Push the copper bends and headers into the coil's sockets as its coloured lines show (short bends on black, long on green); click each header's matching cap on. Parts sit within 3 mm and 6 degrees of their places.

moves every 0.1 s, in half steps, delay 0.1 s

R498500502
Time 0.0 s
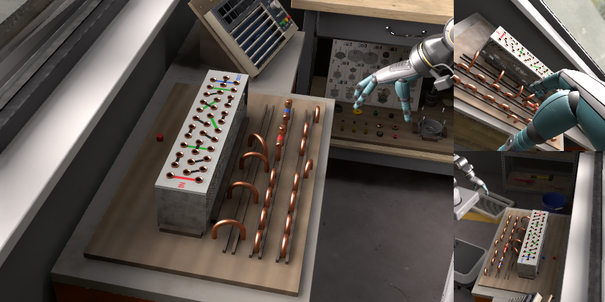C539 R578657479500600500410500544081t513490603i518589604m503590605e663612421

R498528502t500506501i500494501m500494500
R498570502t500511501i500489501m500488500
R500582500t500511501i500488501m500488500
R500558500t500512500i500489500m500488500
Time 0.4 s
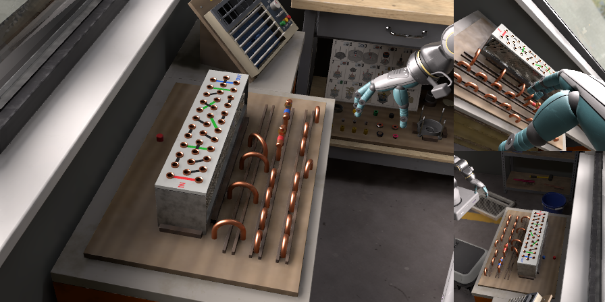C539 R578663479500600500410500544071t513497605i518580606m503582605e663612421

Rt500511500i500489500m500488500
Rt500512500i500489500m500488500
Rt500512500i500489500m500488500
Rt500511500i500488500m500488500
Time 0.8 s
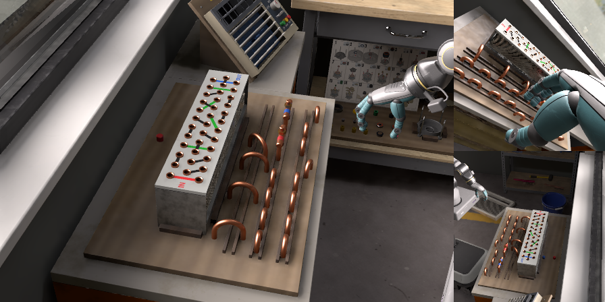C539 R578668479500600500410500544044t513510605i518567606m503567605e663612421

Rt500510500i500489500m500489500
Rt500508500i500494500m500495500
R498500504t500503500i500496500m500496500
Rm500499500
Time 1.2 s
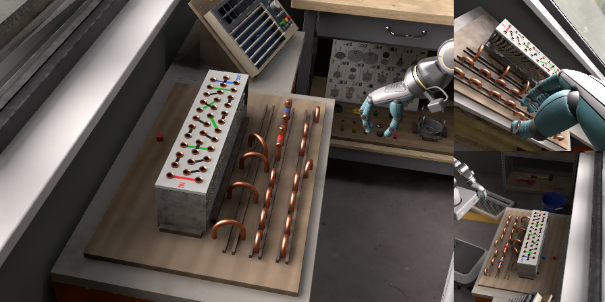C539 R578668479500600500410500544022t513522605i518556606m503556605e663612421

Rt501506498i500494498m500496499
Rt500502500i500500499m500499500
Ri500501500
Rm500501500
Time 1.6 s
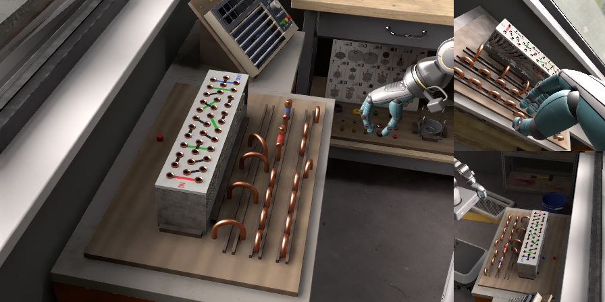C539 R578668479500600500410500544016t513525604i518553605m503554605e663612421

hold
R498498502
R498488502e500488500
R498472502e500472500
R500456502e500456500
R500452502e500450500
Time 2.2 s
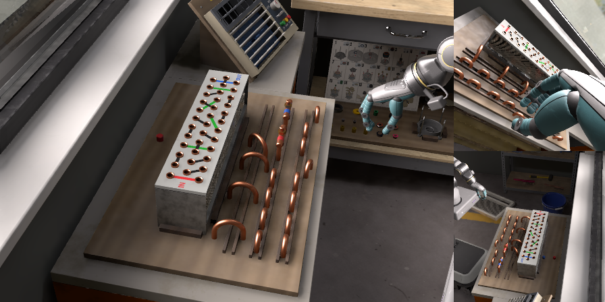C539 R578666479500600500410500544018t513524605i518555605m503554605e663610421

R500462502e500460500
hold
hold
hold
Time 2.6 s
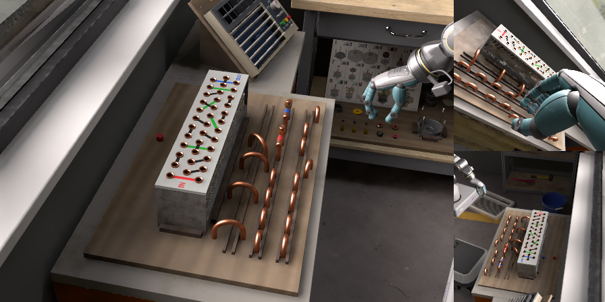C539 R578660480500600500410500544018t513524605i518555605m503554605e663603421

hold
B500499500
B502494502
B505487504
B509478507
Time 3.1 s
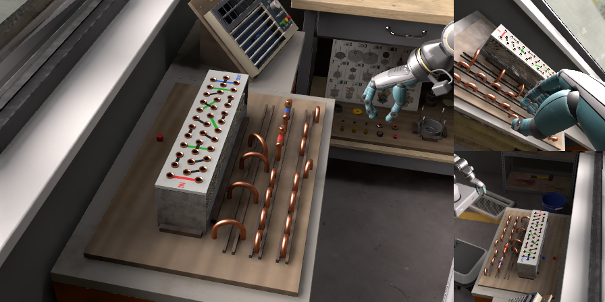C539 R578659480500600500410500544018t513524605i518555605m503554605e663603422

B512470509
B514462511
B517456513
B519450515
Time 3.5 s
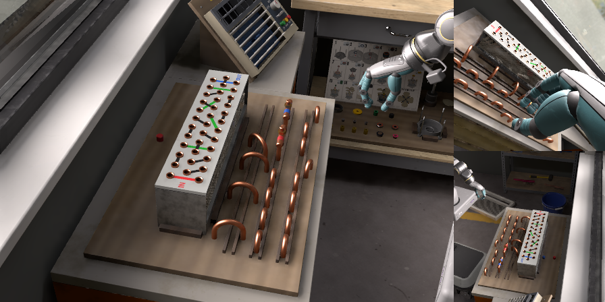C539 R578659491500600500409500542018t513524605i518555605m503554605e664603435

B521445517
B523440518
B525436519
B526434520
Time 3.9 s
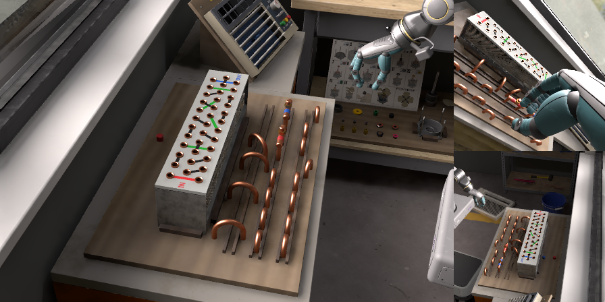C539 R577659511500600500407500538018t513524605i518555605m503554605e666603459

B527433521
B527432521
B526432520
B525434520
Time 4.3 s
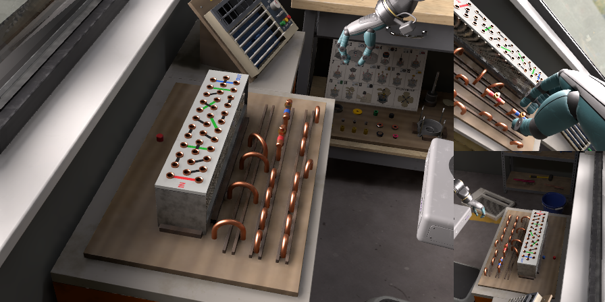C539 R574659536500600500405500532018t513524605i518555605m503554605e666603490

B525437519
B524440518
B522444517
B519449516
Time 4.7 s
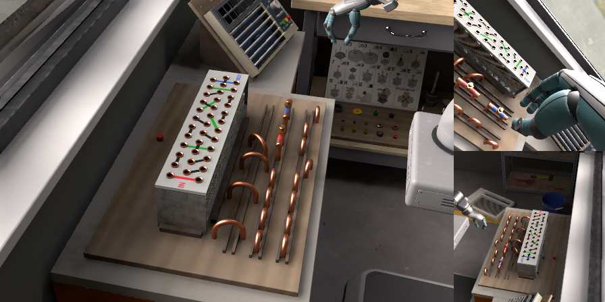C539 R570660561500600500404500527018t513524605i518555605m503554605e664603519

B517456514
B515463511
B512470509
B508477507
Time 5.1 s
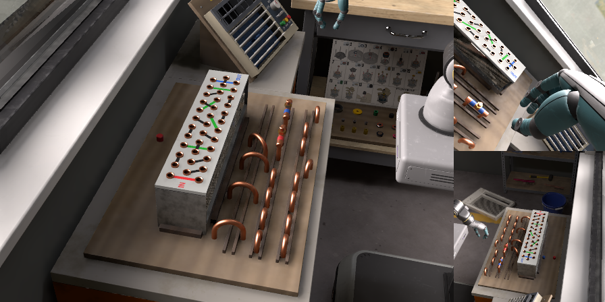C539 R566660578500600500403500523018t513524605i518555605m503554605e662603540

B505485505
hold
hold
hold
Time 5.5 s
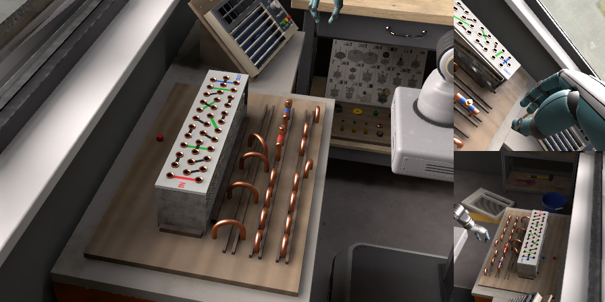C539 R564660584500600500402500521018t513524605i518555605m503554605e661603547

hold
R498500502
hold
hold
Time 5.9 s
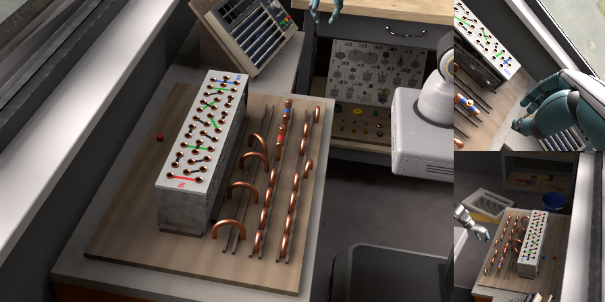C539 R564659583500600500402500521018t513524605i518555605m503554605e661603547

hold
R496506498500500496500
R494516492502498488500
R488530482506496480500
R481546472509496470500
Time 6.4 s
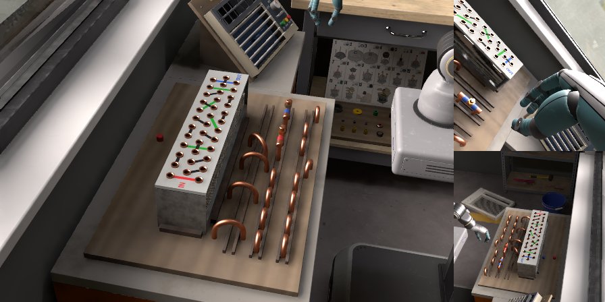C539 R564661582504600501402503521018t513524605i518555605m503554605e660603547

R477558462515494462500
R475572453519494456500
R473582445525492451500
R471590437529490451500
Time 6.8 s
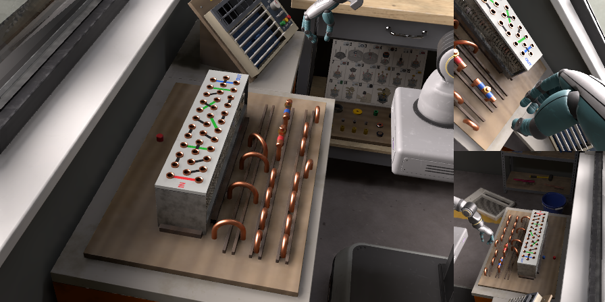C539 R561671576525596510404523519018t513524605i518555605m503554605e650601548

R466594427535488453500
R462596415539484461500
R456598399539482471500
R454598383538478483500e364540505
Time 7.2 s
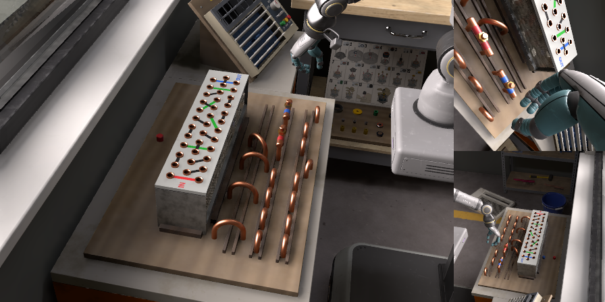C539 R557686564548582531412544519018t513524605i518555605m503554605e631601551

R451598365532476497500e364552503
R451594347522476512500e370564503
R454586329509478526500e378576497
R460576315495480534500e390584492
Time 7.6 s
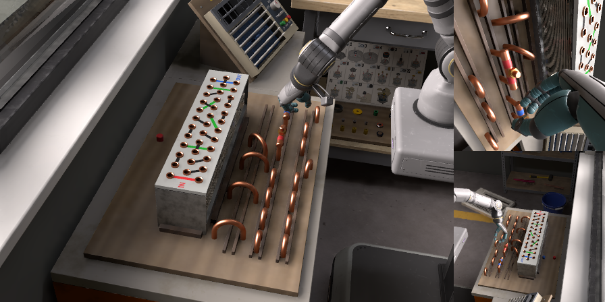C539 R549702542544574551411543515018t513524605i518555605m503554605e608608552

R470562307481486540500e402590490
R476546306469494543500e414592488
R482528314459502543500e426592488
R486512328451510541500e438590489
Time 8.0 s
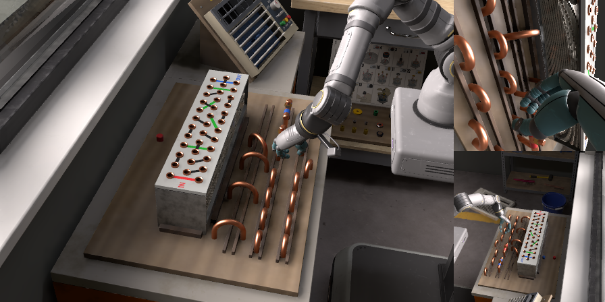C539 R543712510523586546403523506018t513524605i518555605m503554605e591623550

R489498350449516535500e450586491
R489490374449518531500e460578493
R490484398455520525500e470568493
R490484422460520519500e478556494
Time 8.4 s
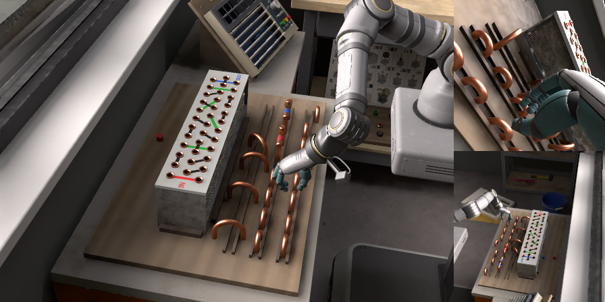C539 R540713484507598519401505510018t513524605i518555605m503554605e582638548

R491486444468516513500e484542494
R493488466478512508500e490528498
R496492484
hold
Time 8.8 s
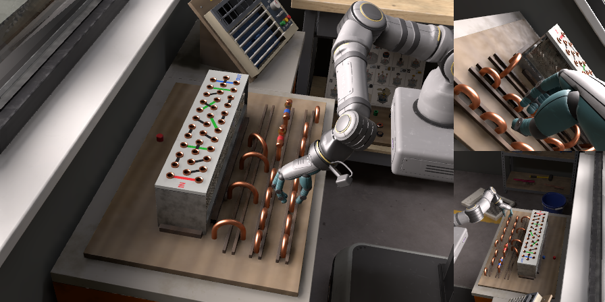C539 R539711474501600501402501519018t513524605i518555605m503554605e578645547

R500498500
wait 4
R502498502
hold
hold
hold
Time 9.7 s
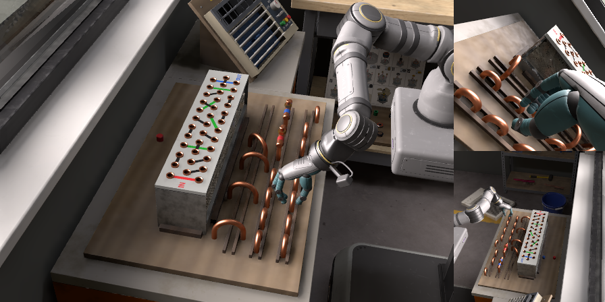C539 R539710473500600501402500519018t513524605i518555605m503554605e578646547

R500514502498500500500
R500528502
R502538502
R502536502
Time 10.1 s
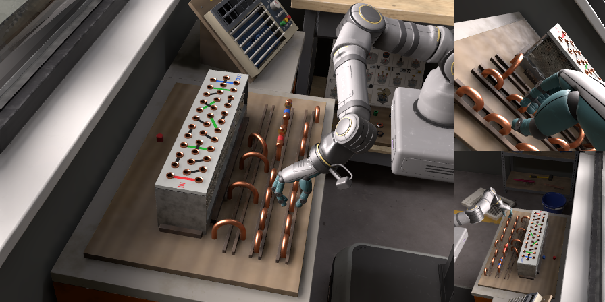C539 R539713473500600500402500519018t513524605i518555605m503554605e578647547

R502524502
hold
hold
hold
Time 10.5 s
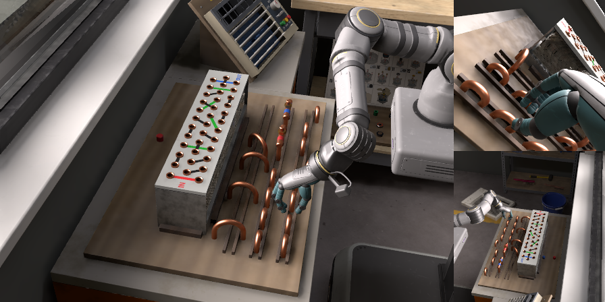C539 R539717473500600500402500519018t513524605i518555605m503554605e577649546

hold
R498518502
R496534504500500502500
R498546504e494526494
R498542502e494528496
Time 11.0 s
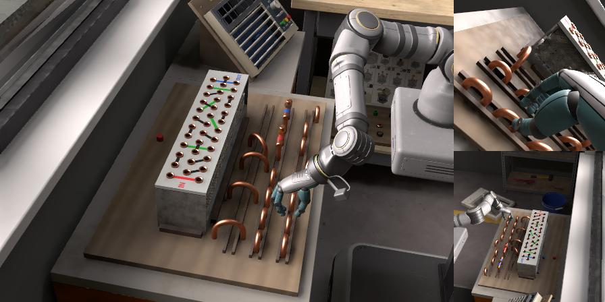C539 R539721474500600500402500519018t513524605i518555605m503554605e577650546

R500528502e496520496
hold
hold
hold
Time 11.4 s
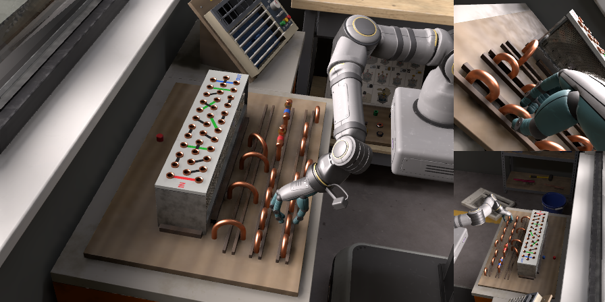C539 R539725474499600500402499519018t513524605i518555605m503554605e577653545

R500498502
hold
Rt500506500i500495500m500495500
hold
Rt500506500i500495500m500495500
Rt500506500i500494500m500495500
Rt500503499i500498499m500499500
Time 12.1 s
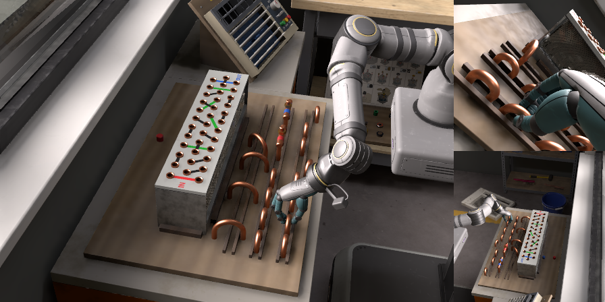C539 R539725474499600500402499519010t513528605i518551606m503550605e577653545

Rt500507497i500496498m500499499
Rt501511495i499495497m500498498
Rt501512496i499493498m500497498
R498490504
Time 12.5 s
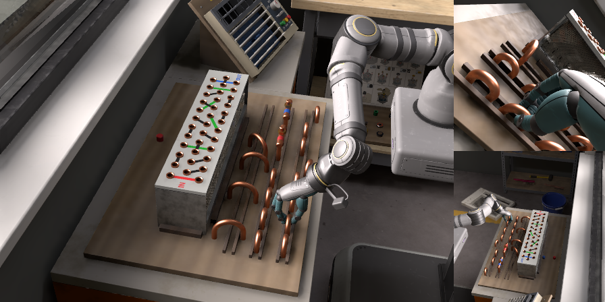C539 R539725474499600500402499519008t513529604i518550605m503550605e577653545

R492476508t501510497i500493498
R480456516
R465438525
R447424537
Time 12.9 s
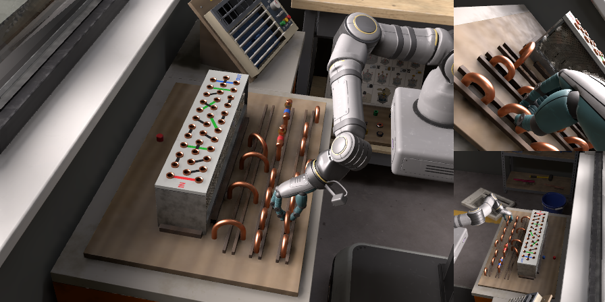C539 R537722474499600500402499519007t513530604i518550605m503550605e577651546

R433416545e507472538
R423414552
R415416556
R413420558500502502500
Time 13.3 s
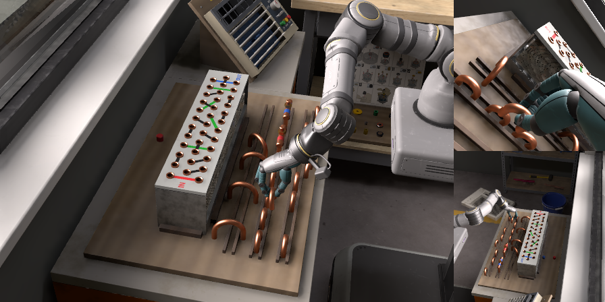C539 R528710481500600500402500519007t513530604i518549605m503550605e578646552

R411422560e506486522
R409426562e504492514
R407430564e502498508
R405434564e500502498
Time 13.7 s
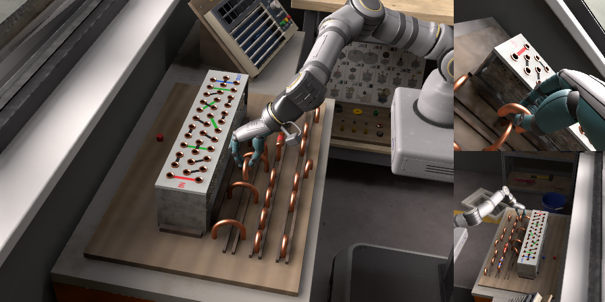C539 R513697490499600500402499520007t513530604i518549605m503550605e579644555

R405440564
R409452560500502500500
R417470556
R433490545
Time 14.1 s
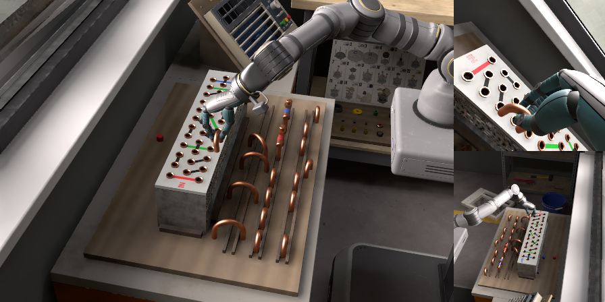C539 R497687500499600500402499520007t513530604i518549605m503550605e579644554

R453510533
R472518521
hold
hold
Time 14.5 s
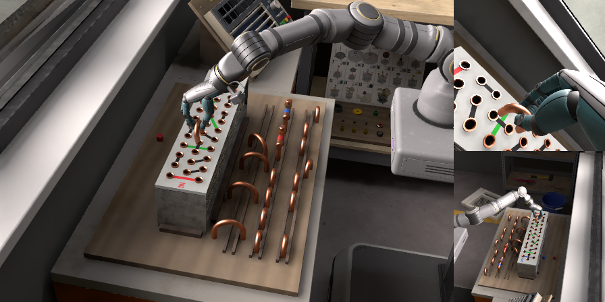C539 R488687506500600500402500521007t513530604i518549605m503550605e578647550

hold
hold
R504512500502498514500
R506526498505496524500e501498546
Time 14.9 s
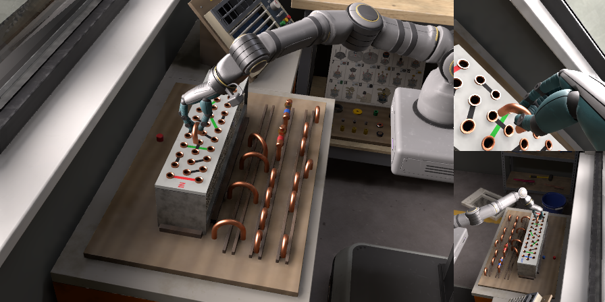C539 R487688507499600500402499521007t513530604i518549605m503550605e578648550

R508532500505496524500
R506530500
R502522500
R500518500
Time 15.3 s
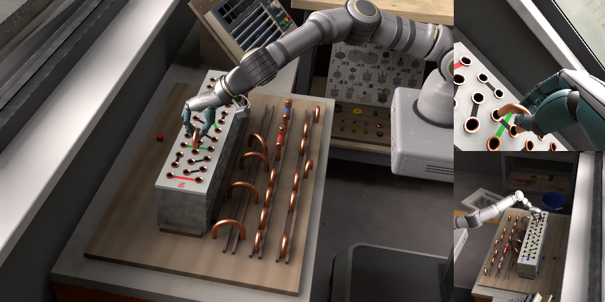C539 R488692506488599502403488519007t513530604i518549605m503550605e578647556

hold
hold
R502502502
hold
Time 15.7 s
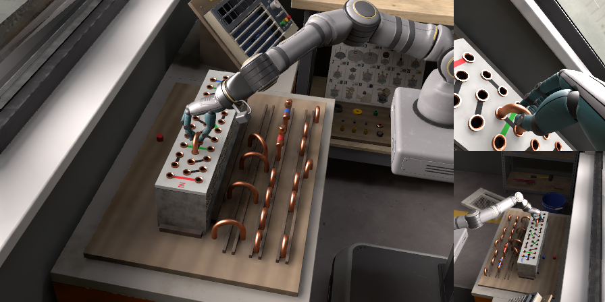C539 R488694506487599502403487519007t513530604i518549605m503550605e578648556

hold
hold
Rt501505499i500496499m500498500
Rt499500500i500499500m500499500
Rt500499500i500501500m500501500
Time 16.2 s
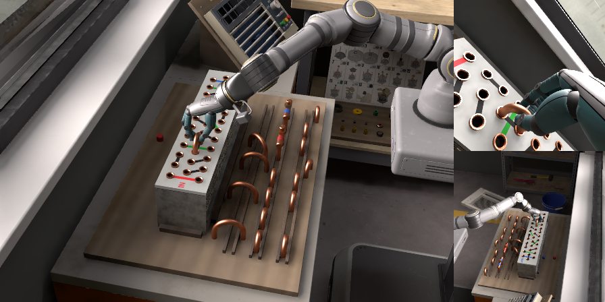C539 R488695506487599502403487519008t513530604i518550606m503550605e578648556

Rt500499500i500502500m500502500
Rt500498500i500503500m500503500
hold
R500498502m500501500
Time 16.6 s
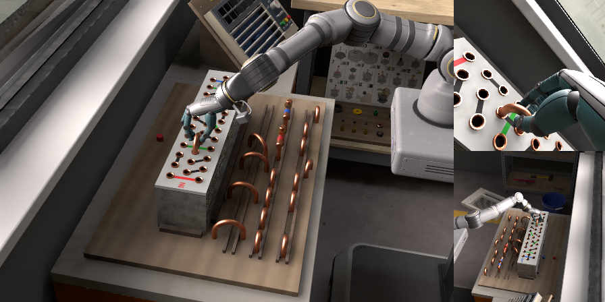C539 R488695506487599502403487519012t512527605i518552606m503552605e578648556

hold
R498488502498500492500t500499500
R494472502496500480500
R494468502493500474500
R496476502
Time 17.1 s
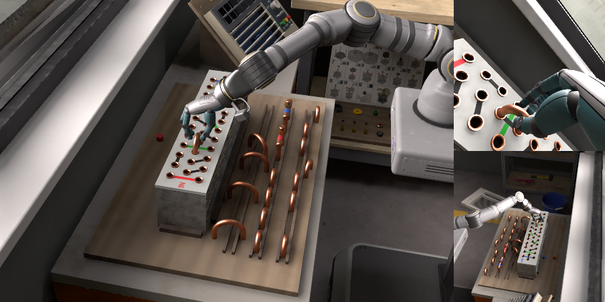C539 R487693506491600502402491519015t512526605i518553606m503553605e577648555

hold
hold
hold
hold
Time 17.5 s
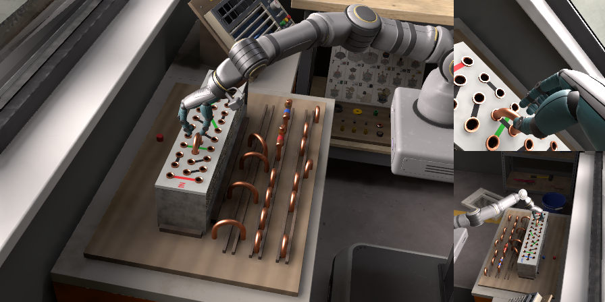C539 R487690506500600499402500519015t512526605i518553606m503553605e577649550

Rt501509499i500490498m500491498
hold
hold
hold
Rt500501500
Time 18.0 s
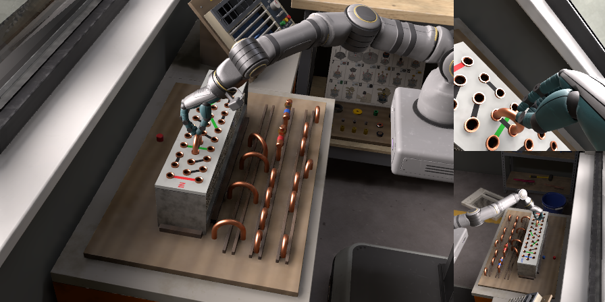C539 R487690506500600499402500519000t513534604i518544604m503544603e577649550

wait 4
R502504502
R502510502
R502516502
R500518502
R500518502
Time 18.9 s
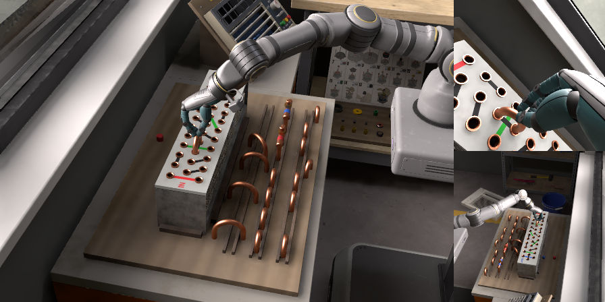C539 R487692506500600500402500519000t513534604i518544604m503544603e577649551

R500520502t500502500
R500520502
R500526502t500503500m501500501
R500526502502500498500m501499502
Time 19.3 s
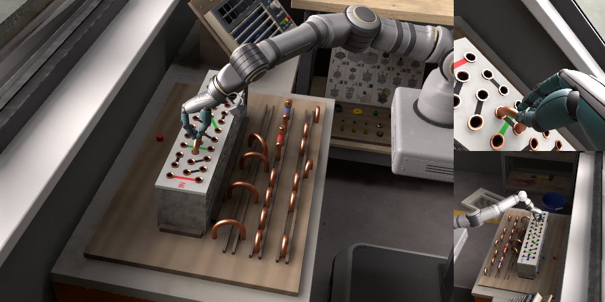C539 R487693506499600499402499519000t513534604i518544604m503544603e577650551

Rm501498502
Rm501496502
Rt499503498m500496501
Rm500496502
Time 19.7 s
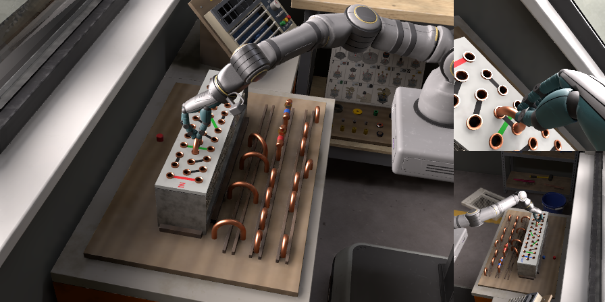C539 R487693507498600500402498519000t514534605i518544604m504543604e577650551

hold
R500530500
R502536500t499503500m499503500
R502540500t498505499m498505499
Rt498507499m497507500
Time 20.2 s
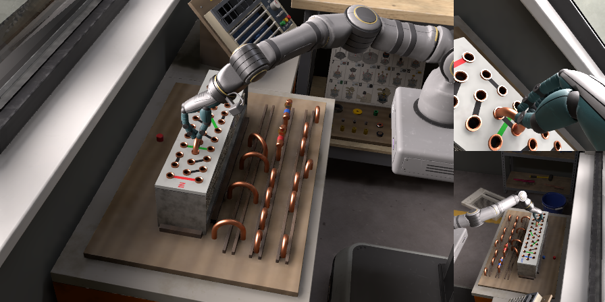C539 R487693507498600500402498519000t514533604i518544604m504543603e577650551

Rt498508498m498505501
Ri499498500m499502503
Rt499504499i498495499m502497502
hold
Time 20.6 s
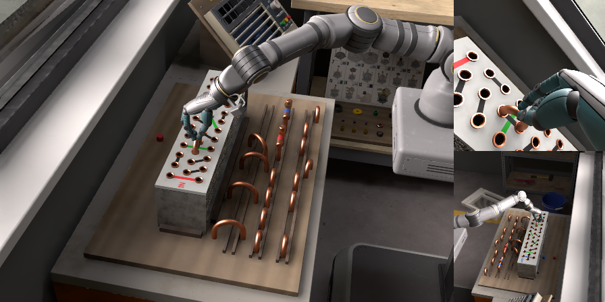C539 R488694506498600500402498519000t512537604i518547605m501549605e577650551

R496530504t499499500i500498499m501496499
R500506504500500498500t500500499i501500500m500499499
R506482502500500500500t500501500i501502500m499501499
R524468497t500499500m499503499e507478526
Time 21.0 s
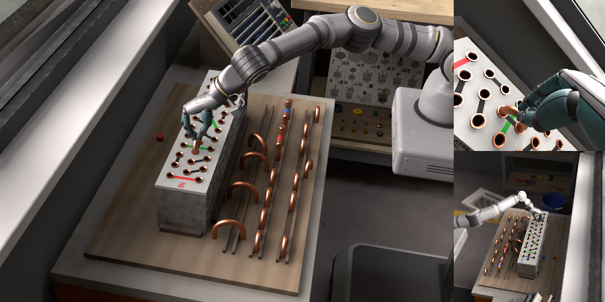C539 R488694506499600500402499519000t512536603i518546605m503548605e577650551

R546464491t500498500i500503500
R580484482t500492500i500506500m500507500
R604510476t500490501i500507500
R621534473t500491501m501503500e519470556
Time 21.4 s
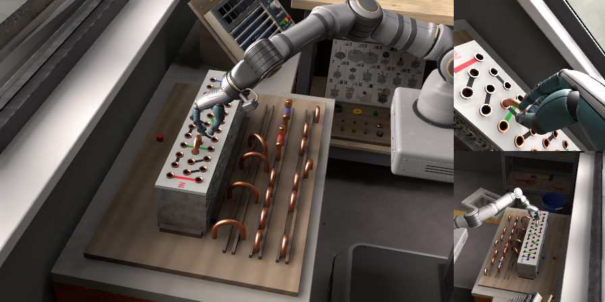C539 R496690504498600499402498519007t512532603i518550605m502553605e578645556

R627548473e515480546
R629558473e513488536
R627562471500502498500e508492522
R623568471500502496500
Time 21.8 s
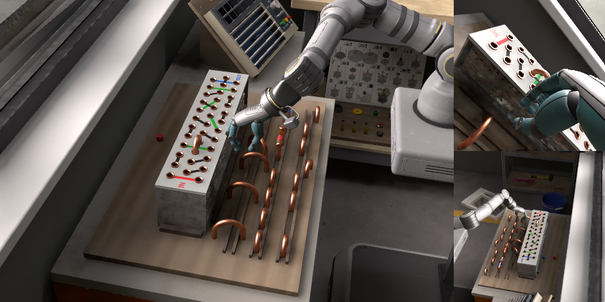C539 R517698499498600500402498519017t512525604i518555605m503555605e581641565

R617572474
R606570476
R590566480t500499500e492512488
R568558485e490518488
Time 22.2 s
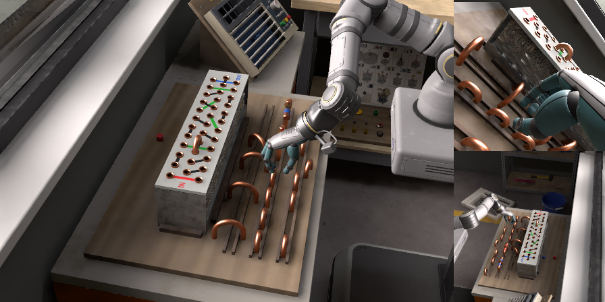C539 R536709495499600500402499520017t512525604i518555605m503555605e582640566

R546548491500500498500
R524530495
R510514500
hold
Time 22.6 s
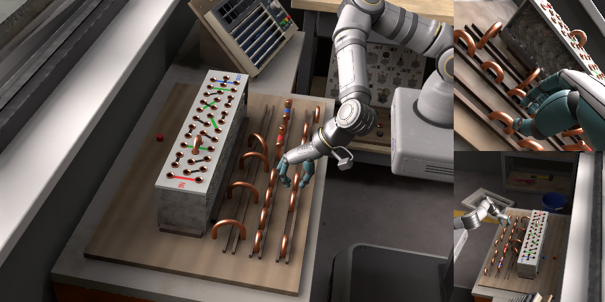C539 R543717493499600500402499520018t512524604i518555605m503555605e581643564

hold
hold
R500518500
R500536500500502498500
R500546500
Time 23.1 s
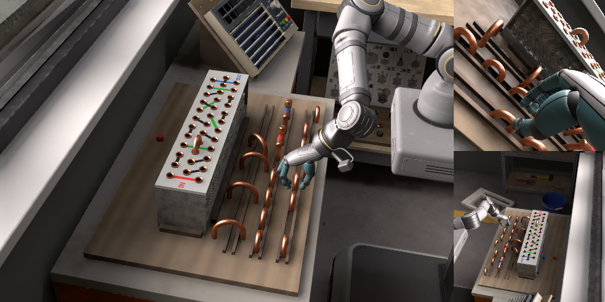C539 R543718493500600500402500520018t512524604i518555605m503555605e580643563

R498542502
R500526502500502500500
R500514502
hold
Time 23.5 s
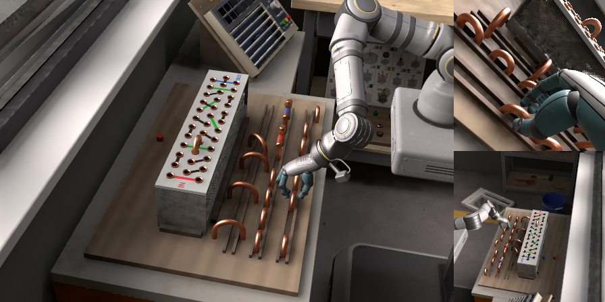C539 R543725493500600500402500521018t512524604i518555605m503555605e579646562

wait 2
Rt501502500i500498500m501498500
R500498502t501505500i500496500m501496500
hold
Rt500504500i500496500m500496500
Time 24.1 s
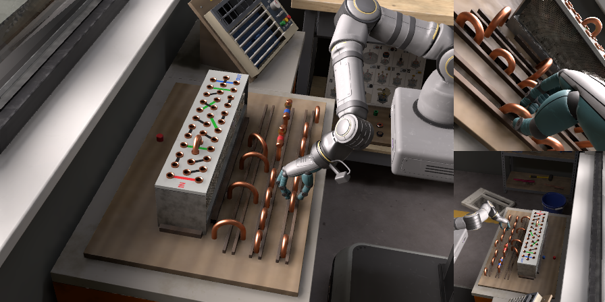C539 R543725493500600500402500521015t513526604i518553605m503553605e579647561

Rt500504500i500496500m500496500
Rt499500500i499500500m500500501
Rt500504499i500498499m500500499
Rt501508497i500496498m500499499
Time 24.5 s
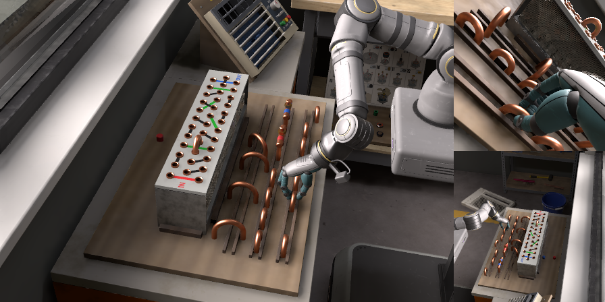C539 R543725493500600500402500521010t513528605i518550606m504550605e579647561

R500496502t501511496i500494497m500497498
R496482504i500494498
R490462506i499493498m500496499e506488512
R472438515e512476522
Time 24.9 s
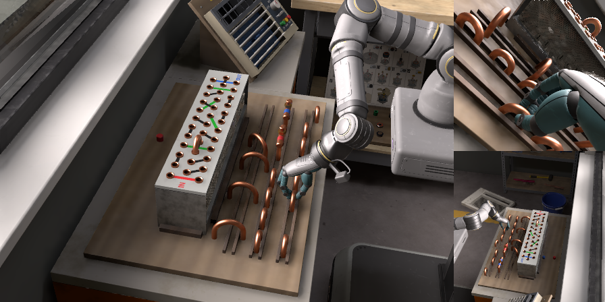C539 R543724493500600500402500521008t513530604i518550605m504551605e579646562

R452420523e517470528
R433410533i500493498e519470532
R417406540e517476530
R407410546e515482526
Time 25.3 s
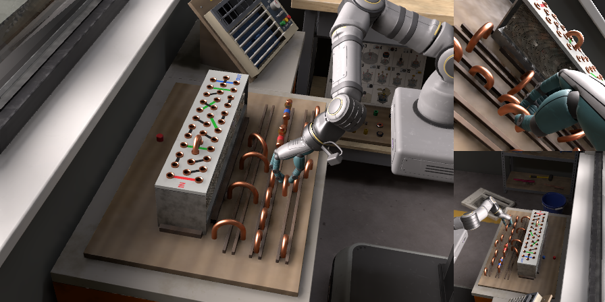C539 R537713496500600500402500521008t513530604i517550605m503550605e581642565

R399416550e510488518
R395422552e506494510
R391426552
R389432554
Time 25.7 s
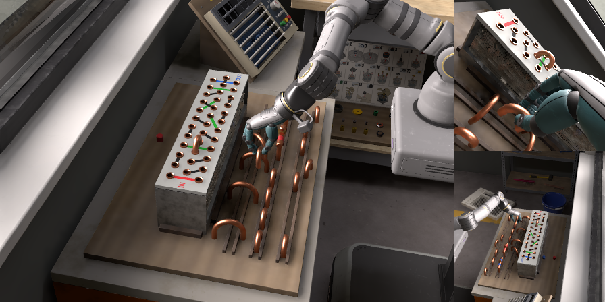C539 R520699503501600500402501521008t513530604i518550605m503550605e583640569

R387438554
R385446556e483520470
R385454556e479530458
R393470552
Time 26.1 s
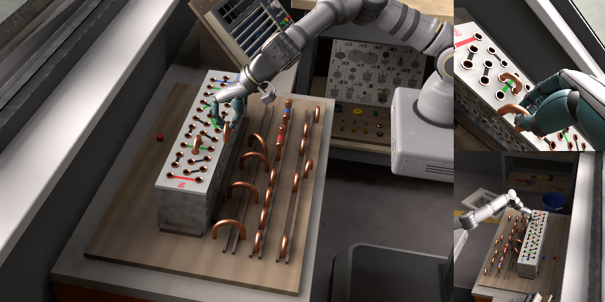C539 R502688512501600500402501521008t513530604i518550605m503550605e582641566

R405488546
R431508535
R456522523
R478522512
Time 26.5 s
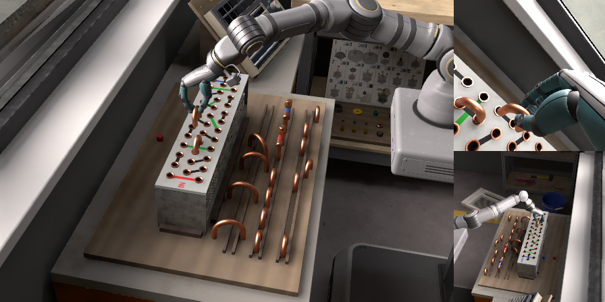C539 R485685520501600500402501521008t513530604i518550605m503550605e578646557

hold
hold
hold
hold
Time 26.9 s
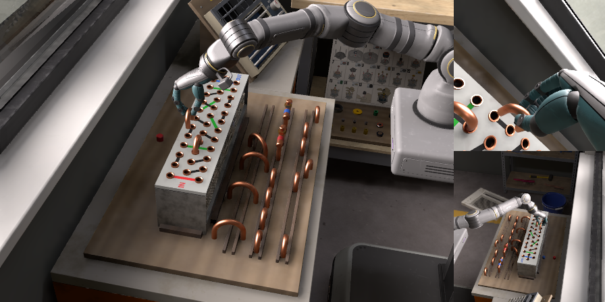C539 R483688521500600500402500521008t513530604i518550605m503550605e578648555

R502512502502498508500
R504524502502498514500
R504530502502498514500
R504526502
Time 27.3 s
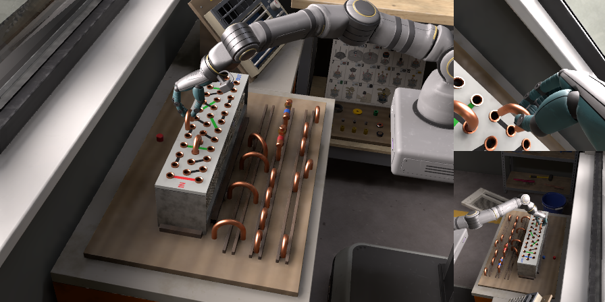C539 R482689521497600501402497521008t513530604i518550605m503550605e578648558

R502520502
R502516502
R500510502
hold
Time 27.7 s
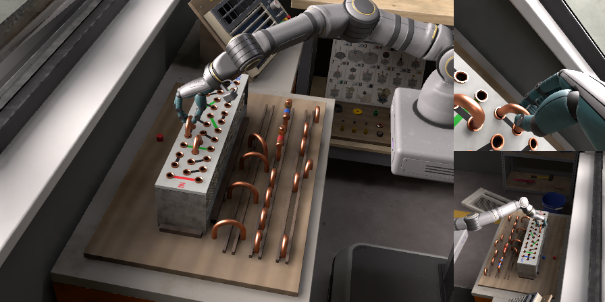C539 R483693521493600501402493520008t513530604i518550605m503550605e578648561

hold
Rt500508498m500496498
hold
hold
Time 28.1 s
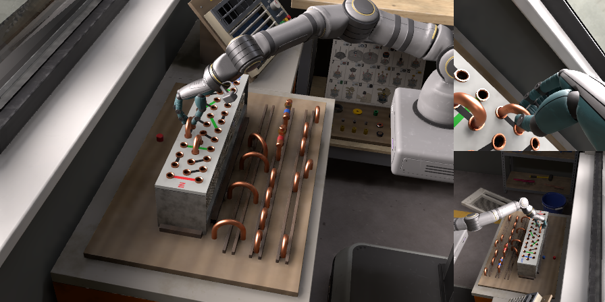C539 R483694521493600501402493520008t513530604i518550605m503550605e578649561

Rt500505499i500497499m500498499
Rt500500499i500501500m500500501
Rm500501500
Rt500499500i500502500m500502500
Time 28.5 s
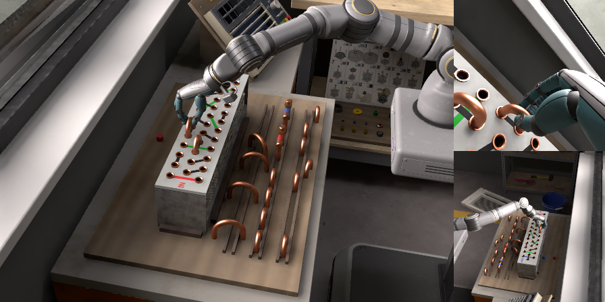C539 R483694521493600501402493520009t513529604i518550605m503550605e578649561

Rt500499500
hold
R500490502500500496500m500501500
R498474502498500490500
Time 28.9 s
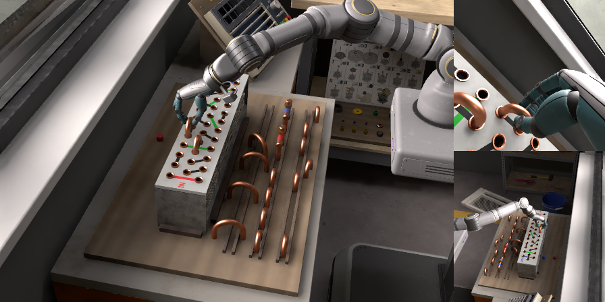C539 R483694521493600501402493520012t513527604i518552605m503552605e578649561

R496468500498500486500t500499500i500501500
hold
hold
Rt500499500
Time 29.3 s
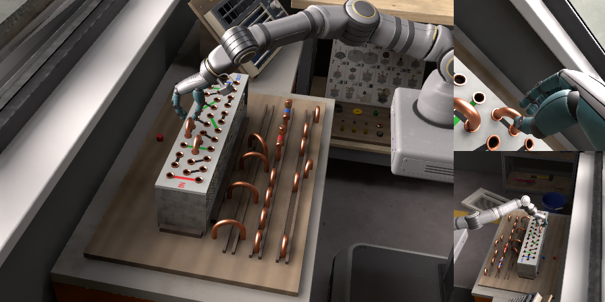C539 R482690521499600500402499520013t513527604i518553605m503553605e578649557

hold
hold
Rt501509500i500491499m500491499
hold
hold
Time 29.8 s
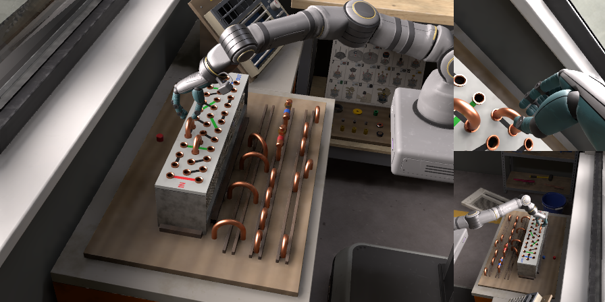C539 R482690521500600500402500520007t513529604i518549605m503549605e578649556

hold
Rt500501500
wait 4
R502504502
R502510502
R500516502
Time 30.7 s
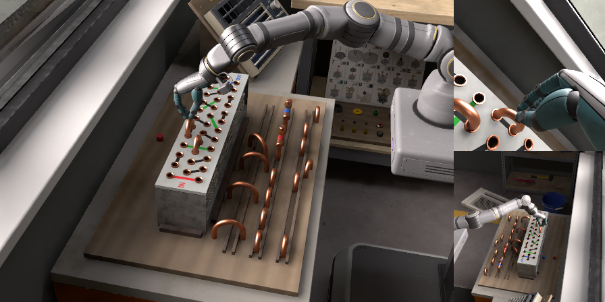C539 R482690521500600500402500520000t513534604i518545604m503544604e578649556

R500518502
R500518502
R502518502m501500500
R502520500e498514508
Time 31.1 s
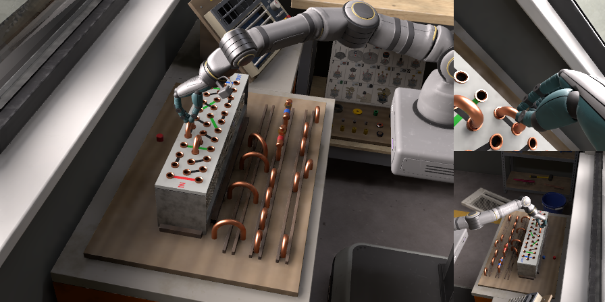C539 R482693521500600500402500520000t513534604i518545604m503544604e577650557

R500524500t500502499m501501500
R500530500t499503499m501501501
R500536500t499504498m501501502
Rt499505498i499498500m500500503
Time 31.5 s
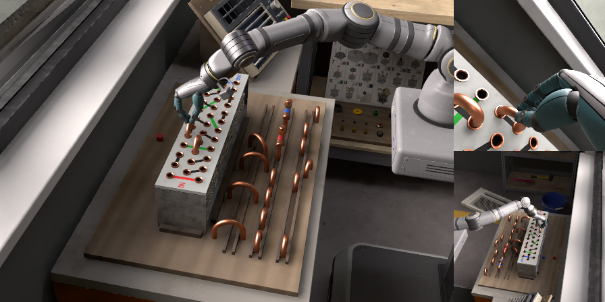C539 R483694521499600500402499520000t514534604i518545604m504544602e577651557

Rt498505498m499497502
hold
hold
hold
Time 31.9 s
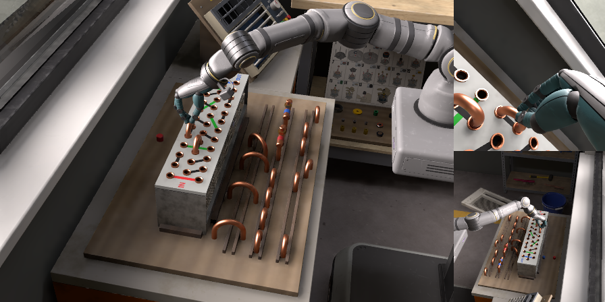C539 R482694521498600500402498520000t514533604i517544605m504544602e577651557

R500508500500500498500t499501500i501500500m500500501
R504482502500500500500i501500500
R518466498t500499500i500501500m500501500
R540460495t500498500
R574474490t500493500i499508500m500507501e523458562
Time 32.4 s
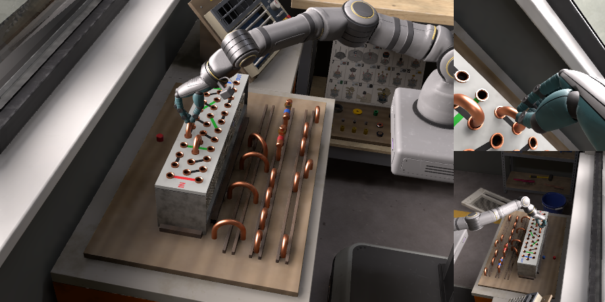C539 R483692521499600501402499520000t513533604i518544605m503544603e578649559

R602500486t500492501i500510501m500509502e532458575
R620524483m500508502e536464577
R628540481m500505501e535470567
R628554481t500498500e531478555
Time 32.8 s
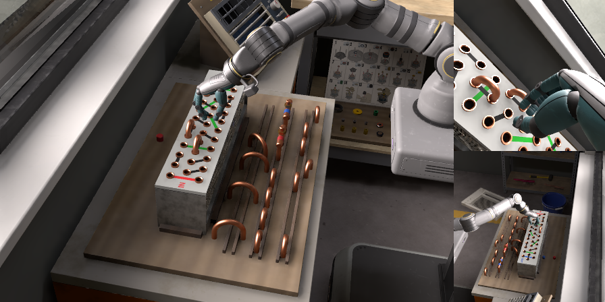C539 R497690519498600501402498520014t513526605i517553605m503552604e582642569

R624562481498502496500
R618572482
R610576484
R594578486e502508512
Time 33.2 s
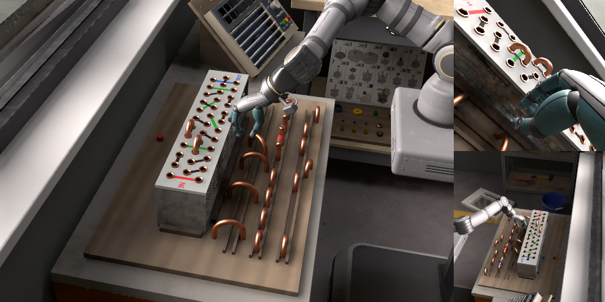C539 R518700515498600500402498521017t513524605i517554606m503554605e587639577

R574576490e496516506
R550566493e490522502
R530554495500500498500
R514534498
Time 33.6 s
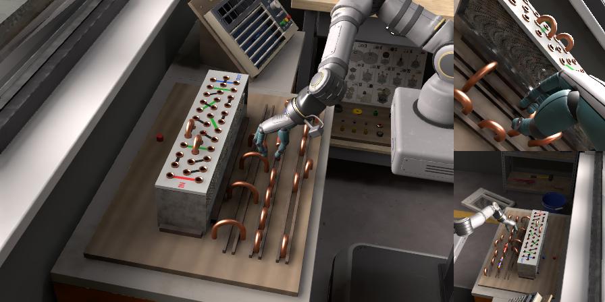C539 R531712513499600500402499521017t513524605i517554606m503554605e587640579

R506518500
hold
hold
hold
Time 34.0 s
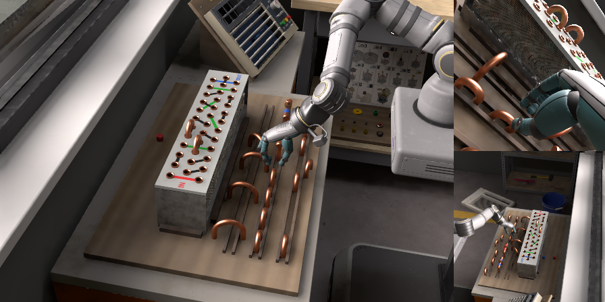C539 R533717513500600500402500521017t513524605i517554606m503554605e586642579

R500516502
R498534500
R498544500
R500542500
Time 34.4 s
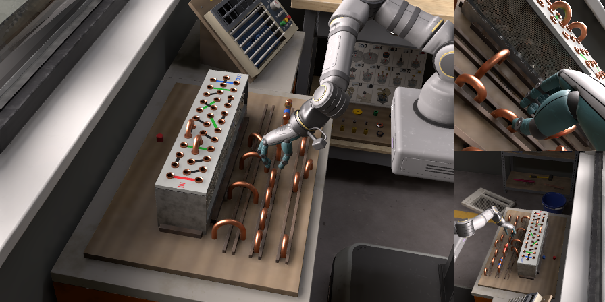C539 R533720513500600500402500521017t513524605i517554606m503554605e586643578

R500528500
hold
hold
hold
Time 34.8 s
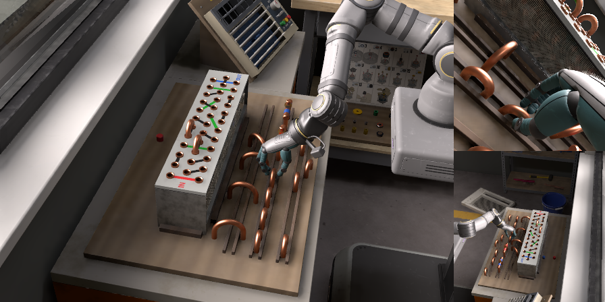C539 R533725513500600500402500521017t513524605i517554606m503554605e584645577

hold
Rt500506500i500494500m500496501
hold
Ri500493499m500495500
Rt500501500m500494500
Rt500501499i500497499m500498499
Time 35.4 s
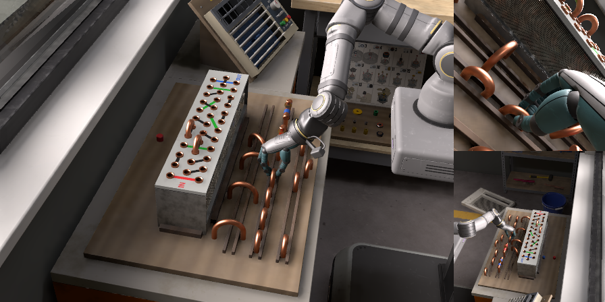C539 R533725513500600500402500521010t513528605i517550606m503551606e584645577

Rt500507498i500496499
Rt501512496i500494498m500499498
Rt501514496i500492498m500497499
R500490502t501512496i499492497
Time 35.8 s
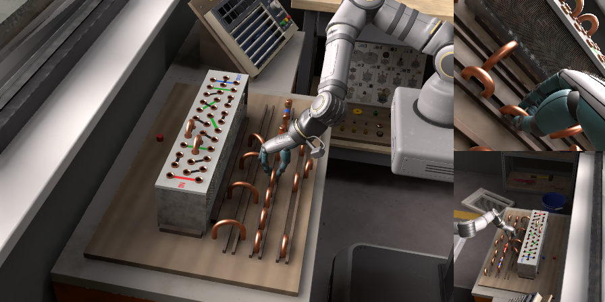C539 R533725513500600500402500521009t513528605i518549606m503550605e584645577

R496472504i499491497m500496499
R488448510e514480512
R478424516e520472518
R465410529e526468521
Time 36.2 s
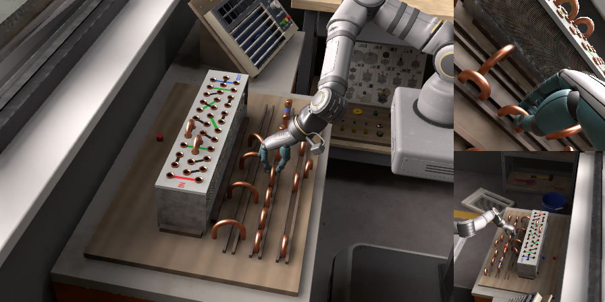C539 R532721513500600500402500521008t513529604i517549606m503549606e585644578

R449400539e528466521
R437398547e526472519
R427400554e520480516
R423408558e514486512
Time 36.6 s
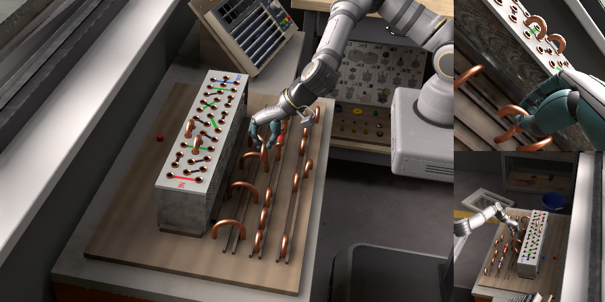C539 R525706518500600500402500521008t513529604i517549606m503549606e589639581

R419416562e508494508
R419428562
R425440558
R437462549
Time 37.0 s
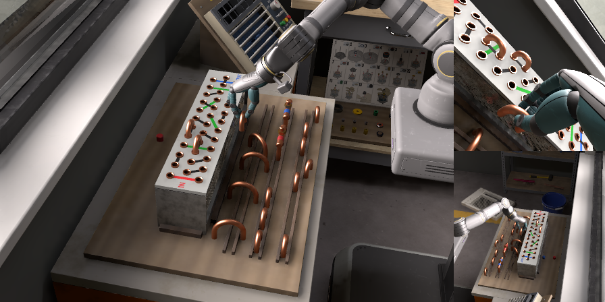C539 R512691528500600500402500521008t513529604i517549606m503549606e591637583

R451484537
R469500525
R482504514
hold
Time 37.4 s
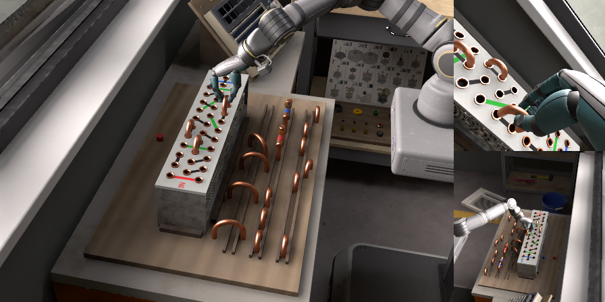C539 R503687535500600500402500521008t513529604i517549606m503549606e590638582

hold
hold
R502512500500502504500
R502522500500502508500
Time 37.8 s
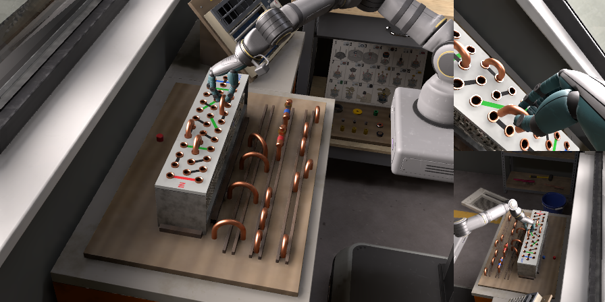C539 R502688536500600500402500521008t513529604i517549606m503549606e590638582

R502528500e500512510
R500526502
R500522502
R500518502
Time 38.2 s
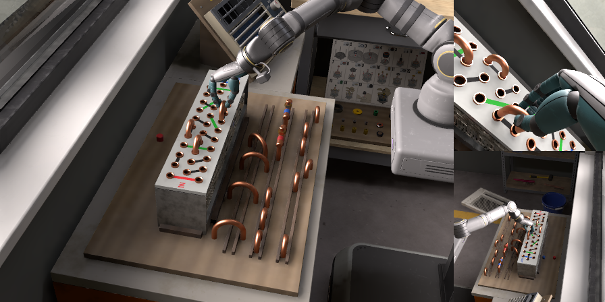C539 R502692535496600500402496522008t513529604i517549606m503549606e590640583

hold
hold
hold
hold
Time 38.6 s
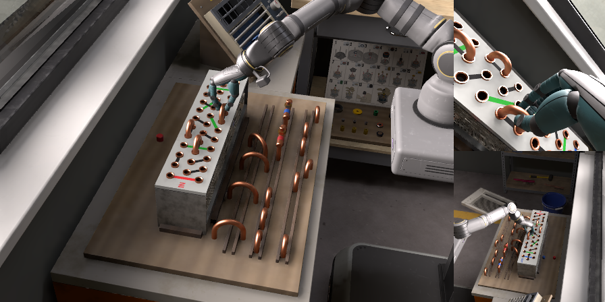C539 R502694535496600500402496522007t513529604i517549606m503549606e589641583

Rt500505499i500495499m500498499
Rt500500501i500499500m500499500
Rt500499500i500501500m500501500
Rt500499500i500502500m500502500
Rt500499499i500503500m500503500
Rt500498500m500503500
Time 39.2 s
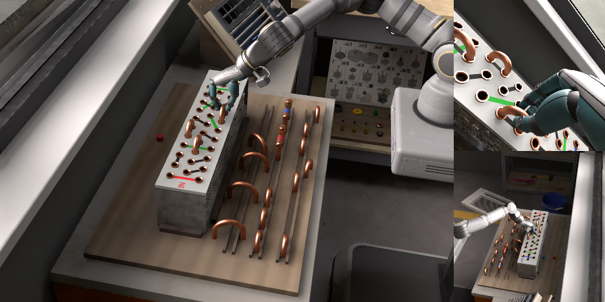C539 R502694535496600500402496522011t513527605i518550606m503550606e589641583

Rt500498500
Rt500499500i500502500
Ri500502500
Ri500501499
R500492502500500498500
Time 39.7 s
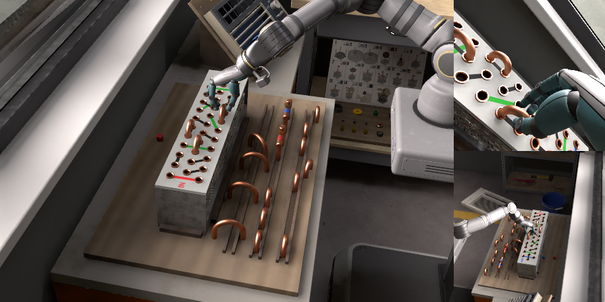C539 R502694535496600500402496522016t513525605i518553606m503553606e589641583

R498476502500498494500
R498470502500498492500
hold
hold
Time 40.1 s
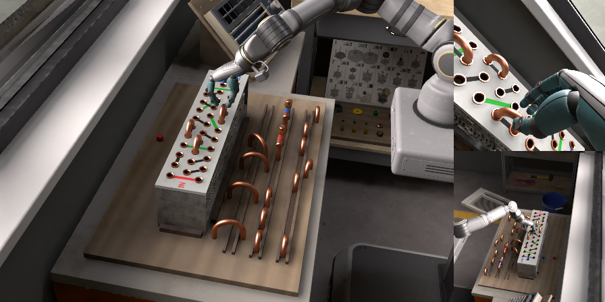C539 R501691536499600500402499521015t513525605i518553605m503553606e589640582

hold
hold
Rt500506500i500494500m501495499
Rt501509499i500490499m501491498
hold
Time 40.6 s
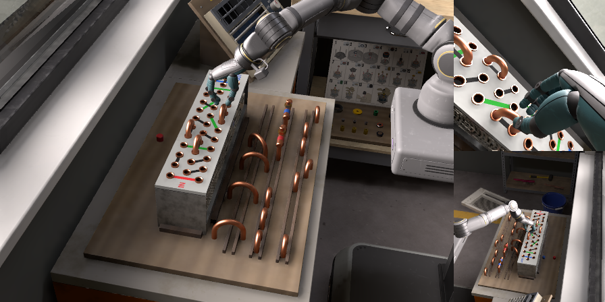C539 R501690536500600500402500521011t513528605i518551605m503551605e589640582

hold
hold
Rm500499500
Rt500501500
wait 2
R500504502
R500510502
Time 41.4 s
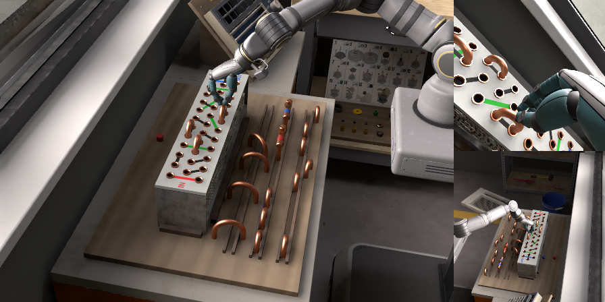C539 R501690536500600500402500521000t513534604i518544604m504544604e589640582

R500516502
R500518500
R500520500
R500520500
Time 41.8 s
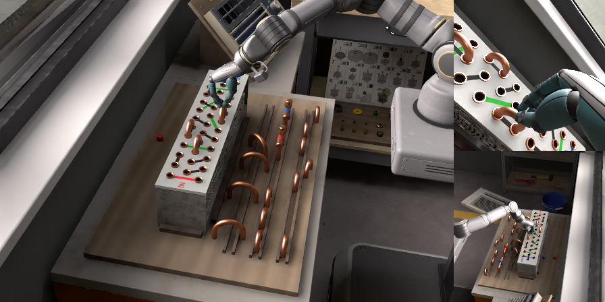C539 R501692536500600500402500521000t514534604i518544604m504544604e589640582

R500520500t500501500
R502524502t500503500
R500530502t500504500m499500501
R500534502500502498500t500505499m499500502
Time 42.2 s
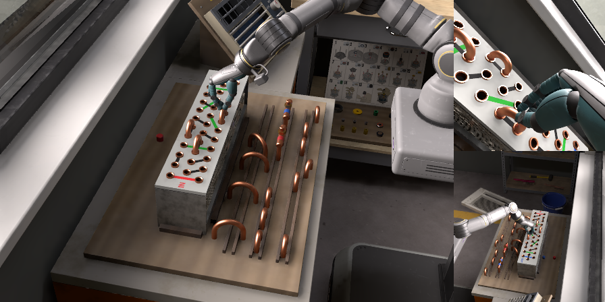C539 R501693536499600500402499521000t514533604i518544604m504544603e589641582

Rt499506499
Rt499506498m500496501
R496532504
hold
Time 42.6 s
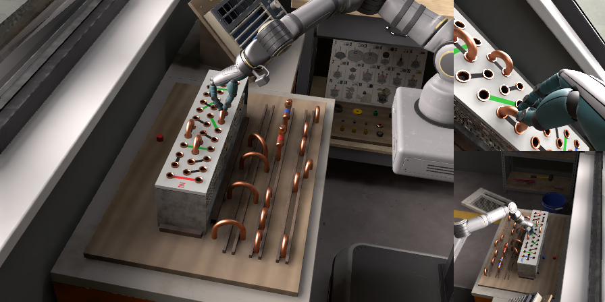C539 R502694535499600500402499521000t513535604i518545605m502547607e589641582

Rt499499500m501496497
Ri500497499
R498518504i500499500m501498499e498512506
R500492502500500500500t500501500i500501500m500500501
R510474496t500500501m499501501
R526464485t500499500i500502500m499502501
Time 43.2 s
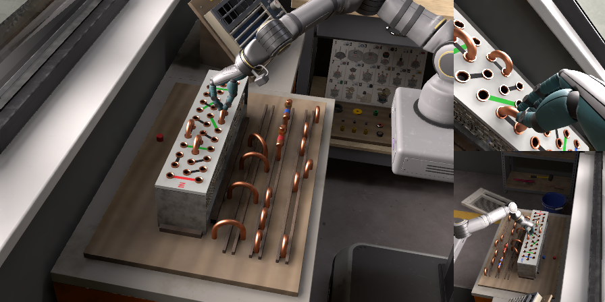C539 R502693535499600500402499521000t513534604i518545605m503547607e589641582

R551472471t500497500i500503500m500503500
R577498458t500491500i500509500m501508499e520474510
R595524448i500508501e518480510
R603542444500502498500m501505499e514484506
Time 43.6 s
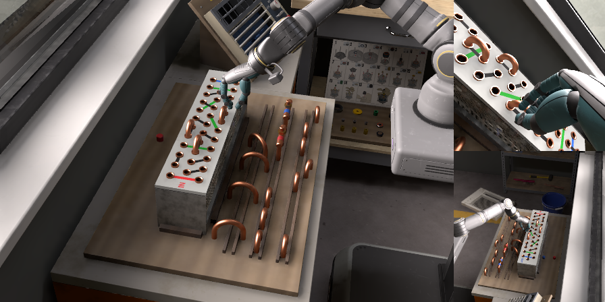C539 R511690530499600500402499521009t513529604i518550605m503552606e591637583

R605554442t500496500e506488500
R605562442m500500499e500492494
R603566444e492498488
R599570446e486504480
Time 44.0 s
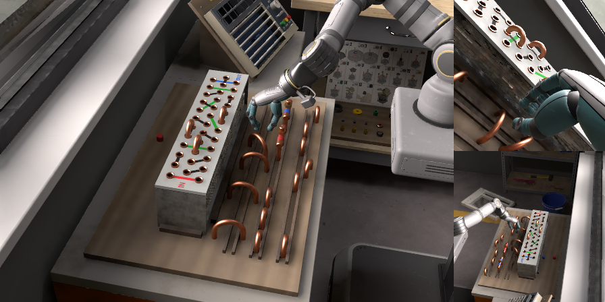C539 R528699520499600500402499522018t513524604i518554606m503555605e593635584

R591570450e479510476
R579568456
R561560467
R542550477500500498500
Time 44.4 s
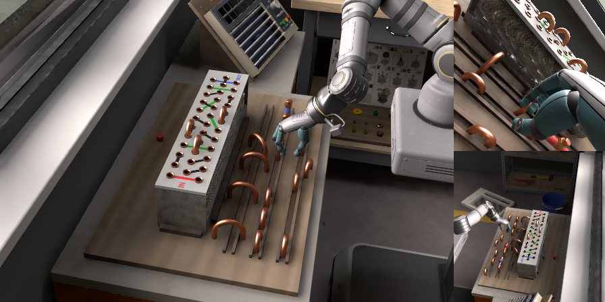C539 R543711512499600500402499522018t513524604i518554606m503555605e590636580

R526536487
hold
R504510500
R500502500
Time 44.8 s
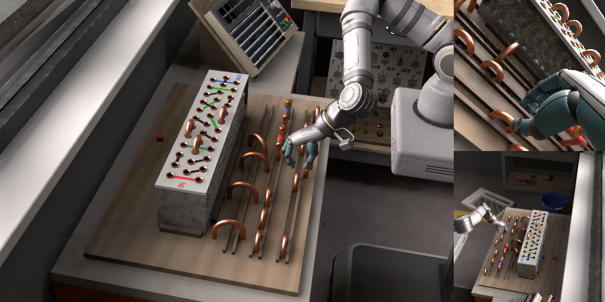C539 R547717510500600500402500522018t513524604i518554606m503555605e588637577

hold
hold
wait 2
R498518502
R498536502
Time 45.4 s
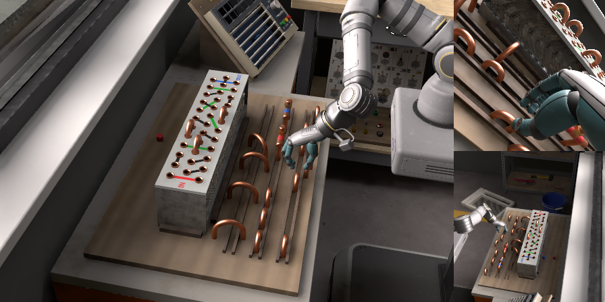C539 R547717510500600500402500522018t513524604i518554606m503555605e587638577

R498546500
R500542502
R500528502e490520498
hold
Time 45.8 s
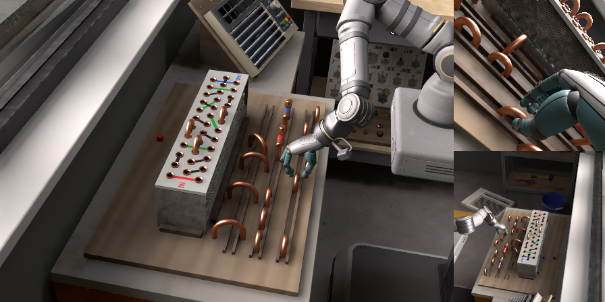C539 R547724510500600500402500522018t513524604i518554606m503555605e585640575

hold
hold
hold
Rt500504500i500494499m500496500
hold
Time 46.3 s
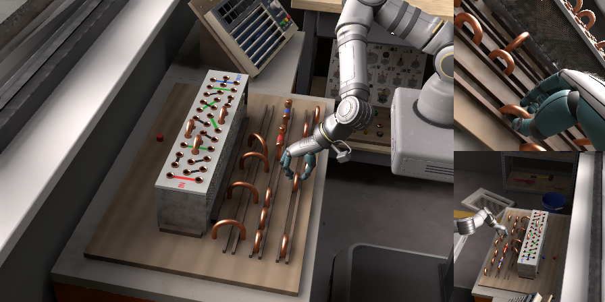C539 R547725510500600500402500522018t513524604i518554606m503555605e585642576

Rt500504500i500494500m500496500
Rt500504500i500496500m500496500
Rt500499500i500501500m500496500
Rm500496500
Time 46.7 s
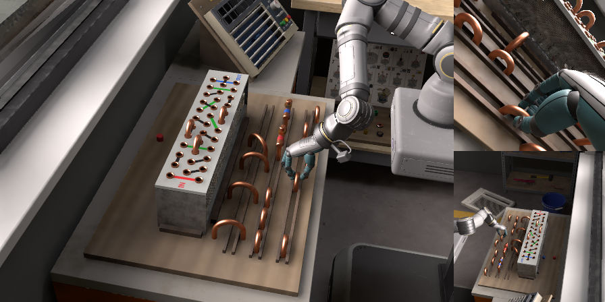C539 R547725510500600500402500522010t513527605i518549606m503550605e585642576

Rt500503499i500497499m501500500
Rt501509498i499494499
Rt501513497i499491498m500499499
Rm500497498
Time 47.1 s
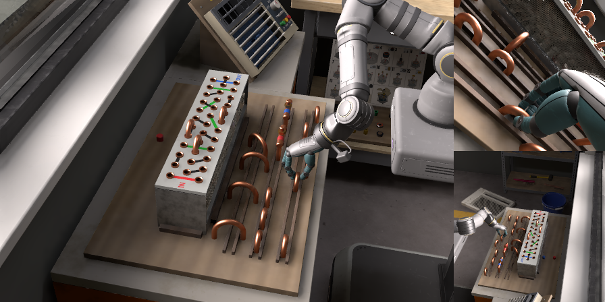C539 R547725510500600500402500522009t513528604i518549606m504550605e585642576

R496490504t501511497i500491497m500496498
R492474508
R478450518500496500500
R461430531500488500500
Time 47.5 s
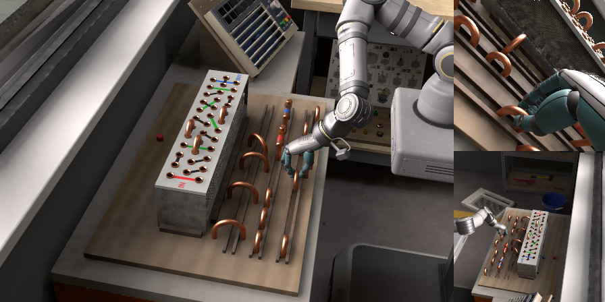C539 R546723510500600500402500522008t513529605i518548606m504549605e585641576

R441414543500476500500e549466555
R427408556500464500500e557474565
R419406562500456500500e557484565
R413408568500454500500e551496561
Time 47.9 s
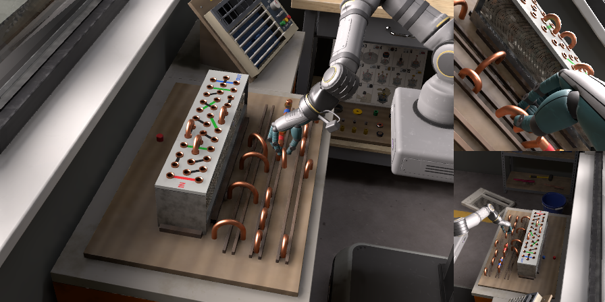C539 R536709517500600500400500508007t513529605i519548606m504549605e592636584

R409410568500452502500e537508549
R407414570500452502500e523522542
R403420572500452502500e507534530
R402424576500452500500e490546518
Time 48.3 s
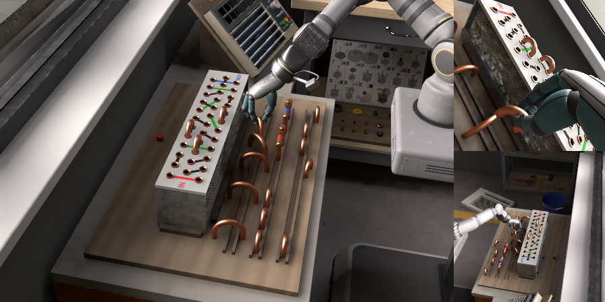C539 R521694528500600500402500481007t513529605i519548606m504549605e599636592

R400432576500450500500e474552503
R398440578500450502500e458556485
R402462574500450502500e445558467
R411488568500452502500
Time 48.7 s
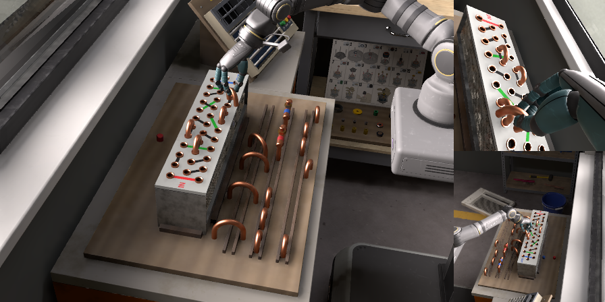C539 R505683541500600500411500455007t513529605i519548606m504549605e596644594

R431516553500452502500
R457534537502452502500
R478536520502460502500
hold
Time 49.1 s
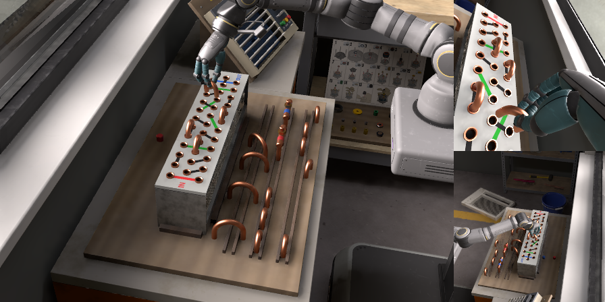C539 R494685549500600500426500432007t513529605i519548606m504549605e587653586

hold
R500502502
hold
R500500500500500500500
hold
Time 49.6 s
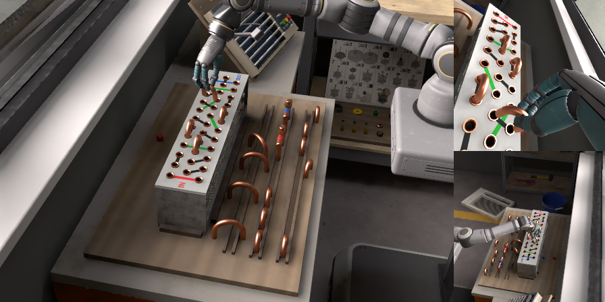C539 R493688549500600500431500427007t513529605i519548606m504549605e585655584

R500500500
R500510502496504508500
R502520502494508514500
R504526502494508514500
R502524500t502511496i499491496m500498499
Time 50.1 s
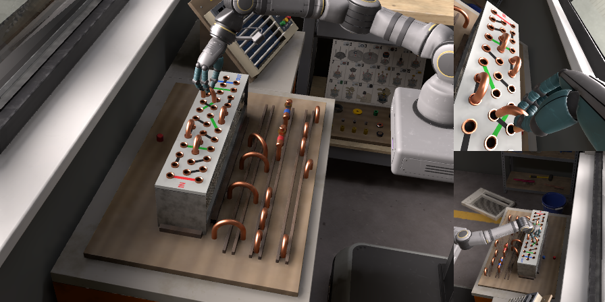C539 R493690549495600498430496429007t513529605i519548606m504549605e586656586

R502520500
R500518500
hold
hold
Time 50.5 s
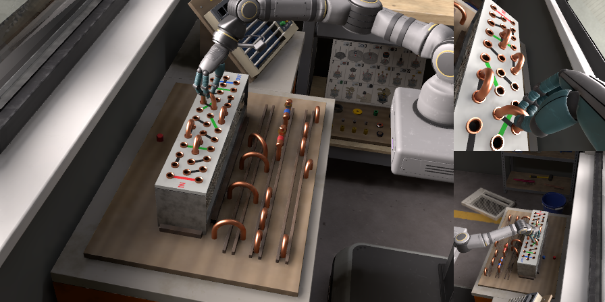C539 R493693549493600497429493430007t513529604i519548605m504549605e588658590

hold
hold
Rt501505499i499495499m500499500
Rt500500501i500499500m500499500
Rt500499500i500501500m500501500
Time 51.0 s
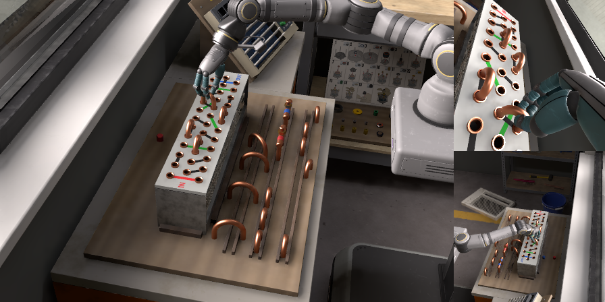C539 R493693549493600497429493430008t513528604i519548605m504549605e588659590

Rt500499500i500502500m500502500
Rt500499499i500502500m500503500
hold
Rm500501500
hold
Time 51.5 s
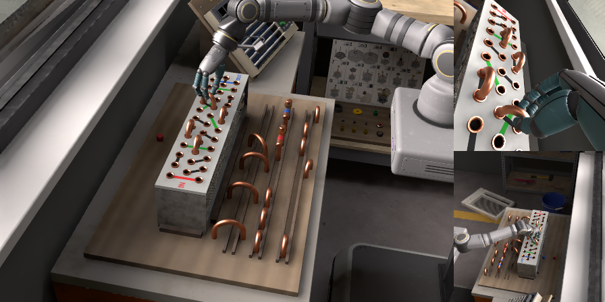C539 R493694549493600498429493430013t513526604i519551606m504552605e588659590

R500492500502500496500
R498478500504500488500i500502500
R498472500506500486500
R500478498504500488500m500501500
Ri499501499
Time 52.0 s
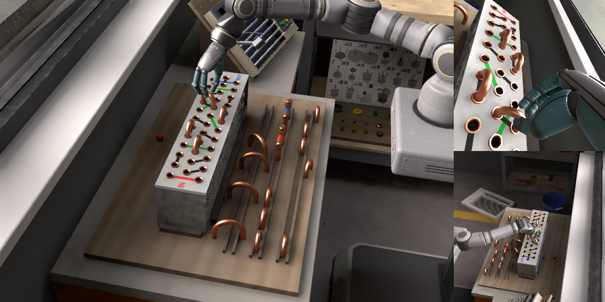C539 R493691549498600499429498430014t513526604i519552606m504552605e586657587

hold
Ri499501500
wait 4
R500500500
hold
hold
Rt501509500i500490499m500491499
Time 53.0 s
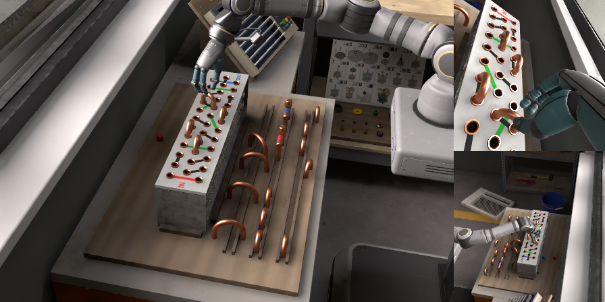C539 R493690549500600500429500430015t513526604i517553606m504553605e585656585

hold
hold
Rt500503500
hold
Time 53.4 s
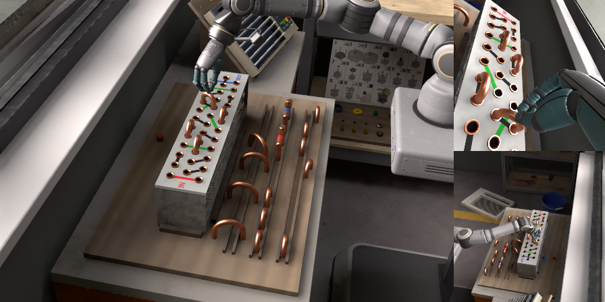C539 R493690549500600500429500430000t514534604i518544605m504544604e585656585

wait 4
R502504500
R500510500
R500516500
R500518500
R500520500t500501499
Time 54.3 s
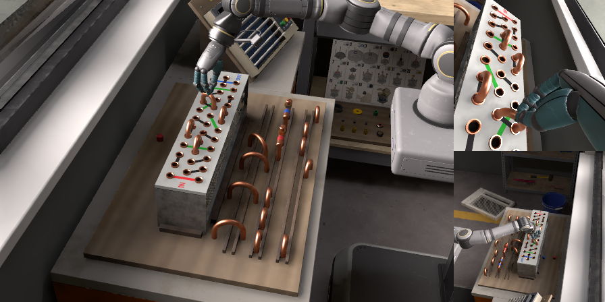C539 R493691549500600500429500430000t514534604i518544605m504544604e585656585

R500520502t500502499m500499500
R500520502t500503499e500516504
R502524502500500500500t500504498
R500530502t499505498m500497500
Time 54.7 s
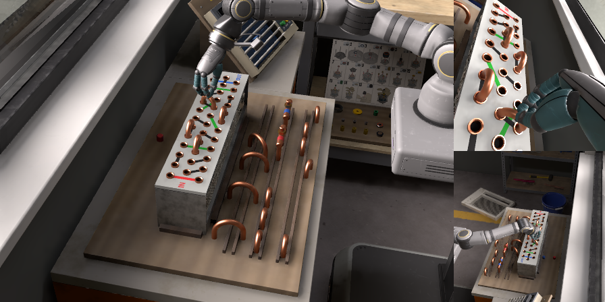C539 R493693549500600500429500430000t514534604i518544605m503545604e585657585

R500534502t500506498i500499499m500495498
Rt500506500i500498499m501492497
hold
hold
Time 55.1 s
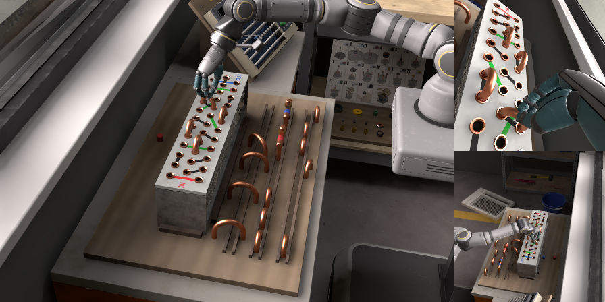C539 R493694549498600500429499430000t513534604i518544604m503547605e586658586

Rt499500500i500498500m500495498
Rt499499499i500497499m499492495
Ri500496499m500489493
R498518502i500498499m500495497
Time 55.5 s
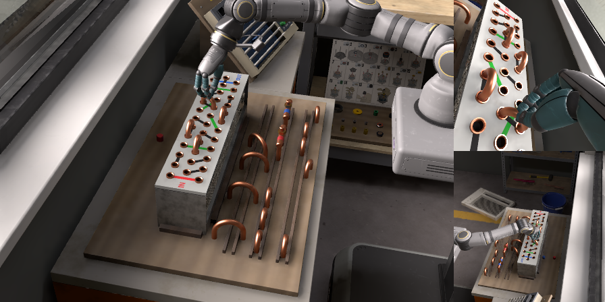C539 R494694549498600499429499430000t512534604i518544605m503547605e586658586

R500492502500500500500t501502501i500501500m501501501
R512472498500502500500t501501501i500503500m500502501
R530460489498506502500t501499501i500503500m500503501
R554462479500514502500t500497500i500504500m501504500e539474547
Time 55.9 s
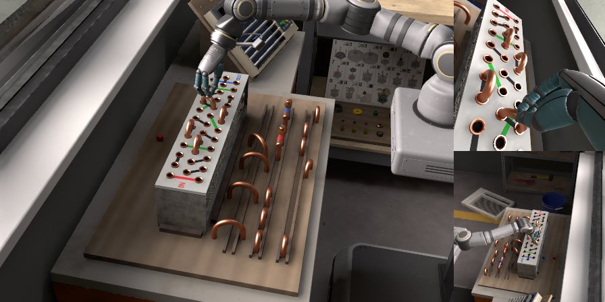C539 R494692549499600500428499430000t513534604i518545604m503548605e586657587

R579480468500528500500t500491500i500509501m501508500
R597500460500540500500t500491500i500507501m500506500
R607516456498548498500t500493500
R613528452498548498500i500502500m499501500e569436537
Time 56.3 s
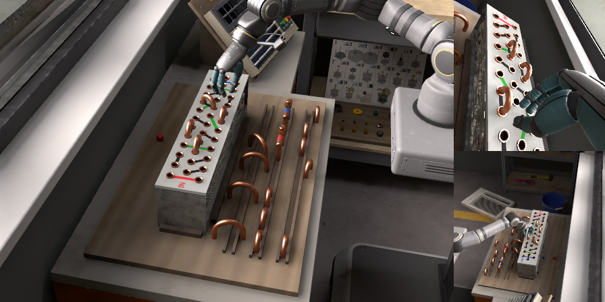C539 R507689543498600500418498443015t513526604i518553605m504555606e595652596

R615536452498548498500e558436519
R613542452498548498500e548438505
R611546454498550498500e536440493
R609548454498550498500e520448484
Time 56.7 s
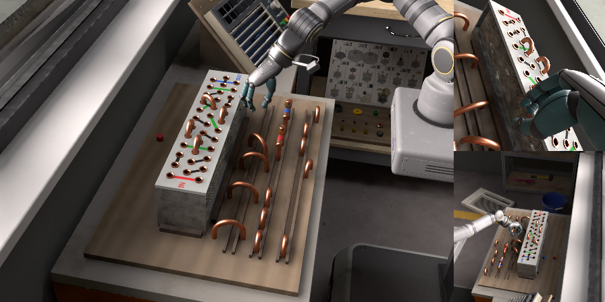C539 R525694536498600501405498468018t513524604i518555605m503555606e606641600

R605552454498550498500e503458476
R601556456498550498500e485468468
R595560458498550498500e469478459
R585562464498552498500e453488453
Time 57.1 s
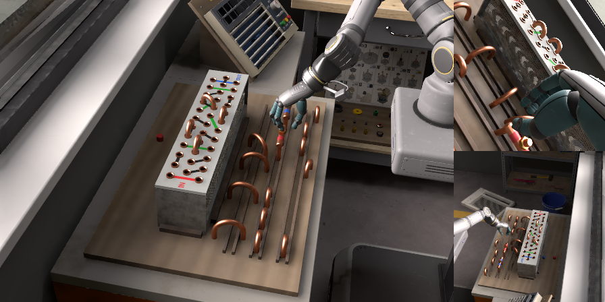C539 R543703528499600500400499496018t513524604i518555605m503555606e607633597

R569560471500552500500e443500447
R552556479500550500500
R532548487500550500500
R518536494498542498500
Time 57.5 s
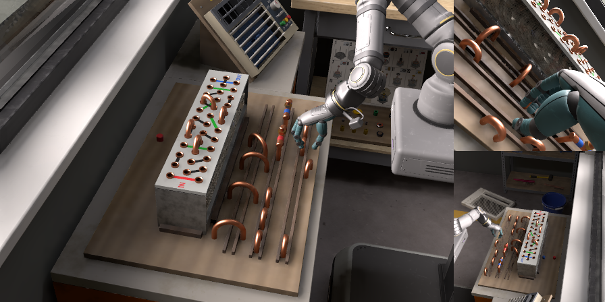C539 R554713523499600500403499525018t513524604i518555605m503555606e599632589

hold
R502508500500512500500
hold
hold
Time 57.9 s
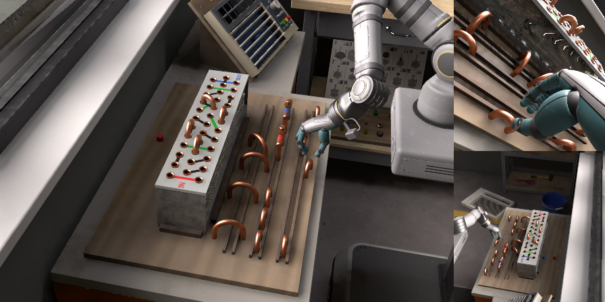C539 R556717522500600500408500539018t513524604i518555605m503555606e594634584

hold
R498518500
R498536500500502498500
R498546500
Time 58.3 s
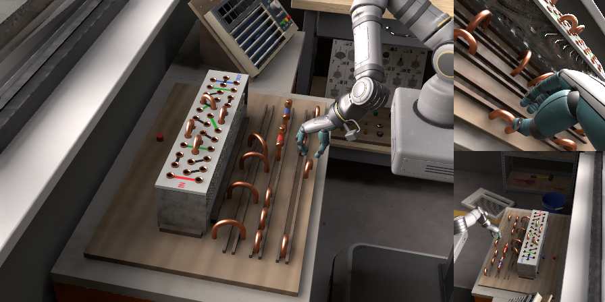C539 R555718522499600500408499539018t513524604i518555605m503555606e593634583

R498542500
R498528500
hold
R500504502
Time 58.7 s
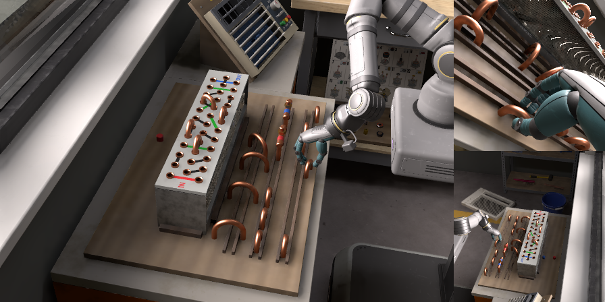C539 R555725522500600500408500540018t513524604i518555605m503555606e590637581

hold
hold
Rt500505500i500495500m500494500
hold
Ri500495500m500494500
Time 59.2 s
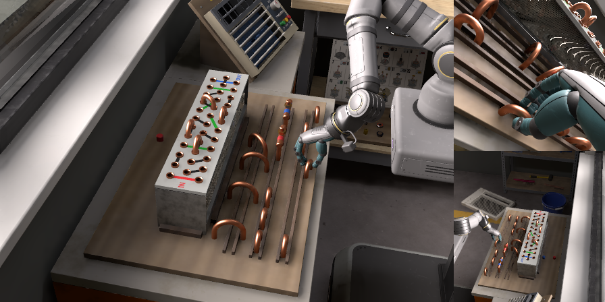C539 R555725522500600500408500540014t513526604i518553605m503553606e590637581

Rt500504500i500495500m500494500
Rt500501499i500499499m500499499
Rt500506498i500497498m501498498
Rt501510497i499495498m501498498
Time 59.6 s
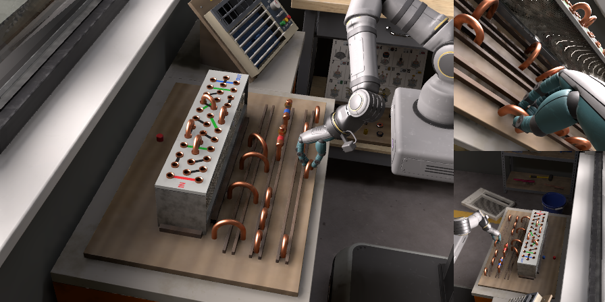C539 R555725522500600500408500540010t513527605i518549605m503549606e590637581

Rt501511496i499494498m500497498
R498490502
R494472504m500496499
R482448510t500509497i500493498e524480521
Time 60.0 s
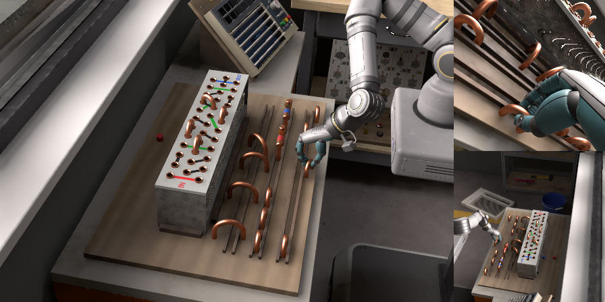C539 R555724522500600500408500540008t513529604i517550605m503549605e590637581

R464426523500496500500
R445414535500494500500
R427408548500492500500
R413410554500490500500e547482539
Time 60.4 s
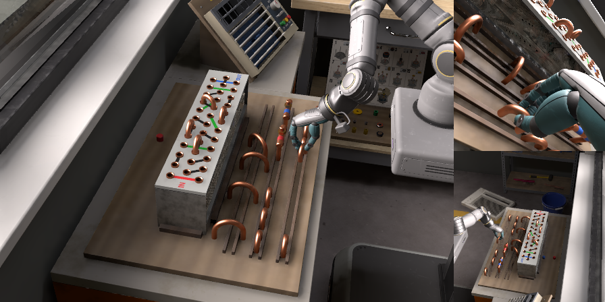C539 R549713526500600500408500538008t513529604i518549605m503549606e595633585

R405414560500490500500e537494535
R399422564500490500500e525502529
R397428566500490502500e516506522
R395434568500490502500e504512514
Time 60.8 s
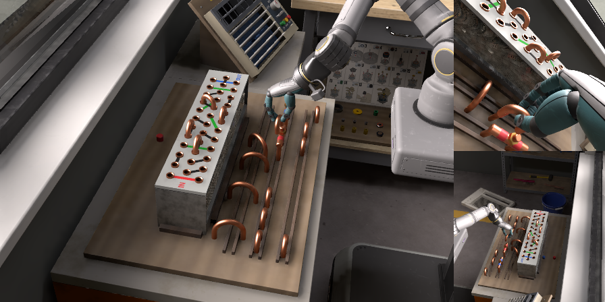C539 R533699535501600500406501533008t513529604i518549605m503549606e602631591

R393440568500490502500e494516506
R397448568500490500500e486520502
R405460562500488500500e480524498
R421476552500488502500
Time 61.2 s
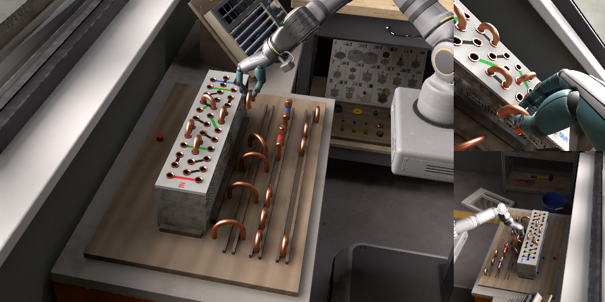C539 R516689546501600500404501527008t513529604i518549605m503549606e602633593

R439494539500490502500
R461502525500492502500
R480506514
R492502506
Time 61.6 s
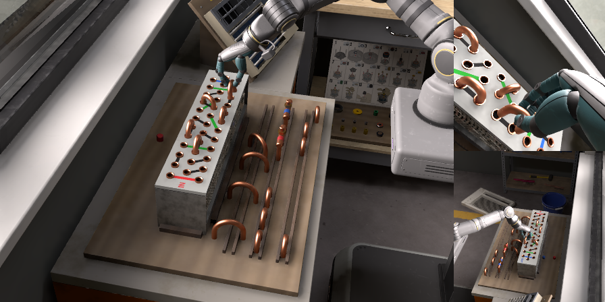C539 R506688553501600500402501522008t513529604i518549605m503549606e598637592

hold
hold
hold
R502512500504496512500
R504524500506494522500
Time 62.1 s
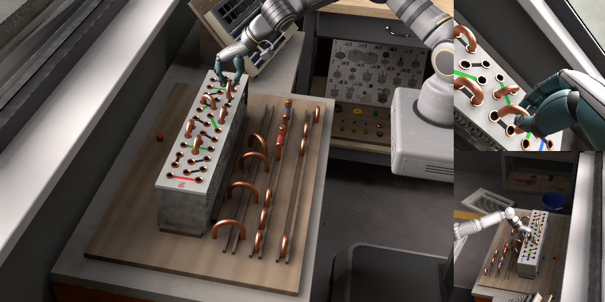C539 R505688553500600500402500521008t513529604i518549605m503549606e598638592

R504530500504494522500
R504526500502496512500
R502520500
R500516500
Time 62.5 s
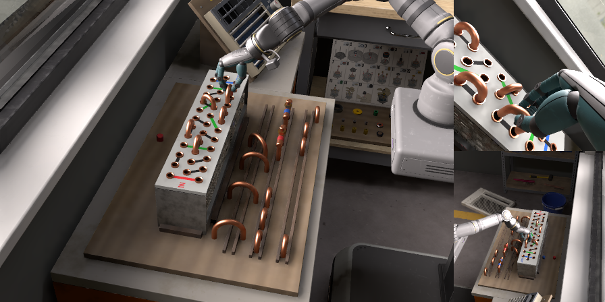C539 R506692553490599502402490518008t513529604i518549605m503549606e600637594

R500512500
Re498510504
hold
hold
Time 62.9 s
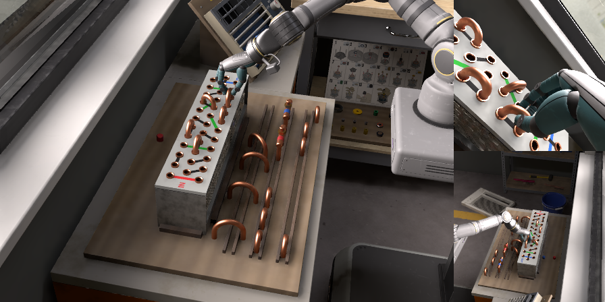C539 R506694553490599503402490518008t513529604i518549605m503549606e600638594

hold
hold
Rt501504499i500497499m500498499
Rt500499500i500499500m500499500
Ri500501500m500501500
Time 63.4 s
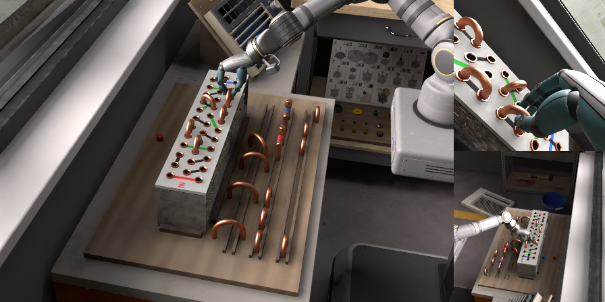C539 R506694553490599503402490518008t513529604i518549605m503549606e600639595

Rt500499500i500502500m500502500
Rt500499500i500502500m500502500
hold
R498490504498500494500m500501500
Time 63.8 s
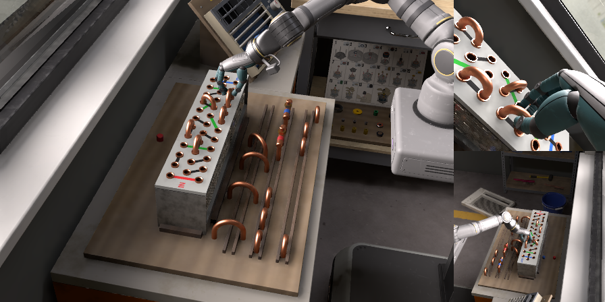C539 R506694553490599503402490518012t513527604i518551605m503551606e600639595

R496474504496500484500
R494468504496500480500i500501500m500502500
R496476502496500484500
hold
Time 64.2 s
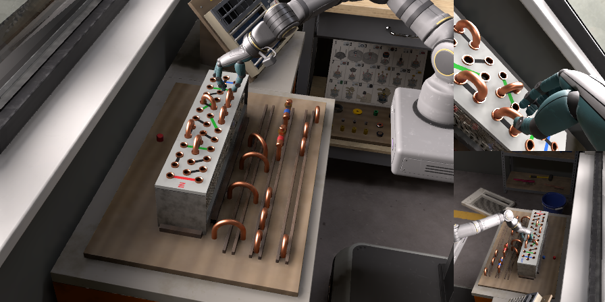C539 R505691553498600501402498518013t513526604i518552605m503553606e599638594

hold
hold
Rt500499501
Rt501505501i500494500m500494500
Rt501508500i500491499m500490498
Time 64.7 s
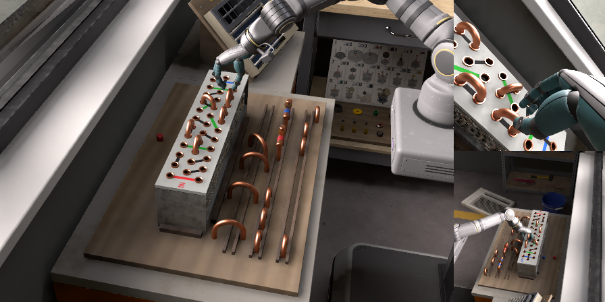C539 R505690553500600500402500518014t512526604i518553606m503553606e598638593

hold
hold
hold
hold
Rt500501500
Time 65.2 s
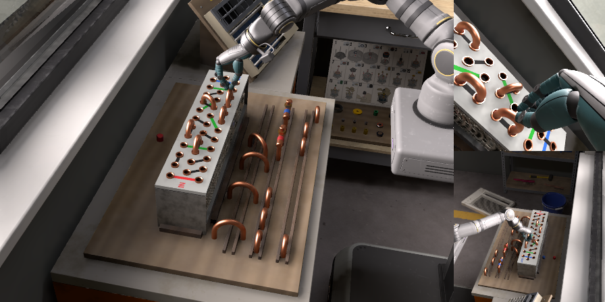C539 R505690553500600500402500518000t513534604i518544605m503544604e598638593

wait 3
R500504500
R502510500
R502516500
R500518502
R500518502
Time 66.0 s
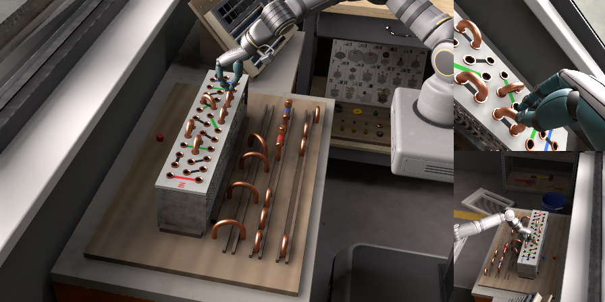C539 R505691553500600500402500518000t513534604i518544605m503544604e598639593

R500520500t500502499
R500520500m501501500
R500524500t499503499m501501500
R500530500t499504498
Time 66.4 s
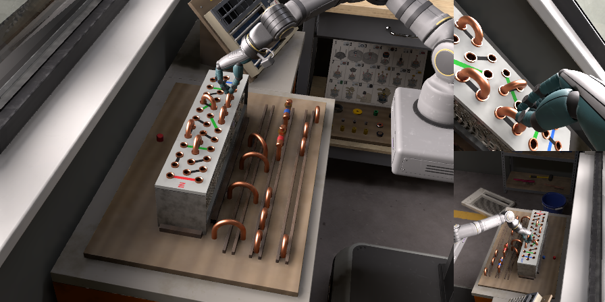C539 R505693553499600500402499518000t514534604i518544605m503544603e598639593

R500534500m501499501
R498534502t500505499i499498499m500496500
hold
Rt500501501m499494497
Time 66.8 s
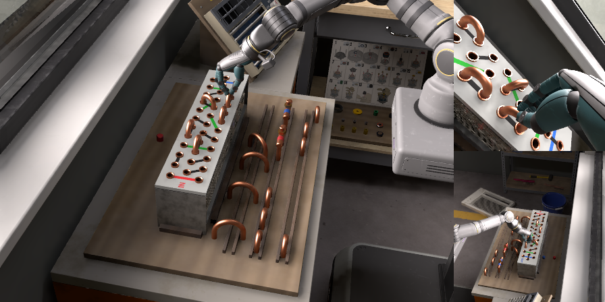C539 R506694553499600500402499518000t513534603i518545605m505547605e598639593

R498532504t500501501i500497499m499491495
Rt500502501i500496498m500489493
Ri501495498m501487491
R500520504t500502500i500498499m501493496
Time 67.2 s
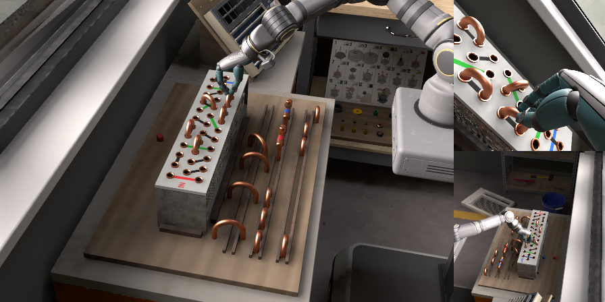C539 R505694553498600500402499518000t512533605i517544604m502546605e598639593

R500496504t500501499i500501500m500500501e502500502
R500474502t499499499i500502501m499501501e504492500
R498450504t500498499i500503500m500502500e506486498
R500442502t500497500i499503500m500503500e506482496
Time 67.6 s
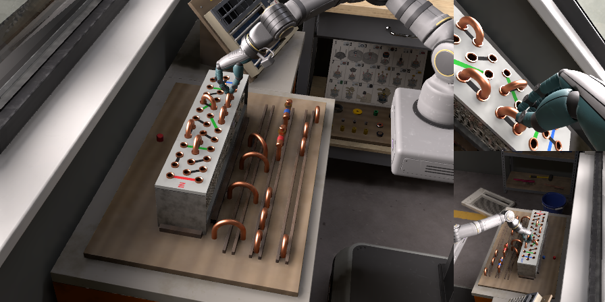C539 R505692553500600500402500518000t513533604i518545605m503547605e598639593

R500458500t500492500i499508500m500508500
R500480500
Rt500494500i500506501m500505500
Ri501503501
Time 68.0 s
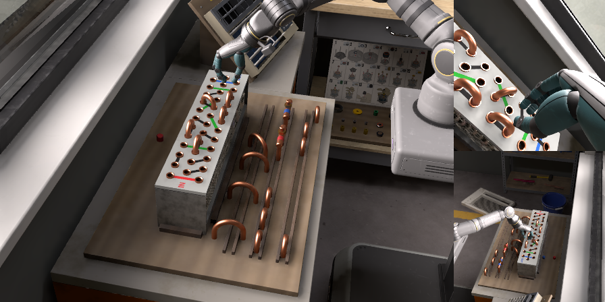C539 R505686553500600500402500518014t513527604i517552605m503554605e599637592

hold
B500501500
B501507500
B502518500
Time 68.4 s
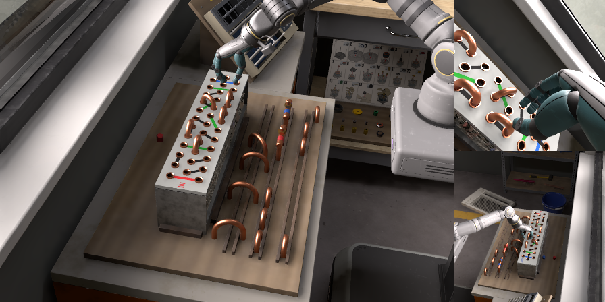C539 R505685553500600500402500518017t513525604i518554605m503555605e599637592

B504531500
B506542500
B507552500
B508559501
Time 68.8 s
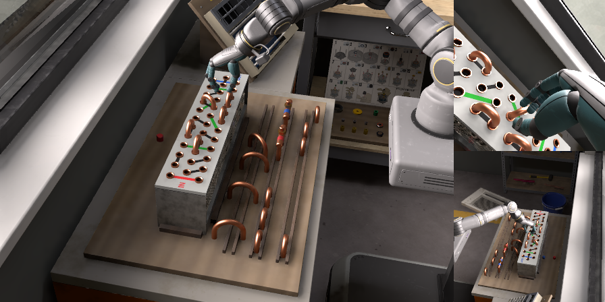C539 R501685540500600500402500518017t513525604i518554605m503555605e595637581

B508564501
B508566500
B508565500
B508560500
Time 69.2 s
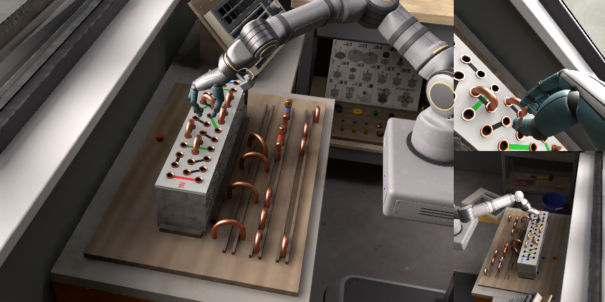C539 R492686514500600500402500518017t513525604i518554605m503555605e586637556

B507553501
B506544500
B504533500
B503521500
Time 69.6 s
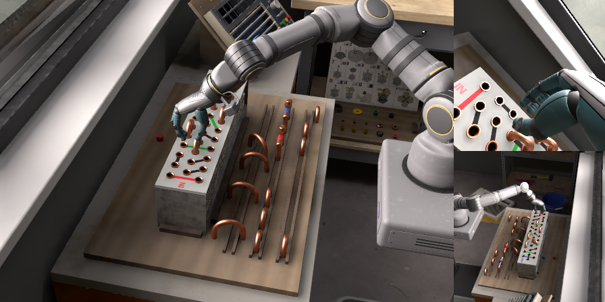C539 R484686493500600500402500518017t513525604i518554605m503555605e578637535

hold
hold
hold
hold
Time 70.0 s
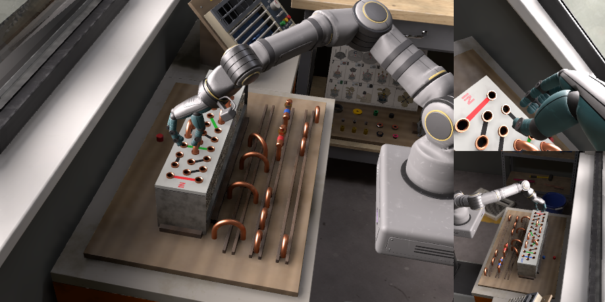C539 R483685490500600500402500518017t513525604i518554605m503555605e576637530

hold
hold
hold
R514504514
R531508529
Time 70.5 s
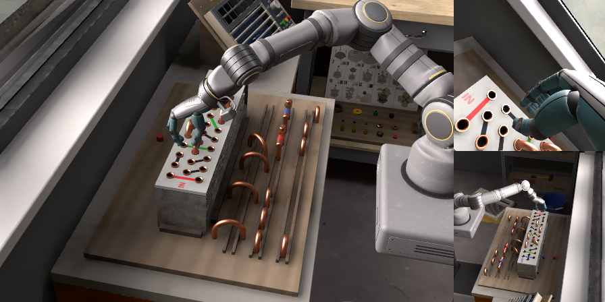C539 R483686490500600500402500518017t513525604i518554605m503555605e576637530

R553516551
R569522567e573496554
R584528580e591500560
R592530588e603504560
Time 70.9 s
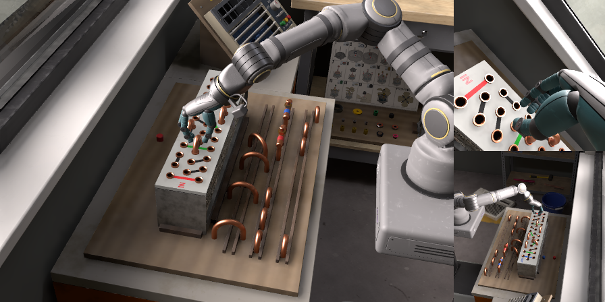C539 R490688497500600500402500518017t513525604i518554605m503555605e584636535

R598532594e613506554
R600534594e619510546
R600534594e621516537
R600534594500502498500e623520527
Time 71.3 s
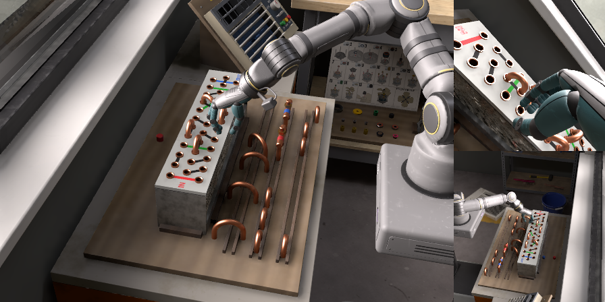C539 R506693512499600500402499518017t513525604i518554605m503555605e602637545

R598534594e622522517
R598536594e622526507
R598538594e622530499
R598538594e618532490
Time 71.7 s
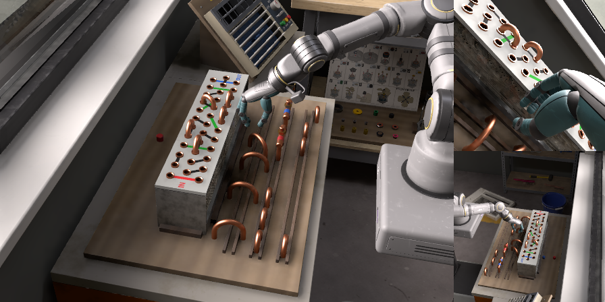C539 R522699527499600500402499519017t513525604i518554605m503555605e623640549

R598538594e614536482
R596540592
R596542592
R592544588
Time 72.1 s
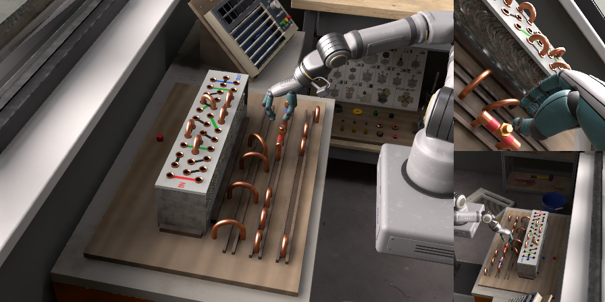C539 R539705543500600500402500519017t513525604i518554605m503555605e642646546

R584542582e575536466
R574540570e555540473
R555538553500502498500
R539534537
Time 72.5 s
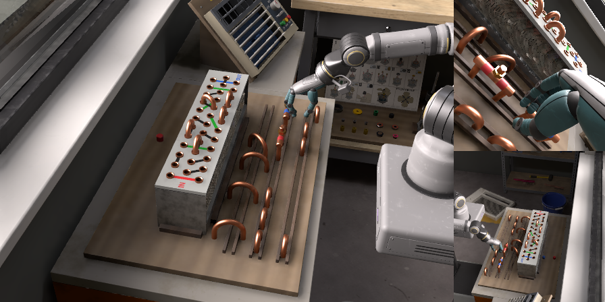C539 R553712557499600500402500519017t513525604i518554605m503555605e655652541

R520524522
hold
hold
hold
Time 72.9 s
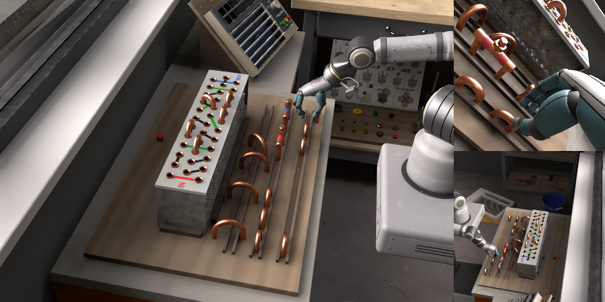C539 R558717562500600500402500519017t513525604i518554605m503555605e659655539

hold
hold
hold
R496500500
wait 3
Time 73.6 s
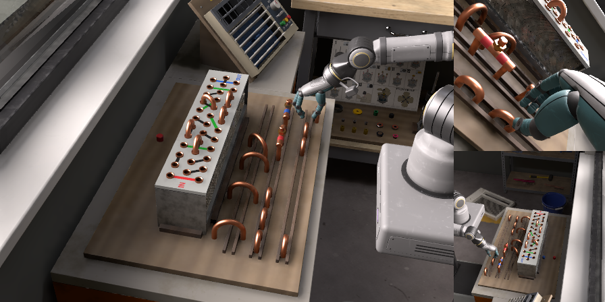C539 R558717562500600500402500520017t513525604i518554605m503555605e658655539

R496518498
R494534498
R494546498
R496542498
R498528498
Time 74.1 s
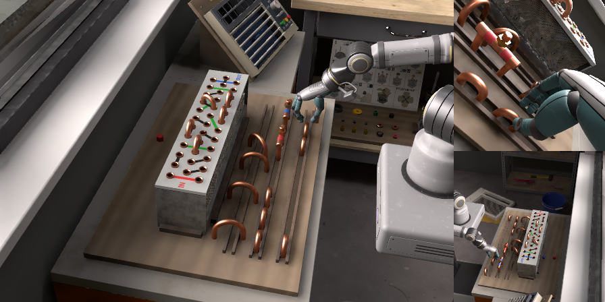C539 R557721562500600500402500520017t513525604i518554605m503555605e657656540

R500514500500502500500
hold
hold
hold
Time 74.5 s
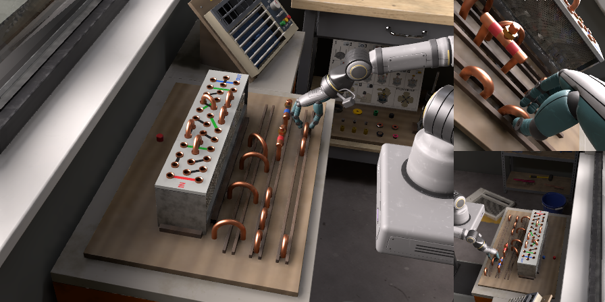C539 R557725562500600500402500520017t513525604i518554605m503555605e657657541

Rt500501501i500497500m500497500
Rt500503501i500495500m500495500
Rt500504500i500495500m500495500
Rt500506500i500494500m500495500
Rt500506500i500494500m500495500
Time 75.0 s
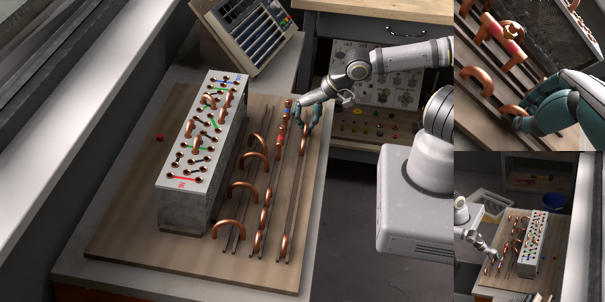C539 R558725562500600500402500520011t513527605i518550606m503550605e657657541

Rt500501500i500498500m500499500
Rt501506498i499496498m500499499
Rt501510496i499494497m500498498
R498498500t501513495i499493497m500497498
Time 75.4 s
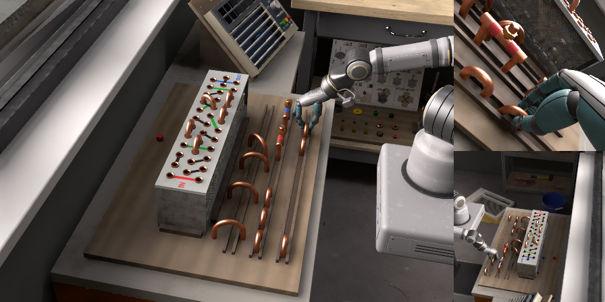C539 R558725562500600500402500520009t513528605i518549606m503549605e657657541

R496480500e502500498
R490458502i500491497m501496498
R476430507t501511497
R460410511
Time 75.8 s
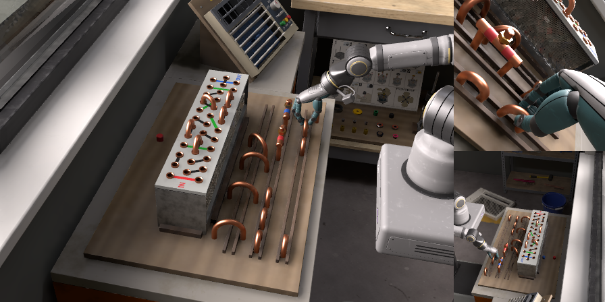C539 R557721562500600500402500520007t513529604i518549606m503549605e657657541

R436398517e453470525
R418396522
R401404526
R391412528
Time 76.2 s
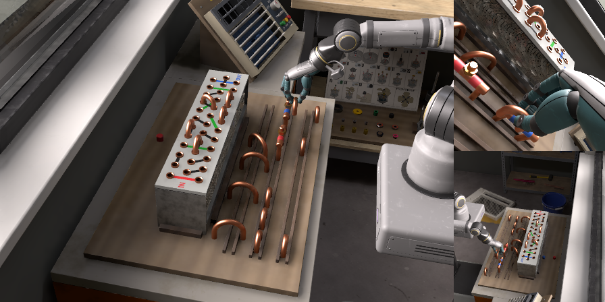C539 R547705565500600500402501520008t513528605i519548606m504549605e650652544

R383422530e389480534
R377430533e381488529
R373442535
R373452535
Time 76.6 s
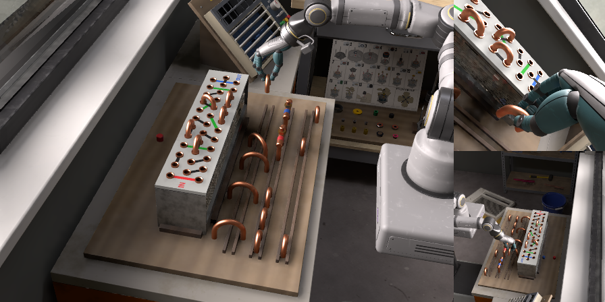C539 R528692570501600499402501520008t512528605i519548606m504549605e632648550

R381464533502502502500
R395476528
R418492524e412512492
R442508517t502512496i499493497m500496499e436518493
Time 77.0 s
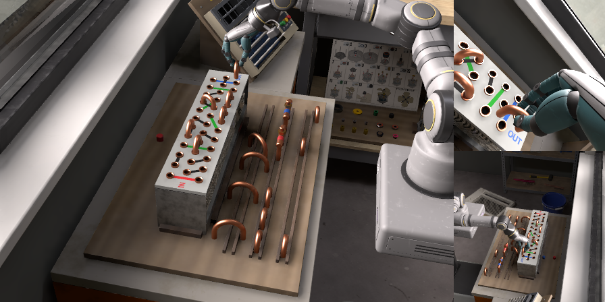C539 R508686575500600499402500521008t512528605i519548606m504549605e611647551

R468512511
R484508506
hold
hold
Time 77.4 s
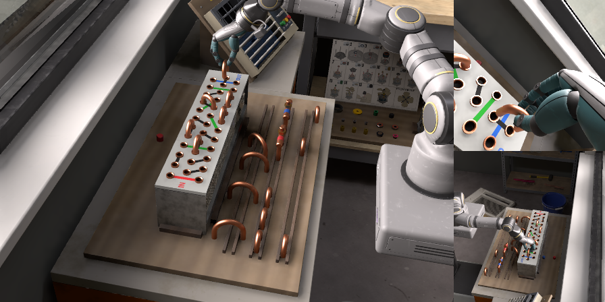C539 R503687577500600500402500521008t513529604i519548605m504549606e603649550

R500500500
hold
hold
hold
R502498500
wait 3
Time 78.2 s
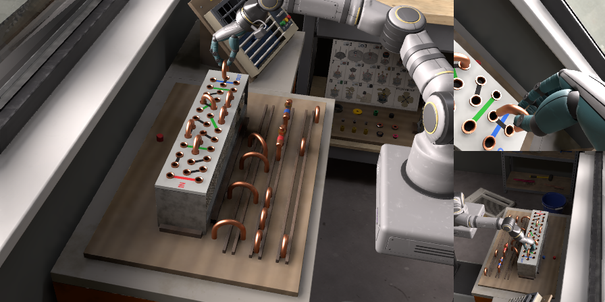C539 R503687577500600500402500521008t513529604i519548605m504549606e603649550

hold
R500514500504504506500
R502526500508508510500
R502532500508506510500
R502528498
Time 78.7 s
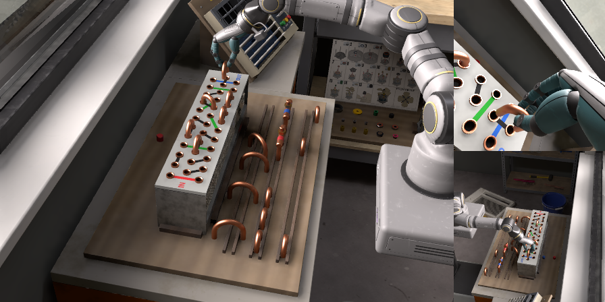C539 R503689577498600502403497523008t513529604i519548605m504549606e605649550

R500522498
R500518500
hold
hold
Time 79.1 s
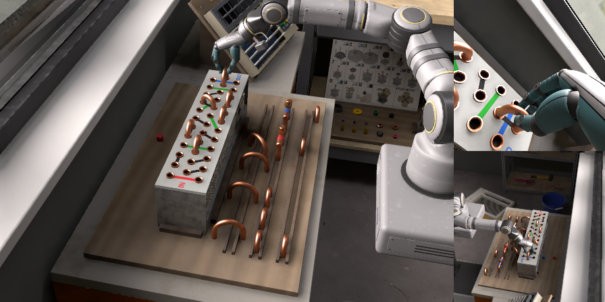C539 R503693577495600504403494524008t513529604i519548605m504549606e607650551

hold
Rt502509497i499494498
Rt501503499i500498499m500499499
Rt500499500i500501500m500501500
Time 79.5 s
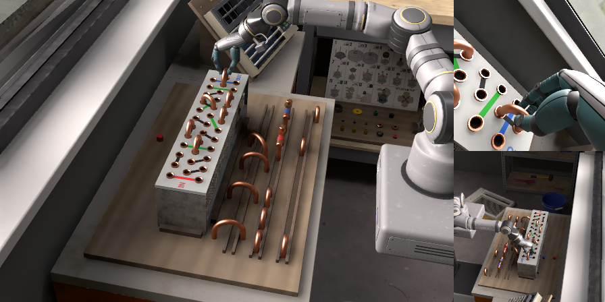C539 R503694577495600504403494524008t513529604i518548605m504549606e607650551

Rt500499500m500502500
Rt500498500i500502500m500502500
Rt500498500i500503500m500503500
Rt500498500
Rt500499500
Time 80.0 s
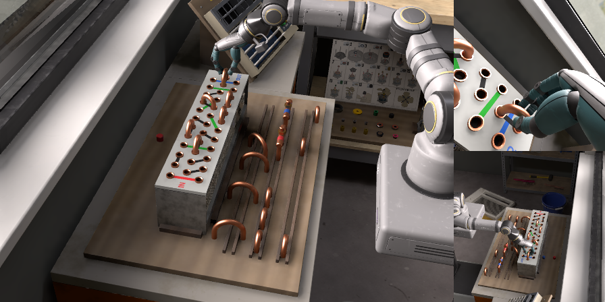C539 R503694577495600504403494524013t513526605i519551605m504552605e607650551

R500498500
R498484500496502494500i499501500
R496472500492502490500
R496472498492500490500
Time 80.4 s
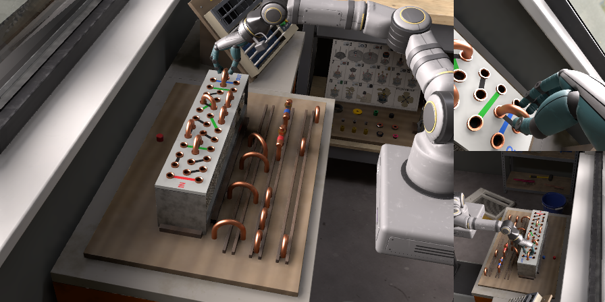C539 R503693577496600503403496525016t513525605i518553605m504553606e607650551

hold
hold
hold
hold
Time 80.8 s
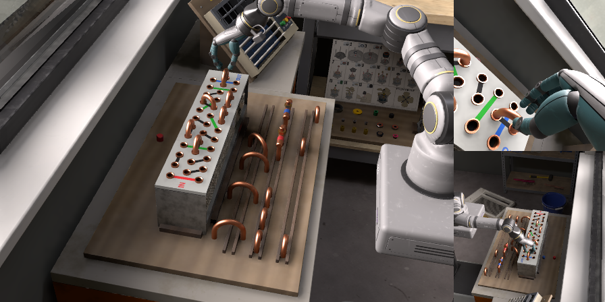C539 R503690577500600500403500524016t513525605i518553605m504553606e604649550

Rt500506500i500494500m500494500
Rt501509500i500490499m500490499
Rm500491498
hold
hold
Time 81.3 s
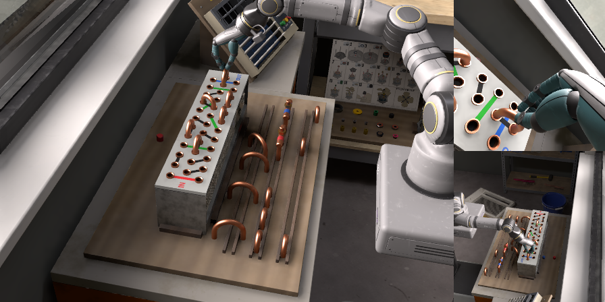C539 R503690577500600500403500524000t514533605i518545605m504544604e603649550

hold
Rt500501499
hold
hold
Rt500501500
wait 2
R500504500
R500510500
R500516500
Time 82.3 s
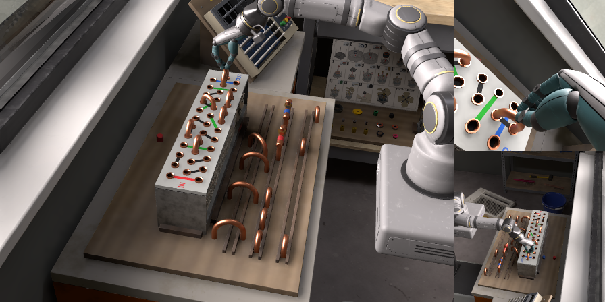C539 R503690577500600500403500524000t514534604i518544605m504544604e604649550

R498518500
R498520500
R498522500t500502499m499501501
R500522500t500503499e502512504
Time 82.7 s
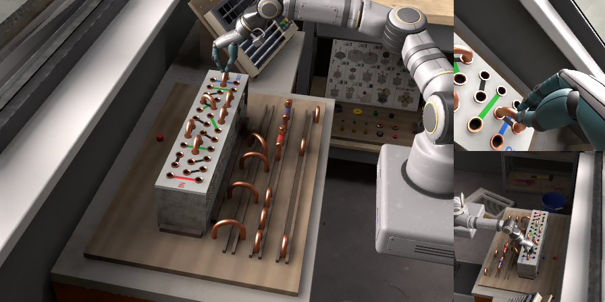C539 R503693577500600500403500524000t514534604i518544605m504543603e604650550

R500524500m499502502e502514504
R502530502t500504498e500518506
R500534502t500505498m500503504
R502536502
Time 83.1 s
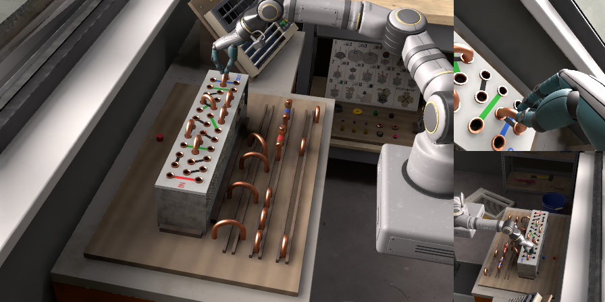C539 R502693577499600501403498524000t513534604i518544605m503543603e604651550

hold
Rt499502500m500501502
Rt499503500m501501503
Rt499504500
Rt499505499m501500503
R500520500t499502500m500499502
R500494500500500498500t500499500m500499500
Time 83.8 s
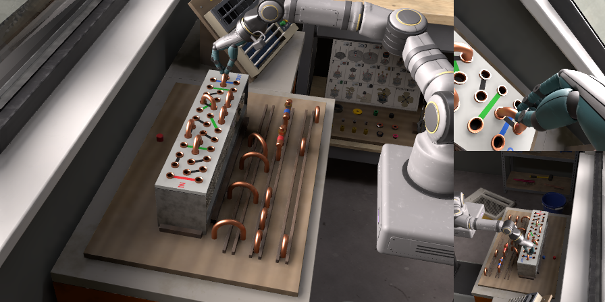C539 R503693577498600501403498524000t514534605i518544605m504544603e604651551

R510476500500500500500i500501500m500501500
R530466501t499497499i500502500m500502499
R560470503500498502500t499495500i500505500m499504500
R590492506500496500500t499492500i500509501m499509502e590494508
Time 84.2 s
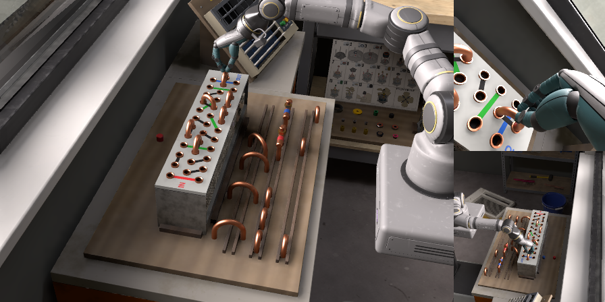C539 R504691577498600501403498524000t513533604i518545605m504544603e606649551

R612514508500494500500t500493500e610508508
R624530509498494498500t500495500m500506502e620518501
R628540507498494498500i500502500e620522493
R626548507498494498500i500501500e616526486
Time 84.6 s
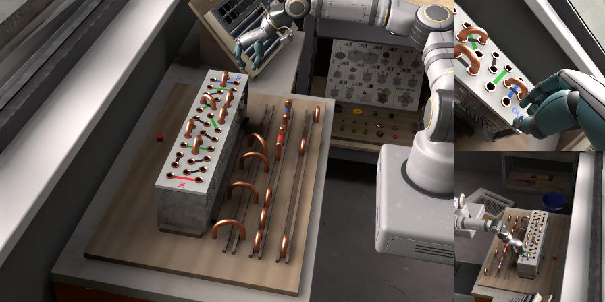C539 R521691578498600501402498522015t513525604i518553606m503553604e622649552

R626552507498494498500m500501500e614532478
R624556507498494498500e605536472
R622560507500494498500e599540466
R618562508500492498500e593542460
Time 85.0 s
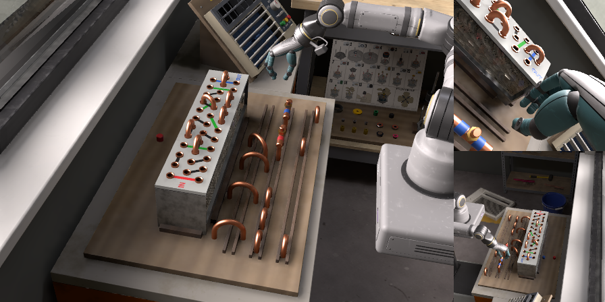C539 R542700580499600501402498519017t513524604i518554606m503554605e641654549

R610562508e579544460
R596560506498494498500
R574556504498494498500
R552550503498492498500
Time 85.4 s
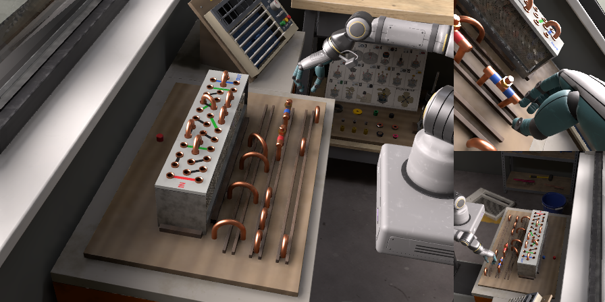C539 R561710581499600501401499515017t513524604i518554606m503554605e656661542

R532536501
hold
hold
hold
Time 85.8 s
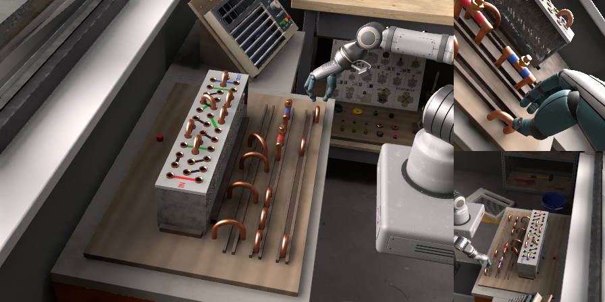C539 R568716581499600500401499512017t513524604i518554606m503554605e660665539

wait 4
R496500500
hold
hold
hold
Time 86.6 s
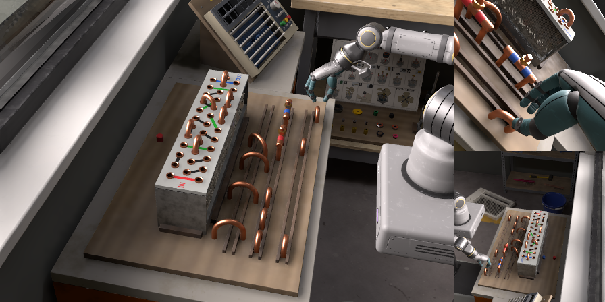C539 R568717581500600500401500512017t513524604i518554606m503554605e660665539

R496520498
R496536498
R496546498500500498500
R496542498
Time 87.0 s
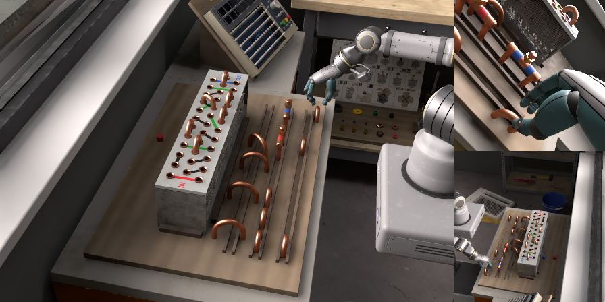C539 R568720581500600500401500512017t513524604i518554606m503554605e660666539

R498530498e500514500
hold
hold
hold
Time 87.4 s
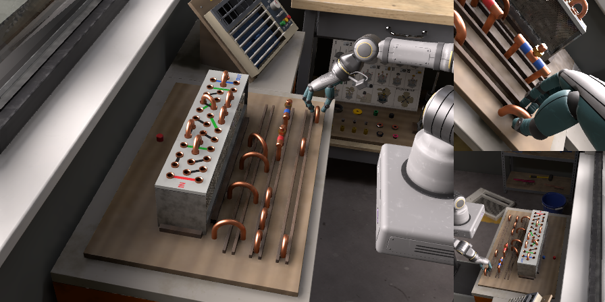C539 R568725581500600500401500512017t513524604i518554606m503554605e659668540

hold
Rt500505500i500494500m500496500
hold
Ri500494499m500496500
Ri500495499m500496500
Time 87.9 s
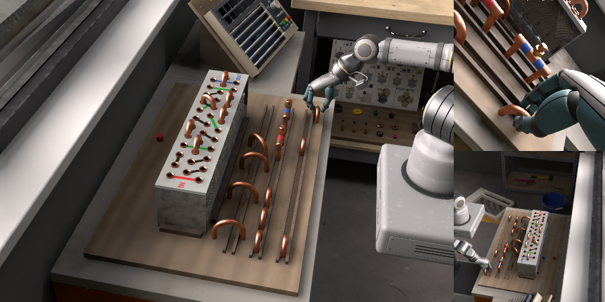C539 R568725581500600500401500512011t513527605i518550606m503551605e659668540

Rt500499500i500499500m500496501
Rt500502500i500499500m500501500
Rt500507498i500497499m500500499
Rt501511497i499494498m500499499
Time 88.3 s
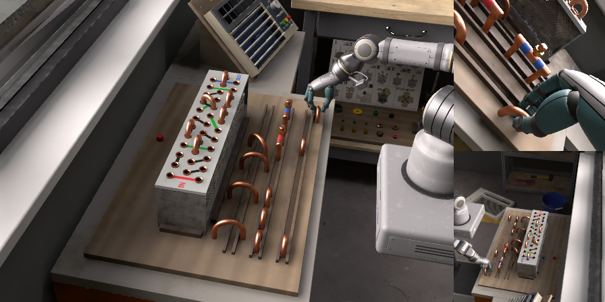C539 R568725581500600500401500512010t513527605i518549606m503550606e659668540

Rt501512496i499492497m500497498
hold
R496490500i500491497m500496498
R494472498
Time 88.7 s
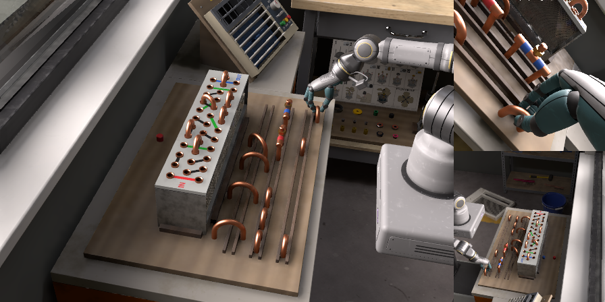C539 R568725581500600500401500512008t513529604i518549606m503550605e659668540

R484448496500504500500
R470426493500512500500e488460508
R448412487500522500500
R428404482500534500500
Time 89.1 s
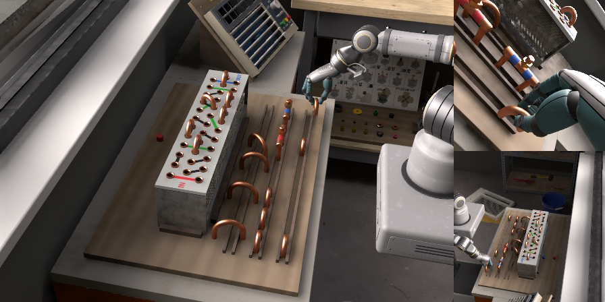C539 R565716580500600500401500516008t512528604i519548606m503550605e659664540

R409408476500540500500
R397412474500544500500e428410522
R389420472500546500500e414414520
R385428470500546500500e400420516
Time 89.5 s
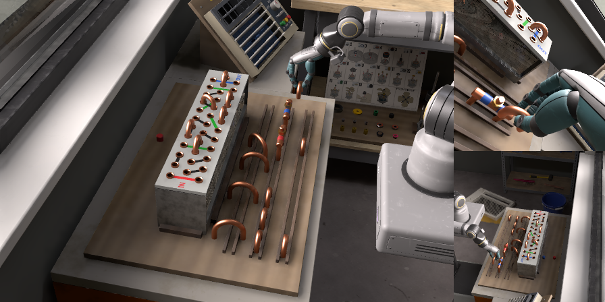C539 R550701577501600500407501537008t512528604i519548606m503550605e651650544

R381434468502548502500e388428512
R377440469502548502500
R375446469500548502500
R373452469500546502500
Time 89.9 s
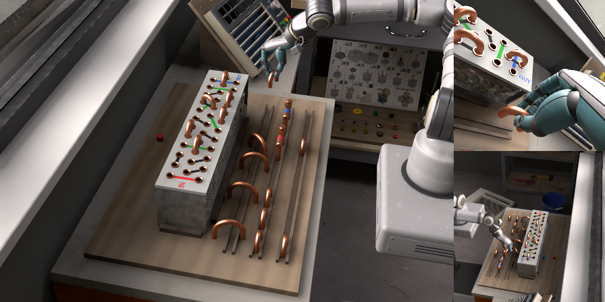C539 R531691572501600500420501561008t512528604i519548606m503550605e633638546

R371460467500546502500e356474485
R371468467502546502500e351490477
R377480467502546502500e353504471
R389496470502546500500e361516463
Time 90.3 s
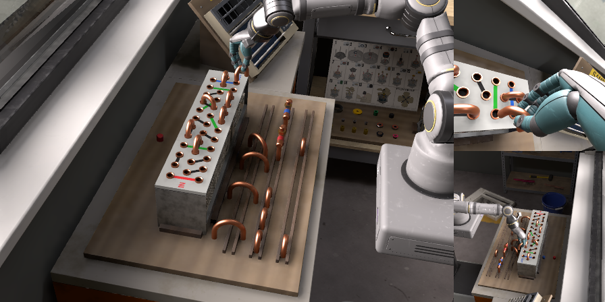C539 R510684567501600499439501579008t512528604i519548606m503550605e609633544

R413512476502546500500e381522462
R442526483502546500500e407526466
R468526491502538502500
R486518496502524502500
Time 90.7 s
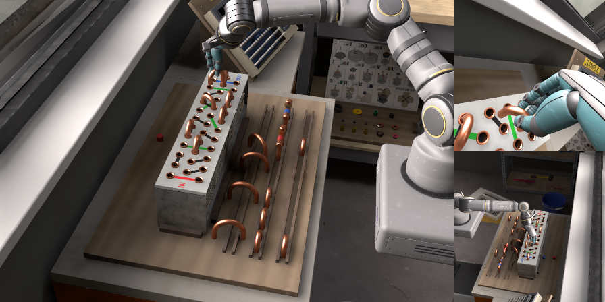C539 R496686563501600500462501593008t512529604i519548606m503550605e588636538

hold
hold
hold
hold
Rt502511497
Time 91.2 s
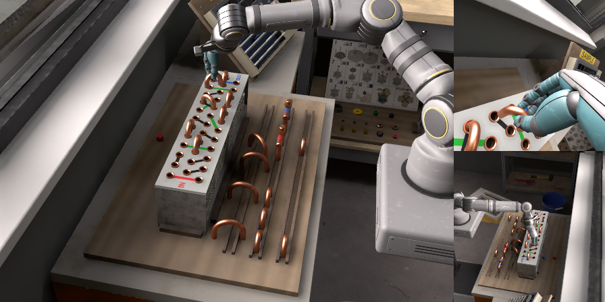C539 R495688563500600500469500595008t512528604i519548606m503550605e584637536

hold
hold
R502500500498500500500
hold
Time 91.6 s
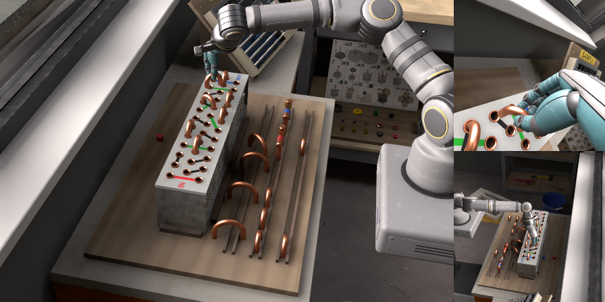C539 R495688563500600500469500595008t513528605i519548606m503550605e584637537

hold
hold
R500510500502508502500
R500522500504514504500
R498528500502514504500
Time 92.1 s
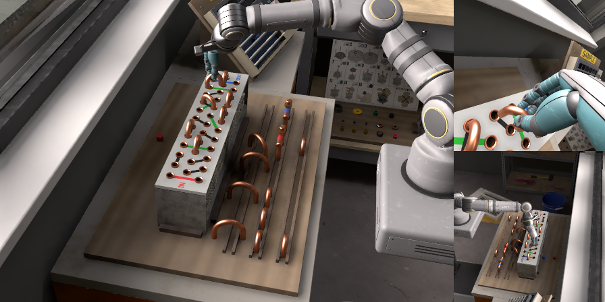C539 R495688563500600500470500595008t513528605i519548606m503550605e584637537

R500526500
R500522500500504500500
R500516500
R500510500
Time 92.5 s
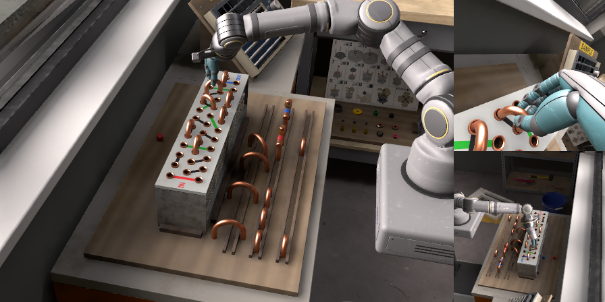C539 R495693563498600501476499597008t513528605i519548606m503550605e583638536

hold
hold
hold
Rt502509497i499493497m501498499
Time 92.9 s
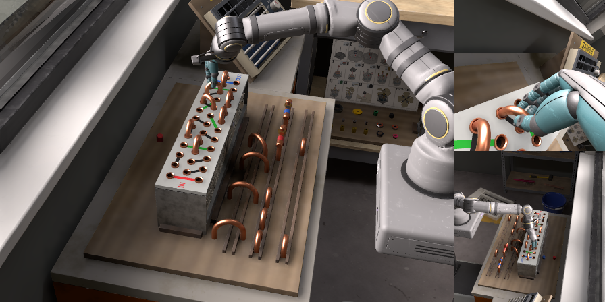C539 R495694563498600501476499597008t513528605i519548606m503550605e583639537

Rt501503499i499498499m500499500
Rt500499500i500501500m500501500
R500500500t500499500i500501500
Rt500498500i501502500m500502500
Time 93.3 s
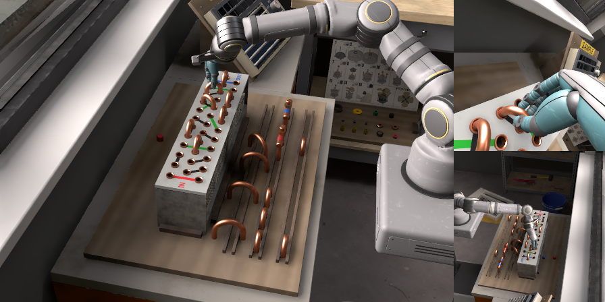C539 R495694563498600501476499597010t513527605i518549606m503550605e583639537

Rt500498500i500502500m500503500
Rt500498500i500502500
Rt500499500i500503500m500501500
R500496500i500502500
R500484502500500498500t500501500
R500472502498500496500i499500500
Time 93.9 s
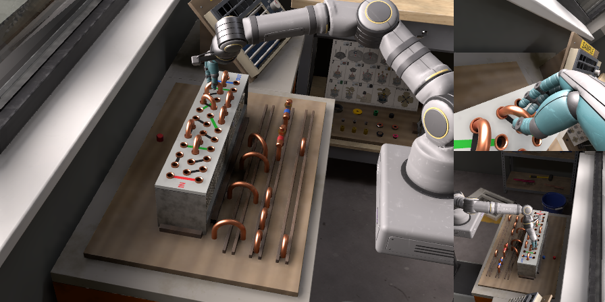C539 R495694562498600501476499597015t513525605i519553606m503553605e583639537

R500472502
hold
hold
hold
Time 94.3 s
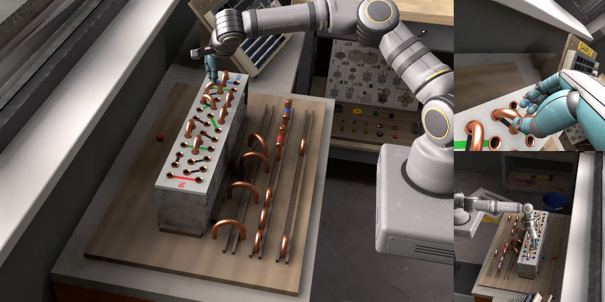C539 R495690563500600500476500597015t513526605i518553606m503553605e582638536

hold
Rt501507500i500495500m500494501
Rt501509499i500491499m501491499
hold
hold
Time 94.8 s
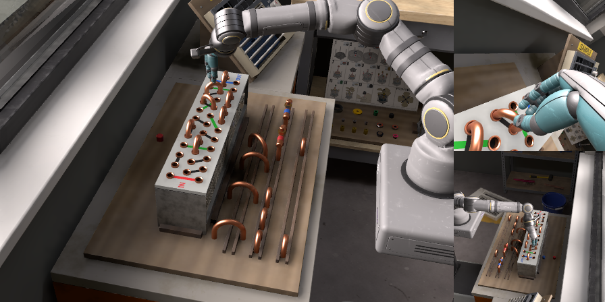C539 R495690563500600500476500597006t513530605i518549606m503549605e582638536

hold
Rt500501500
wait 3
R500506500
R502512500
R502516500
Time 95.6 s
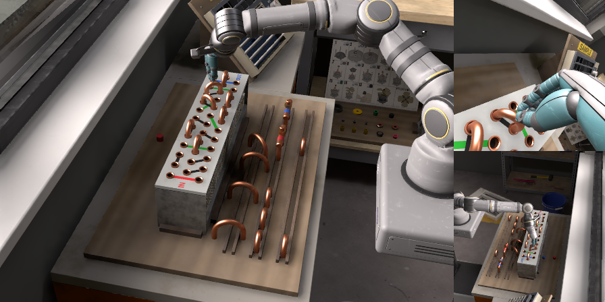C539 R495690563500600500476500597000t513534604i518545605m504544604e582638536

R502518500
R500520500m499499500
R500520500
R500520500
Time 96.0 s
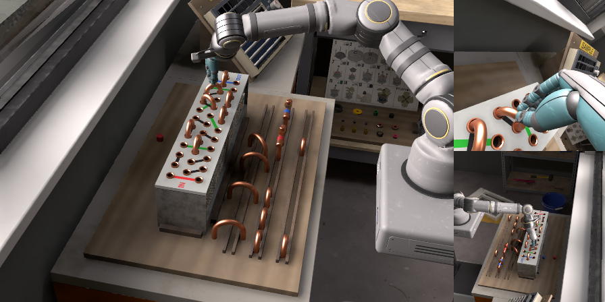C539 R495693563500600500476500597000t514534604i518545605m504544604e583638536

R500526500e498514506
R500530498t500502500m500500502e496518508
R500536498t499503500m500501503
Rt499504499m501501503
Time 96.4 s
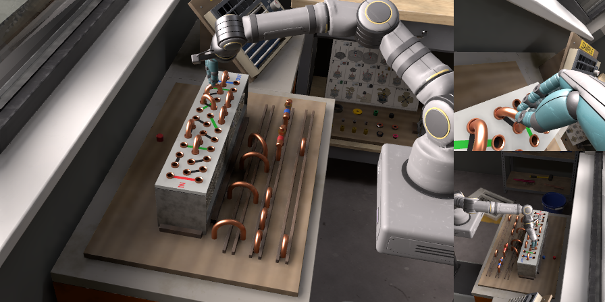C539 R495693563499600501476499597000t514534604i518544605m503543603e582639536

Rt499505499
Rt499506498m501500503
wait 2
R498508500498500498500t499500500m500500501
R502484498500500500500t500501500m499500500
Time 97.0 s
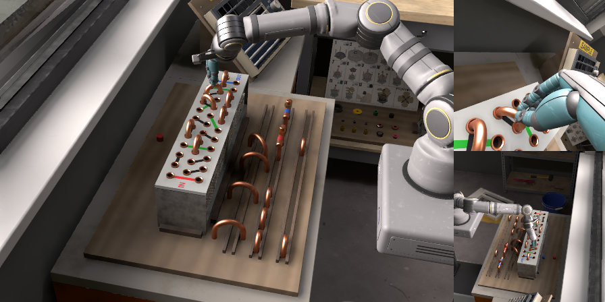C539 R496693563499600501476499597000t514534604i518544605m504544603e582640537

R518470494500498500500t500499500i500501500m500501500
R538464489502494502500t500498500i500502500m500502500
R564476483500480500500t499493500i500507500m500508501e578456520
R584500476500468500500t499491500i500509500m500509501e603458528
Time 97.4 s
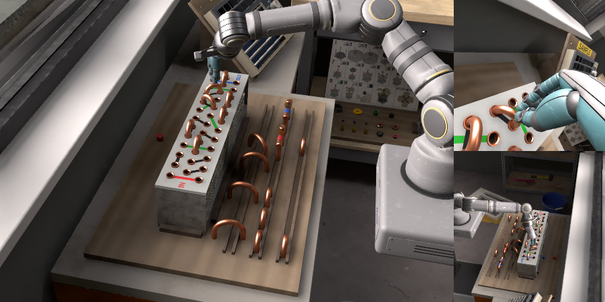C539 R498690562499600501475498597000t514533604i518545605m504545603e586636537

R595518470500458498500m500507501e619464528
R603530468500454498500m500504501e624470521
R603538466498452498500e624480513
R603544468498452498500e622488507
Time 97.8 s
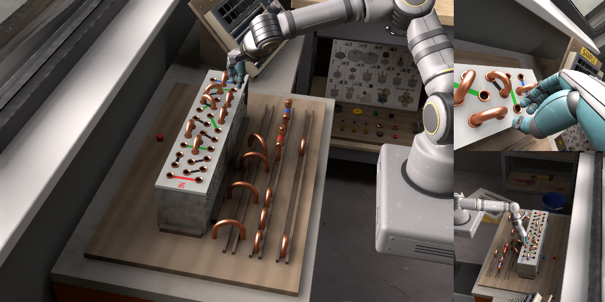C539 R512691558499600502456498590016t513525604i518554605m504553604e604630541

R601548468498452498500e620498503
R599550468498452498500t499499500e616504498
R599552468498452498500e616514494
R597554468498454498500
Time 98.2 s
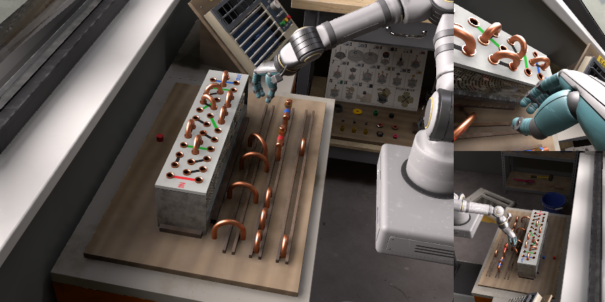C539 R529699553499600501433499574017t513524604i518554605m504554605e624628542

R591554470498454498500m500501500
R585554472498454498500
R574552476498452498500
R560548481498452498500
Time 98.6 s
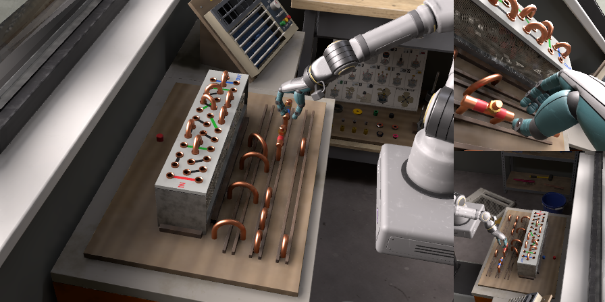C539 R545708548500600500416500554018t513524604i518554605m504555605e641631539

R542542485498452500500
R528536491500456500500
R514524496500468500500
hold
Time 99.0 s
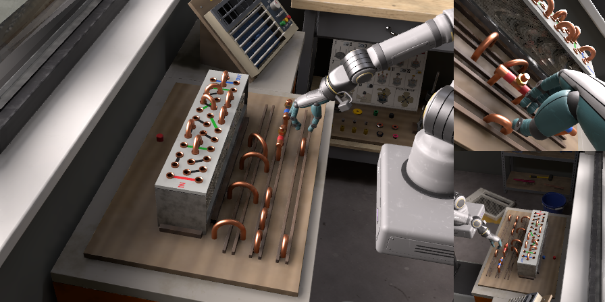C539 R554715545500600500404500529018t513524604i518554605m504555605e650634536

hold
hold
hold
hold
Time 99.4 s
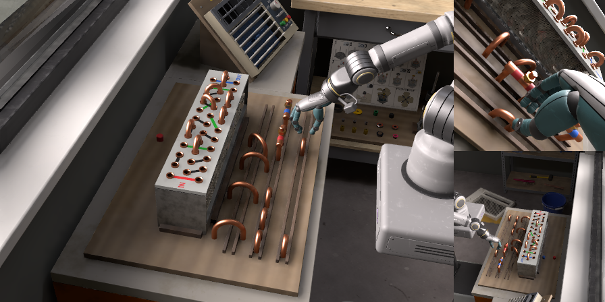C539 R555717544500600500402500521018t512524604i518554605m504555605e650635536

R498518500
R496536498
R496546498500502500500
R496542498
R498528500
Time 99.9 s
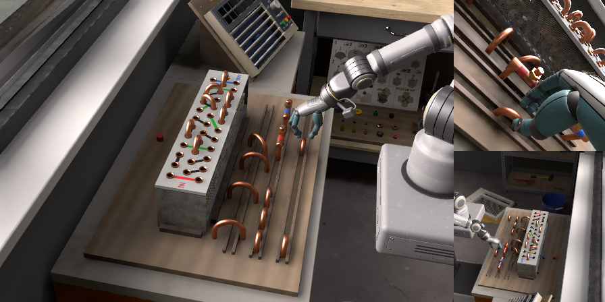C539 R554721544500600500402500522018t512524604i518554605m504555605e649637539

R498514500
hold
hold
hold
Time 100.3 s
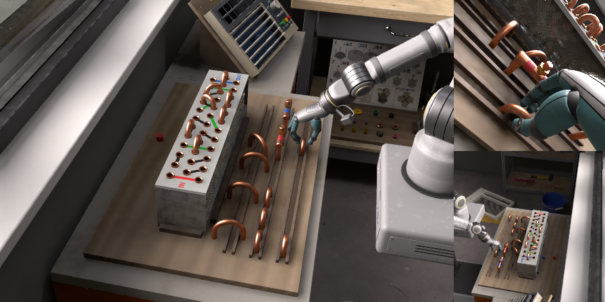C539 R554725544500600500403500522018t512524604i518554605m504555605e649640540

Rt500505500i500497500m500496500
hold
Rt500505500i500497500m500496500
Rt500505500i500496500m500496500
Rm500496500
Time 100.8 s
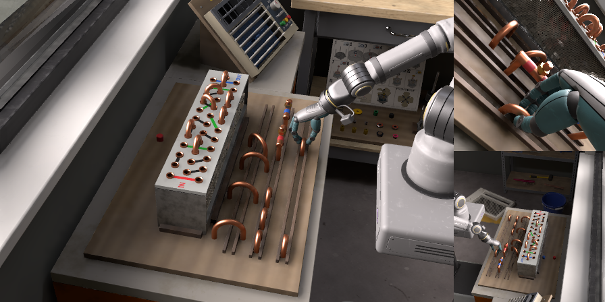C539 R554725544500600500403500522011t513528605i518551605m504551605e649640540

Rt500501500i500501500m499500500
Rt501505498i500499499m500499499
Rt501509496i500496498m500498498
Rt501511496i500494498m500496498
hold
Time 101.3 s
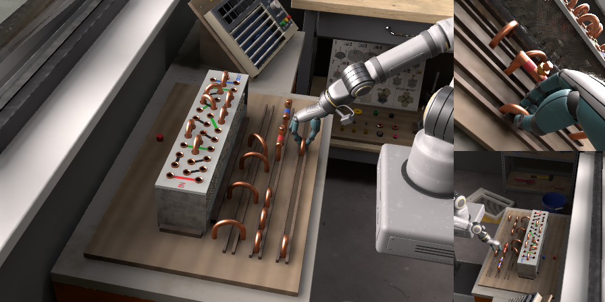C539 R554725544500600500403500522009t513530604i518551605m504551605e649640540

R498490500t501509497
R498470500
R492442496500496500500e499458476
R480416492500486500500e501460474
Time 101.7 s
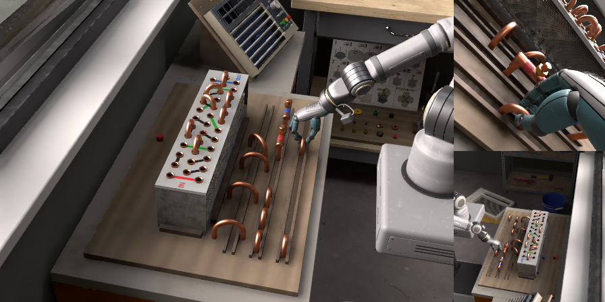C539 R554723544500600500403500522008t513530604i518551605m503551605e649638540

R462400483500474500500e498482488
R441392475500464500500e488508510
R421394464500456500500e465524535
R407404456498452500500e439528547
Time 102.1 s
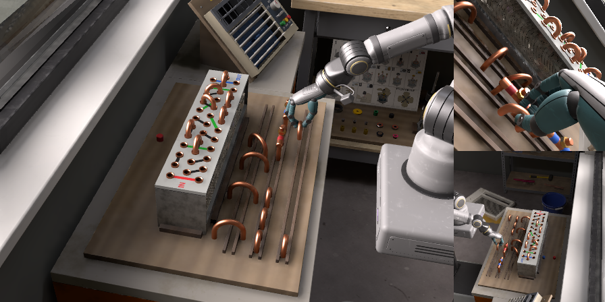C539 R549708542500600501401500511008t513530604i518551605m503551605e648634537

R395416450498450500500e411526552
R389430448498452500500e391524548
R383440444500452500500e375524543
R379450443500452500500
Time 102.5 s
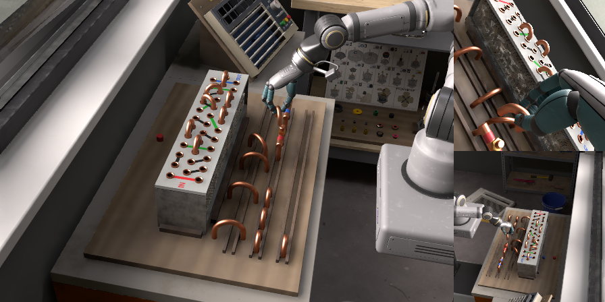C539 R533694535501600500401501484008t513530604i518551605m503551605e636638545

R375462443500452500500
R373472443500452500500
R379482445500452502500
R391492448500452502500
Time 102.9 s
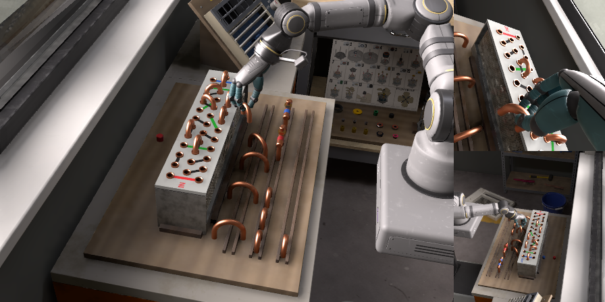C539 R513686526501600500410501457008t513530604i518551605m503551605e612642549

R411502458500452502500
R433514469500452502500
R458518481500460500500
Rt500508497i499494498
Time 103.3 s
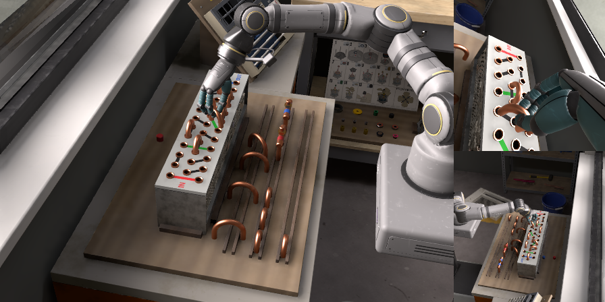C539 R497686518501600500425501434008t513530604i518551605m503551605e591648545

hold
R500500498500496502500
hold
hold
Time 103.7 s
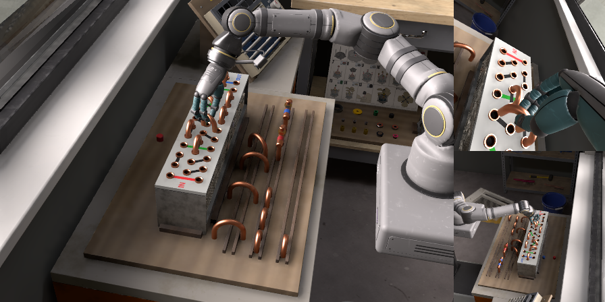C539 R494688517501600500433501426008t513530604i517550605m503550605e586650544

hold
R500514502496500506500e510520510
R502526500490498512500e516534518
R502532500e518538518
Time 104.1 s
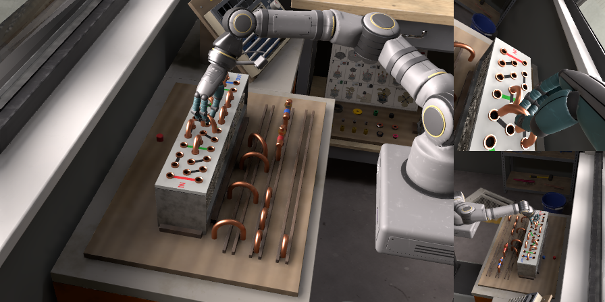C539 R494689517499600499433499426008t513530604i517550605m503550605e587651544

R502528500494498508500
R502522500
R500518502
hold
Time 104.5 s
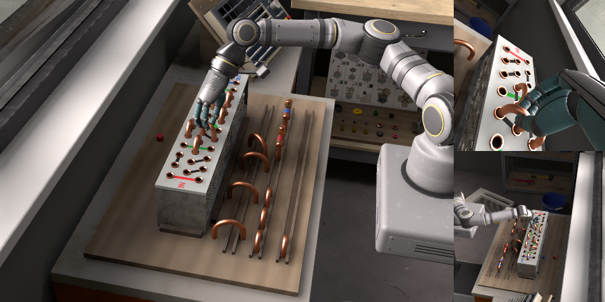C539 R494693517494600496434493425008t512530604i517550605m503550605e589656546

R500506500
hold
hold
hold
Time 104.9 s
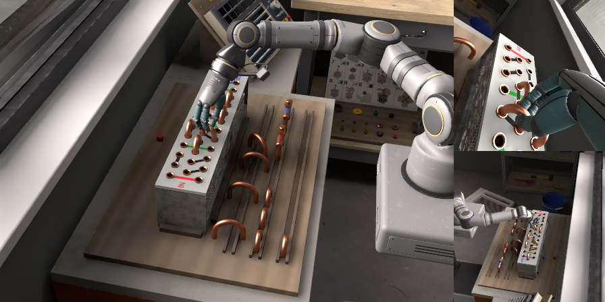C539 R494694517494600496434493425008t512530604i517550605m503550605e590657547

Rt500506499i500496499
Rt500502500i500499500m500499500
R500496500502500498500t500499500i500501500m500501500
R498482500504500494500i500501500
R496468498508500488500m500501500
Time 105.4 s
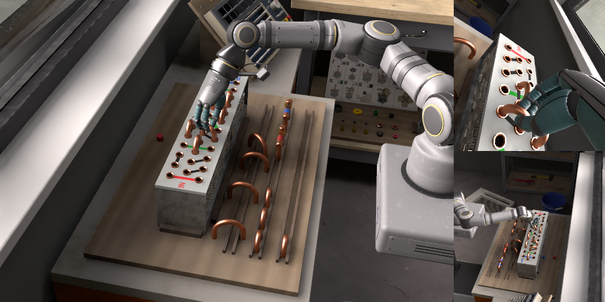C539 R494694517494600496434493425010t512529604i518551605m503551605e589656547

R496468498508500488500
Rt500498500m500501500
Ri500501500m500501500
Rt500497500
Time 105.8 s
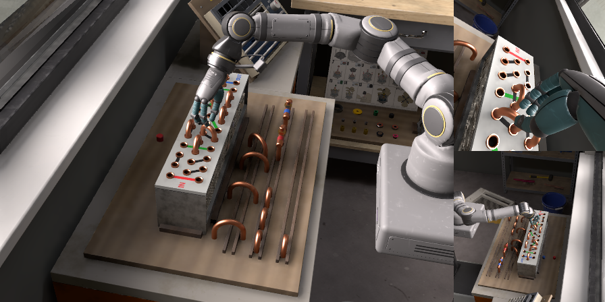C539 R494690516500600500434500425011t512529604i518551605m503552605e586652544

hold
hold
Rt501508500i500491499m501491498
hold
Rm500493499
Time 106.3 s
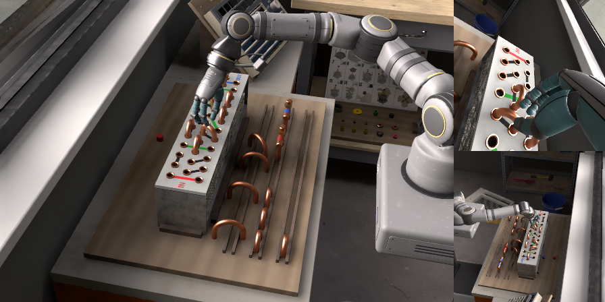C539 R494690516500600500434500425011t512527604i518551605m503551605e586652544

Ri500497500
hold
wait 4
R500504500
R500510500
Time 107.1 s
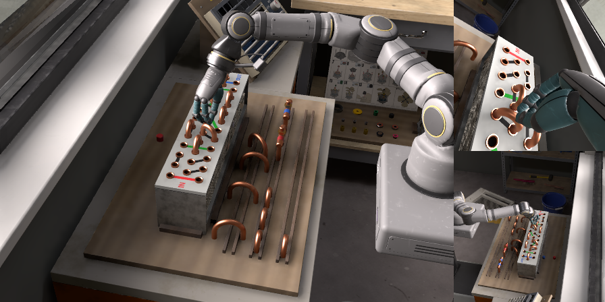C539 R494690516500600500434500425000t513533604i518544605m503544604e586652544

R500516500500500502500
R500516500
R500516500
R500516500
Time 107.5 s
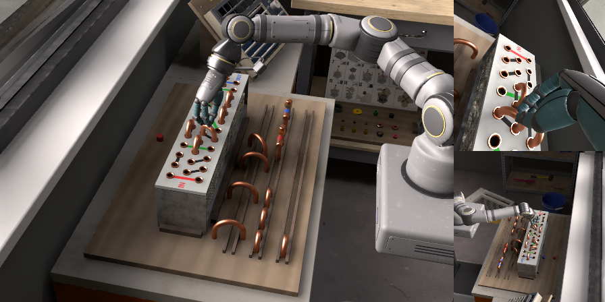C539 R494692516500600500434500425000t513533604i518544605m503544604e587653544

R500518500
R500520500t500502500
R500524500t500504500m501500501
R500528500t501506499m501500502
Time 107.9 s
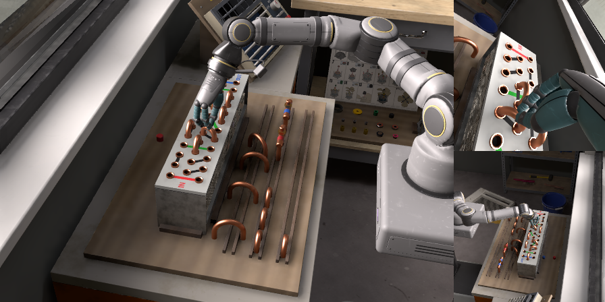C539 R494693516499600500434499425000t513533604i518544605m503544603e587654545

R500530500t501507498i500500499m502501503
R500530500500500496500t500508498m501500503
Rt500509497
hold
hold
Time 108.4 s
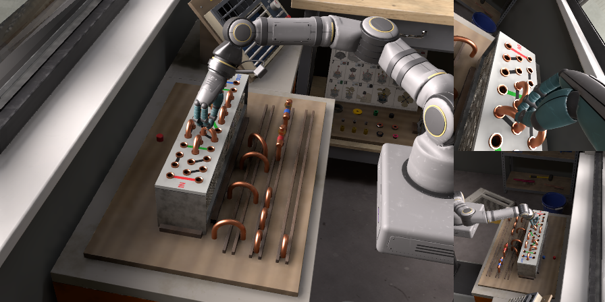C539 R494693516498600500434499425000t514534605i518544604m505544604e587654545

R500506500500500498500t499500500m499500500
R502482498500500500500t500499500m500499500
R510470488500502500500t500499500i500501500m500501500e514488504
R521464474500506500500t500498500i500502500m501502500
R537480457500518500500t500493500i500508501m500508501
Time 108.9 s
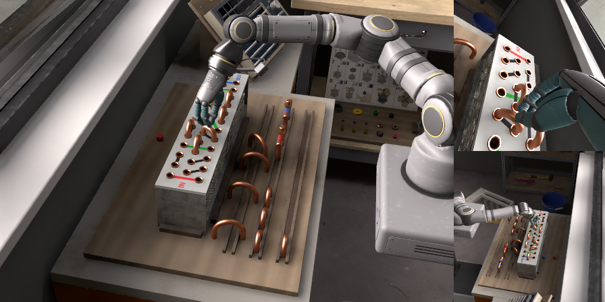C539 R494691515498600500433499425000t514533605i518545604m504544604e587652545

R547502445500532500500t499491500i500510501m500509501
R553522435500540500500i500507501m499508501
R557534431498544500500
R559542429498544500500i500501501e548432489
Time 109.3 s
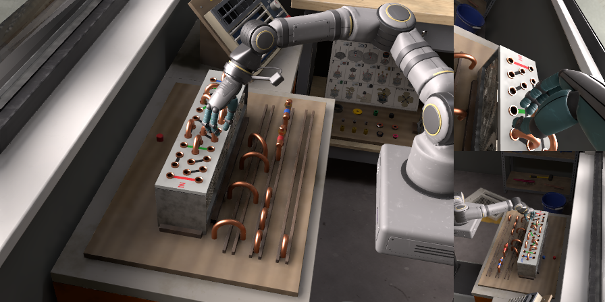C539 R502691506498600501421499438016t513525605i518554605m504553605e595646546

R559548431498546498500e535420473
R557550433498546498500e521408456
R555552433498546498500e507398434
R555554435498546500500e494396416
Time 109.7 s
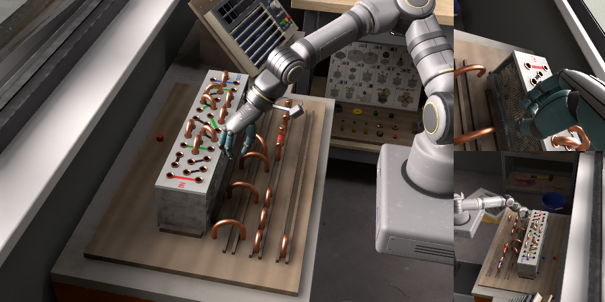C539 R511699495499600501408499461018t513524605i518554606m504554605e602633543

R555558437498546498500
R551556441498546498500
R543552447496546498500
R533548457498546500500
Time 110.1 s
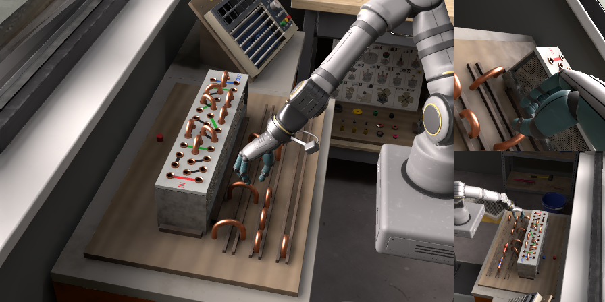C539 R520708485500600501401500485018t513524605i518554606m504554605e600618529

R525542467498546502500
R517536476498546502500
R512528484498544502500
R506518492498532500500
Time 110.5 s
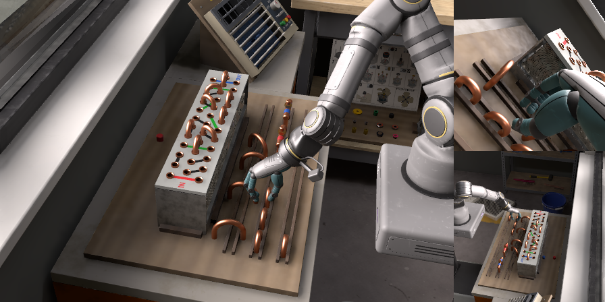C539 R525715479500600500401500511018t513524605i518554606m504554605e592619526

hold
R500502500500506500500
R500500502
hold
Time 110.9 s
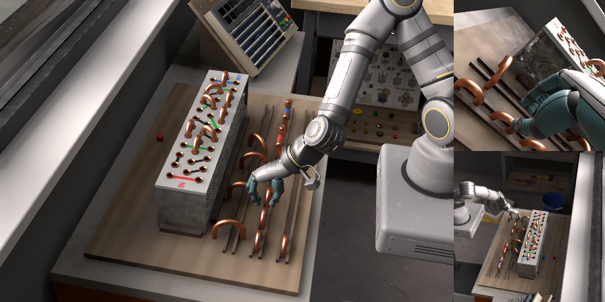C539 R525717478500600500402500522018t513524605i518554606m504554605e587621525

hold
R500518502
R500536502
R500546500
R498542500500500498500
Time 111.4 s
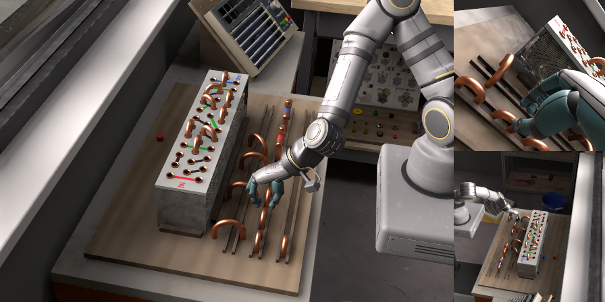C539 R525719478499600500402499522018t513524605i518554606m504554605e586622525

R500528500
hold
hold
hold
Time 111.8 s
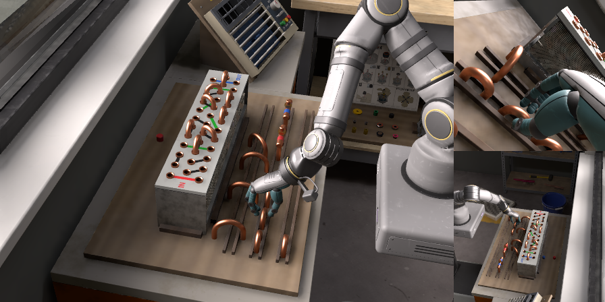C539 R525725478500600500402500522018t513524605i518554606m504554605e582626526

hold
Rt500506500i500494500m500496501
hold
Rt500506500i500493500m500495500
Ri500494500m500494500
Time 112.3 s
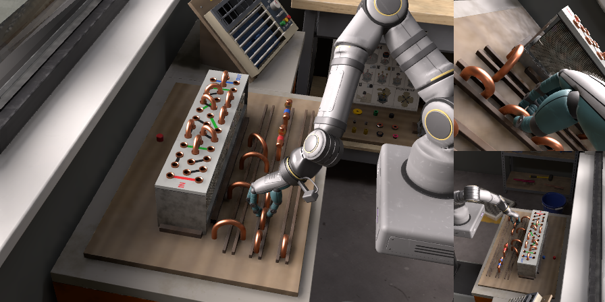C539 R525725478500600500402500522010t513528605i518550606m504551606e582626526

Rt500501499i500497499m500498499
Rt500506498i500495498
Rt501511496i499493497m500498498
Rt501514496i499492497
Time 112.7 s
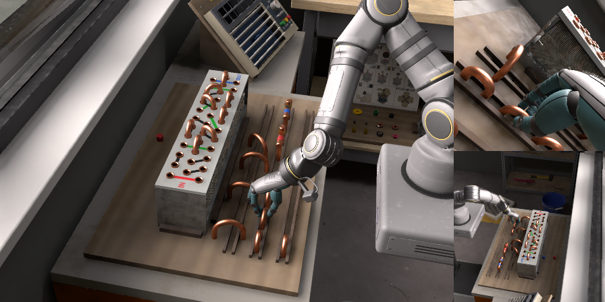C539 R525725478500600500402500522009t513527605i518548606m504549605e582626526

R498490502m500497499
R494472502
R486450502500504500500
R476430505500512500500e530466487
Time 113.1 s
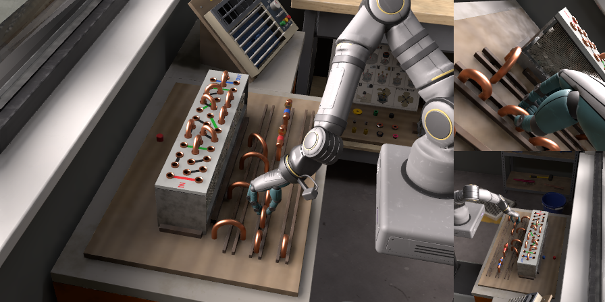C539 R525723478500600500402500522008t512529605i518548606m504550606e583625526

R464418507500524500500
R454412511500534500500
R446412511500542500500
R438414511500546500500
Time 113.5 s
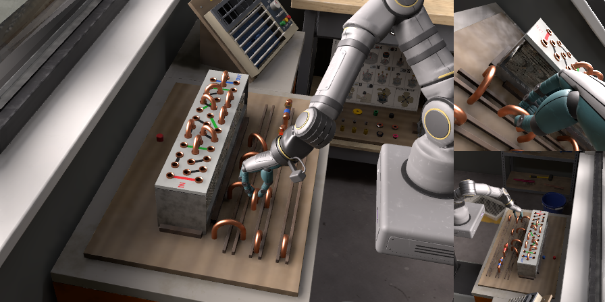C539 R519709480500600500406500535008t512529605i518548606m504550606e587620523

R434418511500548500500
R430422513500548500500e467506471
R426426516500548500500e457514471
R422432518500548500500e449520467
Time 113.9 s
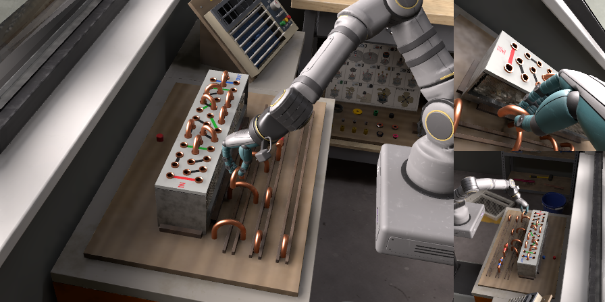C539 R508696482500600500420500559008t512529605i518548606m504550606e584618518

R420438516500548500500e445526461
R422448516500548500500e441532455
R426464516500548500500e439540453
R434484515502548502500e439544451
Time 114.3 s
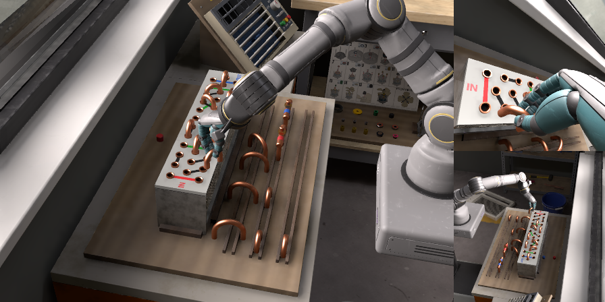C539 R495686484501600499439501579008t512529605i518548606m504550606e576622512

R450504513502548502500
R468518507502548502500
R484520504502540502500
hold
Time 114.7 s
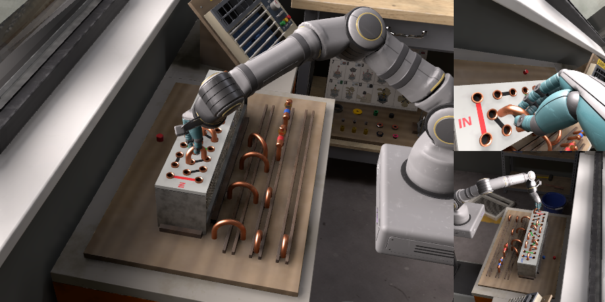C539 R487686486501600500463501593008t512529605i518548606m504550606e566629504

hold
hold
hold
hold
R500512502500504502500
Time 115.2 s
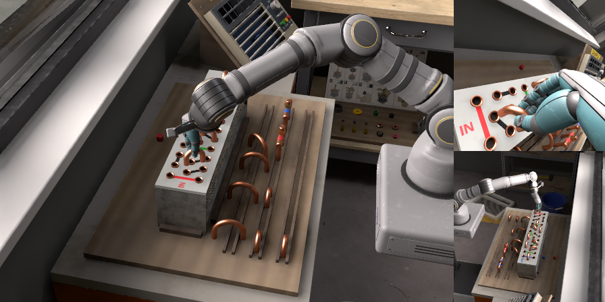C539 R486688486500600500470500595008t512529605i518548606m504550606e564632502

R500522502502510502500
R502528502
R502526500
R502522502t503511496m500496498
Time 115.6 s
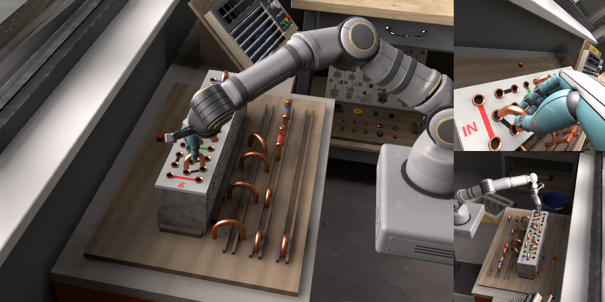C539 R486691486499600501474499596008t512529605i518548606m504550606e563633501

R500516502
R500510502
hold
hold
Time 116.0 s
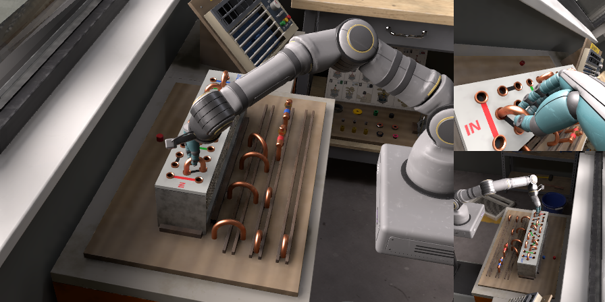C539 R486694486499600501474498597008t513529604i518548606m503549605e562634501

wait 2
Rt501506498i500496498m500498499
Rt499500500i500499500m500499500
Rt500499500i500501500m500501500
Rt500499500i500502500m500502500
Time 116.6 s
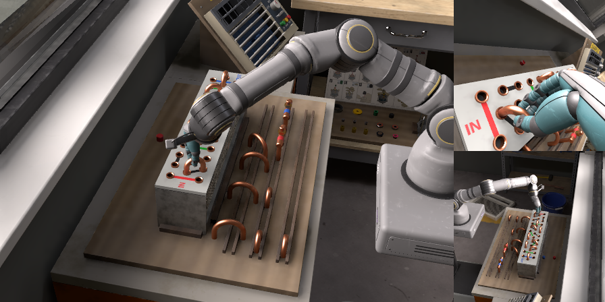C539 R486694486499600501474499597009t513528604i518549606m503550605e562634501

Rt501498500i500502500m500503500
Ri500503500m500503500
Ri500502500m500502500
Ri500503500
R500490502498500500500
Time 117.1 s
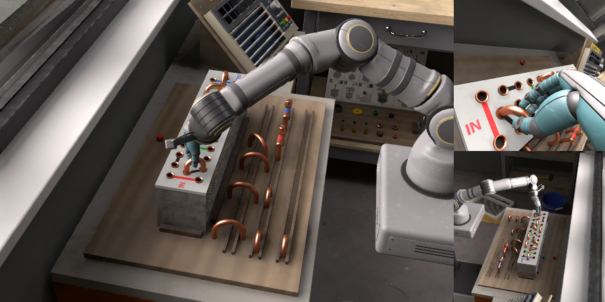C539 R486694486499600501474499597015t513525605i518552606m503553605e562634501

R500474502498500498500i500501500
R500468502496500498500t499500500i500500499
R502476502
hold
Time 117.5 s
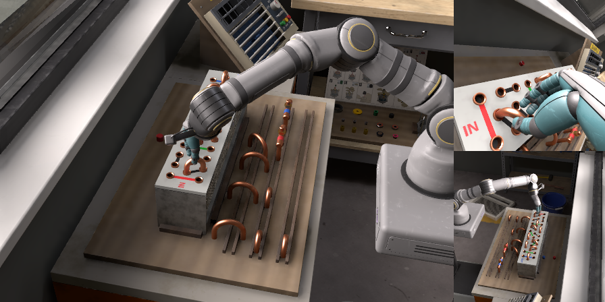C539 R486691486500600500474500597016t513525604i518554606m503553605e563633501

hold
hold
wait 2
Rt501506500i500493500m500494500
Rt501509500i500491500m500491499
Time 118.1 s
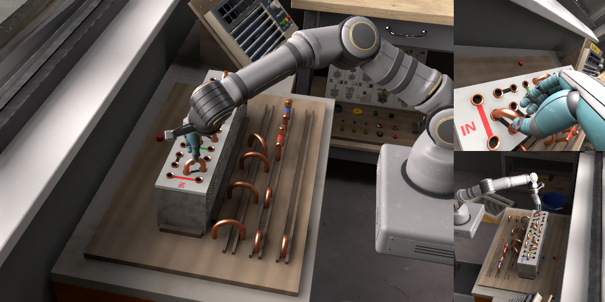C539 R487690486500600499474501597015t512525605i518553605m503553605e563632501

Ri500491499
hold
Rm500498499
hold
hold
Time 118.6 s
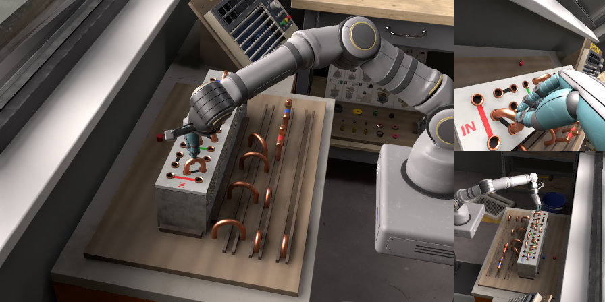C539 R487690486500600499474501597000t513533605i518544604m503544604e563632501

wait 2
R500504502
R500510502
R500514502e494510504
R500516502
R500516502
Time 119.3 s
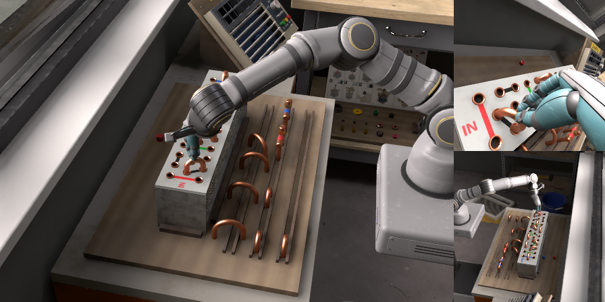C539 R486691486500600499474501597000t513534605i518544604m503544604e563633501

R500518502t500502499
R500518502502500500500t500503498
R500518500
R500524500t500504497m501500501
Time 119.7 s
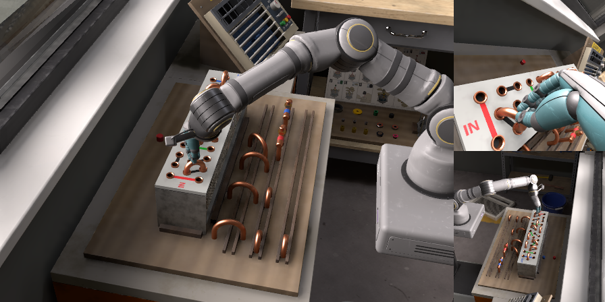C539 R486693486500600500474500597000t513533604i518544604m503544603e562634502

R500528500t500506498m501501503
Rt500507498
R500528500498500498500t499509498m500500503
Rt499511498m499499503
hold
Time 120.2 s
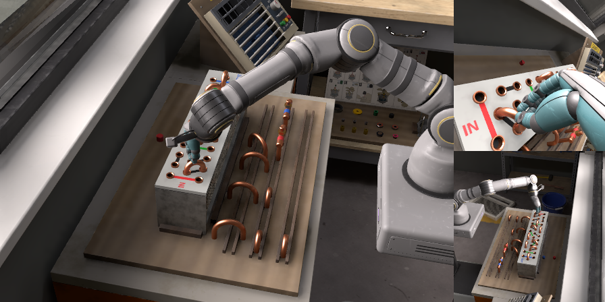C539 R487694486499600501474499597000t514533604i518544604m504543602e562634501

hold
hold
R500504500500500498500t499501499m500500501
R502482500500500500500t500499500m500499500
R514470492500498500500i500501500m500501499
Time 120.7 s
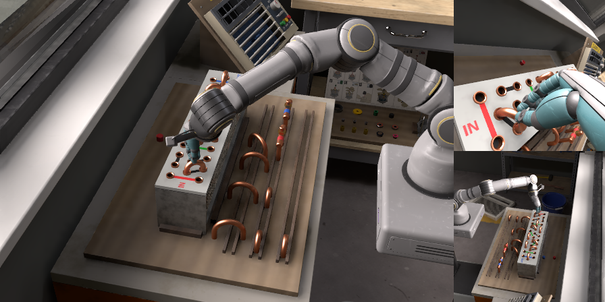C539 R487693486499600500474500597000t514534605i518544604m503544604e562634501

R532464483500494502500t500498500i500502500m500501499e522468514
R555478471500480500500t500493500i500508501m500508501e534458523
R571500460500468500500t499491500i500509501m500510502e543454531
R581520454500458500500e547454533
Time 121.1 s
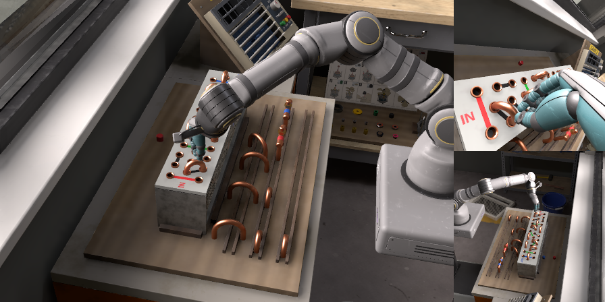C539 R491689484499600500470499595002t514531605i518547605m503546603e566630503

R587532452500454500500i500504500m500505501
R589540452500452498500
R589544452500452498500
R587548452498454498500e532476515
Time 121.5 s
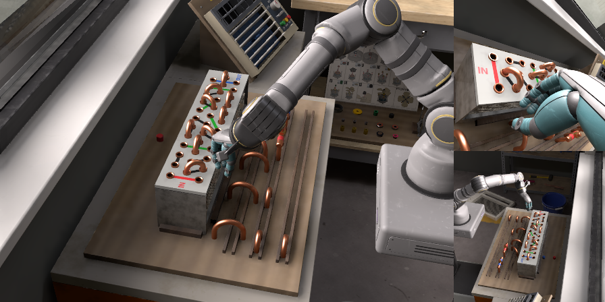C539 R504693476498600501447499585017t513524605i518554605m503554605e574622508

R585550452498454498500e526484513
R583554454498454498500e518490512
R581554454500452498500e514492506
R577554456500452498500e508494504
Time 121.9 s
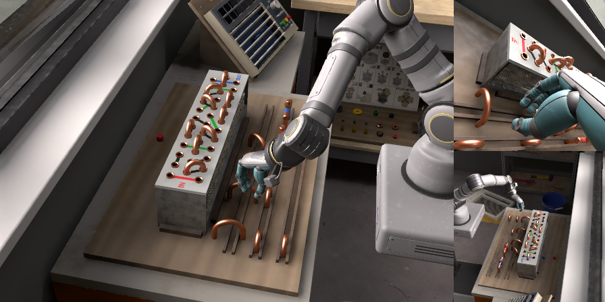C539 R519702468499600500427499568018t513524605i518554605m503554605e579618510

R571554460500452498500e502500502
R559552467500454498500
R547548475500454498500
R534540481500454498500
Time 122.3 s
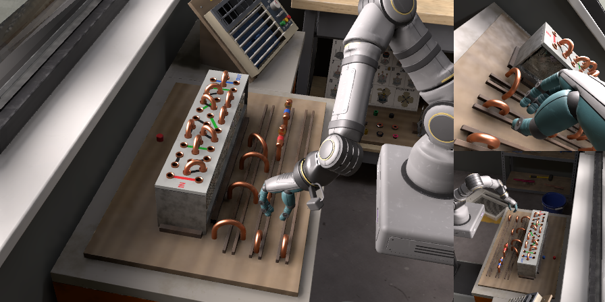C539 R531711461499600500411499545018t513524605i518554605m503554605e579618510

R522532490500456498500
R512520496498468500500
R506510498498482500500
hold
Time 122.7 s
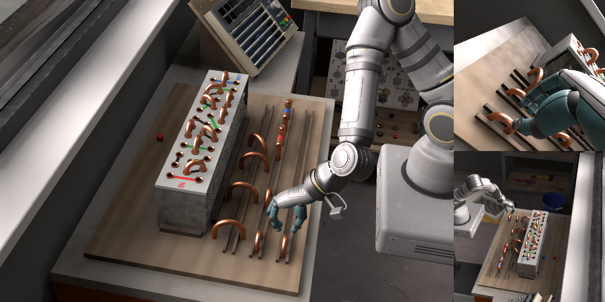C539 R535716458500600500403500522018t513524605i518554605m503554605e579619512

hold
hold
R500518502
R500536502500502500500
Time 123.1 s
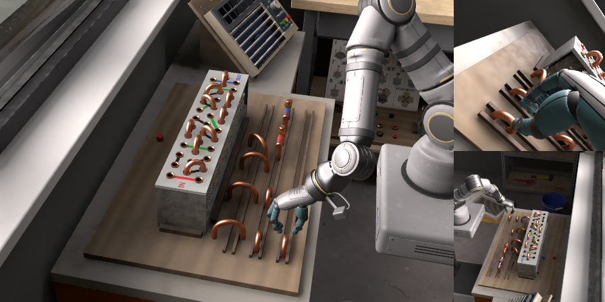C539 R536717458500600500402500519018t513524605i518554605m503554605e580619512

R500546502
R500542502
R500528502
hold
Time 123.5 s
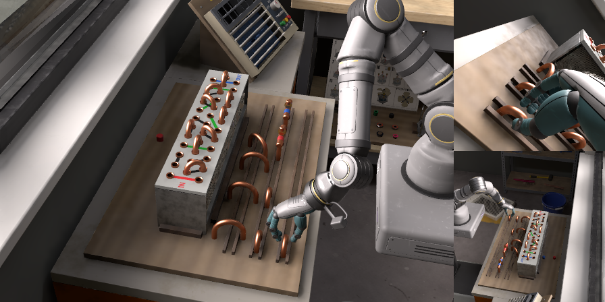C539 R536724458500600500402500520018t513524605i518554605m503554605e575622512

hold
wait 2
Rt500506500i500496500m500495500
hold
Rt500506500i500496500m500495500
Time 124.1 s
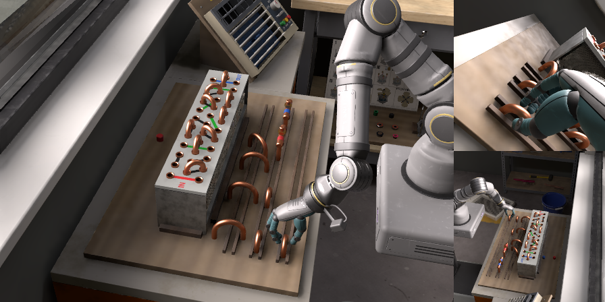C539 R536725458500600500402500520016t513525605i518554605m503554605e574624511

Rt500506500i500495500m500495500
Rt500503499i500499500m500499500
Rt501507498i499497499m500498499
Rt501511496i499495498m500497498
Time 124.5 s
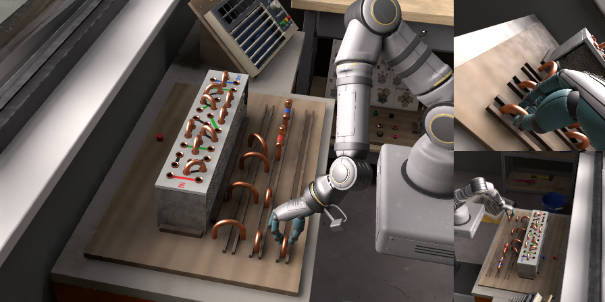C539 R536725458500600500402500520009t513528606i518550606m503550606e574624511

Rt501512496i499494498m501496498
R496492504
R488476510t501512496i500492497m501494497
R474456521500504500500
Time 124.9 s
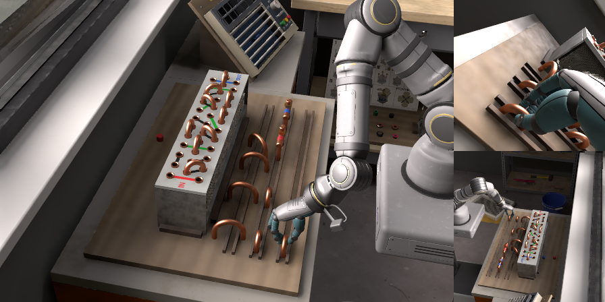C539 R536725458500600500402500520008t513530605i517550605m504550606e574624511

R459436533500512500500t501511496e546468519
R443422545500524500500
R433414553500536500500
R427410558500544500500
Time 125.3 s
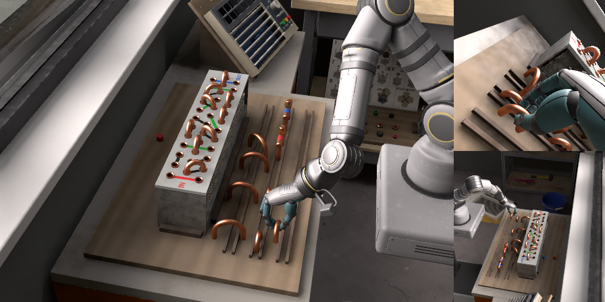C539 R530716463500600500403500526007t513530605i518550605m504550605e580619514

R425410560500546500500
R423412562500548500500e510494502
R421416564500548500500
R417420564500548500500
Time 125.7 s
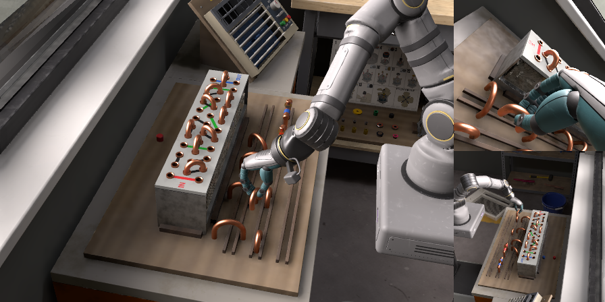C539 R517701472500600500413500549007t513530604i518550605m504550605e585615514

R415422566500548500500
R413428568500548500500
R413436570500548500500e454530487
R415456568502548500500e444540485
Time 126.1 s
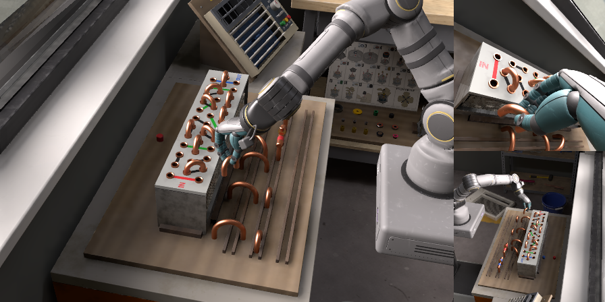C539 R504688483500600499430501572007t513530604i518550605m504550605e582617513

R425484562502548500500
R443512547502548502500
R465530529502548502500
R482530514502540502500
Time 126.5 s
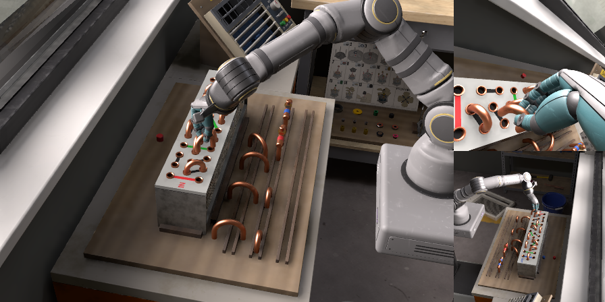C539 R491684493501600500452501588007t513530604i518550605m504550605e573624510

R494520506502526502500
R498508502
hold
hold
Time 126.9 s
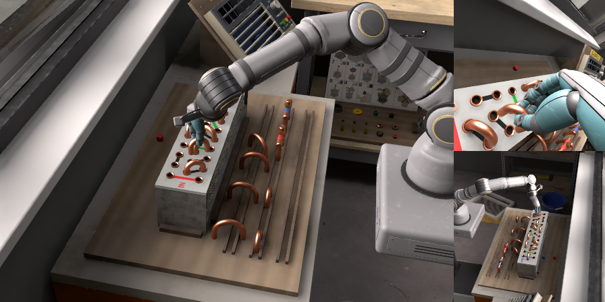C539 R489688495500600500469500595007t513530604i518550605m504550605e568628507

hold
R500512500504498504500
R502524500508496508500
R502530500510496508500
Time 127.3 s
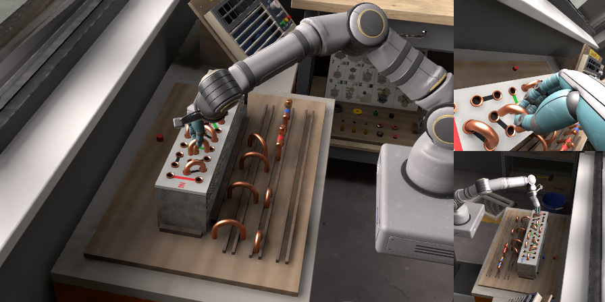C539 R488689495499600502469498595007t513530604i518550605m504550605e568628507

R502526500506498504500
R500520500
R500516500
hold
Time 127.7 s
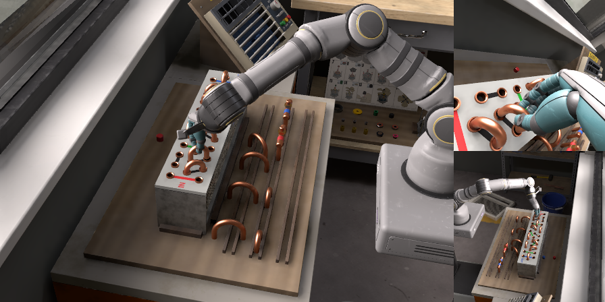C539 R488693495496600505468494594007t513530604i518550605m504550605e567628506

R500506502
hold
hold
hold
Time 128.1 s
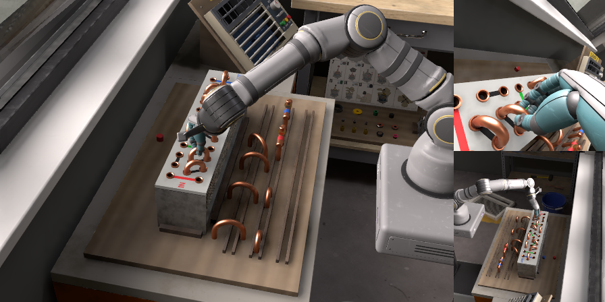C539 R488694495496600505468494594007t513530604i518550605m504550605e567629506

hold
Rt501506498i500497499m500498499
R500500500t500499500i500499500m500499500
Ri500501500m500501500
Rt500498500i500502500m500502500
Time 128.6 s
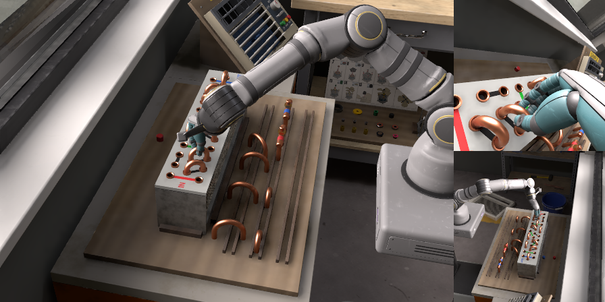C539 R488694495496600505468494594009t513528605i518550605m504550605e567629506

Rt500498500i500502500m500503500
Ri500502500
Rt500498500m500501500
hold
R500490502496500498500
R498474504490500494500e502502510
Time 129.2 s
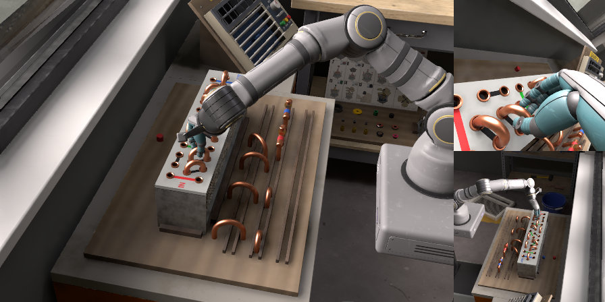C539 R488694494496600505468494594015t512526605i518553605m504553605e567629506

R498468506488500492500
R498476506
R500488504
hold
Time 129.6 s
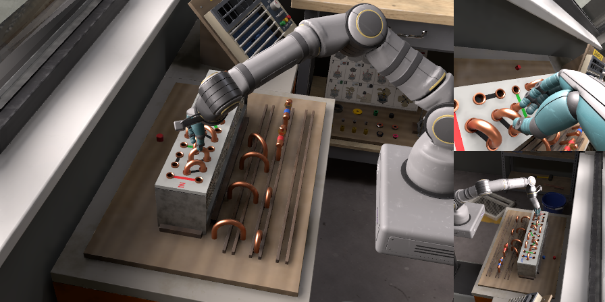C539 R488690495500600500468500595015t512525605i518553605m504553605e567629508

hold
hold
Rt501507500i500494500m499494500
Rt501509499i499491499m500491498
hold
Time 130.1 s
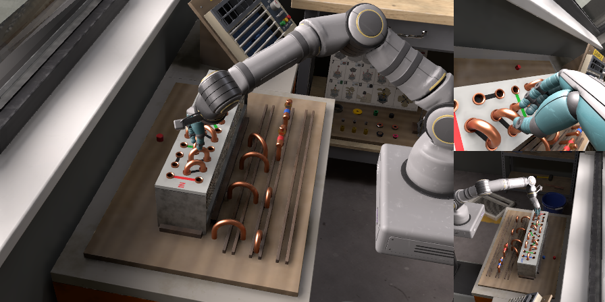C539 R488690495500600500468500595010t513528605i518551605m503550605e568629508

hold
Rm500498500
Rt500501500
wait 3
R500504500
R500510500
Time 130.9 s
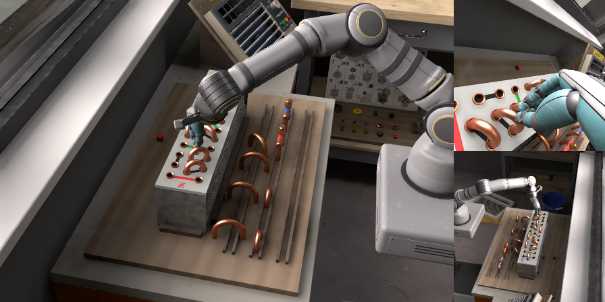C539 R488690495500600500468500595000t513534604i517545604m504544604e568629508

R500514500
R500516502
R500516502
R500518500
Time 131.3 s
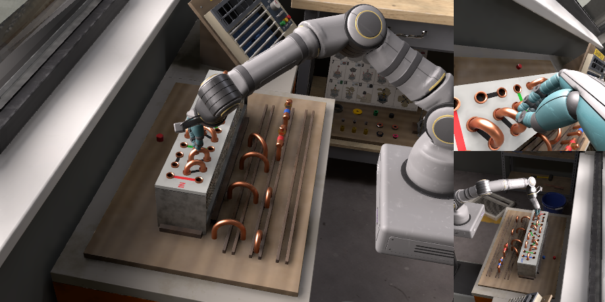C539 R488692495500600500468500595000t513534604i517545604m504544604e567630508

R500518500t500502500
R500518500t500503500m499500499
R500522500
R500526502t500504500m500497498
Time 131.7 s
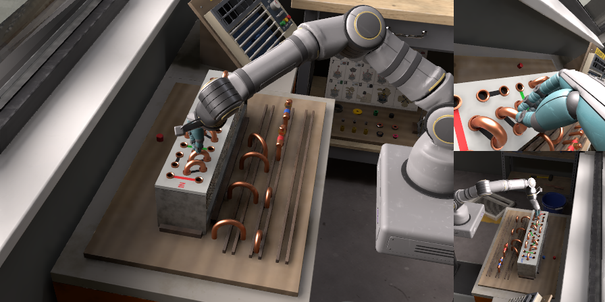C539 R488693495500600500468500595000t513534604i517545604m503546605e567630508

Rt500503499i501498500m501494497
R500526504i501497499m501491496
hold
hold
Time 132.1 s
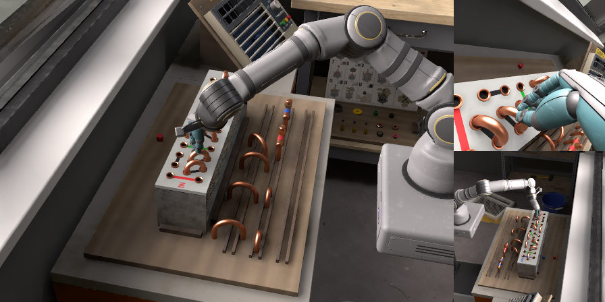C539 R488694495499600500468500595000t513534604i518544604m503546604e567630508

hold
R500502502t500501500i499500500m501498500
R502480500500500500500t500501500i499500500m500499500
R516466502500504500500t500499500i500501500m500501500
R536460505500508502500t500498500i501501500e528470511
R568486509500520500500t500492500i501507500m500508500e532468517
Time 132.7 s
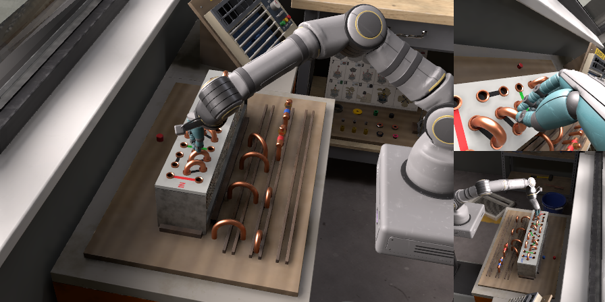C539 R489692495499600500468500595000t513534604i518544604m503545604e568629508

R590524510500532500500t500491501i500509501m500508501e532472521
R600560512500542498500t500492500e520484518
R596582510500546498500i499505501m501503501e508498516
R580590510500548498500e490516510
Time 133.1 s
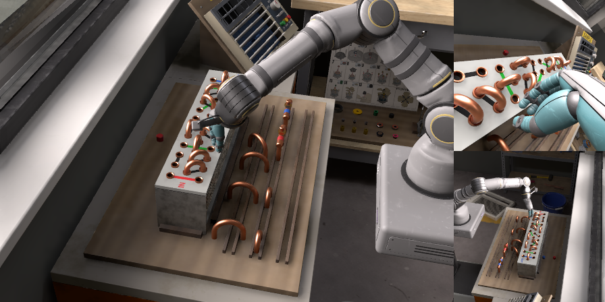C539 R501693496499600500482500598014t513526605i518552605m503553605e573624511

R560590507500548498500
R538576505500548498500
R520560502500546498500
R510538502500532498500
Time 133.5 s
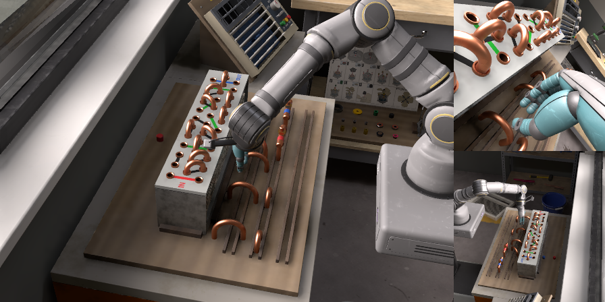C539 R513708497499600500510500600018t513524604i518554606m504554605e571627512

hold
hold
hold
hold
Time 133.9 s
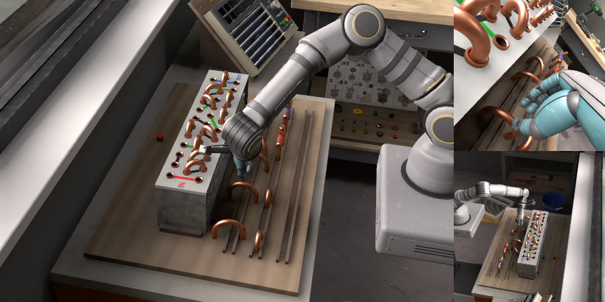C539 R514713497500600500524500597018t513524604i518554606m504554605e568631511

R498518502
R498536502
R498546502
R500542502500502500500e486526504
R500528502
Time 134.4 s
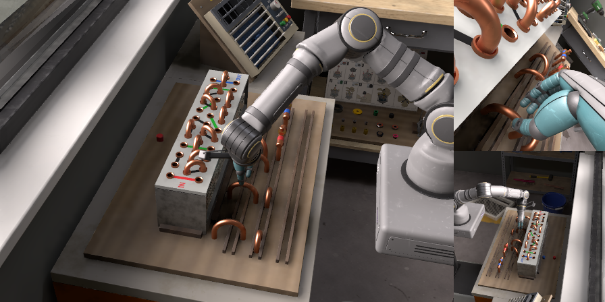C539 R514717497500600500524500597018t513524604i518554606m504554605e566633511

hold
hold
hold
hold
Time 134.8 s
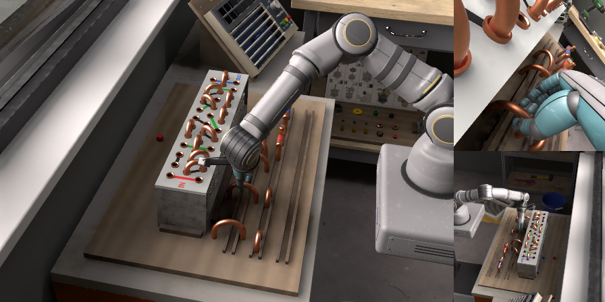C539 R514721497500600500525500597018t513524604i518554606m504554605e565635511

Rt500504500i500494500m500495500
hold
Ri500494500m500495500
Rt499504501i500493500m500494500
Rt499499500i500498499
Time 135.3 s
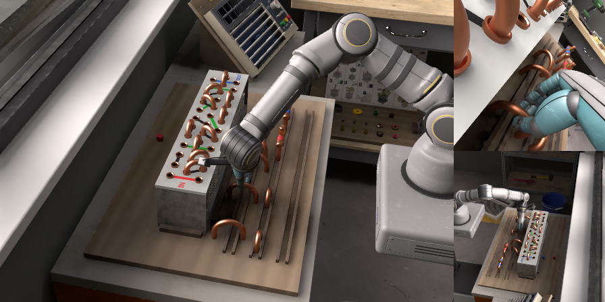C539 R514721497500600500524500597010t513527604i518549606m504550606e565635511

Rt500502499i500497498m500499499
Rt501508497i500496498m500500498
Rt501513496i500494498m500499498
R500490500m500497499
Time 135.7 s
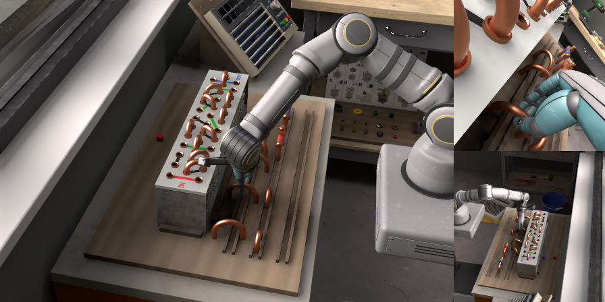C539 R514721497500600500524500597009t513527604i518548605m504549605e565635511

R500472502i499492498m500496499
R498446502i499492497
R498420504m500496498
R498396508e532454501
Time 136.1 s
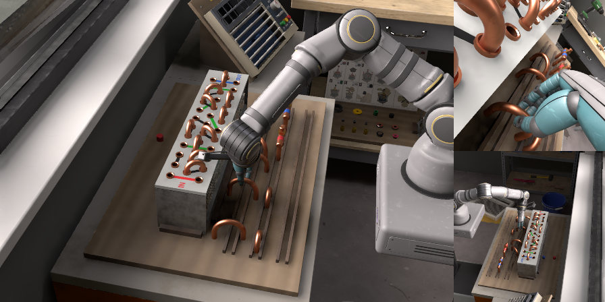C539 R514715497500600500524500597008t513528604i518547606m503548605e566633511

R498380512e540450501
R498370520e542450501
R497368526e544452499
R495372538e542458499
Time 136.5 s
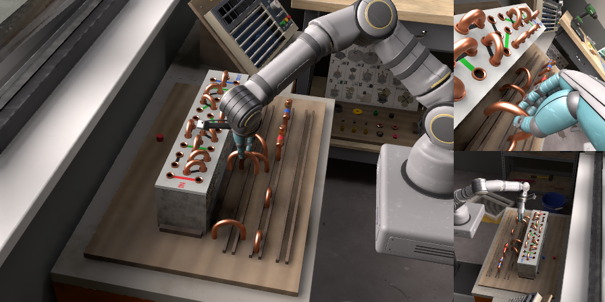C539 R513696499500600500524500597008t513528604i518547605m503548605e572625511

R491380554500498498500e538466501
R488394574e534474507
R484410594e526484513
R480434610e518494520
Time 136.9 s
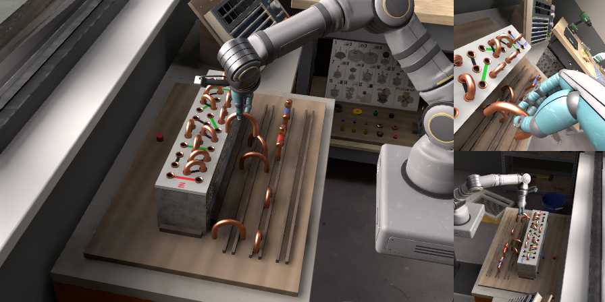C539 R511676509501600500524500597008t513528604i518547605m503548605e579619512

R479458622e511506526
R477478629e503516530
R477496633e497524534
R475510635502498502500
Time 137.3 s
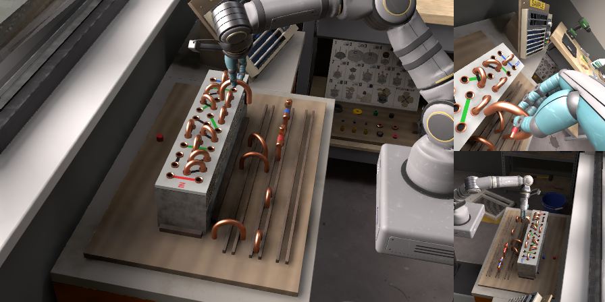C539 R508669528501600499524500597008t513528604i518547605m503548605e581619515

R477520633
R477526631
R479534626
R478540616500498500500
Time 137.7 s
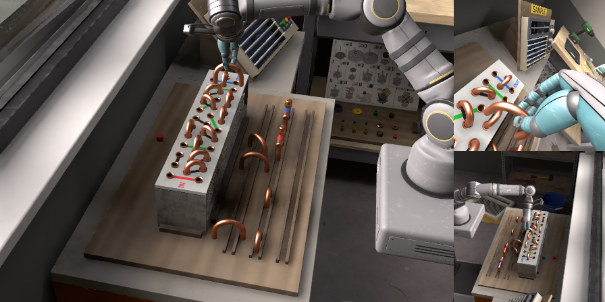C539 R504672550501600500523500597008t513528604i518547605m503548605e579624521

R482544600
R486544578
R489544552t502511497e486540516
R493534530
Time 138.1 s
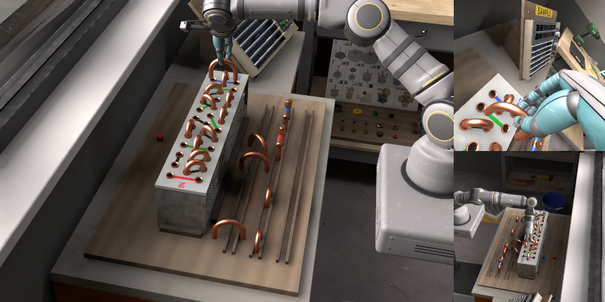C539 R501680566501600499522501597008t513528604i518547605m503548605e575633524

R496520512
hold
R500502500
hold
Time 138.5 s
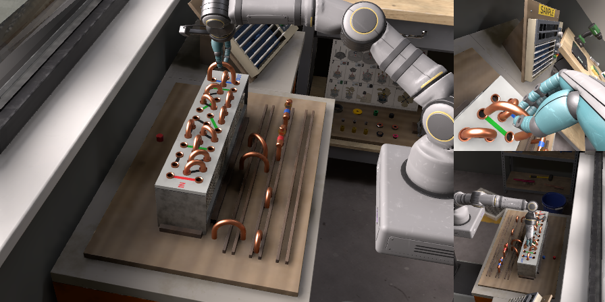C539 R500683569501600500522500598008t513528604i518547605m503548605e574636526

hold
R502512500506498502500
R504524500512498504500
R504530500
R504526500
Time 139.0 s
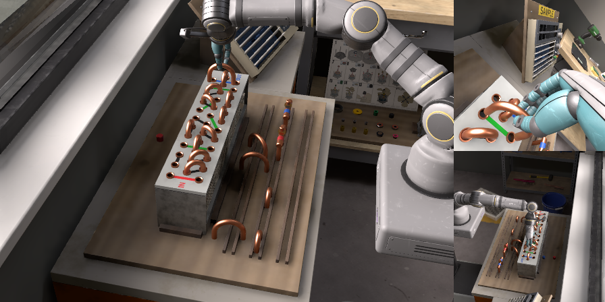C539 R500685569500600502521498598008t513528604i518547605m503548605e575635526

R500522500502500500500
R500516500
R500510500
hold
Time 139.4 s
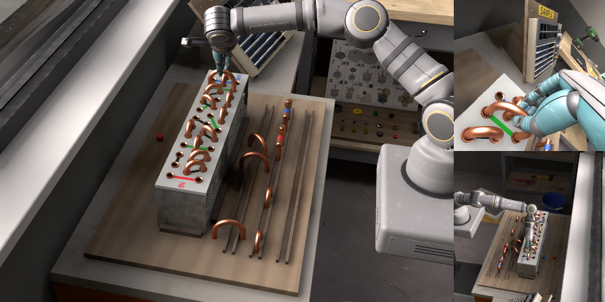C539 R501689569499600505521495598008t513528604i518547605m503548605e575635527

R500502500
hold
hold
hold
Rt501506499i500496499m500499500
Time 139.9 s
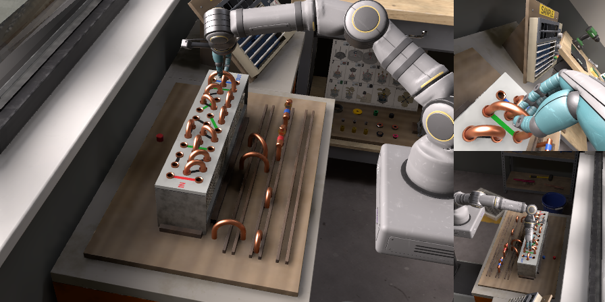C539 R501690569499600505521495598008t513528604i518547605m503548605e575635527

Rt501500500i500499500m500499500
Rt500499500i500501500m500501500
Rt500498500i500502500m500502500
Rt500498500i500502500m500503500
Ri500502500
Ri500503500m500503500
Rt500501500
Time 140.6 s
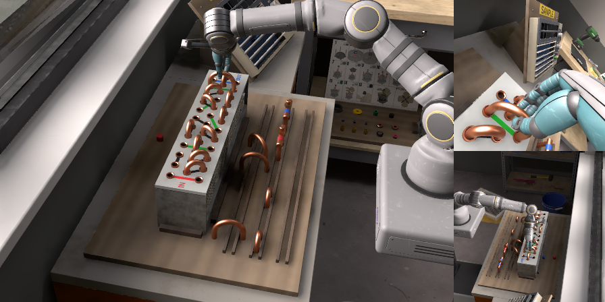C539 R501690569499600505521495598014t513525605i518550606m503551605e575635527

hold
hold
R500492500496500500500
R500476500492500498500
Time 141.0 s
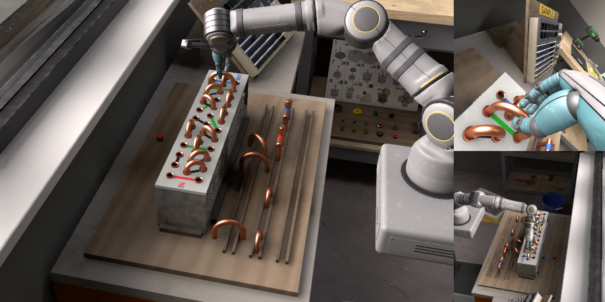C539 R501690569499600505521495598015t513525605i518553606m503553605e575635527

R500470500490500498500
R500476500492500500500t499500500
hold
R500496502498500500500
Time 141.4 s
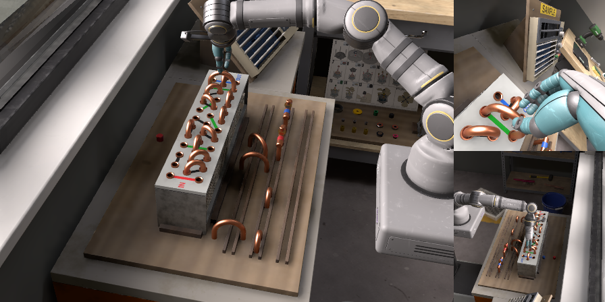C539 R501686569500600500521500598015t513525605i518553606m503553605e575635527

hold
hold
hold
Rt501507500i500495500m500495500
Rt501509499i499491498m500491498
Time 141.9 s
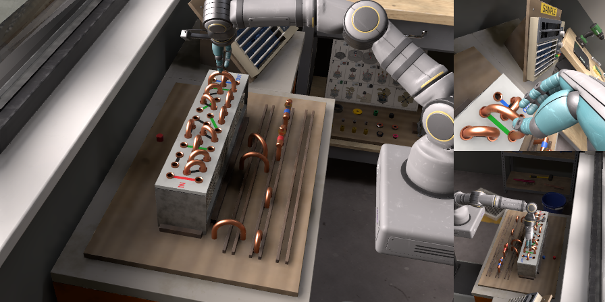C539 R501686569500600500521500598015t513525605i518553606m503553605e575635527

hold
Rt500505499
Ri500498500
hold
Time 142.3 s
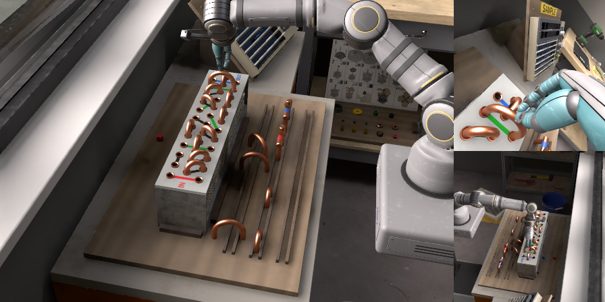C539 R501686569500600500521500598000t513533604i517544604m503545604e575635527

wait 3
R500504500
R500510500
R500516500
R500518500
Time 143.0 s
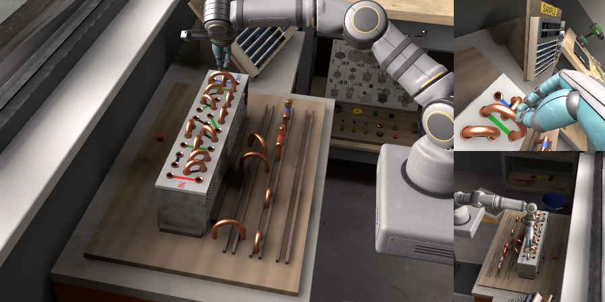C539 R501686569500600500521500598000t513534604i517544605m503544604e575636527

R502520500
R502520500
R502520500
R500524500t500502500m501499501
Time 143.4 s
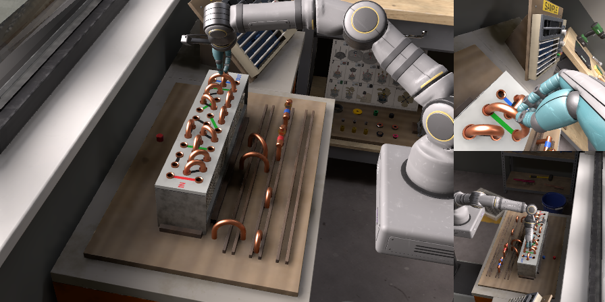C539 R501689569500600500521500598000t513534604i517544605m503544603e575636527

hold
Rt499504500i500499499m501497502
Rt498505499i500499498m501494499
Rt498505499i500498498m500492497
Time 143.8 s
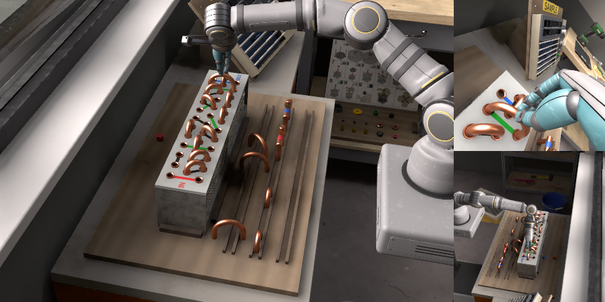C539 R501689569499600501521500598000t514534604i518544605m504547606e575636527

Rt498505498i500497498m500489493
Rt497500499i500499500m499496496
R500510500t499500499m500498498
R500490500500500500500t500500501i500501500m500500501
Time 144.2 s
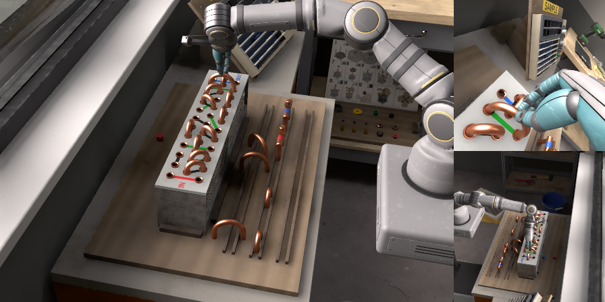C539 R501689569499600500521500598000t514534604i518544604m504547605e575636527

R506472492t500499501i500501500m501501501e510486502
R511460476t500498501i500502500m501502501
R525468449t500496500i500504501m500505500
R536490423500498500500t500491500i500510501m500508499
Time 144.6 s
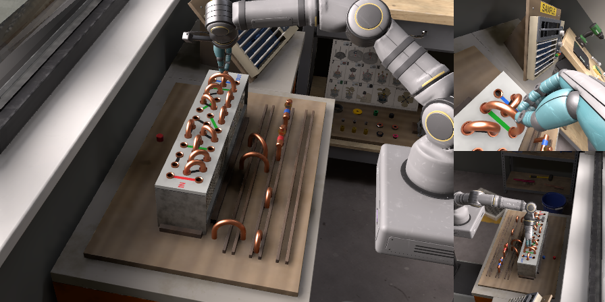C539 R502685567499600501521500598002t514533605i518546604m505548607e576634527

R546516403t499492500m499506499
R552534393i500505501e542452491
R554550391498498498500
R552560391498498498500
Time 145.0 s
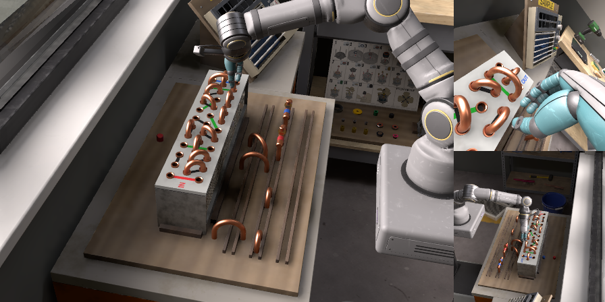C539 R509688551499600501520499598017t513525605i518555605m504555606e583625526

R550568395498496498500
R546574401
R542578413e492502496
R535578429498498498500e484512500
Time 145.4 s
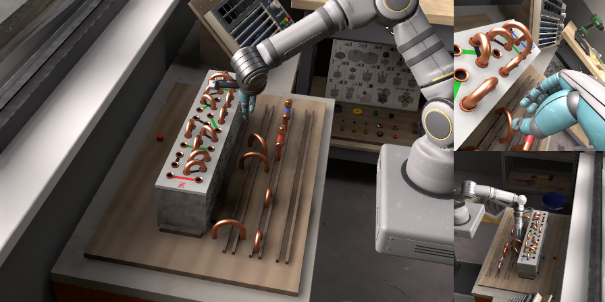C539 R517699534499600501518499598018t513524605i518554606m504555606e586621523

R525570449498496498500e480518504
R515560470e482520504
R508542484
R502524494500498500500
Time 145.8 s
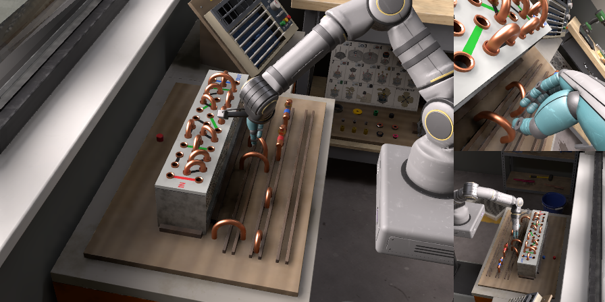C539 R521710525500600500516500599018t513524605i518554606m504555606e583623524

hold
R500502500
hold
hold
R500518500
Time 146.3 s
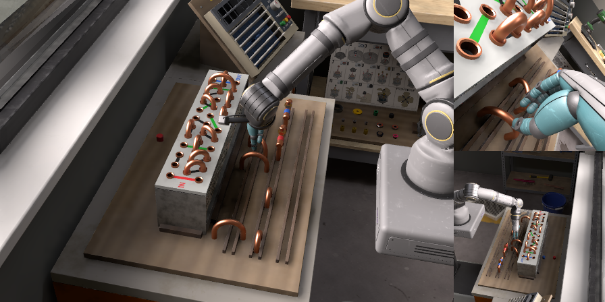C539 R522713525500600500516500599018t513524605i518554606m504555606e582625524

R498536500
R498546500
R498542502
R500528502
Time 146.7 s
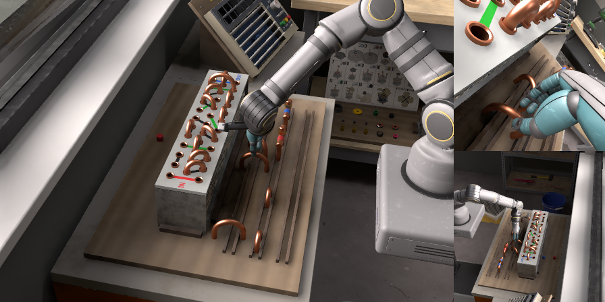C539 R521718525500600500516500599018t513524605i518554606m504555606e580627524

hold
hold
R500500500498500500500
hold
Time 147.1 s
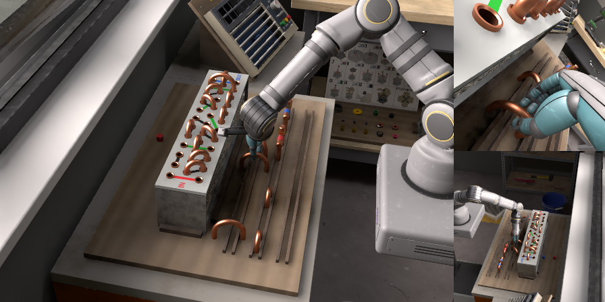C539 R521721525500600500516500599018t513524605i518554606m504555606e578628524

hold
hold
Rt500506500i500494500m500494500
hold
Rt500506500i500494500m500494500
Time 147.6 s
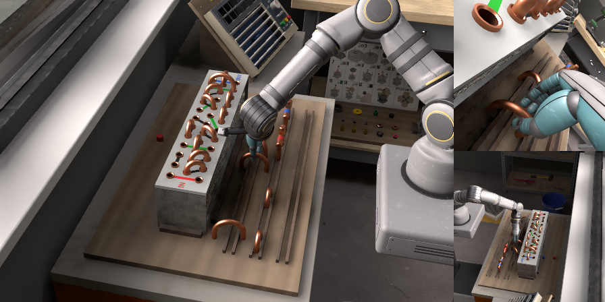C539 R521721525500600499516501599016t513525605i518553606m504554606e579628525

Rt500502500m500494500
Rt500505499i500496499m500498499
Rt501509497i500494498m500498498
Rt501514495i499492497m500498498
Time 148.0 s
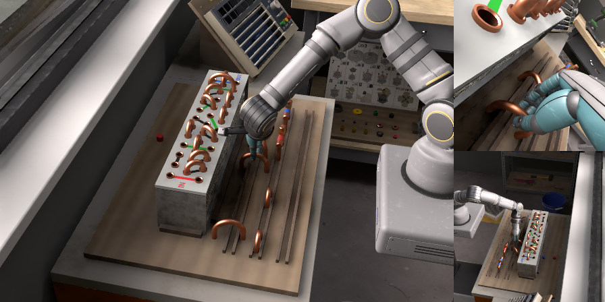C539 R521720525500600499516501599009t513527605i518549606m504549606e579628525

Ri499493497m500497498
R500490500t501512496m500496498
R500472500
R500448502500496500500i500492497e522474498
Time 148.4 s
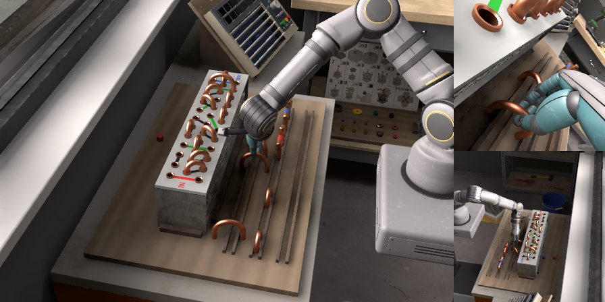C539 R521720525500600499516501599007t513530605i518549606m503550605e579628524

R498424502500490500500e536462495
R496402504500480500500e550450491
R494388506500468500500e564442485
R490380510500460500500e570440481
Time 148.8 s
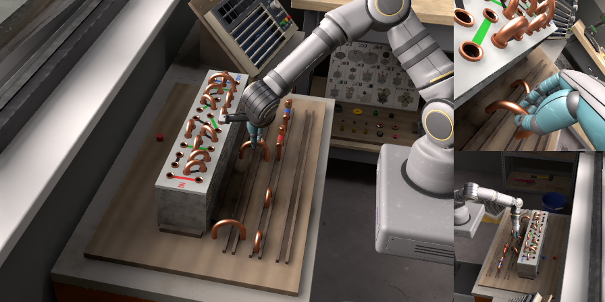C539 R521710525500600499511501599007t513529605i518549605m503550605e584623524

R482378516500454500500e570448481
R471382527500454500500e560460485
R457390537502454500500e544478495
R443408551502454500500
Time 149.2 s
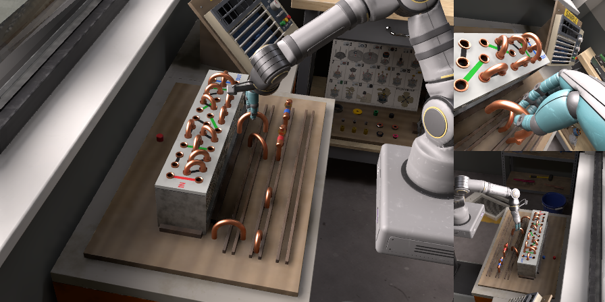C539 R518690527500600499487501599007t513529605i518549605m503550605e595614521

R427430564500454500500
R418458574500454500500
R412484578500454500500
R416506574502454500500e463556547
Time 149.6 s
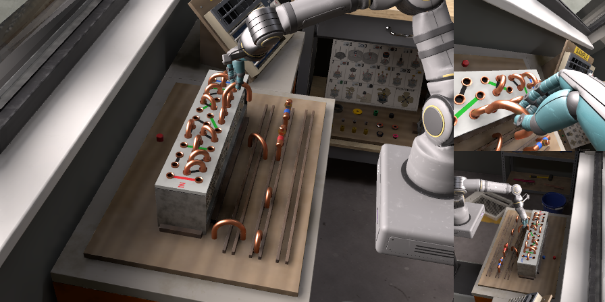C539 R508677536500600499462501592007t513529605i518549605m503550605e597615524

R425524564502454500500
R445534547502454502500
R465540531500452502500
R482534516500460502500
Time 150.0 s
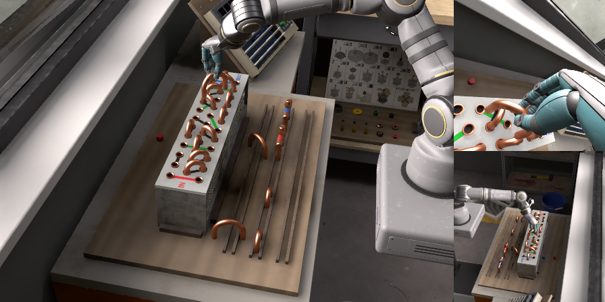C539 R495679547501600500439501579007t513529605i518549605m503550605e591624531

hold
hold
hold
hold
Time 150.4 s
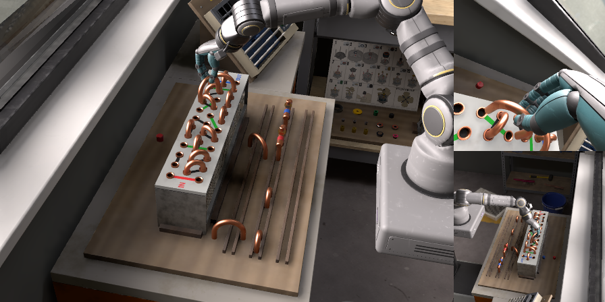C539 R493683549500600500426500567007t513529605i518549605m503550605e592627534

R500514498502500506500
R502528498504500508500
R502534498504500508500
R502528500
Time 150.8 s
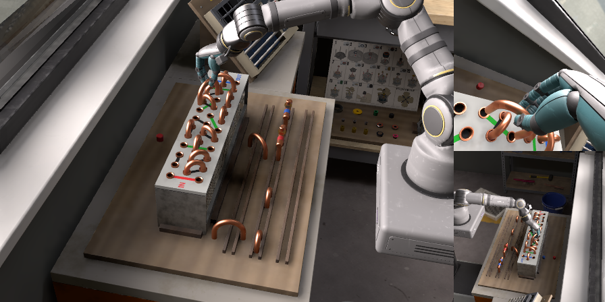C539 R493686549497600501426497567007t513529605i518549605m503550605e592627534

R500522500e500508506
R500516500
R498510500
R500506500
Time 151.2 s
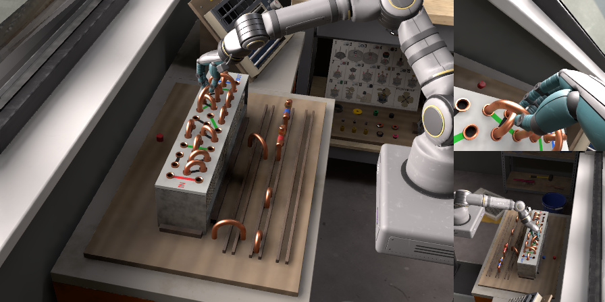C539 R493689549496600502426496567007t513529605i518549605m503550605e593627535

hold
R500502500
hold
hold
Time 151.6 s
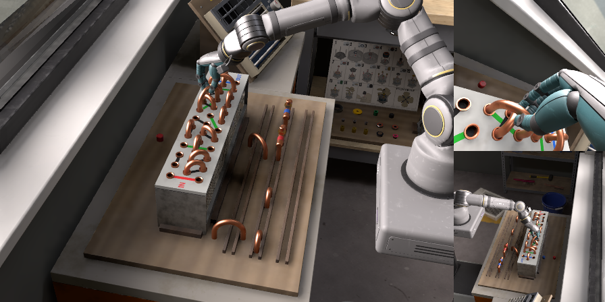C539 R493690549496600502426496567007t513529605i518549605m503550605e593628535

Rt501506498i499496498m500498499
Rt500501500i500499500m500499500
Rt500499500i500501500m500501500
Rt500498500i500502500m500502500
Rt500498500i500502500m500503500
Rt500498500i500503500m500503500
Ri500502500m500502500
hold
R498490500498500498500
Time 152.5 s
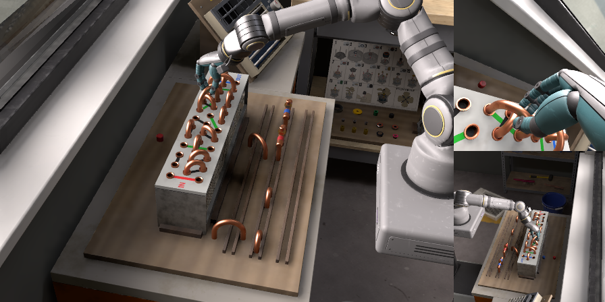C539 R493690549496600502426496567015t512526605i518553606m503553605e593628535

R498474502496500494500
R496468502496500492500
hold
hold
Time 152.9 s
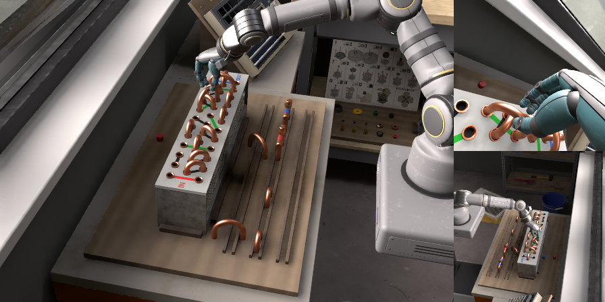C539 R492687549498600500426498567015t512526605i518553605m503554605e592628535

R500496500
hold
hold
Rt501509499i500490499m500490498
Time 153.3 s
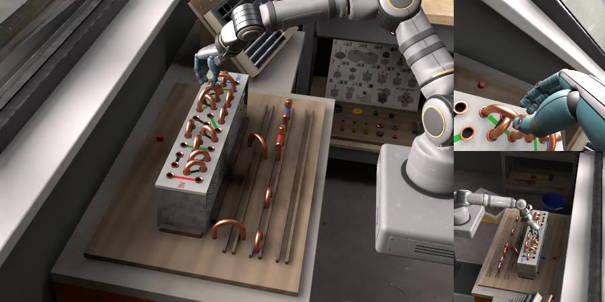C539 R492686549500600500426500567015t512526605i518553605m503554605e592628534

hold
hold
hold
hold
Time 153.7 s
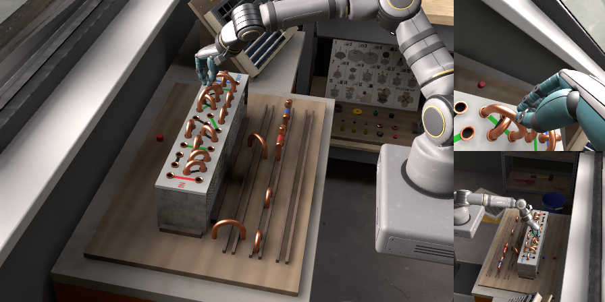C539 R492686549500600500426500567000t513534604i518544605m503544603e592628534

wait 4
R500506500
R500512500
R500518500
R500518502
R500518500
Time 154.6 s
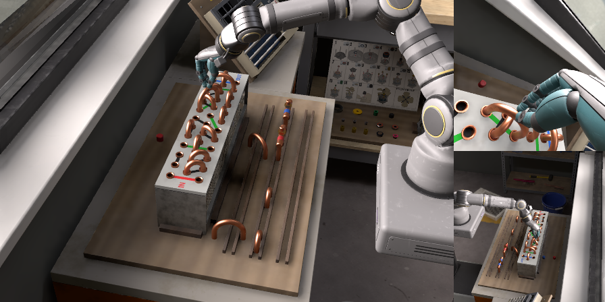C539 R492687549500600500426500567000t513534604i518544605m503544603e591628535

R500520500
R500520500t500502500m501500501
R500524500m501501502
R500524500t499503499m501502503
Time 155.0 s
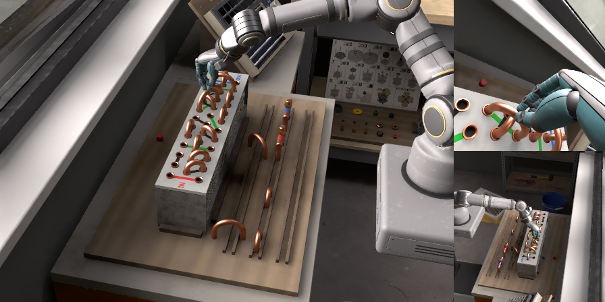C539 R492689549499600500426499567000t514534604i518544605m503543603e591628535

Rt499504499m501502504
R500524498498500496500t498505499m500502504
Rm499502504
R500526498
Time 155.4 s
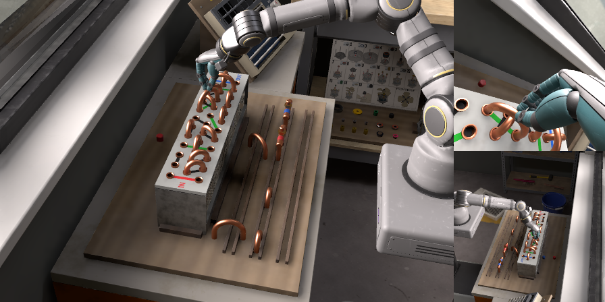C539 R493689550499600501426499567000t514534604i518544605m504543603e591628535

hold
R500514500t499500499m500501500
R500492500498500500500t501500500i500499500m501500500e506500504
R510474500500500500500t500499500i500501500m500501500e516490502
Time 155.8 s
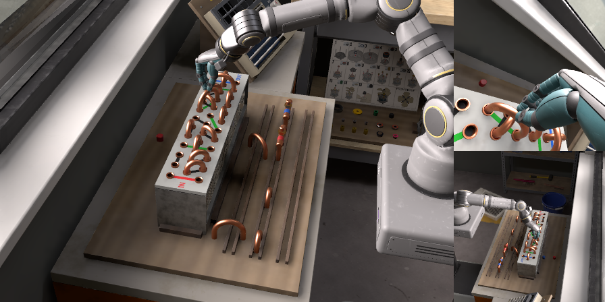C539 R493689549500600500426500567000t514534604i518544605m504543603e591628535

R524462497t500498500i500502500m500502500
R550468493500494500500t500494500i500506500m500506501
R578490488500484500500t499489500i500511500m500512501
R598516486500476500500t499488500i500513501m500513502e600466506
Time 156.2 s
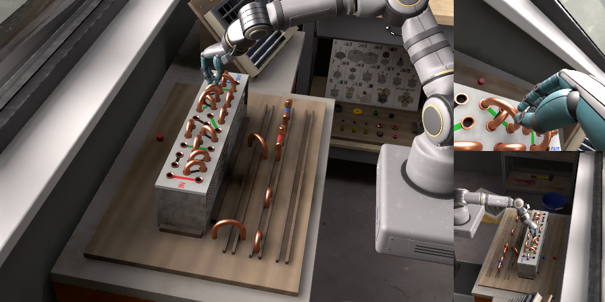C539 R497684549499600501425499566004t514530605i518548605m504547604e595625535

R610534486500472500500e608474506
R612548484498472498500e606484506
R612554484498470498500m500502500e604492502
R610560484498470498500e598500500
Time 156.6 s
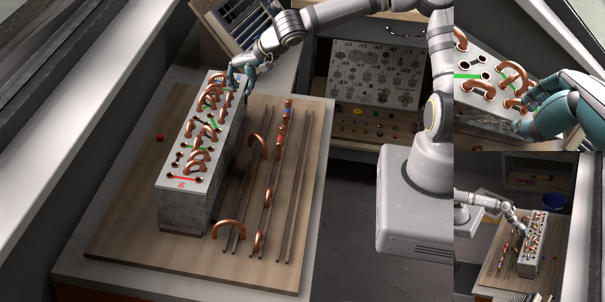C539 R515690546499600501416499554025t513520604i518559606m504558605e612620535

R604564484498470498500e592508500
R594564484498472498500e582514502
R580560486498472498500
R562554491500472500500
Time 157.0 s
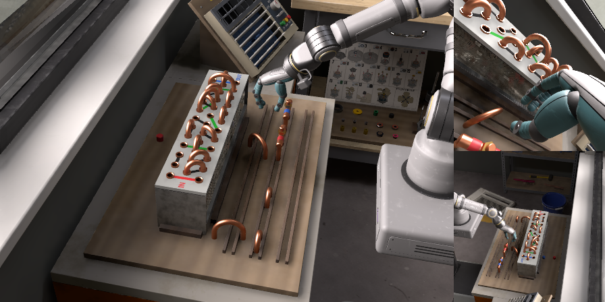C539 R532700544500600500408500538026t513520604i518559606m504559605e627621535

R542546493500470500500
R524534495500476500500
R510520498
hold
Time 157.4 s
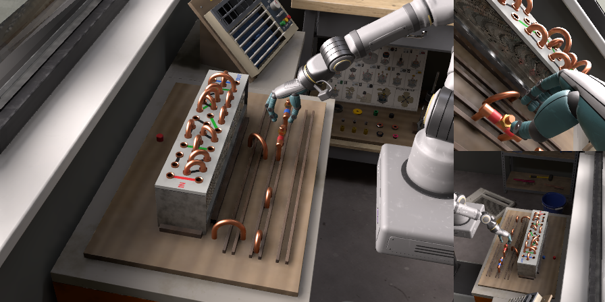C539 R539707542500600500403500524026t513520604i518559606m504559605e635625537

R498502500500498498500
hold
hold
hold
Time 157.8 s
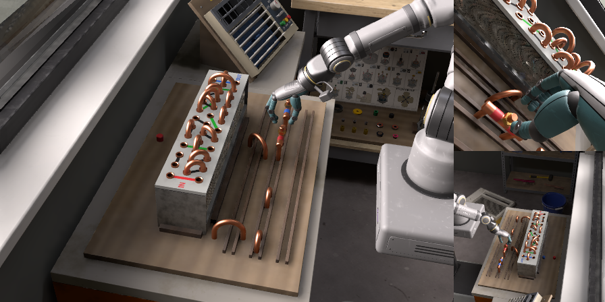C539 R539708542500600500403500522026t513520604i518559606m504559605e635626538

R498516500
R498532500498500500500
R498548500e482516518
R498554500
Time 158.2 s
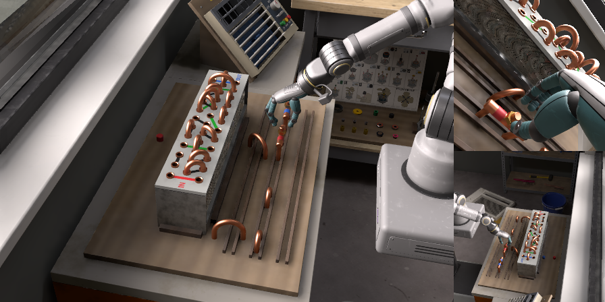C539 R539711542500600500403500522026t513520604i518559606m504559605e634626538

R498550500
R498542500
R500526500
R500514500
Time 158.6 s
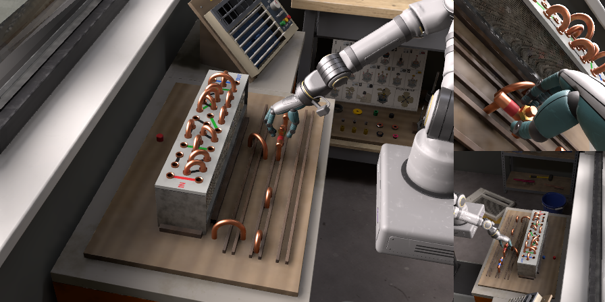C539 R539719542500600499403501522026t513520604i518559606m504559605e632630542

hold
hold
hold
Rt500503500i500495500m500498500
Rt500506500i500493500m500495500
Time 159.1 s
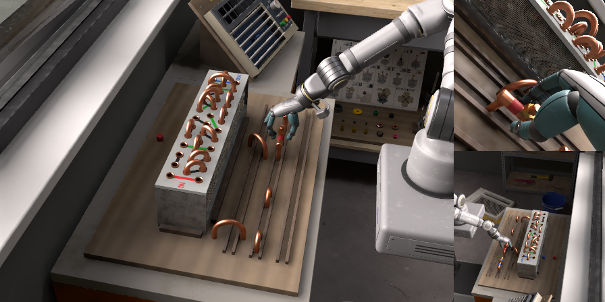C539 R539720542500600499403500522026t513520604i518559606m504559605e631631542

Ri500493499
Rt500505500i500493499m500495500
Rt500504500i500494500m500495500
Rt500499500i499500500m500495500
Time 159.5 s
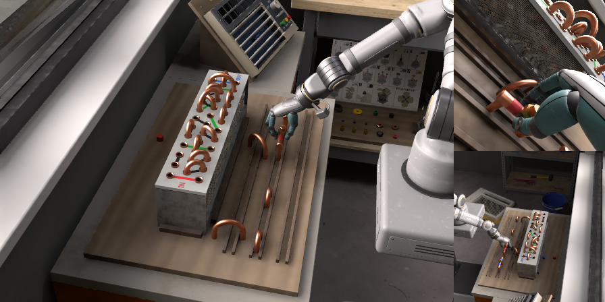C539 R539720542500600499403500522015t513525605i518551605m504553605e631631542

Rm500495500
Rt500505499i499496499m500500499
Rt501512497i500492498m500499499
Rt501517495i500489497m500498498
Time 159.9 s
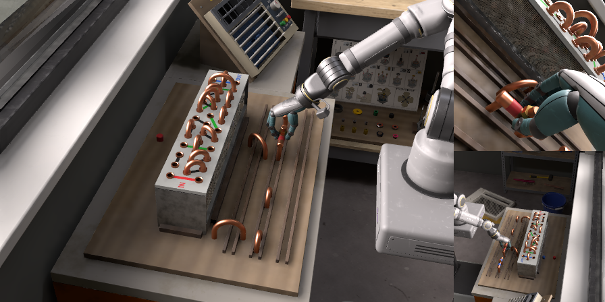C539 R539720542500600499403500522013t513525605i517550606m504551605e631631542

R498496500m500496498
R498482500i499489496
R496462496500498500500
R490438490500492500500
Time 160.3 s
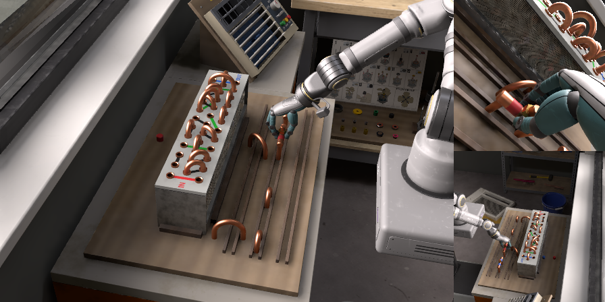C539 R539718542500600499403501522011t513526604i518550606m504551605e631630542

R482420480500484500500e518484484
R471410469500472500500e520510502
R461408457498462500500
R453414449498454500500
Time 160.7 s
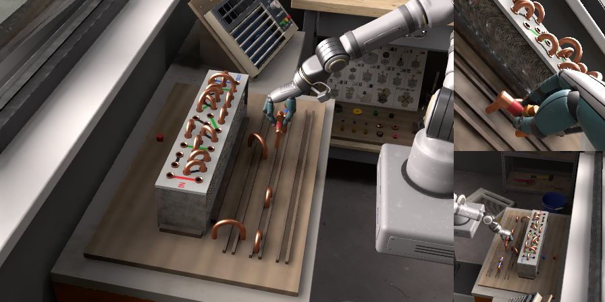C539 R536706539501600499401501512011t512526604i517550606m504551605e633627539

R445420441500452500500
R439428435500452500500
R434436429500452500500
R432442425500452500500
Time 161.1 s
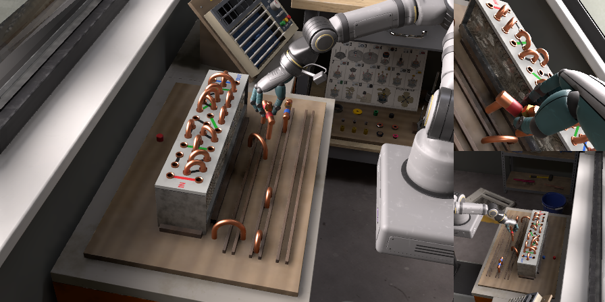C539 R527692529501600500401501485011t512526604i517550606m504551605e630632544

R430448425500452502500e412528520
R430454423500452502500
R428458421498452500500
R426464420498454500500
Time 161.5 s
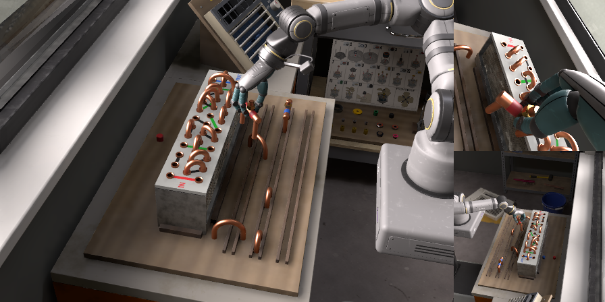C539 R516684517501600500409500459011t512526604i517550606m504551605e616637547

R426468420500454500500
R424472418500454502500
R424476418500452502500t503514496e385528464
R424482418500452502500
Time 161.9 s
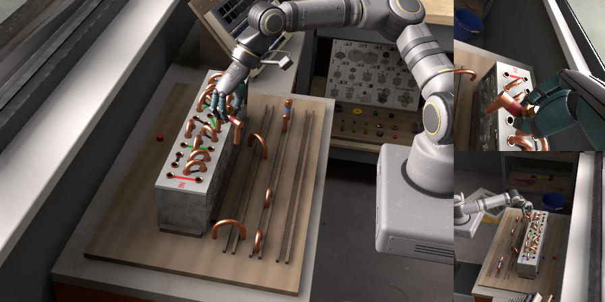C539 R503679503501600500423500436011t512526604i517549606m504551605e598639545

R424488418500452500500
R426496420500454500500
R430502423500454500500
R441512433500454502500
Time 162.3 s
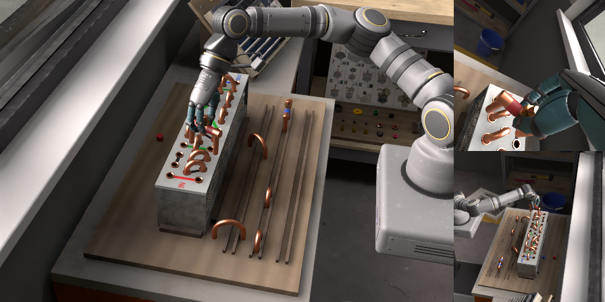C539 R491677490501600500444501417011t513526605i517550606m504551605e579644536

R451520445500452502500
R467526463500452502500
R479528476500456502500
R492520490500468500500
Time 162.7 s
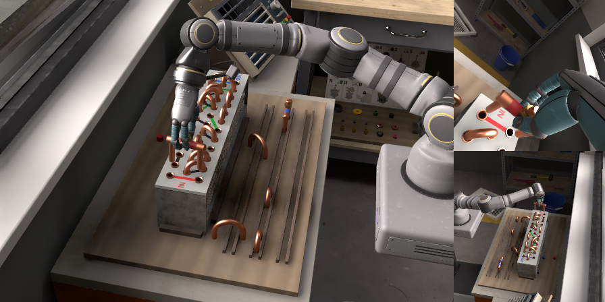C539 R483680481501600500468500405011t513526605i517550606m504551605e564649522

hold
R500502500500494500500
hold
hold
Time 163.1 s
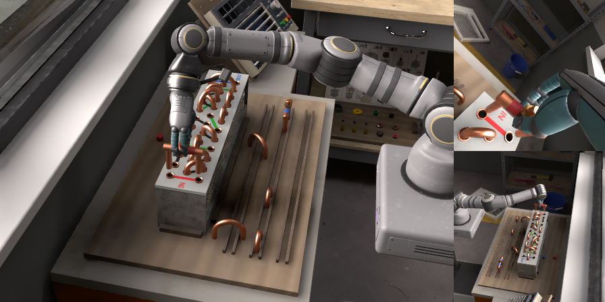C539 R482683480501600500479500402011t513526605i517550606m504551605e560651515

R500510500508502498500
R500522498514504496500m500497500
R500528498
R502526498508502496500
R502522500
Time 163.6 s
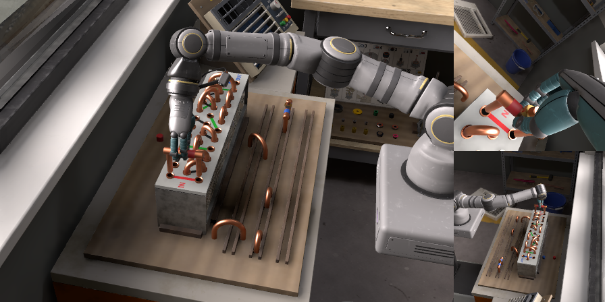C539 R482685480502600505477506403011t513526605i517550606m504551606e560651514

R500516500
R500510500
hold
hold
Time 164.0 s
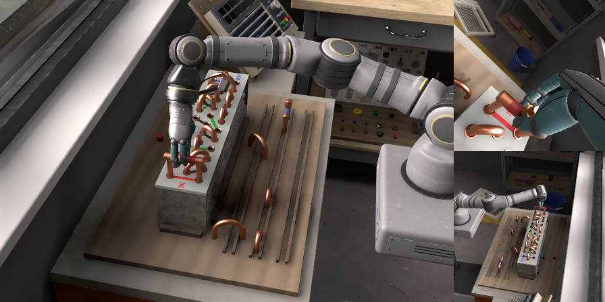C539 R482688479503600507477507403011t513526605i517550606m504551606e560652514

hold
hold
R500504502
R500508502
R500512502
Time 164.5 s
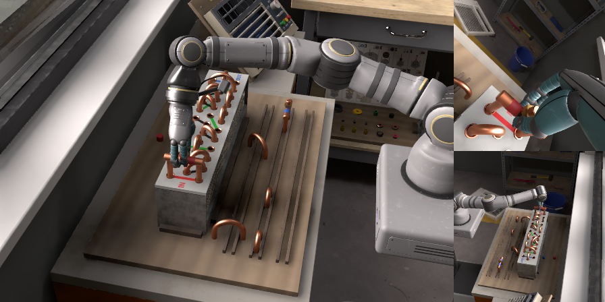C539 R482689479503600507477507403011t513526605i517550606m504551606e560652515

R500514502
hold
hold
hold
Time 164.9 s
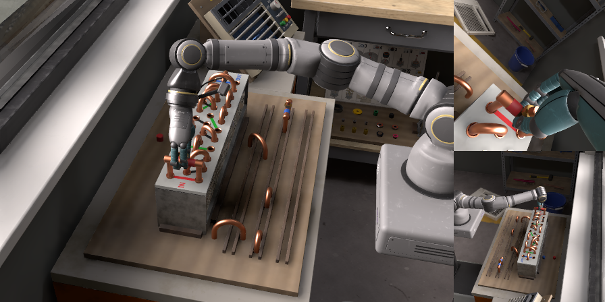C539 R482691480503600507477507403011t513526605i517549606m504551606e560653515

R500498500
hold
Rt501514496i500489496m500497498
R500500502
Rt501512496i499490496
Rt500505499i499496499m500499500
Rt500499500i499500500m500500501
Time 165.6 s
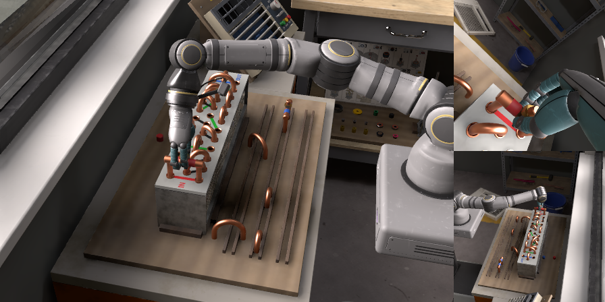C539 R482691480503600507477507403011t513526605i518549606m504551605e560653515

Rt500499500i500501500m500501500
Rt500498500i500502500m500502500
Rt500498500i500502500m500503500
Rt500496500i500505500m500505500
Ri500507500m500506500
hold
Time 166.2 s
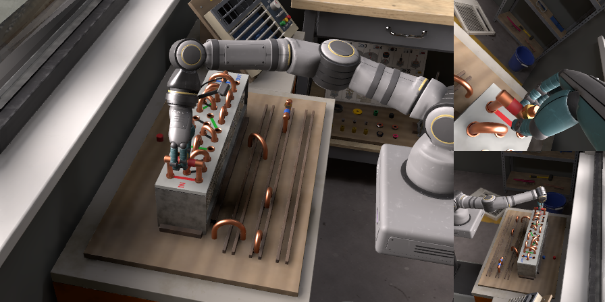C539 R482691480504600507477507403019t513522605i517553606m503554606e560653515

Ri500503500m500502500
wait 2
R500498500
R502482502496500502500
R502458502492500504500
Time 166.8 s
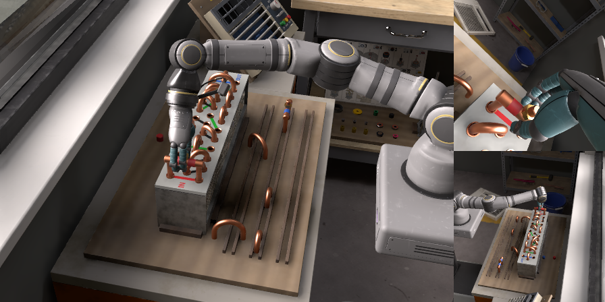C539 R482691480504600507477507403026t513520605i517558606m503558606e560653515

R502438504490500506500
R502430506490500506500
R502444506492500504500
hold
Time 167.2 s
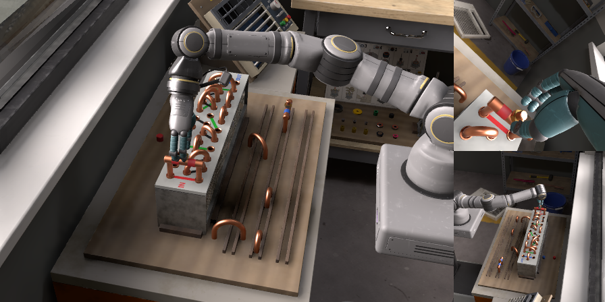C539 R482683480501600502477502403026t513520605i517558606m503558606e561650516

hold
hold
hold
R514498494t500503499i500498499m500499499
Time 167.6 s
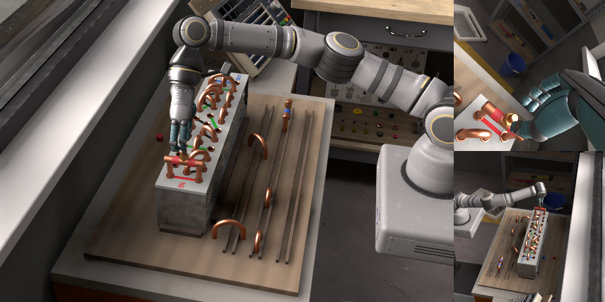C539 R482679480500600500477500403026t513520605i517558606m503558606e561649515

R530500485t500507499i500495499m500497499
R553516473500496500500t500503500i500497500m500497500
R571538462500492500500t500502500i500499500m500499500e539510569
R581564456498486500500t501506499i500496499m500498500
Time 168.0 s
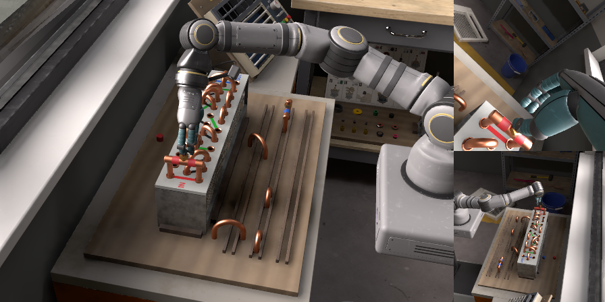C539 R487680477500600500478500402018t513524604i517555605m503556605e564648520

R583582454498484500500t500499500i501500500m500499500
R575596456498484500500t500499500
R567604463500484498500
R549604471500486500500i500501500
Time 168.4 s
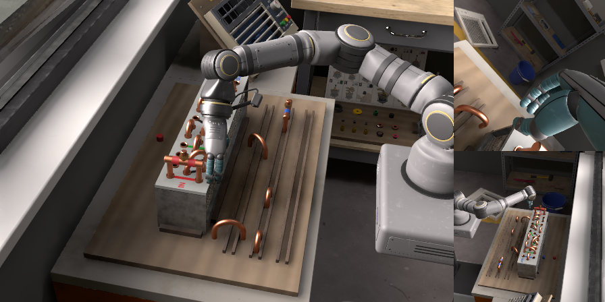C539 R500694470499600500486500401017t513525604i518554605m503555605e570652531

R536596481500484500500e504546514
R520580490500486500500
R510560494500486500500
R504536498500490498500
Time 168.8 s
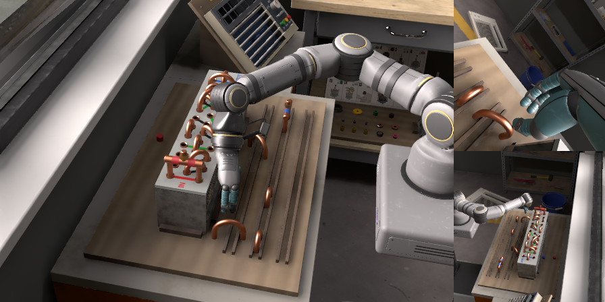C539 R506709467499600500494500400018t513524604i518555605m503555605e572659534

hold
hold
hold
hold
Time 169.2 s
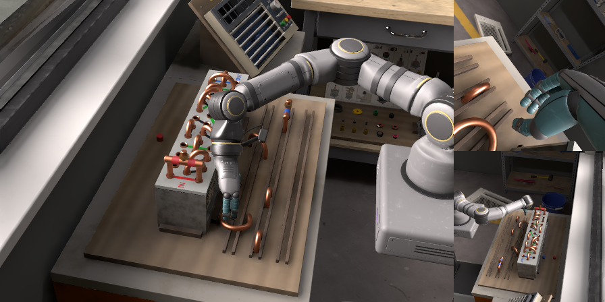C539 R506712466500600500498500400018t513524604i518555605m503555605e571661533

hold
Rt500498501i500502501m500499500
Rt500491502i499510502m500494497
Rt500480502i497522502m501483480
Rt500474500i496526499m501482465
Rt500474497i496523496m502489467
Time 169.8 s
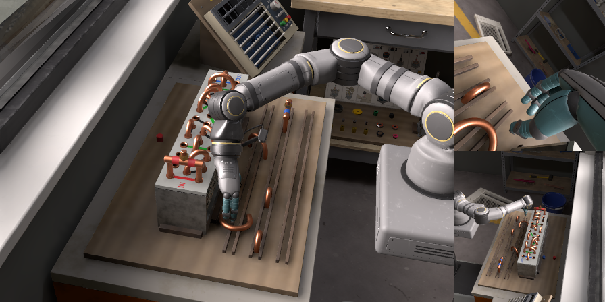C539 R506712466500600500498500400027t513516606i517565608m503547600e571661533

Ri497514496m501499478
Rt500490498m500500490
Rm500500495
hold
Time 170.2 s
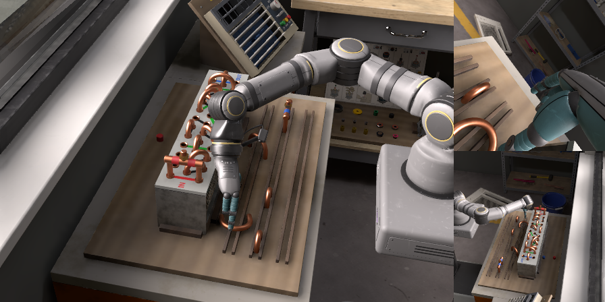C539 R506712466500600500498500400059t513491604i513588604m505537565e571661533

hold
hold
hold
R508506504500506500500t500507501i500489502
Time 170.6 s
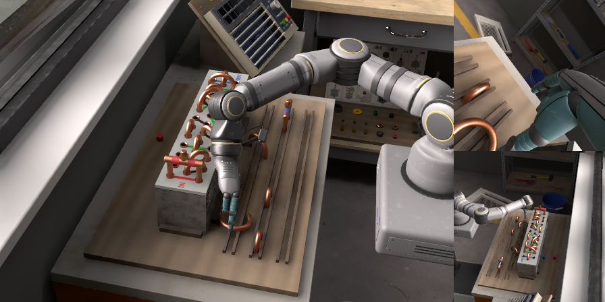C539 R506712466500600500498500400060t513490603i513589604m505536563e571661533

R516510506498514500500t500512501i500483502
R518512508496528500500t500515501i500484501
R514508506496538498500t500513500i500488500
R510506504496546498500t500513500i500489500
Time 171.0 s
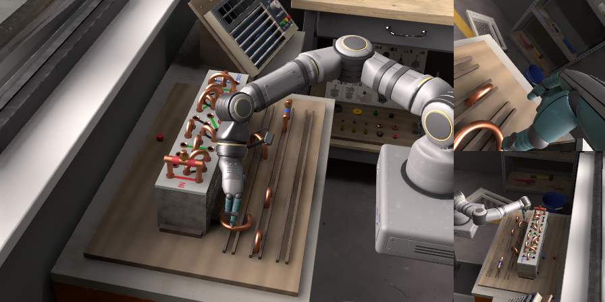C539 R509714467500600499488499401039t513503605i513572605m505536563e573661536

R508504504494548498500t500514500i500488500
R508504504494550498500t500512500i500488500e532474521
R508504504494550498500t500509500i500494500
R508504504494550500500t500509500i500494500
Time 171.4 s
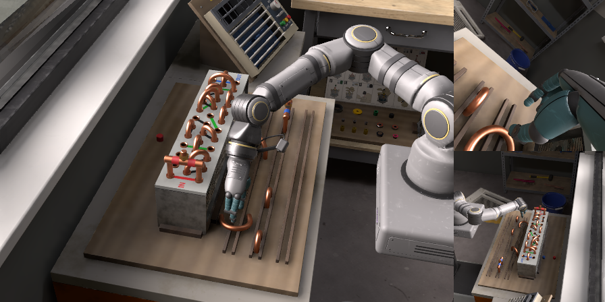C539 R510715468501600496461497408018t513517605i513559606m505536563e579656540

R508504504494550500500t500500499i500496499
R508506504494550500500t501504499i501491498m500500498
R508506504494550500500t500503500i500498500m500501500
R508506504494550500500t500503500i500499500
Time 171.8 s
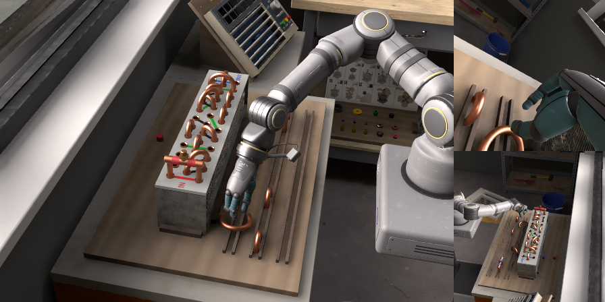C539 R511716468499600493437494423010t513522604i513552604m505536562e583648541

R508506504494550502500t500506499i500496499m500500499e504378428
R506504504496544502500t500499500i500501500m500500501e500378408
R508500502496536500500t500503500i500498500m500500499e500412424
R508500500494530500500t500498501i500504501m500500501e503466470
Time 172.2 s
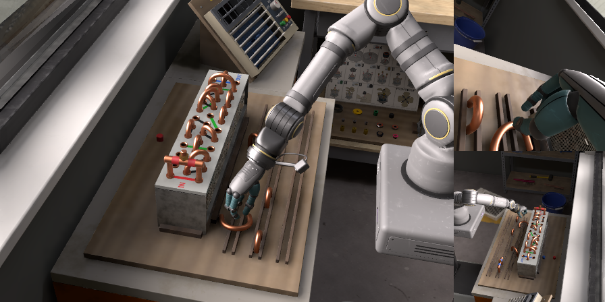C539 R512717469496600492418492443006t513525604i513551604m505537562e584629531

R508502500494532500500e507520524
R504504502494540502500
R504502504496548504500i499501500
R502500504496550504500
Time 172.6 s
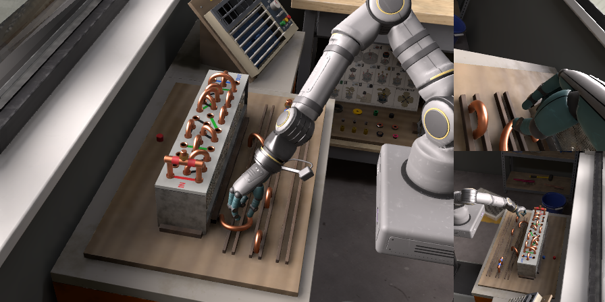C539 R514718469494599490409491460008t513525604i513554605m505537562e585628530

R504500502496552506500
R504502502496550504500
R506504502496550504500
R506504502496550504500
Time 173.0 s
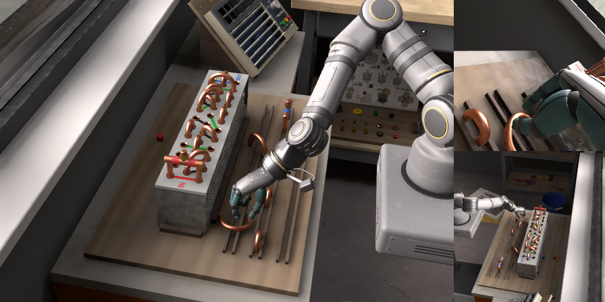C539 R514718469489599490401488488008t513524605i513554605m505537563e584637537

R506504502496550506500
R506504500498550506500
R506504500498550504500
R504504500498550504500
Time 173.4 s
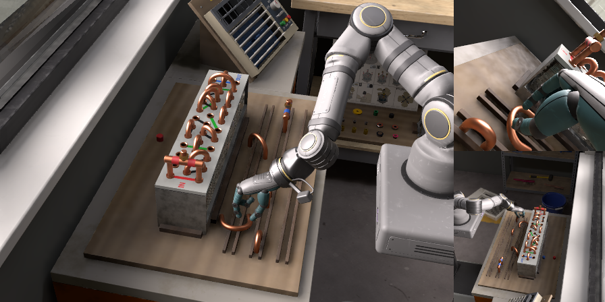C539 R515719469483598492403485517008t513524605i513554605m505537563e580642535

R504504502498552504500
R504504502500552506500
R504504500500550506500
R504504500500550506500
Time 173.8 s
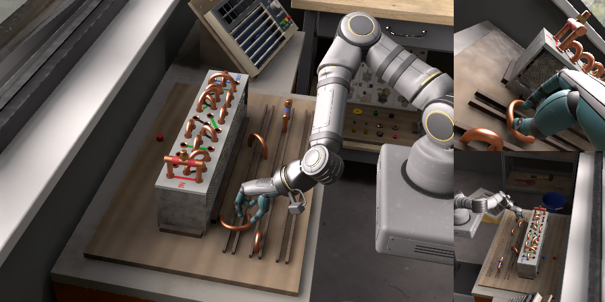C539 R516720469479598497412483545008t513524605i513554605m505537563e573644530

R504504500500550504500
R502502500502550504500
R502502500502550504500
R502502498502550504500
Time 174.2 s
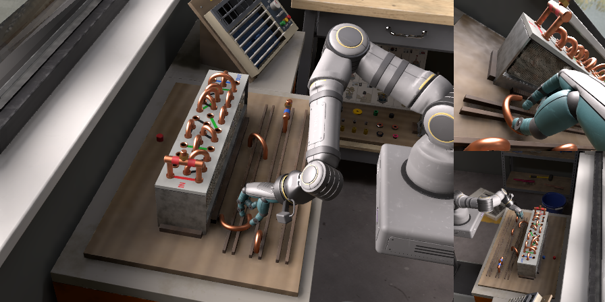C539 R516720469476597503429480568008t513524605i513554605m505537563e566648523

R502504500502550506500e469510447
R502504500502550506500e473494437
R502502500502542504500e481484442
hold
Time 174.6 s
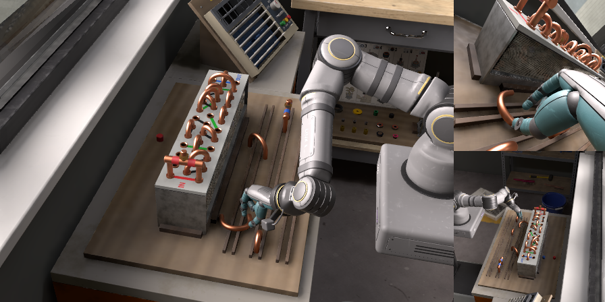C539 R516721470475596511452478585008t513524605i513554605m505537563e560650514

R500498500
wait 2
R500500502500500500500
R498502502
R494520504504502498500
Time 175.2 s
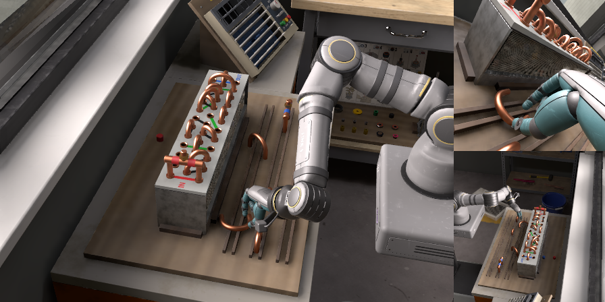C539 R516721469476596514459477588008t513524605i513554605m505537563e559648509

R488540506508502494500
R486548508508502494500
R488542508
R492526506
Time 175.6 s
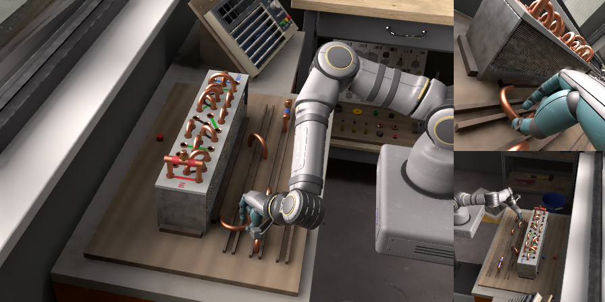C539 R515726470479596517459475588008t513524605i513554605m505537563e557651507

hold
hold
hold
hold
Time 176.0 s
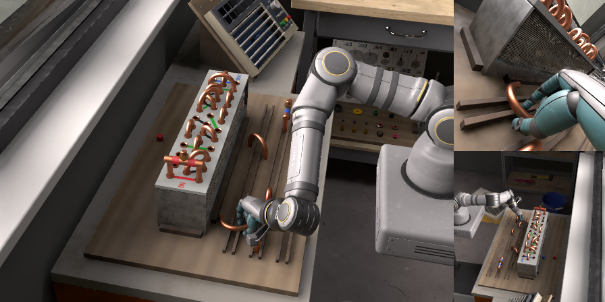C539 R514729471479596518459475588008t513524605i513554605m505537563e557653506

Rt500505500i501496500
hold
Rt500505500i501496500
Rt500505500i500496500
Rt500504499i500497499
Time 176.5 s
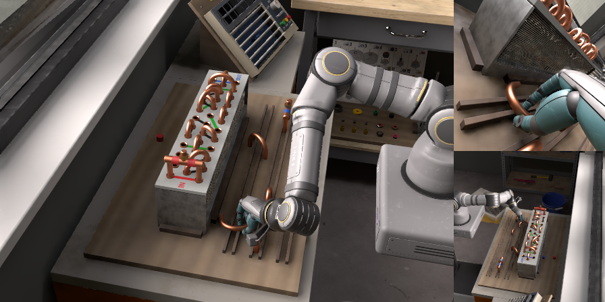C539 R514729471479596518459475588003t513528605i514551605m505537563e557653506

Rt501509497i501491497m500500498
Rt501515494i502486494m500500497
Rt501515494i502485494
Rt501516494i503484494m500500497
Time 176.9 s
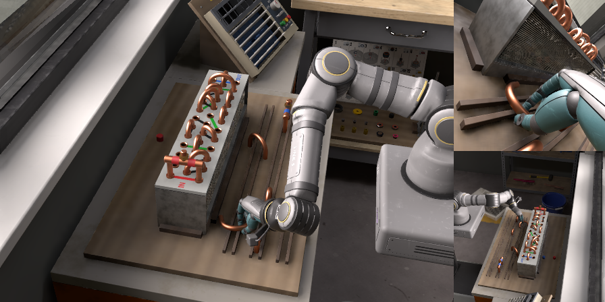C539 R514729471479596518459475588000t513530604i513549605m505537560e557653506

Rm500500497
R500496502
R500490502m500500497
R500482500
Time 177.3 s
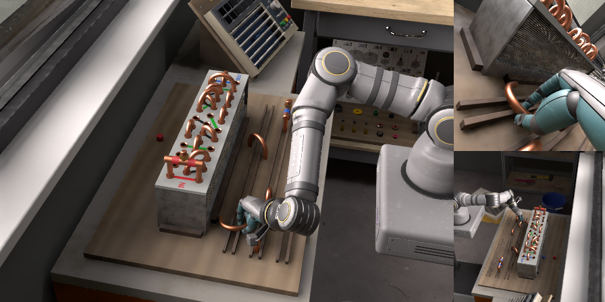C539 R514729471479596518459475588000t513530604i514549605m505537557e557653506

R500472500
R500468500m500500498e506472498
R500468502e508466494
R500476502e506470492
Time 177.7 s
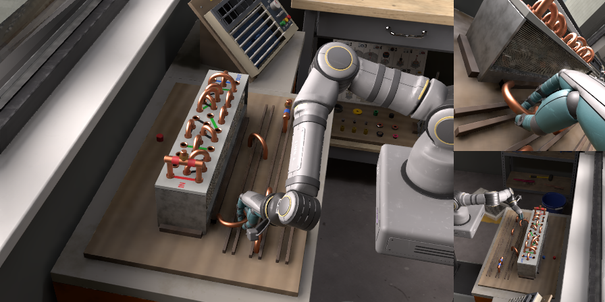C539 R514725471479596518459475588000t512530604i514549605m505537555e557650507

R500484502t504515495m500501498
hold
hold
hold
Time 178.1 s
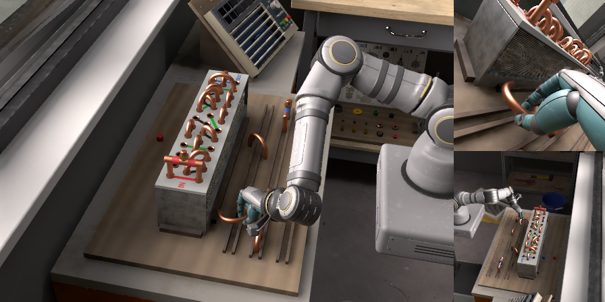C539 R514722471479596518459475588001t512530604i514549605m505538553e558646506

R510484504
R518468506e514468506
R528454507496496496500e526446513
R530450509490492490500e537440525
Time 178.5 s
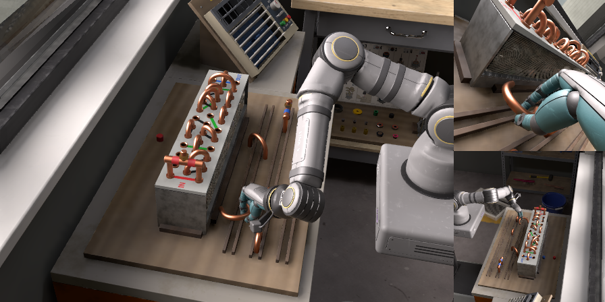C539 R516720471479596517459475588001t513530604i514549605m505538553e559644506

R526458509484486482500
R518470510477480476500
R512478510473476473500
R508482508471474473500
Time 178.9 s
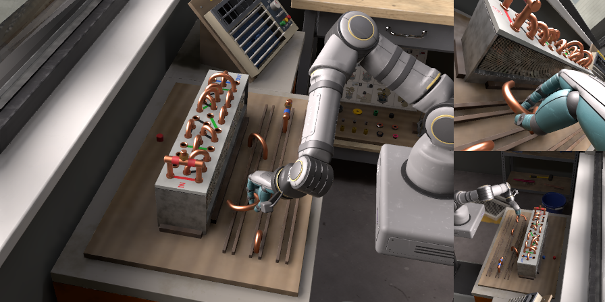C539 R520713472488599507450488586001t513530604i514549605m505538553e565636512

R508482508471474473500
R508482508471474473500
R508482508471474471500e537514561
R508482508471474471500e533522557
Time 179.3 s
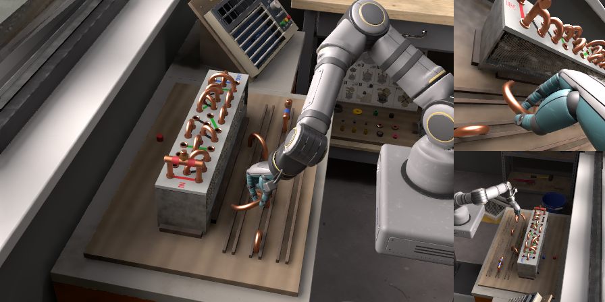C539 R522711473504599490437510577001t513530604i514549605m505538553e573634523

R508484508471474471500e531528555
R510484508471474473500
R510484508471474473500t504515494
R512486506469474473500
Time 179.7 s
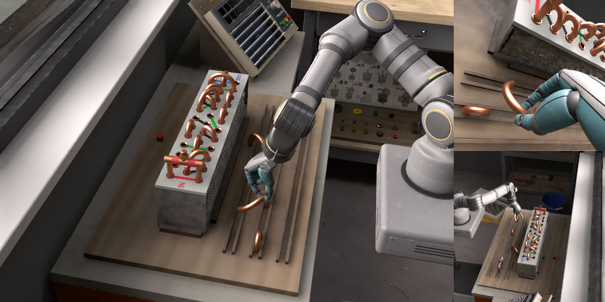C539 R524708473523594476430533564001t513530604i514549605m505538553e578638532

R512488506471474473500
R512490506471474471500
R514494506471474471500
R514498508471474471500e500550520
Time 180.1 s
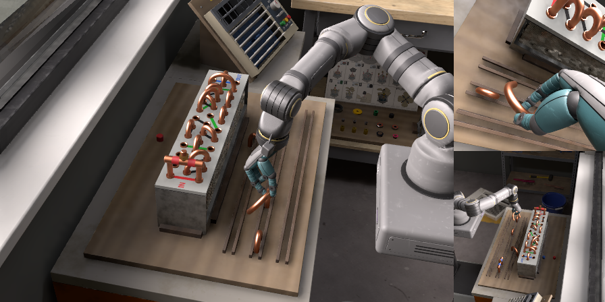C539 R527706474542584466429554546001t514531604i514549605m505538553e580643537

R512504506471474471500
R510510506471474471500
R508516504471474471500
R506518502471474473500
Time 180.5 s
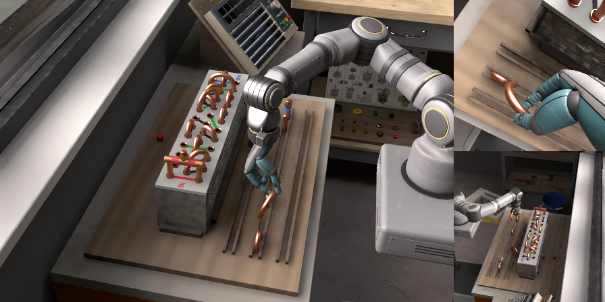C539 R530706474560569461434571525001t514531604i514549605m505538553e580651539

R504520502471474473500
R502522502471476473500
R502530502475478477500e478550486
R502540500482484480500e480550486
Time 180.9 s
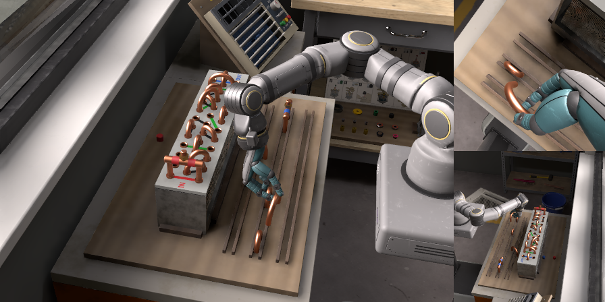C539 R531709475576552461445583504001t514531604i514549605m505538553e577659538

R502546500490490488500
R502544500
R502532502
hold
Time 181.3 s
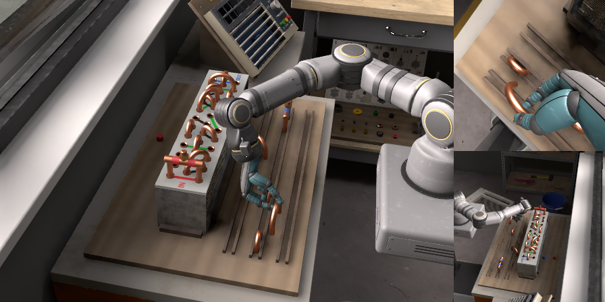C539 R531716475582544462451587495000t514531604i514549605m505538553e574666537

hold
hold
hold
R500502500494494504500
R498508500486486506500
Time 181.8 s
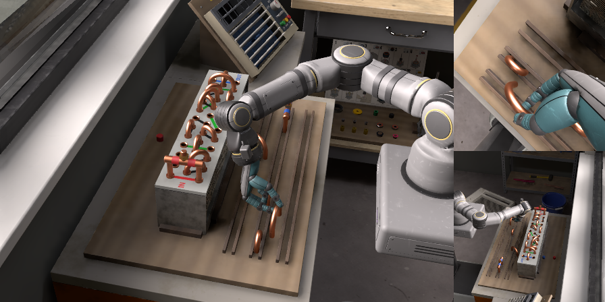C539 R531717475581544462450587495001t514531604i514549605m505538553e574667537

R498512502480482508500
R498514502480482508500
R498512502486486506500
R500514500
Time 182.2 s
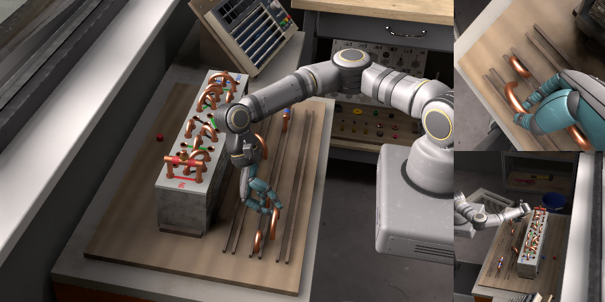C539 R531719475583544466448583482001t514531604i514549605m505538553e574670537

R500514500t501514495i502484493
R500512500
R500508502
hold
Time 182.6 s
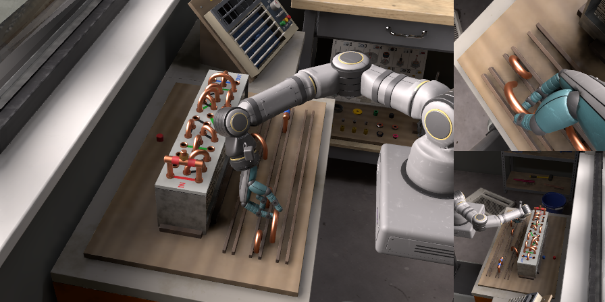C539 R531721475583545467447582479001t514530604i514549605m505538553e574671537

hold
hold
Rt501511496i501488495
Rt500504499i500496499
Rt500499500i500501500
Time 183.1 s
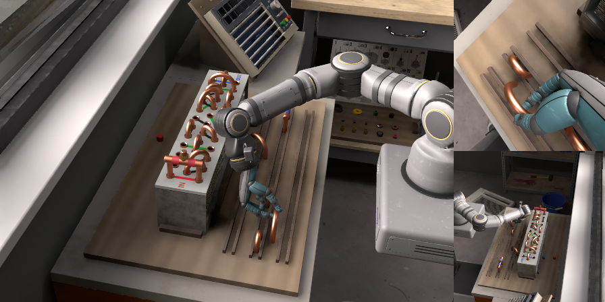C539 R531722475583545467447582479001t514530604i514549605m505538553e574671537

Rt500499500
Rt500498500i500501500
Rt500498500i500502500
Rt500496500i500504500
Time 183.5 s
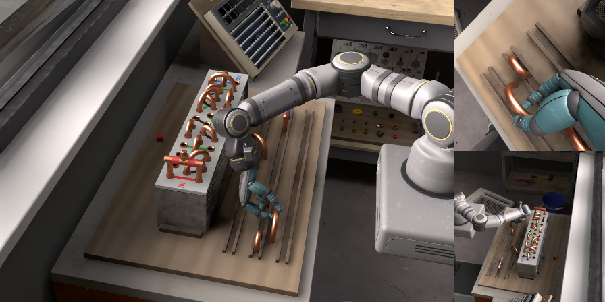C539 R531722475583545467447582479004t514528605i514551605m505538553e574671537

hold
Rt500497500i500502500m500499503
Ri499501500m500499506
Rm500498506
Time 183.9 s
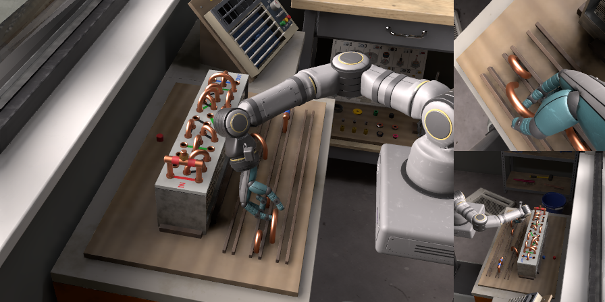C539 R531722475583545467447582479009t513524605i514555605m505538553e574671537

R496498500t499499500m500500506
R492494502m500500504
R484490504m500500502e492504492
R480488508m500500502
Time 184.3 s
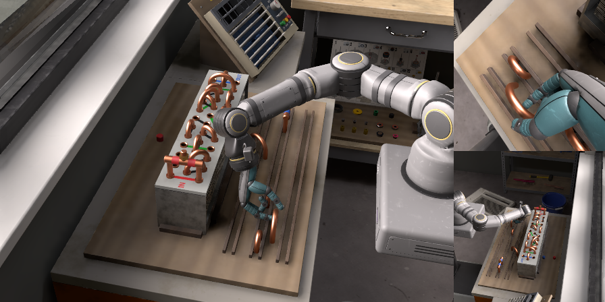C539 R530721475583545467448582479010t513523605i513555605m506536561e574671536

R472484513
R468482513
R474486511
R486492506
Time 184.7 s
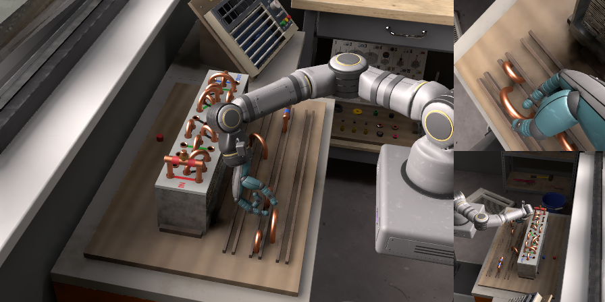C539 R526719477583544467448582479010t513523605i513555605m506536562e572671534

hold
hold
hold
R506492496502502506500t500501500
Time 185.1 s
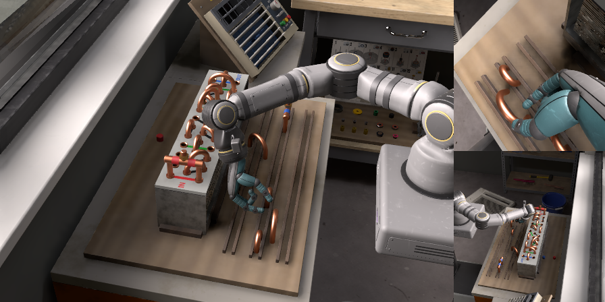C539 R525718478583544467448582479010t513523605i513555605m506536562e571670534

R510484490506502512500
R514480488513504524500
R514482490517506532500e531472531
R514484492519506538500
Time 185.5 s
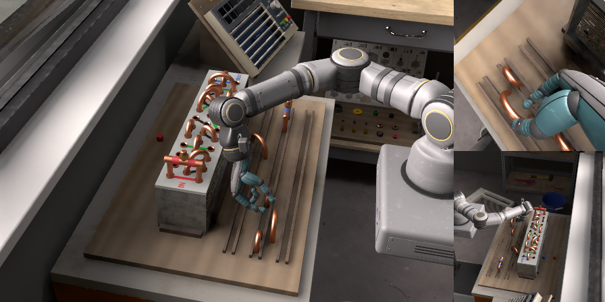C539 R526716476579553468441579483009t513524605i513555605m506536562e573668536

R514484492519506540500
R512484490519506542500
R512486490521508540500
R514486490521508540500e530462517
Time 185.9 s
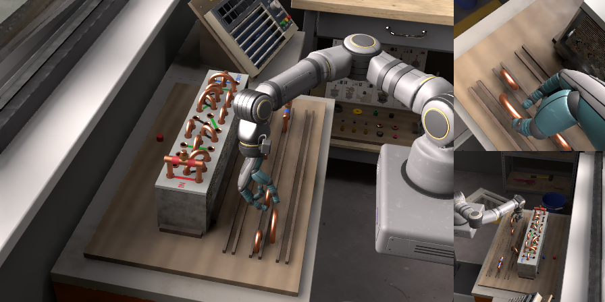C539 R527715475563572472424564494009t513524605i513555605m506536562e579662541

R514488492521508540500
R512488492519506542500
R512490492519506542500
R510490492521508540500
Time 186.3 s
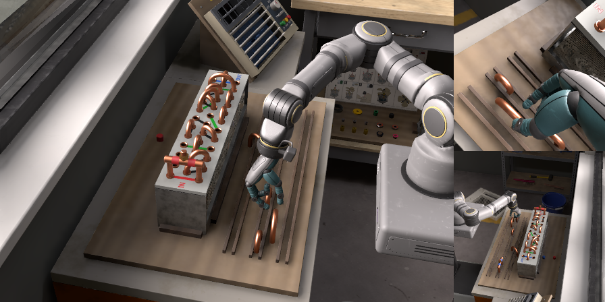C539 R529713473543588480411545504009t513524605i513555605m506536562e584655543

R512492492521508540500
R510494494521508540500e508462492
R510496494521506542500e504466490
R510500494521506542500e496470486
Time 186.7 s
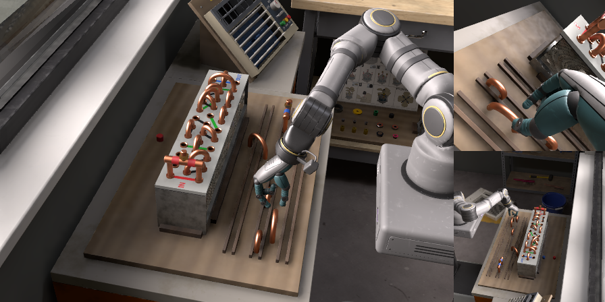C539 R530712472521597490403522512009t513524605i513555605m506536562e586648543

R508500494519506538500
R506500496513504528500
hold
hold
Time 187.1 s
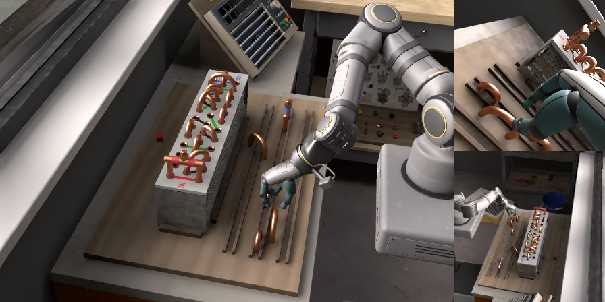C539 R531712472501600499401501516009t513524605i513555605m506536562e585643540

hold
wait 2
Rt500496501i499505501m499500503
Rt500486502i500516502m499503517
Rt500477501i501525500m498520535
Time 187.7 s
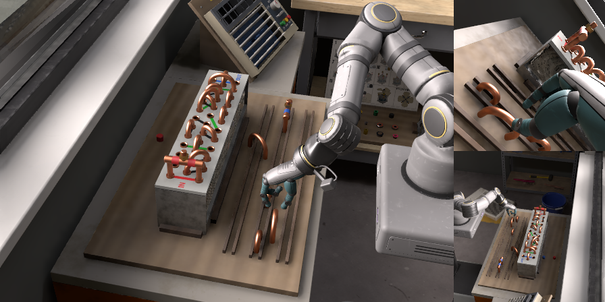C539 R531713472500600500401500517012t513522605i513558606m505536564e585643540

Rt500471498i502525498m498546538
Rt500478497i504517498m499545526
Rt500486497m500532508
Ri503505499m501515500
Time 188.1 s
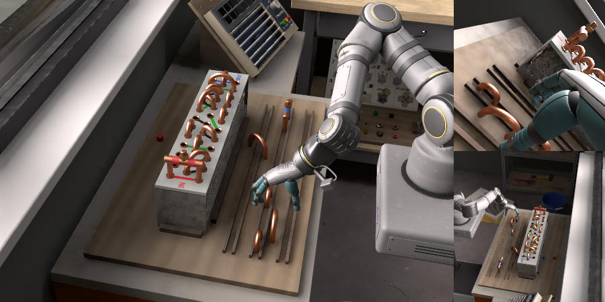C539 R531713472500600500401500517076t513494604i516586605m503578606e585643540

Rm500509499
hold
hold
Rt500502501i500499500m500499500
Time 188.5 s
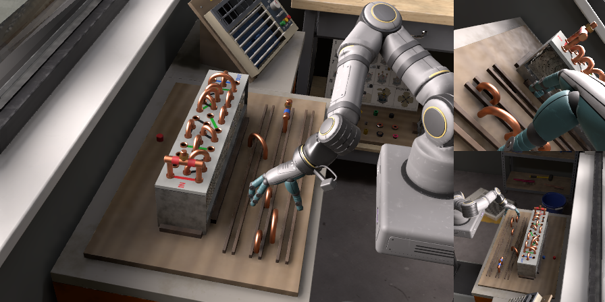C539 R531713472500600500401500517081t513490603i518589604m503589605e585643540

Rt500511501i500494501m500493500
Rt500516501i500489501m500487500
Rt500511500i500486500m500488500
Rt501508500i500488500m500488500
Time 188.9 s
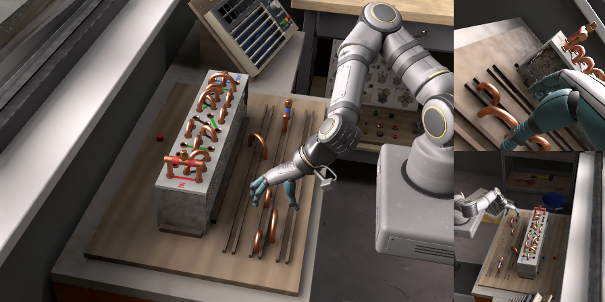C539 R531713472500600500401500517068t512500604i518580606m503580605e585643540

Ri500489500m500488500
Rt500502498i500488500m500488500
Rt500507499i500488500m500488500
Rt500511500i500488500m500488500
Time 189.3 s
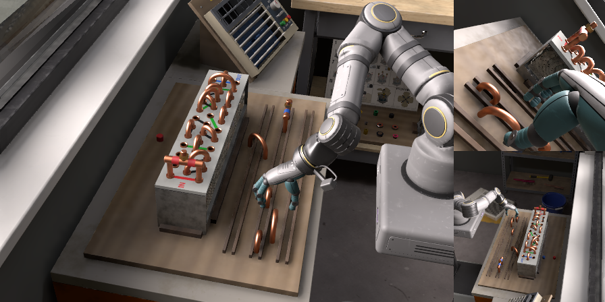C539 R531713472500600500401500517047t513506604i518565605m503566605e585643540

Rt500512500i500495500m500493500
Rt500511500i500495500m500495500
Rt500504500i500498500m500499500
Rt500502499i500494499m500497499
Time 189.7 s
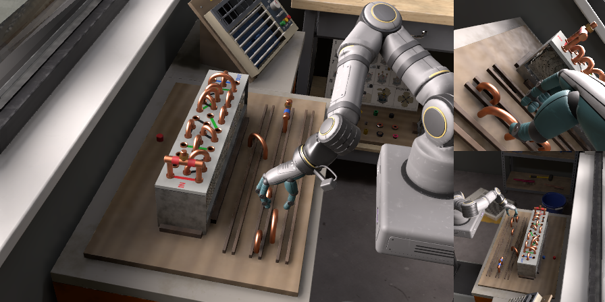C539 R531713472500600500401500517025t513519604i518556606m503557605e585643540

Rt500501500i500499500m500498500
Rt500504500
hold
Rt500501500i500499500
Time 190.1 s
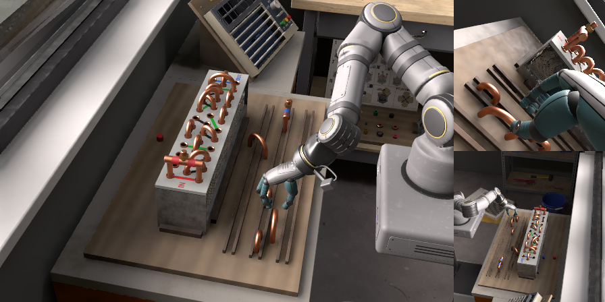C539 R531713472500600500401500517021t513521604i518554605m503555605e585643540

Rt500505499i500496499m500498499
Rt500501500i500499500m500499500
Ri500502500m500501500
Rm500501501
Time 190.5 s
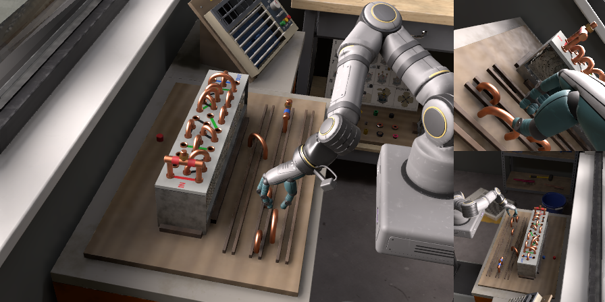C539 R531713472500600500401500517016t513524604i518552605m503554605e585643540

hold
hold
R500518500
R498536500
R498546500
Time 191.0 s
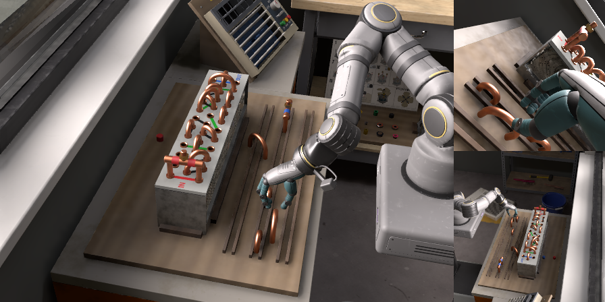C539 R531713472500600500401500517019t513524604i518555605m503555606e585643540

R498542500
R500528500500502500500
hold
hold
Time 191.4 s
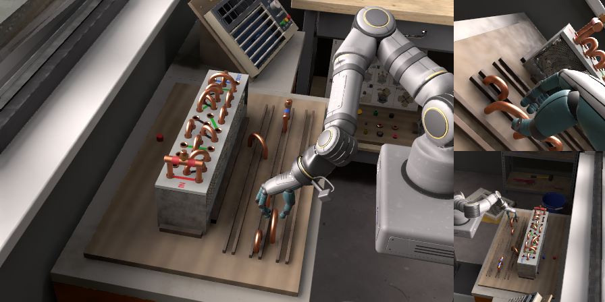C539 R530720472500600500401500517019t513524604i518555605m503555606e582645539

hold
hold
Rt500505500i500495500m500494499
hold
Ri500495500m500494500
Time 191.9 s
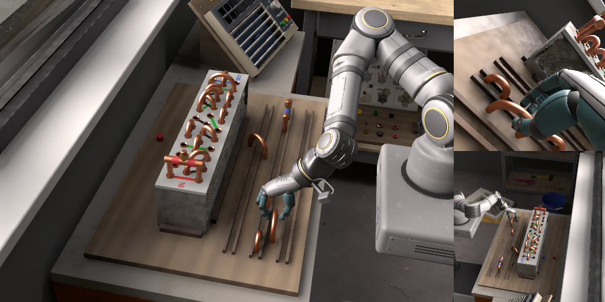C539 R531721472500600500402500518014t513525604i518553605m503552605e582646539

Rt500504500i500495500m500495500
Rt500499500i500495500m500501500
Rt500501499i500499499m500499499
Rt500506498i500497499m500498499
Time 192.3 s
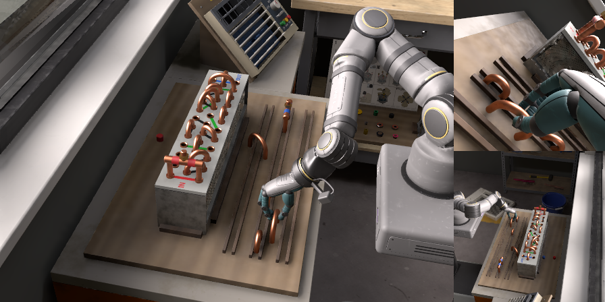C539 R531720472500600500402500518010t513526605i518549606m503549605e582646539

Rt501512497i500496498m500496499
Rt501512497i500494498
hold
R498488502i499493498m500495498
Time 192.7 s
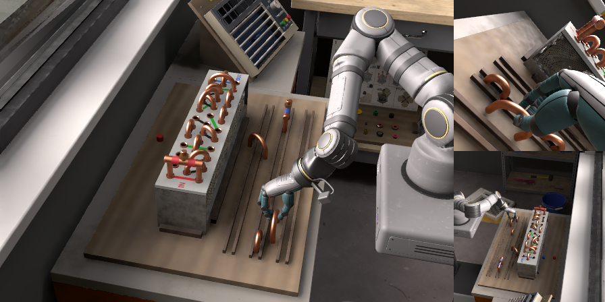C539 R531721472500600500402500518008t513529604i518549605m503549605e582646539

R494470504
R488450510500496500500i499493497
R478432518500486500500e544478519
R471424525500474500500e557486527
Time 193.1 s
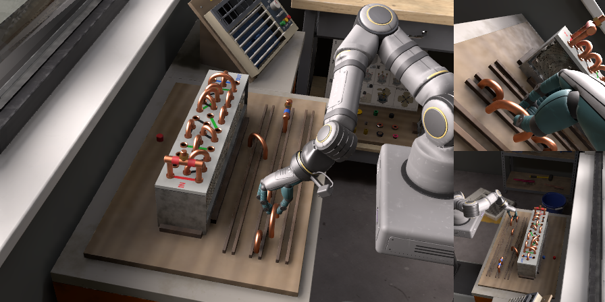C539 R529715472500600500401500516007t513528604i517549605m503548605e584644539

R463422533500462500500
R457424537500454500500
R453426539500452500500
R451428541500450502500
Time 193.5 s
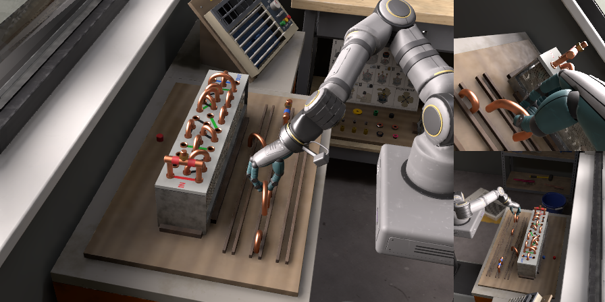C539 R523703478500600500400500495007t513528604i517549605m503548605e593642544

R449432543500450502500
R447434545500448502500e506536516
R445438547500448500500
R443442547500448500500
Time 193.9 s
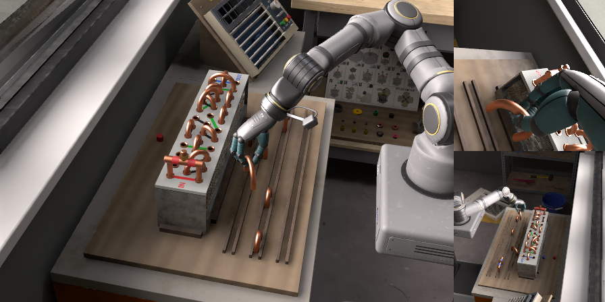C539 R515691485500600500405500467007t513528604i517549605m503548605e598644547

R441446549500450500500
R439446549500450500500
R437450551500450500500
R437456553500450502500e435526473
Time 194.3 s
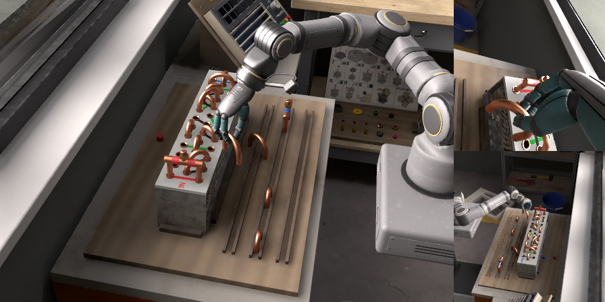C539 R505682493501600499419500442007t513528604i517549605m503548605e593651547

R435464555500450502500t499510497i500494498e427522464
R437476553500448502500e421516454
R439492549502448500500e423510444
R451510541502450500500
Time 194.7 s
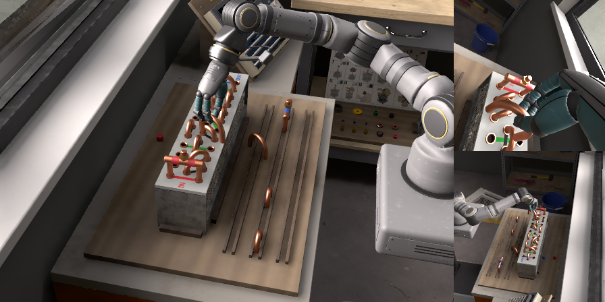C539 R494677501501600499439500421008t513528604i517549605m503548605e582654542

R465526531500450502500
R478534520500450502500
R488532510500450502500
R494524504502460500500
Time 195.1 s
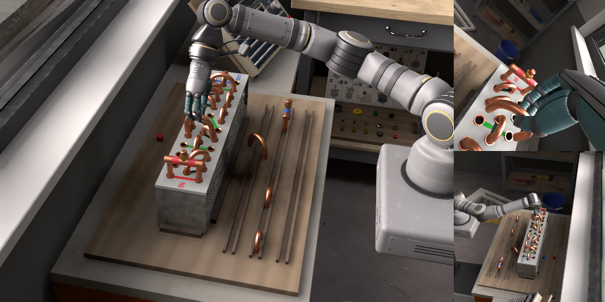C539 R489681506500600499464499407008t513528604i518549605m503548605e571656532

R498514502502474500500
hold
hold
hold
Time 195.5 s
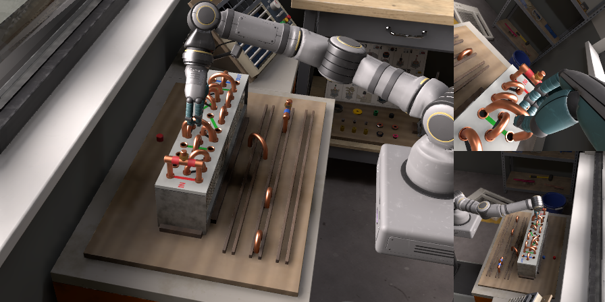C539 R488683507500600500479500402008t513528604i518549605m503548605e566656526

hold
R500512500496494504500
R502524500492488506500
R502530500492488506500
R500526500
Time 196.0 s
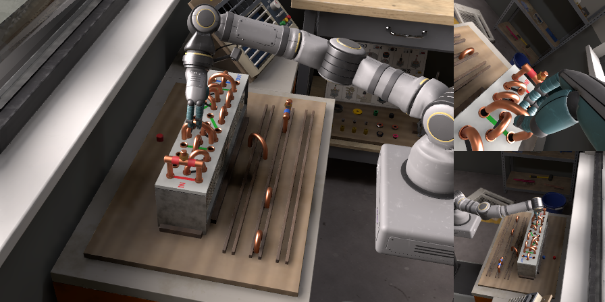C539 R488686506498600498483497402008t513528604i518549605m503548605e566657527

R500522500
R500516500
R502510500m501495497
hold
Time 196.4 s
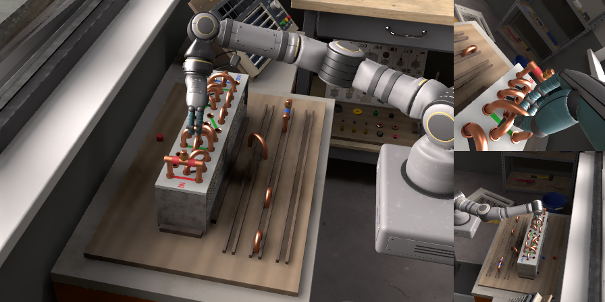C539 R488689506497600496485496401008t513528604i518549605m503548605e566660528

R500502500
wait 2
Rt500508498i500496499m500496499
Rt500503499i500498499m500499499
Rt500499500i500501500m500501500
Rt500499500i500501500
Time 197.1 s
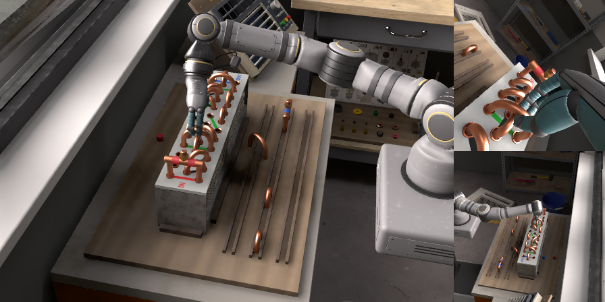C539 R488690506497600496485496401009t513528605i518549605m503549605e566660528

Rt500498500i500502500m500502500
Rt500498500i500502500m500502500
hold
Rm500502500
R500496502t500501500i500501500m500502500
R500482500504500498500t500501500
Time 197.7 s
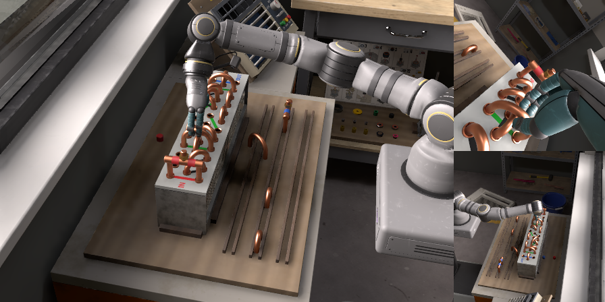C539 R488690506497600496485496401014t513525605i518552605m503551605e566660528

R498468500508500496500i500501500
R500470500
R500480500
R500492500502500498500
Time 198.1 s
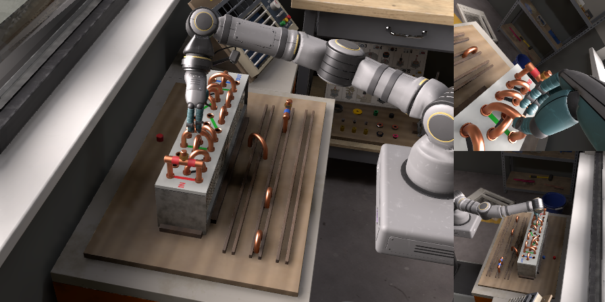C539 R488686506499600499485499401015t513526605i518553605m503553605e565657526

hold
hold
hold
hold
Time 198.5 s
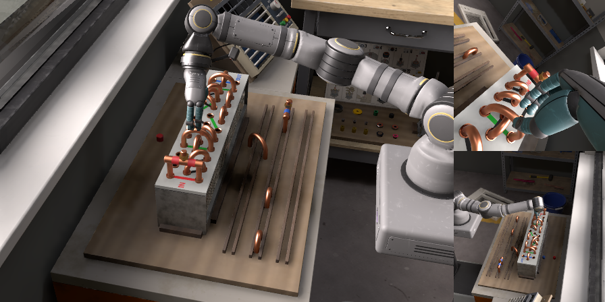C539 R488685506500600500485500401015t513526605i518553605m503553605e565656525

Rt501509500i500491499m500491499
hold
Ri500492499
Rt500503499
hold
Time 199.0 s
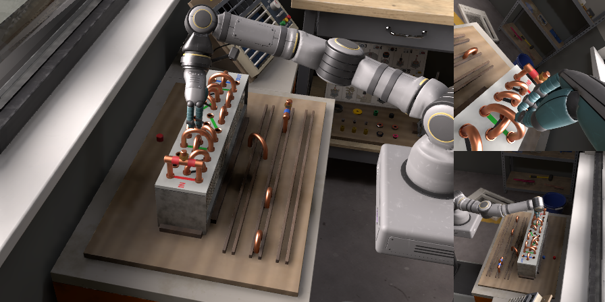C539 R488685506500600500485500401000t514534605i518544604m503544604e564656525

hold
hold
Rt500501500
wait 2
R500506502
R500512502
R500518502
R502520500
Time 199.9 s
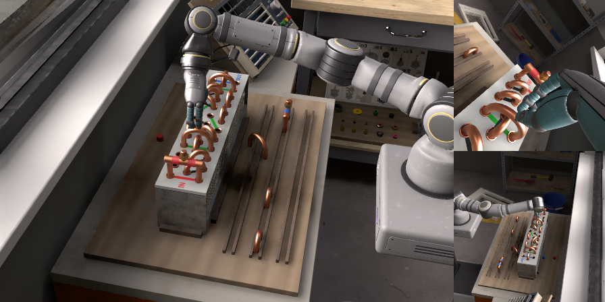C539 R488686506500600500485500401000t514534604i518544604m503544604e565657525

R502520500
R500518502
R500518502e502516504
R500524502t500502499
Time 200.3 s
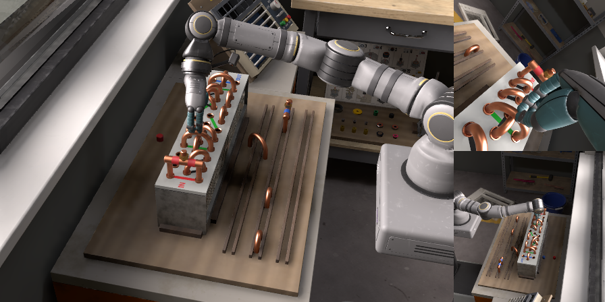C539 R488689506500600500485500401000t514534604i518544604m503544604e565658526

Rt500503499m501500501
Rt500504498
Rt500505499m501497500
Rt500505499i499498499m500494497
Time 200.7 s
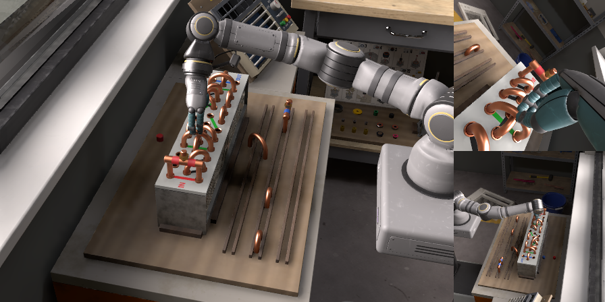C539 R488689506499600500485500401000t513534604i518545605m504547605e565659526

Rt500506499i499496499m500491495
hold
R498508500t500501500i500499500m500498499
R498490502500500500500t501500500i501501500m500500501
R504474494500502500500t500499500i501502500m500501501
R516466480500506500500t500498500i500502500m500502500
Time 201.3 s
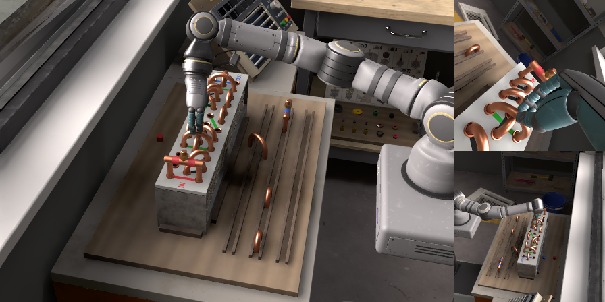C539 R488689506499600500484500401000t513534604i518545605m504547606e565659526

R527468463500514500500t500495500i500505500m500505499
R537486453500528500500t500492500i500508500m500508499e553512561
R543502445498540500500e565520569
R547514441498548500500t500495500i500505501m500504500e565520565
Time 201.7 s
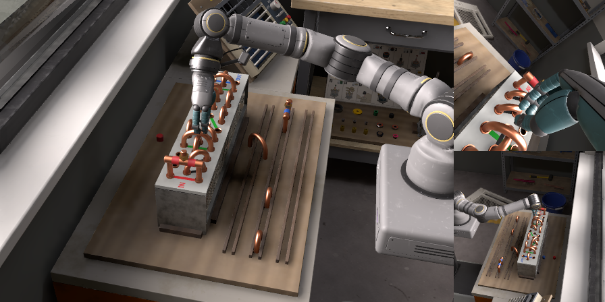C539 R492685501499600501475501403011t513528604i518551605m504552605e570658532

R547522437498550500500t500497500
R549528437498548500500
R549532437498548500500
R547532437498548500500
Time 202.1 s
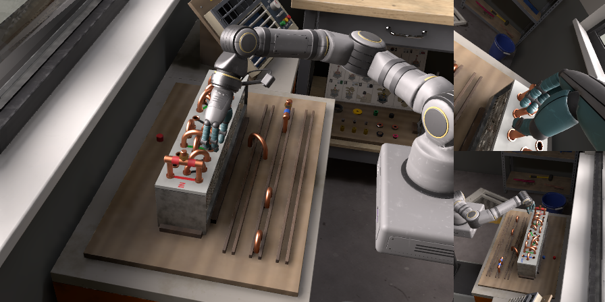C539 R500688491499600501448500414017t513525604i518554606m504555605e580660542

R545536437498550500500
R545538439498550500500e532472513
R545540441498550500500e522468506
R543542443498548500500e512462498
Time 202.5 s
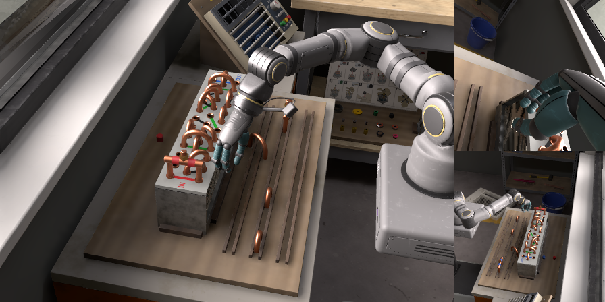C539 R507694480499600501426500432018t513524604i518554606m504555605e588657546

R541544443498548500500e502458492
R541546445498550500500e490462484
R539548447498550500500e478470478
R537548451498550500500e465480473
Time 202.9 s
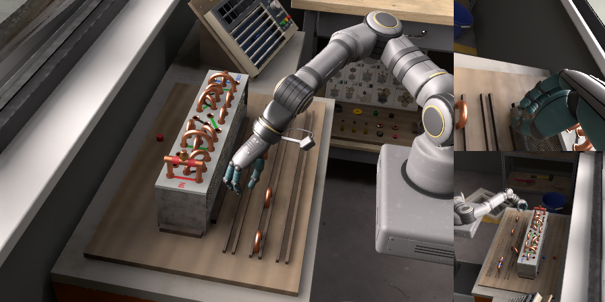C539 R514702471499600501411500455018t513524604i518554606m504555605e589650545

R531548457498550500500
R527546463498550500500
R521544470498550500500
R516540478498550500500
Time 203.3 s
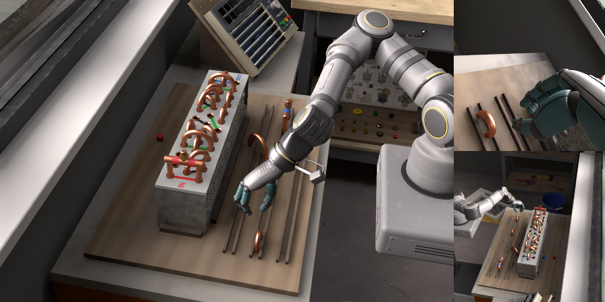C539 R520710464499600500402499482018t513524604i518554606m504555605e582648540

R510534486500550500500
R506530492500550500500
R502520498500542500500
R502512498
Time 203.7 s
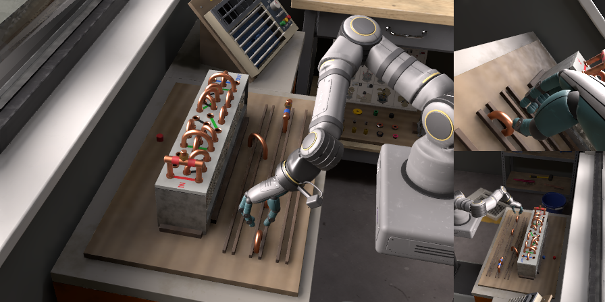C539 R522716461500600500401500511018t513524604i518554606m504555605e574648533

R500504500500512500500e490510494
hold
hold
hold
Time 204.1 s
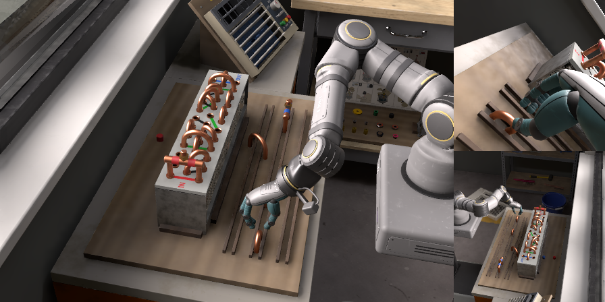C539 R522717461500600500402500519018t513524604i518554606m504555605e571649531

R498518502500504500500
R498536502500506500500
R498546502500506500500
R500542502500506498500
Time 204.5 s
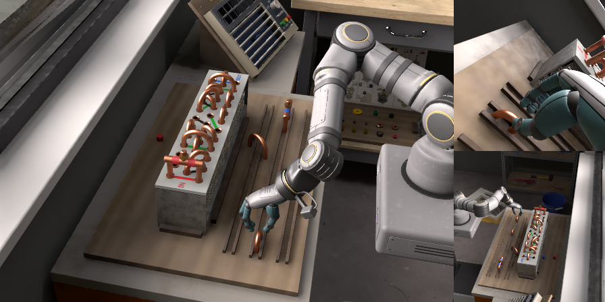C539 R521720461500600500402500521018t513524604i518554606m504555605e571650530

R500528502
hold
hold
hold
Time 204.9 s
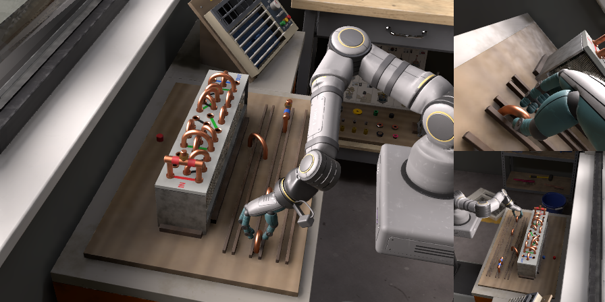C539 R521725461500600500403500523018t513524604i518554606m504555605e569653529

hold
Rt500504500i500494500m500495500
hold
Ri500494500m500495500
Rt500503501i500493500m500495500
Rt500499500i500499499m500495500
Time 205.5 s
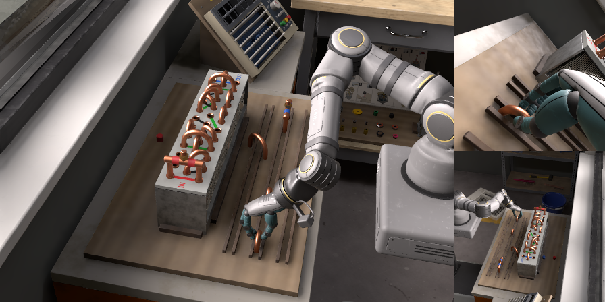C539 R521725461500600500403500523010t513527604i518550606m504550605e569653529

Rt500501500i500497499m500499500
Rt501507498i499495498m500500499
Rt501512496i499493497m500499498
R500490500t501513496i499492497m500498498
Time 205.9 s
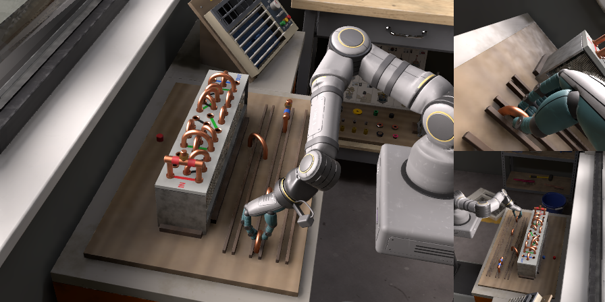C539 R521725461500600500403500523010t513526605i518548606m504549606e569653529

R498472502i500491497m500496499
R494446504m500496499
R488420510e522470516
R478398516e528466519
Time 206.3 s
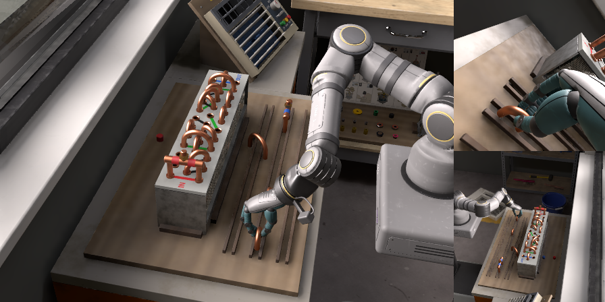C539 R521721461500600500403500523008t513528604i518547606m504549605e570651530

R467384527e530466517
R457380535e530466515
R447382541e528470513
R439388547e522474508
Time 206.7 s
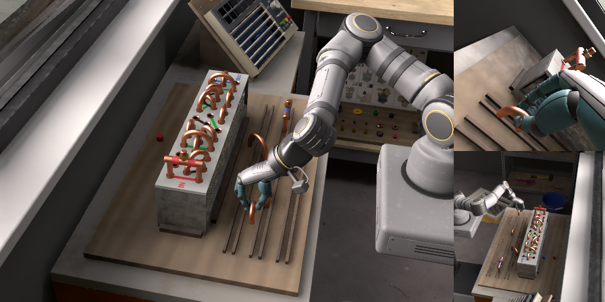C539 R516704465500600500403500523008t513528604i519547606m504549605e574645532

R431394553e516480504
R423402560e508484500
R417412564e500490494
R409424568e492494490
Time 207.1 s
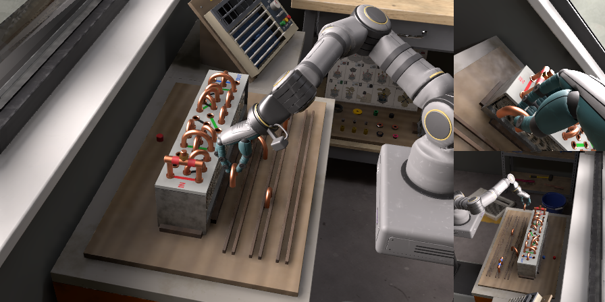C539 R505686473501600500403501523008t513528604i519547606m504549605e577641533

R403438572500498502500e484500484
R402462576e478508482
R402496578e472520483
R415530568e472530487
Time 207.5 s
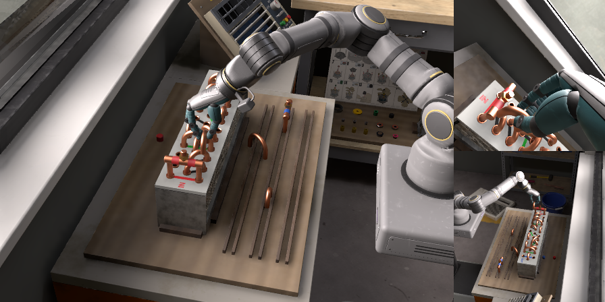C539 R490674484501600500402501522008t513528604i519547606m504549605e575641531

R437558549e478536494
R461570531e484536500
R480566516
R492548508
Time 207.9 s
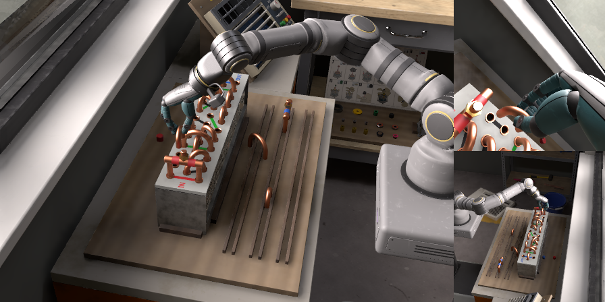C539 R478681494501600500402501522008t513528604i519547606m504549605e571646530

R498526502500500500500
hold
hold
hold
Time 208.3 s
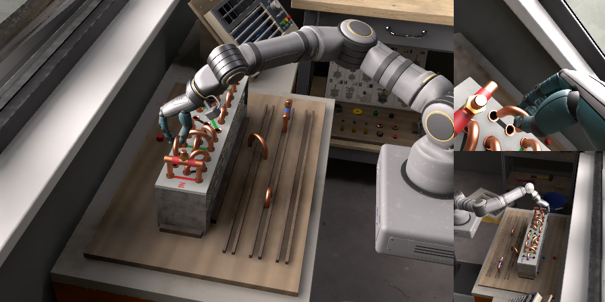C539 R477688495500600500402500522008t513528604i519547606m504549605e571649530

R500512502502506504500
R500524502502512506500
R500528502502512506500
R500526500
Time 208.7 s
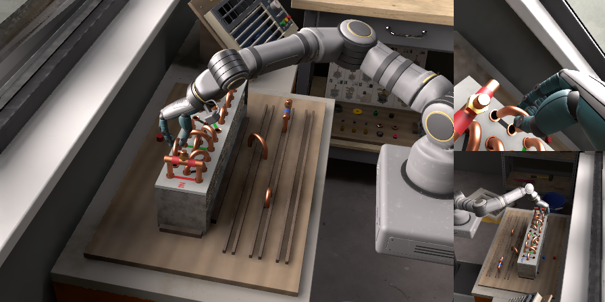C539 R477690495498600501403498526008t513528604i519547606m504549605e571649530

R500520500
R500516500
R500510500
hold
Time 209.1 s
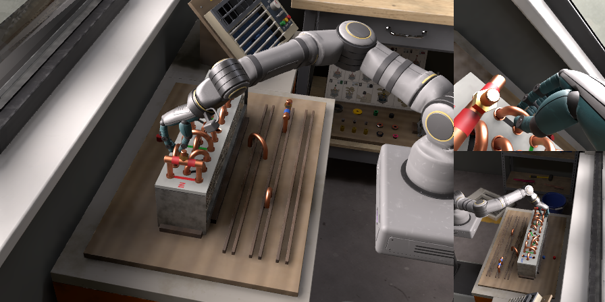C539 R477693495497600501404497528008t513528604i519547606m504549605e571650531

hold
Rt503511497
hold
hold
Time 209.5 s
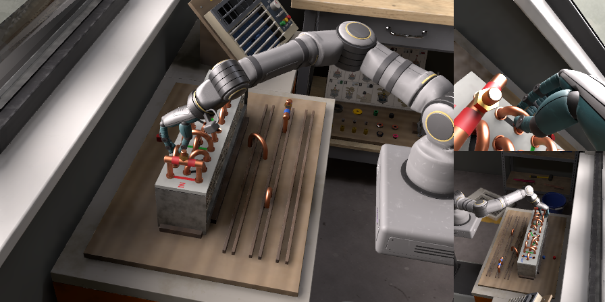C539 R477694495497600501404497528008t513528604i519547606m504549605e571650531

Rt501506498i499496498m500498499
Rt499500500i500501500m500501500
Rt500499500
Rt500499500i500502500m500502500
Rt500498500i500502500m500503500
Rt500498500i500503500m500503500
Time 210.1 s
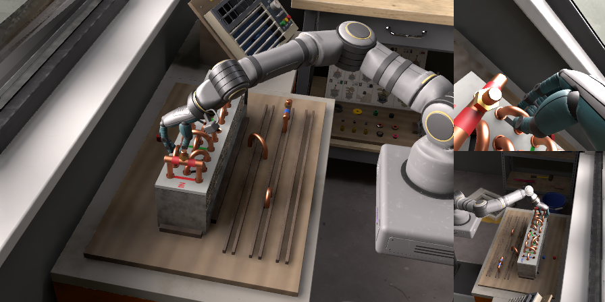C539 R477694495497600501404497528011t513526605i519549606m504550605e571650531

Rt500498500i500502500
Rt500499500i500504500
R500492502498500498500t500501500m500501500
R500476502498500496500t500502500i499502500
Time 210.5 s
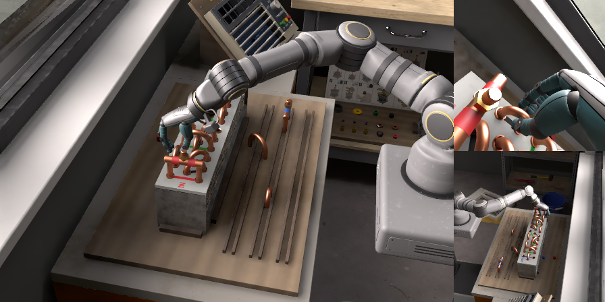C539 R477694495497600501404497528016t513524605i519552606m504553605e571650531

R502470502498500494500
hold
R502488500
R500496500
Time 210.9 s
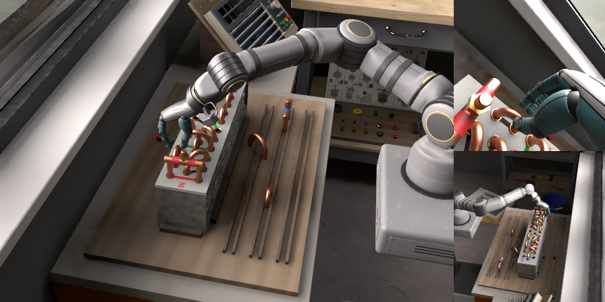C539 R477690495500600500404500528016t513525605i518554606m504553605e571648530

hold
hold
Rt500507500i500495500m500494500
Rt501509499i500490498m500490498
hold
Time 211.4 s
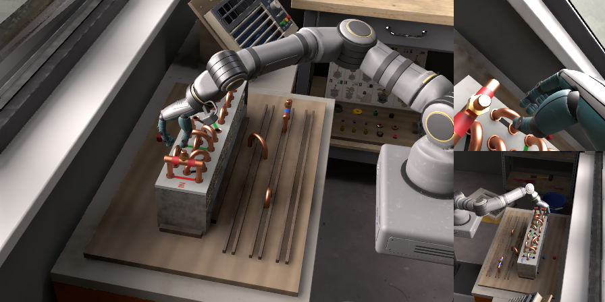C539 R477690495500600500404500528014t513527605i518553606m504552606e571648530

hold
Rt500502500i500498500
hold
hold
hold
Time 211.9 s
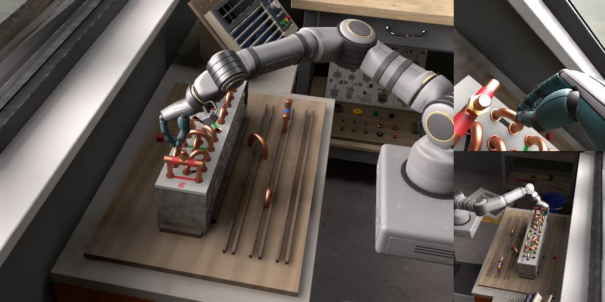C539 R477690495500600500404500528000t513534604i518544605m504544604e571648530

hold
R500504502e498510502
R500510502
R500514502
R500516500
R500516500
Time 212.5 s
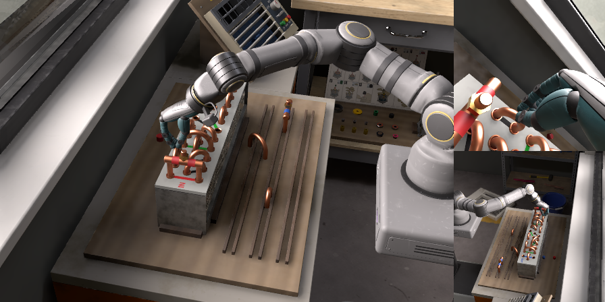C539 R477691495500600500404500528000t513534604i518544605m504544604e570650530

R500518500
R500518502
R500520502t500501499m500501501
R500526502t500502499m500502503
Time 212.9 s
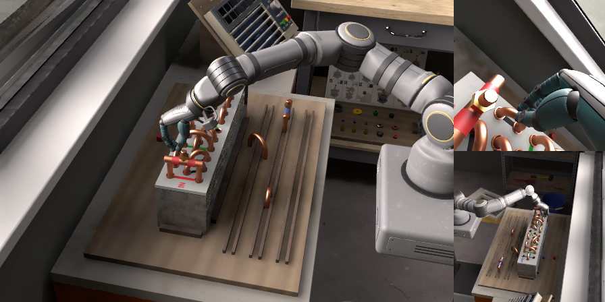C539 R477693495500600500404500528000t513534604i518544605m504543603e570650530

R500530500t499503499m500503504
Rt499504499m499504505
Rt499505499m499505505
Rt499506499
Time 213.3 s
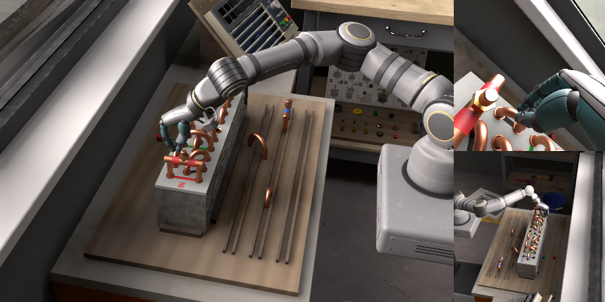C539 R477693495499600500404499528000t513534604i518544605m503542602e570650530

hold
R500530502
hold
R500516502500500498500t499500500m500500501
R500492502500500500500t500499500m500499500
R508472502i500501500m500501500e508490506
R522458502t500498500i500502500m500502500
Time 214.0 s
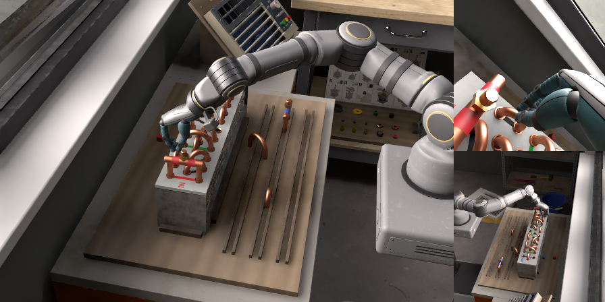C539 R477693495499600500404499527000t513534605i518544605m503543603e570650530

R550458503t500494500i500505500m500506501
R580474502t500491500i500509501m500510502
R604496504500498500500e567486555
R616514504m500506501e577494558
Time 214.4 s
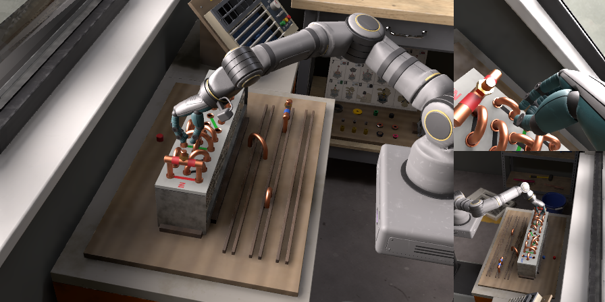C539 R485687495498600500404498527010t513528605i518551605m503550604e575647534

R620528503i500502500m500503501e579504556
R620540501498498498500e581506550
R618550502e579510544
R614558502500498496500e577516540
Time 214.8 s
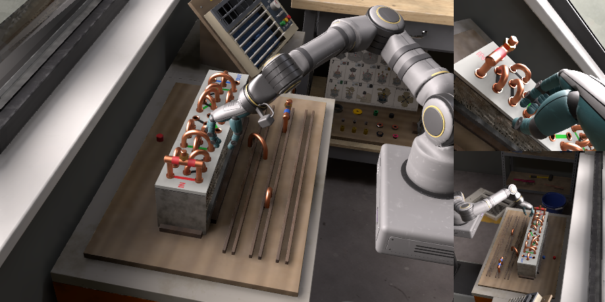C539 R505692495498600500404498526017t513525605i518554605m503554605e588646543

R606568502
R596578502500498498500
R580582502
R560582501498496498500
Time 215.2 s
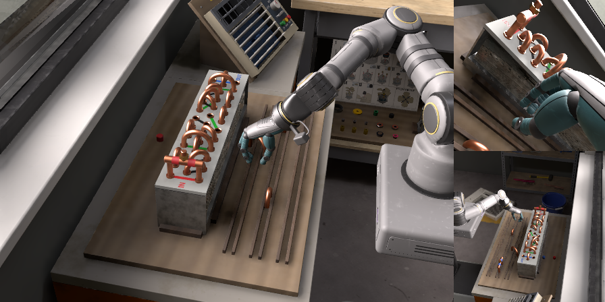C539 R522703496499600500403499525017t513524605i518554605m503554605e600649549

R540572501
R522560500
R510542502500498498500
R502524500
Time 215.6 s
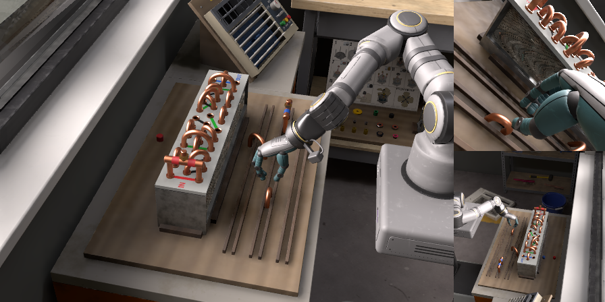C539 R529715496499600500403500524017t513524605i518554605m503554605e605652551

R500510500
hold
hold
R498518500500498500500e496514502
R498536500500496500500e494522502
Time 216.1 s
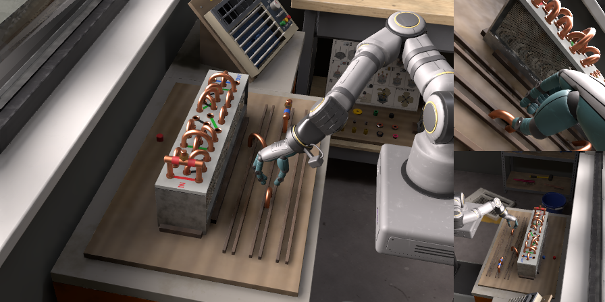C539 R529717496500600500403500523017t513524605i518554605m503554605e605653551

R498546500
R498542500
R498528500500498500500
hold
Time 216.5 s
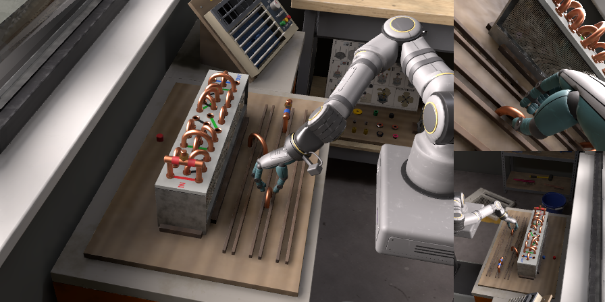C539 R529723496500600500402500522017t513524605i518554605m503554605e604656552

R500504500
hold
hold
Rt500506500i500494500m500495500
hold
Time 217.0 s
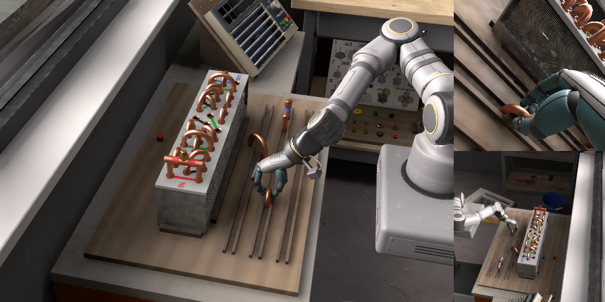C539 R529725496500600500402500521017t513524605i518554605m503554605e603657552

Ri500494500m500495500
Rt499500500m500495500
Rt500504499i500497499m500499500
Rt500509497i500494498m500498499
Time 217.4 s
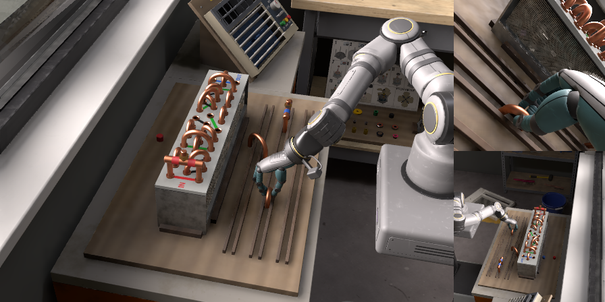C539 R529725496500600500402500521010t513528605i518550606m503550606e603657552

Rt501514495i499493497m500498498
Rt501512496
R498490500
R498472502i500492497m501496498
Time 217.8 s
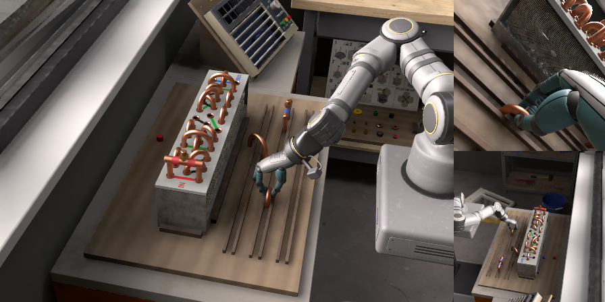C539 R529725496500600500402500521008t513530604i517549606m503550605e603657552

R494448506500496500500
R488422510500488500500
R478406520500476500500e540466501
R467396531500466500500e542474501
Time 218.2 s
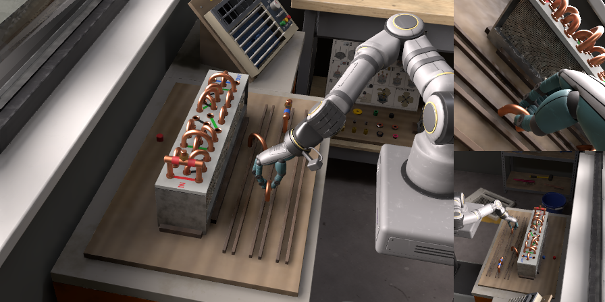C539 R528718496500600500402500519008t513529604i518549605m504550605e605653551

R453398543500458500500e534484501
R441402553500454500500e518498502
R433412559500452500500
R427422568500450502500
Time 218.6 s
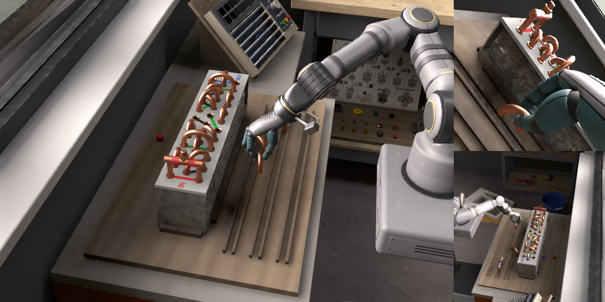C539 R522701502501600500400501498008t513529604i518549605m504550605e611650552

R421434572500450502500
R416446576500450502500e440532495
R414458578500452500500e426538490
R412468580500452500500
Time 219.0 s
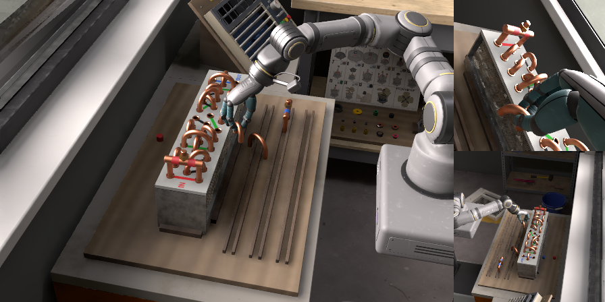C539 R509689514500600500405500470008t513529604i518549605m504550605e606653551

R418480576500452500500
R425490568500452502500
R441502555502452502500
R457514541502452502500
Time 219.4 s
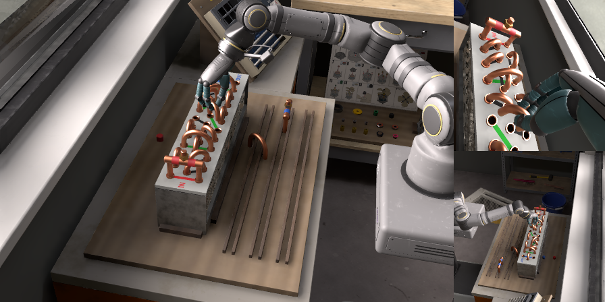C539 R495685526501600499417500445008t513529604i518549605m504550605e591658547

R475518525502460502500
hold
R496504506
hold
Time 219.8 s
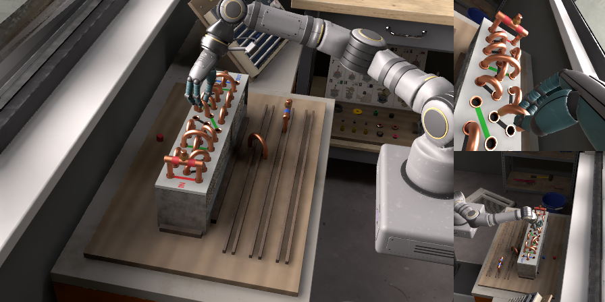C539 R489688531500600500432500427008t513529604i518549605m504550605e580659541

hold
hold
R500512500
R502524500498502502500t502511497
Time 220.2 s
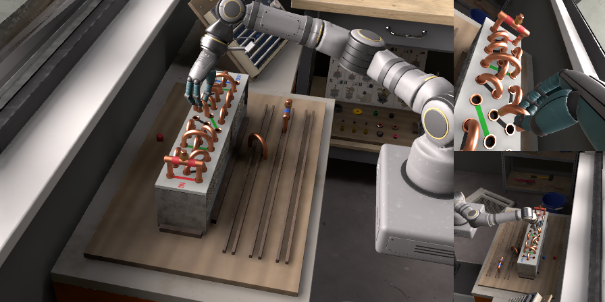C539 R489688532500600500432500426008t513529604i518549605m504550605e580659541

R502530500
R502528502
R500522500
R500518500
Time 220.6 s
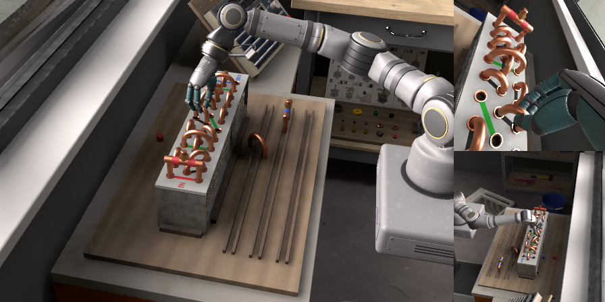C539 R490692532499600499432499427008t513529605i518549605m504550605e581661542

hold
hold
hold
hold
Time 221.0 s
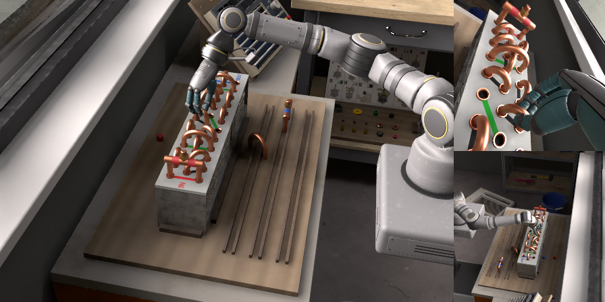C539 R489694532499600499432499427008t514529605i518549605m504550605e582662543

Rt501506498i500496499m500498499
Rt500501500i500500501m500500501
Rt500499500i500501500m500501500
Rt500498500i500501500m500502500
Rt500498500i500502499m500502499
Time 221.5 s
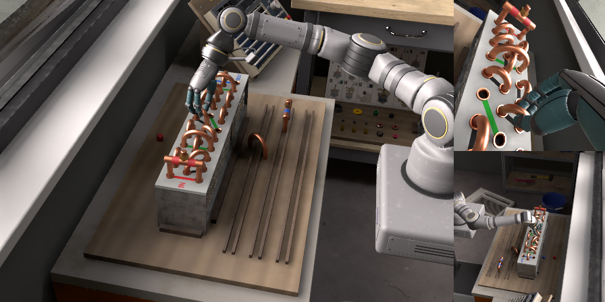C539 R490694532499600499432499427010t513528605i518550606m504551605e582662543

Rt500498500m500502500
Ri500502500m500501500
hold
R498490500e492504496
R498476500502500498500
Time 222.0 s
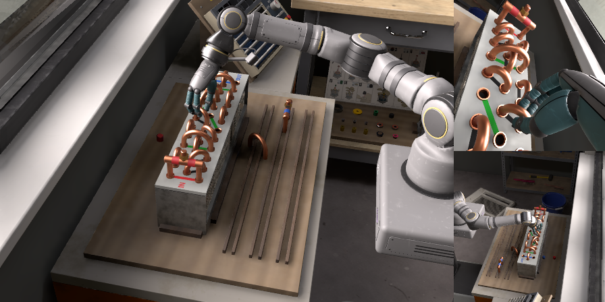C539 R490694532499600499432499427015t513526605i518553606m504553605e582662543

R498470498
R498476498
hold
hold
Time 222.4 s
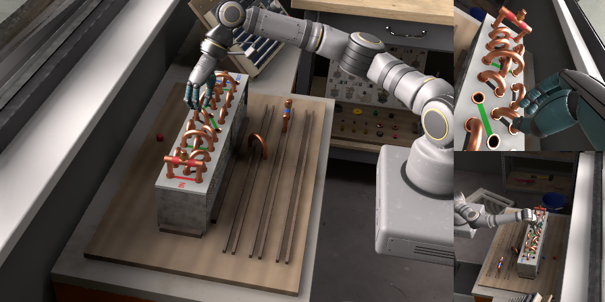C539 R489690531500600500432500427015t513526605i518553606m504553605e580661541

hold
hold
Rt500509499i499491499m500491499
hold
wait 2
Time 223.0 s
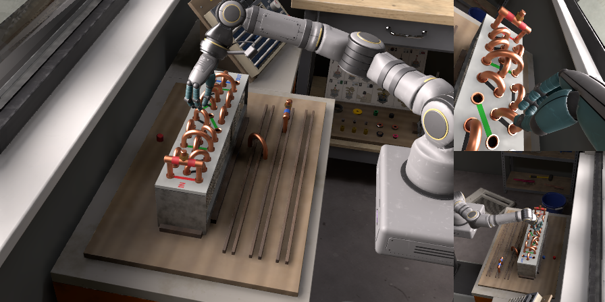C539 R489690531500600500432500427003t513531604i518547605m504547605e580661541

hold
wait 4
R500504500
R500510500
R500516500
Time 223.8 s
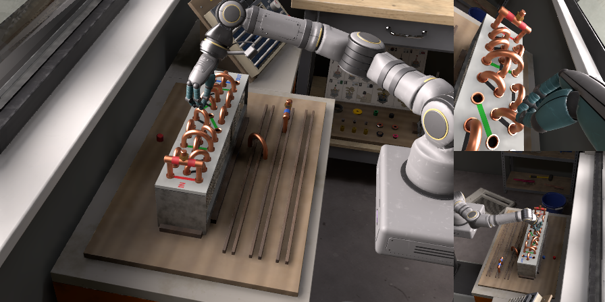C539 R489690531500600500432500427000t513534604i517544605m504544604e580661541

R500518502
R500518502
R500520500t500501500
R500520500t500502500m499500499
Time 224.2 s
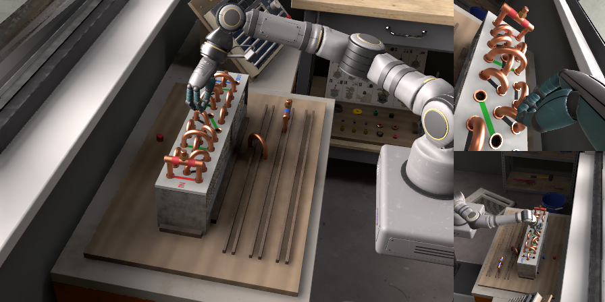C539 R489693532500600500432500427000t513534604i517545605m504544604e580662542

R500522500
R500526502
R500528502t501502500m500498500
R498530502i500498499m501497501
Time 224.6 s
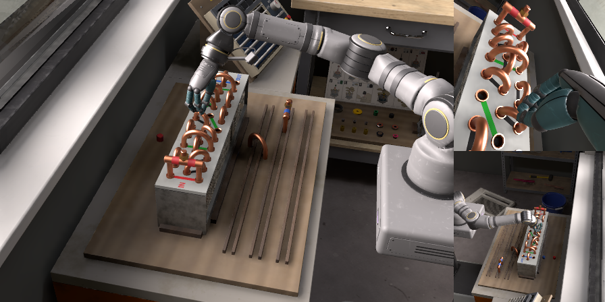C539 R489693531499600500432499427000t512535604i517545605m503545603e581663542

hold
hold
R498504502500500498500t501500500i500499500m500498499
R502480502500500500500t500499500i500499500m500498498
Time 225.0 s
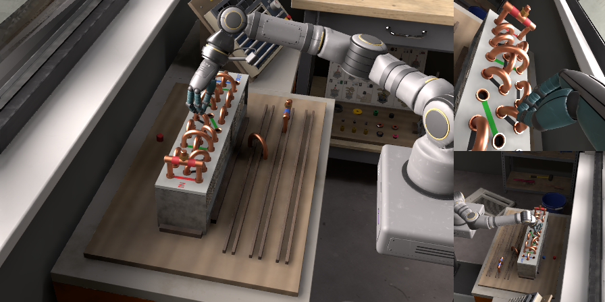C539 R489694531498600500432499427000t512535604i518545605m503547606e581663542

R516462506i500500499m500499498
R536450511500502500500t500498500i500501500m500501499e532486519
R570462521500506500500t500493500i500507500m500507500
R597488530500508500500t500490500i500509501m500509501
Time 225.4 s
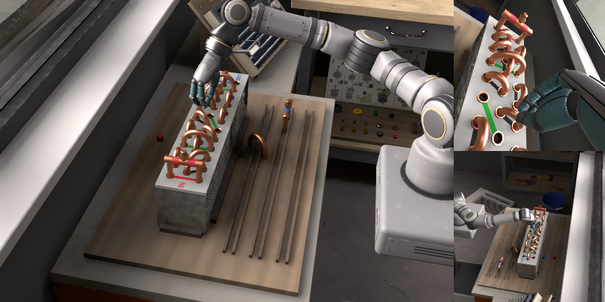C539 R493688532499600500431499427000t512534604i518546605m503546604e583661544

R617520536500510500500m500507501
R621544535498512498500e629540543
R613568534498512498500i500502500
R601584530498512498500
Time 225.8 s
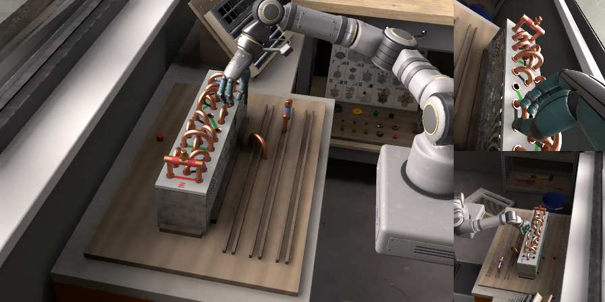C539 R511691538499600501427499432017t512525604i518554605m503554605e601664552

R576592522500512498500e588552506
R554592515500512498500e568550499
R532580507498512498500e546542495
R516562504498512498500e528528495
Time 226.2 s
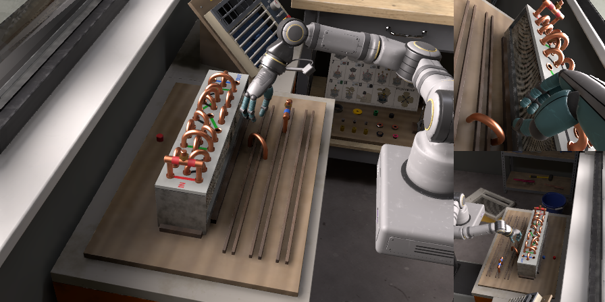C539 R524706542499600500422499437018t512524604i518555605m503554605e618672554

R506538502e512514498
Re506508498
hold
hold
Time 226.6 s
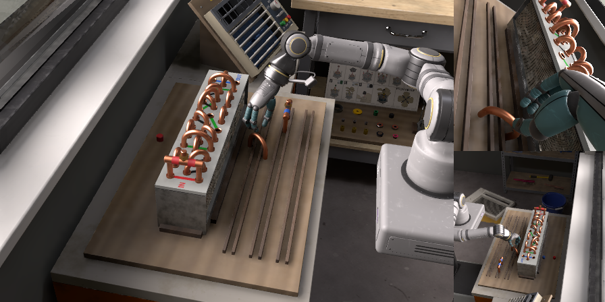C539 R525712542500600500420500441018t512524604i518555605m503554605e622676553

hold
hold
R498518500
R498536500502502500500
R498546500
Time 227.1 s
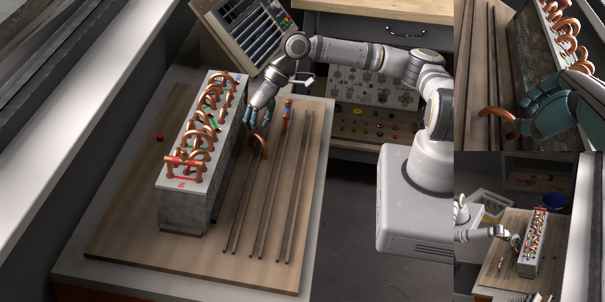C539 R525714542500600500420500441018t512524604i518555605m503554605e621677553

R498542500
R498528500500500500500
Re498496502
R500506500
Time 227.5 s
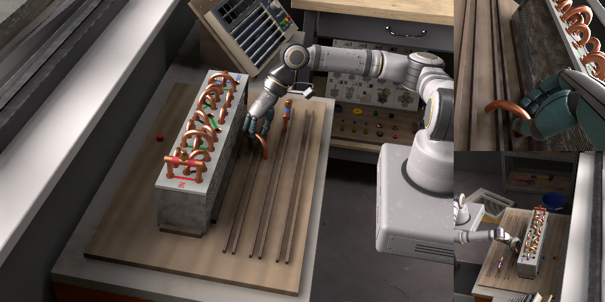C539 R525720542500600500419500441018t512524604i518555605m503554605e622679552

hold
hold
hold
Rt500504500i500495500m500496500
hold
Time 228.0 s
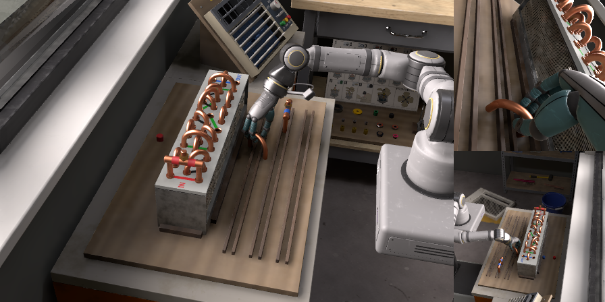C539 R525721542500600500419500441018t512524604i518554605m503554605e622678553

Ri500495500m500495500
Rt500504500i500494500m500495500
Rt500499500i500494500m500495500
Rt500501500i500498499m500500499
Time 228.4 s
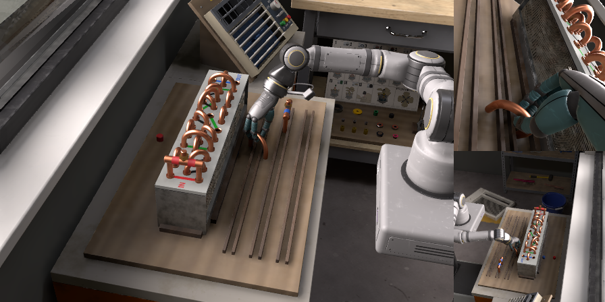C539 R525721542500600500419500441009t512527605i518549606m503549605e622678553

Rt501506498i500497498m500500499
Rt501512496i500496497m500500499
R498490500t501512496m500498499
R498474500i499494498m500496499
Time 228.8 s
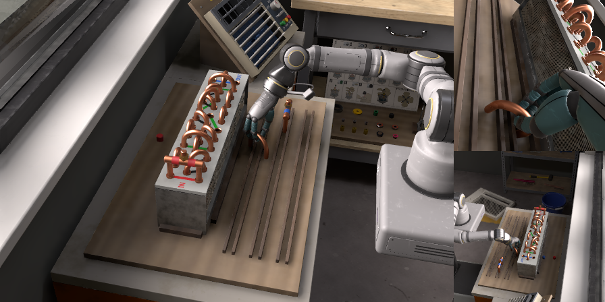C539 R525721542500600500419500441008t513528604i518548605m503550605e622678553

R498448500500502500500t501509498
R496422498500504500500i499493498e496468504
R490400494500508500500m501496498e490458504
R482384492500512500500e482446506
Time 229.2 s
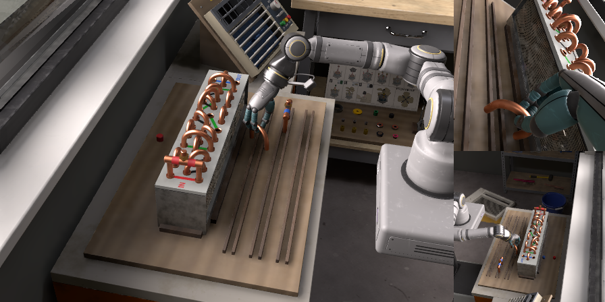C539 R525712542500600500418500442008t513528604i517548605m503549605e622675553

R474378489500514500500e472438505
R464376485500516500500e464434501
R452378477500516500500e450428495
R437390471500518500500e438434491
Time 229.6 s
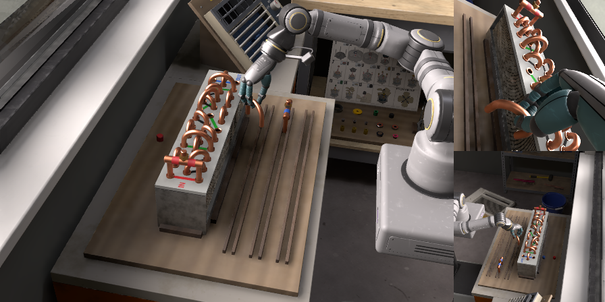C539 R520692541500600500414500449008t513528604i517548605m504549605e618665554

R421406464500518500500
R407430458500518500500
R405466458500518500500
R415504462500516502500
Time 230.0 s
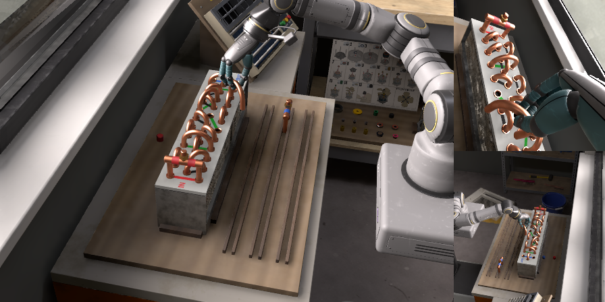C539 R507677535501600500409501458008t513528604i518548605m504549605e606654552

R437530471500516502500
R462542483500516502500e480512494
R482538492500514500500
R494524498500510500500
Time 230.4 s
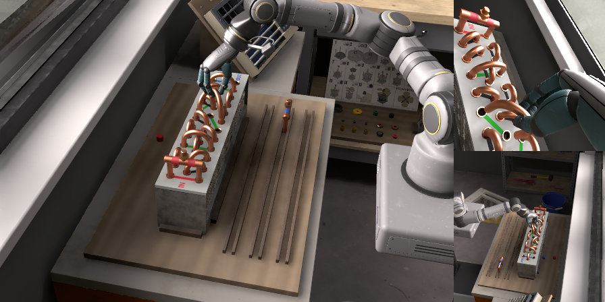C539 R497681530500600500406500467008t513528604i518548605m504549605e597652549

hold
R500502500
hold
hold
R500514500504500506500
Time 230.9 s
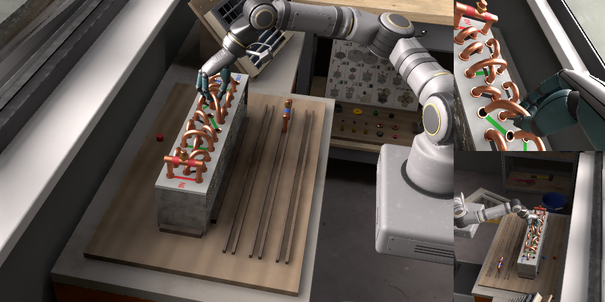C539 R497683530500600500405500470008t513528604i518548605m504549605e597653549

R500528498504500510500
R500534498504500508500
R500530498
R498522500
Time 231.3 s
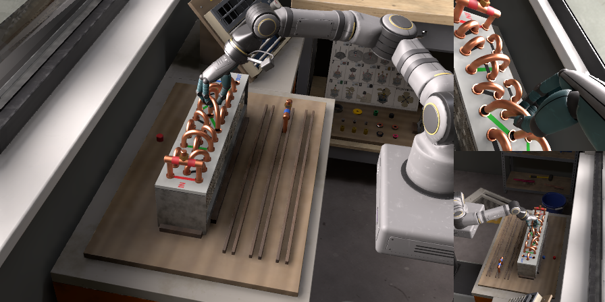C539 R497687530496600502405497470008t513528604i518548605m504549605e599654550

R500518500
hold
R500506500
hold
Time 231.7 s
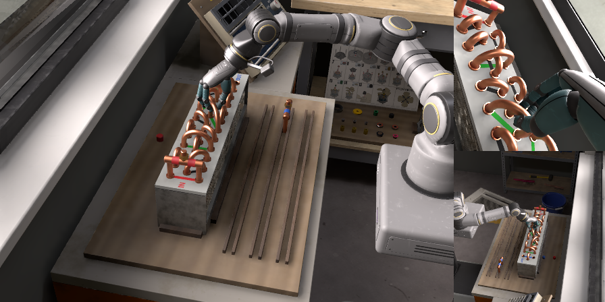C539 R497690530496600503405497470008t513528604i517548605m504549605e599655550

hold
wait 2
Rt500505498i500497499m500498499
Rt501500500i500499500m500499500
Rt500499500i500501500m500501500
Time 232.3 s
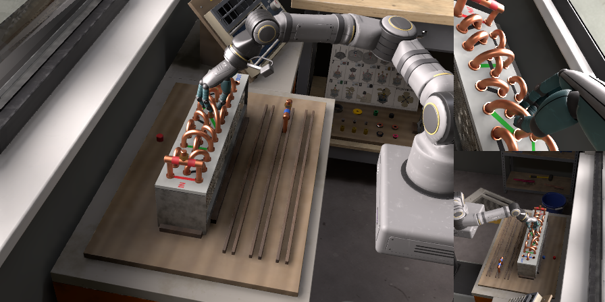C539 R496690530496600502405497470008t513528604i518548605m504549605e599655550

Rt500499500i500502500m500502500
Rt500498500i500503500m500503500
Ri500502500
Rt500499500i500502500
Ri500502500m500501500
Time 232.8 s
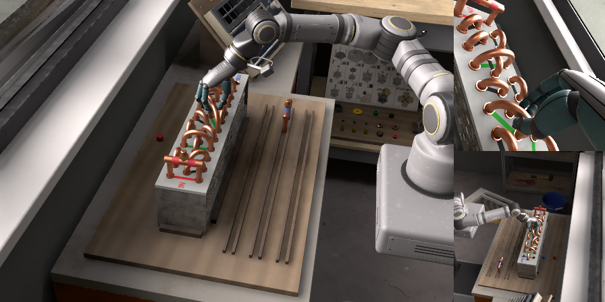C539 R496690530496600502405497470014t513525604i518551605m504552605e599655550

R500490502500500498500
R500470502496500494500m500501500
R500464502496500492500
R498472500
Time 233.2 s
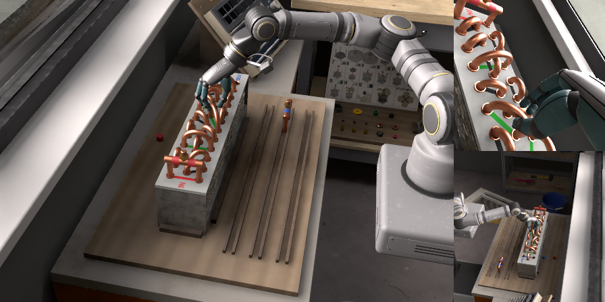C539 R497688530498600501405499470015t513525604i518553605m504553605e598655550

hold
hold
R500498500
hold
Rt500506500i500494500m500494500
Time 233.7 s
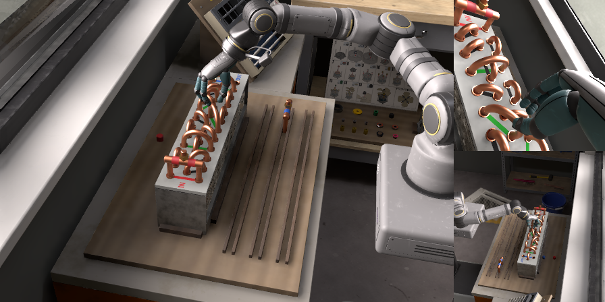C539 R496685530500600501405500470015t513525604i518553605m504553605e597653549

Rt501510500i500490499m500491499
hold
Ri500495499
hold
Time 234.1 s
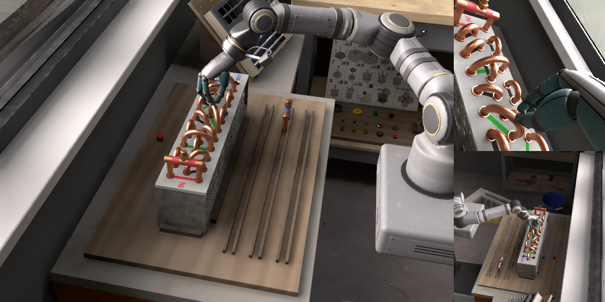C539 R496685530500600501405500470000t513533605i518544605m504545604e597653549

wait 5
R500506500
R500512500
R500518500e504516504
R500518500
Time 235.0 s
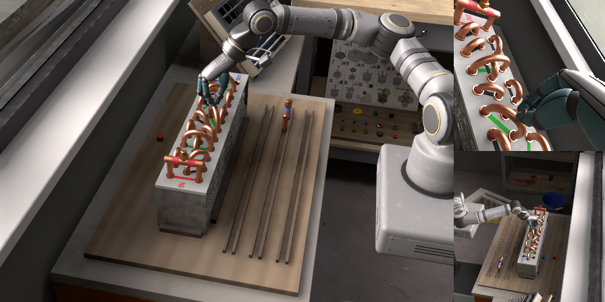C539 R496687530500600501405500470000t513534605i518544605m504544604e597653549

R500518500
R500518500
R500520500t500501499
R500526500t500501498
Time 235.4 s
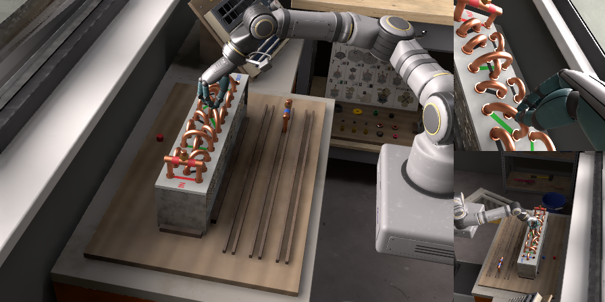C539 R497689530499600501405500470000t514534605i518544605m504544604e597655549

Rt500502498m499500501
R500524500498500498500t500504498m499501502
Rt500505498i500499499m499502503
Rt500507499
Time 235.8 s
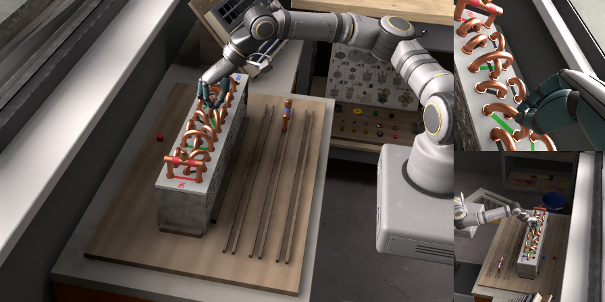C539 R496689530499600501405499470000t513533604i518544605m503543602e597655550

hold
Rm501501502
R500512502500500498500t500503499m500500501
R500492500t500499500m500499500
R506476506500500500500t500498500i500501500m500500499
R520464518500502500500t500497500i500502500m500501500
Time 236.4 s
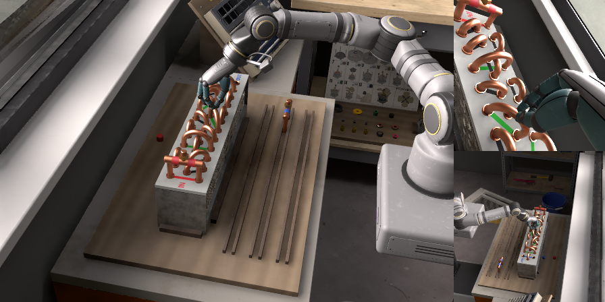C539 R497689530499600500405499470000t513534604i518544604m503544603e598655550

R543468537500508502500t500493500i500507501m500507501e542492511
R567484559500514500500t500488500i500513501m500513502e568500517
R584508574500520500500i500512501m500513502e594512520
R594522582500524500500t500492500e602514516
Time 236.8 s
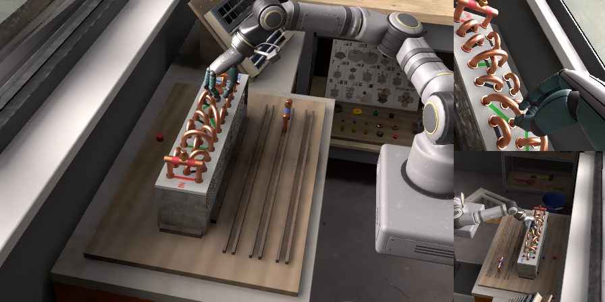C539 R502684535498600501404499473010t513527604i518550605m503550604e604654551

R596532584500526498500i500504500e606518510
R596540584500526498500i500502500
R596544582498526498500
R594548582498526498500m500501500
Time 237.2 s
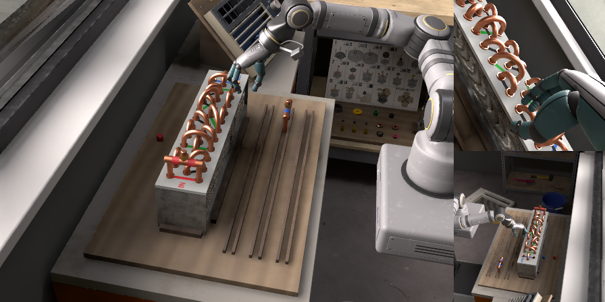C539 R518689548499600501401499487026t513520604i518559605m503558605e621656553

R594550582500526498500e588530486
R590554580500524498500e582532482
R584554572500524498500
R573554564500524498500
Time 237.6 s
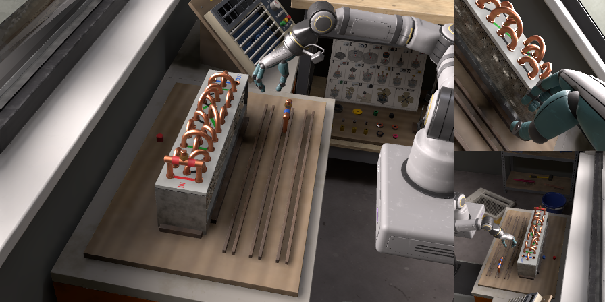C539 R534697562499600500400499502027t513519604i518559605m503559605e637661551

R557550551500526498500
R539544535500526500500
R524534521500522500500
hold
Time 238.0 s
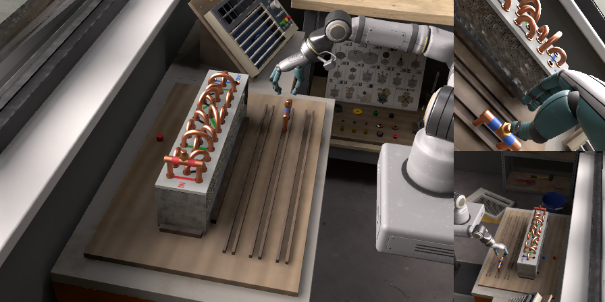C539 R544705571500600500401500517027t513519604i518559605m503559605e646663548

hold
hold
hold
hold
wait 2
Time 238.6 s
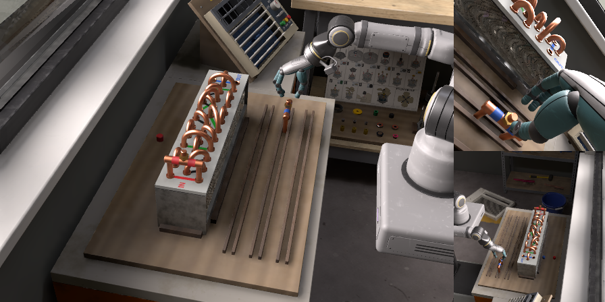C539 R546708573499600500402499522027t513519604i518559605m503559605e647664547

R496500500
hold
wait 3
R498516498500500498500
R496532498e498518502
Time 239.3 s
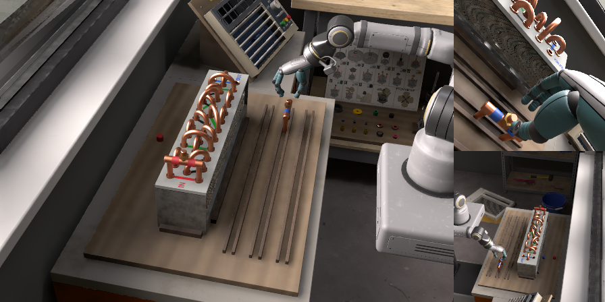C539 R546708573499600500402499522027t513519604i518559605m503559605e647663547

R496546498
R498552500
R498550500
R500544500
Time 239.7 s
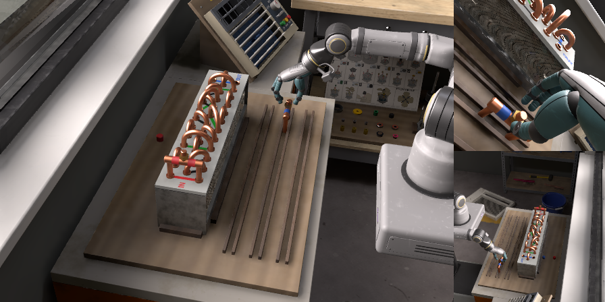C539 R545714573500600500402500522027t513519604i518559605m503559605e646666548

R500528498498500500500
hold
hold
hold
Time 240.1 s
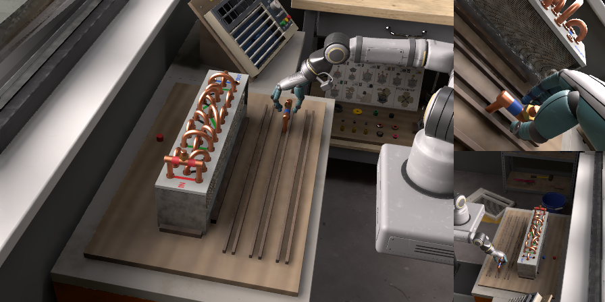C539 R545720572500600500402500522027t513519604i518559605m503559605e646668548

R498500500
hold
Rt500504500i500496500m500496500
hold
Ri500496500m500496500
Rt500503500i500496500m500496500
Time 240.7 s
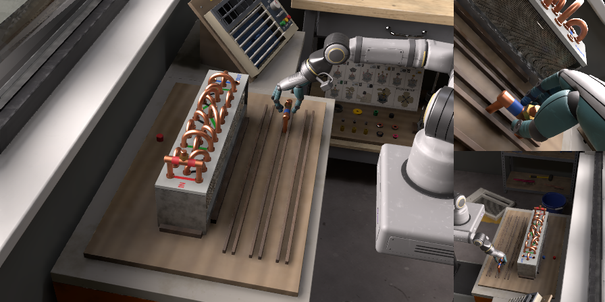C539 R545720572500600499402500522021t513522604i518556605m503556605e646668548

Rt500503500i500496500m500496500
Ri500496500m500496500
Rt500503500i500495500m500496500
Rt500498500i500495500m500495500
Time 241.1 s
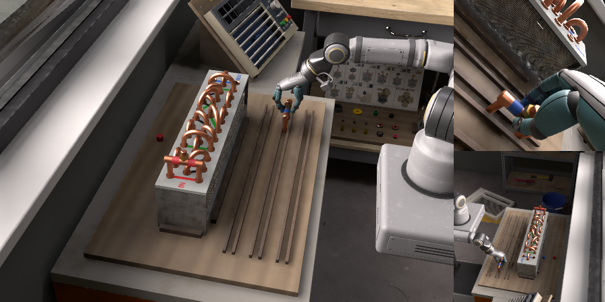C539 R545720572500600499402500522015t513525604i518552605m503552605e646668548

Rt500502500i500499500m501500500
Rt500508498i499497498m500500499
Rt501515496i499495498m500499499
Ri499493497m500497498
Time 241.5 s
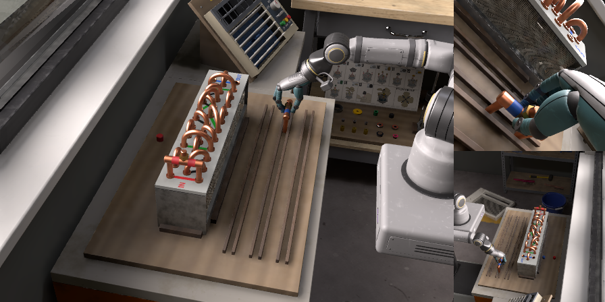C539 R545720572500600499402500522013t513525604i518550605m503551605e646668548

R498488500t501513496i500491497m500495498
R498470500
R494446500500506500500e498480502
R488428500500516500500e496468502
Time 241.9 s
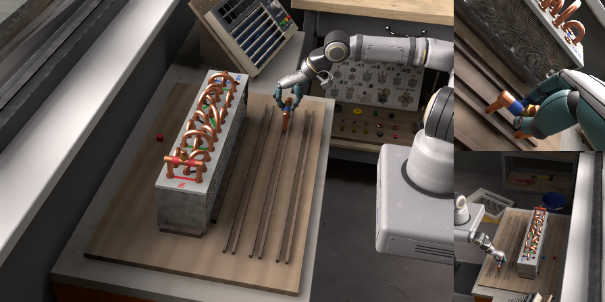C539 R545717572500600499402500522012t513526604i518550605m503551605e646667548

R482418500500528500500e488458504
R476416503500538500500
R470418503500546500500
R464422503500550500500
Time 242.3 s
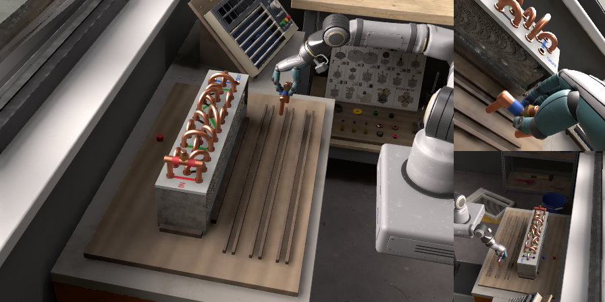C539 R543704573500600499407500538011t513526604i518550605m503551605e645661548

R456424503500550500500
R450428505502550500500e436444507
R444432507502550500500
R440438507502552500500
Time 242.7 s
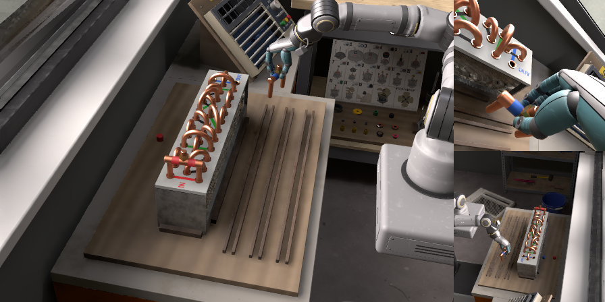C539 R536692573500600499422501562011t513526604i518550605m503551605e637650549

R436442507500552502500
R432446507500552502500
R430452507500550500500
R426458510502550500500e390474484
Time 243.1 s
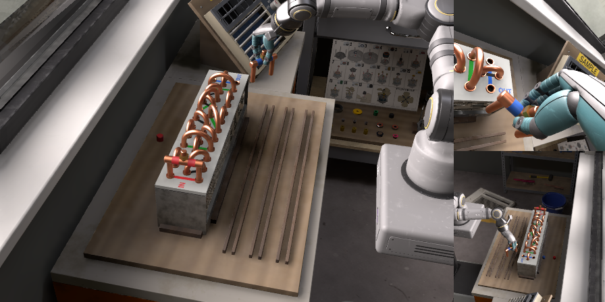C539 R525683575500600499444501583011t513526604i518550605m503551605e622642549

R424466508502550500500e384484478
R422474510502552500500e379494471
R426486508502552500500e381502464
R432498507502550500500
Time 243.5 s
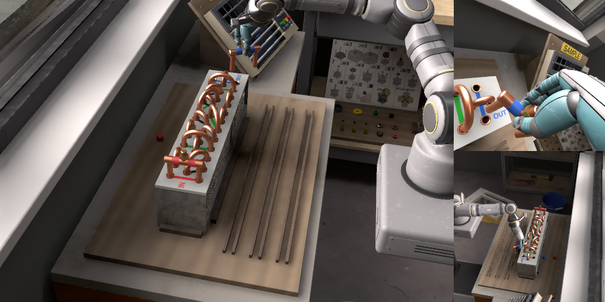C539 R513677577500600499470501595011t513526604i518550605m503551605e604639546

R444510505502550500500
R458520505502550500500
R472526503502550500500
R484526500502550500500
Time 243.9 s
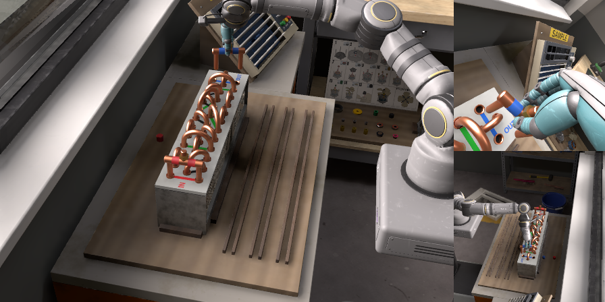C539 R504679578500600500499500600011t513526604i518550605m503551605e585641539

R492520500502542500500
hold
R500504500500512500500
hold
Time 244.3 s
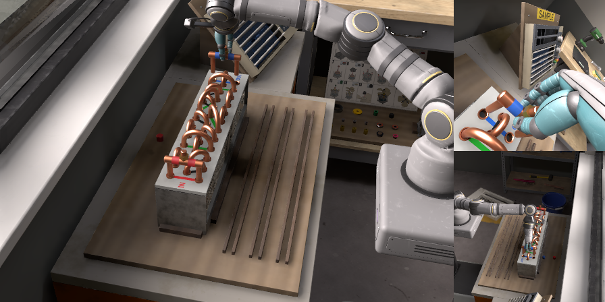C539 R502682578500600500520500598011t513526604i518550605m503551605e576645533

hold
R500498500
hold
R500500500
R500510502494502502500
R500522504490504504500
R500528504490504504500
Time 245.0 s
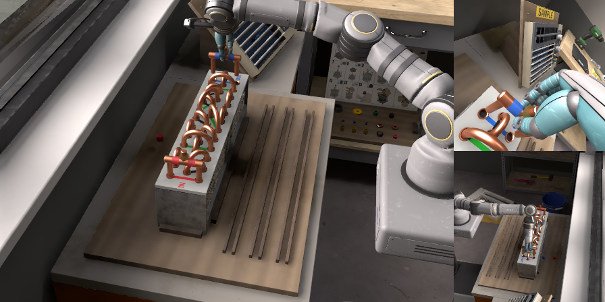C539 R502683578500600499521501598011t513526604i518550605m503551605e575645533

R500526502
R502522500
R502516500
R502510500
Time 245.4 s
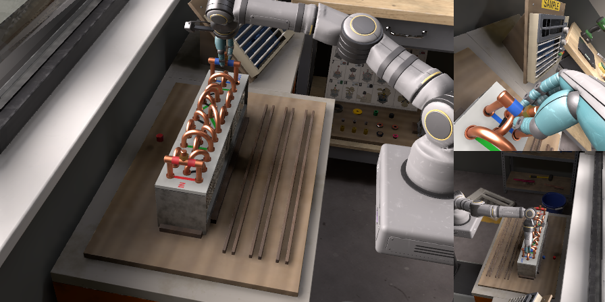C539 R502688578498600495523505597011t513526604i518550605m503551605e575647534

hold
hold
Rt502513496
hold
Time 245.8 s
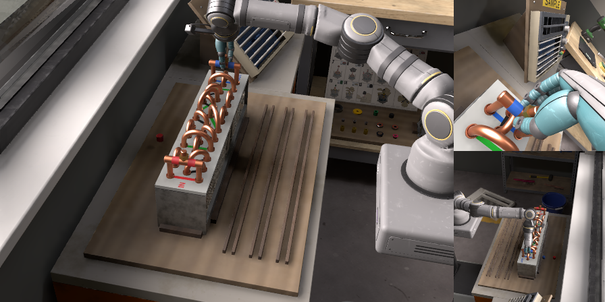C539 R502689578498600495523505597011t513526604i518550605m503551605e576647534

hold
R498504500
R498510500
R498514500e500512504
R500514500
hold
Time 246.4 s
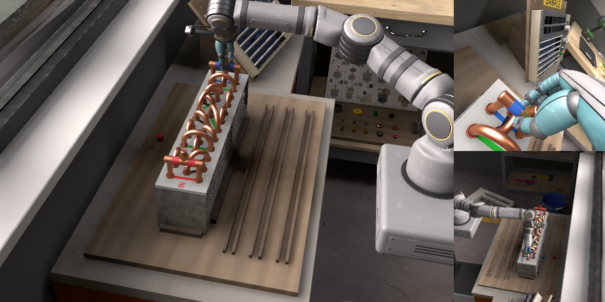C539 R502690578498600495523505597011t513526604i518550605m503551605e575648535

hold
R498504500
hold
hold
hold
R500500500
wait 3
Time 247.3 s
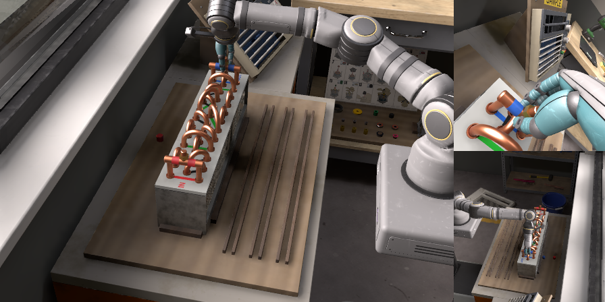C539 R502691578498600495523505597011t513526604i518550605m503551605e576649535

R500500500
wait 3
Rt502509497i499494498m500497499
Rt500503500i500498500m500499500
Rt500499500i500501500m500501500
Rt500499500i500501500m500502500
Rt500498500i500502500m500502500
Rt500498500i500503500m500503500
Rt500496500i500504500m500504500
Rt500497500i500505500m500504500
Ri500504500m500503500
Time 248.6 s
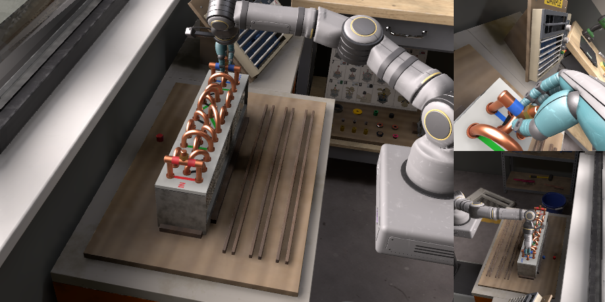C539 R502691578498600495523505597019t513523604i518554605m503554605e576649535

hold
R500494500
R500474498502500500500m501501500
R500452498506500498500
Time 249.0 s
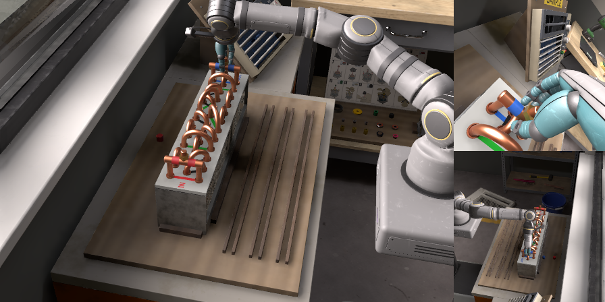C539 R502691578498600495523505597024t513521604i518558605m503557605e576649535

R500434496508500498500
R502432498508500498500
R502452498
hold
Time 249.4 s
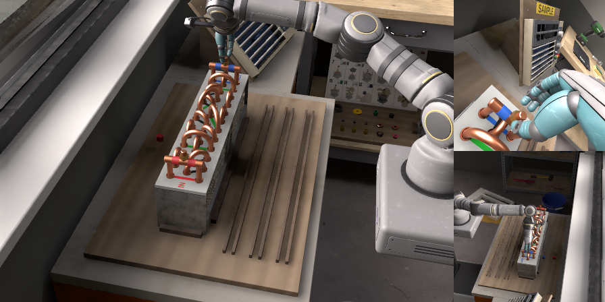C539 R502682578499600499523502597025t513521604i518558605m504558605e575645533

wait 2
R500498500
hold
R500494500t500499500i500501500m500501500
R500478500
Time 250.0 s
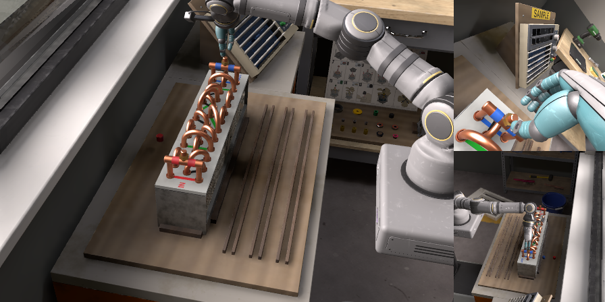C539 R503679578499600500523500597025t513521604i518558605m504558605e575644532

R500464500i500501500
R500466500
hold
hold
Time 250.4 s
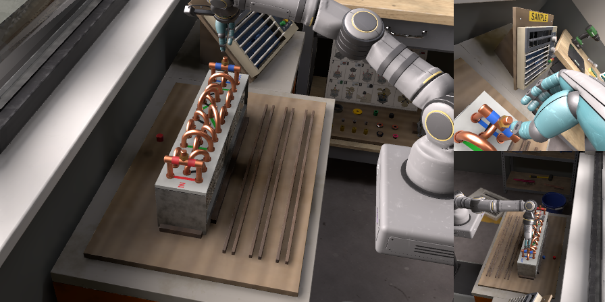C539 R502674577499600500523501597026t513520604i518559605m504559605e574642530

hold
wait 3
R502500500
hold
hold
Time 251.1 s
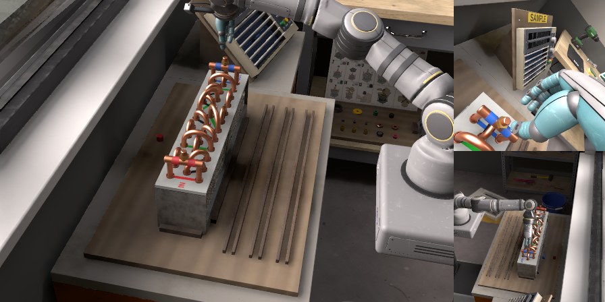C539 R503674577499600500523500597026t513520604i518559605m504559605e573642530

hold
hold
B502495500
B505483500
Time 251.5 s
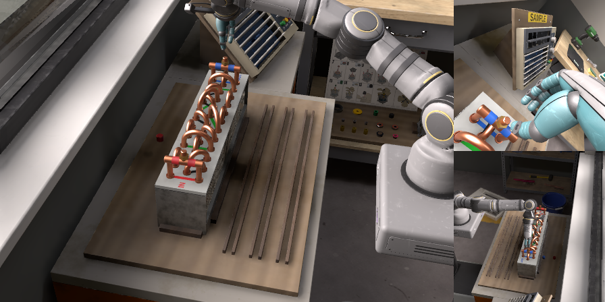C539 R503674577499600500523500597026t513520604i518559605m504559605e574642530

B510468500
R500502510500500498500 B515456500
B517449500
B516450500
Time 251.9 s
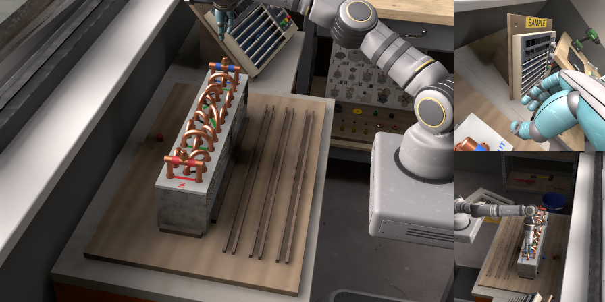C539 R501674593500600500523500597026t513520604i518559605m504559605e572642542

B514458500
B510472500
B504487500
hold
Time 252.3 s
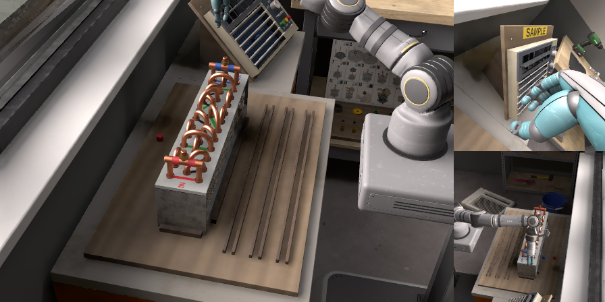C539 R499674610500600500523500597026t513520604i518559605m504559605e570642560

hold
hold
hold
hold
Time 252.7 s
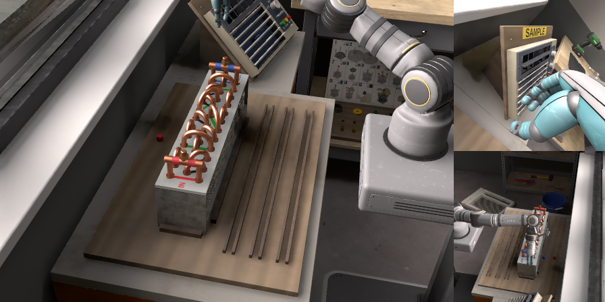C539 R499674609500600500523500597026t513520604i518559605m504559605e570642561

hold
R492504486
R481512470500498500500
R471526453496486500500
R465540441492470502500
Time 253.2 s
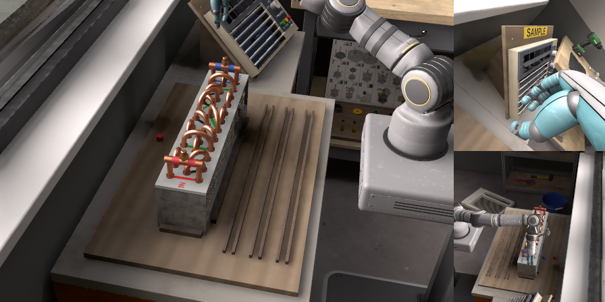C539 R498674607500600500522500597026t513520604i518559605m504559605e569642560

R461554433488460502500
R456564427486454502500
R454570423486452500500e504522516
R454572421486452498500e498530512
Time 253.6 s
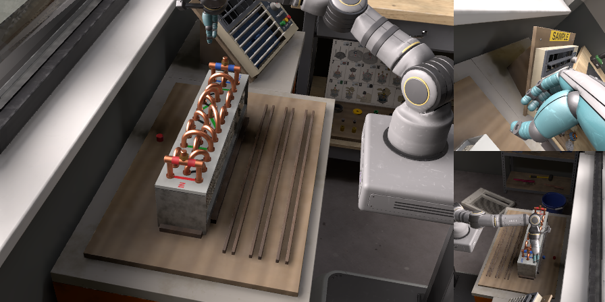C539 R492682597500600495504505600026t513520604i518559605m504559605e571643563

R454572423488452498500
R454572425488454498500
R454574425488452498500
R454576425486452496500
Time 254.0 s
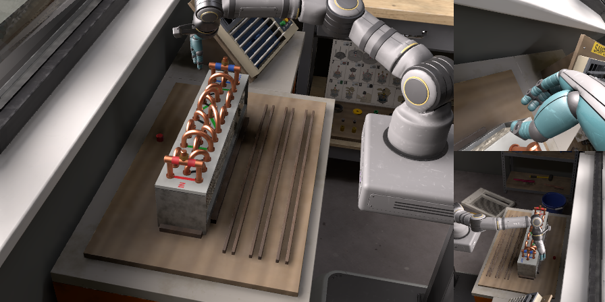C539 R484694583504599488476512596026t513520604i518559605m504559605e570648564

R454576425488452496500
R454578427488454494500
R456576429488454494500e467552473
R459574435488454494500
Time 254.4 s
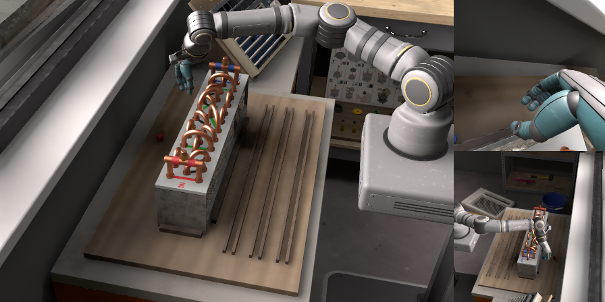C539 R477707571510598483452520585026t513520604i518559605m504559605e566654561

R465568445490452492500
R471562455490452492500
R479550466492452492500
R486540478492456492500
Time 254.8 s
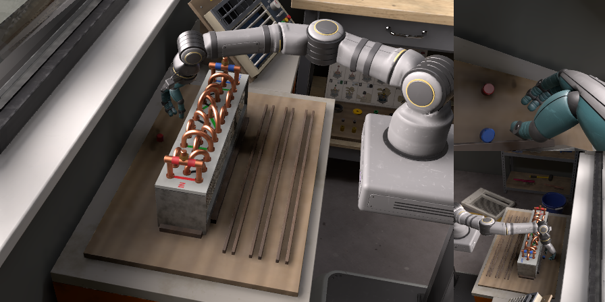C539 R471719561520596481432527568026t513520604i518559605m504559605e560662555

R492524488496468494500
hold
hold
hold
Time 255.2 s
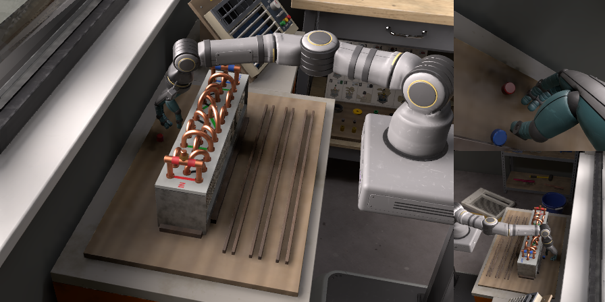C539 R469724558527595483421532552026t513520604i518559605m504559605e557666551

hold
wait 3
Re496474492
Re496462488
Re494458484
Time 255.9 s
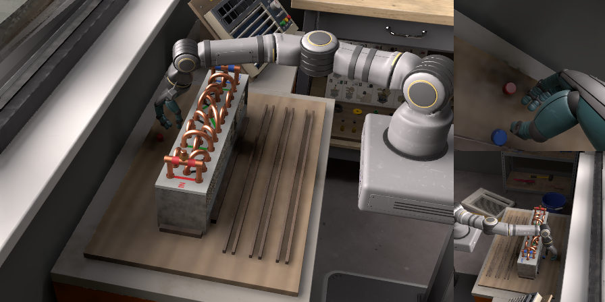C539 R469725558527595483420532551026t513520604i518559605m504559605e557665550

Re494466484
Re494472482
Re494474480
hold
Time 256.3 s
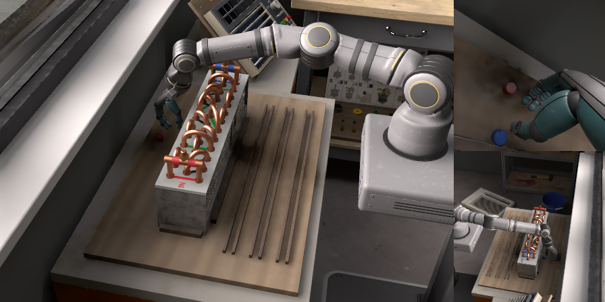C539 R469724558527595483421532551026t513520604i518559605m504559605e556659548

hold
hold
hold
hold
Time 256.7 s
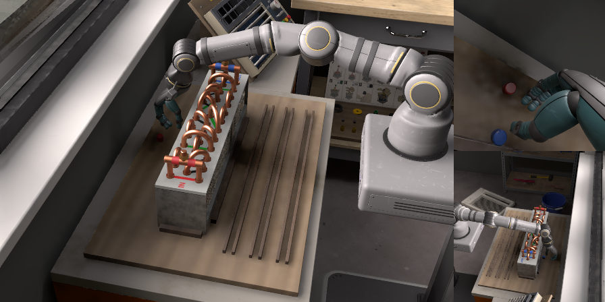C539 R469724558527595483421532551026t513520604i518559605m504559605e556657546

Rt499490500i500497500m499497500
Ri501494499m499494498
Rt499490500i501494499m500494498
Rt499492500i500494499m500494498
Rt499494500i500494498m500495498
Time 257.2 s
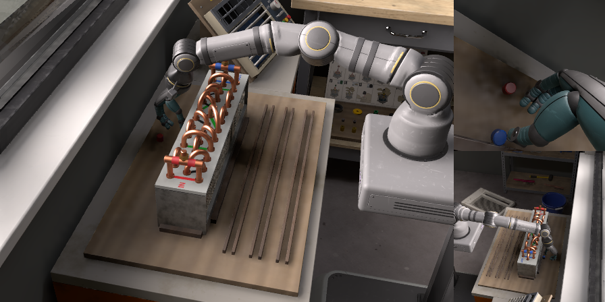C539 R469724558527595483421532551031t512510604i519553605m503553603e556657546

Rt499495500i499494498m500495497
Ri499494498m501495497
Ri499494498m501495497
Rt500499500i500494498m500495498
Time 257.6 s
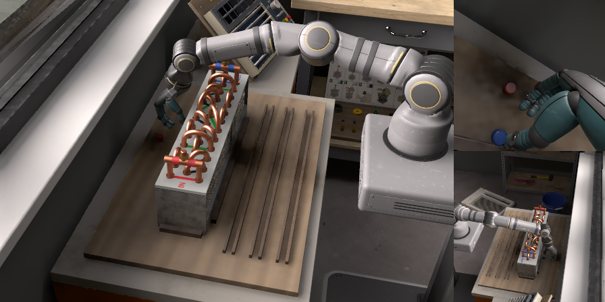C539 R469724558527595483421532551029t511505605i518546602m504547600e556657546

Ri500495498m500495498
Rt500499500i500495497m500496498
Ri499495497m500496498
Ri499495497m500496498
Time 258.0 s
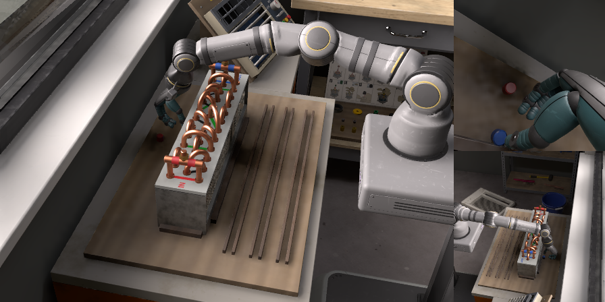C539 R469724558527595483421532551024t511504605i518539599m504542598e556657546

Rt500499500i499495497m500496498
R508512496496500496500m500496498
R520534490492500488500m501496498
R526548487490500486500
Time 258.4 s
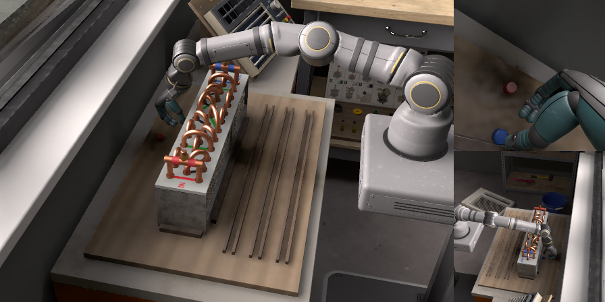C539 R470725557528594482421534551020t511503605i516534596m504537595e556657546

R518544490t500499500
R508528496
R496512502502500502500
R490502506504500506500
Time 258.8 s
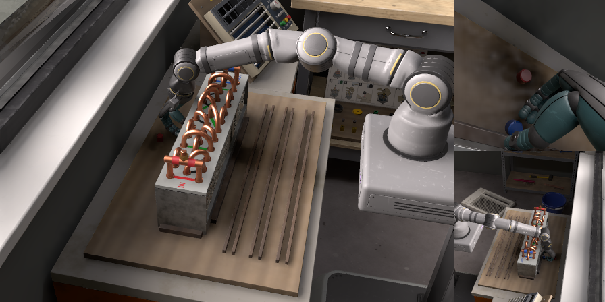C539 R473732556533592478423540550019t510502605i516534596m504535594e555661546

R488498508504500508500
R488496508504500508500t500499500
R488496510504500508500t500501501
R490500508504500506500t499500500
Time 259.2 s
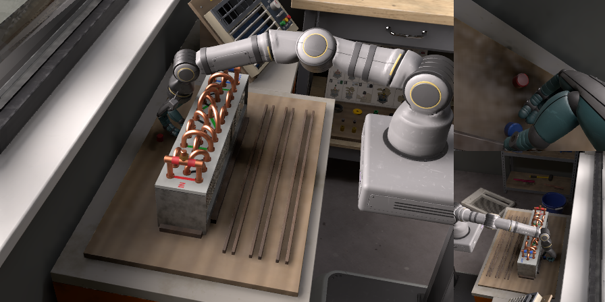C539 R471732557530594481421535551020t510501605i516534596m504535594e555661546

R492504506
R496508502502500502500t500499500
Rt500498500
Rt500499500
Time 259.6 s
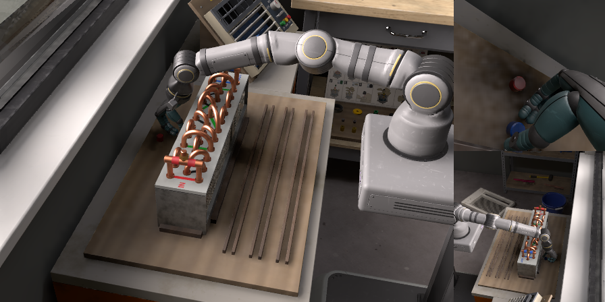C539 R470733558528594482421533551021t510501605i516534596m504535594e555662545

hold
Rt500501500
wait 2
R502498502
R502498504
hold
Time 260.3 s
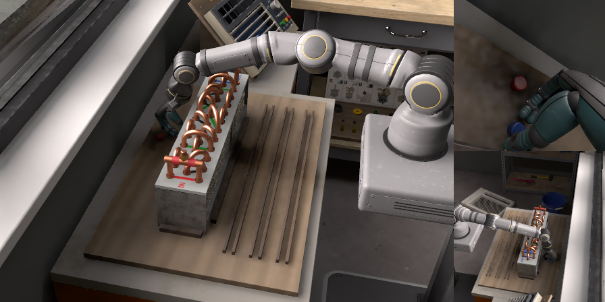C539 R470733558527595482421533551021t510501605i516534596m504535594e555662545

R502500502
hold
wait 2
Rt501508501
Rt502512501
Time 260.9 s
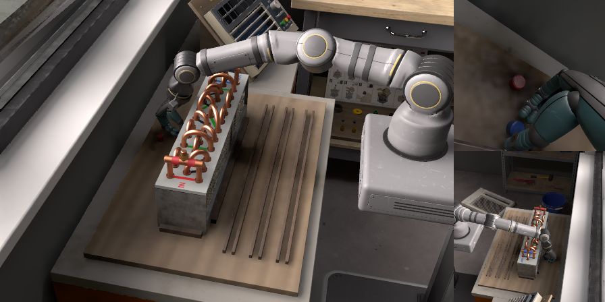C539 R470733558527595482421533551021t510501605i516534596m504535594e555661546

Rt502512501
Rt502512500
Rt502512500i500498499
Ri501496498
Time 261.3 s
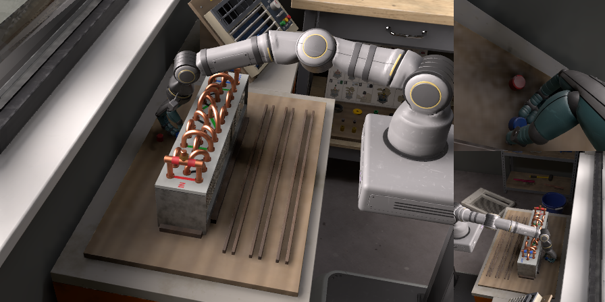C539 R470733558527595482421533551014t511509606i516535597m504535594e555661546

Rt501511499i501495497
Rm500500499
Ri501496497
hold
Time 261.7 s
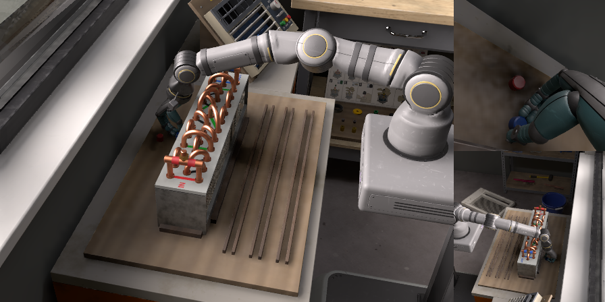C539 R470733558527595482421533551013t511510606i516535597m504535594e555661546

hold
R500482500
R500462502
R502432502500498500500
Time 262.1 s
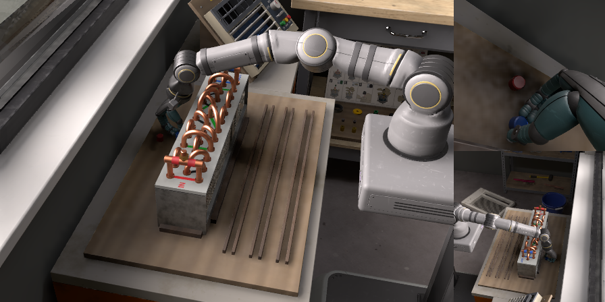C539 R470732558527595482421533551013t511511605i516536597m504536594e555661546

R504408504500494500500
R508388506500490500500
R514378510500486500500
R518372512498484500500
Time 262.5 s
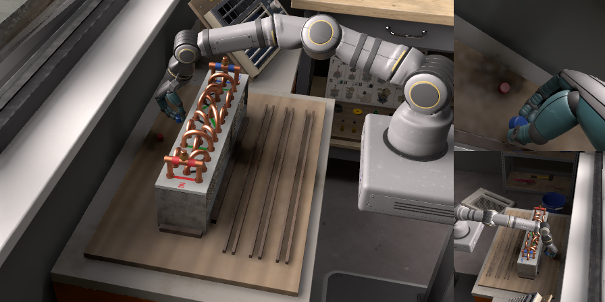C539 R470717559528595484419532548013t511511605i516536597m504536594e557653547

R524372515498484500500
R532374521498484500500
R541376527500484500500
R553384535500484498500
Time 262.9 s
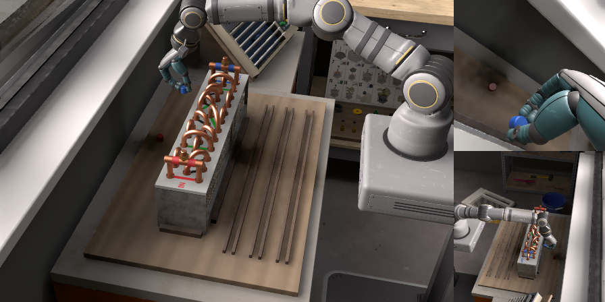C539 R474696562529595485414532541013t511511605i516536597m504536594e562642549

R563394541500482498500
R575412550500482498500
R583432558500484500500e577446540
R583460558500484500500
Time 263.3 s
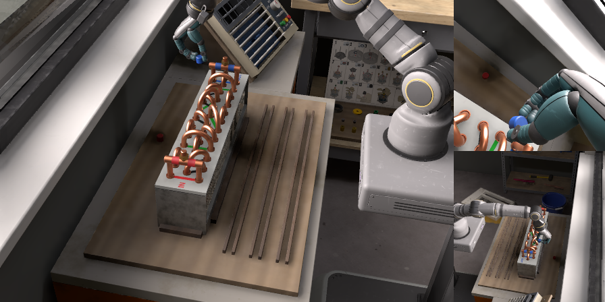C539 R485679569531595489411533532013t511511605i516536597m504536594e570632553

R577488552500484500500
R557510537500484498500
R539522525500484498500
R520520512
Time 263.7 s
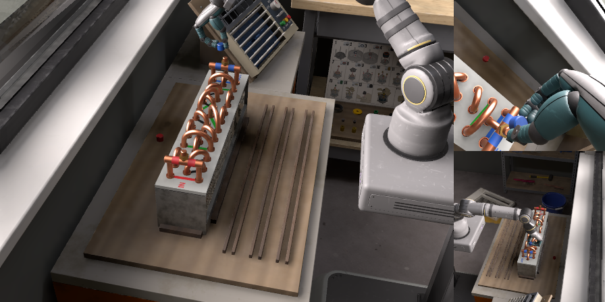C539 R497677577531595492408532524013t511511605i516536597m504536594e583625559

R508512506498494500500
hold
hold
hold
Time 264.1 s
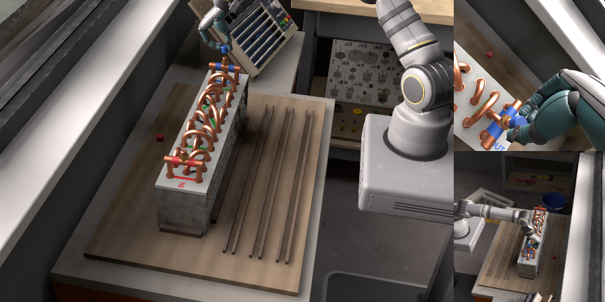C539 R499679578532595492408533520013t511511605i516536597m504536594e585625561

R502506500502500504500
R504514500502500506500
R506518500
R504520498
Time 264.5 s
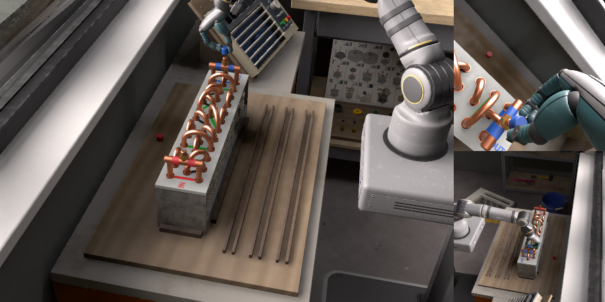C539 R499680578530595493407531520013t511511605i516536597m504536594e586624561

R502520500
R500518500
hold
R500506500
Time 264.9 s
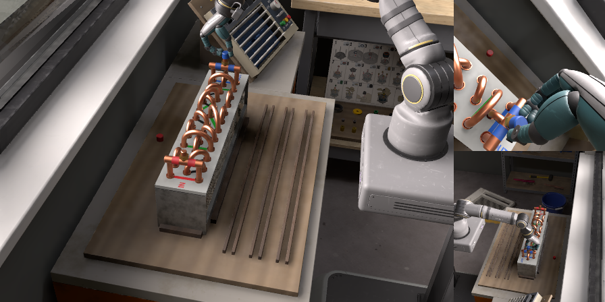C539 R499683578529595493407530520013t511511605i516536597m504536594e587624561

hold
hold
R500500500
hold
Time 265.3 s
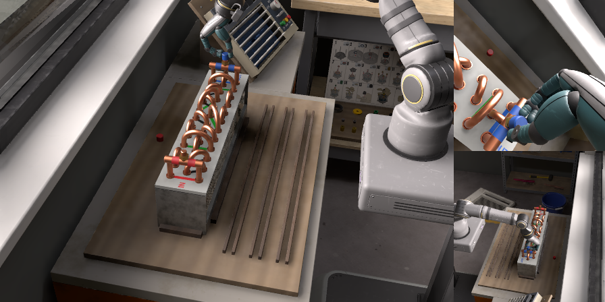C539 R499684578529595493407530520013t511511605i516536597m504536594e587624562

R500502500
R500508500
R500510500
hold
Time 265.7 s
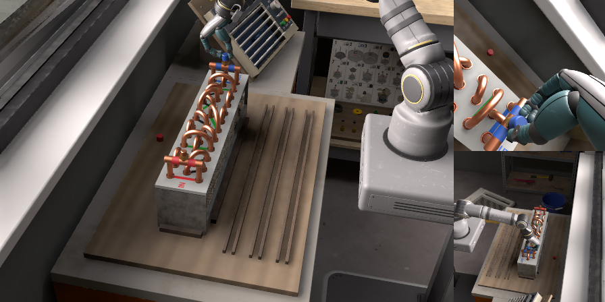C539 R499685578529595493407530520013t511511605i516536597m504536594e587624562

hold
hold
Rt498490499i499502501m499505503
Rt498489499i500502502
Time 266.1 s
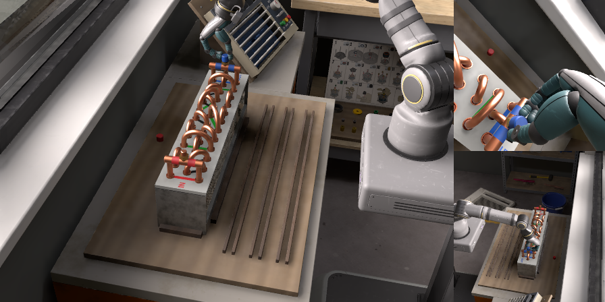C539 R499685578529595493407530520013t511511605i516536597m504536594e587625562

Rt498489499i500503502m499505504
Rt498491499m500502502
Rt499496499i500501501m500500501
Rt500498500i500499500m500499501
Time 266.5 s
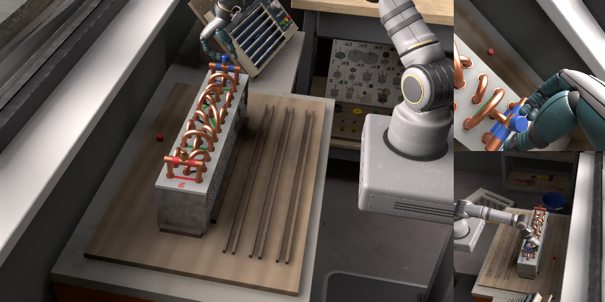C539 R499685578529595493407530520029t509498604i516539599m503541598e587625562

Rt500501500
Rt501502500i500499500m500500501
Rm500501501
Rm500501502
Ri500500501
hold
Rm500501501
Ri500501501m500501501
R500494500t500501500i501505504m500502503
R500482500
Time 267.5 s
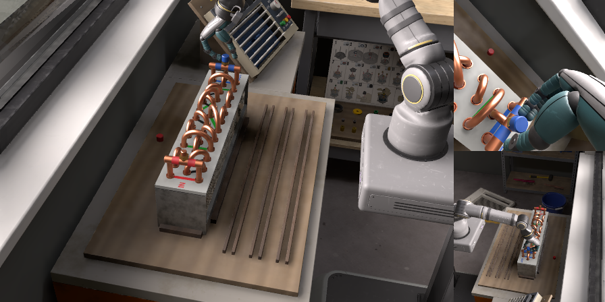C539 R499685578529595493407530520028t510500604i516538600m503542601e587625562

R502474500502500506500
R508474500504500518500i501501501
R516480498507500526500
R520484498507500532500
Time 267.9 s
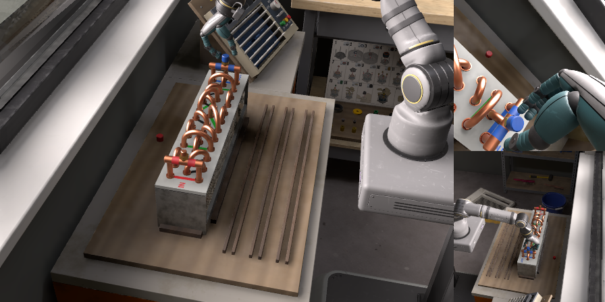C539 R499682578526596494406527520030t510501604i517543604m503544604e589623561

R520486496507500534500e568464491
R518488498507500534500e566466489
R516490498507500528500e552474489
hold
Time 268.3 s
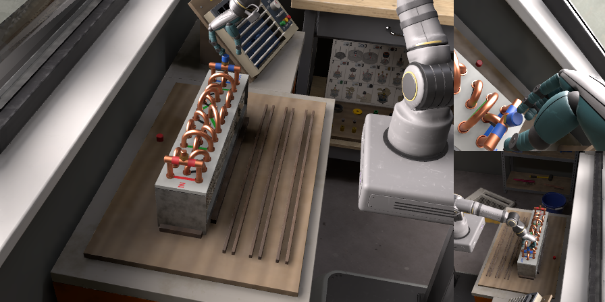C539 R502680577508600498403508521030t510501604i518543605m503543604e600616559

hold
R500500500
hold
hold
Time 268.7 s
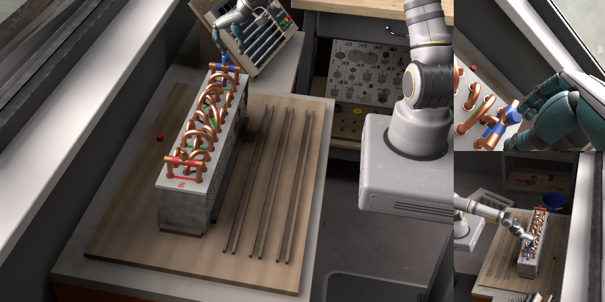C539 R503679577500600500402500521030t510501604i518543605m503543604e604614558

Rt503519500
Rt502523502
Rt502523501
Rt502521499
hold
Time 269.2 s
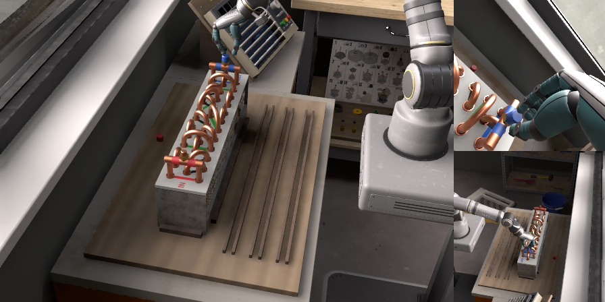C539 R503679577500600500402500521011t512520606i518543605m503543604e604614558

hold
Rt501504499
hold
hold
R500504500
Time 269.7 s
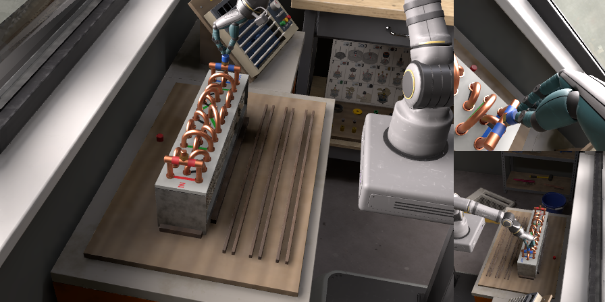C539 R503679577500600500402500521000t514534604i518544605m503543604e604614558

R500510500
R500514500
R500514500
R500516500
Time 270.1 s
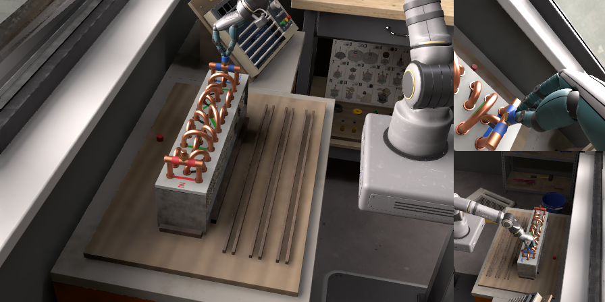C539 R503680577500600500402500521000t514533604i518544605m503543604e603614558

R500520500t500502499i500500499
R500524500t500504499
R500528500t500505499
Rt500507498m501501500
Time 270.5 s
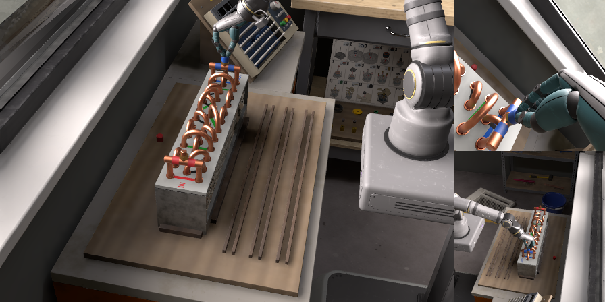C539 R503681577499600500402499521000t513533604i518543604m503543604e603614558

Rt501508498i500501501
Rt502508498m501503501
hold
R498526504t501501500m499500501
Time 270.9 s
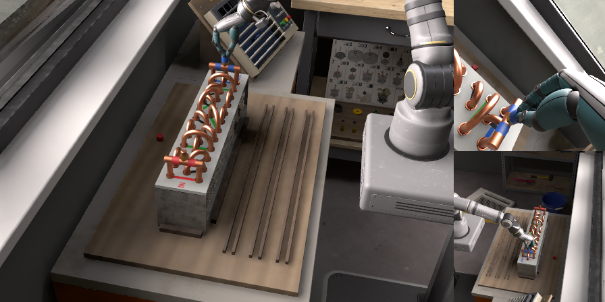C539 R503681577499600500402499521000t512534604i517543604m504544604e603614558

Rt501501499i500502502m498499501
Rt502501499
Rt502503498i501503502m498500501
Rt503505498i502507503m499502502
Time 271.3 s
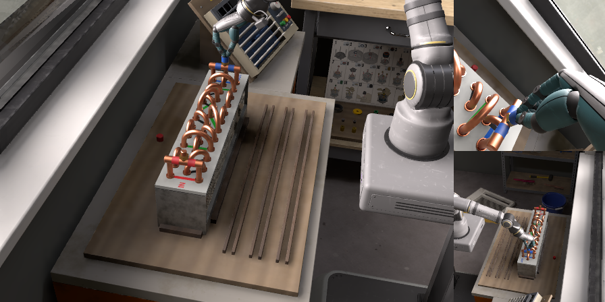C539 R503681577499600500402499521000t512532604i517541604m503542603e603614558

Rt503507498i502509503m500504502
R502512502t501503499i500504501m500502501
R502490500500500500500t499500500i499500500m500501500
R490476494t499498500i500501500
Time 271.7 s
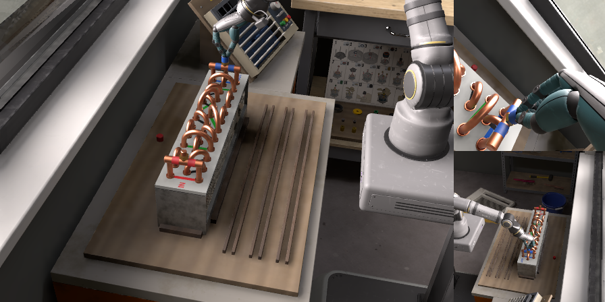C539 R503681577500600500402499521000t513533604i518541604m503542603e603614558

R474472485500502502500t500497500i500501500m500502500
R449488473500510500500t500493501i500509501m500509501
R429520463500522500500t501488500i500515501m500515501
R415548456500532500500t501490500i500515501m500514501
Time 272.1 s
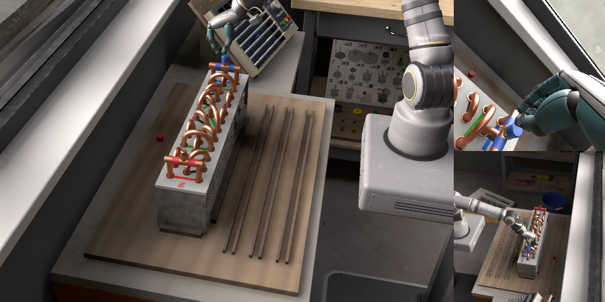C539 R498678574499600500403499524006t512528604i517546604m503547604e601614557

R409566452500538500500m501509501
R409578452500540500500e393538464
R411584452500540500500e393550464
R413590454502540500500i500501500e395562462
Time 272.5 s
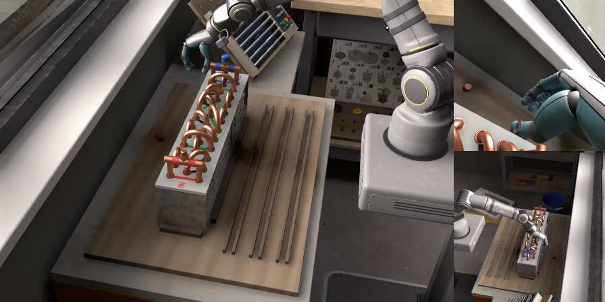C539 R484689566500600499410500544026t513520604i517558605m503559605e585617551

R415592456502540502500
R421596458502540502500
R427600462502540502500
R437596465500538500500
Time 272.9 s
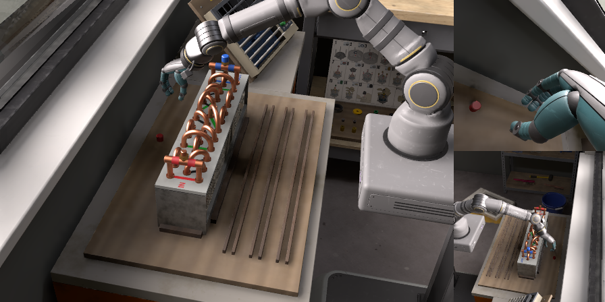C539 R470704559500600500422500563027t513520604i517559605m503559605e568628545

R449590473500538500500
R464576481500538500500
R478562488502540502500
R490542494502532502500
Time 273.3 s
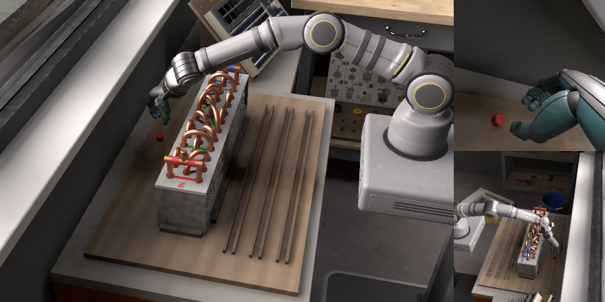C539 R461718555501600499438501578027t513520604i517559605m503559605e555645537

R496524498
R500510500500508500500
R500502502
hold
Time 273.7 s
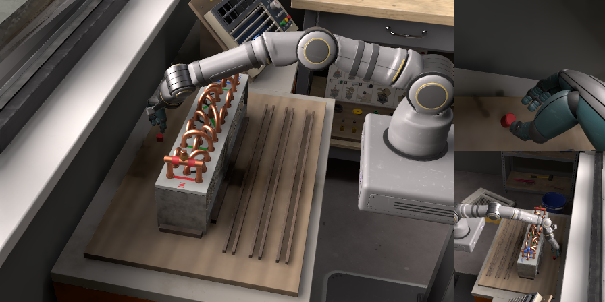C539 R461723554500600500447500585027t513520604i517559605m503559605e552653533

hold
hold
R502520500
R502538500
R502550500
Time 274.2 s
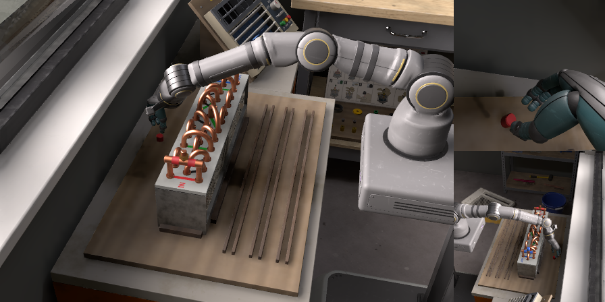C539 R460723554500600500447500585027t513520604i517559605m503559605e552654533

R502544502
R500528502
hold
hold
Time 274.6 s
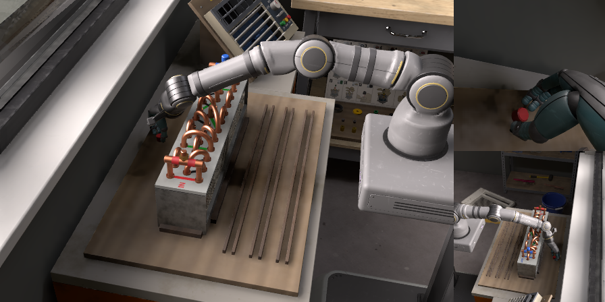C539 R461730554500600500447500585027t513520604i517559605m503559605e551658532

hold
hold
Rt500504500i500496500m500495500
hold
Ri500496500m500495500
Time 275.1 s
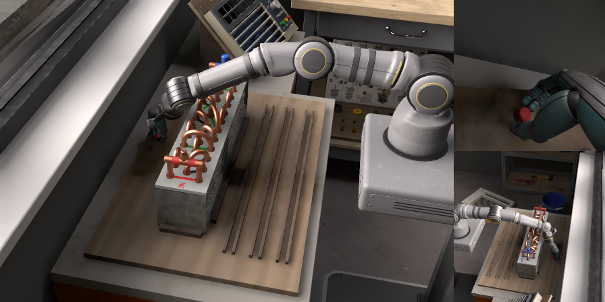C539 R461731554500600500447500585023t513521604i517557605m503557605e551658532

Rt500503500i500496500m500495500
Rt500503500i500496500m500495500
Ri500496500m500495500
Rt500503500i500496500m500495500
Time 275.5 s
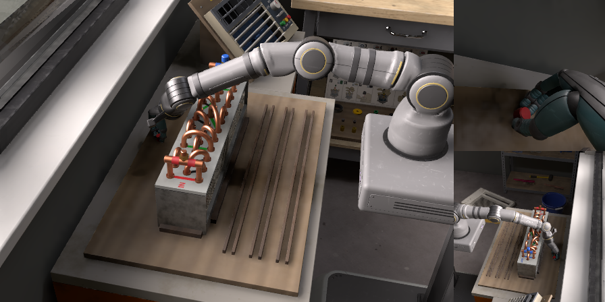C539 R461731554500600500447500585015t513524604i517552605m503551605e551658532

Rt500498500i500496500m500500499
Rt499500500i501500500m500499499
Rt500505499i500498499m500498499
Rt501510498i500497499m500496499
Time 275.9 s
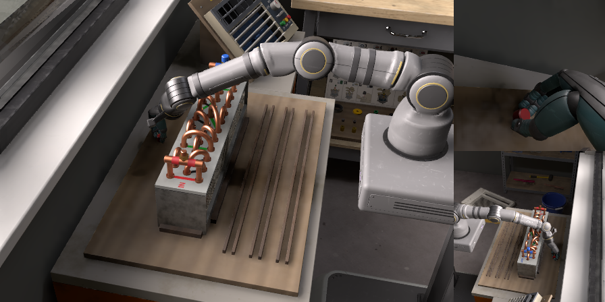C539 R461731554500600500447500585015t513523604i518550605m503550605e551658532

Rt501506499i500498499m500498500
R502490498t500505499i500497499m500497499
R502472492t500506499
R506448480500496500500t500507498i499496499
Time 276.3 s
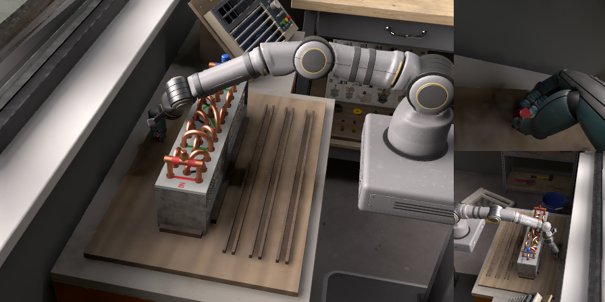C539 R461730554500600500447500585012t513525604i518550605m503550606e551658532

R511424460500492500500i499495499m500496498
R519410438500484500500e526406501
R524404419500476500500
R528404407500470500500
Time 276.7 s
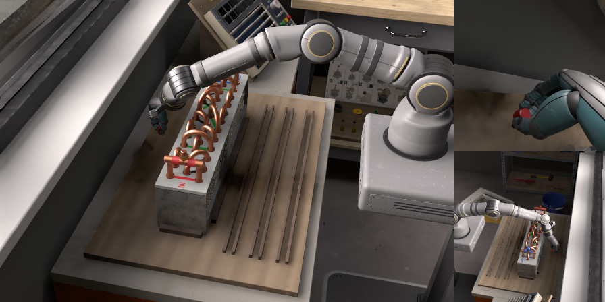C539 R462718547500600500442500582012t513525604i517549605m503549605e553648532

R532408399500468500500t500509498m501496499
R534412395498468500500t500510498i500495498m501495499
R534416391498468498500t500511497i500494498m501495498
R534418389500468498500
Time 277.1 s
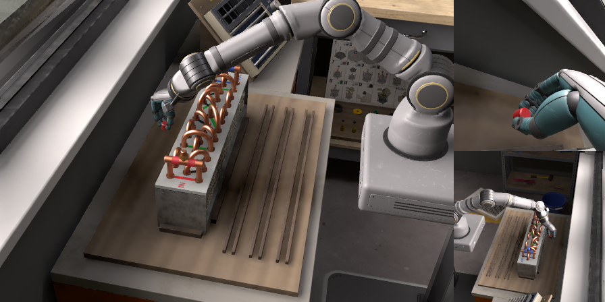C539 R467703530499600500429499570011t513525605i518549605m503549606e560632530

R534422385500468498500t500509498i500495499
R534424385500468500500t500507498i500497499m500496498
R534426385500468500500
R534430383500468500500
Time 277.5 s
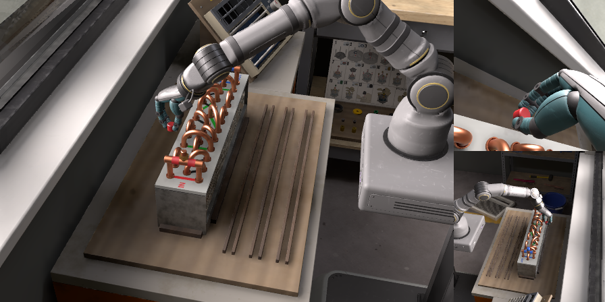C539 R473690511500600500417500556011t513525605i518549605m504549605e566622526

R536434381498468498500e524476481
R534442387498468498500e518482484
R532450397500468500500e514488486
R526466413500468500500e512490488
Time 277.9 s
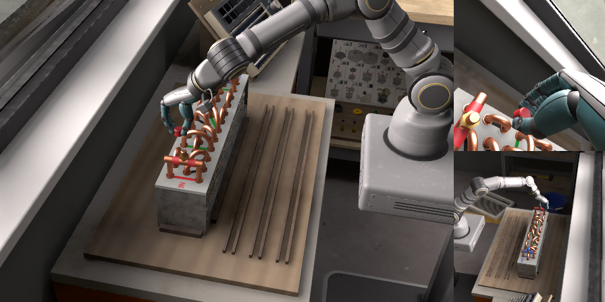C539 R479680491500600500408500539011t513525604i518549605m503549605e571617522

R521482434500468500500
R513496456500472500500
hold
R502500492498492500500
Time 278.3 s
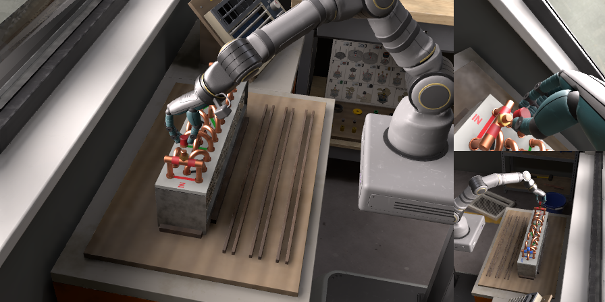C539 R482677480500600501403500523011t513525604i518549605m503549605e572616520

hold
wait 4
R500500504
hold
hold
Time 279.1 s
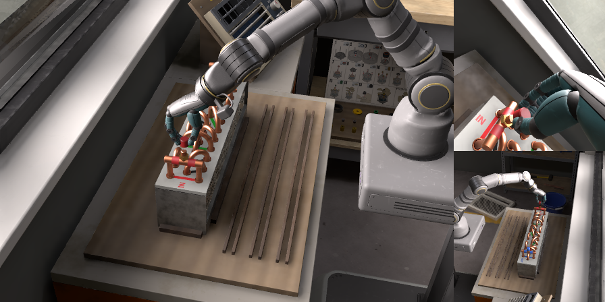C539 R482677480500600500402500521011t513525604i518549605m503549605e573616520

hold
R498506504498500498500
R498514504
R498520504
R498520504
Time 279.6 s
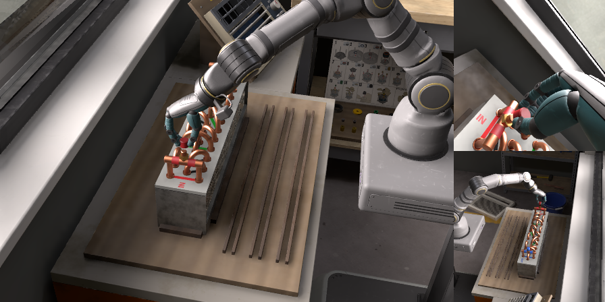C539 R482678480501600499402501521011t513525604i518549605m503549605e572616521

R500518502
R500516502
R500512502
hold
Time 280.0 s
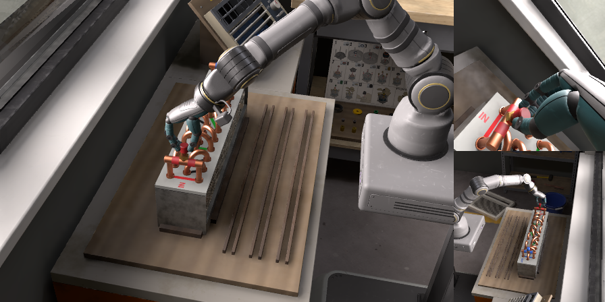C539 R482682480501600499402501521011t513525604i518549605m503549605e571617521

hold
Rt500509498m500495498
Rt500510497i499496499
Rt500512497
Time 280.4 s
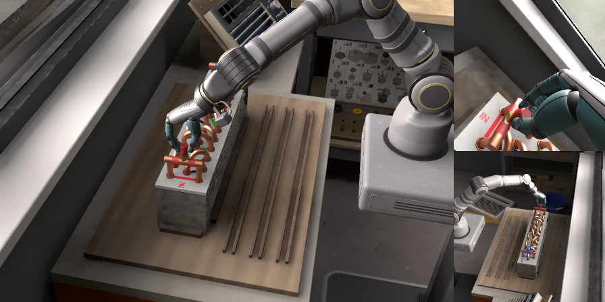C539 R482682480500600499402501521011t513525604i518549605m503549605e571617521

hold
R498502504t500511497i500495498
Rt499507498i500496499
R498498502
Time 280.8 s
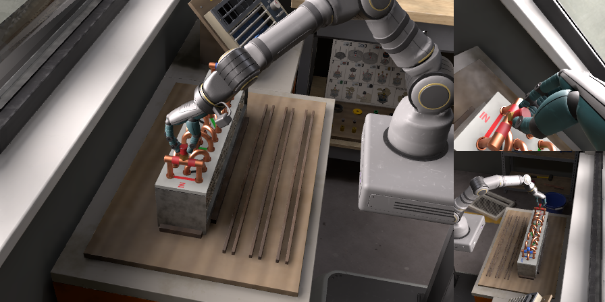C539 R482682480501600499402501521011t513526604i518549605m503549605e571617521

R500498500
hold
R502498500
R504498502
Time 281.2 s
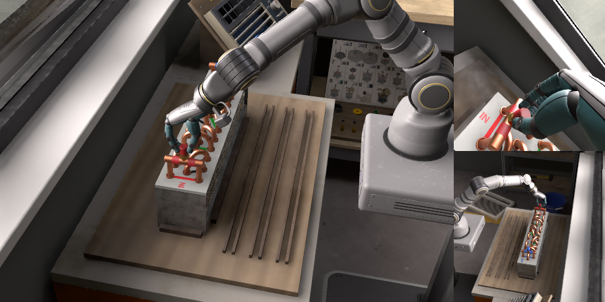C539 R481682480501600499402501521011t513525604i518549605m503549605e571617521

hold
R502498504
hold
R500500506
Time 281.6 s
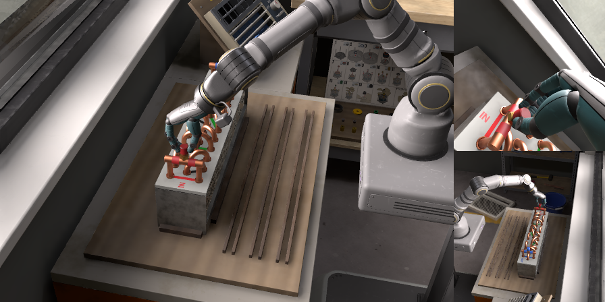C539 R482682480501600499402501521011t513525604i518549605m503549605e571617521

R500500504
R498500502
hold
R500498500
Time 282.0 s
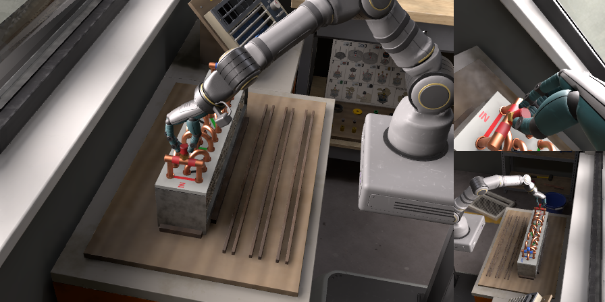C539 R482682481501600499402501521011t513525604i518549605m503549605e571617521

hold
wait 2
R500504502
R500510502
R500510502
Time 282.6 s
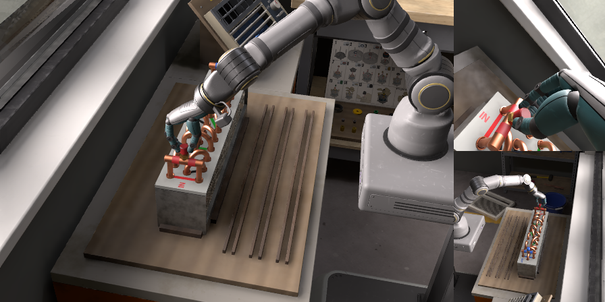C539 R482682480501600499402501521011t513525604i518549605m503549605e571617521

hold
hold
hold
hold
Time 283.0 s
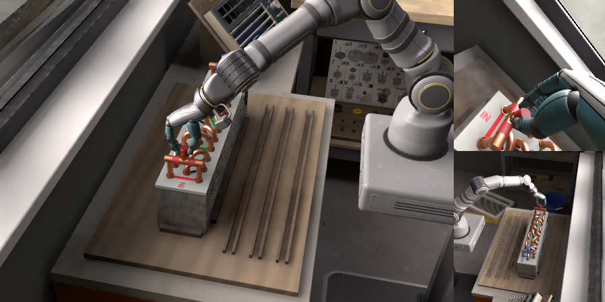C539 R482683480501600499402501521011t513525604i518549605m503549605e571617521

Rt499506498i500498499m500496498
Rt500502500i500499500m500499500
Rt500499500i500501500m500501500
Rt500499500i500502500m500502500
Rt500498500i500502500m500502500
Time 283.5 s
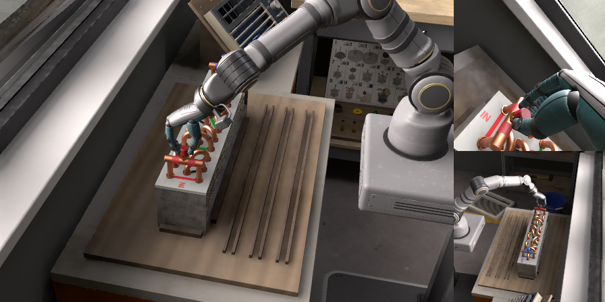C539 R482683480501600499402501521013t513524605i518550606m503549606e571617521

Rt500498500i500503500m500503500
Rt500496500i500504500m500504500
Rt500498500i500505500m500506500
Rt500500499
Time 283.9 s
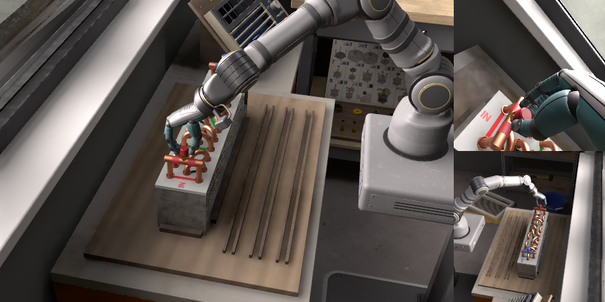C539 R482684480501600499402501521018t513522605i518553605m503553605e571617521

Rt500501500
R500496502t500501500m501501500
R502482502
R502466502502500502500
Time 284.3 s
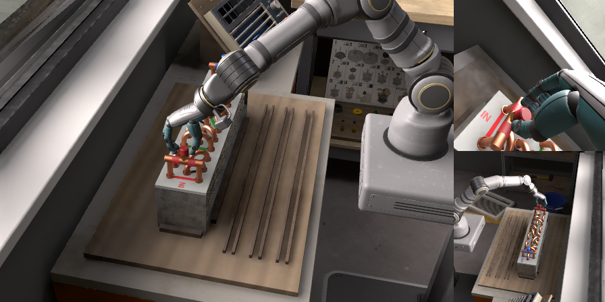C539 R482684480501600499402501521023t513521604i518557606m503557606e571617521

R502468502
hold
hold
R500498502
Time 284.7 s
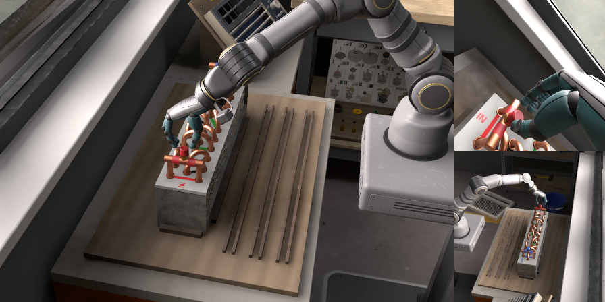C539 R482679480500600500402500521023t513522604i518557606m504557606e572616520

hold
hold
Rt501513500i500490500m500488499
hold
Ri500489498m500489498
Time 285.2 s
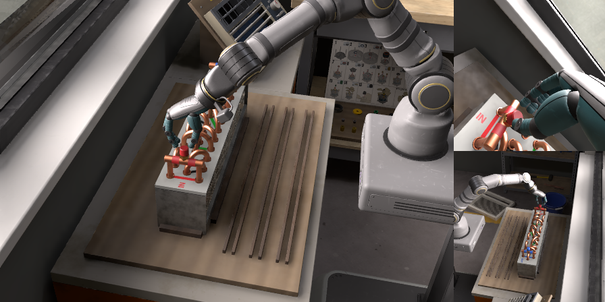C539 R482679480500600500402500521013t513527605i518553606m504552606e572616520

Ri500493498
hold
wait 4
R500504502
R500508502
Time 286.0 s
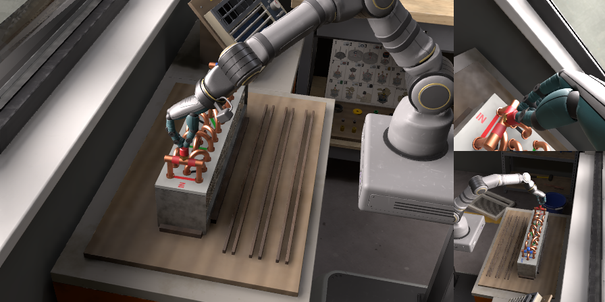C539 R482679480500600500402500521000t514534605i518544604m504544604e572616520

R500512502
R500514502
R500516502t500501499
R500520502t500501498
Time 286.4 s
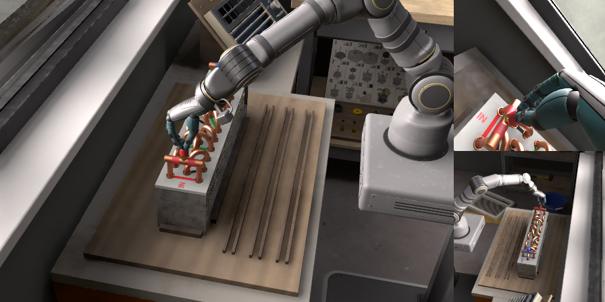C539 R482680480500600500402500521000t513534605i518544604m504544604e572616520

R498524502t500501498
R498528502t501502498
R500528504t501503499i499499500
Rt501504500
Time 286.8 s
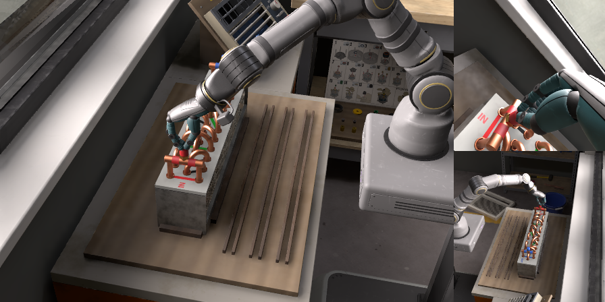C539 R482681480499600499402499521000t513533603i518544604m504544604e572616520

Ri499499501
Rm500499501
hold
hold
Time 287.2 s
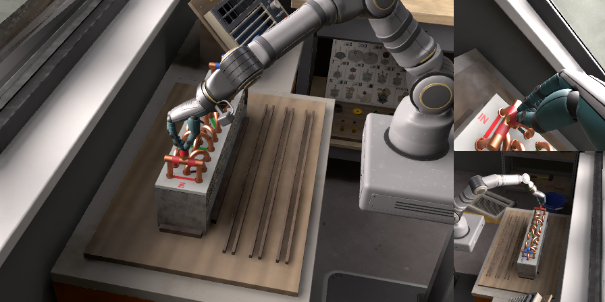C539 R482680480498600499402498521000t512534604i517544605m504544604e572616520

R500534504i501501499m500500499
R500538504i502505500
Ri503507500
R498538506i502503499m500501500
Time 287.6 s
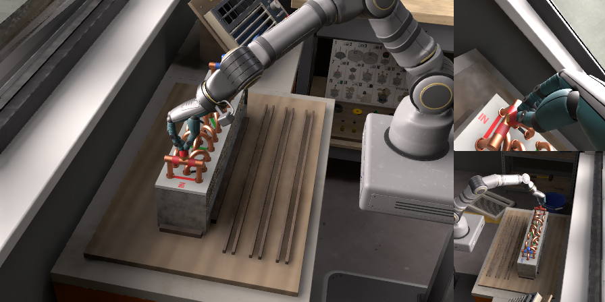C539 R482681480498600499402498521000t513535604i518545604m504543603e572616520

Ri501500500
Ri499496500
hold
Ri497492499
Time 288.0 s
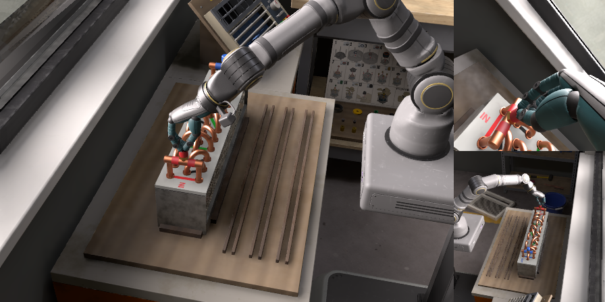C539 R482681480498600499402499521000t514536603i519546604m504544603e572616520

R498522506t500501500i499497499
R502494504500500498500i501502500
R506470504500500500500t501499500i502504500m500501500
R512448504t501498500i501504500m500502500
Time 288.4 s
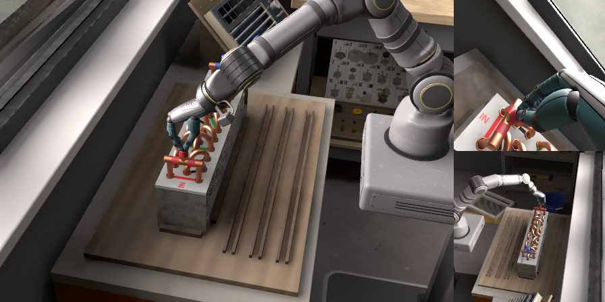C539 R482681480499600499402499521000t514536603i518544604m504544603e572616520

R528430507t500491501i500508501m500508501
R546430515t499485501i500514501m500514501e552464515
R562440521t499480501i499518501m500516501
R570454523t499479500i499520500m500517501
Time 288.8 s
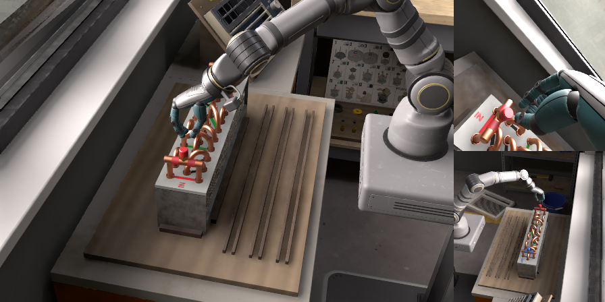C539 R486672481498600499402498521011t514529604i519554605m504551604e578612521

R566472521t499479500i499520500m500519501
R554488517t500479500i499519500m500521500
R538498513t500482500i500516499m500521500
Rt500485499i500510499m500516500
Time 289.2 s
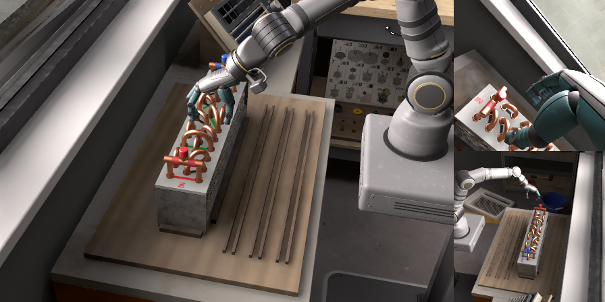C539 R497666484498600499402498521060t513504605i518578606m504574605e590605522

Ri500505499m500509500
hold
hold
hold
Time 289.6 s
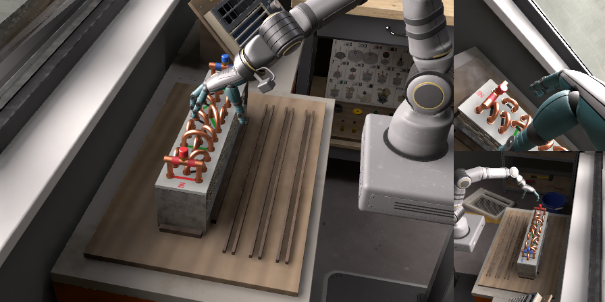C539 R499666485498600499402498521081t513490603i518589604m504590605e593604521

hold
hold
hold
hold
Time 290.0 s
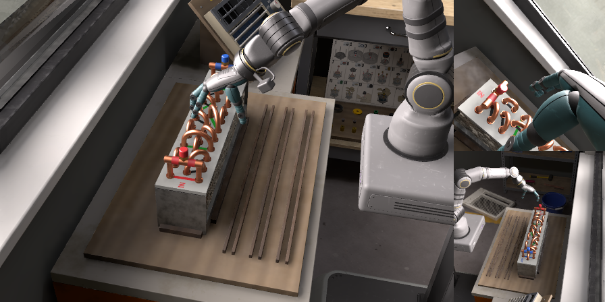C539 R499666485498600499402499521081t513490603i518589604m504590605e593604521

hold
hold
hold
hold
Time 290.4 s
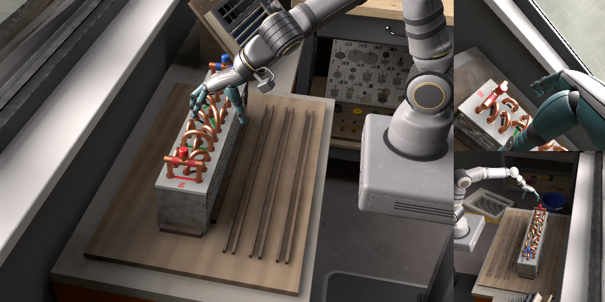C539 R499666485498600499402499521081t513490603i518589604m504590605e593604521

done
